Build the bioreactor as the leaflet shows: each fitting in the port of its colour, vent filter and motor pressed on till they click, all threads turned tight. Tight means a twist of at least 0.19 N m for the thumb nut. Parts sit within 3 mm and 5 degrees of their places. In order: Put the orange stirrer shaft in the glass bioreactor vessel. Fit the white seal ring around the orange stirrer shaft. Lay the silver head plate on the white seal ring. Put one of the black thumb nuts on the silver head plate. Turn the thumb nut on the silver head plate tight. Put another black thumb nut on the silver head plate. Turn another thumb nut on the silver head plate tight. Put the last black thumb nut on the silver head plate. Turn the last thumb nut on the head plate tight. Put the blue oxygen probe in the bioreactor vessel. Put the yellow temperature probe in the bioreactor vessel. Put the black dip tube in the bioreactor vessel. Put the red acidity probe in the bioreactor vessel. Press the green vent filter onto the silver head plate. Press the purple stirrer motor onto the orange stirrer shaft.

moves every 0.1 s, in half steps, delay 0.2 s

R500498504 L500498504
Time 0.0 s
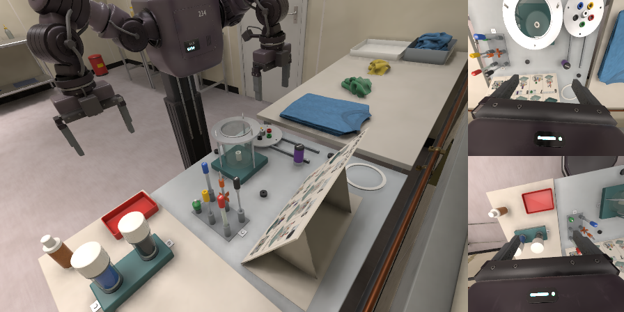C537 R417570368500600500574500567110e371482426 L522573423500600500574500567110e536493496

hold
R499498503499500498500
R498498501498500496500
R500498500499500494500
R500496500498500492500
R502496499497498490500
R504498498498498488500
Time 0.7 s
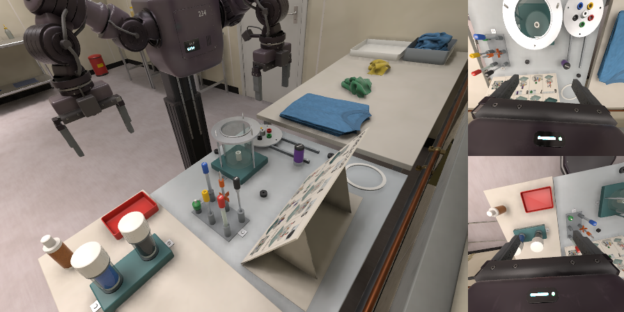C537 R417570367505600499574497567110e368483427 L522573423500600500574500567110e536493496

R505498497497498486500
R508500498496498484500e470532500
R512500498496496479500e468538499
R516500496495494478500e469540500
R522498495495494478500e471542497
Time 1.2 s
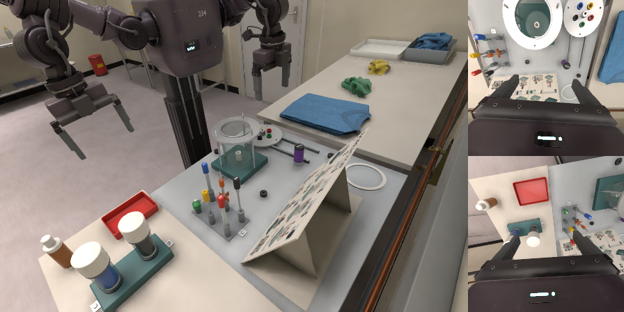C537 R419571366520598497571488570110e360490428 L522573423500600500574500567110e536493496

R529500499494492476500e471548497
R536500499494490476500e474552493
R543500500494490476500e480558488
R548502502496490475500e484560486
R551506507498488474500e490566480
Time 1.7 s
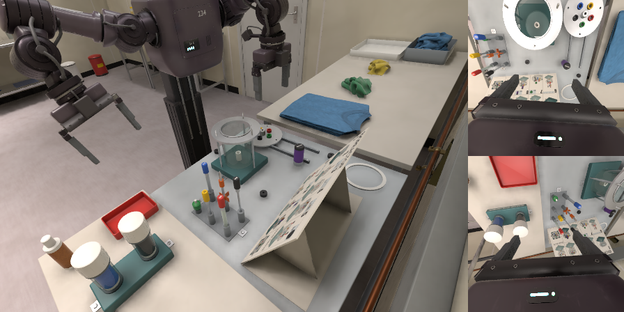C537 R426571364539592495562477575110e353500428 L522573423500600500574500567110e536493496

R557508513501486475500e493564479
R562514520502486478500e503566471
R564520528506484481500e512564467
R569524536508482485500e524558463
R572526544510480488500e531554459
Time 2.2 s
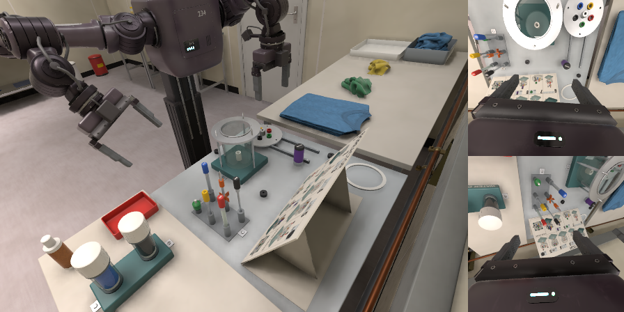C537 R444574367561579504544463582110e351520422 L522573423500600500574500567110e536493496

R573524550509478491500e538546456
R573522554509476495500e542542456
R572518555505474497500e552530453 Le495500494
R570512556502472499500e555518454
R565508556499470503500e559506453
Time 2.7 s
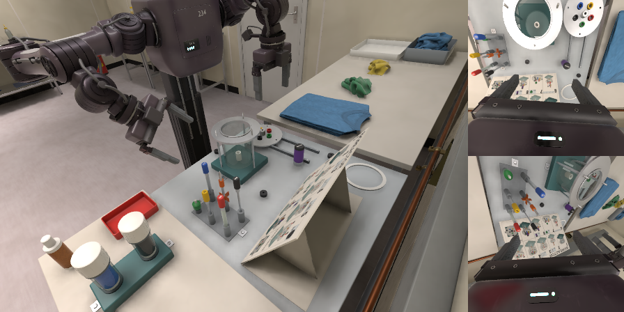C537 R462581379563574522524454585110e358530414 L522573423500600500574500567110e536493496

R558508555498470505500e562496459
R551502550493470508500e564486462
R542500546490472512500e566476466
R533500537489474513500e564468471
R524500528487476514500e560458478
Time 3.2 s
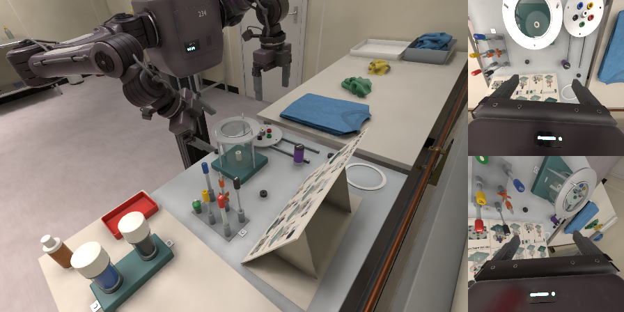C537 R479584394549579537500458591110e377529401 L522573423500600500574500567110e536493496

R515498519485478515500e557450484
R506494512481480516500e553450488
R500494504480482517500e551448494
R494492497481484519500e548446497
R490488489480488517500e540444504
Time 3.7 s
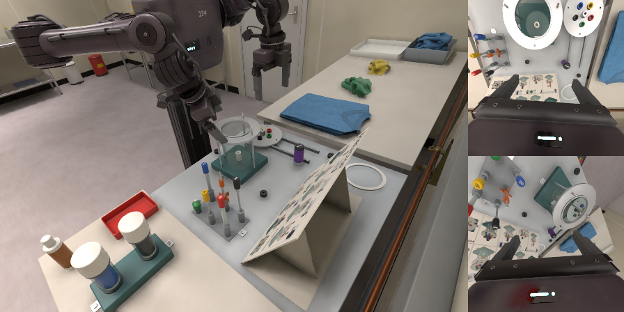C537 R483583398531589533487470594110e388519398 L522573423500600500574500567110e536493496

R486486482480490517500e536444508
R483484480481492516500e535448511
R482482478481494515500e527452513
R479480477482496514500e523456515
R479480477484498513500e522460516
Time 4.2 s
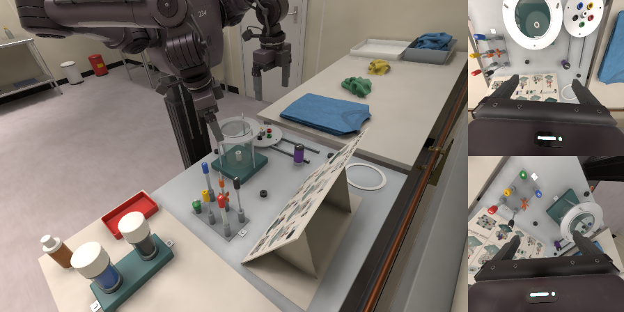C537 R479580392512598516480486597110e399501400 L522573423500600500574500567110e536493496

R482480478486500512500e521464514
R483480480487500509500e518468513
R485482483488500508500e515474512
R487486489490500507500e514482511
R491488491493500504500e511486508
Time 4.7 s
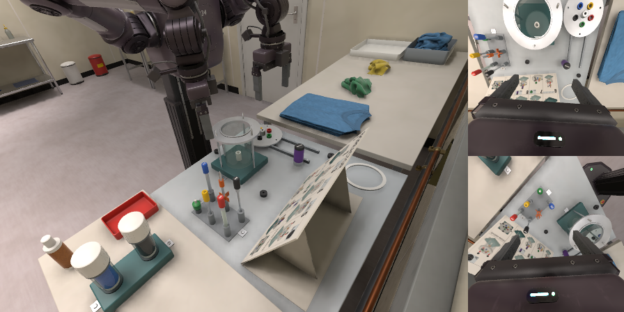C537 R474575386502600503480497598110e402492404 L522573423500600500574500567110e536493496

R495492496496500502500
hold
R499498503
hold
hold
hold
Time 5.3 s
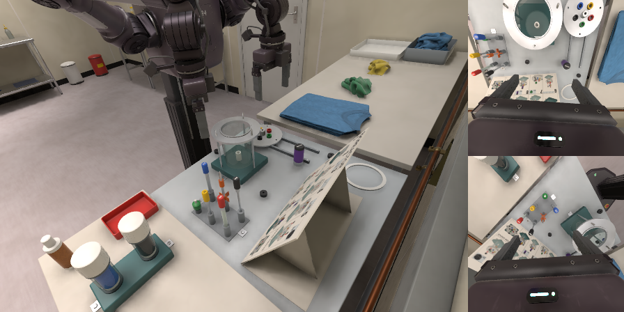C537 R473573384500600500480500598110e402490406 L522573423500600500574500567110e536493496

hold
R499496507
hold
hold
R500498504
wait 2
R500502504498500501460 L504500507
R502510504498498501460 L509502513e503496505
R507530501500494500460 L524506528e514488522
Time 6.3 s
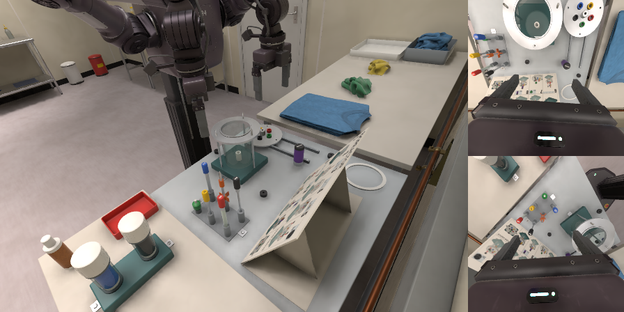C537 R473573384500600500480500598110e402490406 L522573423500600500574500567110e536493496

R510550497500492500500 L542510546e530492536
R515574494500488500500 L560514563500502500500e547500552
R519592493500484500460e532546474 L570516574e554504564
R517596493497484499460e530560471 L576518580500502500500e550506571
R512586494497488499467e525564474 L576518580e544508572
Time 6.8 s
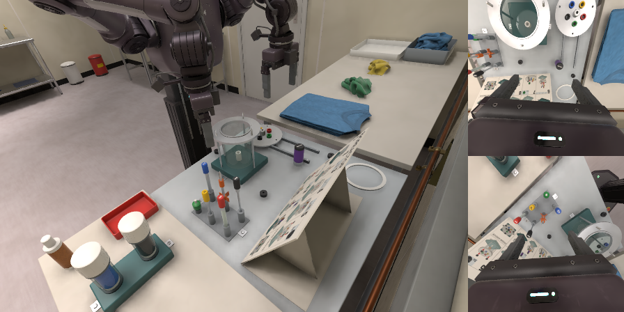C537 R475587383499600500473499596076e408497402 L533576434500600500575500567110e546491509

R505564497499492498500e519550481 L574516581500502500500e539510570
R503542501 L574516581e534512570
R501520502 L574518581500502500500e529514568
R499506503 L576518580e522514565
L576518580e517516563
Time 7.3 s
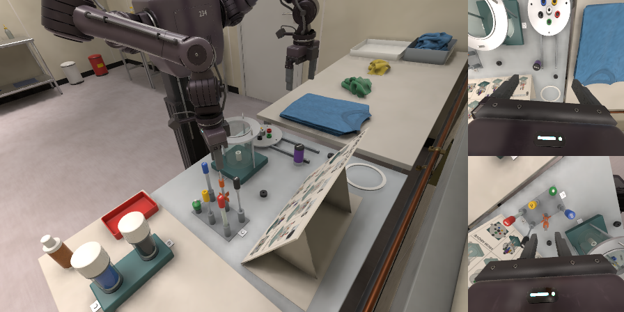C537 R478606381500600500465500594036e411507397 L554582456500600500576500565110e557494531

R499500503 L575520578500502500500e513518561
L575518578e515526560
L571516576
L562516567
L548512554501502497500
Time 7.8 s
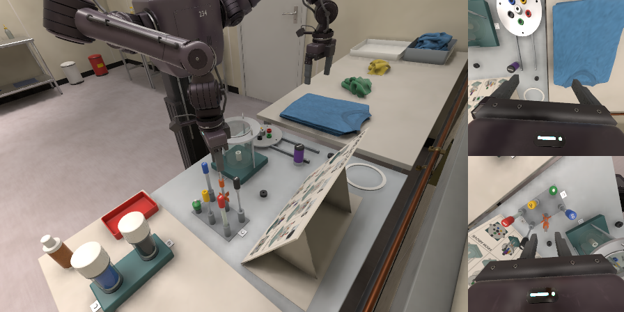C537 R478606381500600500465500594036e411507397 L575587477499600499577501564110e561500551

L527504531
L511500512
L502500504
hold
hold
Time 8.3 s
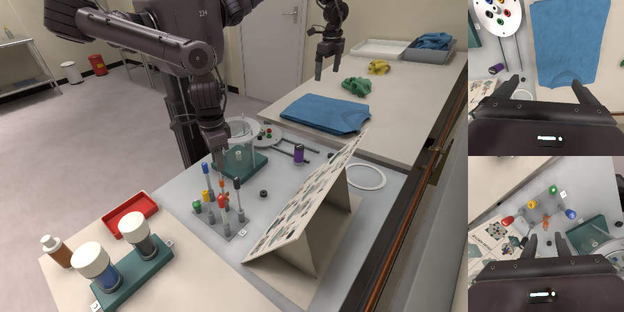C537 R478606381500600500465500594036e411507397 L584589487500600499577500563110e561502556

hold
hold
hold
R496500500 L495496503
R495500498
L496496502
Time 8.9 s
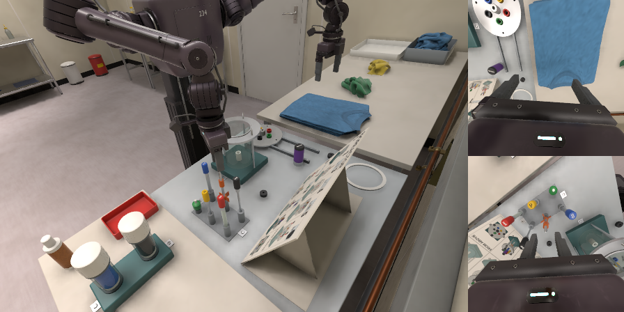C537 R478607381500600500465500594036e411507397 L584590487500600500577500563110e561502556

R498498501
hold
hold
R498502501
R498508501e507514496
R496524502e510528493
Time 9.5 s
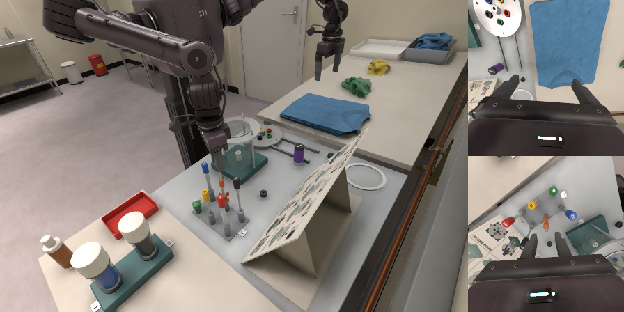C537 R478607381500600500465500594036e411507397 L584589487500600500577500564110e561502556

R498542501e516534492
R498556501500500500500e513540491
R498560501e513548491
R496558502e512540494
R496548502e519530497
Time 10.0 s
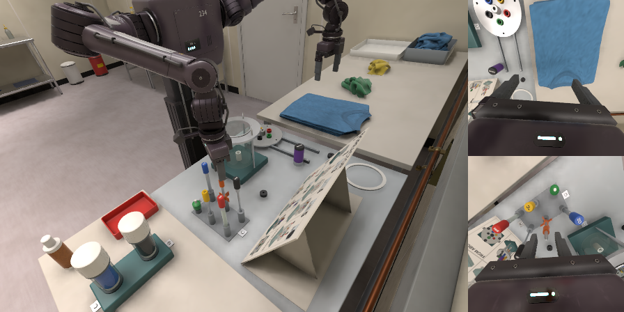C537 R478617381500600500465500594036e412514396 L584589487500600500577500564110e561502556

R498530501e512520498
R497512504
R498502501
hold
hold
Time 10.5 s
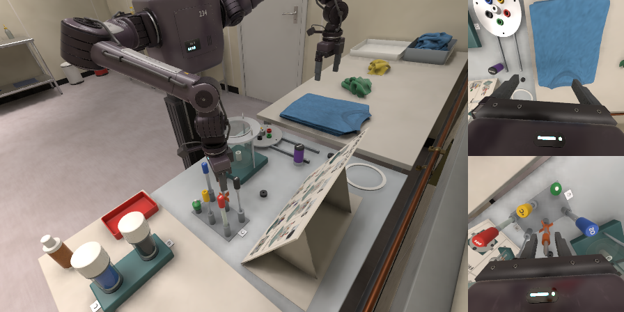C537 R478627381500600500465500594036e414521395 L584589487500600500577500564110e561502557

R498500501500500500464
hold
hold
hold
hold
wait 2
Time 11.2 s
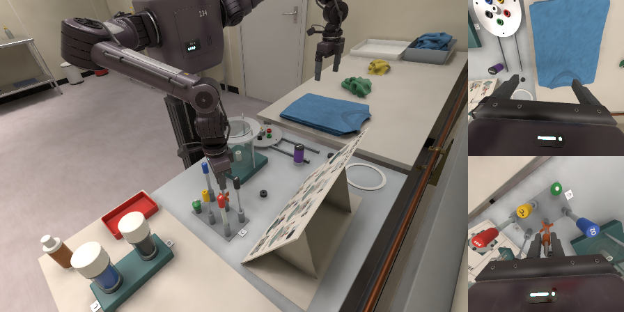C537 R478627381500600500465500594016e414521395 L584589487500600500577500564110e561502557

hold
R498494501
R498488501
R499470503
R497448504
R499422507
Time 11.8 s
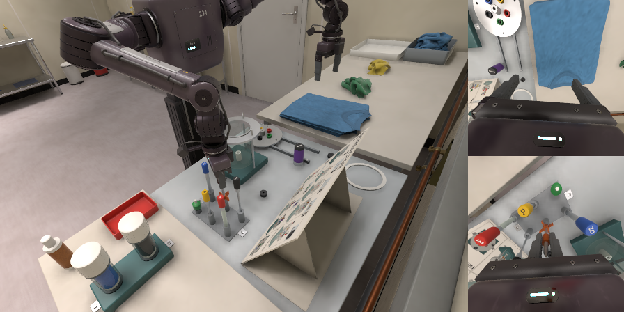C537 R478625381500600500465500594015e413521395 L584589487500600500577500564110e561502557

R501406515
R505404536e496456509
R510410554e504454512
R514414565e508446516
R515416571e514436522
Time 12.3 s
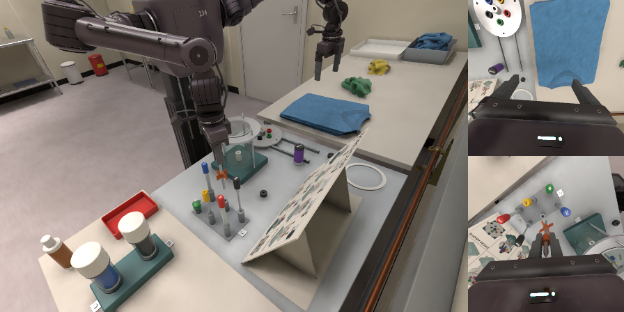C537 R479600388500600499465501594015e409509397 L584589487500600500577500564110e561502557

R514418574e517432527
R513422577e519432533
R516434582e520436535
R517450588e526448532
R519472596e534468523
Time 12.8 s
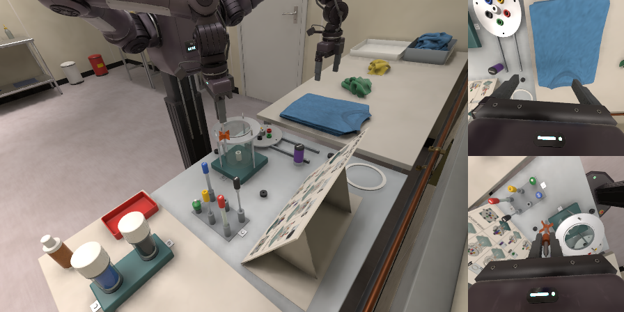C537 R483581406500600499465501594015e410495403 L584589487500600500577500564110e561502556

R519490603e544484515
R519508598
R517522586500502500500
R510550558
R504578529502500499500
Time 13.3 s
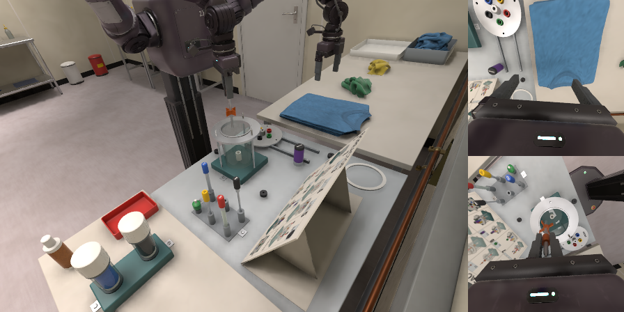C537 R489577433499600499465501594015e420486409 L584589487500600500577500564110e561502556

R498596510
R496598500
R497578499
R496556502
R496530502
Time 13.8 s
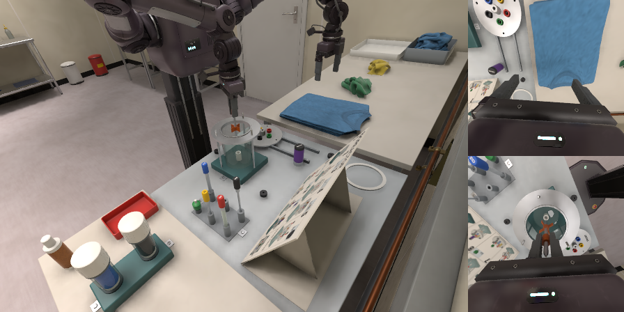C537 R490600438499600500465500594015e432496406 L584589487500600500577500564110e561502556

R498512501 L496498502
R497502499
hold
hold
hold
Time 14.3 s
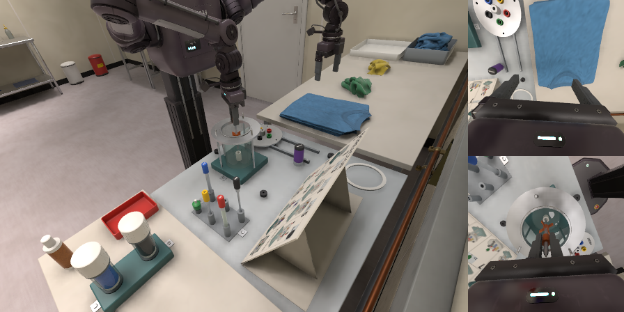C537 R490606439500600500465500594015e435501404 L584589487500600499577500564110e561502556

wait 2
R497500499
R497506499
R496512502
R496518502
R497522499
R497526499
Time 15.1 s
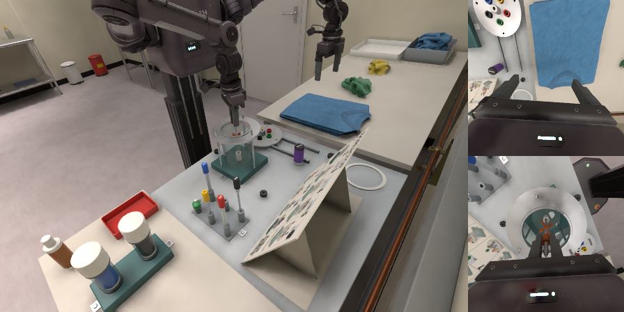C537 R490608439500600500465500594015e435502404 L584589487500600499577500564110e561502556

R496528502
R496528502
R498528501
R497522499e513510504
R497516499
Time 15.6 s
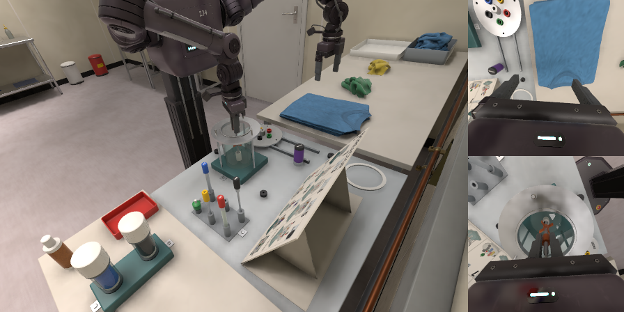C537 R490616439499600500465500594015e439508403 L584589487500600500577500564110e561502556

R498508501
hold
hold
R497500499500500500519
hold
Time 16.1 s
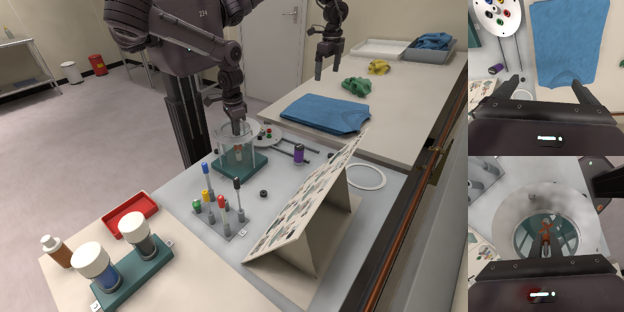C537 R490619439499600500465500594015e440508404 L584589487500600499577500564110e561502556

hold
hold
hold
hold
R496498502
hold
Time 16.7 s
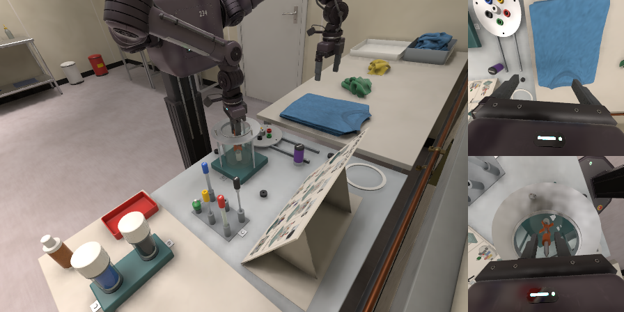C537 R490620438499600500465500594034e440509404 L584589487500600500577500564110e561502556

hold
hold
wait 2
R497494499
R497480499
R498464501
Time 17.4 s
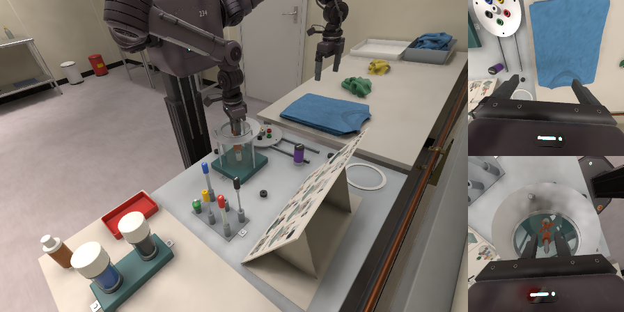C537 R490619439499600500465500594034e440508404 L584589487500600499577500564110e561502556

R496444500
R492428493
R486426478e459458503
R479434459
R466454434
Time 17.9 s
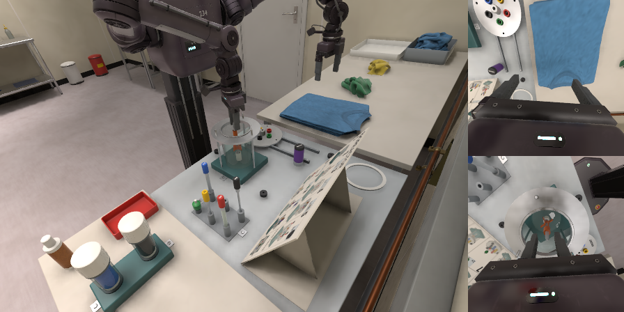C537 R490605437500600500465500594034e432500404 L584589487500600499577500564110e561502556

R458472416
R453480405e428496492
R451484401e432498495
R452486403e439504496
R452486403e445506499
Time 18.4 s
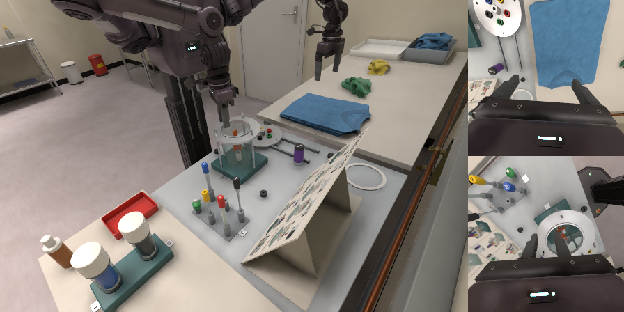C537 R481596419499600500465500594034e415497402 L584589487500600500577500564110e561502556

R453484401e454506502
R453484401e462506501
R453486405e471504501
R457488412e483502502
R466488430
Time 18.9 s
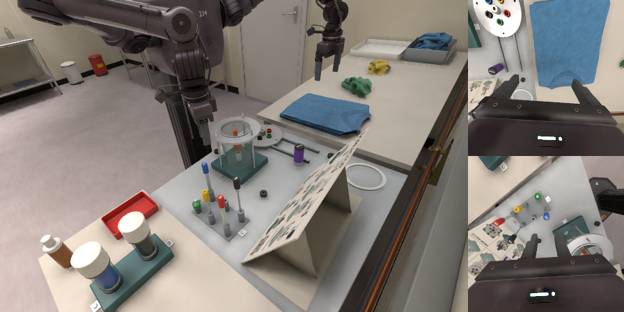C537 R469592391500600500465500594034e399498402 L584589487500600499577500564110e561502556

R474490450
R485494472
R494496489
R497498499500500500500
hold
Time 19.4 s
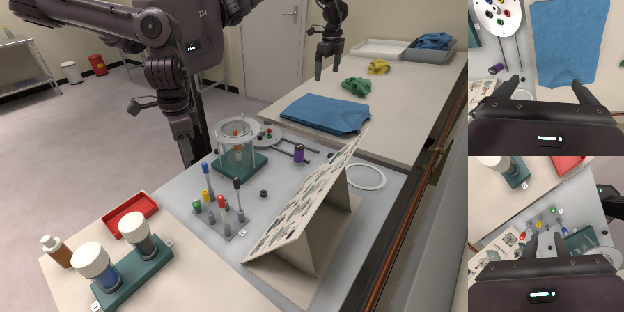C537 R461589374500600500465500594034e395499402 L584589487500600500577500564110e561502556

hold
B501499499
B506493491
B516483477
B527472462
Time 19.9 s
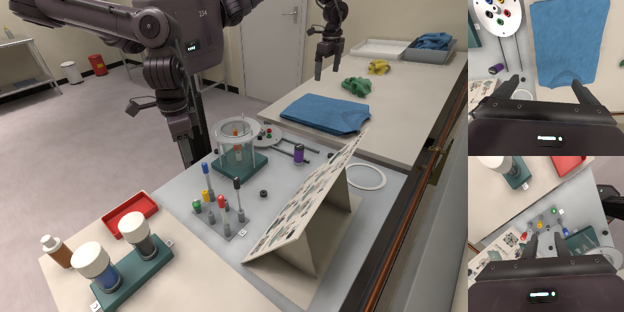C537 R460589373499600500466500594034e395499402 L584589486500600499577500563110e561502556

B534464452
B535462449
B532465454
B525473464
B514485479
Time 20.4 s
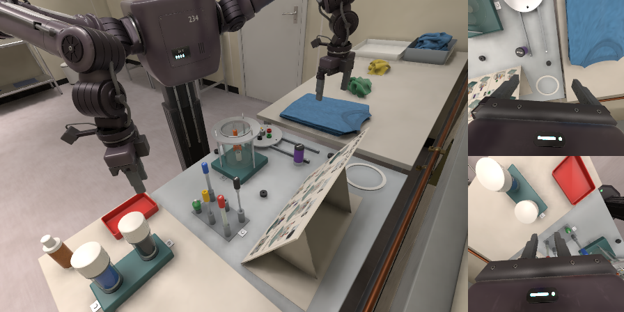C537 R430591344500600501483499599034e371499386 L572590433500600501587500549110e562502508

hold
hold
hold
hold
hold
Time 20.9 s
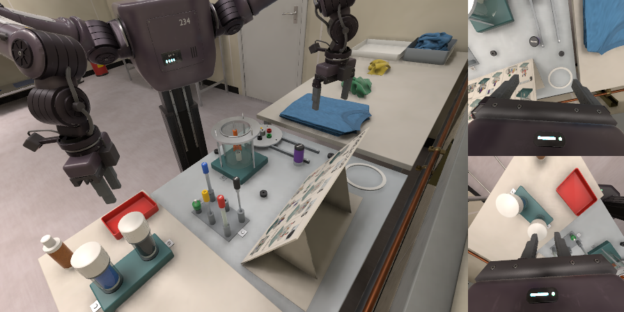C537 R425588343500600499486501599034e366499384 L569589428500600499589501546110e562503499

hold
R496500500
hold
hold
hold
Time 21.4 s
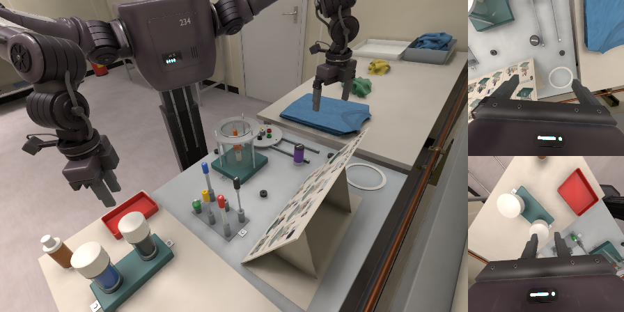C537 R424590341500600500486500599034e366499383 L568589426500600500589500545110e561502498

L503504501500504500460
L506514499500514500460
L518538500500534500460
L532564501500554500500
L542584503500570500460e513548477
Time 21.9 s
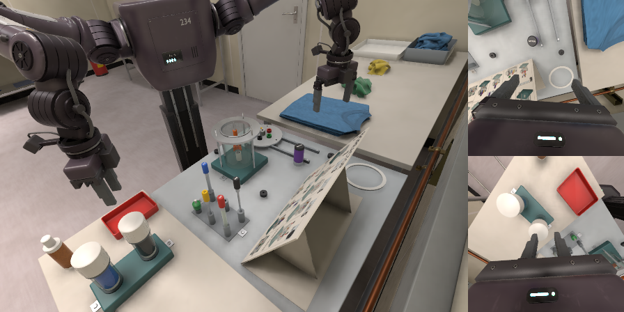C537 R424590341500600500486500599034e366499383 L570592426500600500593500538102e562503498

L547592500499580498460e518570477
L551596503499582498460e514570475
L550596501500584500462e509568473
L548596502500584500500e503562467
L547596500497584499500e499558462
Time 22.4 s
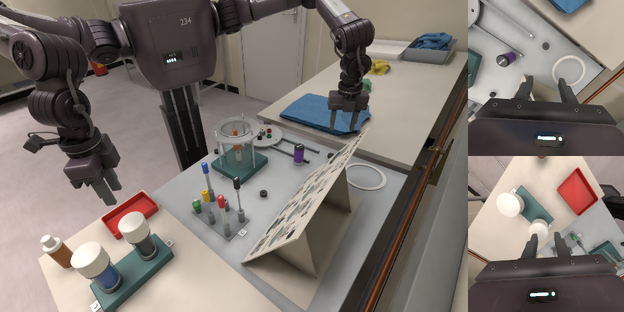C537 R424589341500600500486500599034e366499383 L584619426500600501592501461037e565520491

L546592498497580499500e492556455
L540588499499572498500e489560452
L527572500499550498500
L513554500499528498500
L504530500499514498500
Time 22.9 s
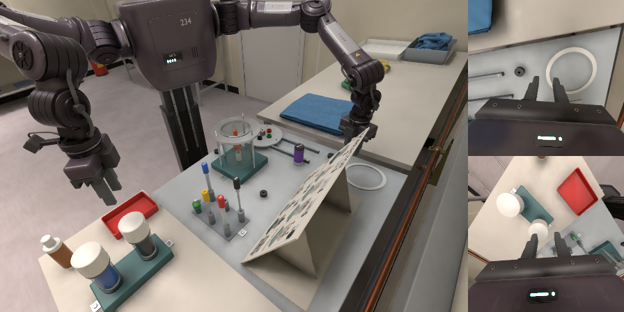C537 R424589341500600500486500599034e366499383 L596644426499600501548501412028e564535481

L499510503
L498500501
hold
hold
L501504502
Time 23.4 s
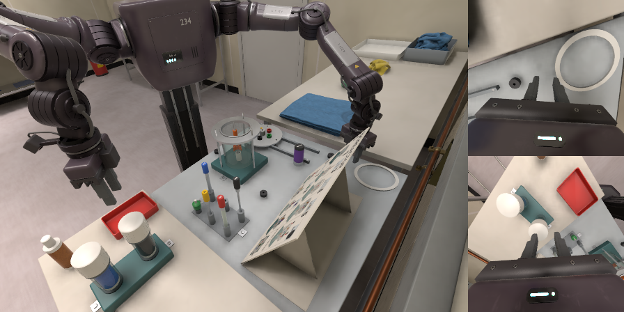C537 R424589341500600500486500599034e366499383 L597649425500600500542500409028e563537479

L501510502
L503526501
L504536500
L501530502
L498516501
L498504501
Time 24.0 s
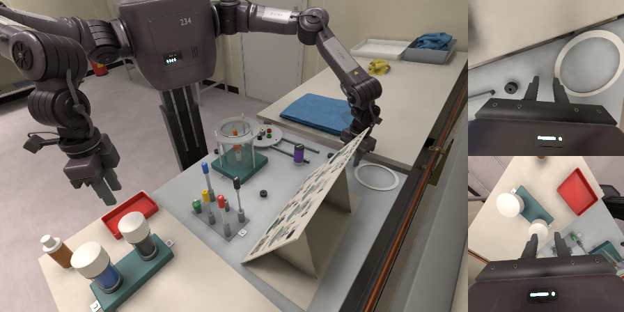C537 R424589341500600500486500599034e366499383 L598655425500600500542500409028e561542476

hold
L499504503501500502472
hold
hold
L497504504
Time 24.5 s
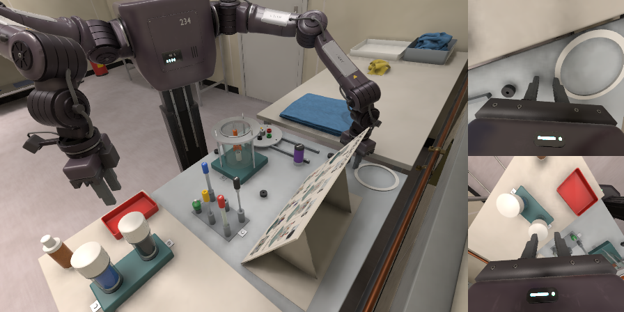C537 R424589341500600500486500599034e366499383 L598656425500600500542500409028e561543475

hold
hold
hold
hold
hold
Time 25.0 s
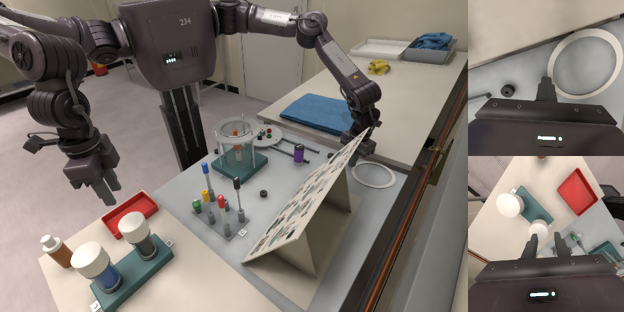C537 R424589341500600500486500599034e366499383 L598656425500600500542500409000e561543475

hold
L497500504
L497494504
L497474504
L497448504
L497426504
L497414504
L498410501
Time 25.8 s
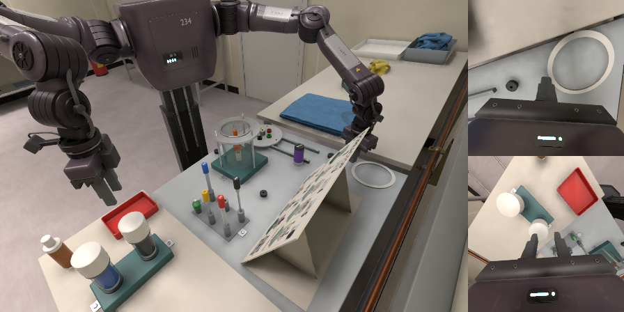C537 R424589341500600500486500599034e366499383 L598648425500600500542500409000e562539478

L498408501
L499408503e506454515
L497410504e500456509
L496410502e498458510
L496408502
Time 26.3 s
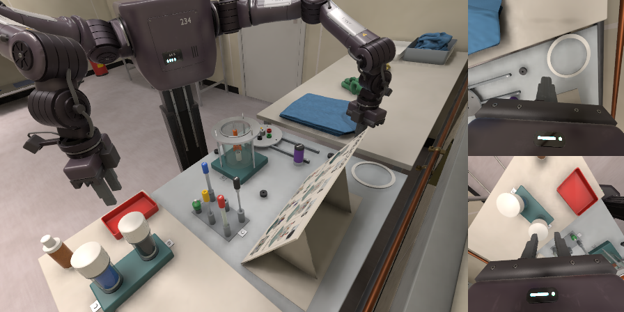C537 R424589341500600500486500599034e366499383 L598624425500600500542500409000e565526486

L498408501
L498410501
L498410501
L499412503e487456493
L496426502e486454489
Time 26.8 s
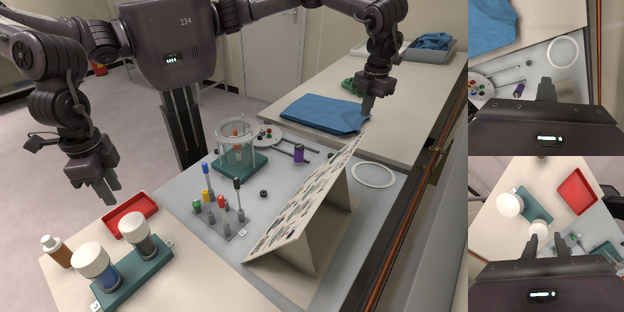C537 R424589341500600500486500599034e366499383 L598599425500600500542500409000e564516490

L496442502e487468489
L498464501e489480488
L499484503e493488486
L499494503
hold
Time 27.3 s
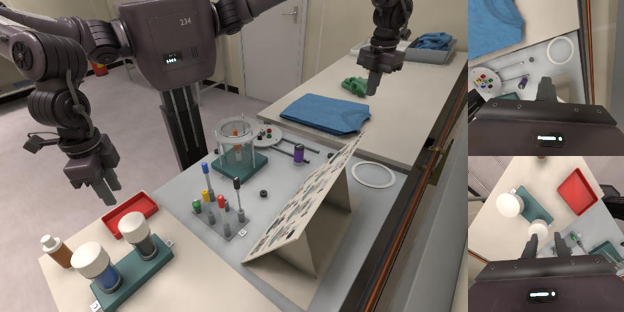C537 R424590341500600500486500599034e366499383 L598583425500600500542500409000e562506489

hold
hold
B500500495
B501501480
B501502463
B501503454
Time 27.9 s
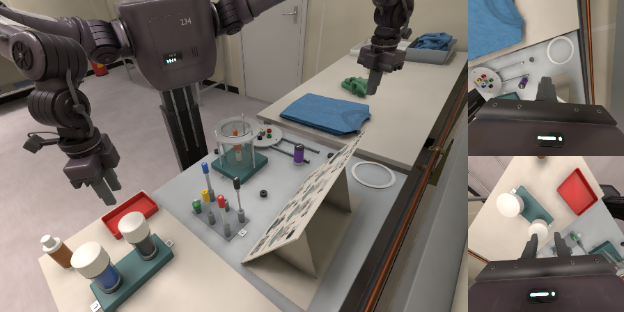C537 R424589341499600500487500599034e365499384 L598583425499600500542501409000e561505489

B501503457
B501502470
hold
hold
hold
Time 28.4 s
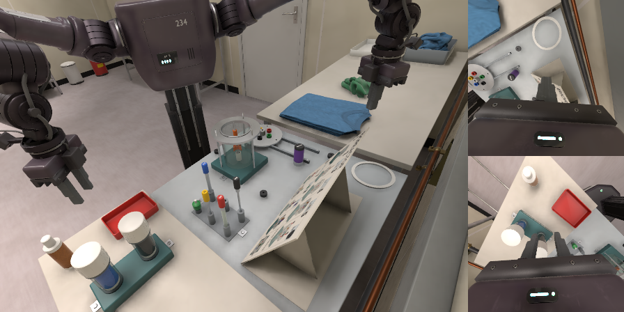C537 R403590344500600500501500600034e352499395 L588583402500600501529501404000e561505470

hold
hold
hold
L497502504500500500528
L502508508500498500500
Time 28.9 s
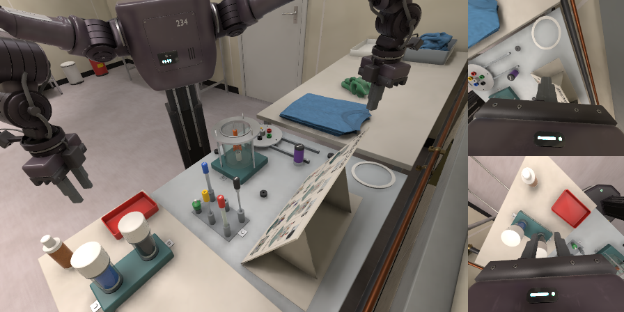C537 R404589344500600500501500600034e353499395 L588583402500600500529501404000e562505471

L509526518500496500500
L515548528500494500500
L522570538500490500500
L527584543499490498500
L526594545497490499500
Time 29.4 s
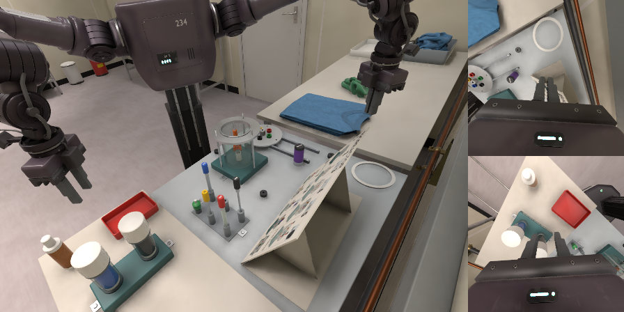C537 R404589344500600500501500600034e353499395 L591591406499600501532501405019e564510474

L525596543498488501500
L524598542500490500500
L522598538499490498500e507550505
L521598536499490498500e505556502
L520598535499492498500e503556496
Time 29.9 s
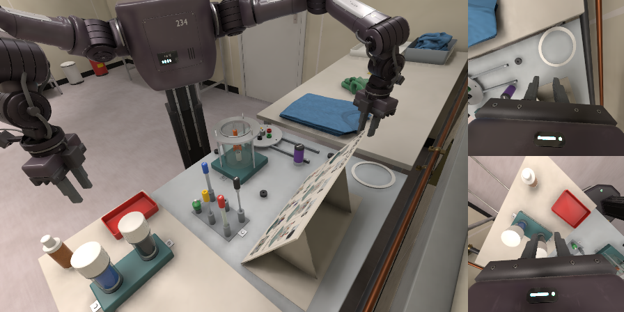C537 R404589344500600500501500600034e353499395 L597615416499600500541500409028e567520480

L516594530500494500500e498556488
L514584527500494500500e493546483
L508562516
L503542510499498498500
L500522504499498498500
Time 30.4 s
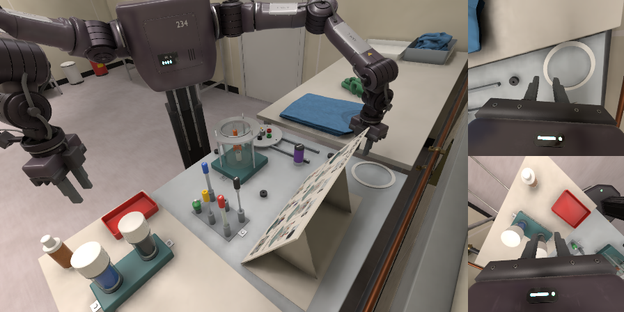C537 R404589344499600500501500600034e353499395 L603642425500600501547501412028e568534479

L498506501
hold
hold
hold
L498502501
L498510501
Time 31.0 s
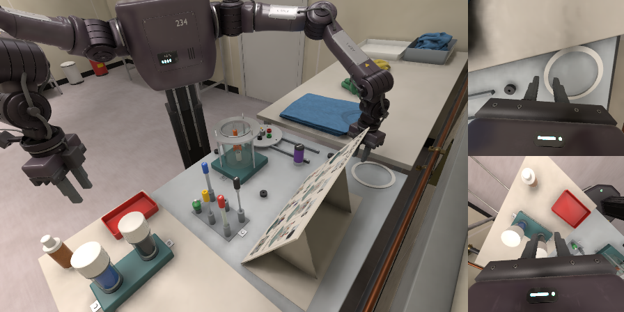C537 R404589344500600500501500600034e353499395 L604648426500600500549500413028e567537478

L496526502
L496536502
L498530501
L498516501
hold
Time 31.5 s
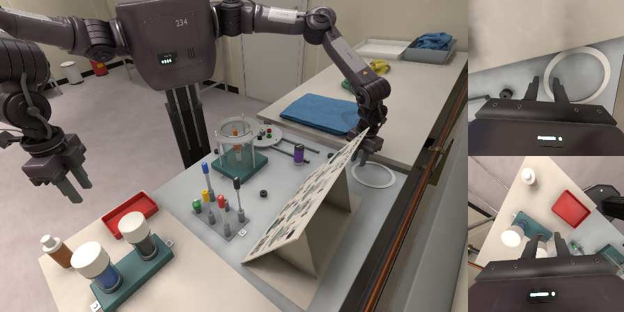C537 R404589344500600500501500600034e353499395 L604655426500600500548500413028e566540475

hold
L499496503500500500472
hold
hold
hold
hold
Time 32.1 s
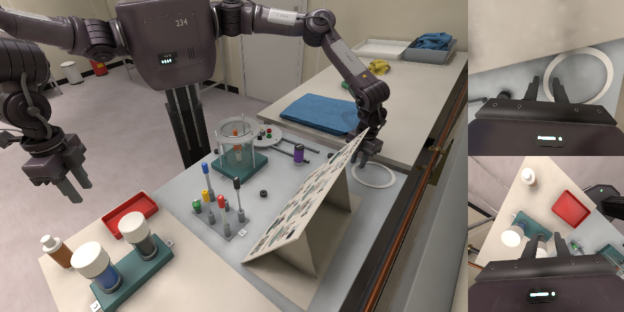C537 R404589344500600500501500600034e353499395 L604656426500600500549500413028e566542474

hold
hold
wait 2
L496492502
L496476502
L498458501
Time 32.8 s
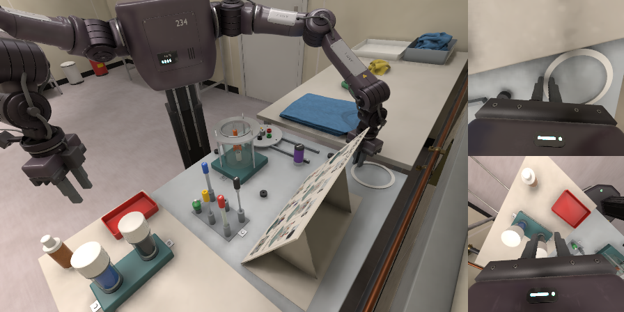C537 R404589344500600500501500600034e353499395 L604656426500600500548500413009e566542474

L498434501
L496414502
L496398500500502500500
L493390499500504500500
L489388497501506502500e503456519
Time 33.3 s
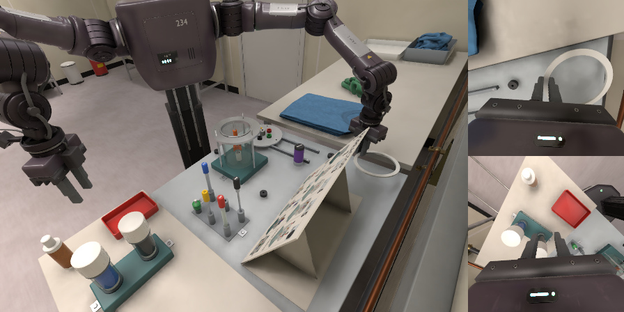C537 R404589344499600500501500600034e353499395 L604637426500600500548500412009e569532483

L487388496501510502500e501460515
L486388494500512500500e499464512
L484390495500512500500e497464504
L484392495500512500500e495454494
L480394492500516500500e490438489
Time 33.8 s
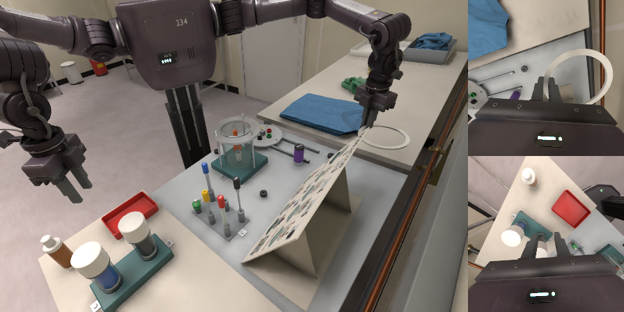C537 R404589344500600500501500600034e353499394 L601609424500600499541499409009e569524489

L468406487500526500500e485430485
L452428482502540499500e483438484
L432454472502560499500e486460482
L413478466500576500500e490474480
L401492466500588500500e492482480
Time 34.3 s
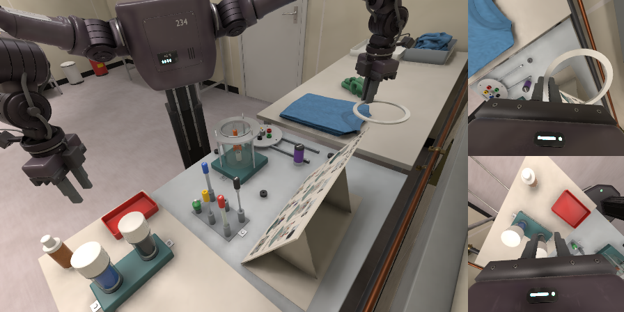C537 R404589344499600500501500600034e353499394 L592586420500600500514500401009e566508489

L394498469499594503500e490480476
L390506476499596503500
L391510480498596501500
L390514487498596501500
L391518494500596500500e487482466
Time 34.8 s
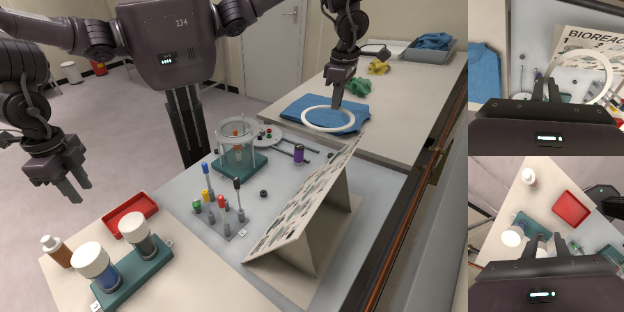C537 R404589344500600500501500600034e353499395 L564585411500600500433500426009e564503485

L391518498501596502500e488488464
L390518505499598503500e489494465
L391520512499598503500e486490464
L392518518498596501500e480482461
L393518524498594501500
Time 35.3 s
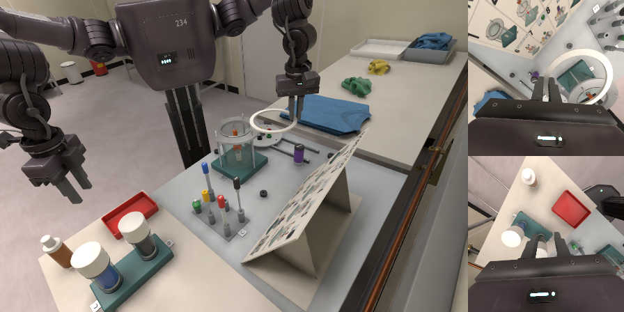C537 R404589344500600500501500600034e353499394 L531591410500600500402500519009e560499475

L396518529501592502500
L399518535501590502500
L405520538501586502500
L419524535501572502500e467490450
L437530531501556502500
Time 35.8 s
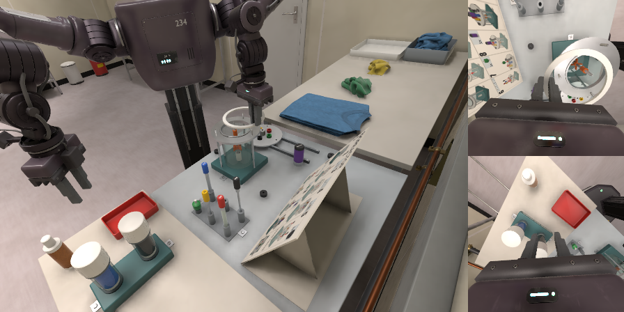C537 R404589344500600500501500600034e353499394 L503597418500600500452500588009e553495463

L461530520500534500500
L483526511498516501500
L496516505
L500506504
L502500504500500500500
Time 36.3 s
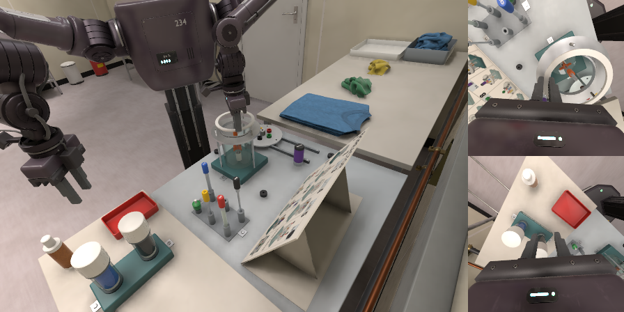C537 R403590344500600500501500600034e353499394 L493604422500600500481500598009e548495454

hold
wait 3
L501500502
hold
hold
L499502503
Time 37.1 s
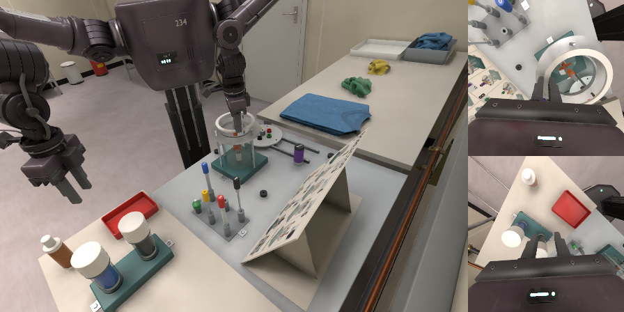C537 R404590344500600500501500600034e353499394 L493604422500600500481500598009e548496454

L497506504
L496512502
L498516501
L499518503
L501518502
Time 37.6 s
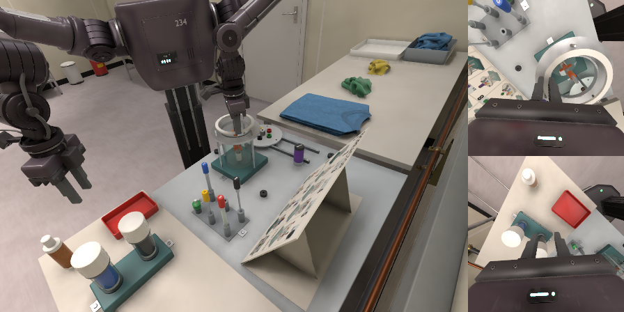C537 R404590344500600500501500600034e353499394 L492606422500600500481500598009e548497452

L502516504
L502508504
hold
L499500503
hold
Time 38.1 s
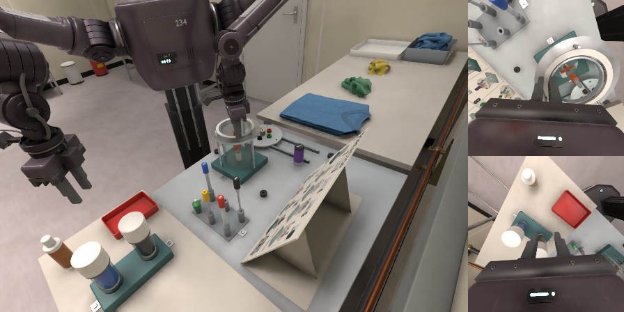C537 R404590344500600500501500600034e353499394 L493610422500600500481500598009e548499450

hold
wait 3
L505500504
hold
hold
hold
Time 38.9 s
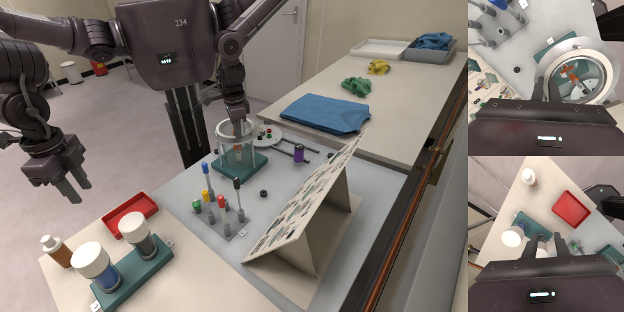C537 R404590344500600500501500600034e353499394 L493611422500600500481500598009e548499450

L499498503500500500510
hold
hold
L502500504
hold
hold
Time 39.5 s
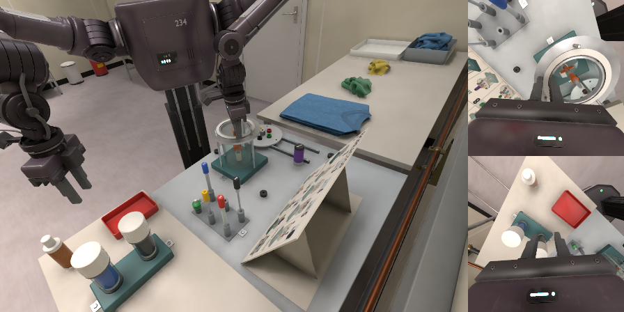C537 R404590344500600500501500600034e353499394 L493610422500600500481500598019e548499450

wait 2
L501496502
L501488502
L501470502
L501454502
L500446504e500468527
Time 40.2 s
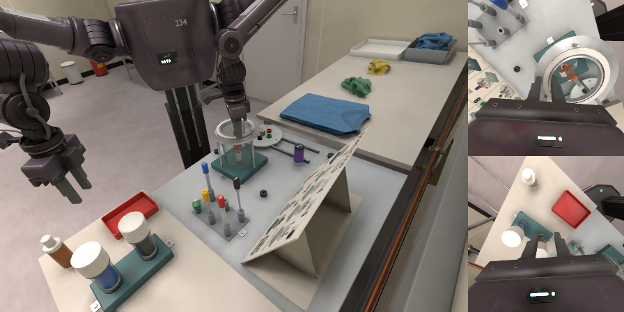C537 R404590344500600500501500600034e353499394 L493607422500600500481500598019e548498452

L500448504
L501466502
L501484502
L501494502
hold
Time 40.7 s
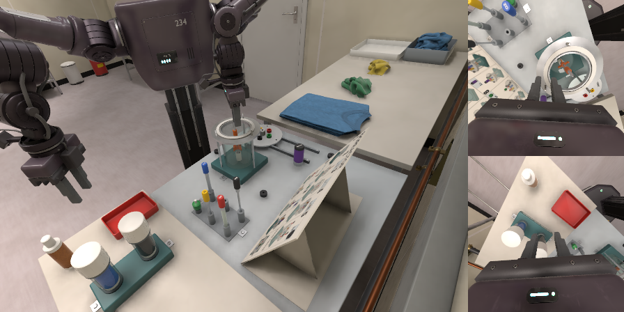C537 R404589344500600500501500600034e353499394 L493597423500600500481500598019e549492458

hold
hold
B497500503
B487499511
B473497522
B459495533
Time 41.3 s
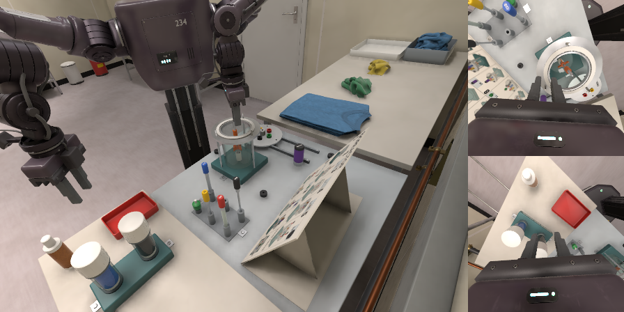C537 R404590344500600500501500600034e353499395 L493597423500600500480500598019e548492458

B449493542
B443492547
B441492549
B443492548
B447493544
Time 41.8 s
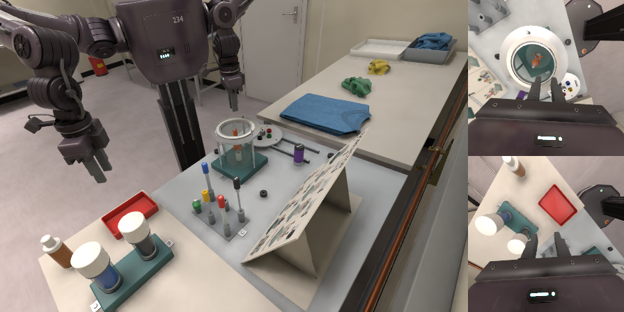C537 R412589365500600500486500599034e354499407 L488596456500600500466500594019e536492504

B455494537
B466495528
B480497518
B492499507
hold
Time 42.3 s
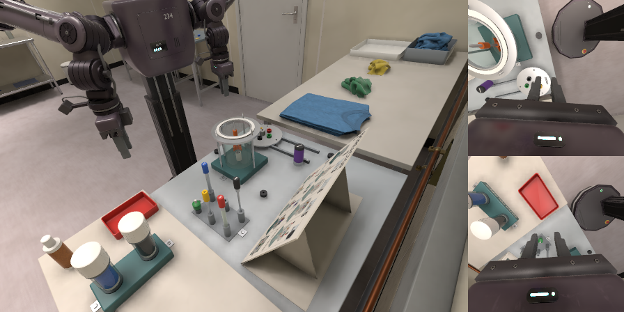C537 R417589383500600500472500596034e355499416 L480596484500600500453500588019e524492532

hold
hold
L496496509
hold
hold
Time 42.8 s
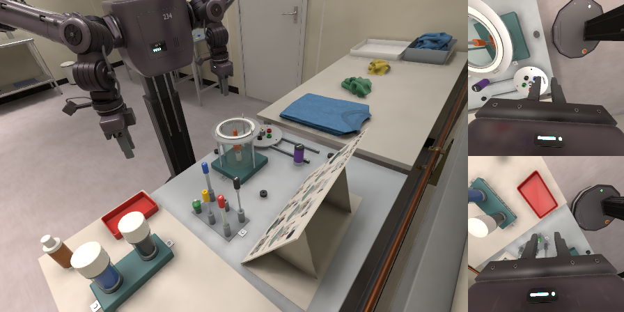C537 R418590383499600500471499596034e354499416 L480597484500600500452500588019e522492535

hold
hold
hold
L504502503500494500522
L509508504500484500500
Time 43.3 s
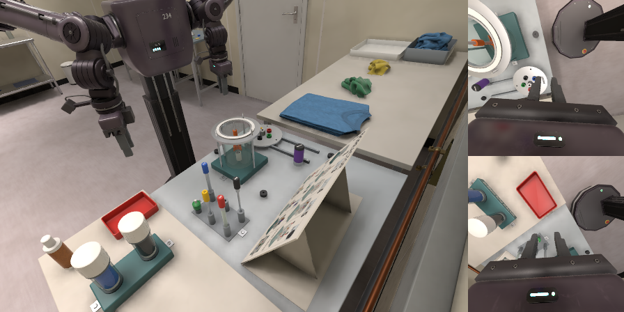C537 R418590384500600500471500596034e354499417 L479597485500600500452500588019e522492535

L527526504500460500500
L547546503500436500500
L563560503500416500500
L569566503499406498500
L570568504499402498500e532572522
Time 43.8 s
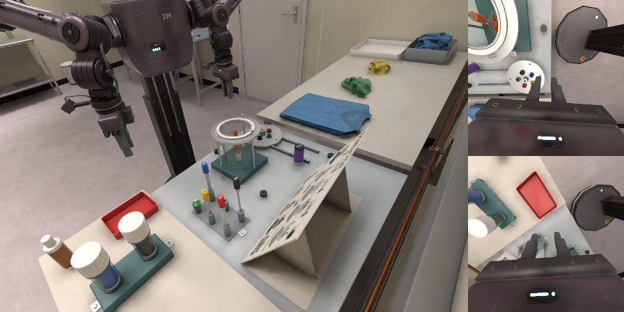C537 R417590384500600500471500596034e354499417 L487604485500600500423500564033e527500538

L568566505497402499500e529578530
L568568505497402499500e522574529
L569568503500402500500e516574523
L566566502500406500500e510572515
L557564502499418498500e505552506
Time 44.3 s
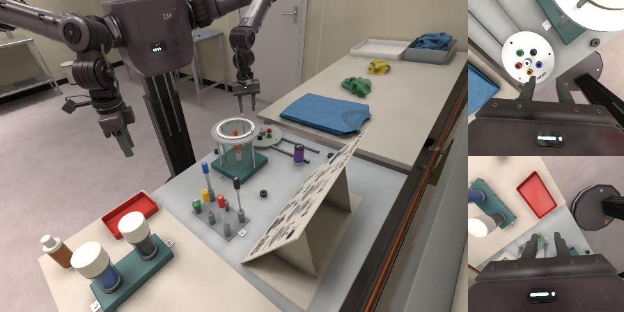C537 R418589384500600500471500596034e354499417 L506624486500600500403500475041e534520545

L539558502499442498500
L522546502499466498500
L507528501
L502510499498496501500
hold
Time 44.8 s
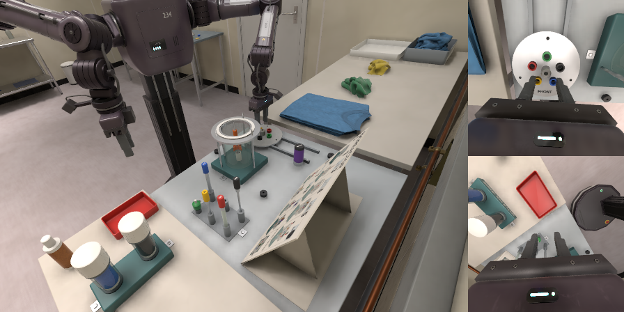C537 R418590384499600500471500596034e354498417 L518639486500600501431501427041e534529546

hold
hold
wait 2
L497498499
hold
hold
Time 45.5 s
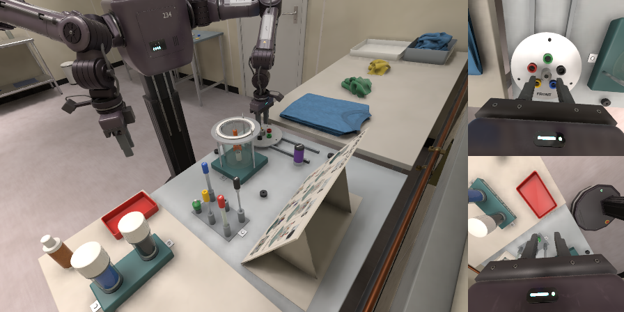C537 R418589384500600500471500596034e354498417 L518640486500600500433500426041e534530546

hold
L499504503
L498512501
L498528501
L498538501499502498500
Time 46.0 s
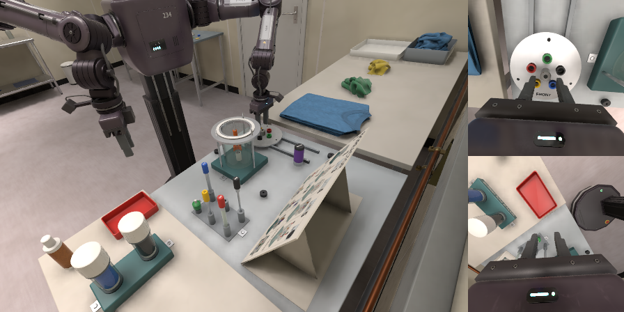C537 R418589384500600500471500596034e354498417 L518641486500600500433500426041e534531545

L499532503
L498518501500500500500
hold
hold
L499498503500500500460
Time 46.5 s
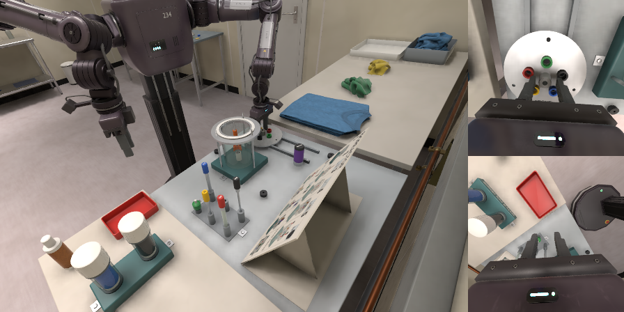C537 R418589384500600500471500596034e354498417 L518648485500600500432500427041e534534543

L501500502500500500460
L501500502500500500460
hold
hold
L499498503500500500468
L498498501
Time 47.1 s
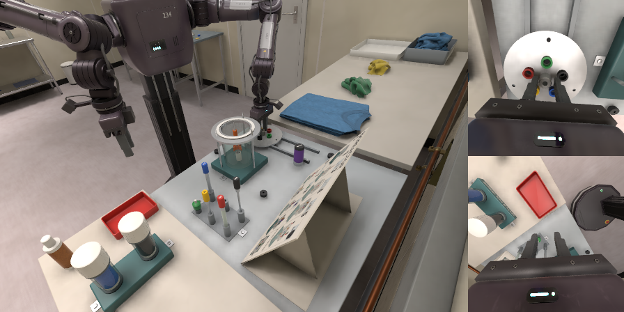C537 R418589384500600500471500596034e354498417 L518648486500600501432500427026e534534543

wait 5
L498496501
L499490503
L499470503
L498448501
L496420497
Re509500500 L496400497e502454517
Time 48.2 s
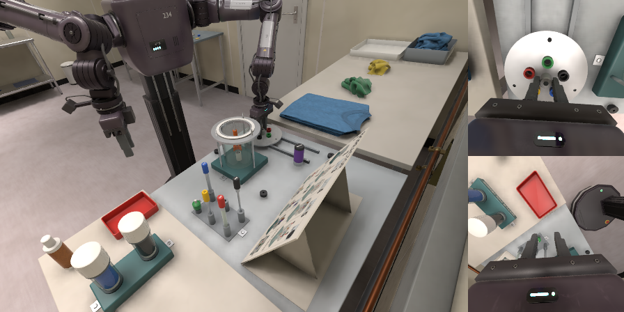C537 R418590384500600500471500596034e354498417 L518646486500600501432500427025e534533544

L495390496e499450516
L494388492e498454513
L493386490e495452507
L492390488e490438498
L487398480e484430481
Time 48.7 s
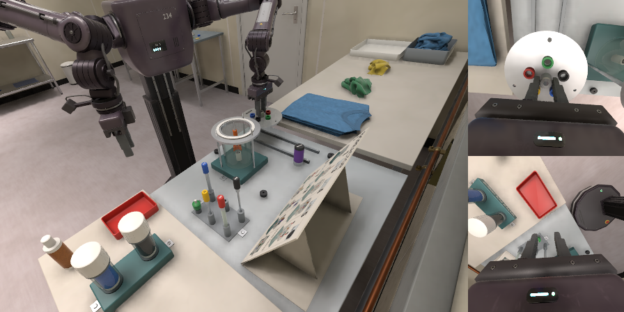C537 R418589384500600500471500596034e354498417 L517617484500600500432500427025e534519550

L478408466e479430468
L465436446e474442441
L455462426e468452417
L446478413e465472403
L443486408e464490399
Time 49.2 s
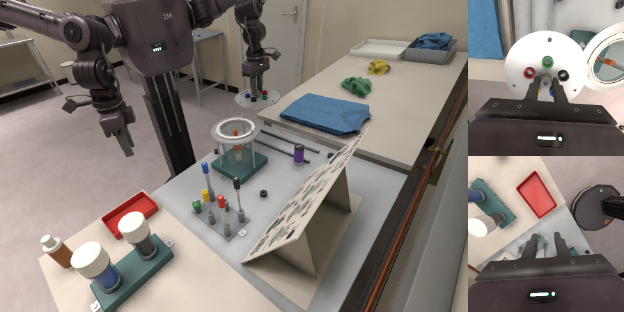C537 R418589384499600500471500596034e354499417 L512596476500600501432500426025e530504544

L441494409e460502401
L442494411e451500406
L447498419
L455504431
L472514454
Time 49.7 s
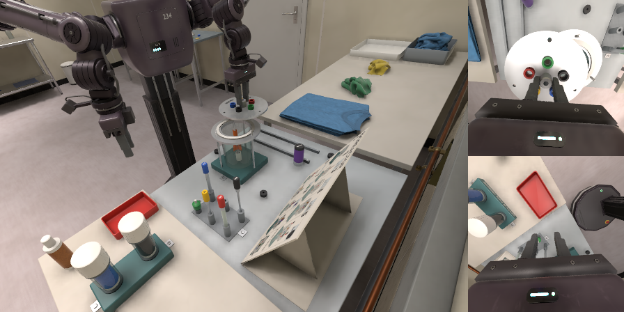C537 R418590384500600500471500596034e354498417 L497593450500600501432501427025e519501517

L485518476
L497512495
L502504504
hold
hold
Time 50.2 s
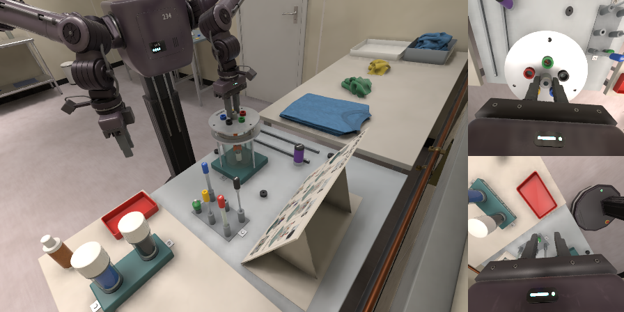C537 R418590384500600500471500596034e354498417 L490597438500600501432501427025e512504506

L499496503
hold
hold
hold
hold
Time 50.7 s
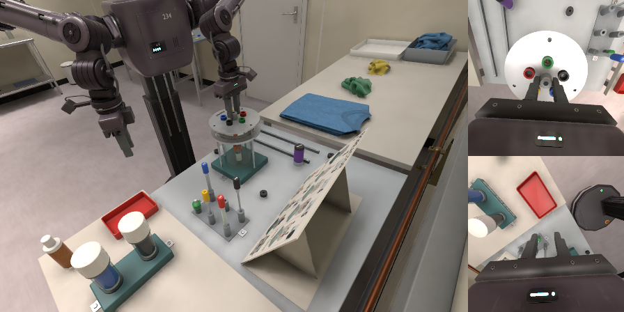C537 R418590384500600500471500596034e354498417 L490598438500600501432500427025e512504506

hold
L501496506
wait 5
L497498504
L496502505
L496506505
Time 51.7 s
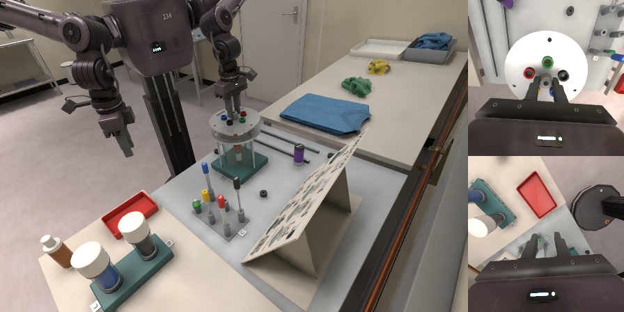C537 R418590384500600500471500596034e354498417 L490598439500600501432500427025e512504506

L497506504
L498504505
L500502504
hold
hold
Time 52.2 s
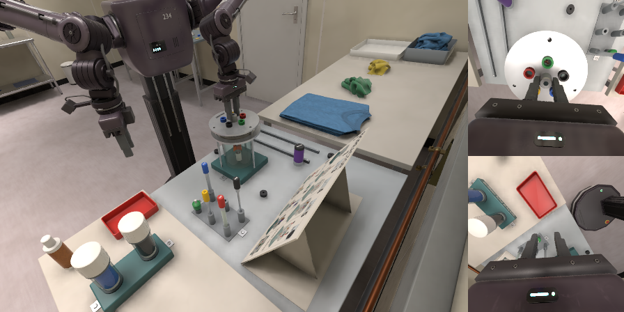C537 R418590384500600500471500596034e354498417 L489600439500600501432500427025e512505506

L500496504
L502496504
L505496504
L505496504
L502498504
hold
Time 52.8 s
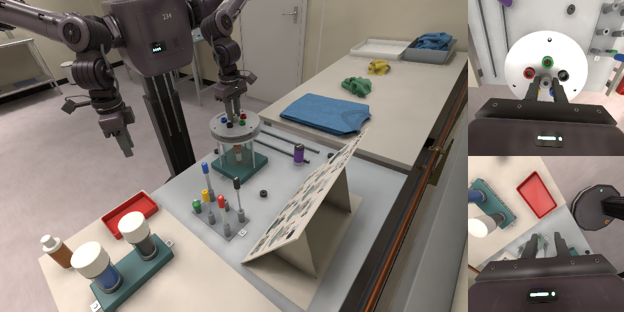C537 R418590384500600500471500596034e354498417 L490601439500600501432500427025e512506506

L499502503
L500506504
L500512504
L500514504
L499512503
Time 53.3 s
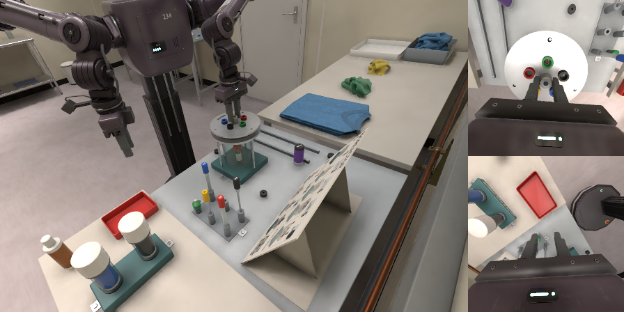C537 R418590384500600500471500596034e354498417 L490603439500600501432500427025e513506505

L501508502
L500504504
L500500504
hold
hold
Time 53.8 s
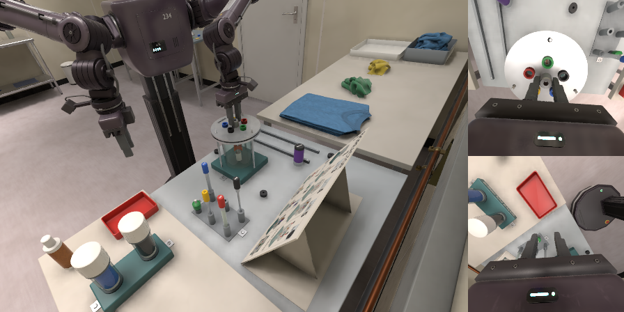C537 R418590384500600500471500596034e354498417 L490606439500600501432500427025e513508505

L499496503
hold
hold
hold
hold
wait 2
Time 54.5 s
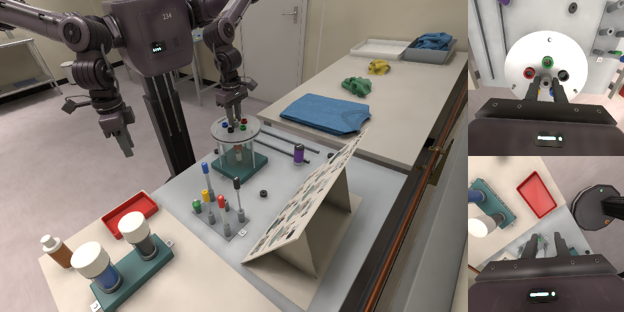C537 R418590384500600500471500596034e354498417 L490606439500600501432500427025e513508505

hold
hold
L500498504500500500516
hold
hold
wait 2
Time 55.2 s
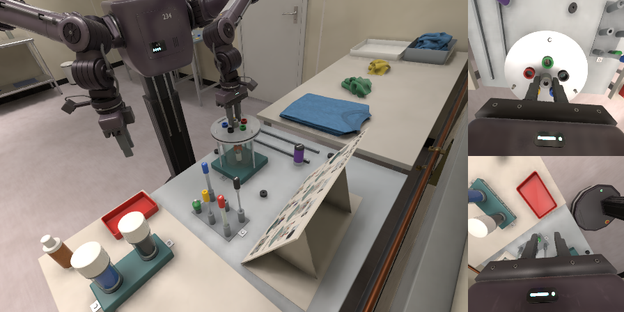C537 R418590384500600500471500596034e354498417 L490606439500600501432500427027e513508505

hold
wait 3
L500494504
L498476505500496500500
L496458509501488502500
L486458516503464505500
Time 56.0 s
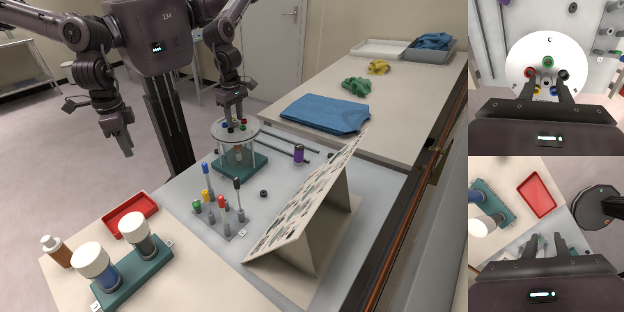C537 R418590384500600500471500596034e354498417 L490604439500600501433501426041e513507505

L477468525505440509500e507488514
L468484534505420513500e518498522
L463492537503408514500e532520531
L461498538501404515500e540536538
L463502537499404516500e543542543
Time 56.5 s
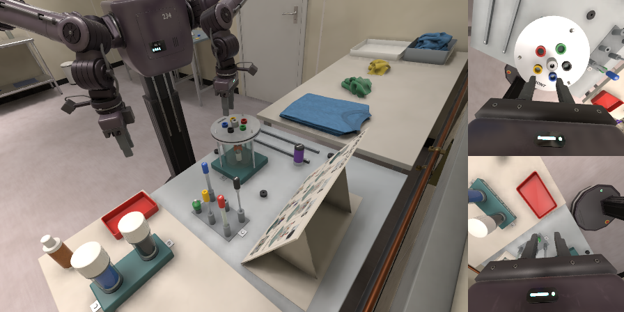C537 R417590384500600500471500596034e354498417 L483597445490600500487499401041e518507512

L464506535495404516500e541542549
L465508532492404515500e537544550
L466510531491404514500e529540543
L466514531490404512500e522534534
L468514530488406511500e512528519
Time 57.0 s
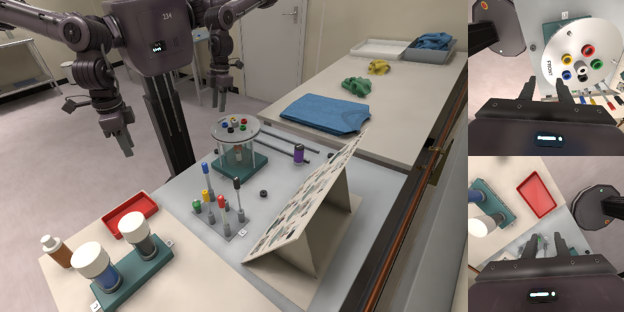C537 R418590384500600500471500596034e354498417 L474598453483597484564498423041e527516523

L473516530486408507500e500520496
L476524528487414505500
L480536526486426503500
L487560518489450501500
L494584510494474501500
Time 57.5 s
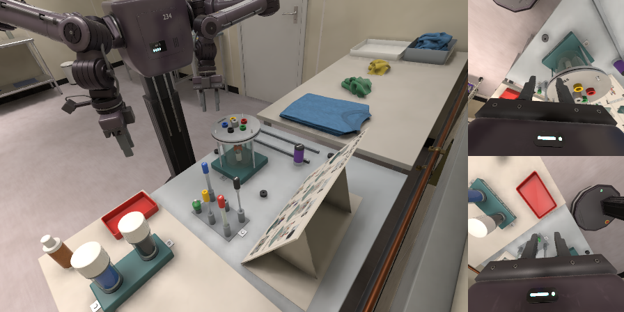C537 R418589384500600500471500596034e354499417 L466605461502592461600499503041e527524522

L498600505498490501500
L500606504
L503606505
L502600504
L499582503e495540507
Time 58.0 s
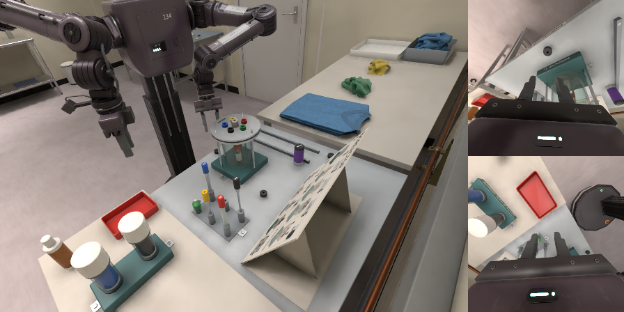C537 R418590384500600500471500596034e354499417 L465629462506591460599500515041e526539519

L499558503e494522501
L501532502
L501514502
hold
hold
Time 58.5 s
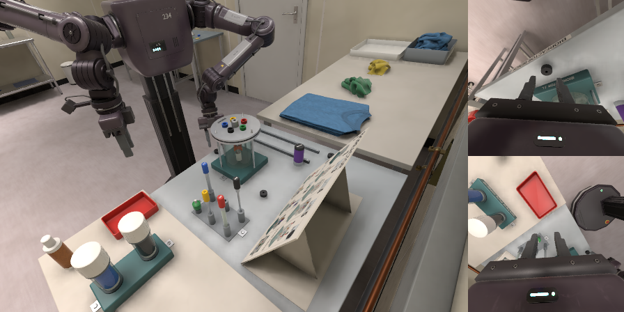C537 R418590384500600500471500596034e354498417 L465647463506591460599500515041e524549520

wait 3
L500500500
hold
hold
L501498502
hold
hold
L499504503
L499512503
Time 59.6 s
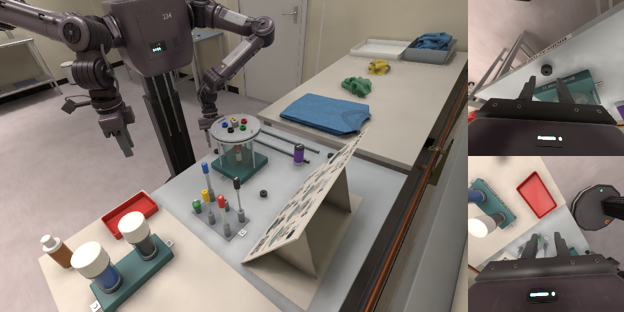C537 R418590384500600500471500596034e354498417 L465647462506591460599500515041e524549520

L499528503
L499538503
L500532504
L499516503
L499506503
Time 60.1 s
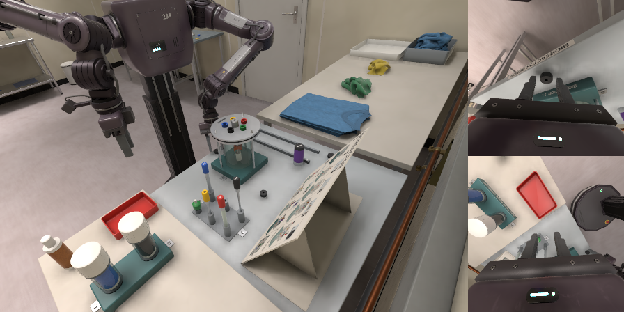C537 R418590384500600500471500596034e354498417 L465654462506591460599500515041e523552520

hold
hold
L502498504500498500460
L502498504500498500460
L499500503498500501460
Le499494494
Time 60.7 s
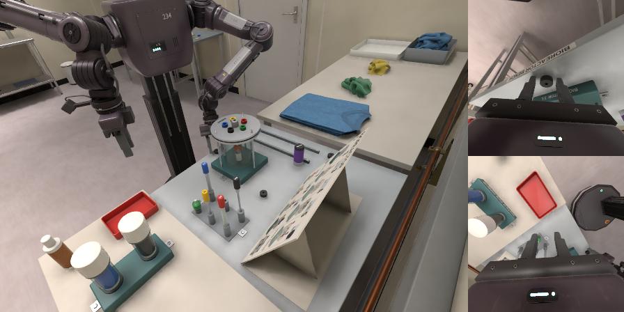C537 R418590384500600500471500596034e354498417 L465655462507591460599500516041e523554520

L501498502500500500467
hold
hold
hold
hold
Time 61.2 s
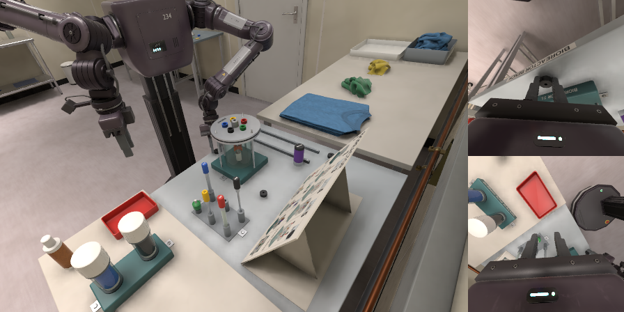C537 R418590384500600500471500596034e354499417 L465655462506591460599500516024e523553519

hold
L499498503
L499494503
L499482503
L501464502
L501442502
L501420502e513464502
L501404502e512452496
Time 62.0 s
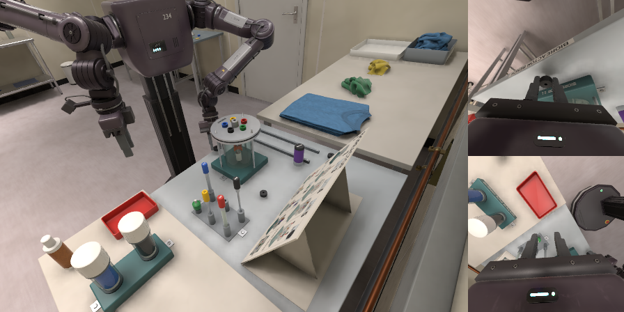C537 R418590384500600500471500596034e354499417 L465649462506591460599500516024e523552520

L501394502e507446492
L501390502e507444492
L504390498e505440493
L508394494e505440497
L516400487e503424501
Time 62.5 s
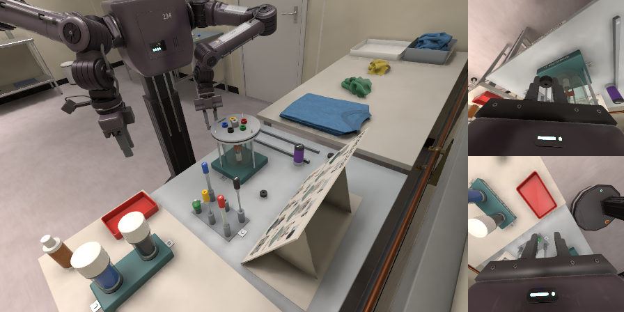C537 R418590384500600500471500596034e354498417 L465622462506591459599500516024e526539520

L529416474e506424515
L544432459500498500500e508448525
L559450445e509474527
L571464434500498500500e505484518
L576474429500498500500
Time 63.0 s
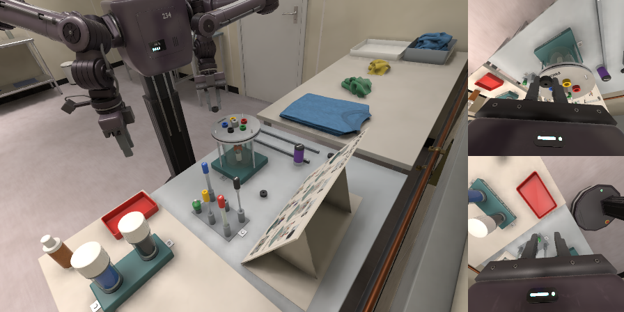C537 R417590384500600500471500596034e354498417 L473599454507591460599500517024e527521522

L578480428
L578484428497496499500
L575490432
L563500443
L549508456500498500500
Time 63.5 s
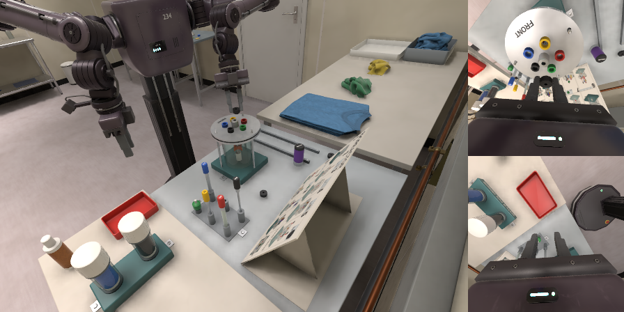C537 R418590384500600500471500596034e354499417 L497593432508591460598500519024e528519523

L532514474
L514514488
L504510498
hold
L500502504
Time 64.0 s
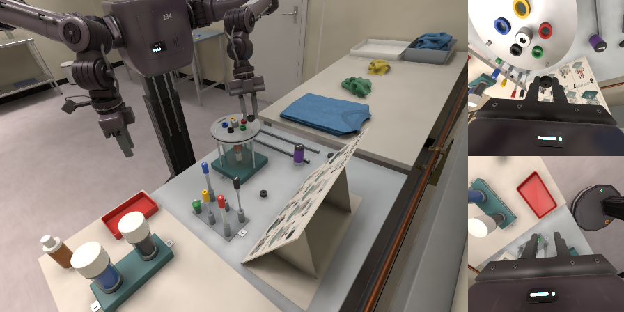C537 R418590384500600500471500596034e354499417 L505596425508591460598500520024e527522520

hold
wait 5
L500498504
hold
hold
hold
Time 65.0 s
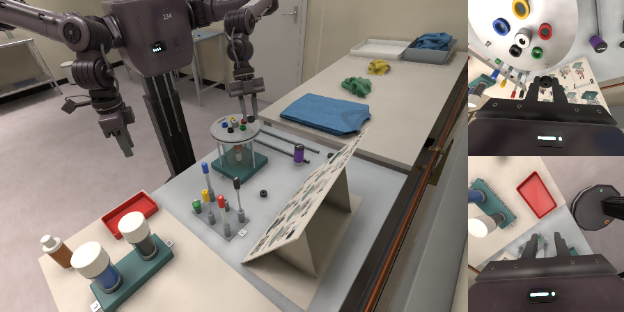C537 R418590384500600500471500596034e354499417 L505597425508591460598500520024e527522520

L500500504
L500502504
L500510504
L498520505
L498526505
L498528505
L501526506
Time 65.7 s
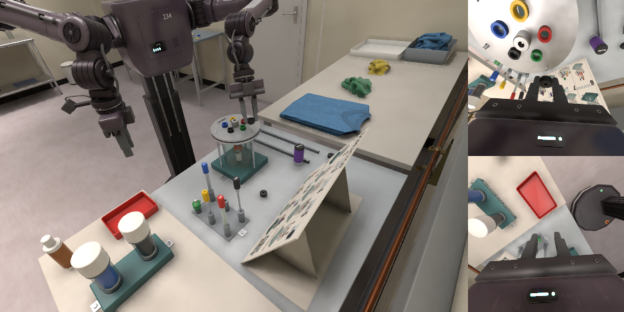C537 R418590384500600500471500596034e354499417 L504599425508592461598500520024e527523520

L500522504
L499516503
L498514505
hold
L499502507
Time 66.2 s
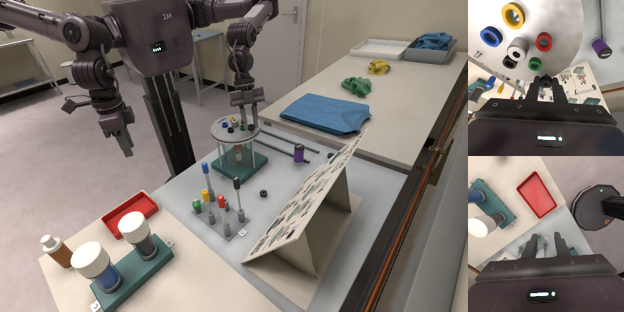C537 R418590384500600500471500596034e354499417 L504606425508591460598500520024e527527520

hold
hold
hold
L500498504500500500500
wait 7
L500498504500500500510
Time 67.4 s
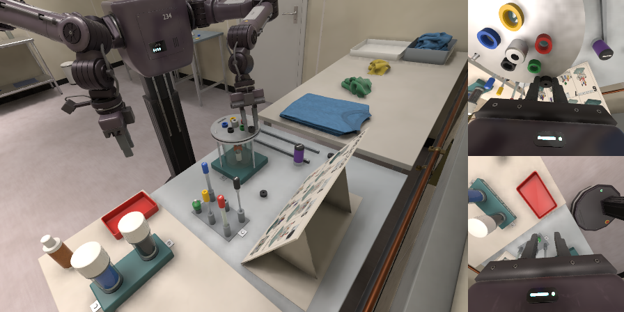C537 R418590384500600500471500596034e354499417 L504607425508591460598500520024e527527520

L500498504500500500507
hold
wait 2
L501498502510500502500
L499496503525500505500
L497496504532500506500
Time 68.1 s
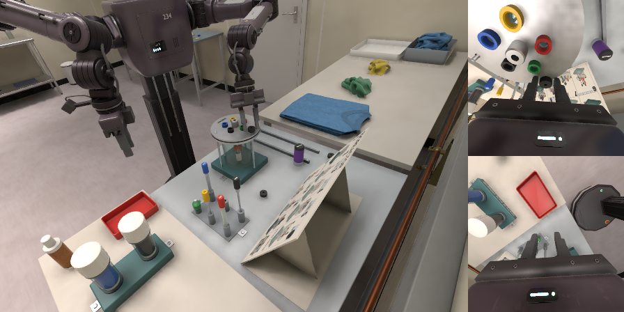C537 R418589384500600500471500596034e354499417 L505607426508592461598500520031e527527520

L497498504535500507500e451480431
L498500505536500508500e438474424
L500500504535500507500
L500498504525500505500e441488443
hold
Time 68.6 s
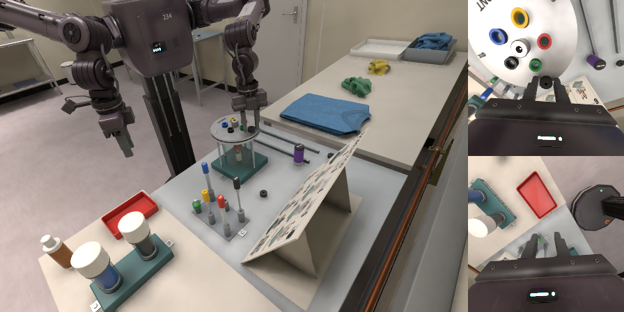C537 R418590384500600500471500596034e354499417 L504607426501600492598501520031e517522505

L502498504502500499500
hold
hold
L500498504500500500468
hold
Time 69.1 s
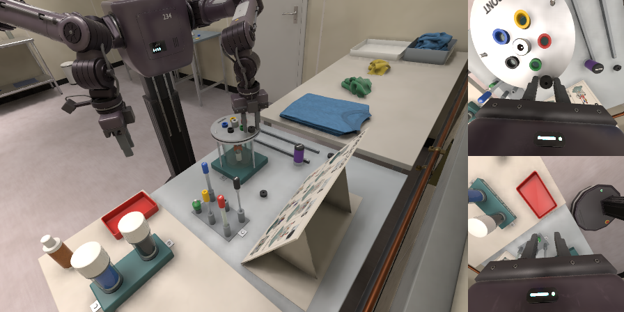C537 R418589384500600500471500596034e354498417 L504607426500600500598500520031e509520498

hold
hold
hold
hold
L499500503500546500500e491488496
L499500503500592500500
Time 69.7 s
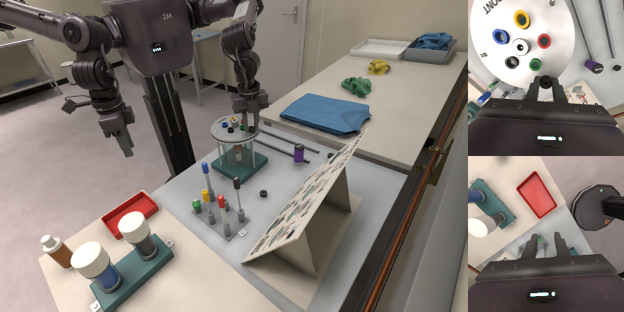C537 R418590384500600500471500596034e354499417 L504607426500600500598500520024e509520498

L499500503500608500500
L497500504500608500500e486476494
L497500504500610500500
L497500504500610500500
L497500504500608500500
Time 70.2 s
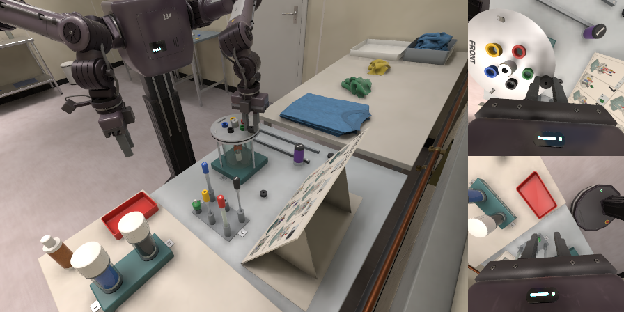C537 R418589384500600500471500596034e354498417 L505607426500600500585500448024e507515497

L498500505500610500500
L498500505500610500500e488490495
L498500505500610500500e492502493
L498500505501610502500e495506496
L498500505501610502500e495506494
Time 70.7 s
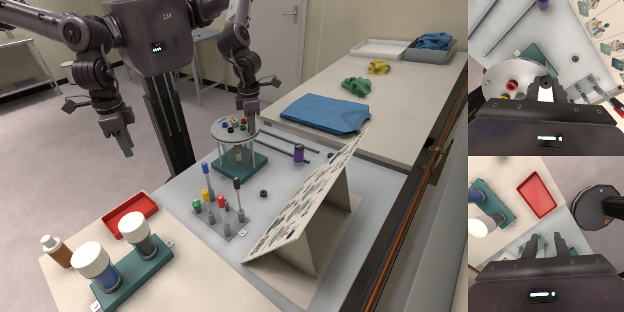C537 R418590384500600500471500596034e354498417 L505607425500600500497500400024e505509497

L498500505500608500500e497508495
L498500505500608500500e497508495
L498500505500610500500e495506494
L498500505500610500500e495506494
L499500507500608500500e494504492
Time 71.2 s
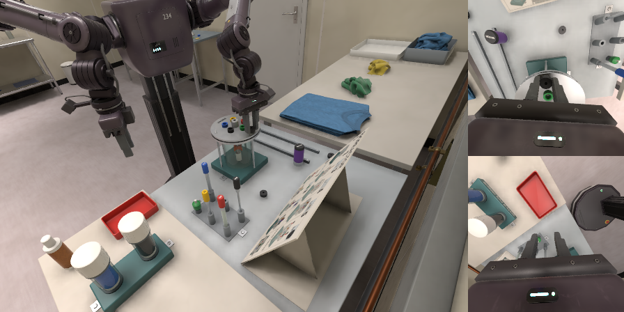C537 R418590384500600500471500596034e354498417 L505607425500600500412500452024e505509497

L499500507500602500510e495504494
L499500507500564500507
hold
hold
L500498504500492500500
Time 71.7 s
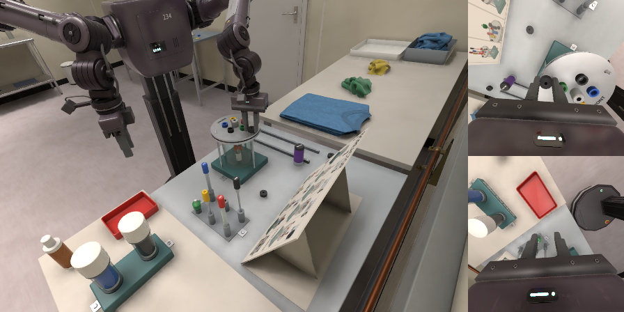C537 R418590384500600500471500596034e354499417 L504607426500600500408500540033e505508497

L501498502500454500500
L501498502500412500500
L500500504500394500500
L500500504500392500500
L500498504500392500500
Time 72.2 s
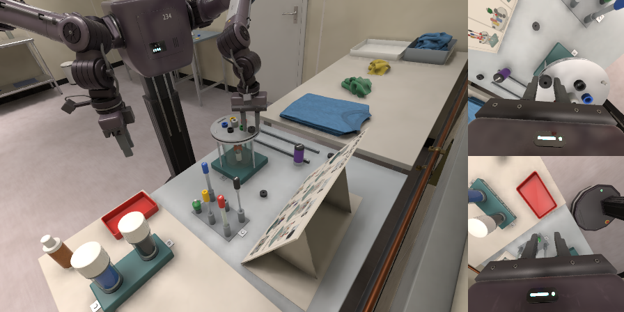C537 R418590384500600500471500596034e354499417 L504607426500600500400500506031e506511497

L500498504500392500500e499520494
L500498504500392500500e494508492
L499498503500390500500e491502491
L499498503500390500500e495506494
L500500504500392500500e495506494
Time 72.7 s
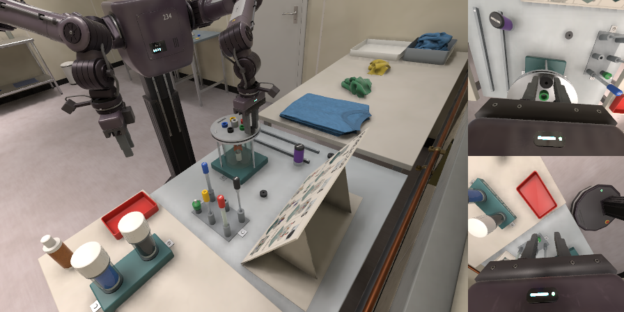C537 R418590384500600500471500596034e354499417 L504607426500600500452500412031e508516498

L500500504500392500500e495506494
L500498504500392500500e495504494
L500498504500390500500e495504494
L500498504500392500500e495506494
L500498504500392500500e492500493
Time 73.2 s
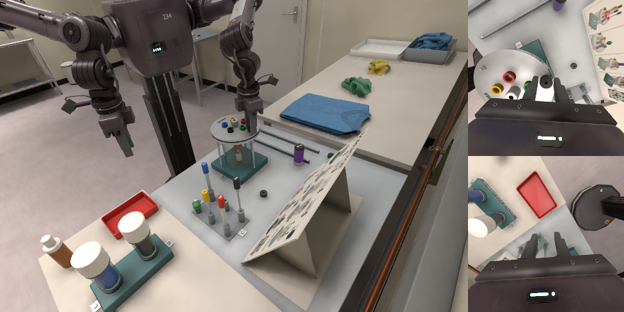C537 R418589384500600500471500596034e354498417 L504607426500600500551500414031e508516498

L500500504500392500500e495506496
L499498503500392500500e495506496
L500498504500390500500e492500493
L500498504500390500500e495504496
L498500505500400500500e495506494
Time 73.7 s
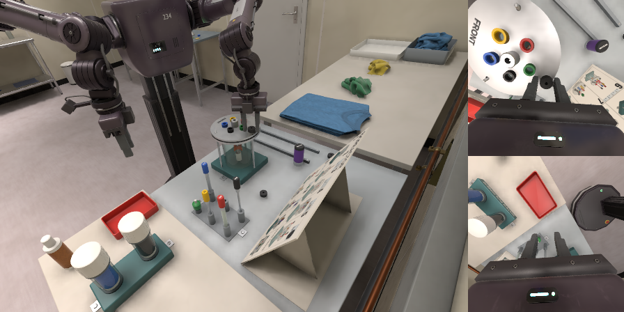C537 R418590384500600500471500596034e354499417 L504607426500600500599500490031e508517498

L500500504500438500500
L499498503500478500500
hold
L500498504498500501468
hold
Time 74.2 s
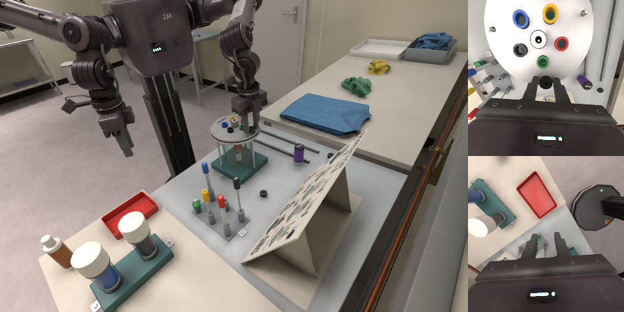C537 R418590384500600500471500596034e354498417 L504607426500600500582500557031e508517497

hold
hold
hold
hold
hold
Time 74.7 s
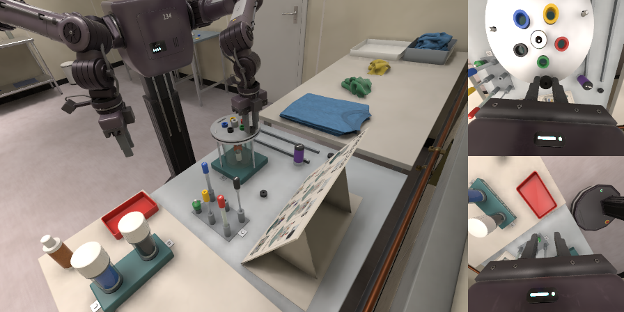C537 R418590384500600500471500596034e354498417 L504607426500600500583500556024e509517498

hold
L499500503500546500500
L499500503500594500500e485482492
L499500503500608500500
L499500503500608500500
L499500503500610500500e480476492
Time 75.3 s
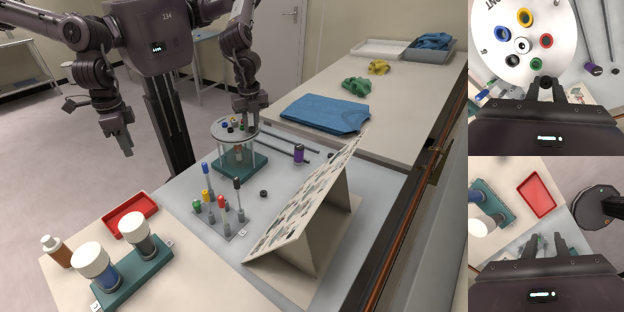C537 R418589384500600500471500596034e354498417 L504607426500600500599500515024e508514498

L499500503500610500500e483484493
L497500504500610500500e491496496
L497500504500610500500e498508496
L497500504500610500500
L497500504500608500500e492502493
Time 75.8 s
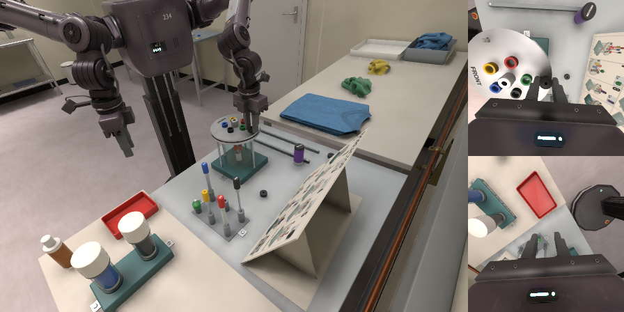C537 R418590384500600500471500596034e354499417 L505607426500600500562500422024e505509497

L497500504500610500500e498508496
L497500506500610500500e500510496
L497500506501610502500e498508496
L497500506501610502500e495506496
L497500506501610502500e495506496
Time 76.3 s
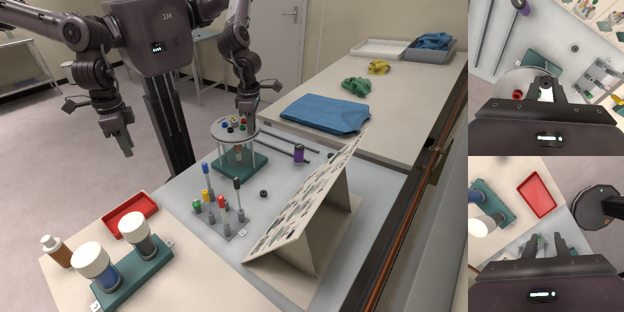C537 R418590384500600500471500596034e354498417 L505607425500600500454500411024e505509497

L497500506501608502500e495506494
L497500506500608500500e496508493
L497500508500610500500e496508493
L499500507501610502500e495506494
L499500507500610500500e495506494
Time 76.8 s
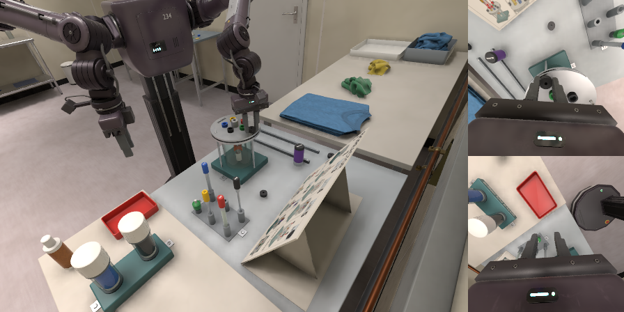C537 R418590384500600500471500596034e354498417 L504607425500600500401500484024e505509497

L499500507500608500500e495504494
L499500507502608499500e494508492
L499500507502610499500e496512493
L501500506500610500500
L501500506500608500500
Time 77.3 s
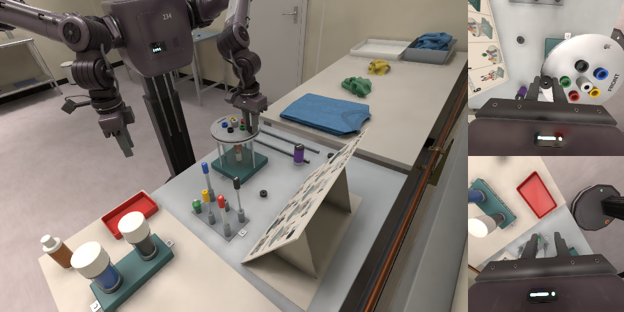C537 R418590384500600500471500596034e354499417 L504607425500600500445500584024e505509497

L501500506500608500500
L501500506500610500500
L501500506500602500510
L501500506500562500507
L500500504500522500500
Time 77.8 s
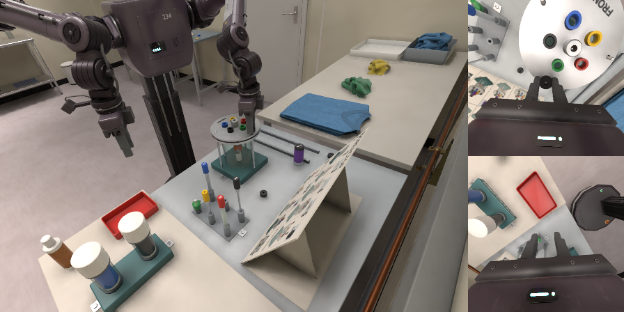C537 R418590384500600500471500596034e354498417 L504607426500600500543500590024e500502496

hold
L502498504499492498500
L501498502499452498500
L499498503500412500500
L501498502500394500500
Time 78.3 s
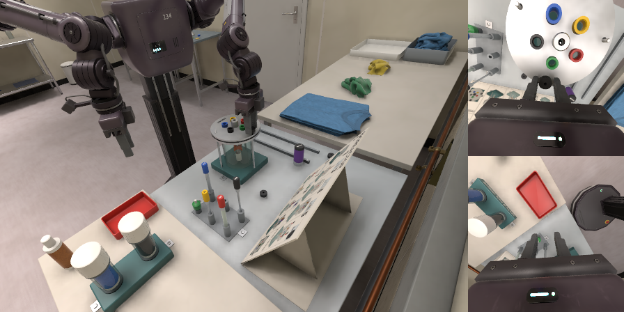C537 R418590384500600500471500596034e354499417 L504607426500600500546500589031e499502496

L502500504500390500500
L500500504500390500500
L500498504500390500500
L500498504500392500500
L500500504500392500500
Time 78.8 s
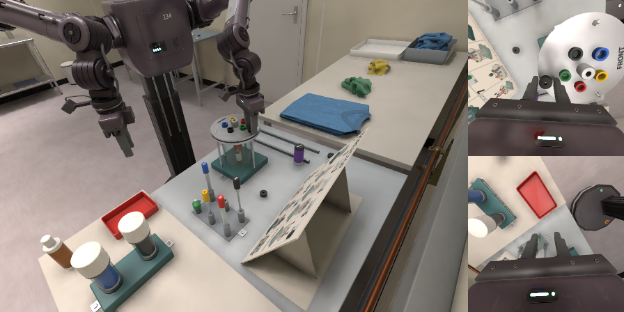C537 R418590384500600500471500596034e354499417 L504607426500600500449500586031e504509497

L499500503500390500500
L499498503499390498500
L500498504499390498500e500516496
L500500504500390500500e495508494
L500498504500392500500e495506496
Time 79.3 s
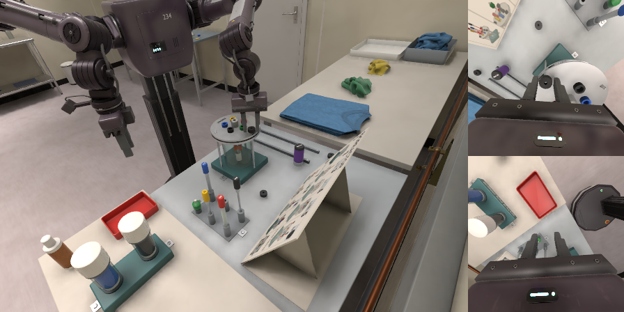C537 R418590384500600500471500596034e354499417 L504607426500600500400500499031e508516497

L497498504500392500500e496504497
L499498503500390500500e493498495
L500498504500390500500e495504496
L500498504500390500500e495504496
L500500504500390500500e495504496
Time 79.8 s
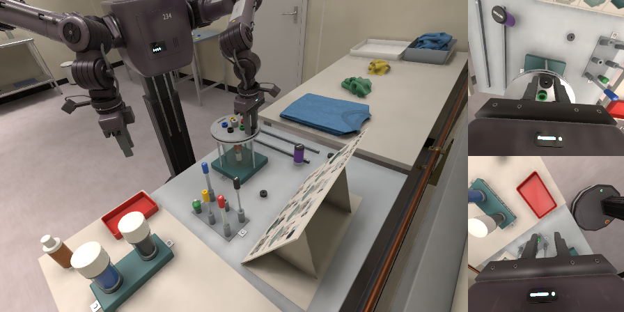C537 R418589384500600500471500596034e354498417 L504607426500600500451500413031e508516497

L499498503499390498500e495506494
L500498504500390500500e495504494
L500500504500392500500e492500493
L500500504500392500500e492500493
L497498504500390500500e495506496
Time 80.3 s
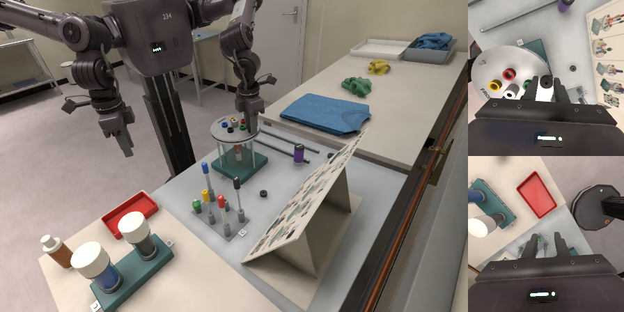C537 R418590384500600500471500596034e354498417 L504607426500600500559500419031e508516498

L499498503500390500500e495506496
L500498504500390500500e495506494
L500498504500390500500e495504496
L500500504500392500500e495504496
L502500504500398500500e495506496
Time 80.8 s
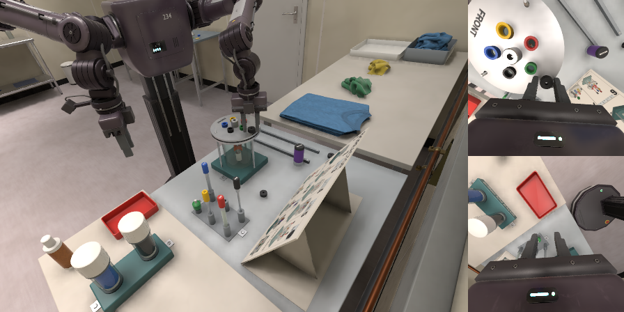C537 R418590384500600500471500596034e354498417 L504607426500600500599500511031e508517498

L500498504500436500500
L500498504500478500500
hold
L500500504500500500469
hold
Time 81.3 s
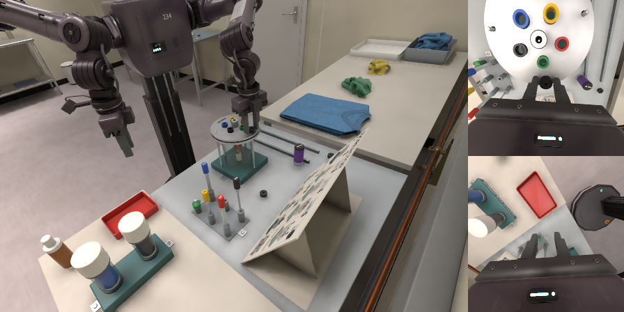C537 R418590384500600500471500596034e354499417 L504607426500600500582500557031e508517498

L499498503
hold
hold
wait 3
L500498504498548501500
L500498504498594501500
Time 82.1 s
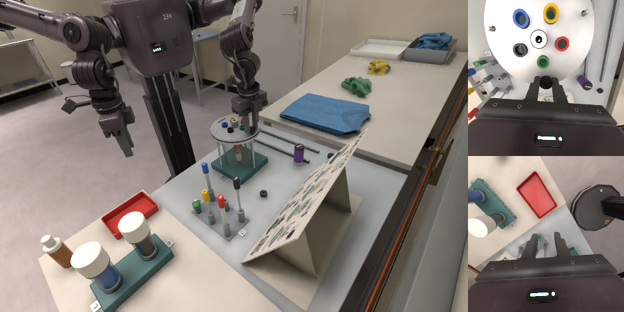C537 R418590384500600500471500596034e354499417 L504607426500600500582500557024e508517497

L500498504498608501500e486476494
L499498503500608500500
L499498503500608500500
L497498504500610500500
L497498504500610500500e490492494
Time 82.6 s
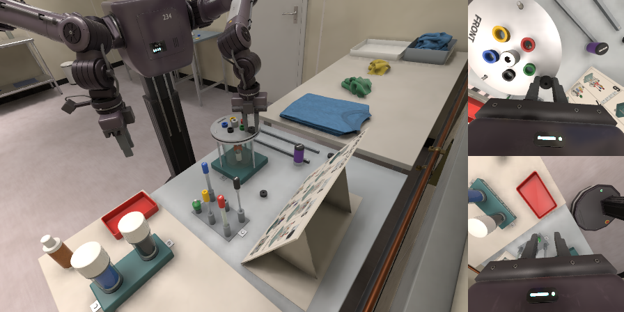C537 R418590384500600500471500596034e354499417 L504607426500600500593500464024e505511497

L497498504500610500500e495502496
L498498505501610502500e495506494
L498498505501608502500e495506496
L498500505501610502500e495506494
L498500505500610500500e495504494
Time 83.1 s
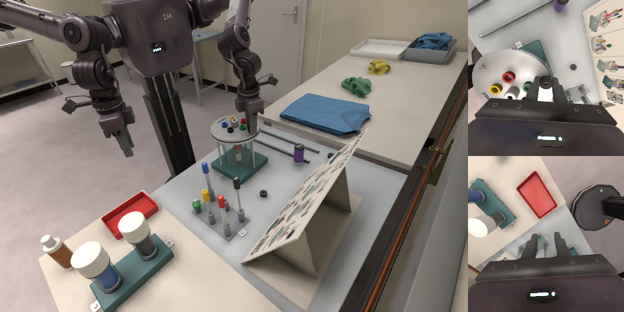C537 R418590384500600500471500596034e354499417 L505607425500600500515500401024e505509497

L497500506500608500500e495504494
L497500506501610502500e495506494
L497500506501610502500e494508492
L497500506500610500500e496510493
L498500505500610500500e496510493
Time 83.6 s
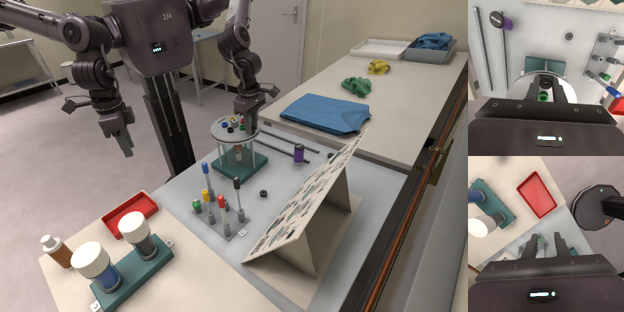C537 R418590384500600500471500596034e354499417 L505608425500600500422500437024e505509497

L499500507502608499500e494508492
L499500507502608499500e492504493
L499500507502610499500e492504493
L499500507502610499500e495508494
L499500507500610500500e494506492
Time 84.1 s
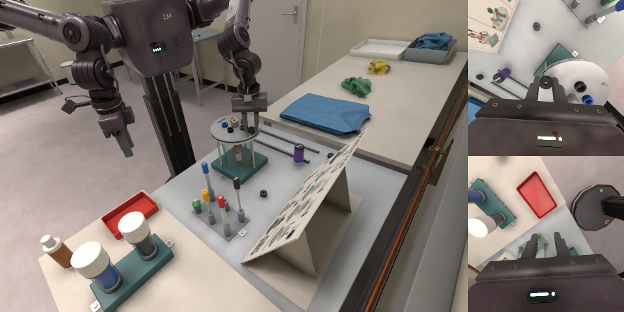C537 R418590384500600500471500596034e354498417 L504608425500600500403500526024e505509497

L499500507500608500500e494506492
L501500506500608500500e494506492
L501500506500610500500
L501500506500610500500
L500500504500610500500
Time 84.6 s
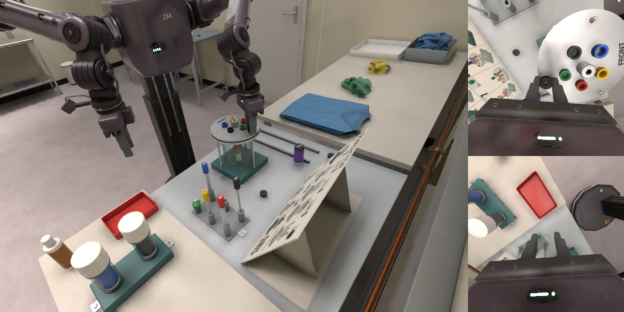C537 R418589384500600500471500596034e354498417 L504608425500600500473500596024e504509497

L500500504500602500510
L500500504500562500507e478484491
L500500504500522500500
hold
L501496502499492498500
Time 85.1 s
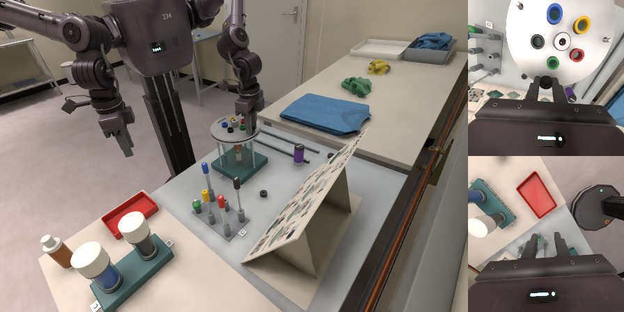C537 R418590384500600500471500596034e354498417 L504608426500600500552500586034e499502496

L501496502499452498500
L500498504500410500500
L500500504498394501500
L502500504500392500500
L502498504500390500500e519546497
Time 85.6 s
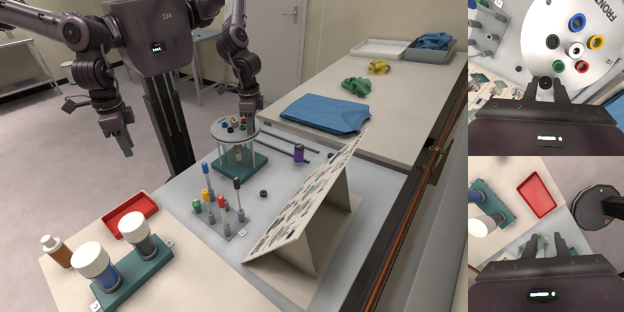C537 R418590384500600500471500596034e354498417 L504608426500600500499500600031e502505497

L499498503500390500500
L500500504500390500500
L500500504500392500500
L498498505500392500500
L500498504499390498500e500518496
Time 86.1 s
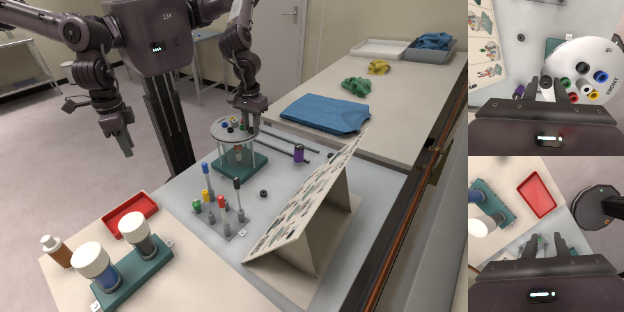C537 R418590384500600500471500596034e354498417 L504608426500600500418500558031e507513497

L500500504499390498500e495506494
L499498503500392500500e492504493
L499498503500392500500e492504493
L499498503500390500500e495506496
L500498504500390500500e495504496
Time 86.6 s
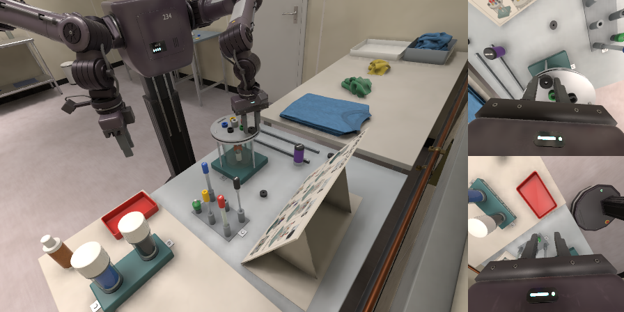C537 R418590384500600500471500596034e354499417 L504608426500600500414500450031e508517497

L500498504500390500500e495504496
L500498504500390500500e495506494
L500500504500390500500e495506494
L500500504500390500500e495504496
L500500504500390500500e492500493
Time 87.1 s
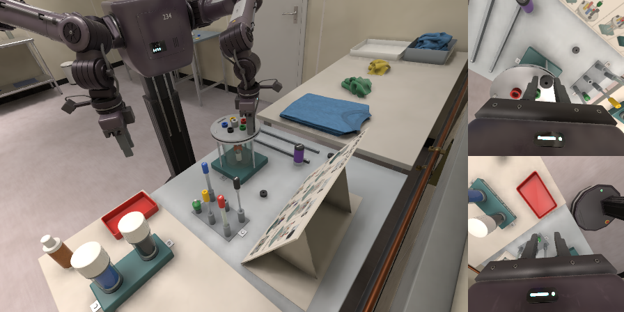C537 R418590384500600500471500596034e354499417 L504608426500600500501500400031e508517497

L500498504500392500500e495504496
L499498503500392500500e495506496
L499498503500390500500e495504496
L500498504500390500500e495504494
L500500504500390500500e495506494
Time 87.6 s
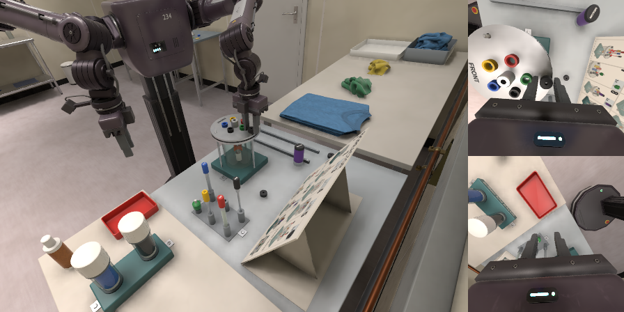C537 R418590384500600500471500596034e354499417 L504608426500600500581500441031e508517498

L500500504500390500500e492500493
L500498504500390500500e493498495
L500498504500398500500
L499498503500436500500e495508494
hold
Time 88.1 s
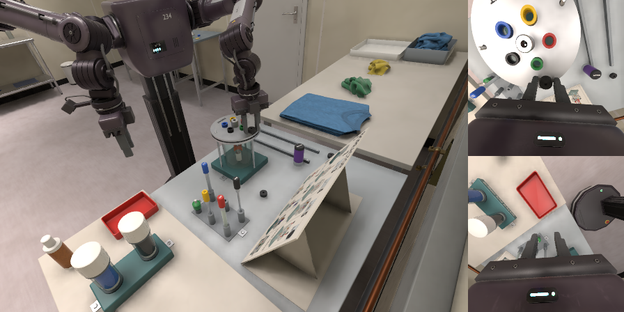C537 R418590384500600500471500596034e354499417 L504608426500600500592500540031e508517498

hold
L498500505500500500468
hold
hold
L502498504
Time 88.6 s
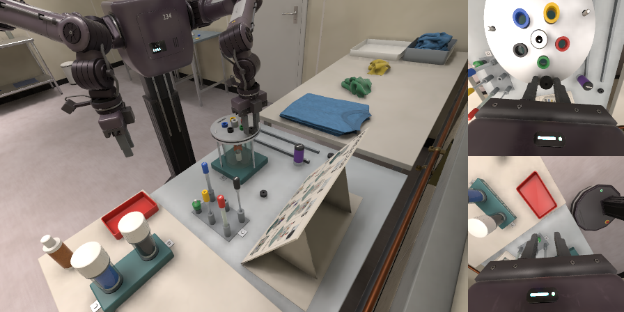C537 R418590384500600500471500596034e354499417 L504608426500600500582500557031e508517497

hold
hold
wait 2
L499498503498546501500
L499498503498594501500
L499498503498610501500
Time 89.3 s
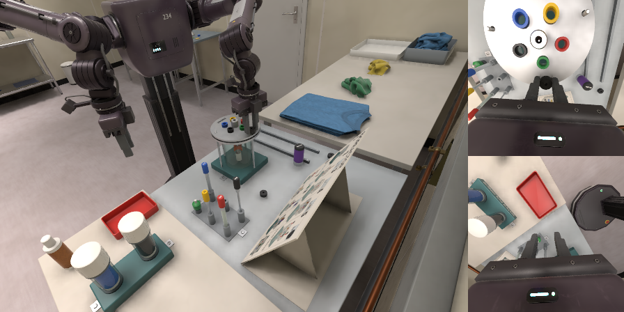C537 R418590384500600500471500596034e354499417 L504608426500600500585500553025e508517497

L499498503498610501500e483474493
L499498503500608500500
L499498503500610500500e487490493
L497498504500610500500
L497498504500608500500e493500495
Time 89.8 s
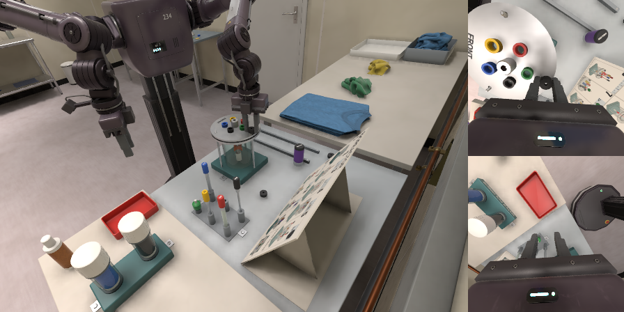C537 R418590384500600500471500596034e354499417 L505608426500600500583500445025e505510497

L497498504500608500500e495506494
L497498504500610500500e495506494
L497498504500610500500e497508495
L497498506500610500500e496508493
L497498506500610500500e494504492
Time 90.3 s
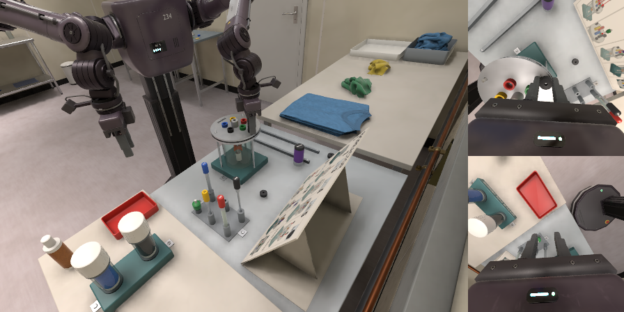C537 R418590384500600500471500596034e354499417 L505608425500600500505500400024e505509497

L497498506500610500500e495504494
L497498506500610500500e494506492
L497498506500610500500e494506492
L497498508500610500500e494506492
L498498505500612500500e495506494
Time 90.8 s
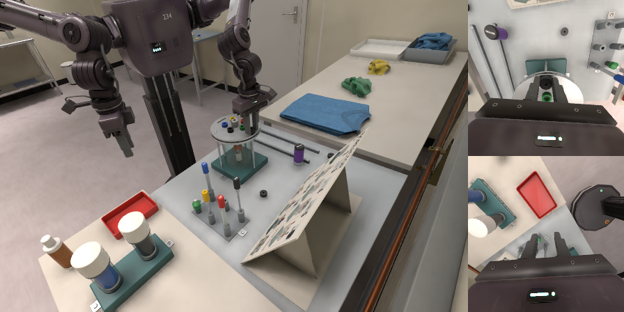C537 R418590384500600500471500596034e354498417 L504608425500600500411500454025e505509497

L499498503500612500500e495506494
L499498503500612500500e492502493
L497498504500614500500e492502493
L498498505500614500500e497508495
L498498505500612500500e496508493
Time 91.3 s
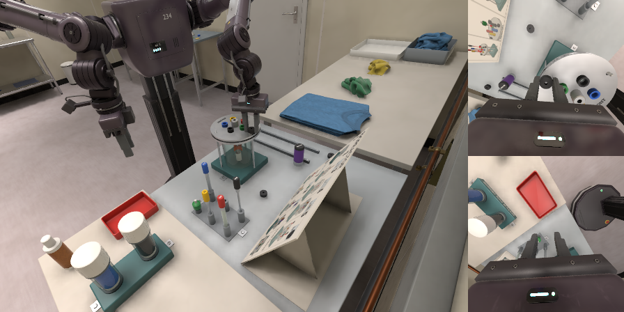C537 R418590384500600500471500596034e354499417 L505608426500600500410500543025e505509497

L498498505500612500500
L498498505500614500500
L498498505500612500500e483486493
L498498505500614500500
L500498504500606500500
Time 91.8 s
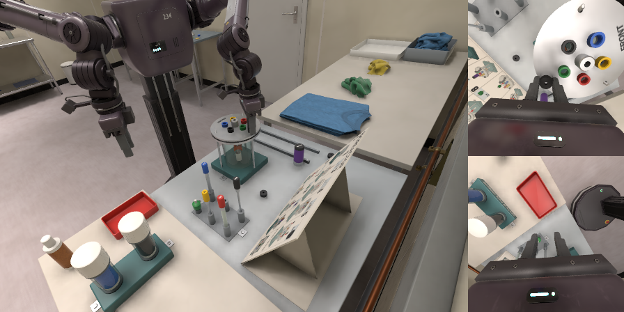C537 R418590384500600500471500596034e354498417 L504608425500600500503500600025e503506497

L502498504500564500500e478484491
L502498504500526500500
hold
hold
hold
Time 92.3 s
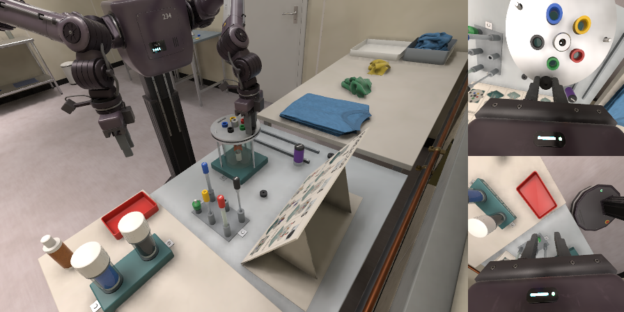C537 R418590384500600500471500596034e354498417 L504608426500600500551500586025e499502496

hold
L502498504500500500510
L502498504500500500507
hold
hold
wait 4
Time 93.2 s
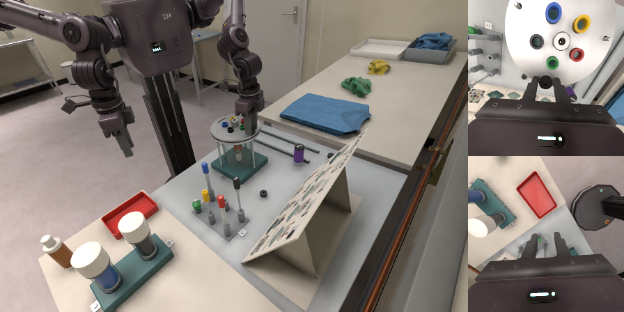C537 R418590384500600500471500596034e354498417 L505608426500600500551500586032e499502496

L497492504
L499482503
L500462504
L500446504
L500456504
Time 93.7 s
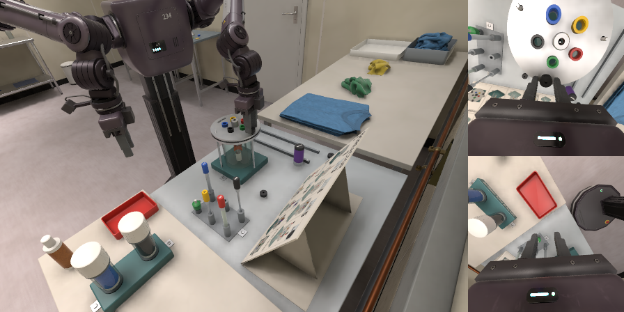C537 R418590384500600500471500596034e354498417 L504604426500600500551500586032e499499497

L500476504
L500490504
hold
hold
hold
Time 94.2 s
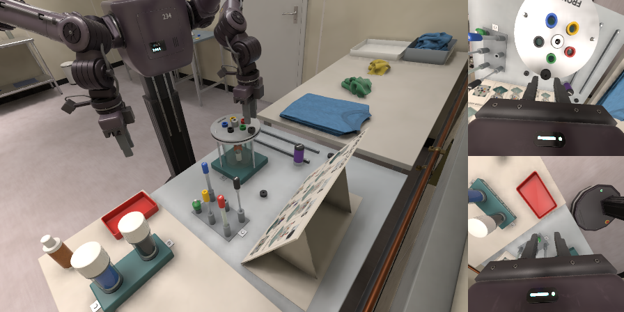C537 R418590384500600500471500596034e354498417 L504597426500600500551500586032e498496498

hold
B505501500
B514502500
B525503499
B533504499
B538505500
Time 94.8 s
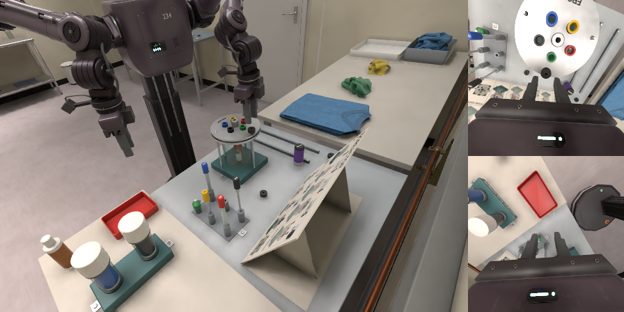C537 R420589382500600500471500596034e359498413 L506596424500600500551500586032e502496494

B540506500
B540506499
B536505499
B530504500
B522503500
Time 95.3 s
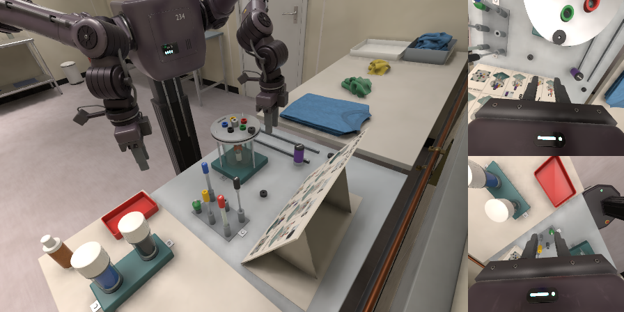C537 R436590366499600500472500596034e373498399 L523598408500600500552500586032e518496479

B513502500
hold
hold
hold
hold
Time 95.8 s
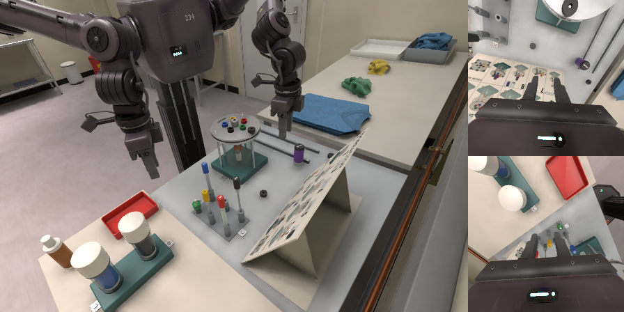C537 R442590360500600500471500596034e378498394 L529597402500600500552500586032e523495475

hold
hold
hold
hold
hold
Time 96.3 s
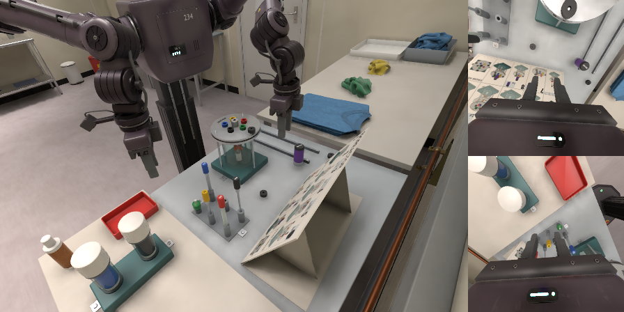C537 R442590360500600500471500596034e378498394 L529597402500600500552500586032e522496475

L504500507500496500510
L512508510500486500500
L529522521500462500500
L544534533500438500500
R502498504 L559546544500420500500
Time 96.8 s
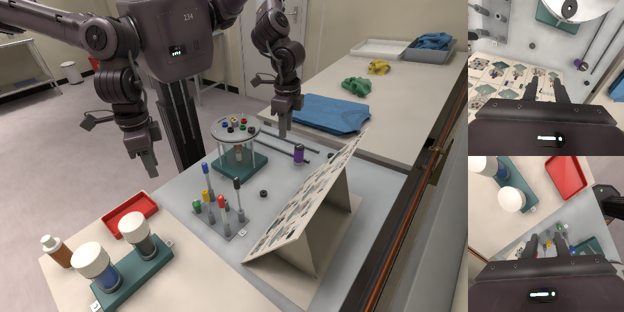C537 R442590361500600500471500596034e378498394 L530599403500600500544500590041e525497476

L569552550498408501500e562554529
L571554553497402499500e570572536
L573554554499402498500e562576537
L573556554502402499500
L570556552500402500500
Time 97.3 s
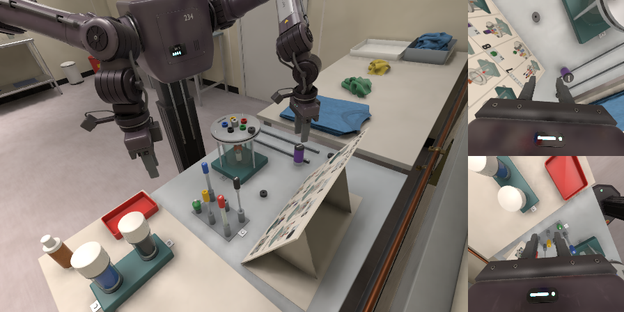C537 R442589361500600500471500596034e378498394 L548612415500600500464500593042e543512486

L570554552500402500500
L572554553500400500500
L571556551499400498500
L570558552499402498500
L565560547500410500500
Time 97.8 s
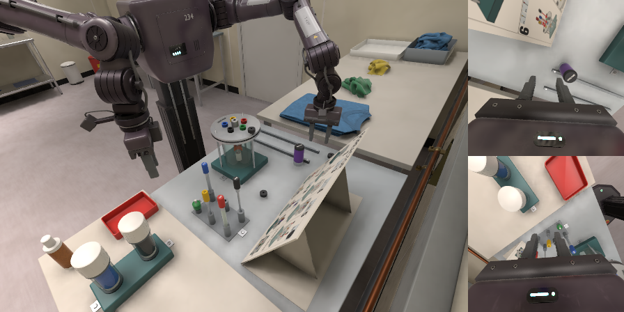C537 R442590361500600500472500596034e378498394 L566627428500600500406499534042e550524494

L558562542500420500500
L538554530499444498500
L520540517499470498500
L506524508499488498500
L499510503
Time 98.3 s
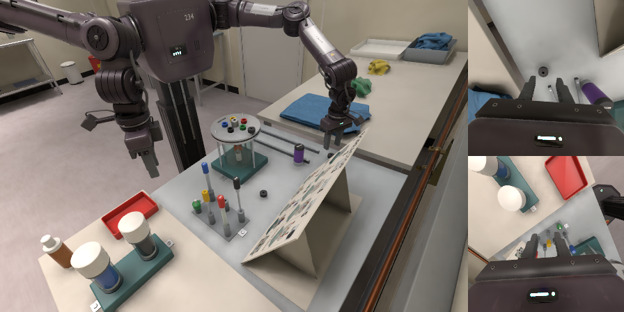C537 R442590361500600500471500596034e378498394 L582643439500600500409500458042e552538499

L496502502500500500500
hold
hold
hold
hold
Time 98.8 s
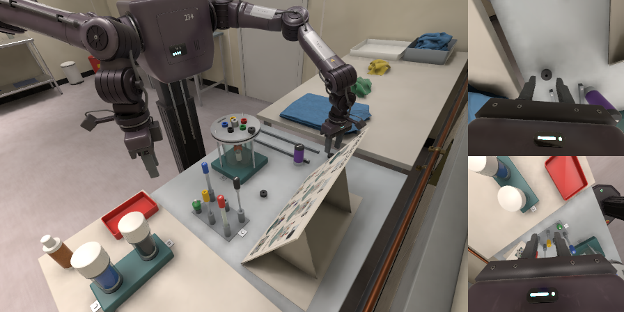C537 R442590361500600500471500596034e378498394 L583647440500600500412500453042e551541498

hold
hold
L496496502
hold
L499498503
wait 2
L497504504
L496512502
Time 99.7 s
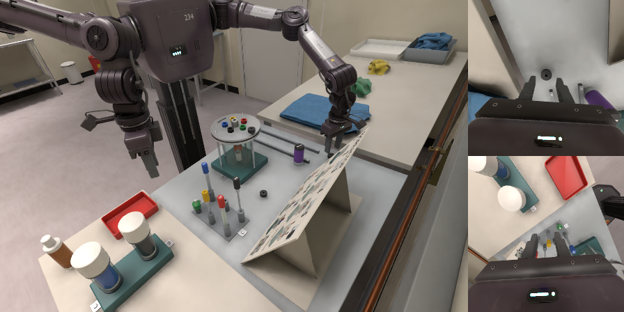C537 R442590361500600500471500596034e378498394 L583647440500600500412500453042e551541498

L496526502
L497538504
L497532504
L499518503
hold
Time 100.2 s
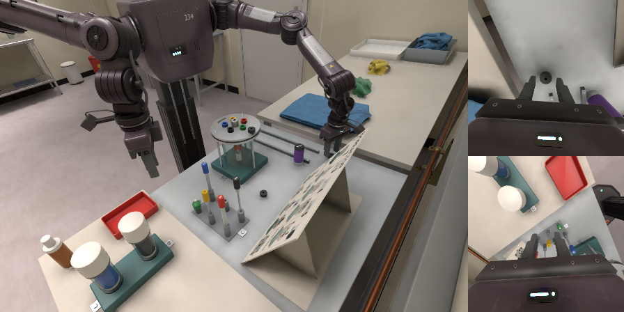C537 R442590361500600500471500596034e378498394 L583654440500600501412500453042e549546495

hold
L497498504500500500460
L497498504500500500460
L497498504500500500460
hold
L499498503498500501465
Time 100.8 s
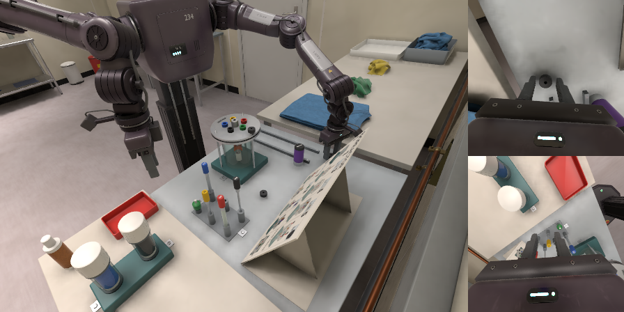C537 R442590361500600500471500596034e378498394 L583655440500600501412500453041e548546495

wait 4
L497498504
hold
hold
L497496504
L497492504
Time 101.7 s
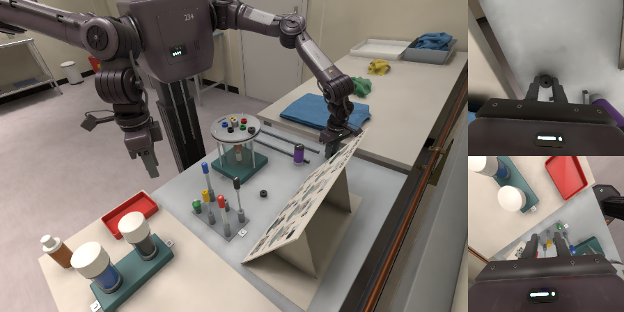C537 R442590361500600500471500596034e378498394 L583655440499600500412499453025e548546495

L495478503499498498500
L487462505499494498500
L472444510500486500500
L455430514501478502500
L439422516501470502500
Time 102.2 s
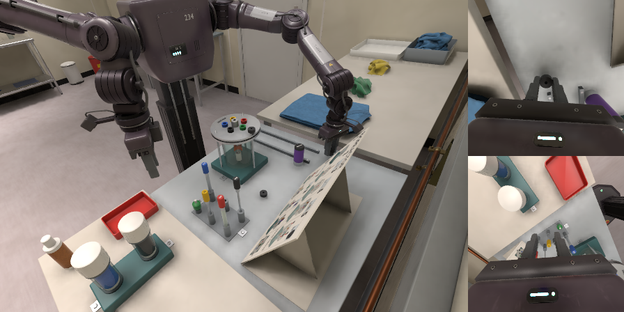C537 R442590361500600500471500596034e378498394 L581649440500600500414500450025e551543498

L426422518501464502500
L419426517502460499500e512468532
Re510500497 L416430517502458499500e508464523
L413434518501456502500e504454516
L409438520501454502500e500444509
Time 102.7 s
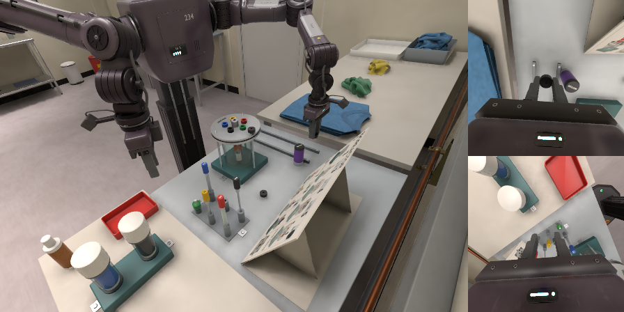C537 R442589361500600500471500596034e378499394 L562629444501600500434500425025e557533512

L406442522501452502500e496446502
L404444523501452502500e494448497
L405442520501452502500e489444488
L405444520501452502500e485442483
L405444520501452502500e483448480
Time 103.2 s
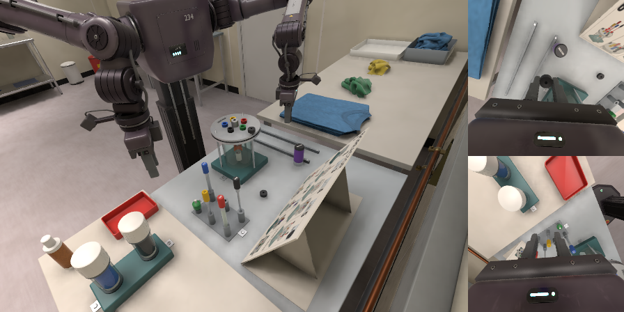C537 R442589361500600500471500596034e378498394 L535611449500600499477499403025e557516515

L403444521501452502500e478448475
L403450521501452502500e479458473
L405456520501452502500e474460466
L415468519501456502500e474462466
L430482516501464502500e479478468
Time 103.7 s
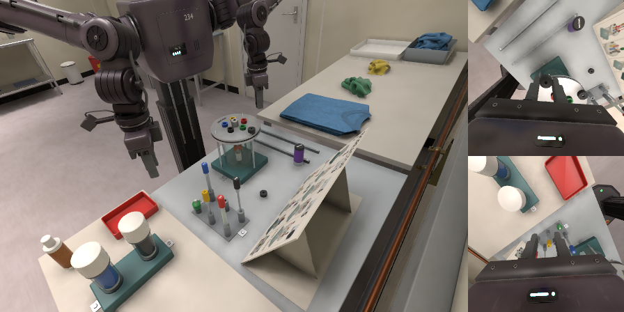C537 R442590361500600500471500596034e378498394 L508597455500600500522500402025e551502509

L454498511501476502500
L477510508500486500500
L491510505
hold
L499502503
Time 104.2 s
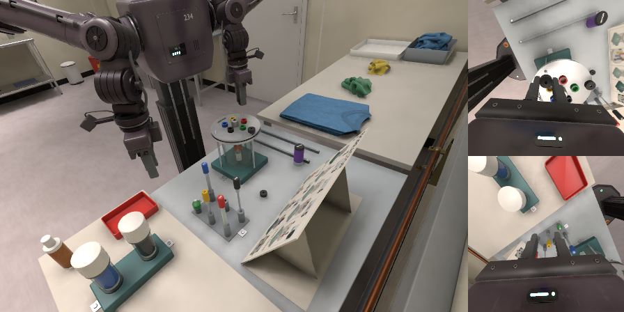C537 R442590360500600500471500596034e379498394 L497596457500600500541500409025e548500503

hold
hold
hold
L502498504
hold
hold
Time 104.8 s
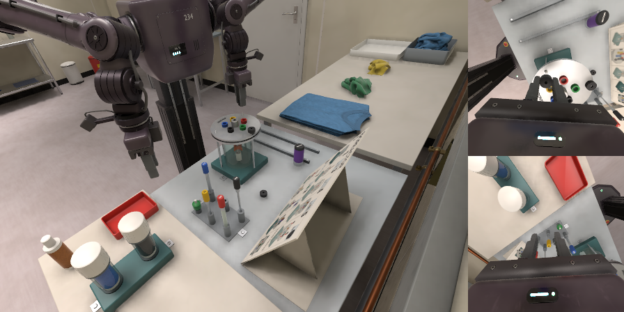C537 R442590361500600500471500596034e378498394 L497596457500600500541500409025e548500503

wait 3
L501500502
hold
L502500504
hold
hold
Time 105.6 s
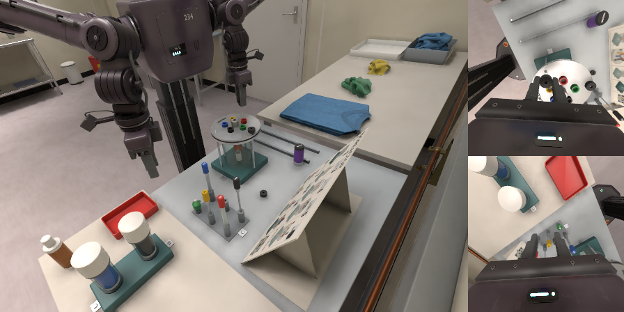C537 R442590361500600500471500596034e378498394 L497596457500600500541500409025e548500503

L499502503
L499504503
L499510503
L501520502
L502526504
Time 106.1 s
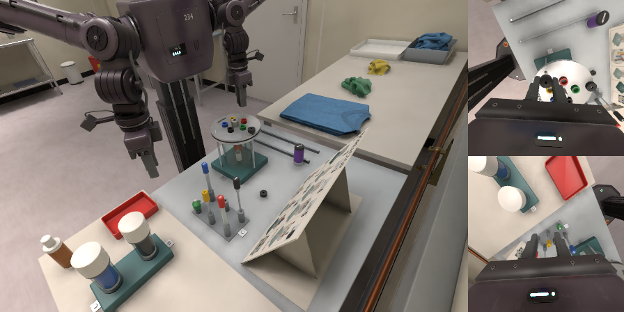C537 R442590361500600500471500596034e378498394 L497598457500600500541500409025e548501503

L502530504498500501500
L500528504
L499522503
L499516503
L500510504
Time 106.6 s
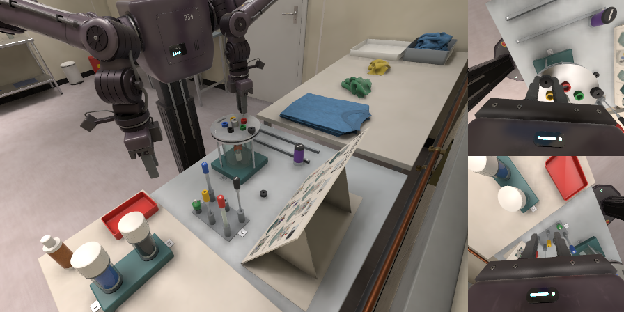C537 R442590361500600500471500596034e378498394 L497605457499600499541500409025e549505501

L502506504
hold
hold
L503502505500546500500e491486496
L501502506500592500500
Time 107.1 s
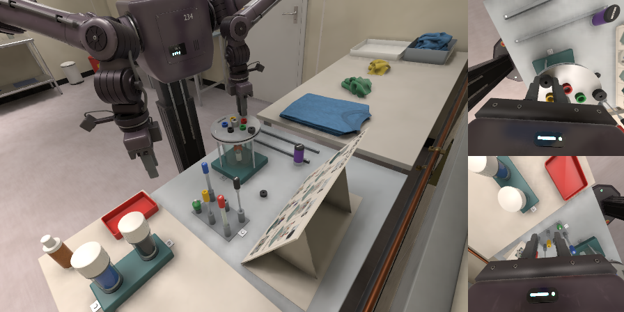C537 R442590361500600500472500596034e378498394 L497607457500600499541500409025e549506500

L501502506500608500500
L501502506500610500500
L503502505499610498500e487482493
L503502505499610498500
L503502505500612500500
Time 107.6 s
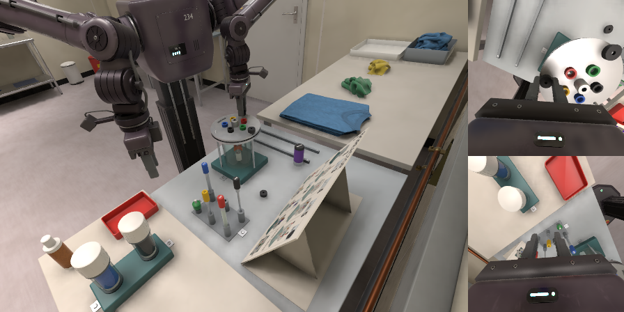C537 R442590361500600500471500596034e379498394 L497607457500600500449500414025e547501499

L503502505500612500500e487480496
L503502505500610500500
L502502504500610500500
L502502504500612500500e486480494
L502502504500610500500
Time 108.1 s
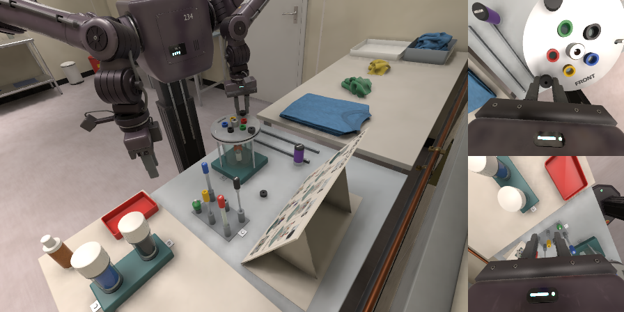C537 R442590361500600500471500596034e379498394 L498607457500600500401500490025e544497499

L502502504500610500500
L502502504500612500500e484480495
L502502504500612500500
L502502504500610500500
L502502504500610500500e493492495
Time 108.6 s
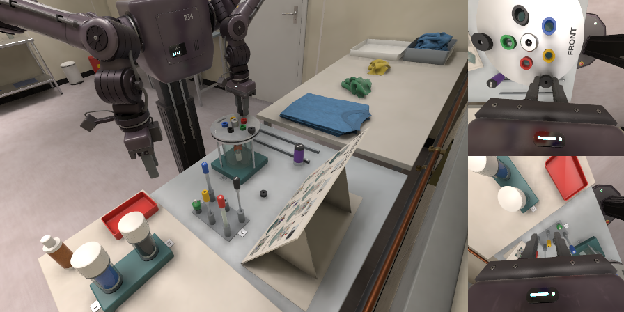C537 R442590361500600500471500596034e379498394 L498607457500600500441500581025e540491498

L502502504500604500510e500502496
L500502504500564500507
L500502504500524500500
hold
hold
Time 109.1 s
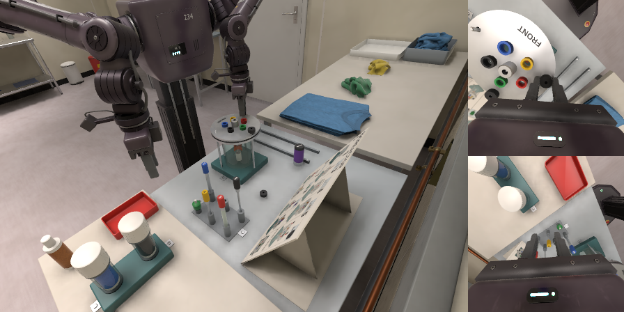C537 R442590361500600500471500596034e379498394 L498607457500600500517500599025e538489497

hold
L499498503500492500500
L499498503500456500500
L499498503500420500500
L499500503498402501500
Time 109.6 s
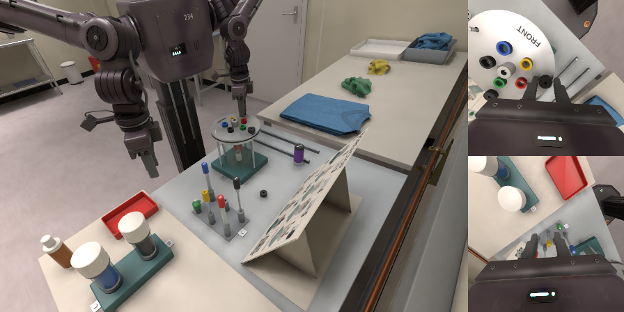C537 R442590361500600500471500596034e378498394 L498607457500600500511500599032e538489497

L501500502498398501500e515520503
L500500504500400500500
L499498503500400500500
L499498503500398500500
L501500502500398500500e510518502
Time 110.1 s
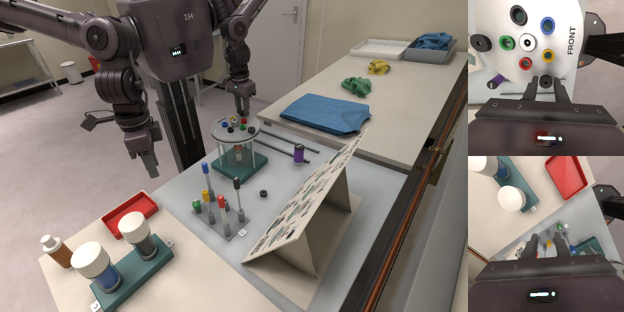C537 R442590361500600500471500596034e378498394 L498607457500600500421500562032e543495498

L499500503500400500500
L500500504500400500500
L500500504500398500500e506518499
L502498504500398500500
L499498503499400498500
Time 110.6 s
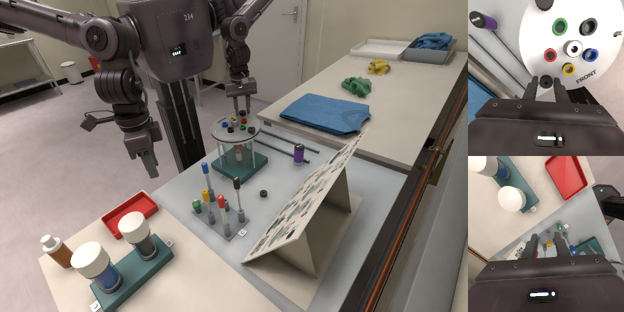C537 R442590361500600500471500596034e378498394 L498607457499600500402500479032e546500499

L499500503500400500500
L499500503500398500500e506516499
L501498502500398500500
L499498503500400500500
L501500502500400500500e504516500
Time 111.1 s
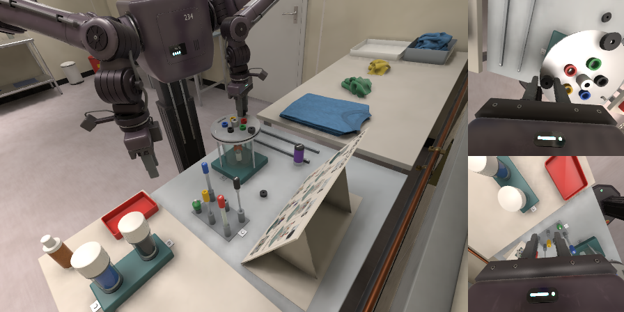C537 R442590361500600500471500596034e378498394 L498607457500600500470500404032e548505500

L501500502500398500500
L499498503500398500500
L500500504500400500500e504514500
L502500504500400500500
L499500503500398500500e495494496
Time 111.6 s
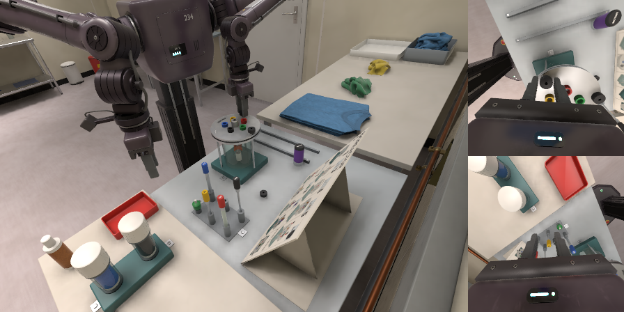C537 R442590361500600500471500596034e378498394 L498607457500600500561500421032e550510500

L499500503500398500500e496488497
L499498503500398500500
L499498503500406500500
L501500502500442500500
L502500504500480500500
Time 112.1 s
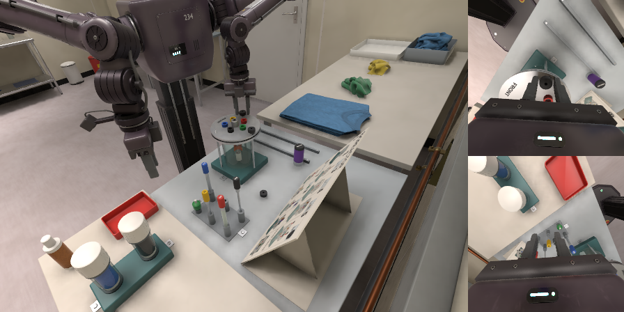C537 R442590361500600500471500596034e378498394 L498607457500600500600500504032e550511500

hold
L499498503500502500468
hold
hold
hold
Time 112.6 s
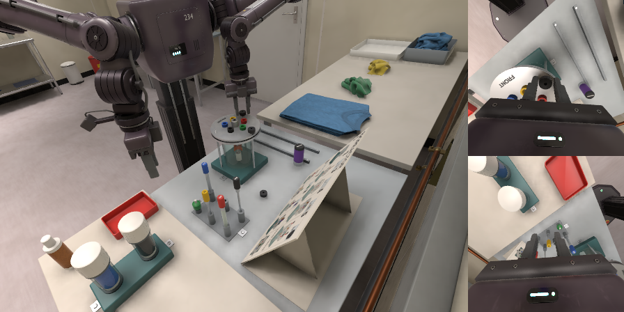C537 R442590361500600500471500596034e378498394 L498607457500600500599500512026e551511500

hold
hold
L502500504500546500500e497490499
L502500504500592500500
L502500504500608500500e492480497
L501500502500610500500
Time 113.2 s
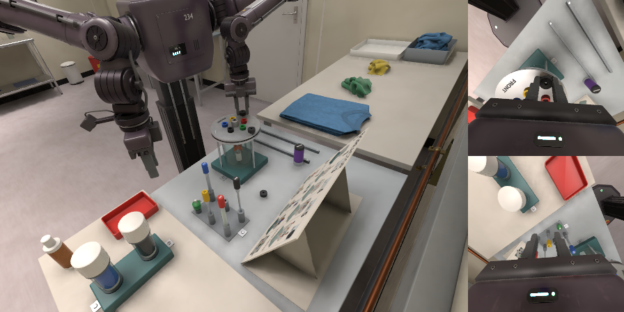C537 R442590361500600500471500596034e378498394 L498607457500600500599500489024e550510500

L499500503500610500500
L499500503500610500500e495480498
L500500504500610500500
L500500504500610500500
L500500504500610500500e493482499
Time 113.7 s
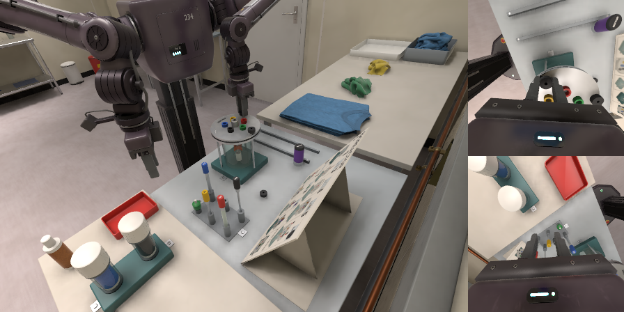C537 R442590361500600500471500596034e379498394 L498607457500600500530500405024e548504499

L500500504500608500500
L500500504500608500500
L500500504500610500500e489480497
L500500504500610500500
L501500506500610500500
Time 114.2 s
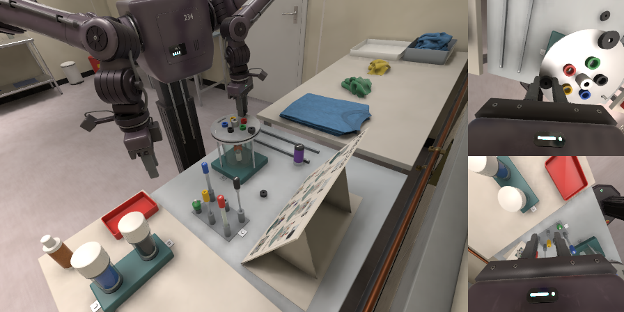C537 R442590360500600500471500596034e378498394 L498607457500600500433500426024e545499499

L501500506500610500500e484480495
L501500506502610499500
L501500506502610499500
L501500506500610500500e484480495
L501500506500610500500
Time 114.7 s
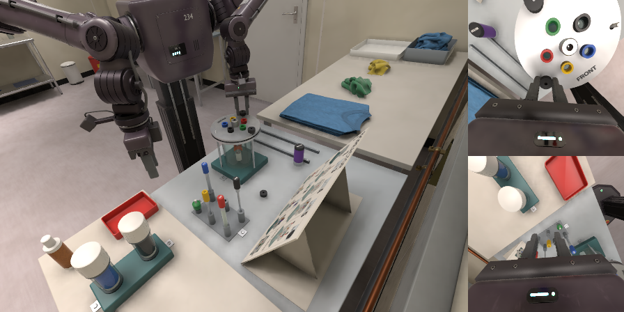C537 R442590360500600500472500596034e378498394 L498607456500600500402500521024e542494498

L501500506500610500500
L503500505500610500500
L503500505500610500500
L503500505500610500500e495498496
L503500505500610500500
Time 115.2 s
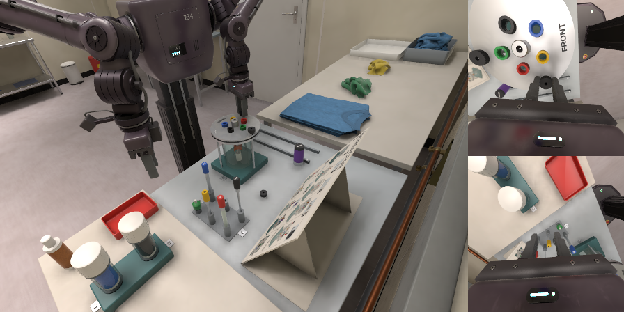C537 R442590361500600500471500596034e378498394 L497607457500600500469500595024e538488497

L503500505500608500500
L503500505499608498500
L502500504499610498500
L502500504500602500510
L502500504500564500507
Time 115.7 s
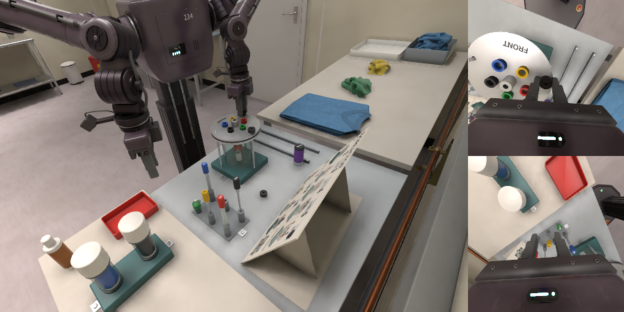C537 R442590361500600500471500596034e379498394 L497607457500600500567500575024e535485496

hold
hold
L501500502500492500500e496498497
L499498503499454498500
L499498503499412498500
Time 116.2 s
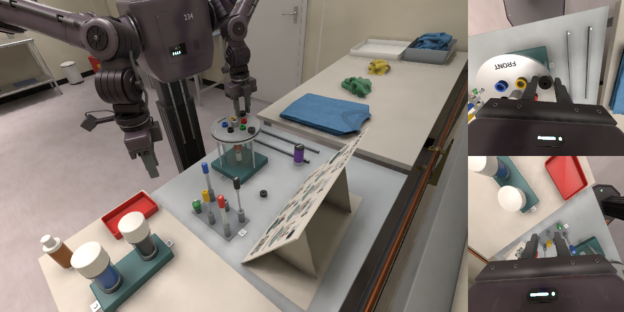C537 R442590361500600500471500596034e379498394 L498608457500600501584500555031e533484496

L499500503498394501500
L501500502498390501500
L501498502500390500500e516520501
L501500502500390500500
L499500503500390500500
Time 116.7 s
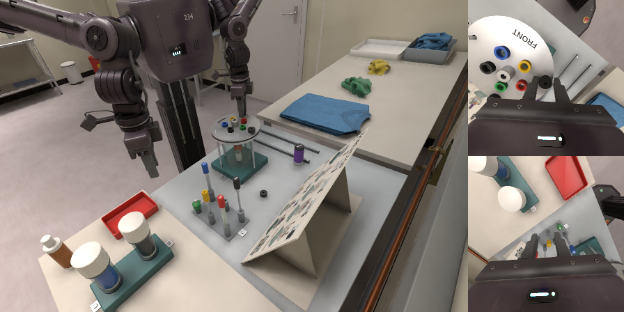C537 R442590361500600500471500596034e378498394 L498608457500600500514500599031e537488497

L499500503500392500500e517522502
L500498504500390500500
L500498504500390500500
L500500504500390500500e512518501
L501500502499390498500
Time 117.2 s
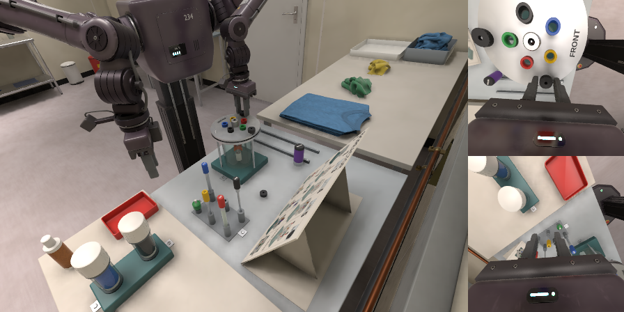C537 R442590361500600500471500596034e378498394 L498607457500600501416499554031e543495498

L499500503499392498500
L499498503500390500500
L501498502500390500500e511518503
L501500502500390500500
L499500503500390500500
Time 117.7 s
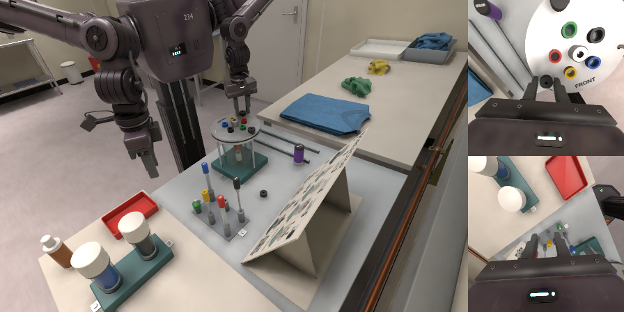C537 R442590361500600500471500596034e378498394 L498607457500600500407500463031e546500499

L499500503500392500500e507516501
L499500503500390500500
L499498503499390498500
L500498504500390500500e507518501
L502500504500392500500
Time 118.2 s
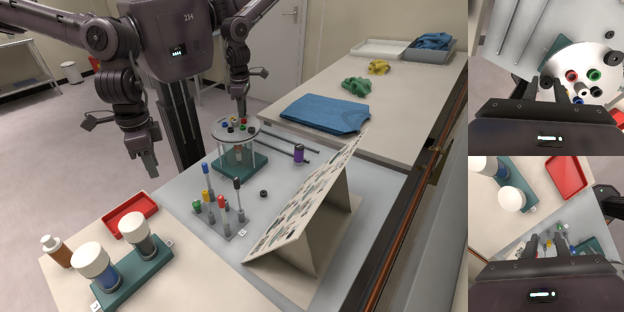C537 R442590361500600500471500596034e378499394 L498608457500600500495500400031e548506499

L501500502500390500500
L499498503500390500500e504516500
L499498503500390500500
L499500503500392500500e499500498
L502500504500390500500e495490498
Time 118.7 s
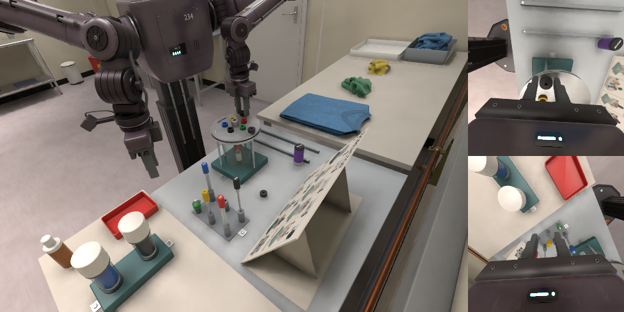C537 R442590361500600500471500596034e378498394 L498607457500600500584500446031e550510500

L501498502500398500500
L499498503500438500500
L499500503500478500500
hold
L500500504500500500469
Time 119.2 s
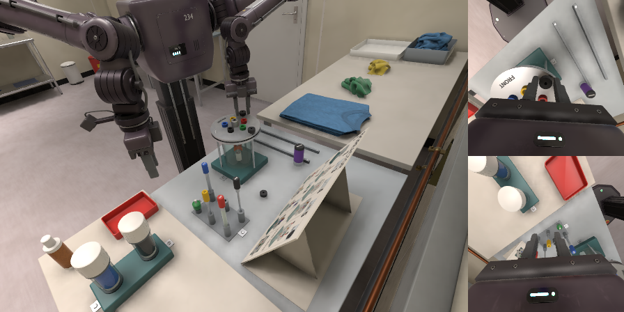C537 R442590361500600500471500596034e378498394 L498608457500600500599500513031e550510500

hold
hold
L501498502
hold
hold
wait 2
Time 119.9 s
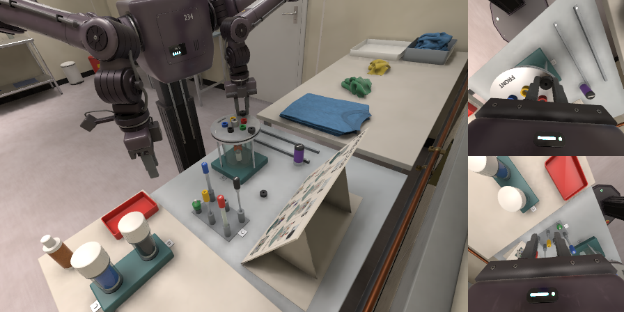C537 R442590361500600500471500596034e378498394 L498608457500600500599500513024e550510500

L501498502499546498500e496488497
L501498502500592500500
L501498502500608500500e491480496
L501498502498610501500
L499498503498610501500
L499498503500610500500e492482497
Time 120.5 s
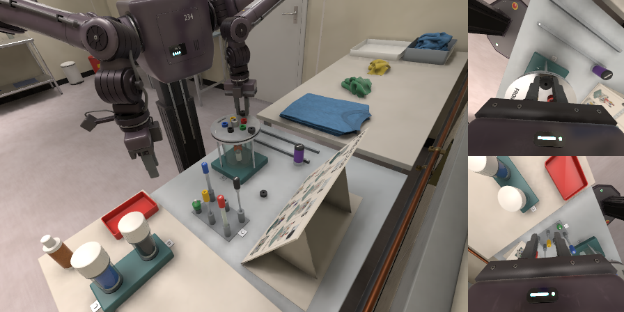C537 R442590361500600500471500596034e379498394 L498608457500600500591500459024e549507499

L499498503500610500500
L499498503500610500500e492480497
L497498504500610500500
L498500505500610500500e489480497
L498500505500610500500
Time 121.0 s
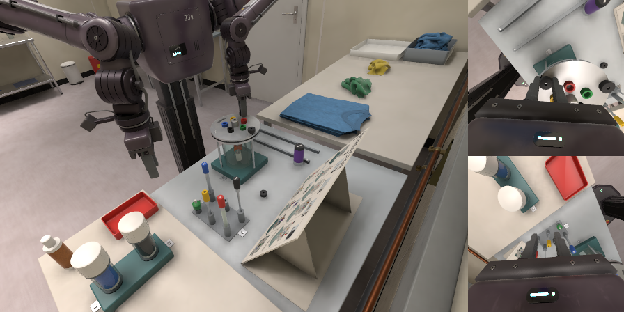C537 R442590361500600500471500596034e378498394 L498608457500600500510500401024e547502499

L498500505500610500500
L498500505500610500500e489480497
L499500507500610500500
L499500507500610500500
L499500507501610502500e485480497
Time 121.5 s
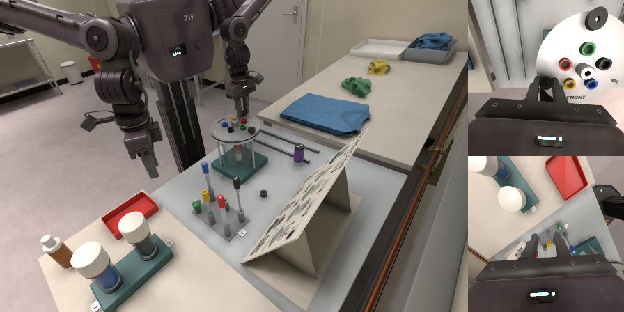C537 R442590360500600500472500596034e378498394 L498608456500600500413500450024e543496498

L501500506501610502500
L502500508500610500500
L502500508500610500500e484480495
L502500508502610499500e480478492
L504500507502610499500e486486494
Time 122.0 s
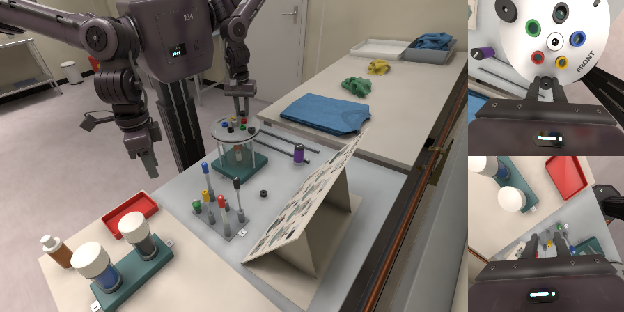C537 R442590360500600500472500596034e378498394 L497608456500600499413500550024e539490497

L504500507502608499500e499502498
L504500507502610499500
L503500505500610500500e498500496
L505500504500610500500e503504496
L505500504500608500500
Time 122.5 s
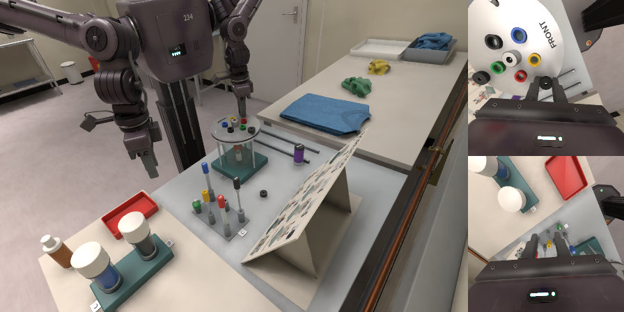C537 R442590361500600500471500596034e379498394 L497608457500600500500500600024e537488497

L505500504499610498500
L504500503499602498510
L504500503499562498507e481484494
L504500503499522498500
hold
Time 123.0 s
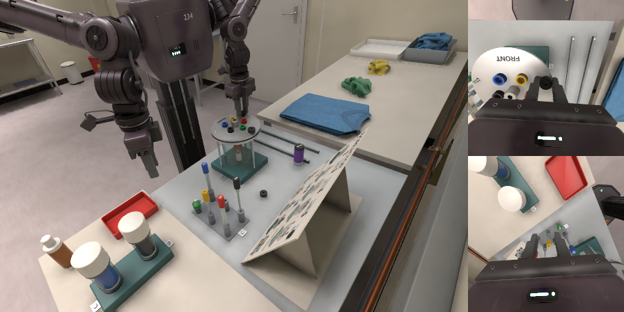C537 R442590361500600500471500596034e379498394 L497608457500600500579500561024e535486496

L501498502500492500500
L499498503500454500500
L499500503500412500500
L499500503500392500500
L501500502500390500500
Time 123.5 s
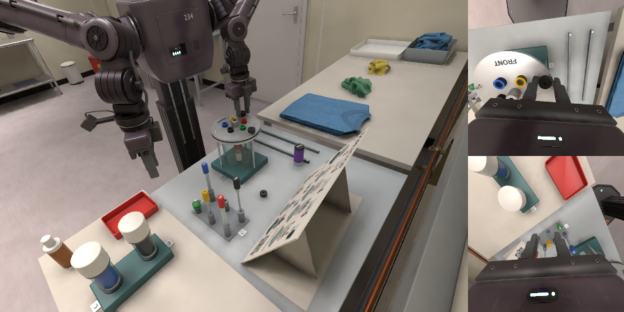C537 R442590361500600500471500596034e379498394 L498608457500600500570500572031e536487496

L502500504500390500500e514520502
L500500504499390498500
L497500504499390498500
L499500503500390500500
L501500502498390501500e515522503
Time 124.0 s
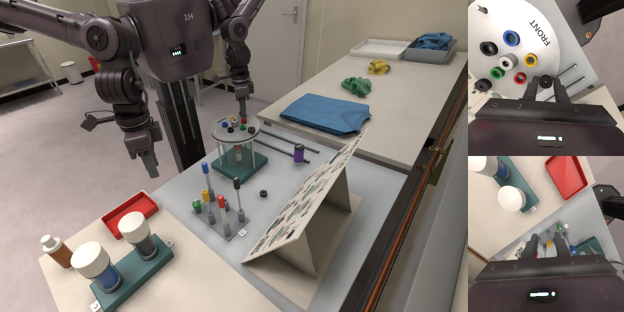C537 R442590361500600500471500596034e378498394 L498608457500600500483500599031e540491497

L502500504500390500500
L500500504500390500500
L499500503500392500500
L499500503500392500500e510520502
L501500502499390498500
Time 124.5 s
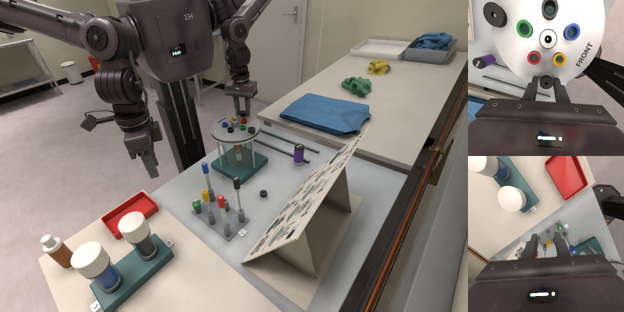C537 R442590361500600500471500596034e378498394 L498608457500600500403500525031e545499498

L499500503499390498500
L499500503500390500500e510518502
L501500502500390500500
L501500502500390500500
L500500504500390500500e508518503
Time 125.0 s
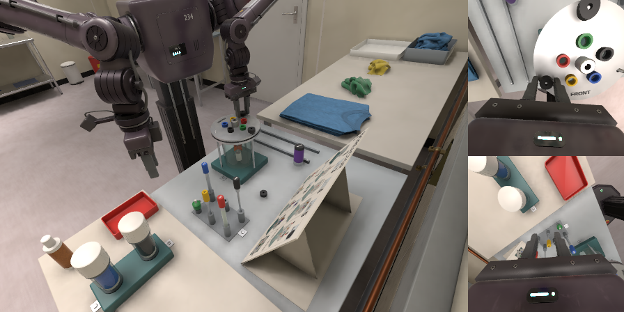C537 R442590361500600500471500596034e378498394 L498609457500600500430500429031e548504499

L500500504500390500500
L499500503500392500500
L499500503500392500500e504516500
L499500503500390500500
L501500502500390500500
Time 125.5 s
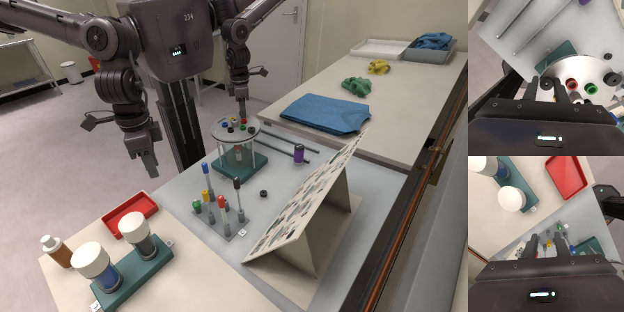C537 R442590361500600500471500596034e378498394 L498609457500600500516500401031e550509500

L501500502500390500500e502510499
L500500504500392500500e494486497
L500498504500392500500
L499498503500398500500
L499500503500436500500
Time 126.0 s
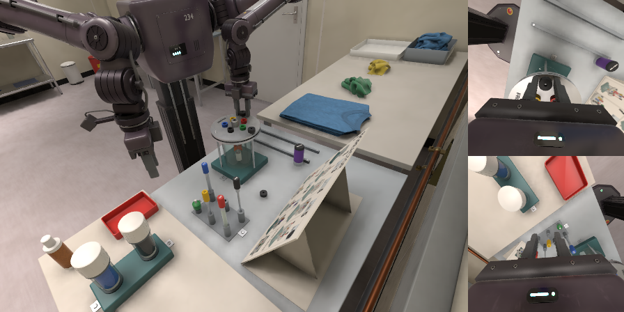C537 R442590361500600500471500596034e378498394 L498609457500600500597500474031e550511500

L501500502500478500500
hold
L499498503500500500469
hold
hold
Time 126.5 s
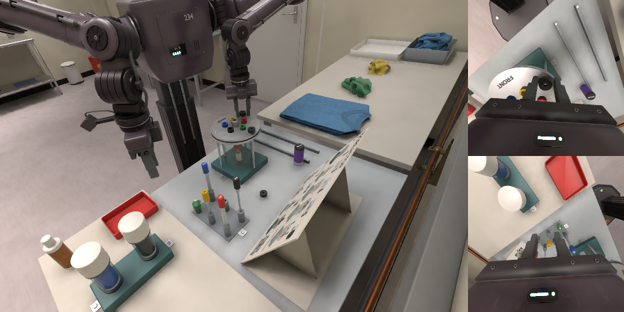C537 R442590361500600500471500596034e378498394 L498609457500600500599500513031e551513500

hold
hold
L502500504
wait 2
L502500504500548500500e497486499
L502500504500594500500
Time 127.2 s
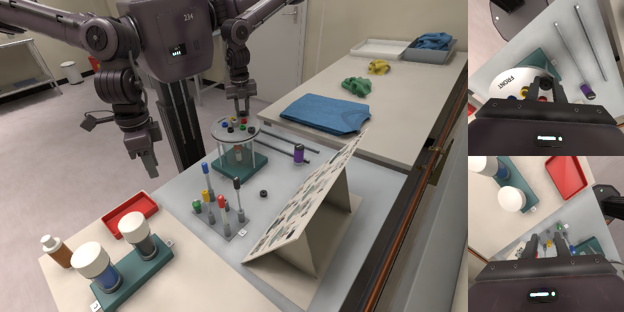C537 R442590361500600500471500596034e378498394 L498609457500600500599500513024e551513500

L502500504500610500500
L502500504500610500500e491480496
L500500504500610500500
L500500504500610500500
L500500504500610500500e491482496
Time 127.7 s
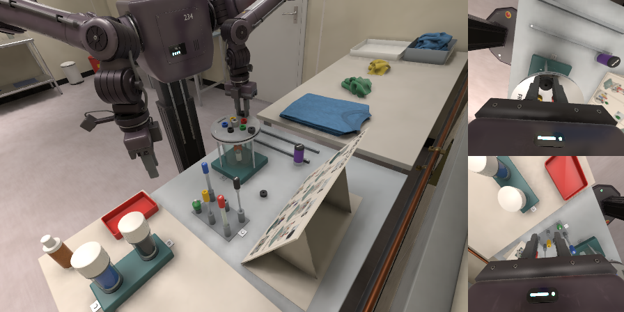C537 R442590361500600500471500596034e379498394 L498609457500600500574500433024e549507499

L500500504500610500500
L500500504500610500500
L500500504500610500500e488480495
L500500504500610500500
L500500504500610500500
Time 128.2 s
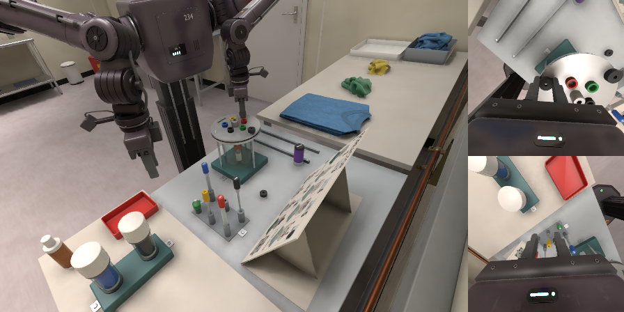C537 R442590360500600500471500596034e378498394 L498609457500600500479500402024e546502498

L500504504500610500500e487482493
L500508504500610500500
L501508506500612500500
L501508506500612500500e486484491
L500508504500610500500e484480490
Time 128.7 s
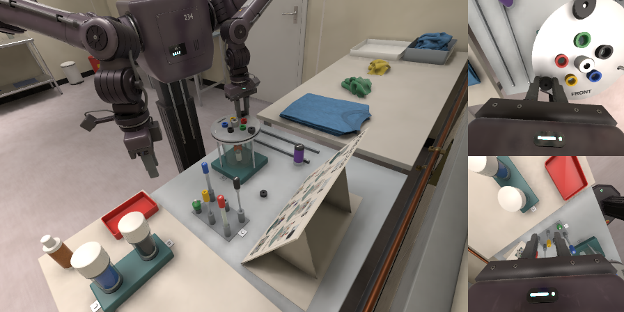C537 R442589361500600500471500596034e379498394 L498609457500600500405500468025e543497497

L500508504500612500500e481482490
L500506504502614499500e483484489
L500506504500614500500
L500506504500614500500e481482490
L501506506500612500500
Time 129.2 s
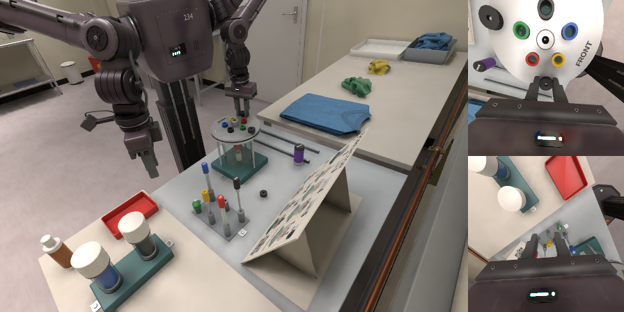C537 R442590361500600500471500596034e379498394 L498609457500600500418500557025e540492496

L500506504500612500500e497502495
L500506504500616500500
L500506504500614500500
L503506505500612500500
L502504504500614500500
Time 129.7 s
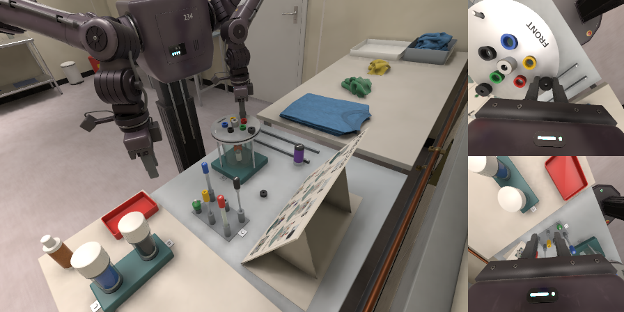C537 R442590361500600500471500596034e379498394 L498609457500600500519500598025e536488495

L502502504500604500500
L502500504500566500500
hold
L501500506500506500500
hold
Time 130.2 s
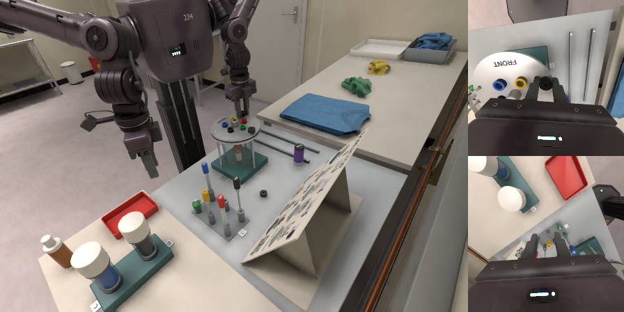C537 R442590360500600500471500596034e379498394 L498609457500600500584500554025e533484495

hold
L500498504500500500500
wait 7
L500498504500500500510
L500498504500500500507
hold
hold
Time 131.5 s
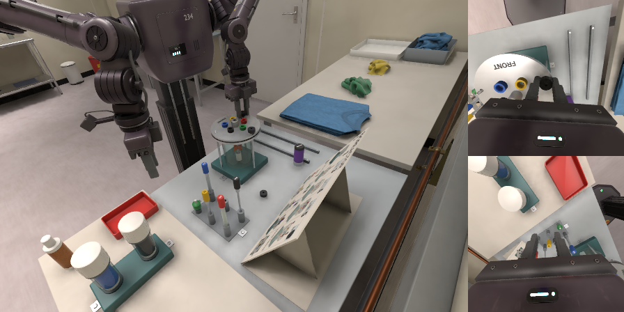C537 R442590360500600500471500596034e378498394 L498609457500600500585500553024e533484495

hold
L500500500
hold
hold
hold
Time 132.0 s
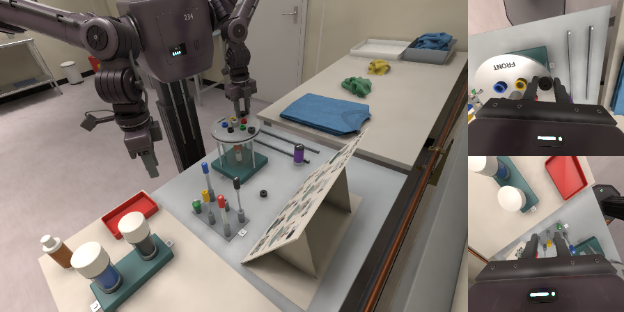C537 R442590361500600500471500596034e378498394 L498609457500600500585500553031e533484495

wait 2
R505500506500496500508 L500498504
R514504511500488500500 L500494504
R539510523500470500500e535506489 L502482504
R565518534500450500500e553510484 L505470504500494500500
R583524543500436500500 L514460506500480500500
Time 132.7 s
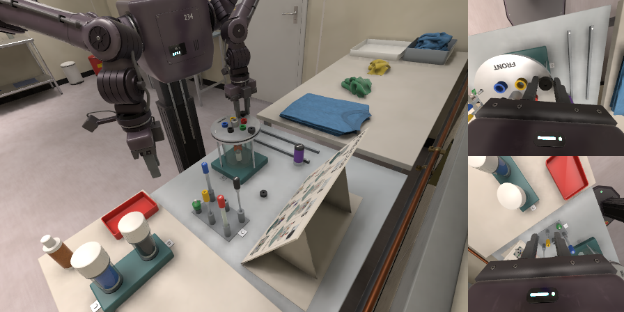C537 R443590361500600500467500595034e380498394 L498609457500600500585500553031e533484495

R592528547500428500500e580514485 L525456505500462500500
R596528549499426498500 L538466507500438500500
R594530550499426498500 L549478508500418500500e539520545
R593532549499426498500e590522500 L556486507500408500500e563552548
R592536547500428500500e590530505 L561490509500404500500e569572550
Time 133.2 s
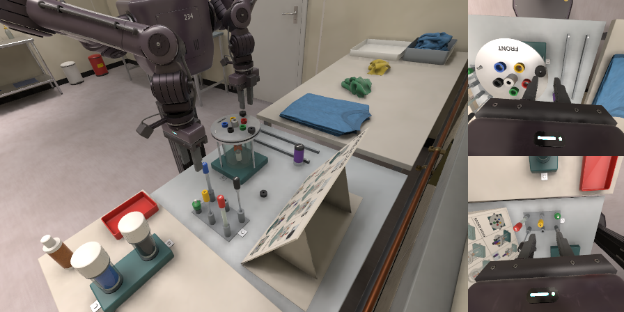C537 R468598373500600500416500554042e403501391 L505599458500600500559500581031e538482508

R583552543500436500500e590530512 L564492510500402500500e551558546
R571564537499444498500e585532517 L561492509500402500500e537550541
R562576533501448497500e577550514 L556490509501400497500e530544536
R559582530501452497500e574564516 L556492509502400499500e519530533
R556586530499452498500e576566524 L557492506500402500500e511518530
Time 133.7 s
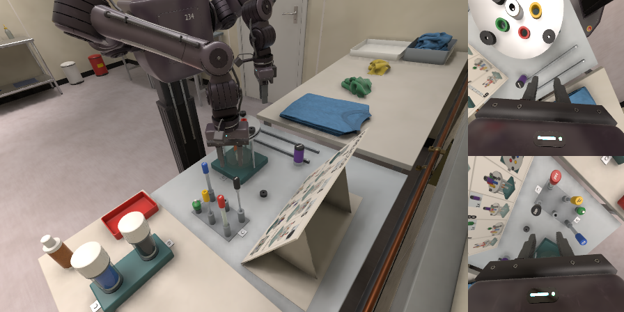C537 R491613385499600500400499494042e426511394 L522596460499600500470500596031e552497522

R556586530499454498500e572574530 L557490506499402498500e508512528
R555584528499456498500e567580537 L558490508501402497500
R550580526499460498500e561576540 L558490508500402500500
R532568517499472498500e544566538 L557492506500402500500e502510517
R516552510499484498500e527554526 L557490506500402500500e501506511
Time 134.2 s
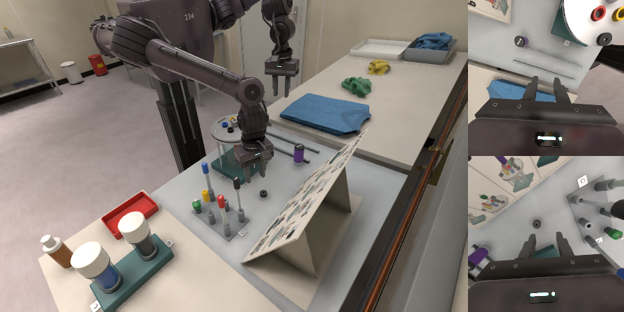C537 R506634393500600500411500455042e441526400 L537594462500600500408500540031e554500530

R504528503499492498500e512536514 L556488504501400497500
R496512502e505524506 L556490507501400497500
L557490506500402500500
L557492506500402500500
L558492508502404499500
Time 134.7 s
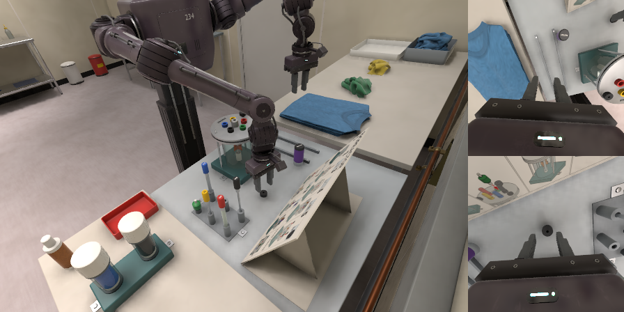C537 R511647395500600500419500442042e447538405 L555592464500600500419500441031e555504536

R497498499 L555490505501408497500
L543492505499424498500e501502493
L530494505499444498500
L515494503500466500500
L505496502500486500500
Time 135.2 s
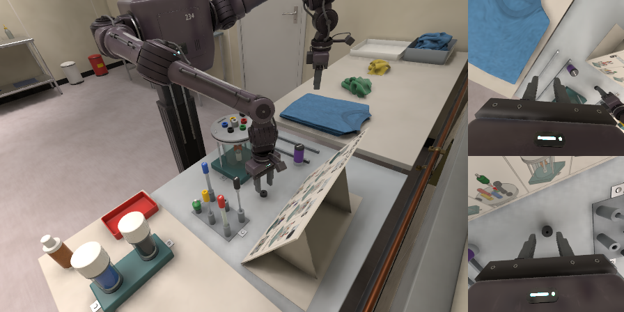C537 R511647395500600500419500442042e447538405 L569590465499600500483500401031e555506537

L500498500
hold
hold
hold
hold
hold
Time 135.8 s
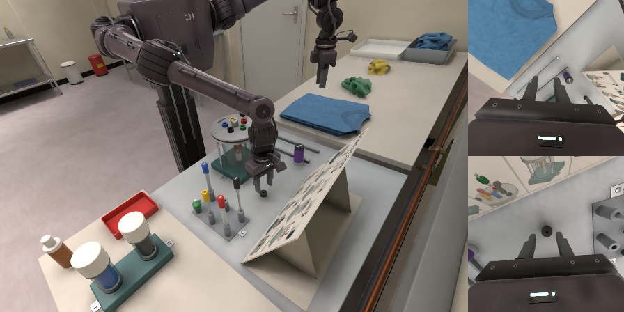C537 R511647395500600500418500442042e447538405 L572590465500600500499500400031e555506537

R496498500 L493496499
hold
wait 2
R496504500
R496512500
R496526500
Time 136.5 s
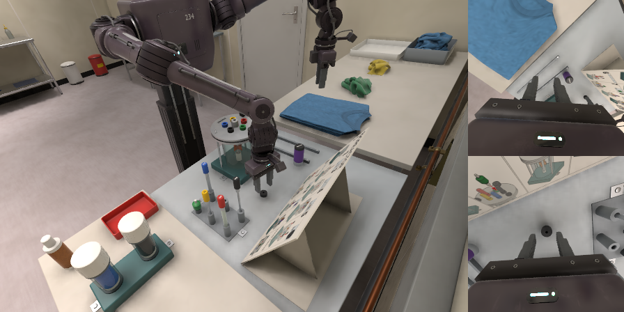C537 R511647395500600500418500442042e447538405 L571589465500600500499500400031e555506536

R494538501
R495532503
R496516502
R497504499
R496500500 L496498500
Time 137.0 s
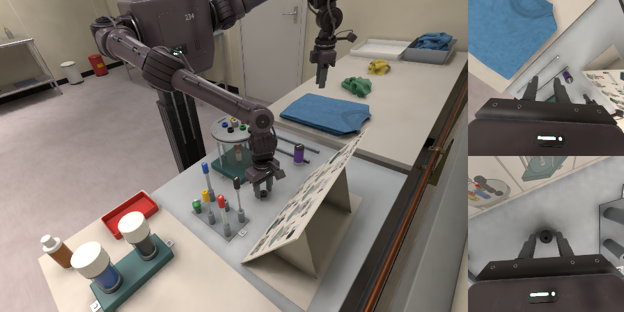C537 R511655395500600500419500442042e448543407 L571589465500600500499500400031e555506536

hold
R496498502500500500460
R496498502500500500460
R496498502500500500460
hold
R496498500500500500465
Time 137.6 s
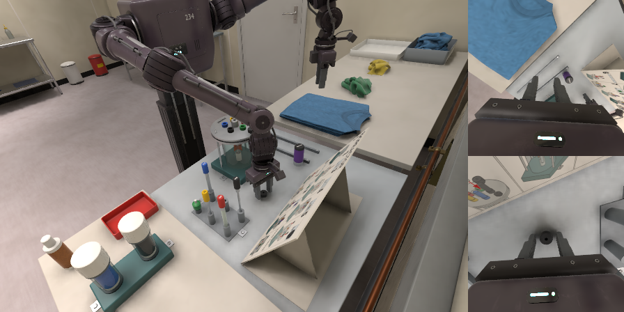C537 R511655395500600500419500442042e449544408 L571589465500600500499500400031e555506536

hold
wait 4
R496496502
R496490502
R496470502
R493446504500496500500
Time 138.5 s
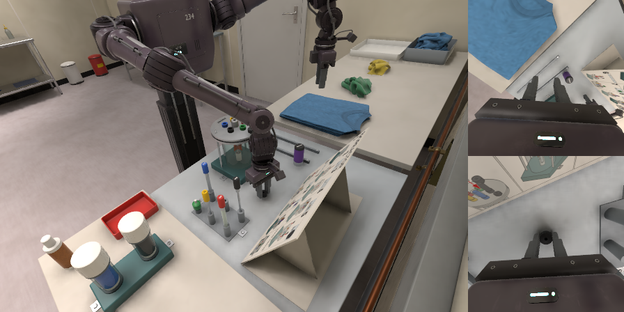C537 R511655395500600500419500442025e449544408 L571590465500600500499500400031e555506536

R488420506500490500500
R483404511500486500500
R482396514502482499500
R480394517503476501500
R474394523501468502500
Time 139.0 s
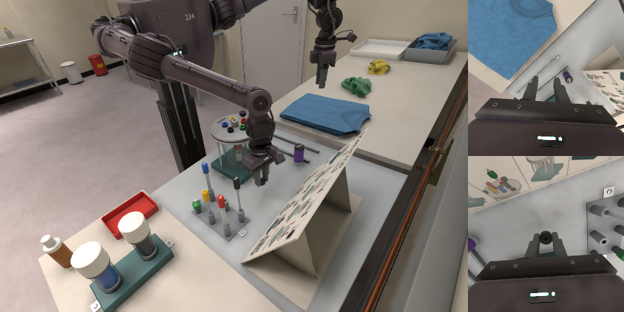C537 R509638396500600499423500437025e443531401 L571590465500600500499500400031e555506536

R466398531500462500500
R457406538500450500500
R449414545501438502500
R440430554501426502500
R433446562501416502500
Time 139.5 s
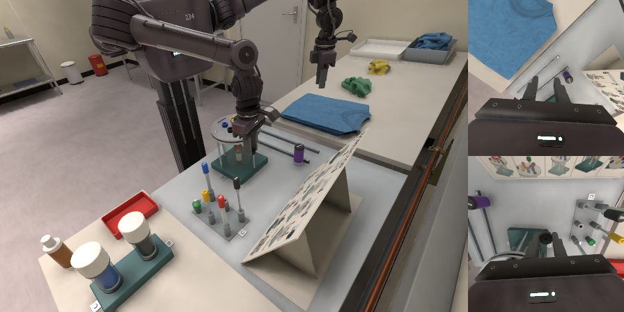C537 R500608405501600500454500411025e430507396 L571590465500600500499500400031e555506536

R427458567501408502500
R424464571503404501500
R427474567502408499500
R434484559500418500500e470470507
R454500542501442502500
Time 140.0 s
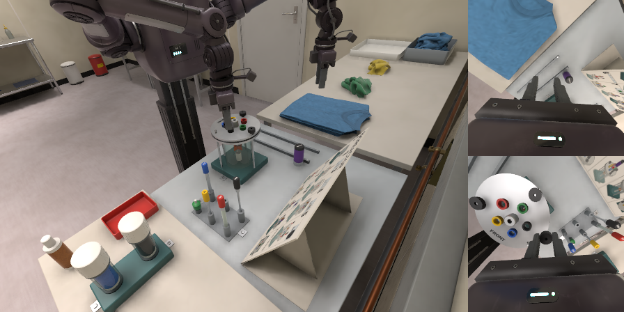C537 R481595422500600500535500406025e416495396 L571589465500600500499500400031e555506536

R474514525501468502500
R489516510501486502500
R495508503
hold
R496500502
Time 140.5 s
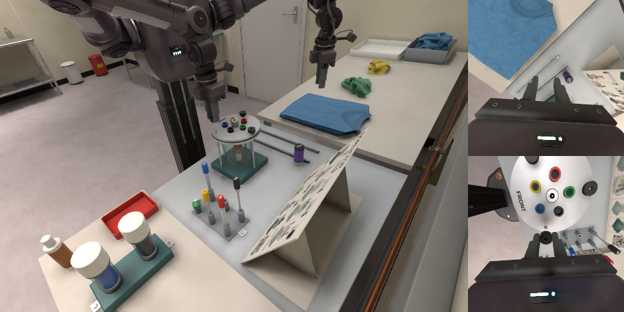C537 R473596430499600500568500426025e415493397 L571590465500600500499500400031e555506536

hold
hold
hold
hold
hold
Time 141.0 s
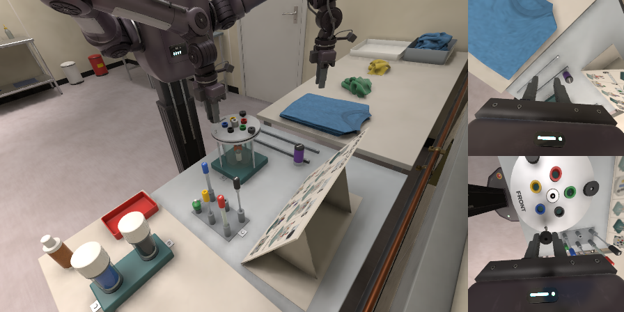C537 R473596430499600500567500426025e415494397 L571589465500600500499500400031e555506536

R497500499
R497502499
R498512501
R496520502501500497500
R498526501
R497530499
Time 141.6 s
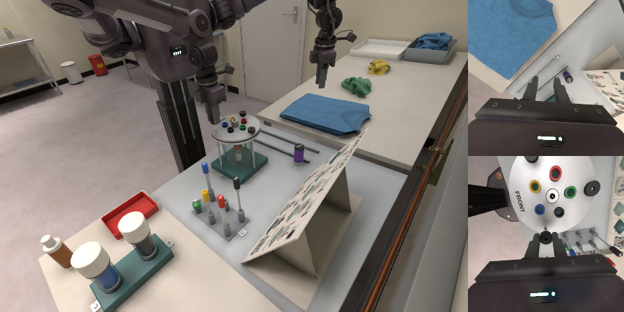C537 R473599430500600500567500426025e416495396 L571589465500600500499500400031e555506536

R497528499
R496522502
R496514502
R498510501
R498506501
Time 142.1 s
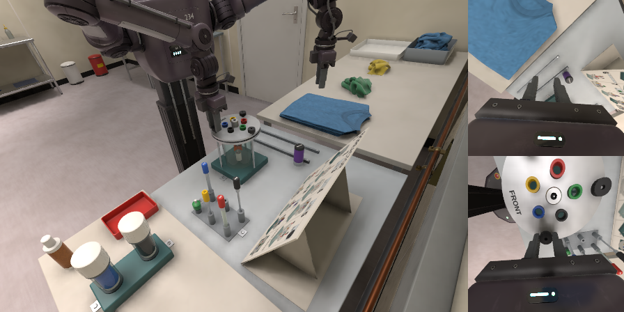C537 R473606430500600500567500426025e418499395 L571589465500600500499500400031e555506536

R498502501
hold
hold
R498500501500546500500
R500500500500592500500e502516495
R500500500500608500500
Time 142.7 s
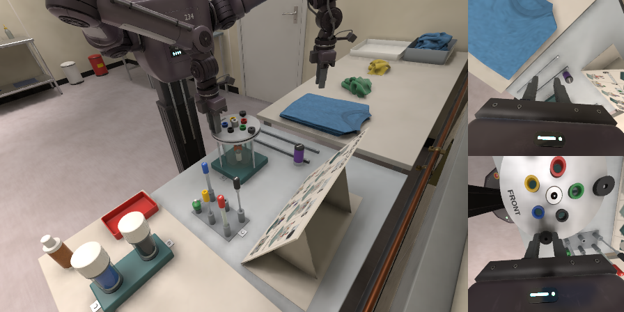C537 R473607430500600500564500423025e419499395 L571589465500600500499500400031e555506536

R500500500500610500500
R500500500500612500500
R500500500500612500500e501522493
R500500500500610500500
R500500500500610500500
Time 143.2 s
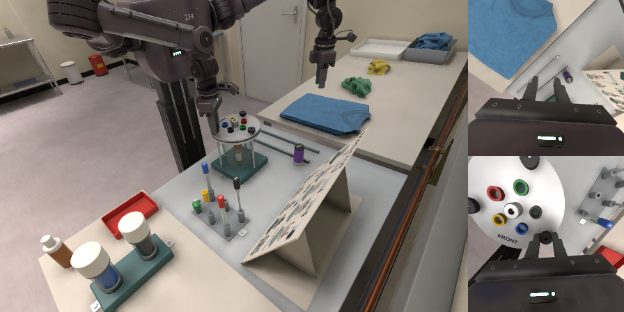C537 R473607430500600500458500409025e418506392 L571589465500600500499500400031e555506536

R500500500500612500500e502520495
R500502500500612500500e504512498
R500502500500610500500e504494503
R500502500500610500500
R498502501500612500500e504510500
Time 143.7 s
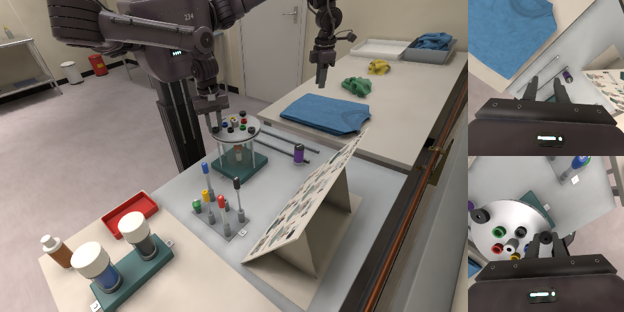C537 R473607430500600500401500490025e417509391 L571589465500600500499500400031e555506536

R498502501500612500500e504494503
R498502501500610500500
R498502501500610500500e504516498
R500502500500612500500e503498501
R500502500500604500510e504492503
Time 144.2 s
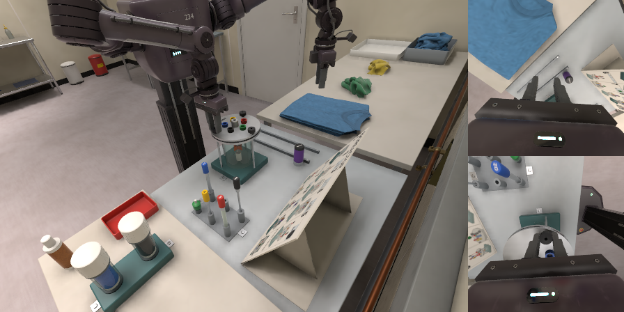C537 R473607430500600500441500581025e417510390 L571590465500600500499500400031e555506536

R500502500500564500507
hold
R500502500500504500500
hold
hold
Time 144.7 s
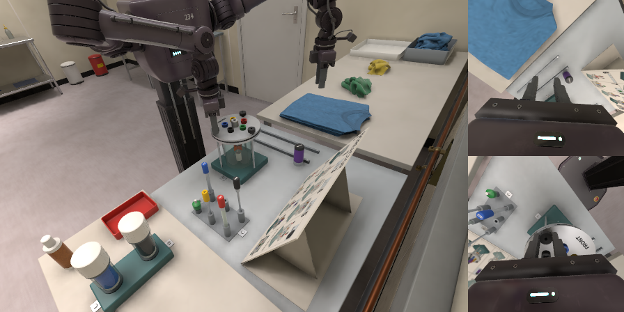C537 R473607430500600500487500599025e418509391 L571589465500600500499500400031e555506536

hold
hold
R496498502500494500500
R495498503500456500500
R495498503500416500500
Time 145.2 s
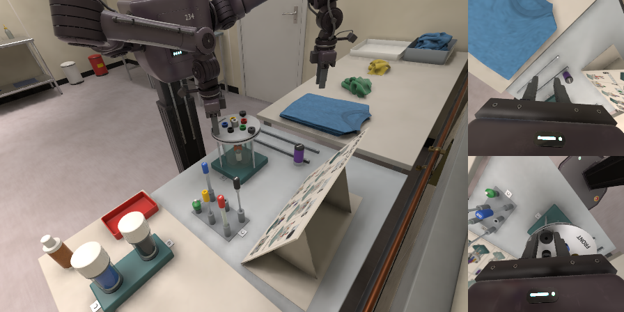C537 R473607430500600500485500599032e418509391 L572590465500600500499500400031e555506536

R496498500500398500500e504478507
R497498499500396500500
R498498501500396500500
R498500501502394499500e503480510
R497500499502394499500
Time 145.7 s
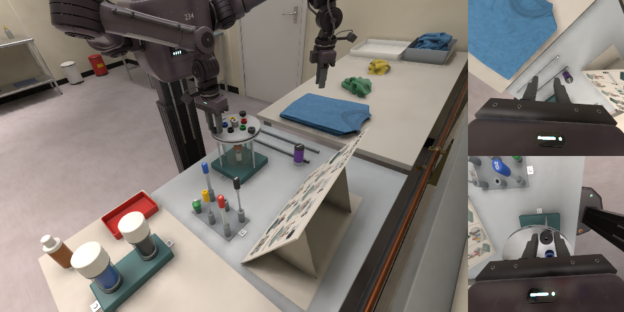C537 R473607430500600500413500549032e419504393 L571590465500600500499500400031e556506536

R497498499500396500500
R496498502500396500500e508478512
R496498502500396500500
R498498501499396498500
R498500501502396499500e505478513
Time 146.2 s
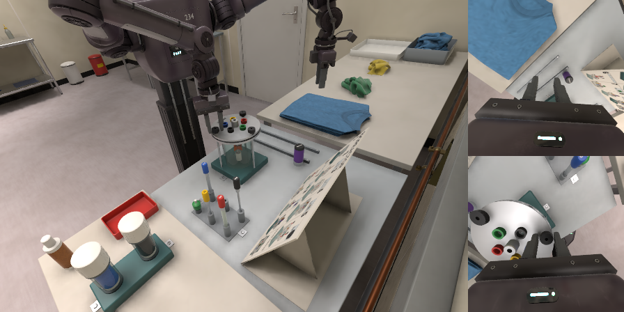C537 R473607430499600500407499462032e420499395 L571589465500600500499500400031e555506536

R497500499502394499500
R497498499500394500500
R496498500500396500500e508478516
R498500501500396500500
R498500501500394500500
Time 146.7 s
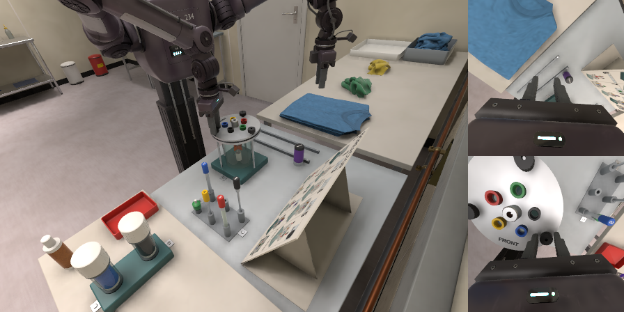C537 R473607430500600500481500402032e421493399 L571589465500600500499500400031e555506536

R496498502502396499500e507478519
R496498500502396499500
R497498499500394500500e505492509
R498500501500394500500
R498500501502396499500e504498503
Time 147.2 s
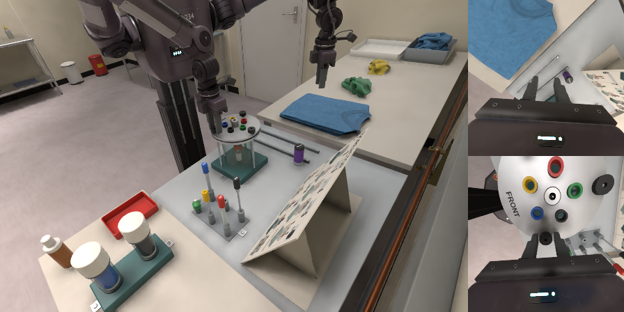C537 R473607430500600500579500439032e423487404 L571590465500600500499500400031e555506536

R496498500502396499500e499506494
R496498500500396500500
R498500501500396500500
R498500501500402500500
R498498501500438500500
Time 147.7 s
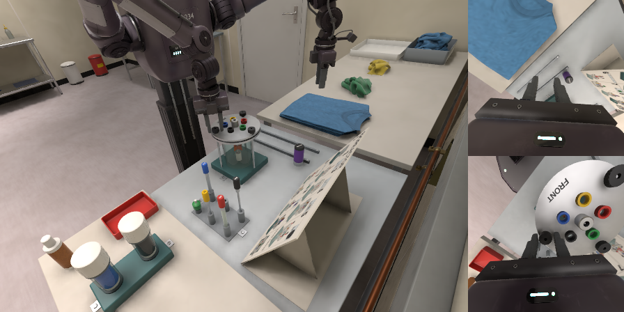C537 R473607430500600500594500533032e424485406 L571589465500600500499500400031e555506536

hold
hold
R496500500499500498468
hold
hold
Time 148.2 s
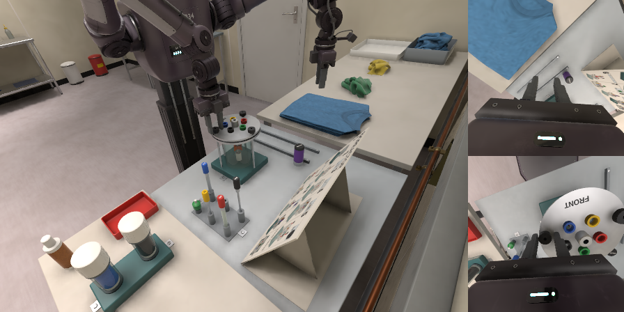C537 R473607430500600500582500557032e425483408 L571589465500600500499500400031e555506536

R498498501
hold
R501498502502500499500
hold
hold
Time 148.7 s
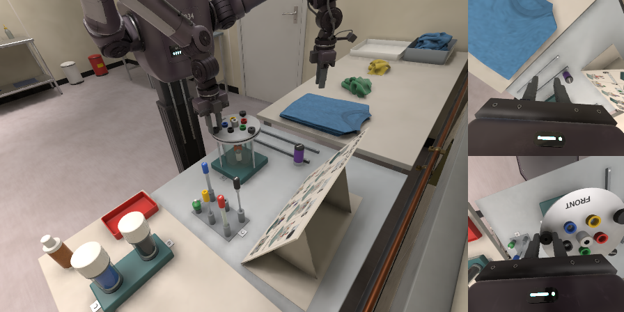C537 R473607430500600500582500557025e425483408 L571589465500600500499500400031e555506536

R500498500500546500500
R500498500500594500500
R500498500499610498500
R500498500499610498500
R500498500499610498500e493524481
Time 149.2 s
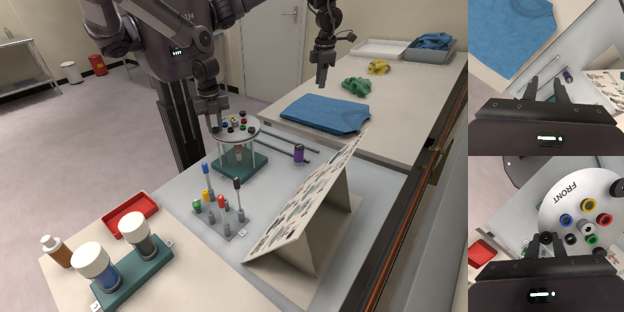C537 R473607430500600500600500506025e423487404 L571589465500600500499500400031e555506536

R500498500499612498500
R501498502499612498500
R501498502499610498500e496524484
R500500500499610498500
R500500500499612498500
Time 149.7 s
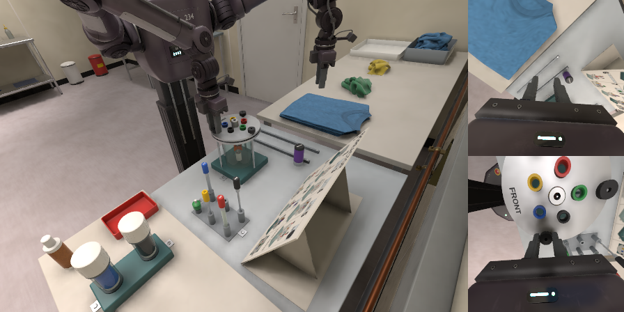C537 R473607430500600500556500417025e421494399 L571589465500600500499500400031e555506536

R500500500499610498500e498522488
R500500500498610501500
R500500500498610501500
R500500500497612499500
R500500500497610499500e500524491
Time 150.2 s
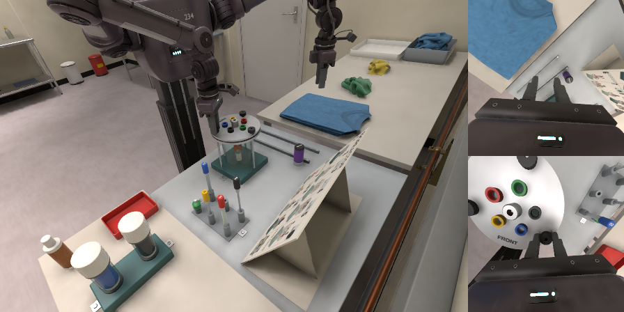C537 R473607430500600501456500410025e419500394 L571589465500600500499500400031e556506536

R500500500497610499500
R500500500497610499500e501520493
R500500500498612501500
R500500500500612500500
R500500500500610500500e499520494
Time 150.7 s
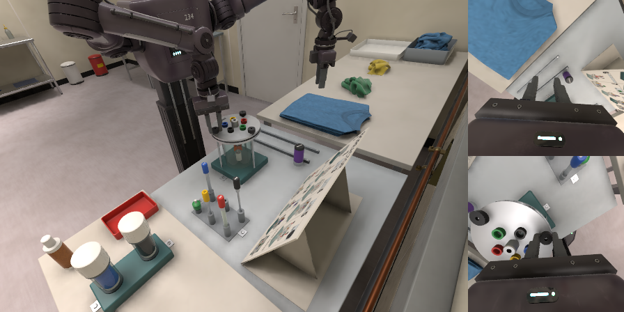C537 R473607430500600500400500493025e418506392 L571589465500600500499500400031e555506536

R500500500498610501500
R500500500498610501500e503512496
R500500500500610500500e504496503
R500500500500612500500
R500500500500612500500e502506499
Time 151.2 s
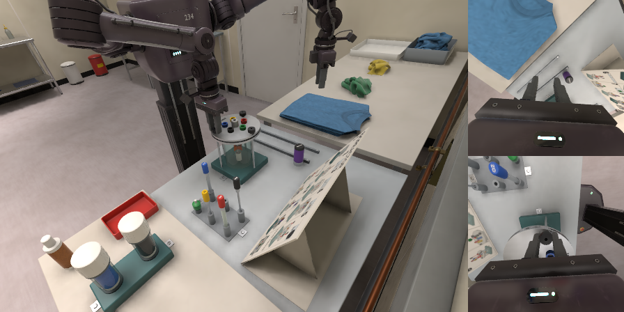C537 R473607430500600500443500582025e418509391 L571589465500600500499500400031e555506536

R500500500500610500500e504492503
R500500500500610500500
R500500500500604500510e501512497
R500500500500564500507
R500500500500524500500
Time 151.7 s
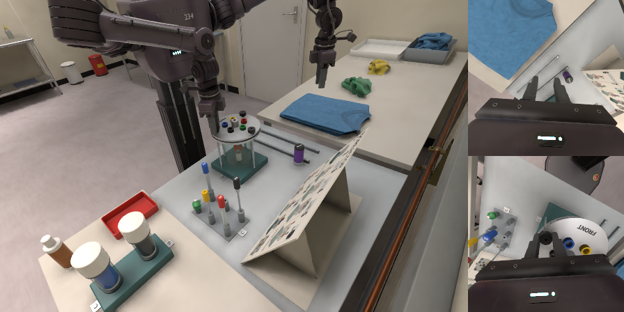C537 R473607430500600500533500594025e418510390 L571589465500600500499500400031e555506536

hold
hold
R496500502
R495498503500492500500
R496498502499452498500
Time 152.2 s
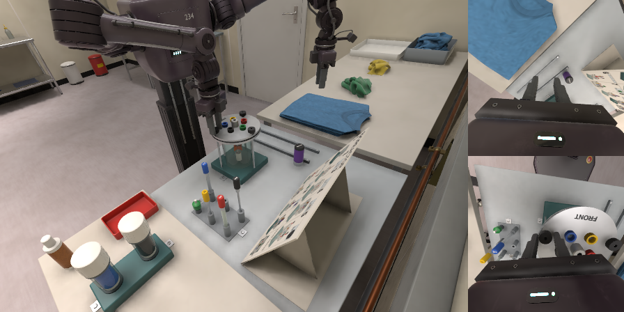C537 R473607430500600500551500586032e418511390 L571590465500600500499500400031e555506536

R496498500499412498500e504484507
R497500499500394500500
R498500501500390500500
R498498501500390500500e507478510
R496498500500390500500
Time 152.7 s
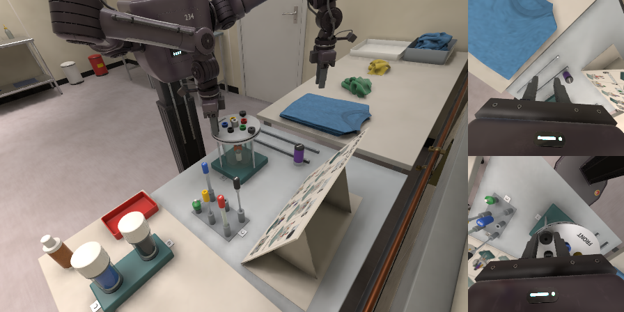C537 R473608430500600500487500599032e418508391 L571589465500600500499500400031e555506536

R496498502500392500500e505478509
R496500502500392500500
R498500501500390500500e506474511
R497500499500390500500
R497498499500390500500
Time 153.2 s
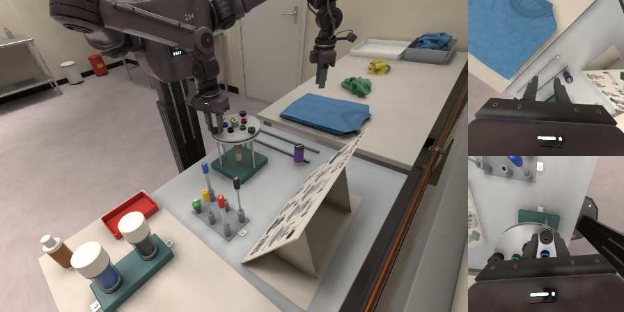C537 R473608430500600500408500539032e419502394 L571589465500600500499500400031e555506536

R498498501500390500500e506478512
R496498502502392499500
R498498501502392499500e506476515
R497500499500390500500
R496500500500390500500
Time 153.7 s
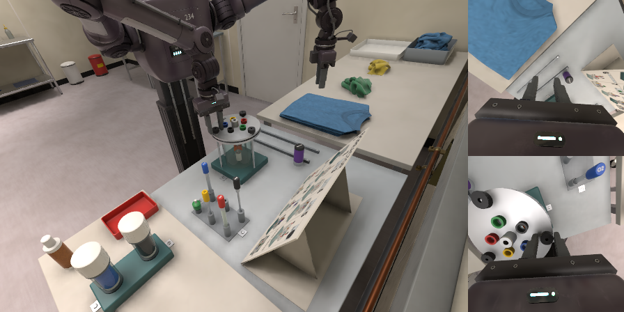C537 R473607430500600500427500432032e421494398 L571589465500600500499500400031e555506536

R496498502500390500500e507478517
R498498501500390500500
R498498501502390499500e508476520
R497498499502390499500
R496500500500392500500e504498503
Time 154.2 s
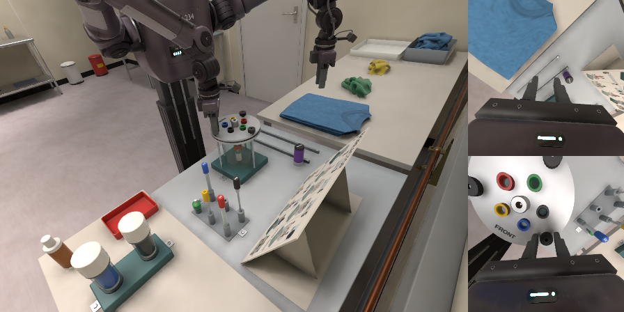C537 R473607430500600500523500403032e423488404 L571589465500600500499500400031e555506536

R496500502500392500500
R497500499502390499500e500504496
R497498499502390499500
R498498501500390500500e500506496
R496500502500390500500
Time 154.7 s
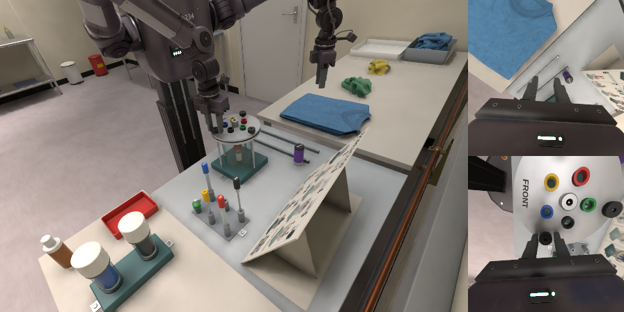C537 R473607430500600500592500461032e423487404 L571589465500600500499500400031e555506536

R496500502500390500500
R497498499500398500500
R497498499500436500500
hold
hold
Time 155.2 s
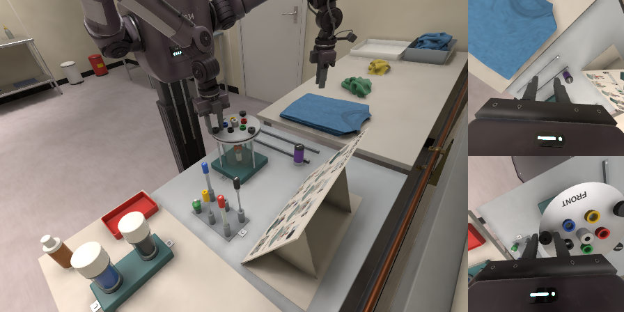C537 R473607430500600500583500556032e425484407 L571589465500600500499500400031e555506536

R498500501500500500468
hold
R496498502
hold
hold
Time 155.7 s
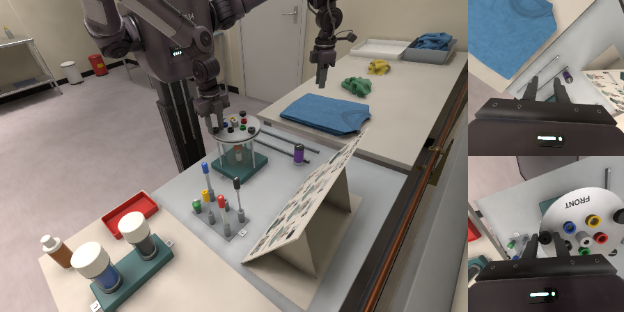C537 R473607430499600500582501558031e425484407 L571590465500600500499500400031e555506536

hold
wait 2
R499498503501546497500
R499498503501594497500
R499500503501610497500
R499500503499610498500
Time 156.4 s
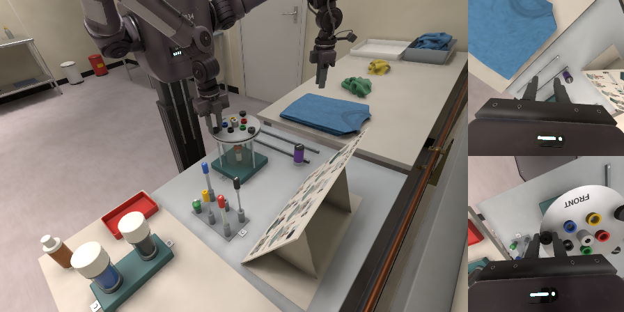C537 R473607430499600500589501546025e424485406 L571590465500600500499500400031e555506536

R499500503499610498500e494524480
R501500502499612498500
R501500502499612498500
R501500502499612498500
R501500502499610498500e494522485
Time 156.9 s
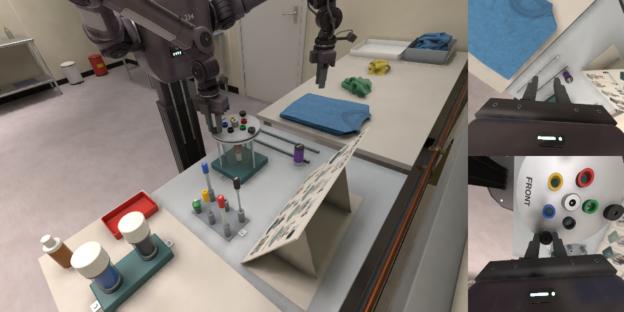C537 R473608430499600500578501438025e421493399 L571589465500600500499500400031e555506536

R501500502499610498500
R501500502499612498500
R501500502497612499500
R501500502497612499500e501522488
R500500500497612499500
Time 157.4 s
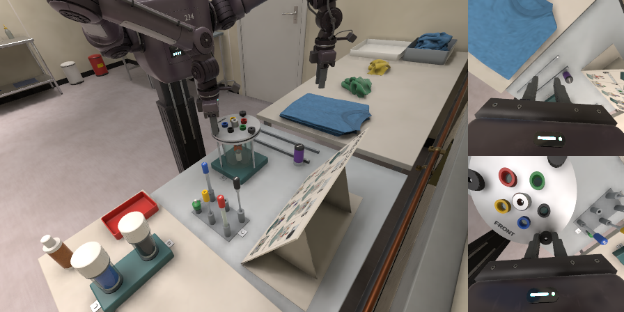C537 R473608430500600501486501401025e419500395 L571589465500600500499500400031e555507536

R500500500497612499500
R500500500497612499500e500522491
R500500500498610501500
R500500500498610501500
R500500500500612500500e499520494
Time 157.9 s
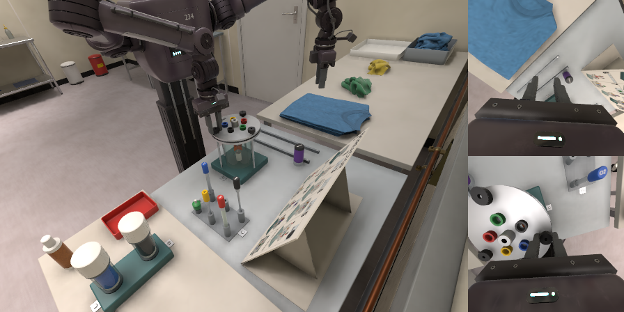C537 R473608430500600500407500463025e418506392 L571589465500600500499500400031e555506536

R500500500500612500500
R500500500498612501500
R500500500500612500500e505506502
R500500500500610500500e505492504
R498500501500610500500
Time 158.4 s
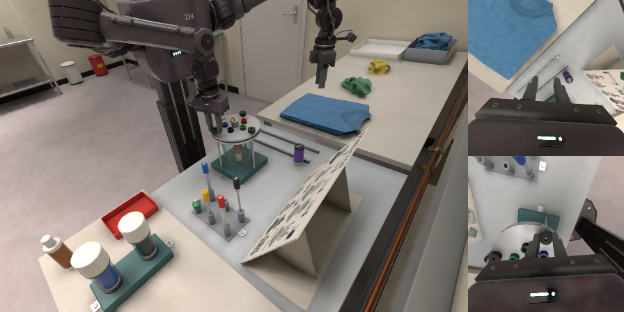C537 R473608430500600500421500561025e418510391 L571589465500600500499500400031e555506536

R498500501500612500500e503502501
R498500501500612500500e504494503
R498500501500610500500
R498500501500602500510e501516497
R498500501500564500507
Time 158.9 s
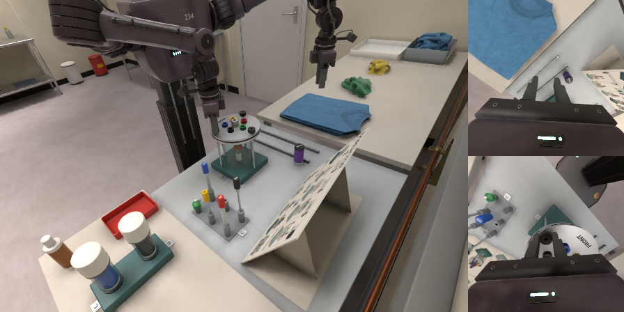C537 R473608430500600500513500599025e417510390 L571589465500600500499500400031e555506536

R498500501500524500500
hold
hold
R498500501
R496500502500492500500
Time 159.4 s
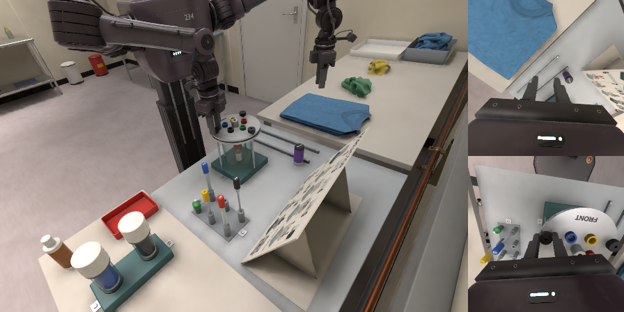C537 R473608430500600501551499586033e417511390 L571589465500600500499500400031e555506536

R496500500500454500500
R497498499500412500500
R498498501500394500500e506478508
R498500501500392500500
R496500500500390500500e504478507
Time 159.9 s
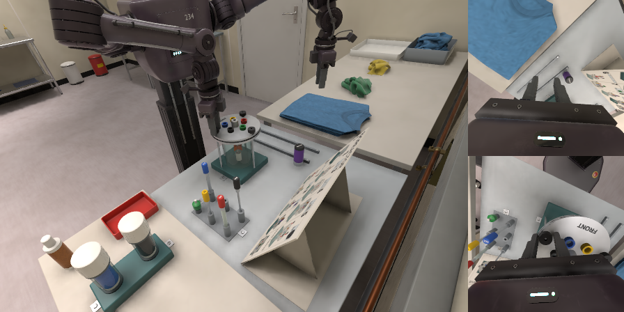C537 R473608430500600500518500598032e418510390 L571589465500600500499500400031e555506536

R496500500499390498500
R498500501499390498500e507480510
R497500499500390500500
R497498499500390500500e506476512
R496500502500390500500
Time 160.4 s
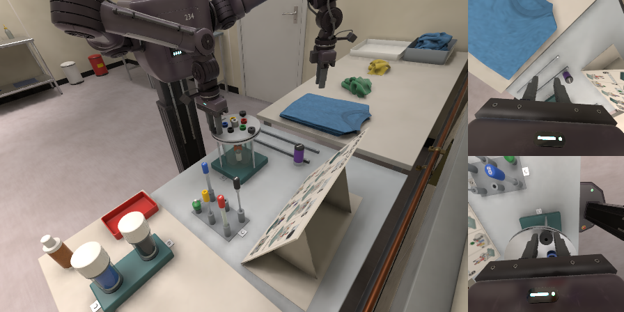C537 R473608430500600500418500557032e419503393 L571589465500600500499500400031e555506536

R496498502500390500500
R498498501500390500500e506478512
R497500499500392500500
R497500499500390500500e508476516
R496500502502390499500
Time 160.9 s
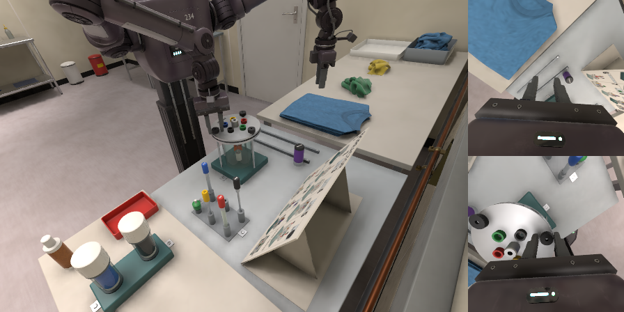C537 R473608430500600499410500457032e421497397 L571590465500600500499500400031e555506536

R498500501502390499500
R497500499500390500500e510476520
R497498499500392500500
R496498502500392500500
R496500502500390500500e506490508
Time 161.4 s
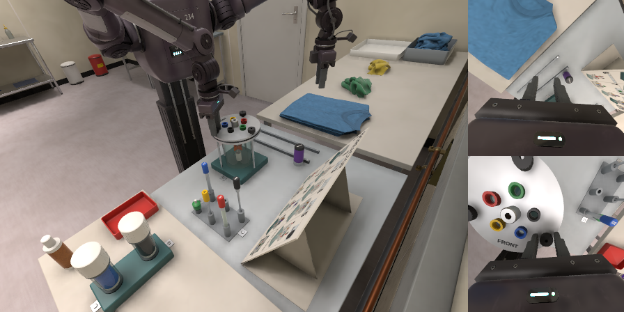C537 R473609430500600500481500402032e423491401 L571590465500600500499500400031e555506536

R496500500500390500500
R498500501502390499500e504496503
R498500501502390499500e500506496
R498500501500390500500
R496500500500392500500e502504499
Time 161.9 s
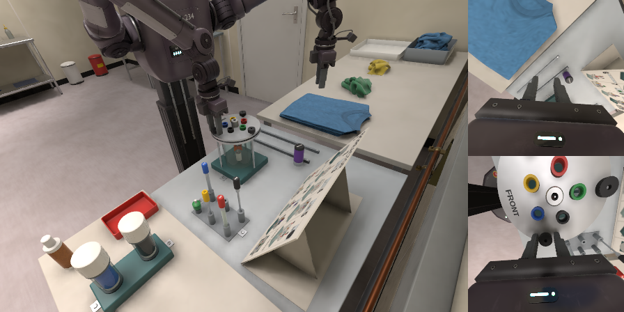C537 R473609430500600500582500443032e424488403 L571589465500600500499500400031e555506536

R496498502500392500500
R496500502500390500500
R497500499500398500500
R498500501500438500500
R497498499500478500500
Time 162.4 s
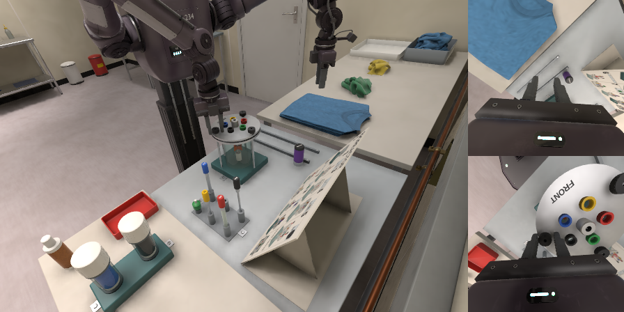C537 R473609430500600500591500541032e425485407 L571589465500600500499500400031e555506536

hold
R497500499500500500468
hold
hold
R496498502
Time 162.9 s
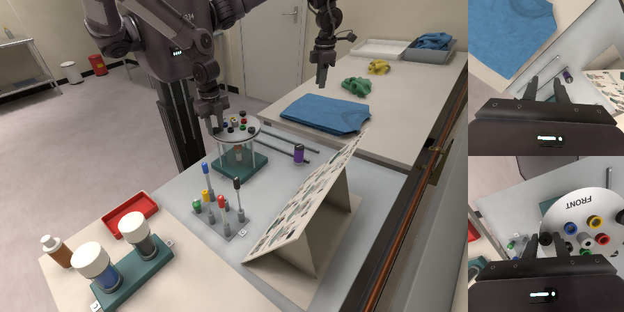C537 R473609430500600500582500558032e426485407 L571589465500600500499500400031e555506536

hold
hold
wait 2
R499498503501546497500
R499498503501594497500
R499498503501610497500
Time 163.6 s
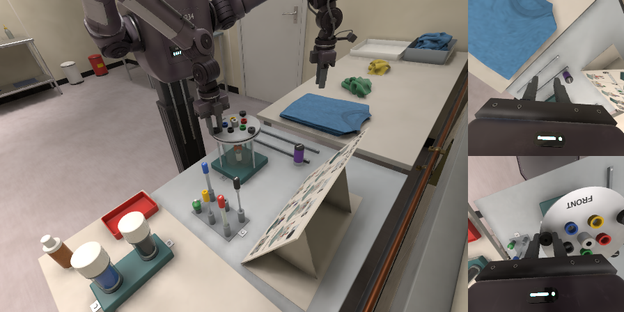C537 R473609430499600500582501557025e426485407 L571590465500600500499500400031e555506536

R499498503499610498500
R499498503499612498500
R499498503499610498500e493524481
R502498504499612498500
R501498502499612498500
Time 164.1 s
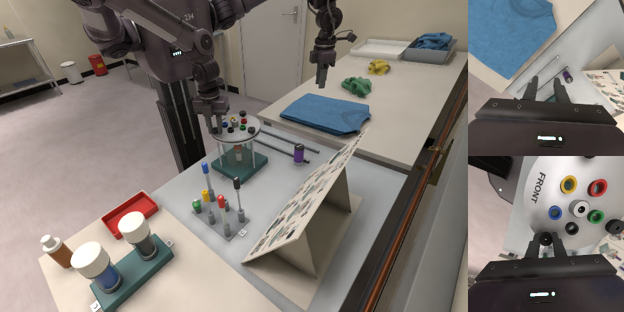C537 R473609429499600500594501465025e423492401 L571589465500600500499500400031e555506536

R501498502499612498500
R501498502499610498500e495522487
R501498502499612498500
R503498501499612498500
R503502501497612499500
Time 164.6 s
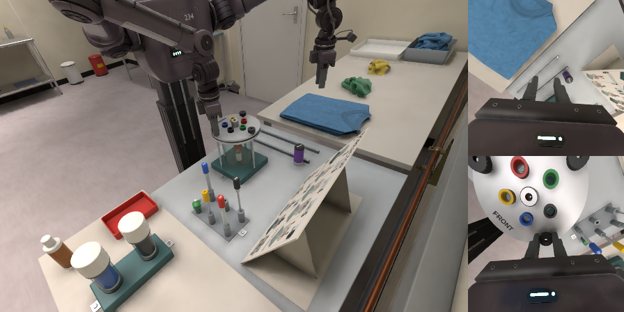C537 R473609430499600500517501402024e421498396 L571589465500600500499500400031e555506536

R503506501497610499500e505524493
R502506499497610499500
R502506499497612499500
R502506499500614500500
R500506500500616500500e500528491
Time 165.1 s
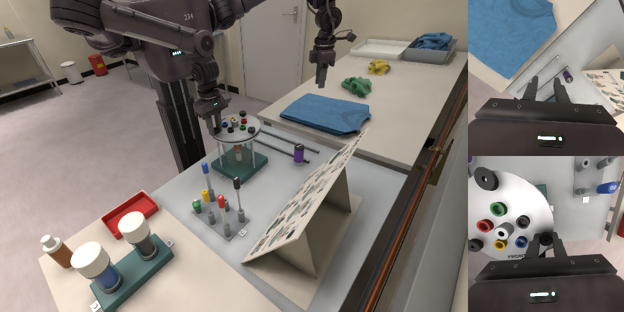C537 R473609430500600500424500435024e419504393 L571589465500600500499500400031e555506536

R498506501500614500500
R499506503500612500500e502522495
R499506503500616500500
R500506500500616500500e504510500
R500506500500616500500e506496503
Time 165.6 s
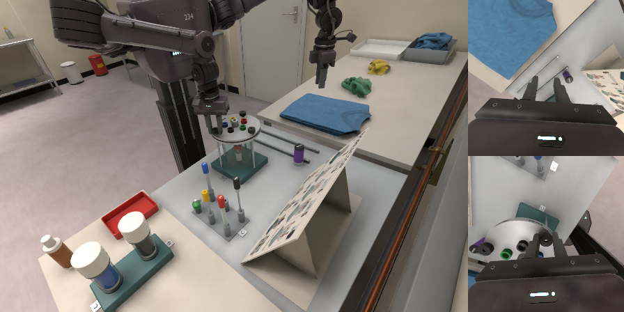C537 R473609430500600500409500542026e418512390 L571589465500600500499500400031e555506536

R497506499500614500500
R497506499500616500500e500516496
R496506500500616500500e503500501
R496502500500614500500
R495500503500606500500e498514496
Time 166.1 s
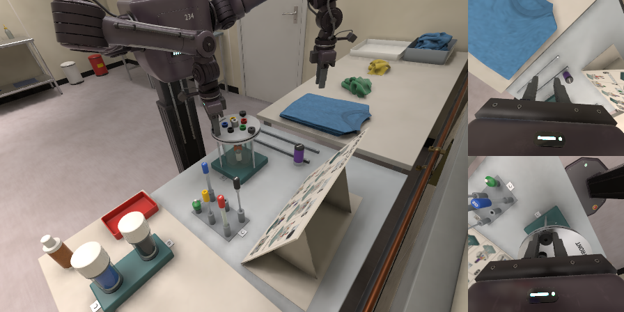C537 R474609430500600500491500600025e418511390 L571589465500600500499500400031e556506536

R495500503500568500500
R496500502500526500500
hold
hold
R496500502500504500510
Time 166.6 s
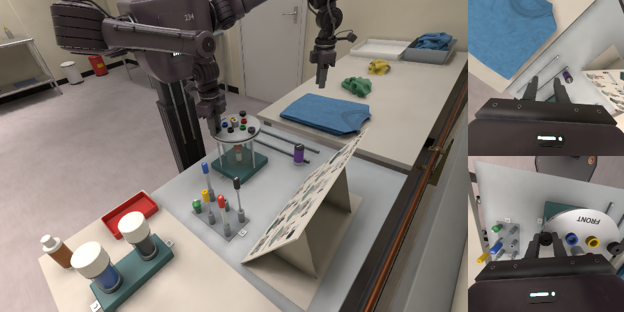C537 R473609430500600500548500588024e418513390 L571589465500600500499500400031e555506536

R496500502500504500507
hold
hold
hold
hold
hold
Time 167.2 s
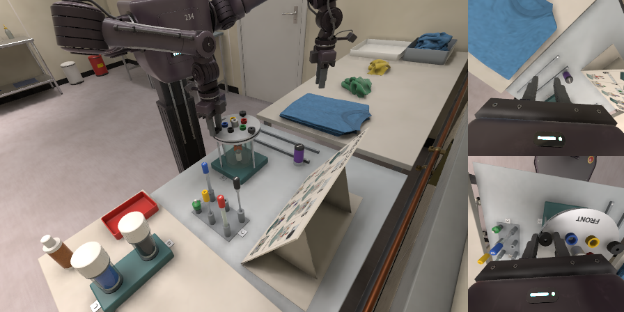C537 R473609430500600500550500587031e418513390 L571589465500600500499500400031e555506536

hold
R498498501
R497494499
R496482497
R495470496500498500500
R492460480500488500500e479456507
R488460459500478500505e465448507
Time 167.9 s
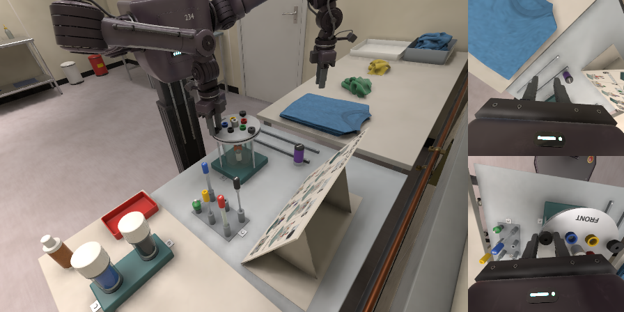C537 R473608430500600500550500587031e417512390 L571590465500600500499500400031e555506536

R484472434500466500500e450468499
R477488413500456500500e444488496
R473504401500452500500e447498494
R475514400500450500500e459504494
R477522413500454500500e473508496
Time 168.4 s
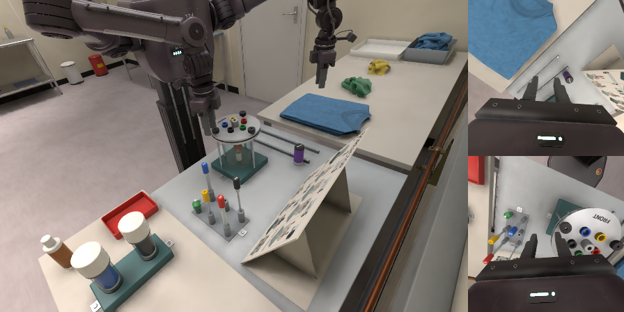C537 R470600413500600500522500597036e403503390 L571590465500600500499500400031e555506536

R482526431500462500500
R489526456498476501500
R492522480498488501500
R496514493
R497506499
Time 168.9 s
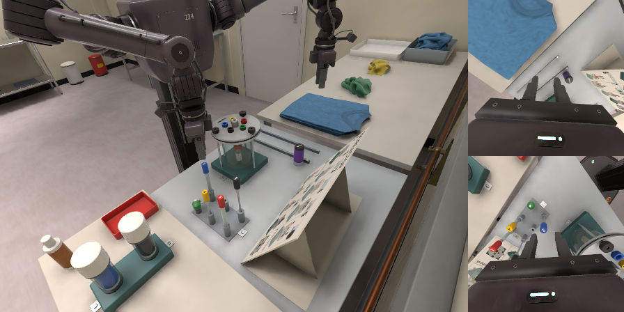C537 R465606393499600500489500599036e398506388 L571589465500600500499500400031e555506536

hold
hold
hold
R498502501
R498510501
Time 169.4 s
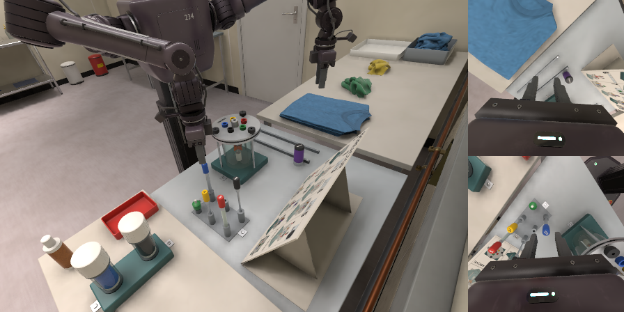C537 R465608393499600500488500599036e398506388 L571589465500600500499500400031e555506536

R496526502
R496538502
R497546504
R498544501
R498530501
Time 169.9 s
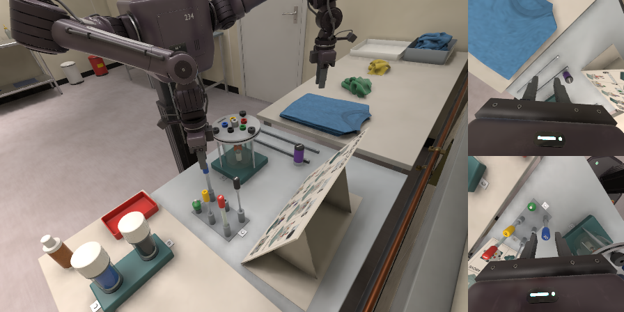C537 R465616393499600500488500599036e400511387 L571589465500600500499500400031e555506536

R498514501
hold
hold
R496498502499500498464
hold
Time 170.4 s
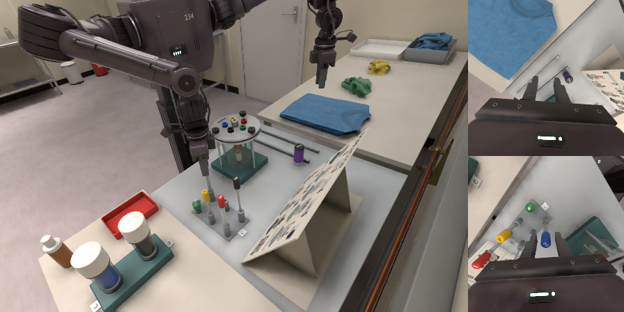C537 R465620393499600500488500599036e402513387 L571589465500600500499500400031e555506536

hold
hold
hold
hold
hold
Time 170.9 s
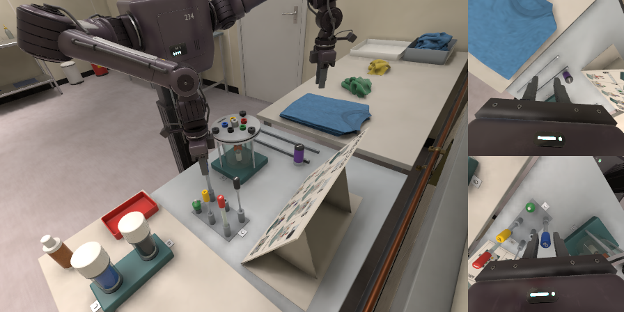C537 R465620393500600500488500599018e401513387 L571589465500600500499500400031e555506536

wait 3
R498496501
R498492501e508494503
R498476501e500482504
R498456501
R498430505
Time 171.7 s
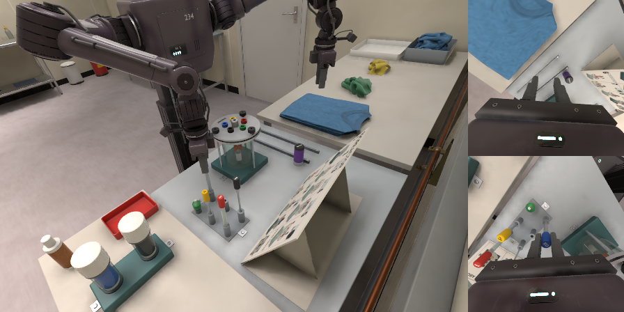C537 R465619393500600500488500599018e401512387 L571590465500600500499500400031e555506536

R501410511
R506402524
R510402537e502454517
R514406549e511448521
R518408556e517438532
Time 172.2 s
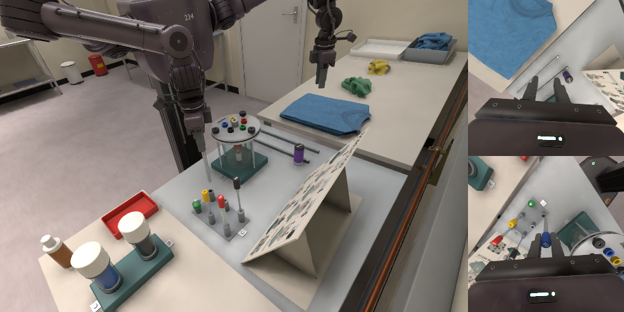C537 R467595398500600500488500599018e397501390 L571589465500600500499500400031e555506536

R518410561e518436535
R519410562502502499500e516432544
R521416566e519442542
R522428572e525448543
R525448582500502500500e534454543
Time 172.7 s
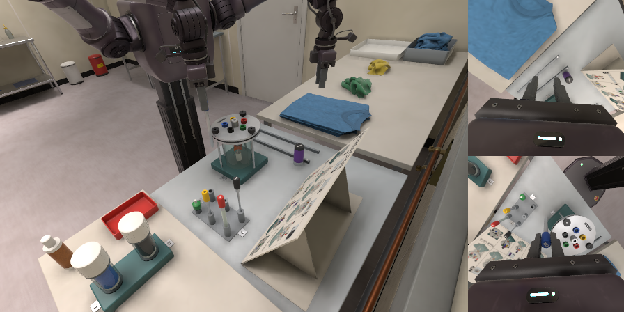C537 R472570415500600500489500599018e400483401 L571589465500600500499500400031e555506536

R528468589e544470536
R526490585e550488522
R522506572e549498513
R512518545
R505522522
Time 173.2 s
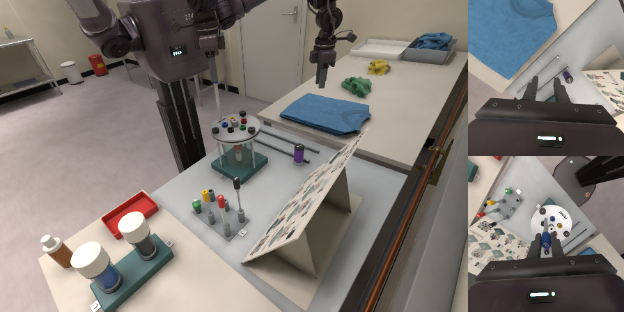C537 R480563437500600499490501599018e411476409 L571589465500600500499500400031e555506536

R500516509
R496508502
hold
hold
hold
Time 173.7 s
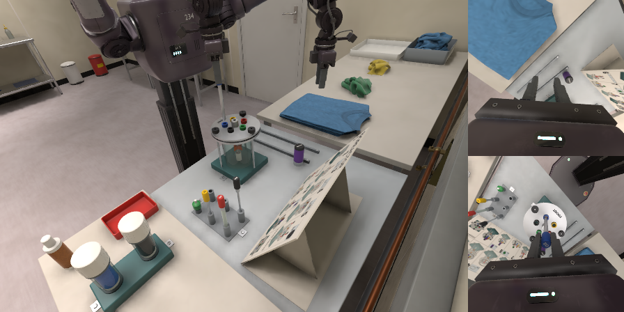C537 R481567440500600500490500600018e414477409 L571589465500600500499500400031e555506536

hold
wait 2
R496500502
R496506502
R496512502
R496520502
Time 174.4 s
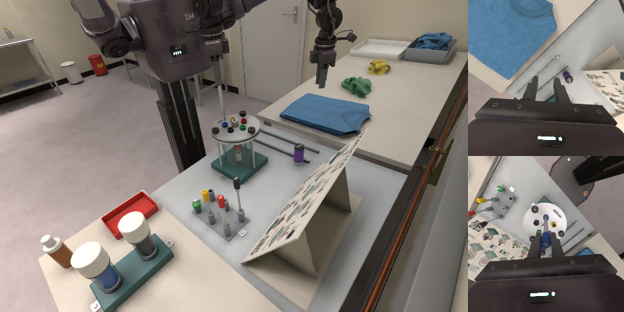C537 R481568440500600500490500600018e414477409 L571589465500600500499500400031e555506536

R496528500
R496542500
R498554501
R498568501e529528487
R496578500e532532488
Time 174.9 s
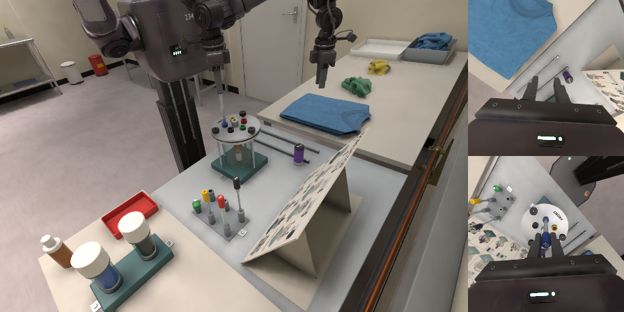C537 R481578440500600500490500599018e418482406 L571589465500600500499500400031e555506536

R496580500e534536487
R496574502e535538489
R496562502e531534491
R497548499e523526492
R497532499e516518496
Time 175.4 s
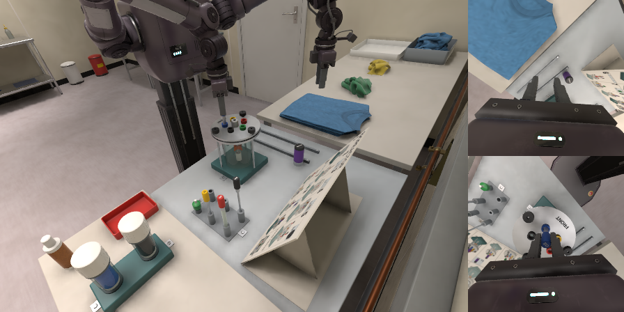C537 R481599440500600500490500600018e427491403 L571589465500600500499500400031e555506536

R498518501e511512499
R496508502e506508499
R496502502e502504499
Re503502501
hold
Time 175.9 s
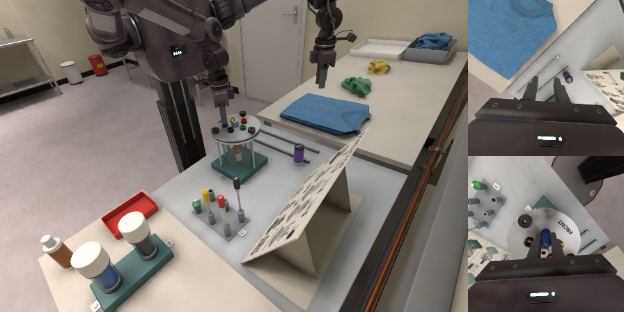C537 R481604440500600500490500600018e430494403 L571590465500600500499500400031e555506536

R497500499
hold
R497500499502502499511
hold
R498500501500500500500
hold
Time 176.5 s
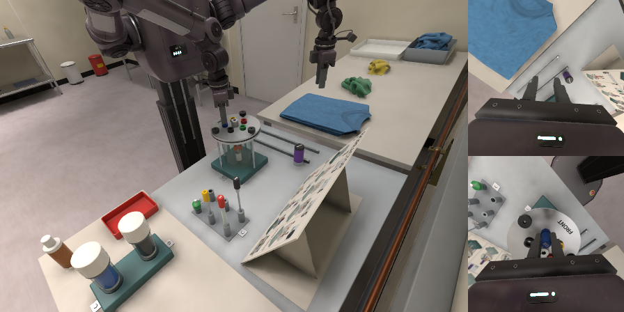C537 R481604440500600501491499600022e429494402 L571589465500600500499500400031e555506536

hold
hold
R496498500
hold
hold
hold
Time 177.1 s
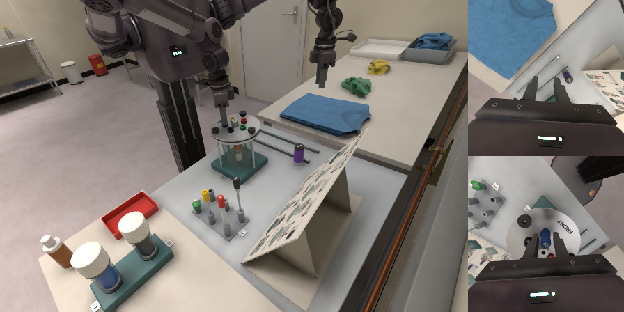C537 R481604440500600501491499600029e430494402 L571589465500600500499500400031e555506536

R498492501
R497476499
R495460496
R492450484500498500500
R490448467500496500507e458470502
R485466436500494500500
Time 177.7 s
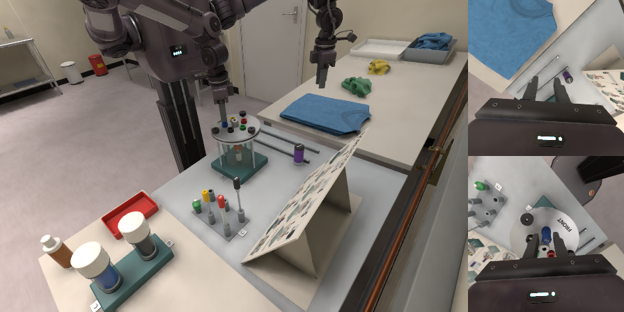C537 R481600440500600501491499600029e427492402 L571590465500600500499500400031e555506536

R480488414500492500500
R478506401500490500500
R478520397498490501500e464508483
R477528395498490501500e470524477
R476530398497490499500e465548464
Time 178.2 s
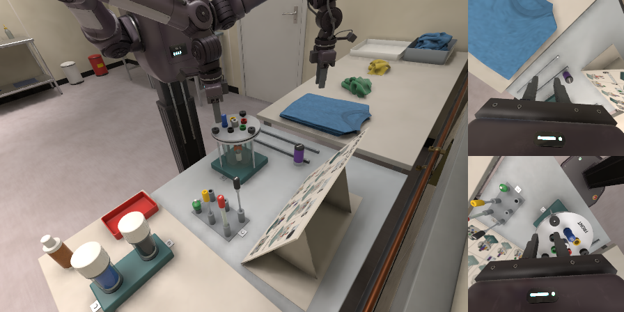C537 R477593421500600501484499599036e413489399 L571589465500600500499500400031e555506536

R474532398500490500500e467558463
R476532398500490500500e474556471
R478532397497488499500e481554476
R478532401497488499500e488546481
R479534412500490500500e496546484
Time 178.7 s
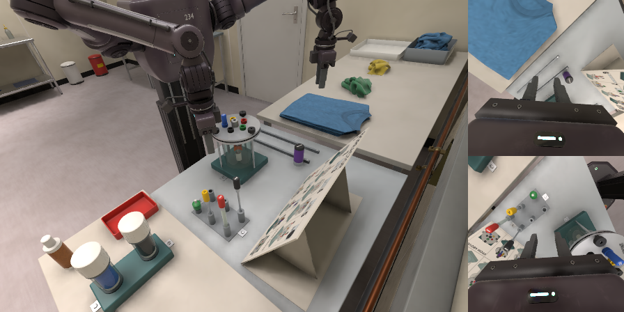C537 R471602392500600501475499597036e403500391 L571590465500600500499500400031e555506536

R482536426500492500500e502542487
R489534452e510530493
R494528476497498499500
R496516493
R498506501
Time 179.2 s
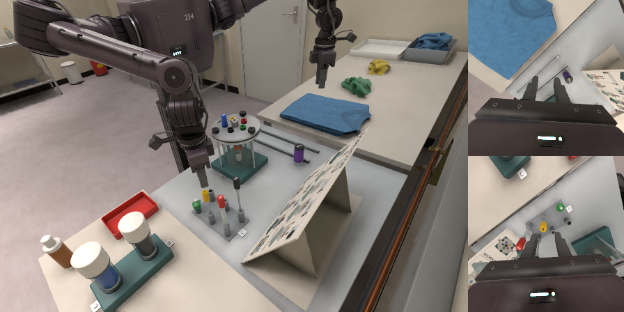C537 R467612369500600501467499594036e401512387 L571590465500600500499500400031e555506536

hold
hold
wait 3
R499498503
hold
hold
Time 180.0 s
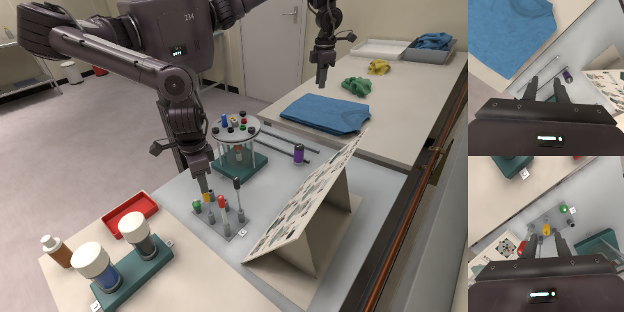C537 R467614369500600500466500594036e401512387 L571589465500600500499500400031e555506536

R498500501
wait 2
R496502502
R496508502
R496524502e509524495
R496540502e510540493
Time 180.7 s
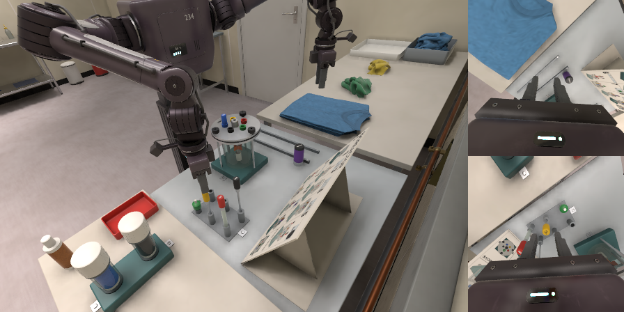C537 R467615369500600500466500594036e402513387 L571589465500600500499500400031e555506536

R496546502
R498544501
R498528501500500500500
R499512503
R499504503
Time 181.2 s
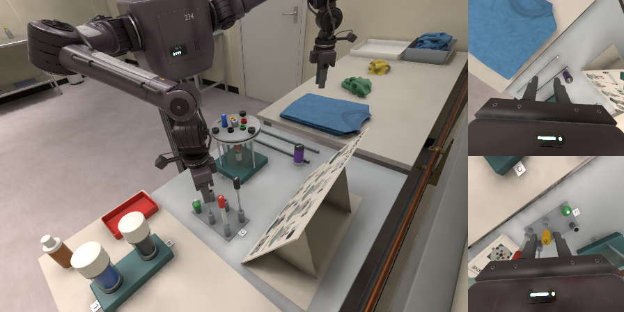C537 R467626369500600500466500594036e403520386 L571589465500600500499500400031e555506536

hold
hold
R496498502500500500464
hold
R498498501
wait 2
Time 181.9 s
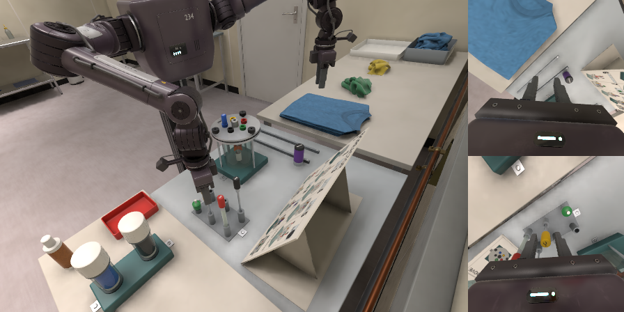C537 R467626369500600500466500594036e403521386 L571589465500600500499500400031e555506536

hold
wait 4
R498496501
R498492501
R496480502
R496466502
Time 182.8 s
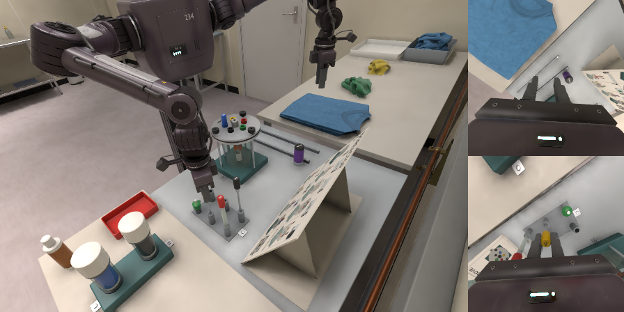C537 R467626369500600500466500594018e403521386 L571589465500600500499500400031e555506536

R498442505500498500500
R501422511500496500500
R505416527500490500500
R510416545500482500500e498458510
R514420562500476500500e506454512
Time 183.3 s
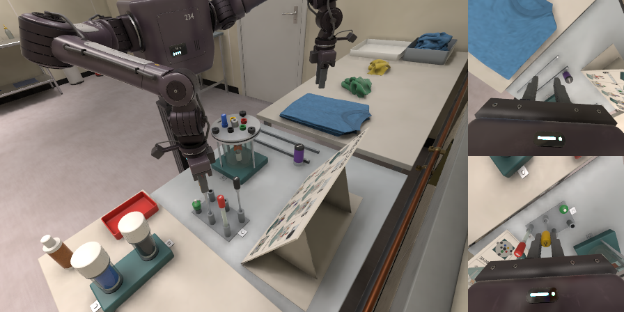C537 R467614370500600500465500594018e400515386 L571589465500600500499500400031e555506536

R520426578501470502500e516456514
R523432583501466502500e522446520
R522434586500466500500e525442526
R520432586502466499500e523436531
R520432586502466499500e526442532
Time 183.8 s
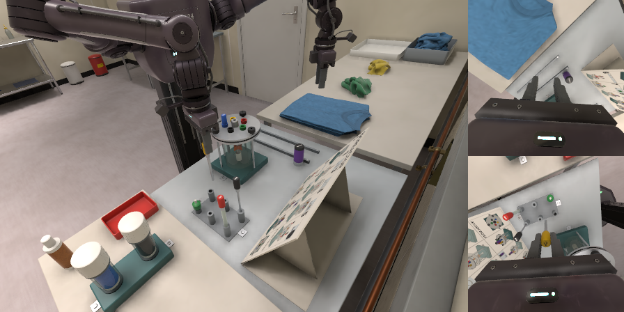C537 R472593387500600500443500582018e401502390 L571589465500600500499500400031e555506536

R520434586500466500500e528452533
R522436586500464500500e528446542
R523438587502464499500e528446544
R523440592503464501500
R521450593501464502500
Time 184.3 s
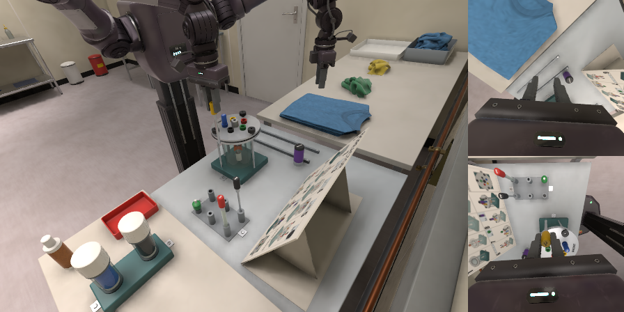C537 R478575411500600499419500559018e406486400 L571590465500600500499500400031e555506536

R524462594500462500500
R523482592502462499500
R520500586502464499500e546490528
R515524569502472499500e545500522
R511540548502482499500
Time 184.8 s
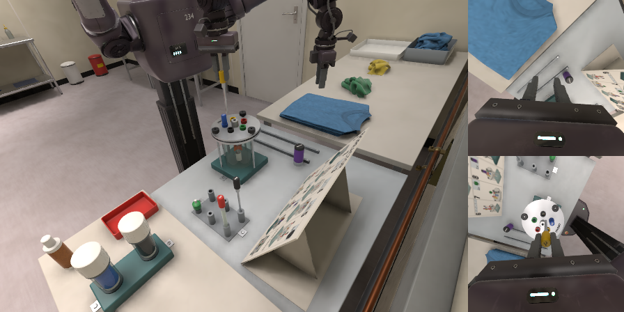C537 R486564439499600500403499524018e419476412 L571589465500600500499500400031e555506536

R504540525502490499500
R498532510
R496518502
R496508500
hold
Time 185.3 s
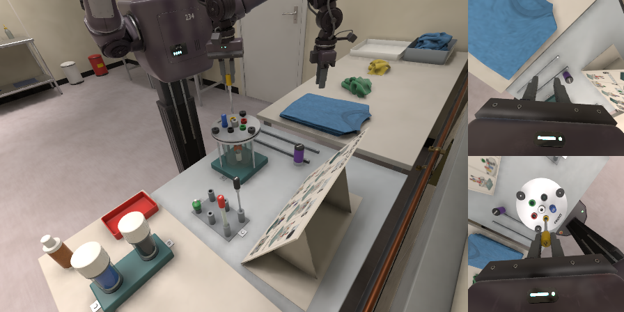C537 R489572449500600500401499511018e425479412 L571590465500600500499500400031e555506536

hold
hold
hold
hold
hold
hold
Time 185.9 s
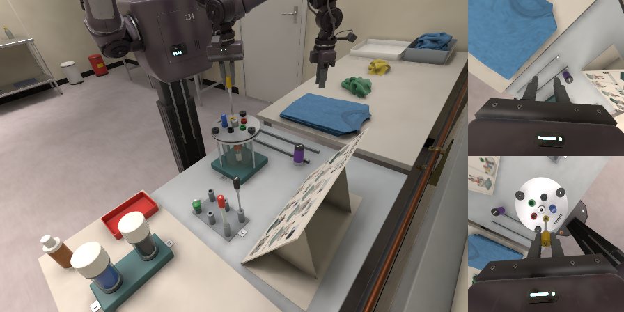C537 R488573448500600500401500511018e426480412 L571589465500600500499500400031e555506536

R496498500
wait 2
R496500500
R496502502
R496508502
R496514502
R496524502
R496532500
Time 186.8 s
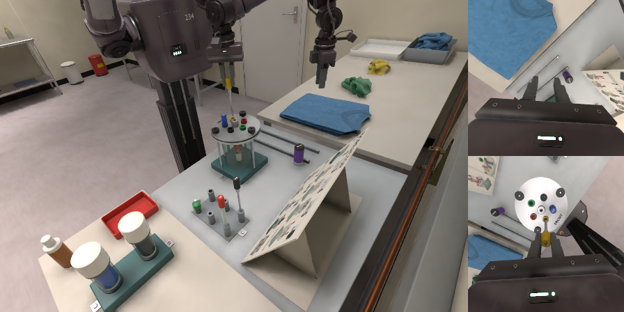C537 R488575449500600500401500511018e426480412 L571589465500600500499500400031e555506536

R497546499
R498558501
R496572502e534532496
R496576502e535534498
R496566500
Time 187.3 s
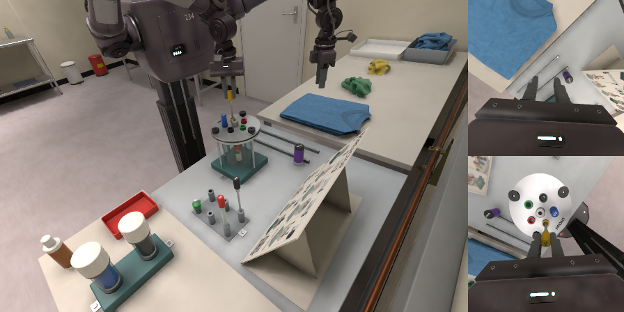C537 R488588449499600500401499511018e431485410 L571589465500600500499500400031e555506536

R496552500
R498536501
R497524499
R496512500
R496504502
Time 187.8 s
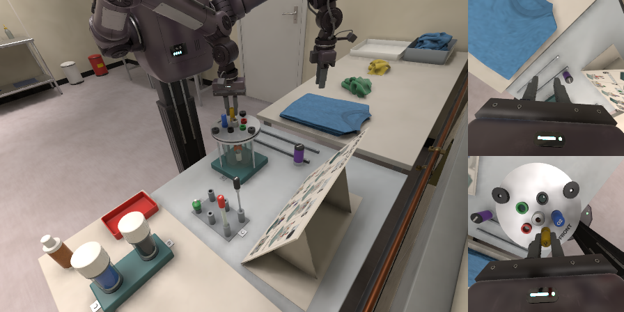C537 R488603449500600500401500511018e438494409 L571589465500600500499500400031e555506536

hold
R497500499
R497500499
hold
R497500499500498500512
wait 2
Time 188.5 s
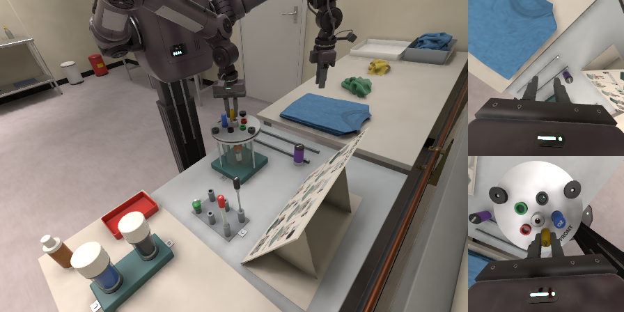C537 R488604449500600500401500511018e439495408 L571589465500600500499500400031e555506536

R496500502
hold
hold
hold
R497496499
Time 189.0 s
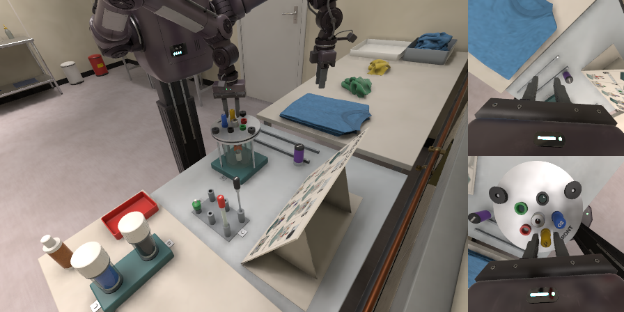C537 R488604449499600500401499510030e439495409 L571589465500600500499500400031e555506536

R497490499
R497472499
R497454495
R498446479e470468500
R498448456500502500506
R499468428
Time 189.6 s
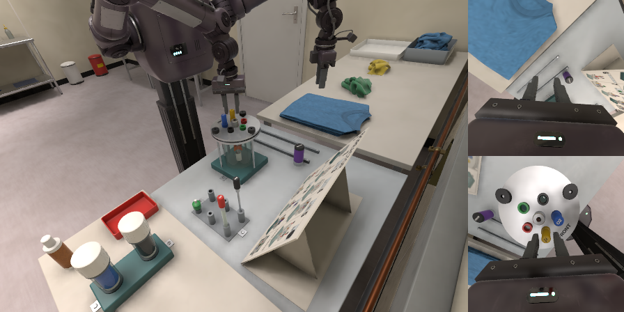C537 R488597447500600500401500510030e434490408 L571589465500600500499500400031e555506536

R499488403
R500502392
R500508392499502498500e474506484
R498510393
R498510393
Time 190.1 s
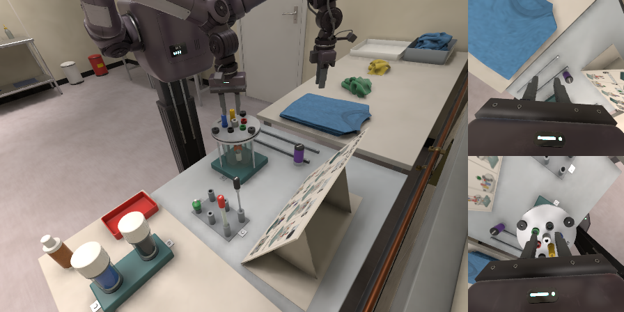C537 R489592427500600501401499511036e425488404 L571589465500600500499500400031e556506536

R500512392
R500514392e500536478
R500514392498502501500e500552470
R498514393e506556472
R499516399e513548482
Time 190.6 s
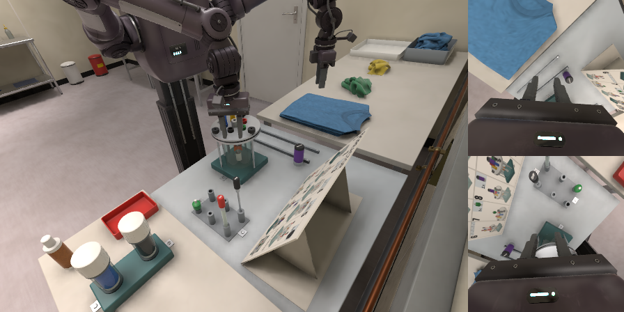C537 R490596393500600500401500512036e420496397 L571589465500600499499499400031e555506536

R500520412499502498500e518546486
R499526442e520540492
R498526470
R499518489
R497508499
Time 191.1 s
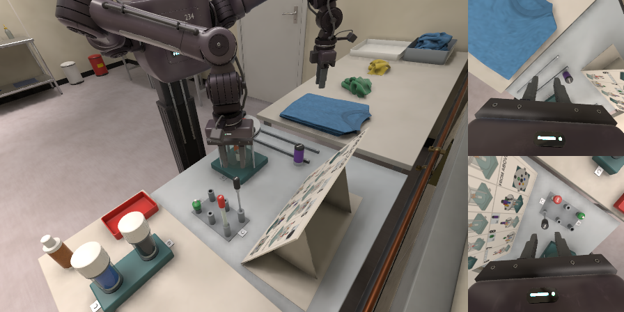C537 R490601371500600500401500514036e422506394 L571589465500600500499500400031e555506536

R496502502
hold
hold
R496502502
R496508502
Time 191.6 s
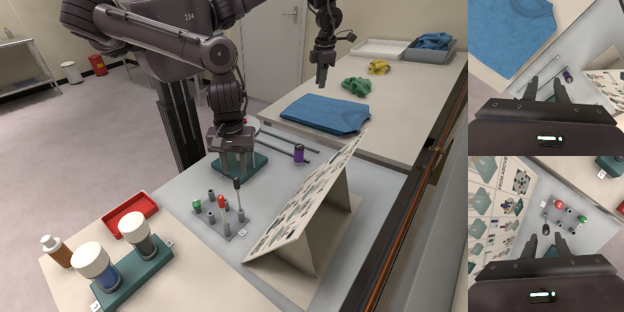C537 R491604370500600500401500514036e423507393 L571589465500600500499500400031e555506536

R496524502
R496540500
R496548500e514546493
R497544499
R496530500500500500500
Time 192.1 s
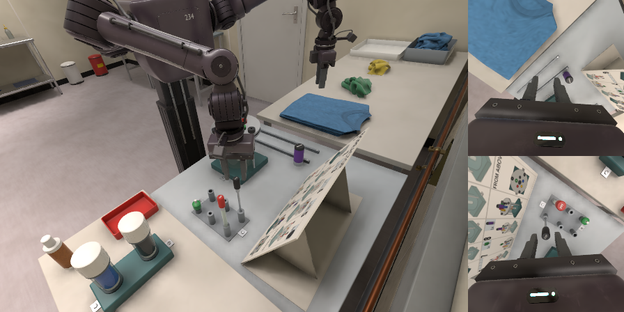C537 R491612370500600500401500514036e424513392 L571589465500600500499500400031e555506536

R496512502
hold
hold
R498498501500500500464
hold
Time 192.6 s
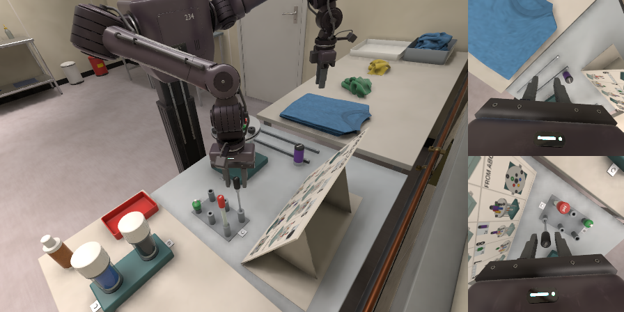C537 R490616370500600500401500514036e425516392 L571589465500600500499500400031e555506536

hold
R496500500
hold
hold
hold
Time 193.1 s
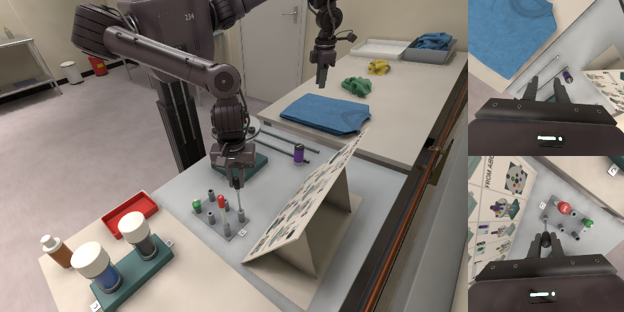C537 R491616370500600500401500514018e425516392 L571590465500600500499500400031e555506536

hold
R496496502
R496488502
R496468502
R495446503
R496422509
R494408519 L496498502
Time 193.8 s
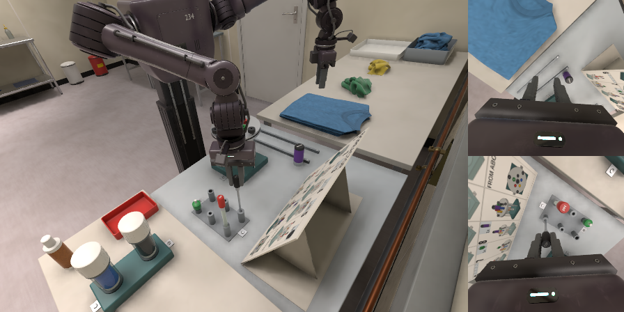C537 R491612370500600500401500514017e423512392 L571590465500600500499500400031e555506536

R493408539
R493418560e484452513
R492422576e486442521
R491426583e488436529
R492428585e491440530
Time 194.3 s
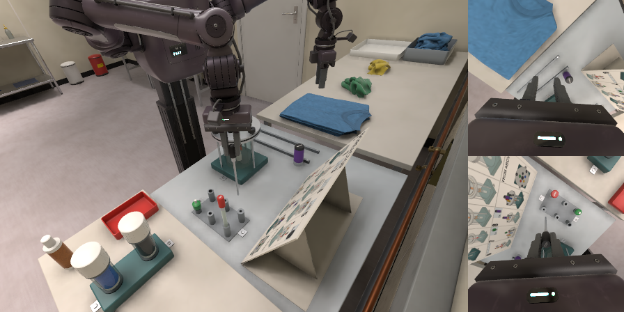C537 R490589380500600500401500514017e417498395 L571590465500600500499500400031e555506536

R492426585e492442533
R492428585e493444538
R493432587e493446542
R492442592e493454539
R489454596e498468530
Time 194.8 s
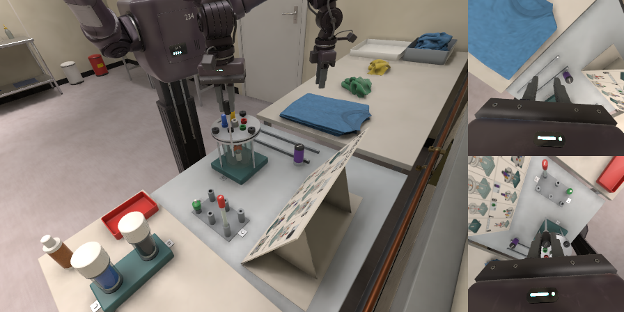C537 R488570401500600499401500514017e414485402 L571590465500600500499500400031e555506536

R490470593e505482518
R492484585e510492511
R495504559
R496518531
R495518512
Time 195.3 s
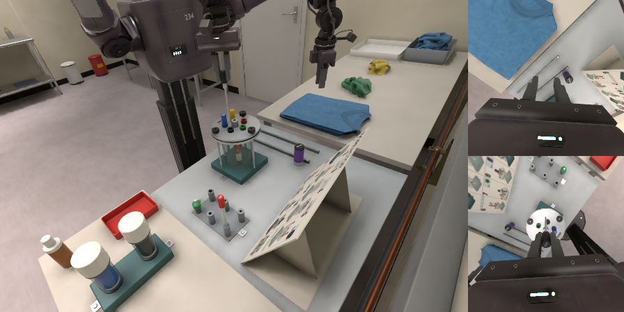C537 R486560426500600499401500514017e413476410 L571589465500600500499500400031e555506536

R496510502
hold
hold
R496498502
hold
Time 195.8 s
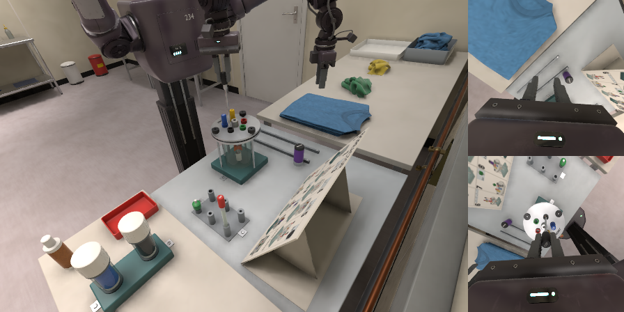C537 R486563430500600500401500514017e415478409 L571590465500600500499500400031e555506536

hold
hold
R496500500
R496502502
R496508502502500499500
R496516502
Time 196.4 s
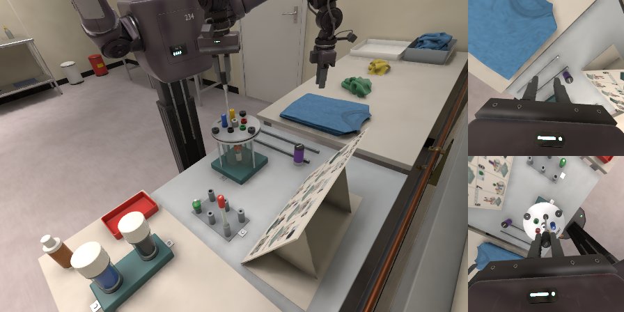C537 R486563430500600500401500514017e415478409 L571590465500600500499500400031e555506536

R496524502502500499500
R498532501502500499500
R498546501
R496560502
R496572500e526530484
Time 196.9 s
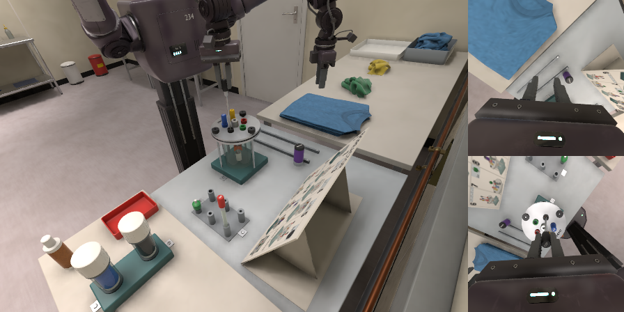C537 R486570430500600502401500514017e416481406 L571590465500600500499500400031e555506536

R497582499e531534486
R498584501e533538485
R496582502e531540486
R496568500
R496554500
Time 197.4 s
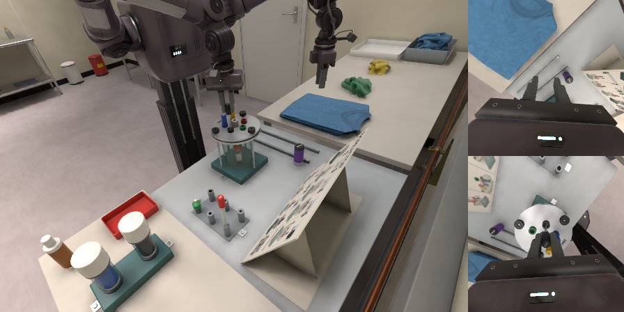C537 R486592431500600502401500514017e423489402 L571590465500600500499500400031e555506536

R496538500
R496524502
R498512501
R497504499
hold
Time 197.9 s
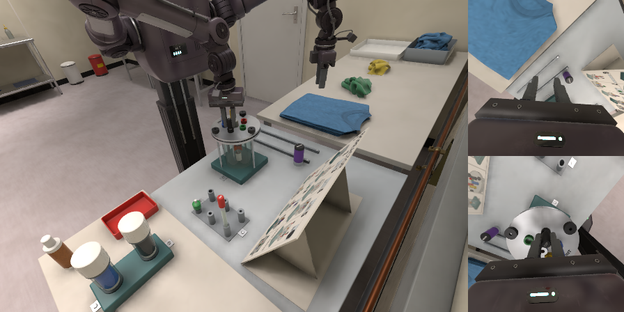C537 R486604431500600502401500514017e428497400 L571590465500600500499500400031e555506536

hold
R496500502500500500512
hold
hold
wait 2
R497498499
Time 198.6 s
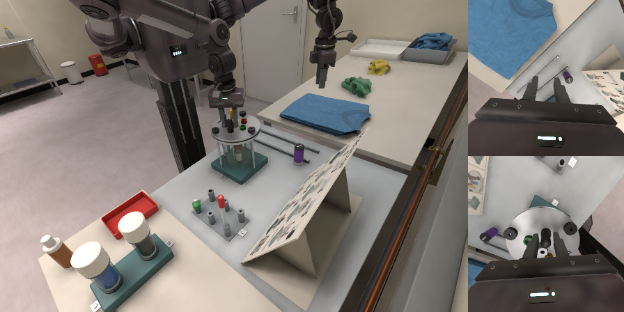C537 R486604430500600502401500514029e428497400 L571590465500600500499500400031e555506536

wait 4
R498492501
R497476499
R495462496500502500500
R494452485500508500500
R494450467500516500507e471476501
R490466438500530500500
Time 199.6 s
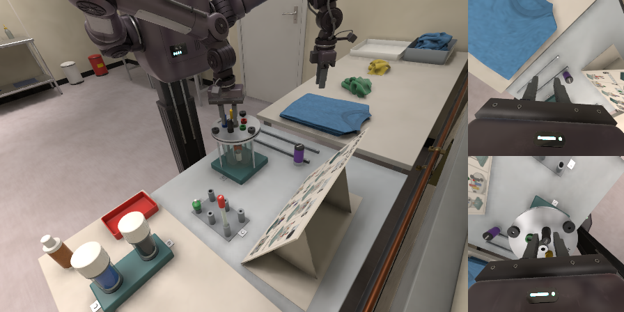C537 R486598429500600502401500515029e424494400 L571590465500600500499500400031e555506536

R489488413500542500500
R488504398500548500500
R487514392498550501500
R488518394498550501500
R486518395498550501500e491522487
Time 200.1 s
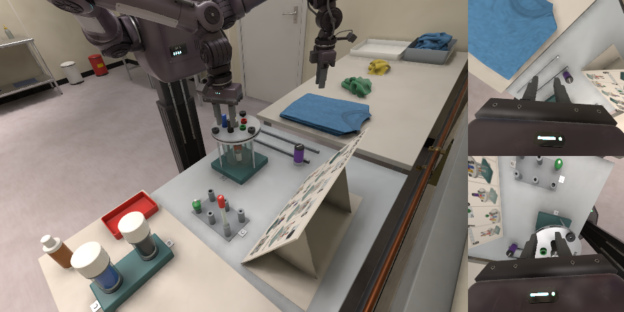C537 R484593408501600502412500548036e415495396 L571590465500600500499500400031e555506536

R486520395498552501500e496522488
R488518394498552501500e503526489
R487518392498550501500
R488520394497550499500e511544486
R488524407497544499500e515550485
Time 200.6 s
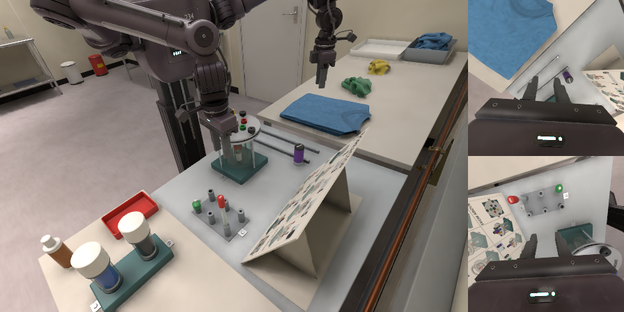C537 R482598381500600501442499581036e413500393 L571590465500600500499500400031e555506536

R488528425500536500500e523542492
R493526452500524500500
R497524477497512499500
R498514492497504499500
R496506500
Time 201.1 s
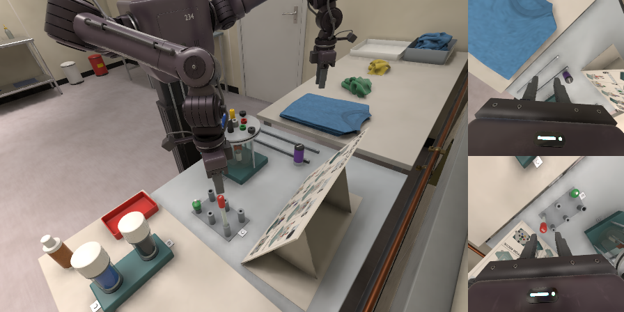C537 R480606357500600501476499597036e416511390 L571590465500600500499500400031e555506536

hold
hold
hold
hold
R499498503
hold
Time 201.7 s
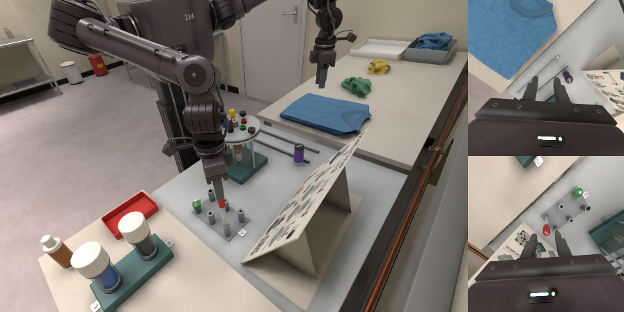C537 R480608357500600500477500597036e416512390 L571590465500600500499500400031e555506536

R499498503
hold
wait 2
R496502502
R496508502
R496524502
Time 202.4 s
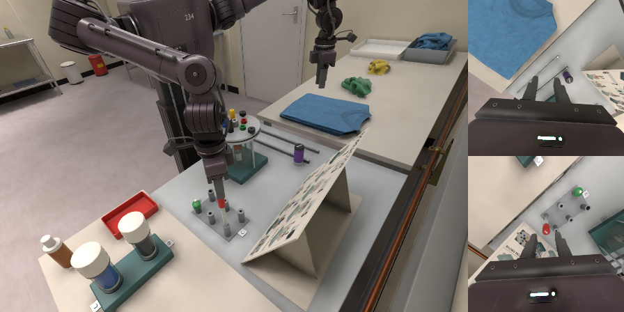C537 R480608357500600500477500597036e417512390 L571590465500600500499500400031e555506536

R499540503
R497548504e513542495
R496544502
R496530500
R498512501
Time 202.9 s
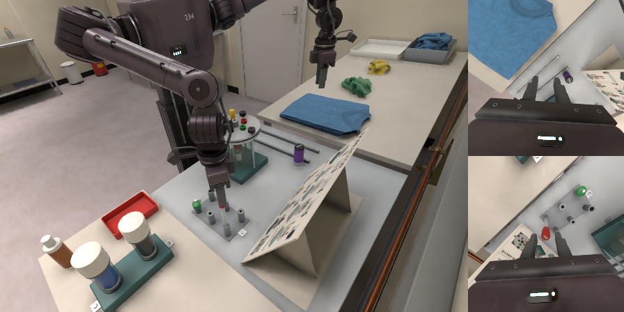C537 R480616357500600500477500597036e418517389 L571589465500600500499500400031e555506536

R496502502
hold
hold
R498498501500500500464
hold
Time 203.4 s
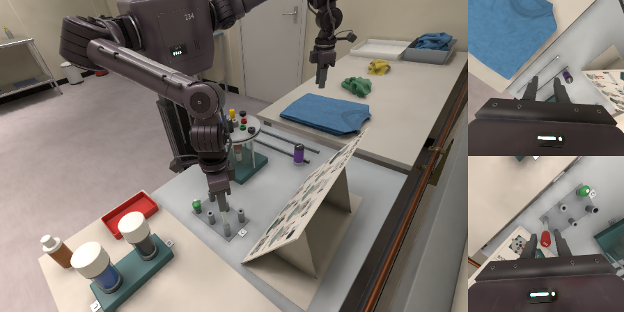C537 R480620357500600500477500597036e418520388 L571590465500600500499500400031e555506536

hold
hold
hold
hold
hold
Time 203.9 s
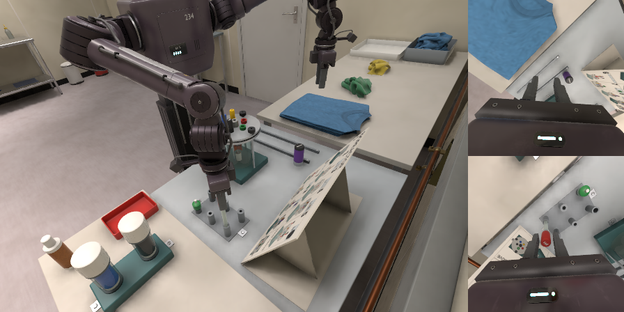C537 R480620357500600500477500597018e418520389 L571590465500600500499500400031e555506536

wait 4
R496492502
R496478502
R498462501
R499440507
R500420513
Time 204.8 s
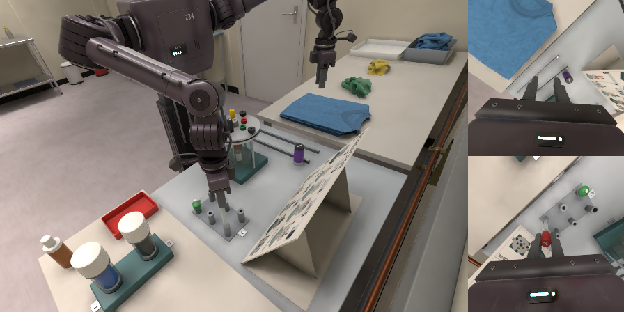C537 R480617357500600500477500597017e417518389 L571590465500600500499500400031e555506536

R503414532
R507420553
R512428570e498452514
R515434585e504446521
R518438590e506446524
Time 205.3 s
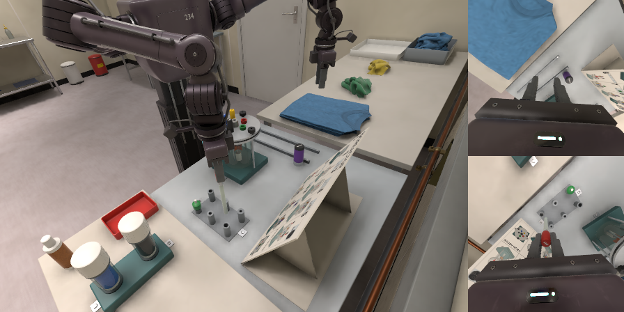C537 R482598364500600500477500597017e414509390 L571590465500600500499500400031e555506536

R518440592e512448528
R518438592e515444533
R516440591e516448535
R516440591e518448538
R518440590e519456537
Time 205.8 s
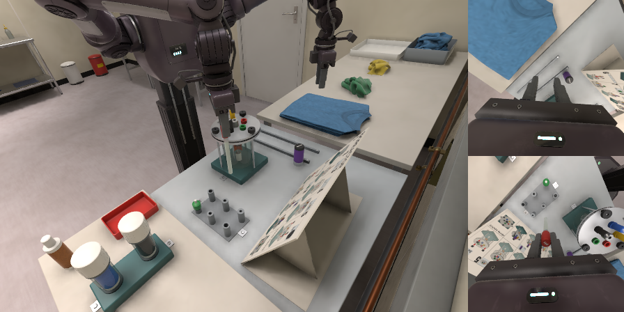C537 R487579391500600499477501597017e414490399 L571590465500600500499500400031e555506536

R518438590e519458540
R518440590e520456546
R518444590e522464543
R517452593e523468544
R518474595e527474543
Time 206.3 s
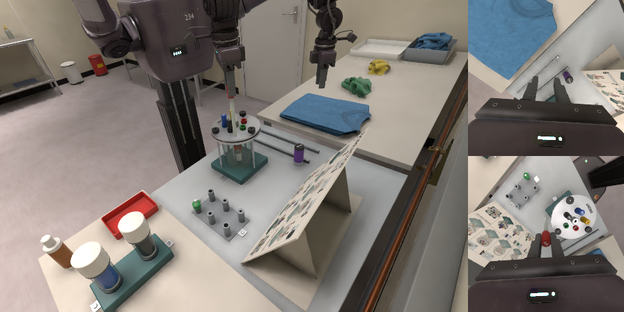C537 R492564413500600500477500597017e417479408 L571590465500600500499500400031e555506536

R517496593e534490532
R515520580e540506515
R511534564
R505536540
R501528520
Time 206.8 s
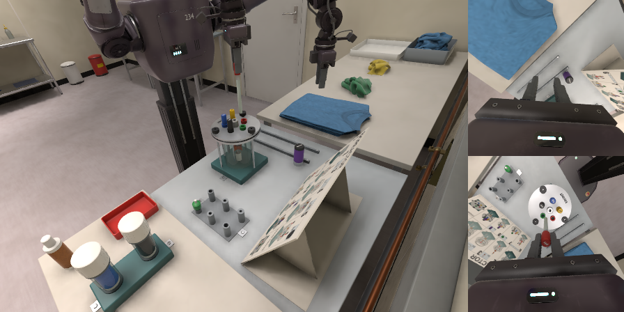C537 R497560438500600499477500597017e425474417 L571590465500600500499500400031e555506536

R498518505
hold
R496500500
hold
hold
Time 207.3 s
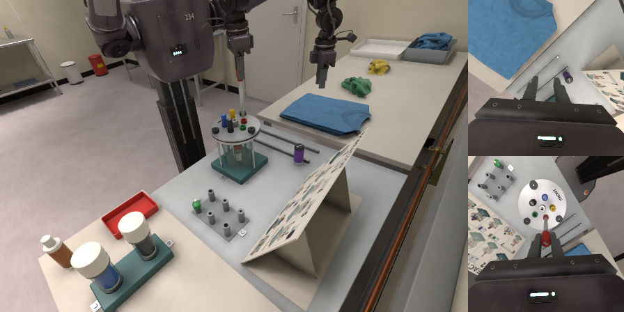C537 R499567444500600500477500597017e429478417 L571590465500600500499500400031e555506536

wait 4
R496500500
hold
hold
R496498500
hold
hold
hold
R498502501
R498506501
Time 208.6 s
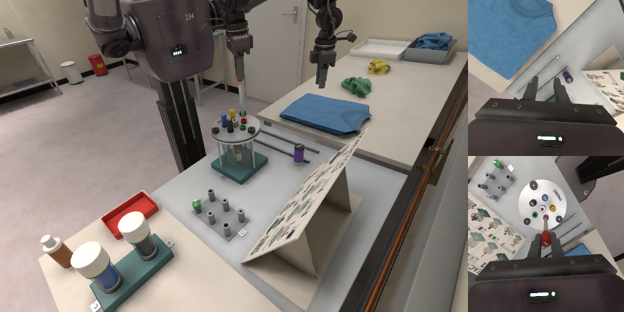C537 R498567444500600500477500597017e429478416 L571590465500600500499500400031e555506536

R496512502
R496520502
R498528501501500497500
R498540501
R496554500
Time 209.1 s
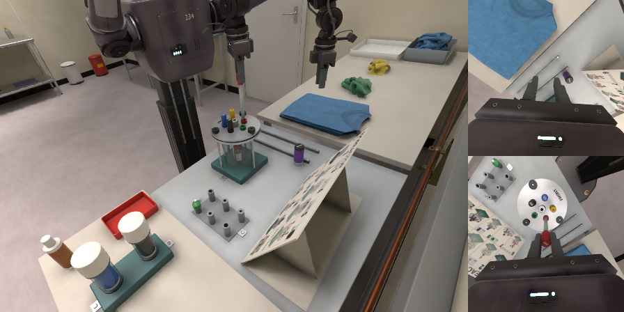C537 R499572444500600500477500597017e431480415 L571590465500600500499500400031e555506536

R496570500e528530492
R496580502
R496578502
R497574499
R497562499
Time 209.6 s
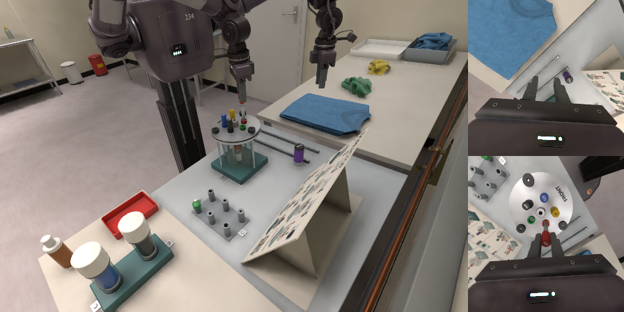C537 R499591444500600500477500597017e437489412 L571590465500600500499500400031e555506536

R496548500e521524501
R496532502
R496518502
R496508502
R497504499
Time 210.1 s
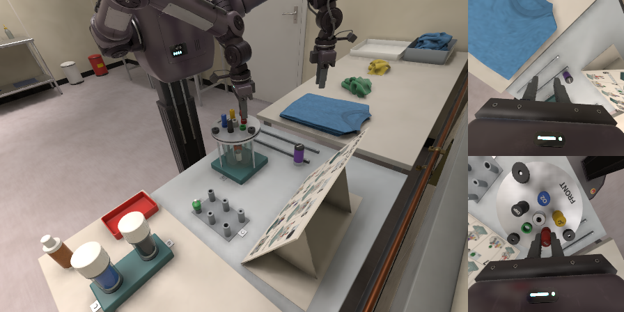C537 R499604444501600500477500597017e442495411 L571590465500600500499500400031e555506536

hold
hold
hold
R496500502500500500512
hold
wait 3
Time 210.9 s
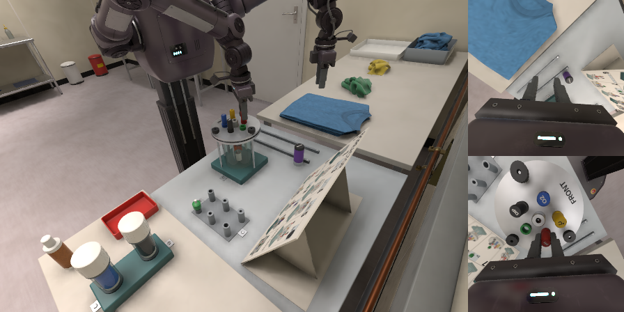C537 R499604444501600500477500597017e442496411 L571590465500600500499500400031e555506536

R497498499
R497498499
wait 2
R498496501
R497490499
R496472500
R492454497500498500500
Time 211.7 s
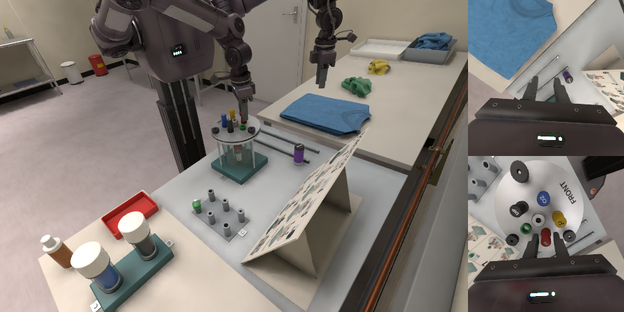C537 R499604444501600501477500597029e442496411 L571590465500600500499500400031e555506536

R482446482500490500500
R470450464500478500515
R455466440500466500500e443466485
R441486420500456500500e433472480
R435502414500452500500e432484477
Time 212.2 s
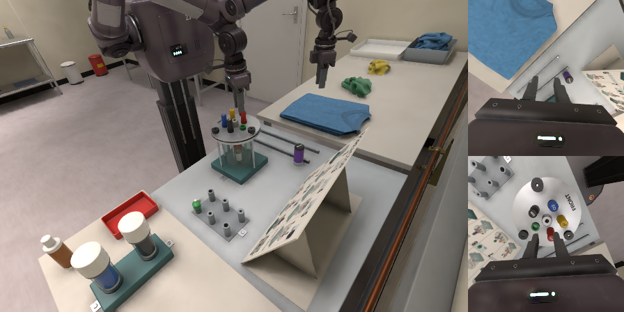C537 R493592436500600500462500593029e430487408 L571590465500600500499500400031e555506536

R436514416500452500500e439494478
R441530420498454501500e449516468
R443548426498456501500e455546453
R445562429500458500500e455568444
R448568430500460500500e454578447
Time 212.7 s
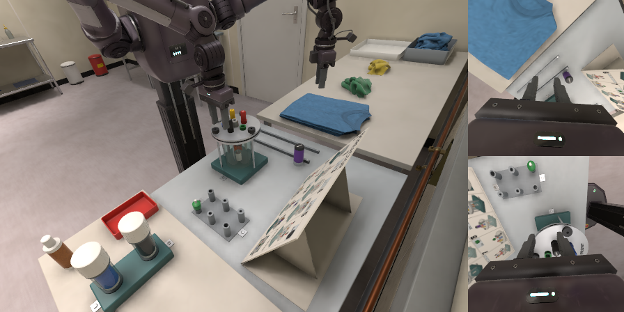C537 R478596415500600500429500570044e416486402 L571589465500600500499500400031e555506536

R448570430497460499500e455578456
R447570433497458499500e449580463
R448568435500460500500e449582470
R448570435500460500500e450580478
R452570437497462499500e464564487
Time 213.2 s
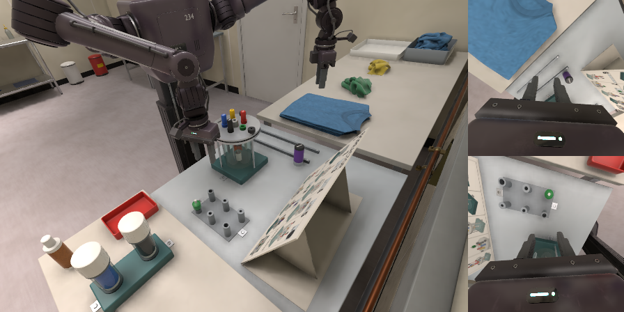C537 R465616396500600500408500538044e402506389 L571590465500600500499500400031e555506536

R457566443497468499500e474548493
R469556462500478500500e487544496
R484542481500486500500e498534496
R495524494
R500510500
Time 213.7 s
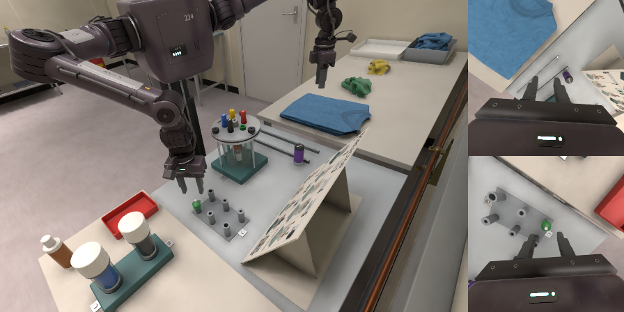C537 R454633381500600501401500511044e391523385 L571589465500600500499500400031e555507536

hold
hold
R498498501
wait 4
R499498503
hold
hold
hold
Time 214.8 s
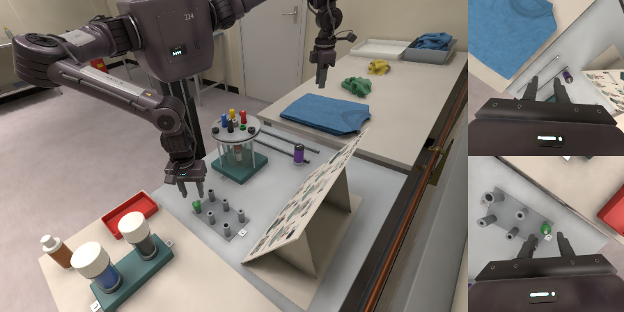C537 R454636381500600500400500509044e392525385 L571590465500600500499500400031e556506536

R499504503
R499510503
R499526503e508524498
R499542503e508540498 Le501502493
R496550502
R496548502
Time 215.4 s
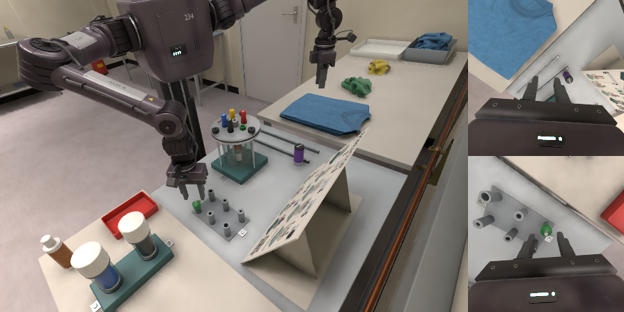C537 R454642381500600500400500509044e393530385 L571590465500600500499500400031e556507536

R498532501
R498514501
hold
hold
R498498501500500500460
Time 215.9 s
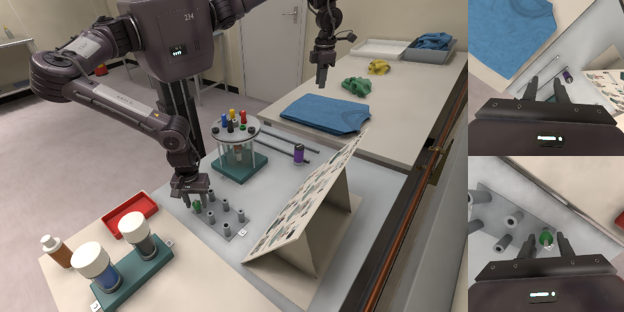C537 R454649381500600500400500509044e395534385 L571590465500600500499500400031e556507536

R498498501500500500460
R500498500500500500460
R498498501500500500462
hold
hold
hold
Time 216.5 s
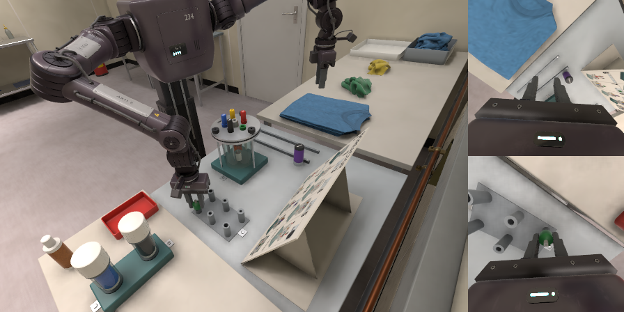C537 R454649381500600500400500509026e395534385 L571590465500600500499500400031e556507536

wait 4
R499494503
R499482503
R502468504499498498500
R507448510500496500500
R512430519500492500500
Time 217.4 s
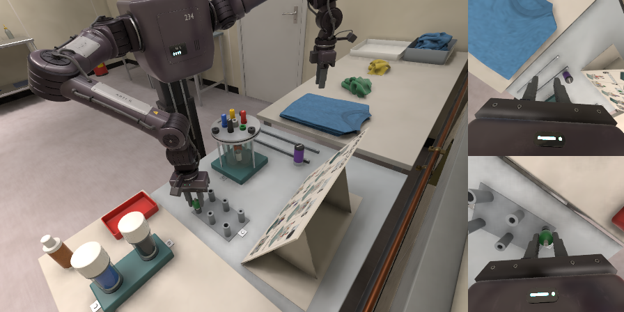C537 R454647381500600500400500509026e394533385 L571590465500600500499500400031e556507536

R523420531500484500500
R534416543500478500500e523458501
R543416552501474502500
R547416557501472502500
R547418559500472500500
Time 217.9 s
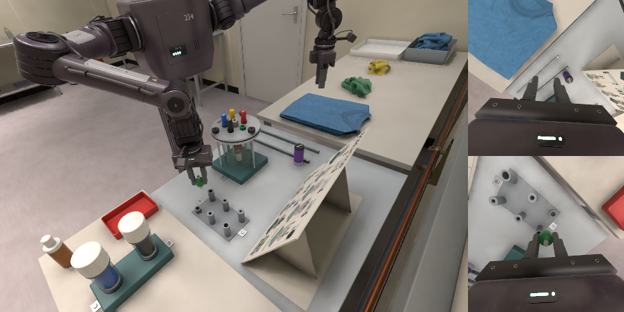C537 R462624391500600500400500492026e396522385 L571590465500600500499500400031e556507536

R547420559500472500500e545456508
R547418559502472499500e552436518
R547418559502470499500e553434524
R547422559500470500500e555430532
R549426560500470500500e558436538
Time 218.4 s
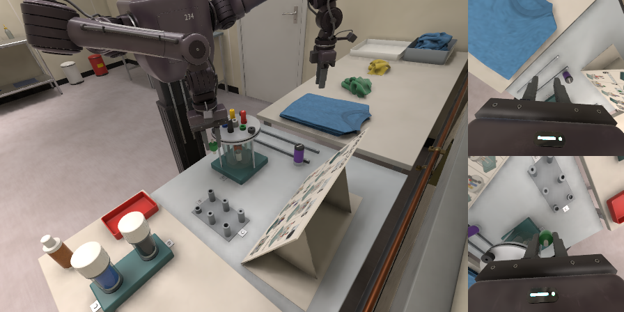C537 R476602407500600500406500465026e408507389 L571590465500600500499500400031e556507536

R551436564500468500500e557454536
R553452567502466499500e562460542
R555476566502468499500e567464546
R551502564500468500500e569484541
R538526548500476500500
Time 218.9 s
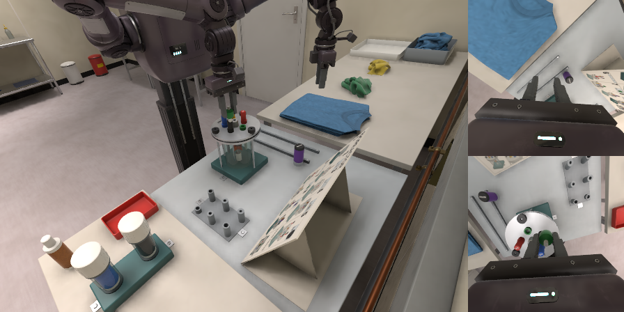C537 R491587425500600500421500438026e424493400 L571590465500600500499500400031e556507536

R525540530502484499500
R510538515
R500530504499498498500
R496518502
R496506502
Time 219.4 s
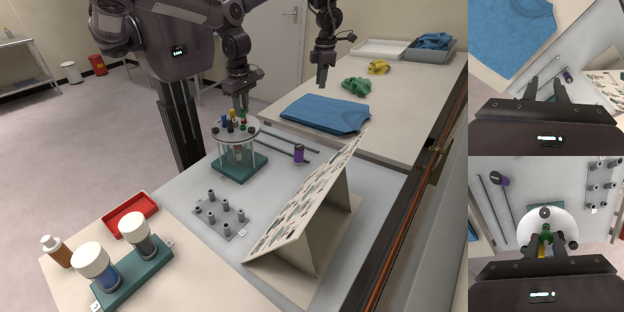C537 R497596432500600500430500428026e434497404 L571590465500600500499500400031e556507536

hold
hold
hold
hold
hold
hold
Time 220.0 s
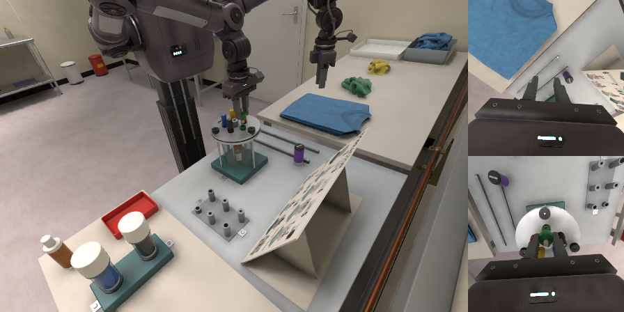C537 R497597433500600500431500428026e435497404 L571590465500600500499500400031e556507536

hold
R496498500
hold
hold
R496500500
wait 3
R498502501
R496506502
R496512500
R496520500
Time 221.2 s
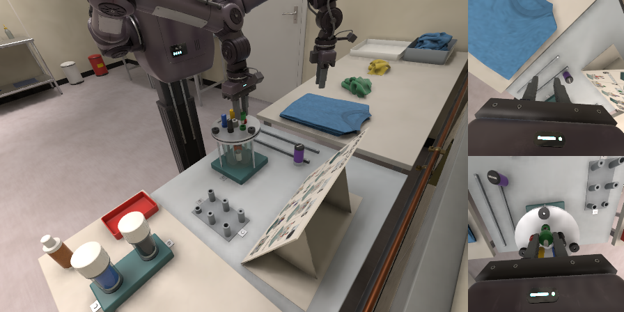C537 R497597433500600500430500428026e435497404 L571590465500600500499500400031e556507536

R496524502
R496524502
R498520501
R498518501
R496518500
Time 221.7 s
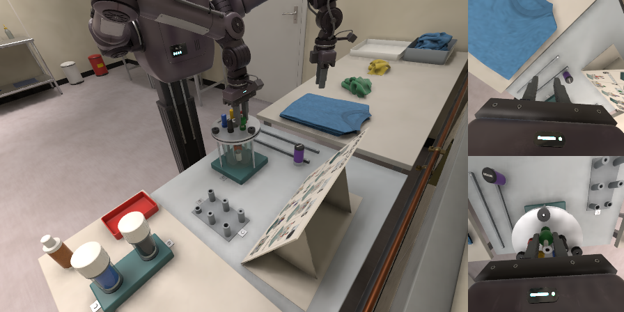C537 R497603433500600500430500428026e437501403 L571590465500600500499500400031e556507536

R496522500
R496526500
hold
hold
hold
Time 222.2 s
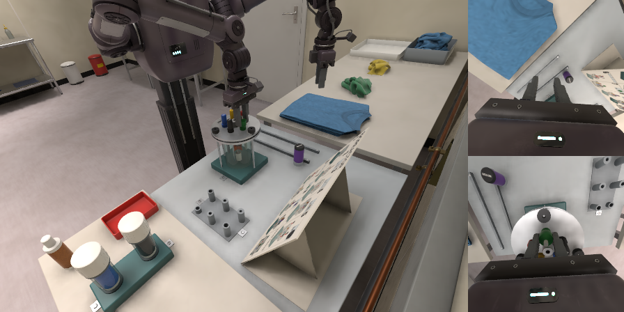C537 R497604433500600500430500428026e437501403 L571589465500600499499499400031e556506536

hold
R496522500
R496518500
R496512500
R496504500
R496500500
R496498500
R496496500
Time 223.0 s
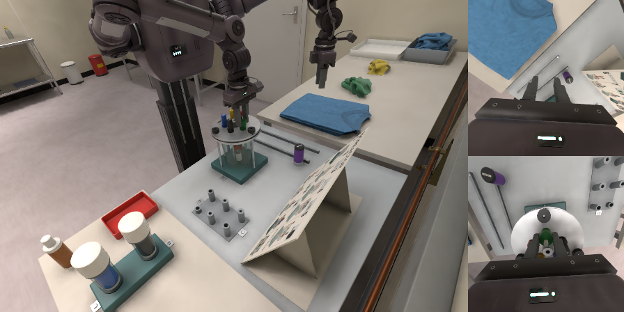C537 R497604433500600500430500428026e437501403 L571590465500600500499500400031e556507536

hold
hold
hold
R496498500
R496498500500500500500
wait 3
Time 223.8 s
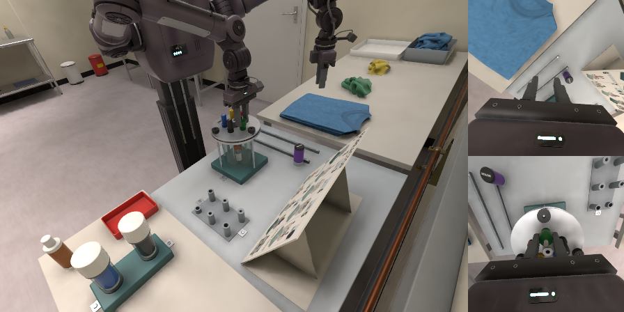C537 R497604433499600499430499428026e437501403 L571590465500600500499500400031e556507536

hold
hold
hold
R496498500500500500510
R496498500500500500508
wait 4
R498500501
hold
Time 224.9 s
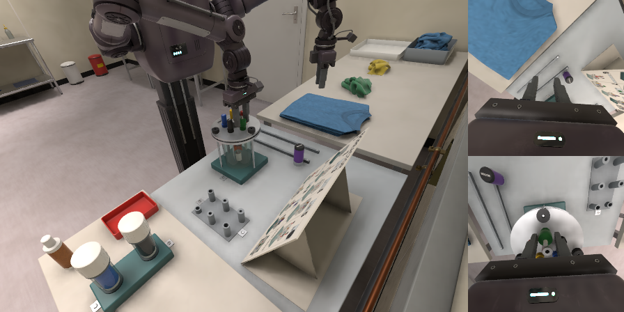C537 R497604433499600499430499428034e437501403 L571589465500600500499500400031e556507536

hold
hold
R498496501 L495500498502498499522
R497490499502500499500 L493504495
R496480500 L485516483500500500500
R495468498 L475532473
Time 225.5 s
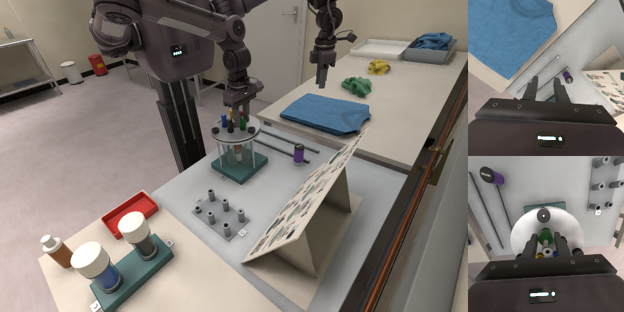C537 R497603433499600500430499428034e436501403 L571590465500600500500500400031e556506535

R490454489500504500500 L464548458500498500500
R480448479500508500500 L456562446
R463456459500516500500 L451570440499498498500
R448470439500524500500 L449572436499498498500
R437484427500530500500 L449572436500498500500e491530417
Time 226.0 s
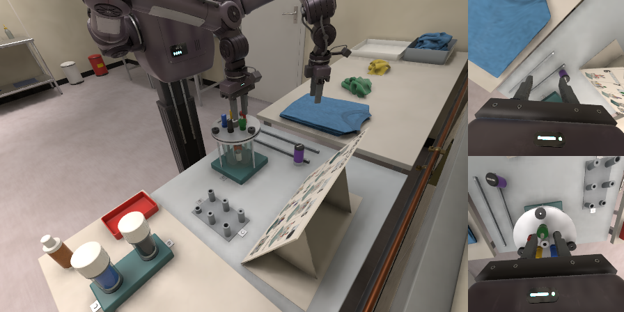C537 R494593429500600500427500431034e428495401 L563603454500600501501501400053e557511522

R431494419500534500500 L451572440500496500500e486530421
R429498415500536500500 L458570450
R429498415500534500500e424506483 L467562463
R430498417498534501500 L479546477
R432498416498536501500 L490530489
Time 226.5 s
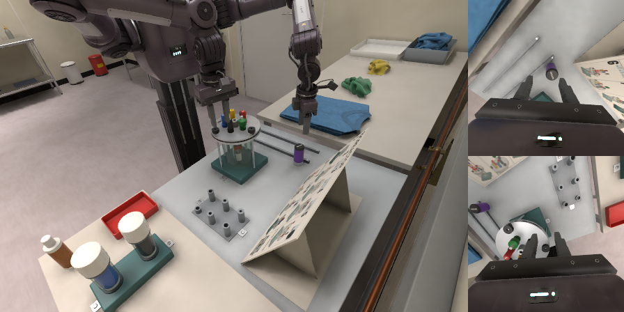C537 R479590409500600500411500454034e410496394 L552621439500600501503501400053e554518505

R430498417500536500500 L496516497
R431498414500534500500 L498506501
R431498414498534501500e446512501
R432498416498534501500e454510503
R433496420498534501500e459512503
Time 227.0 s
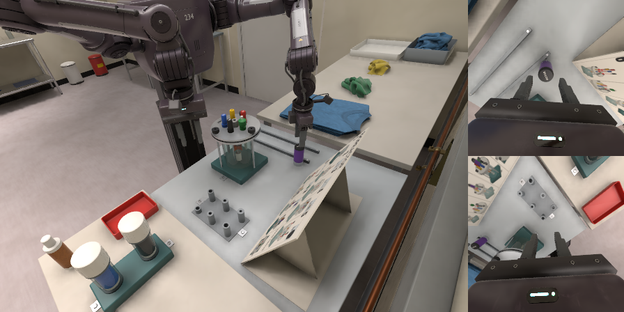C537 R460590385500600501401500486034e388500391 L549629435500600501503501400053e553523500

R436498425500532500500e470512502
R449498441500526500500
R464498458498518501500
R481498476498510501500
R491498491
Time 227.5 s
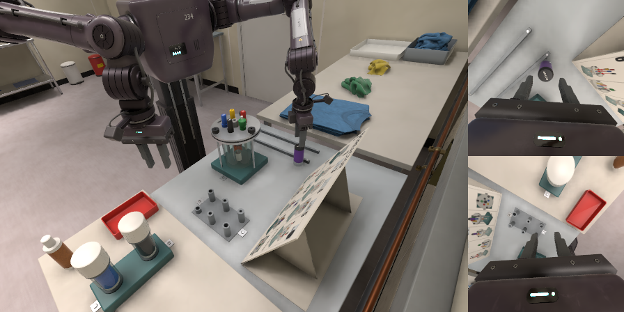C537 R443589364501600501401501516034e376503392 L549629435500600501503501400053e553523500

R498498501498502501500
hold
R502498504500500500500
R499498503
hold
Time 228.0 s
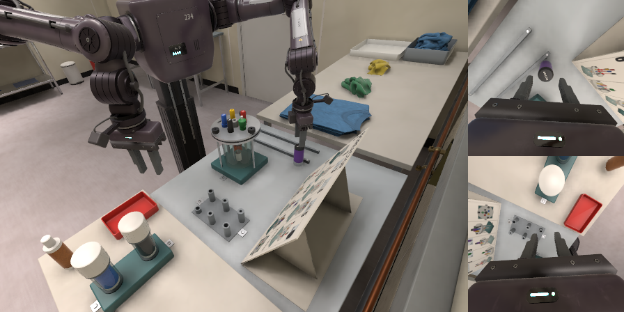C537 R440590360500600500402500521034e375504392 L549629435500600501503501400053e553523500

hold
R502496504 L502500504
R503496505 L503500505
hold
hold
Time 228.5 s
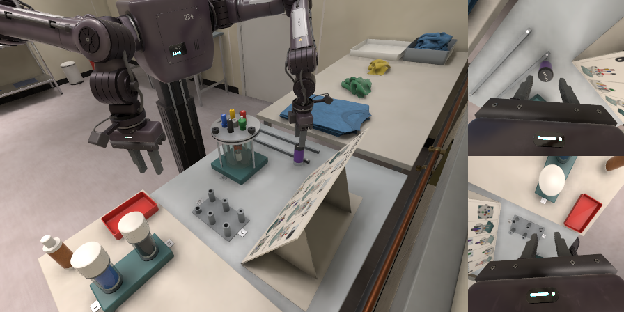C537 R440589360500600500402500521034e375504392 L549629435500600501503501400053e553523500

hold
L499500503
L499504503
L500514504
L502526504
L502538504
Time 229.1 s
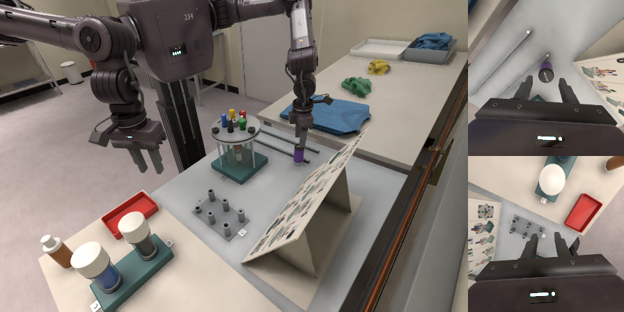C537 R441589360500600500402500521034e375504392 L549631435500600501503501400053e553524500

L500546504
L500542504
L499532503
L499518503
L499506503
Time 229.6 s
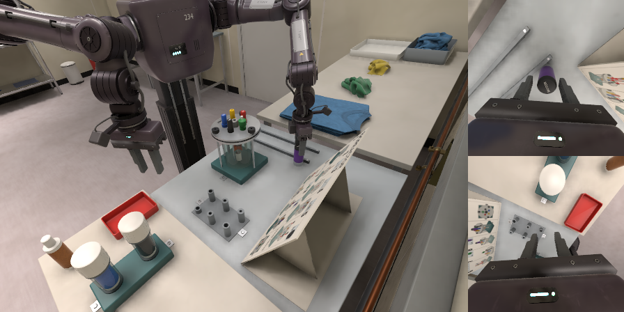C537 R441589360500600500402500521034e375504392 L550642436500600501503501400053e552530497

L501500502
L499500503498500501460
L499498503498500501460
L499498503500500500460
hold
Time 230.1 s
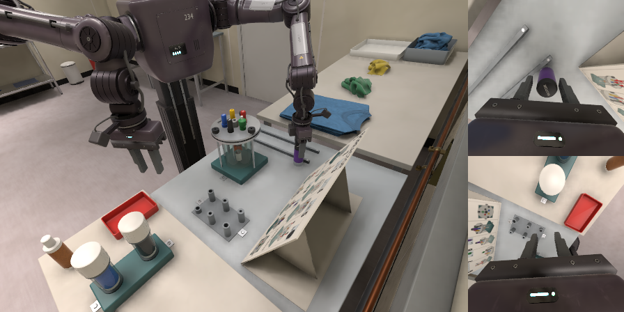C537 R441589360500600500402500521034e375504392 L550643436500600500503500400053e552531498

hold
L501498502499500498460
L502498504499500498490
L502498504500498500490
L502498504500498500490
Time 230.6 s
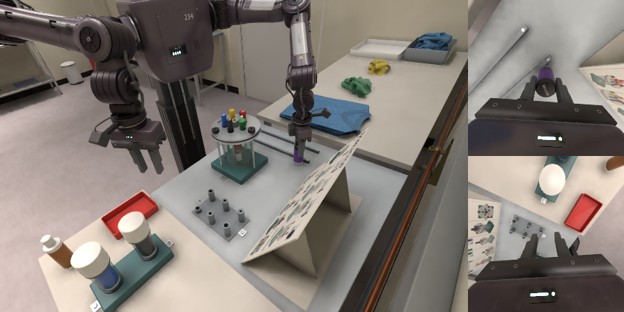C537 R440589360500600500402500521034e375504392 L550643436500600500503500400037e552531497

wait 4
L499496503
L499492503
L499476503
L497458504
L487436505e500462504
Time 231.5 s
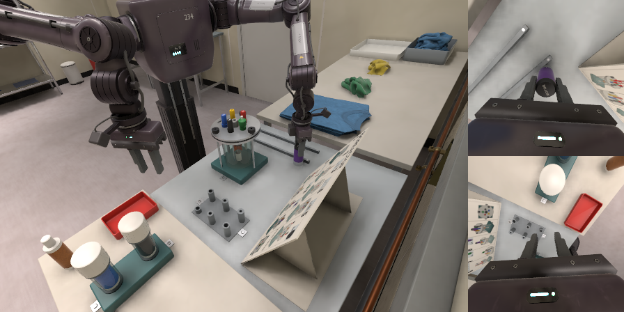C537 R441589360500600500402500521034e375504392 L549642436500600500504500400037e552530498

L472418503
L459406503
L448402504
L443404507
L443404507
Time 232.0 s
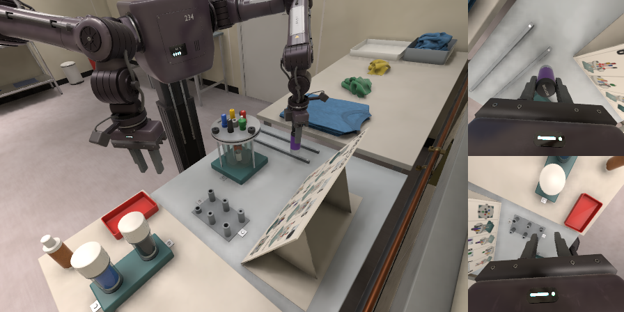C537 R441589360500600500402500521034e375504393 L544625436500600500504500400037e553520502

L442404505e488452499
L439406505e477430494
L436408506e467418492
L431412506e466428495
L424418506e461434493
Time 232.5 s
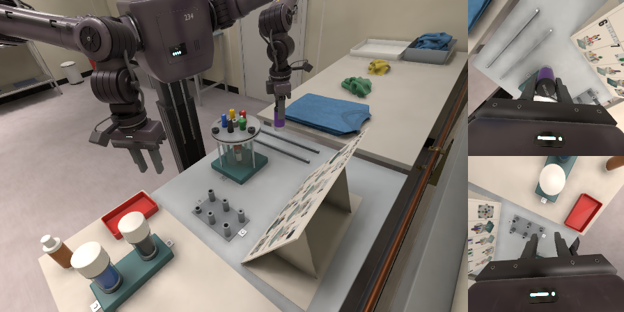C537 R441589360500600500402500521034e375504392 L527596437500600500504500400037e549501504

L419430508e462446488
L412446508501498502500e462454484
L407466508e458460476
L412490509e466480470
L425508507e477498465
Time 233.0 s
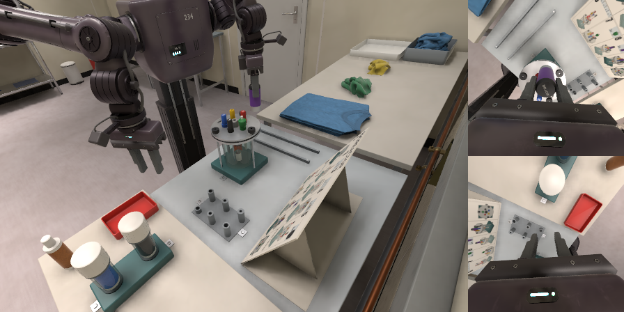C537 R440589360500600500402500521034e375504392 L504578438500600500505500400037e538486501

L453518504
L478520505
L493512504
L499504503
R500498504
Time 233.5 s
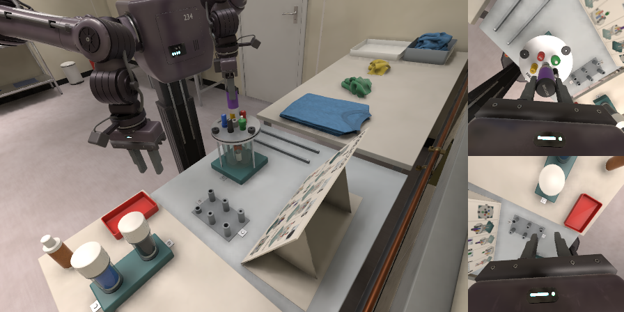C537 R440589360500600500402500521034e376504392 L490581439500600501505501400037e535487494

hold
hold
L500498504
hold
hold
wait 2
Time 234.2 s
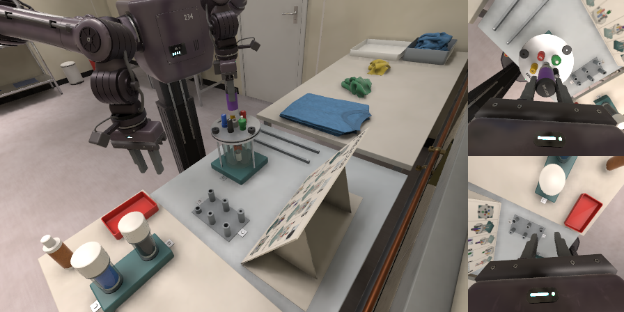C537 R441589360500600500402500521034e375504392 L490582439500600500505500400037e535487494

L499500503
L502508504
L502516504
L500522504
L500526504
L500528504
L500528504
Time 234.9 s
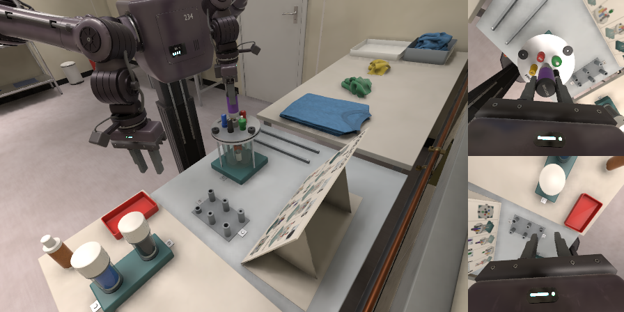C537 R441589360500600500402500521034e376504392 L490586439500600500505500400037e536490492

L502526504
L502522504
L500518504
L500514504
L500520504
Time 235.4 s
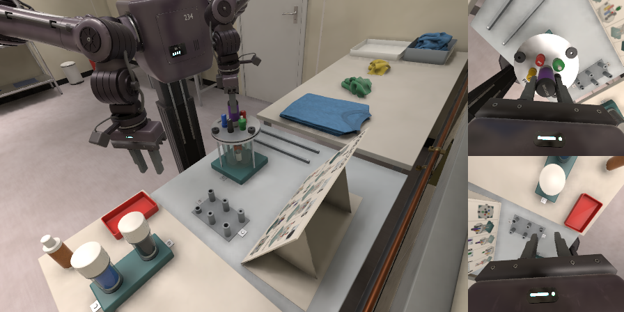C537 R441589360500600500402500521034e375504392 L490593439500600500505500400037e536493490

L500524504500500500500
L500526504
hold
hold
hold
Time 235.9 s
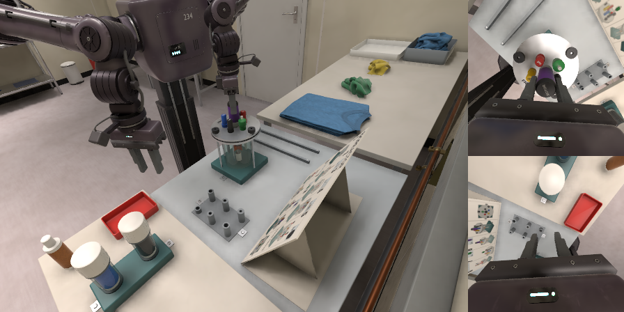C537 R440589360500600500402500521034e376504392 L490594439500600500505500400037e536493489

L500522504
L500516504e497504495
L500510504e499500498
L500504504
L500498504
L500496504
hold
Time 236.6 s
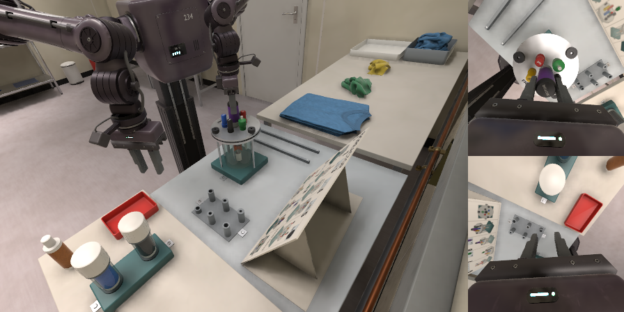C537 R441590360500600500402500521034e376504392 L490594439500600500505500400037e536493490

hold
hold
hold
L500496504500500500517
hold
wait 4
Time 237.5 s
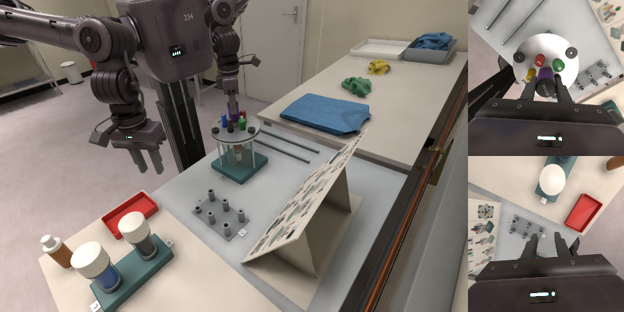C537 R441589360500600500402500521034e375504392 L490594439500600500505500400037e536493490

hold
hold
hold
L500498504
L500492504
L501474502
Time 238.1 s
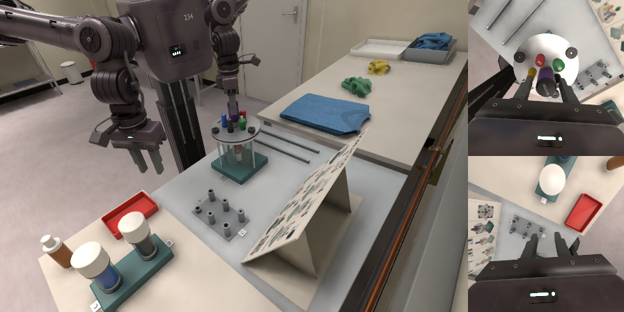C537 R441589360500600500402500521034e376504392 L490593439500600500505500400054e536492490

L504458503
L518446509
L535444516500500500526
L562464524e522484556
L587486529e531496563
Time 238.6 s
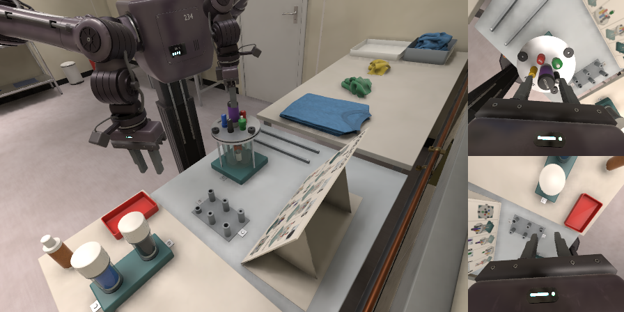C537 R440589360500600500402500521034e375504392 L492585440500600500505500400054e536489494

L599502534e536508565
L603510534e532514562
L603514534500500500500e529516559
L603514534e524518555
L604514536e522518552
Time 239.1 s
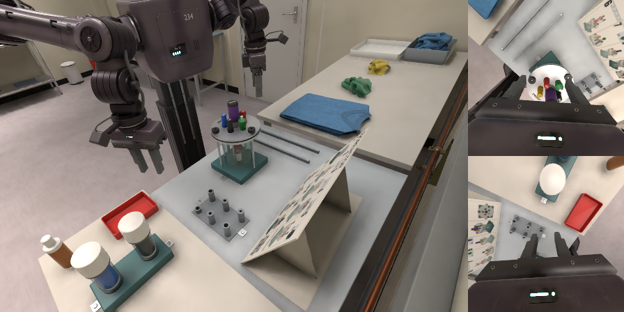C537 R441589360500600500402500521034e376504392 L518582448500600500505500400080e546490516

L604514536e518520547
L604514536e514518540
L604514536e510518533
L603514534e509516527
L599514534
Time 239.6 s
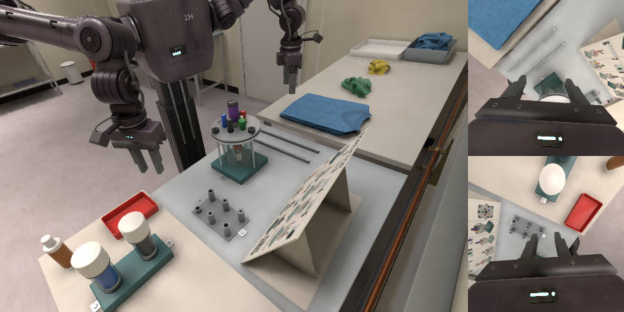C537 R441589360500600500402500521034e375504392 L544586456499600500505500400080e550494528

L587510529
L568508523e511524503
L541504515e509522500
L517502507
L504500503
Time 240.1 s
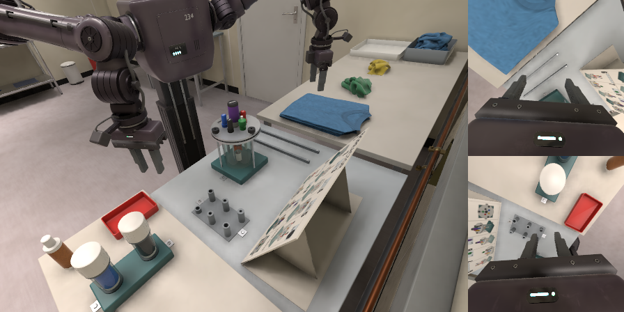C537 R441589360500600500402500521034e375504392 L570589465499600500505500400080e553500535

hold
hold
hold
hold
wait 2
L496498502
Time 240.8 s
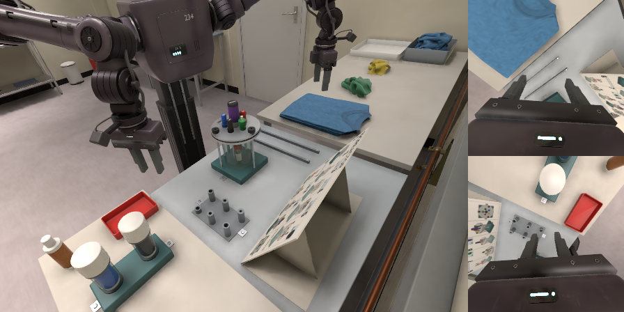C537 R441589360500600500402500521034e375504392 L572590465500600500505500400080e553500535

hold
L498498501
hold
hold
hold
hold
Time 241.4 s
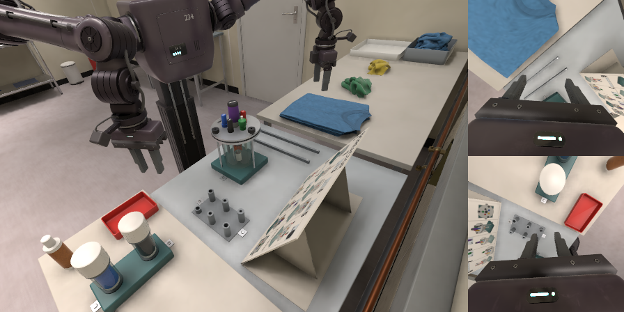C537 R441589360500600500402500521034e375504392 L572589465500600500505500400080e553500535

hold
hold
hold
hold
hold
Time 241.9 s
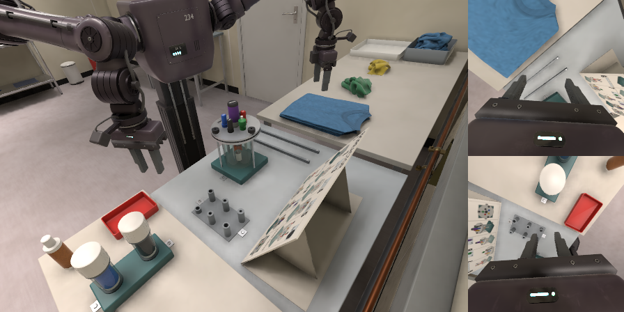C537 R441589360500600500402500521034e375504392 L572589465500600500505500400080e553500535

done
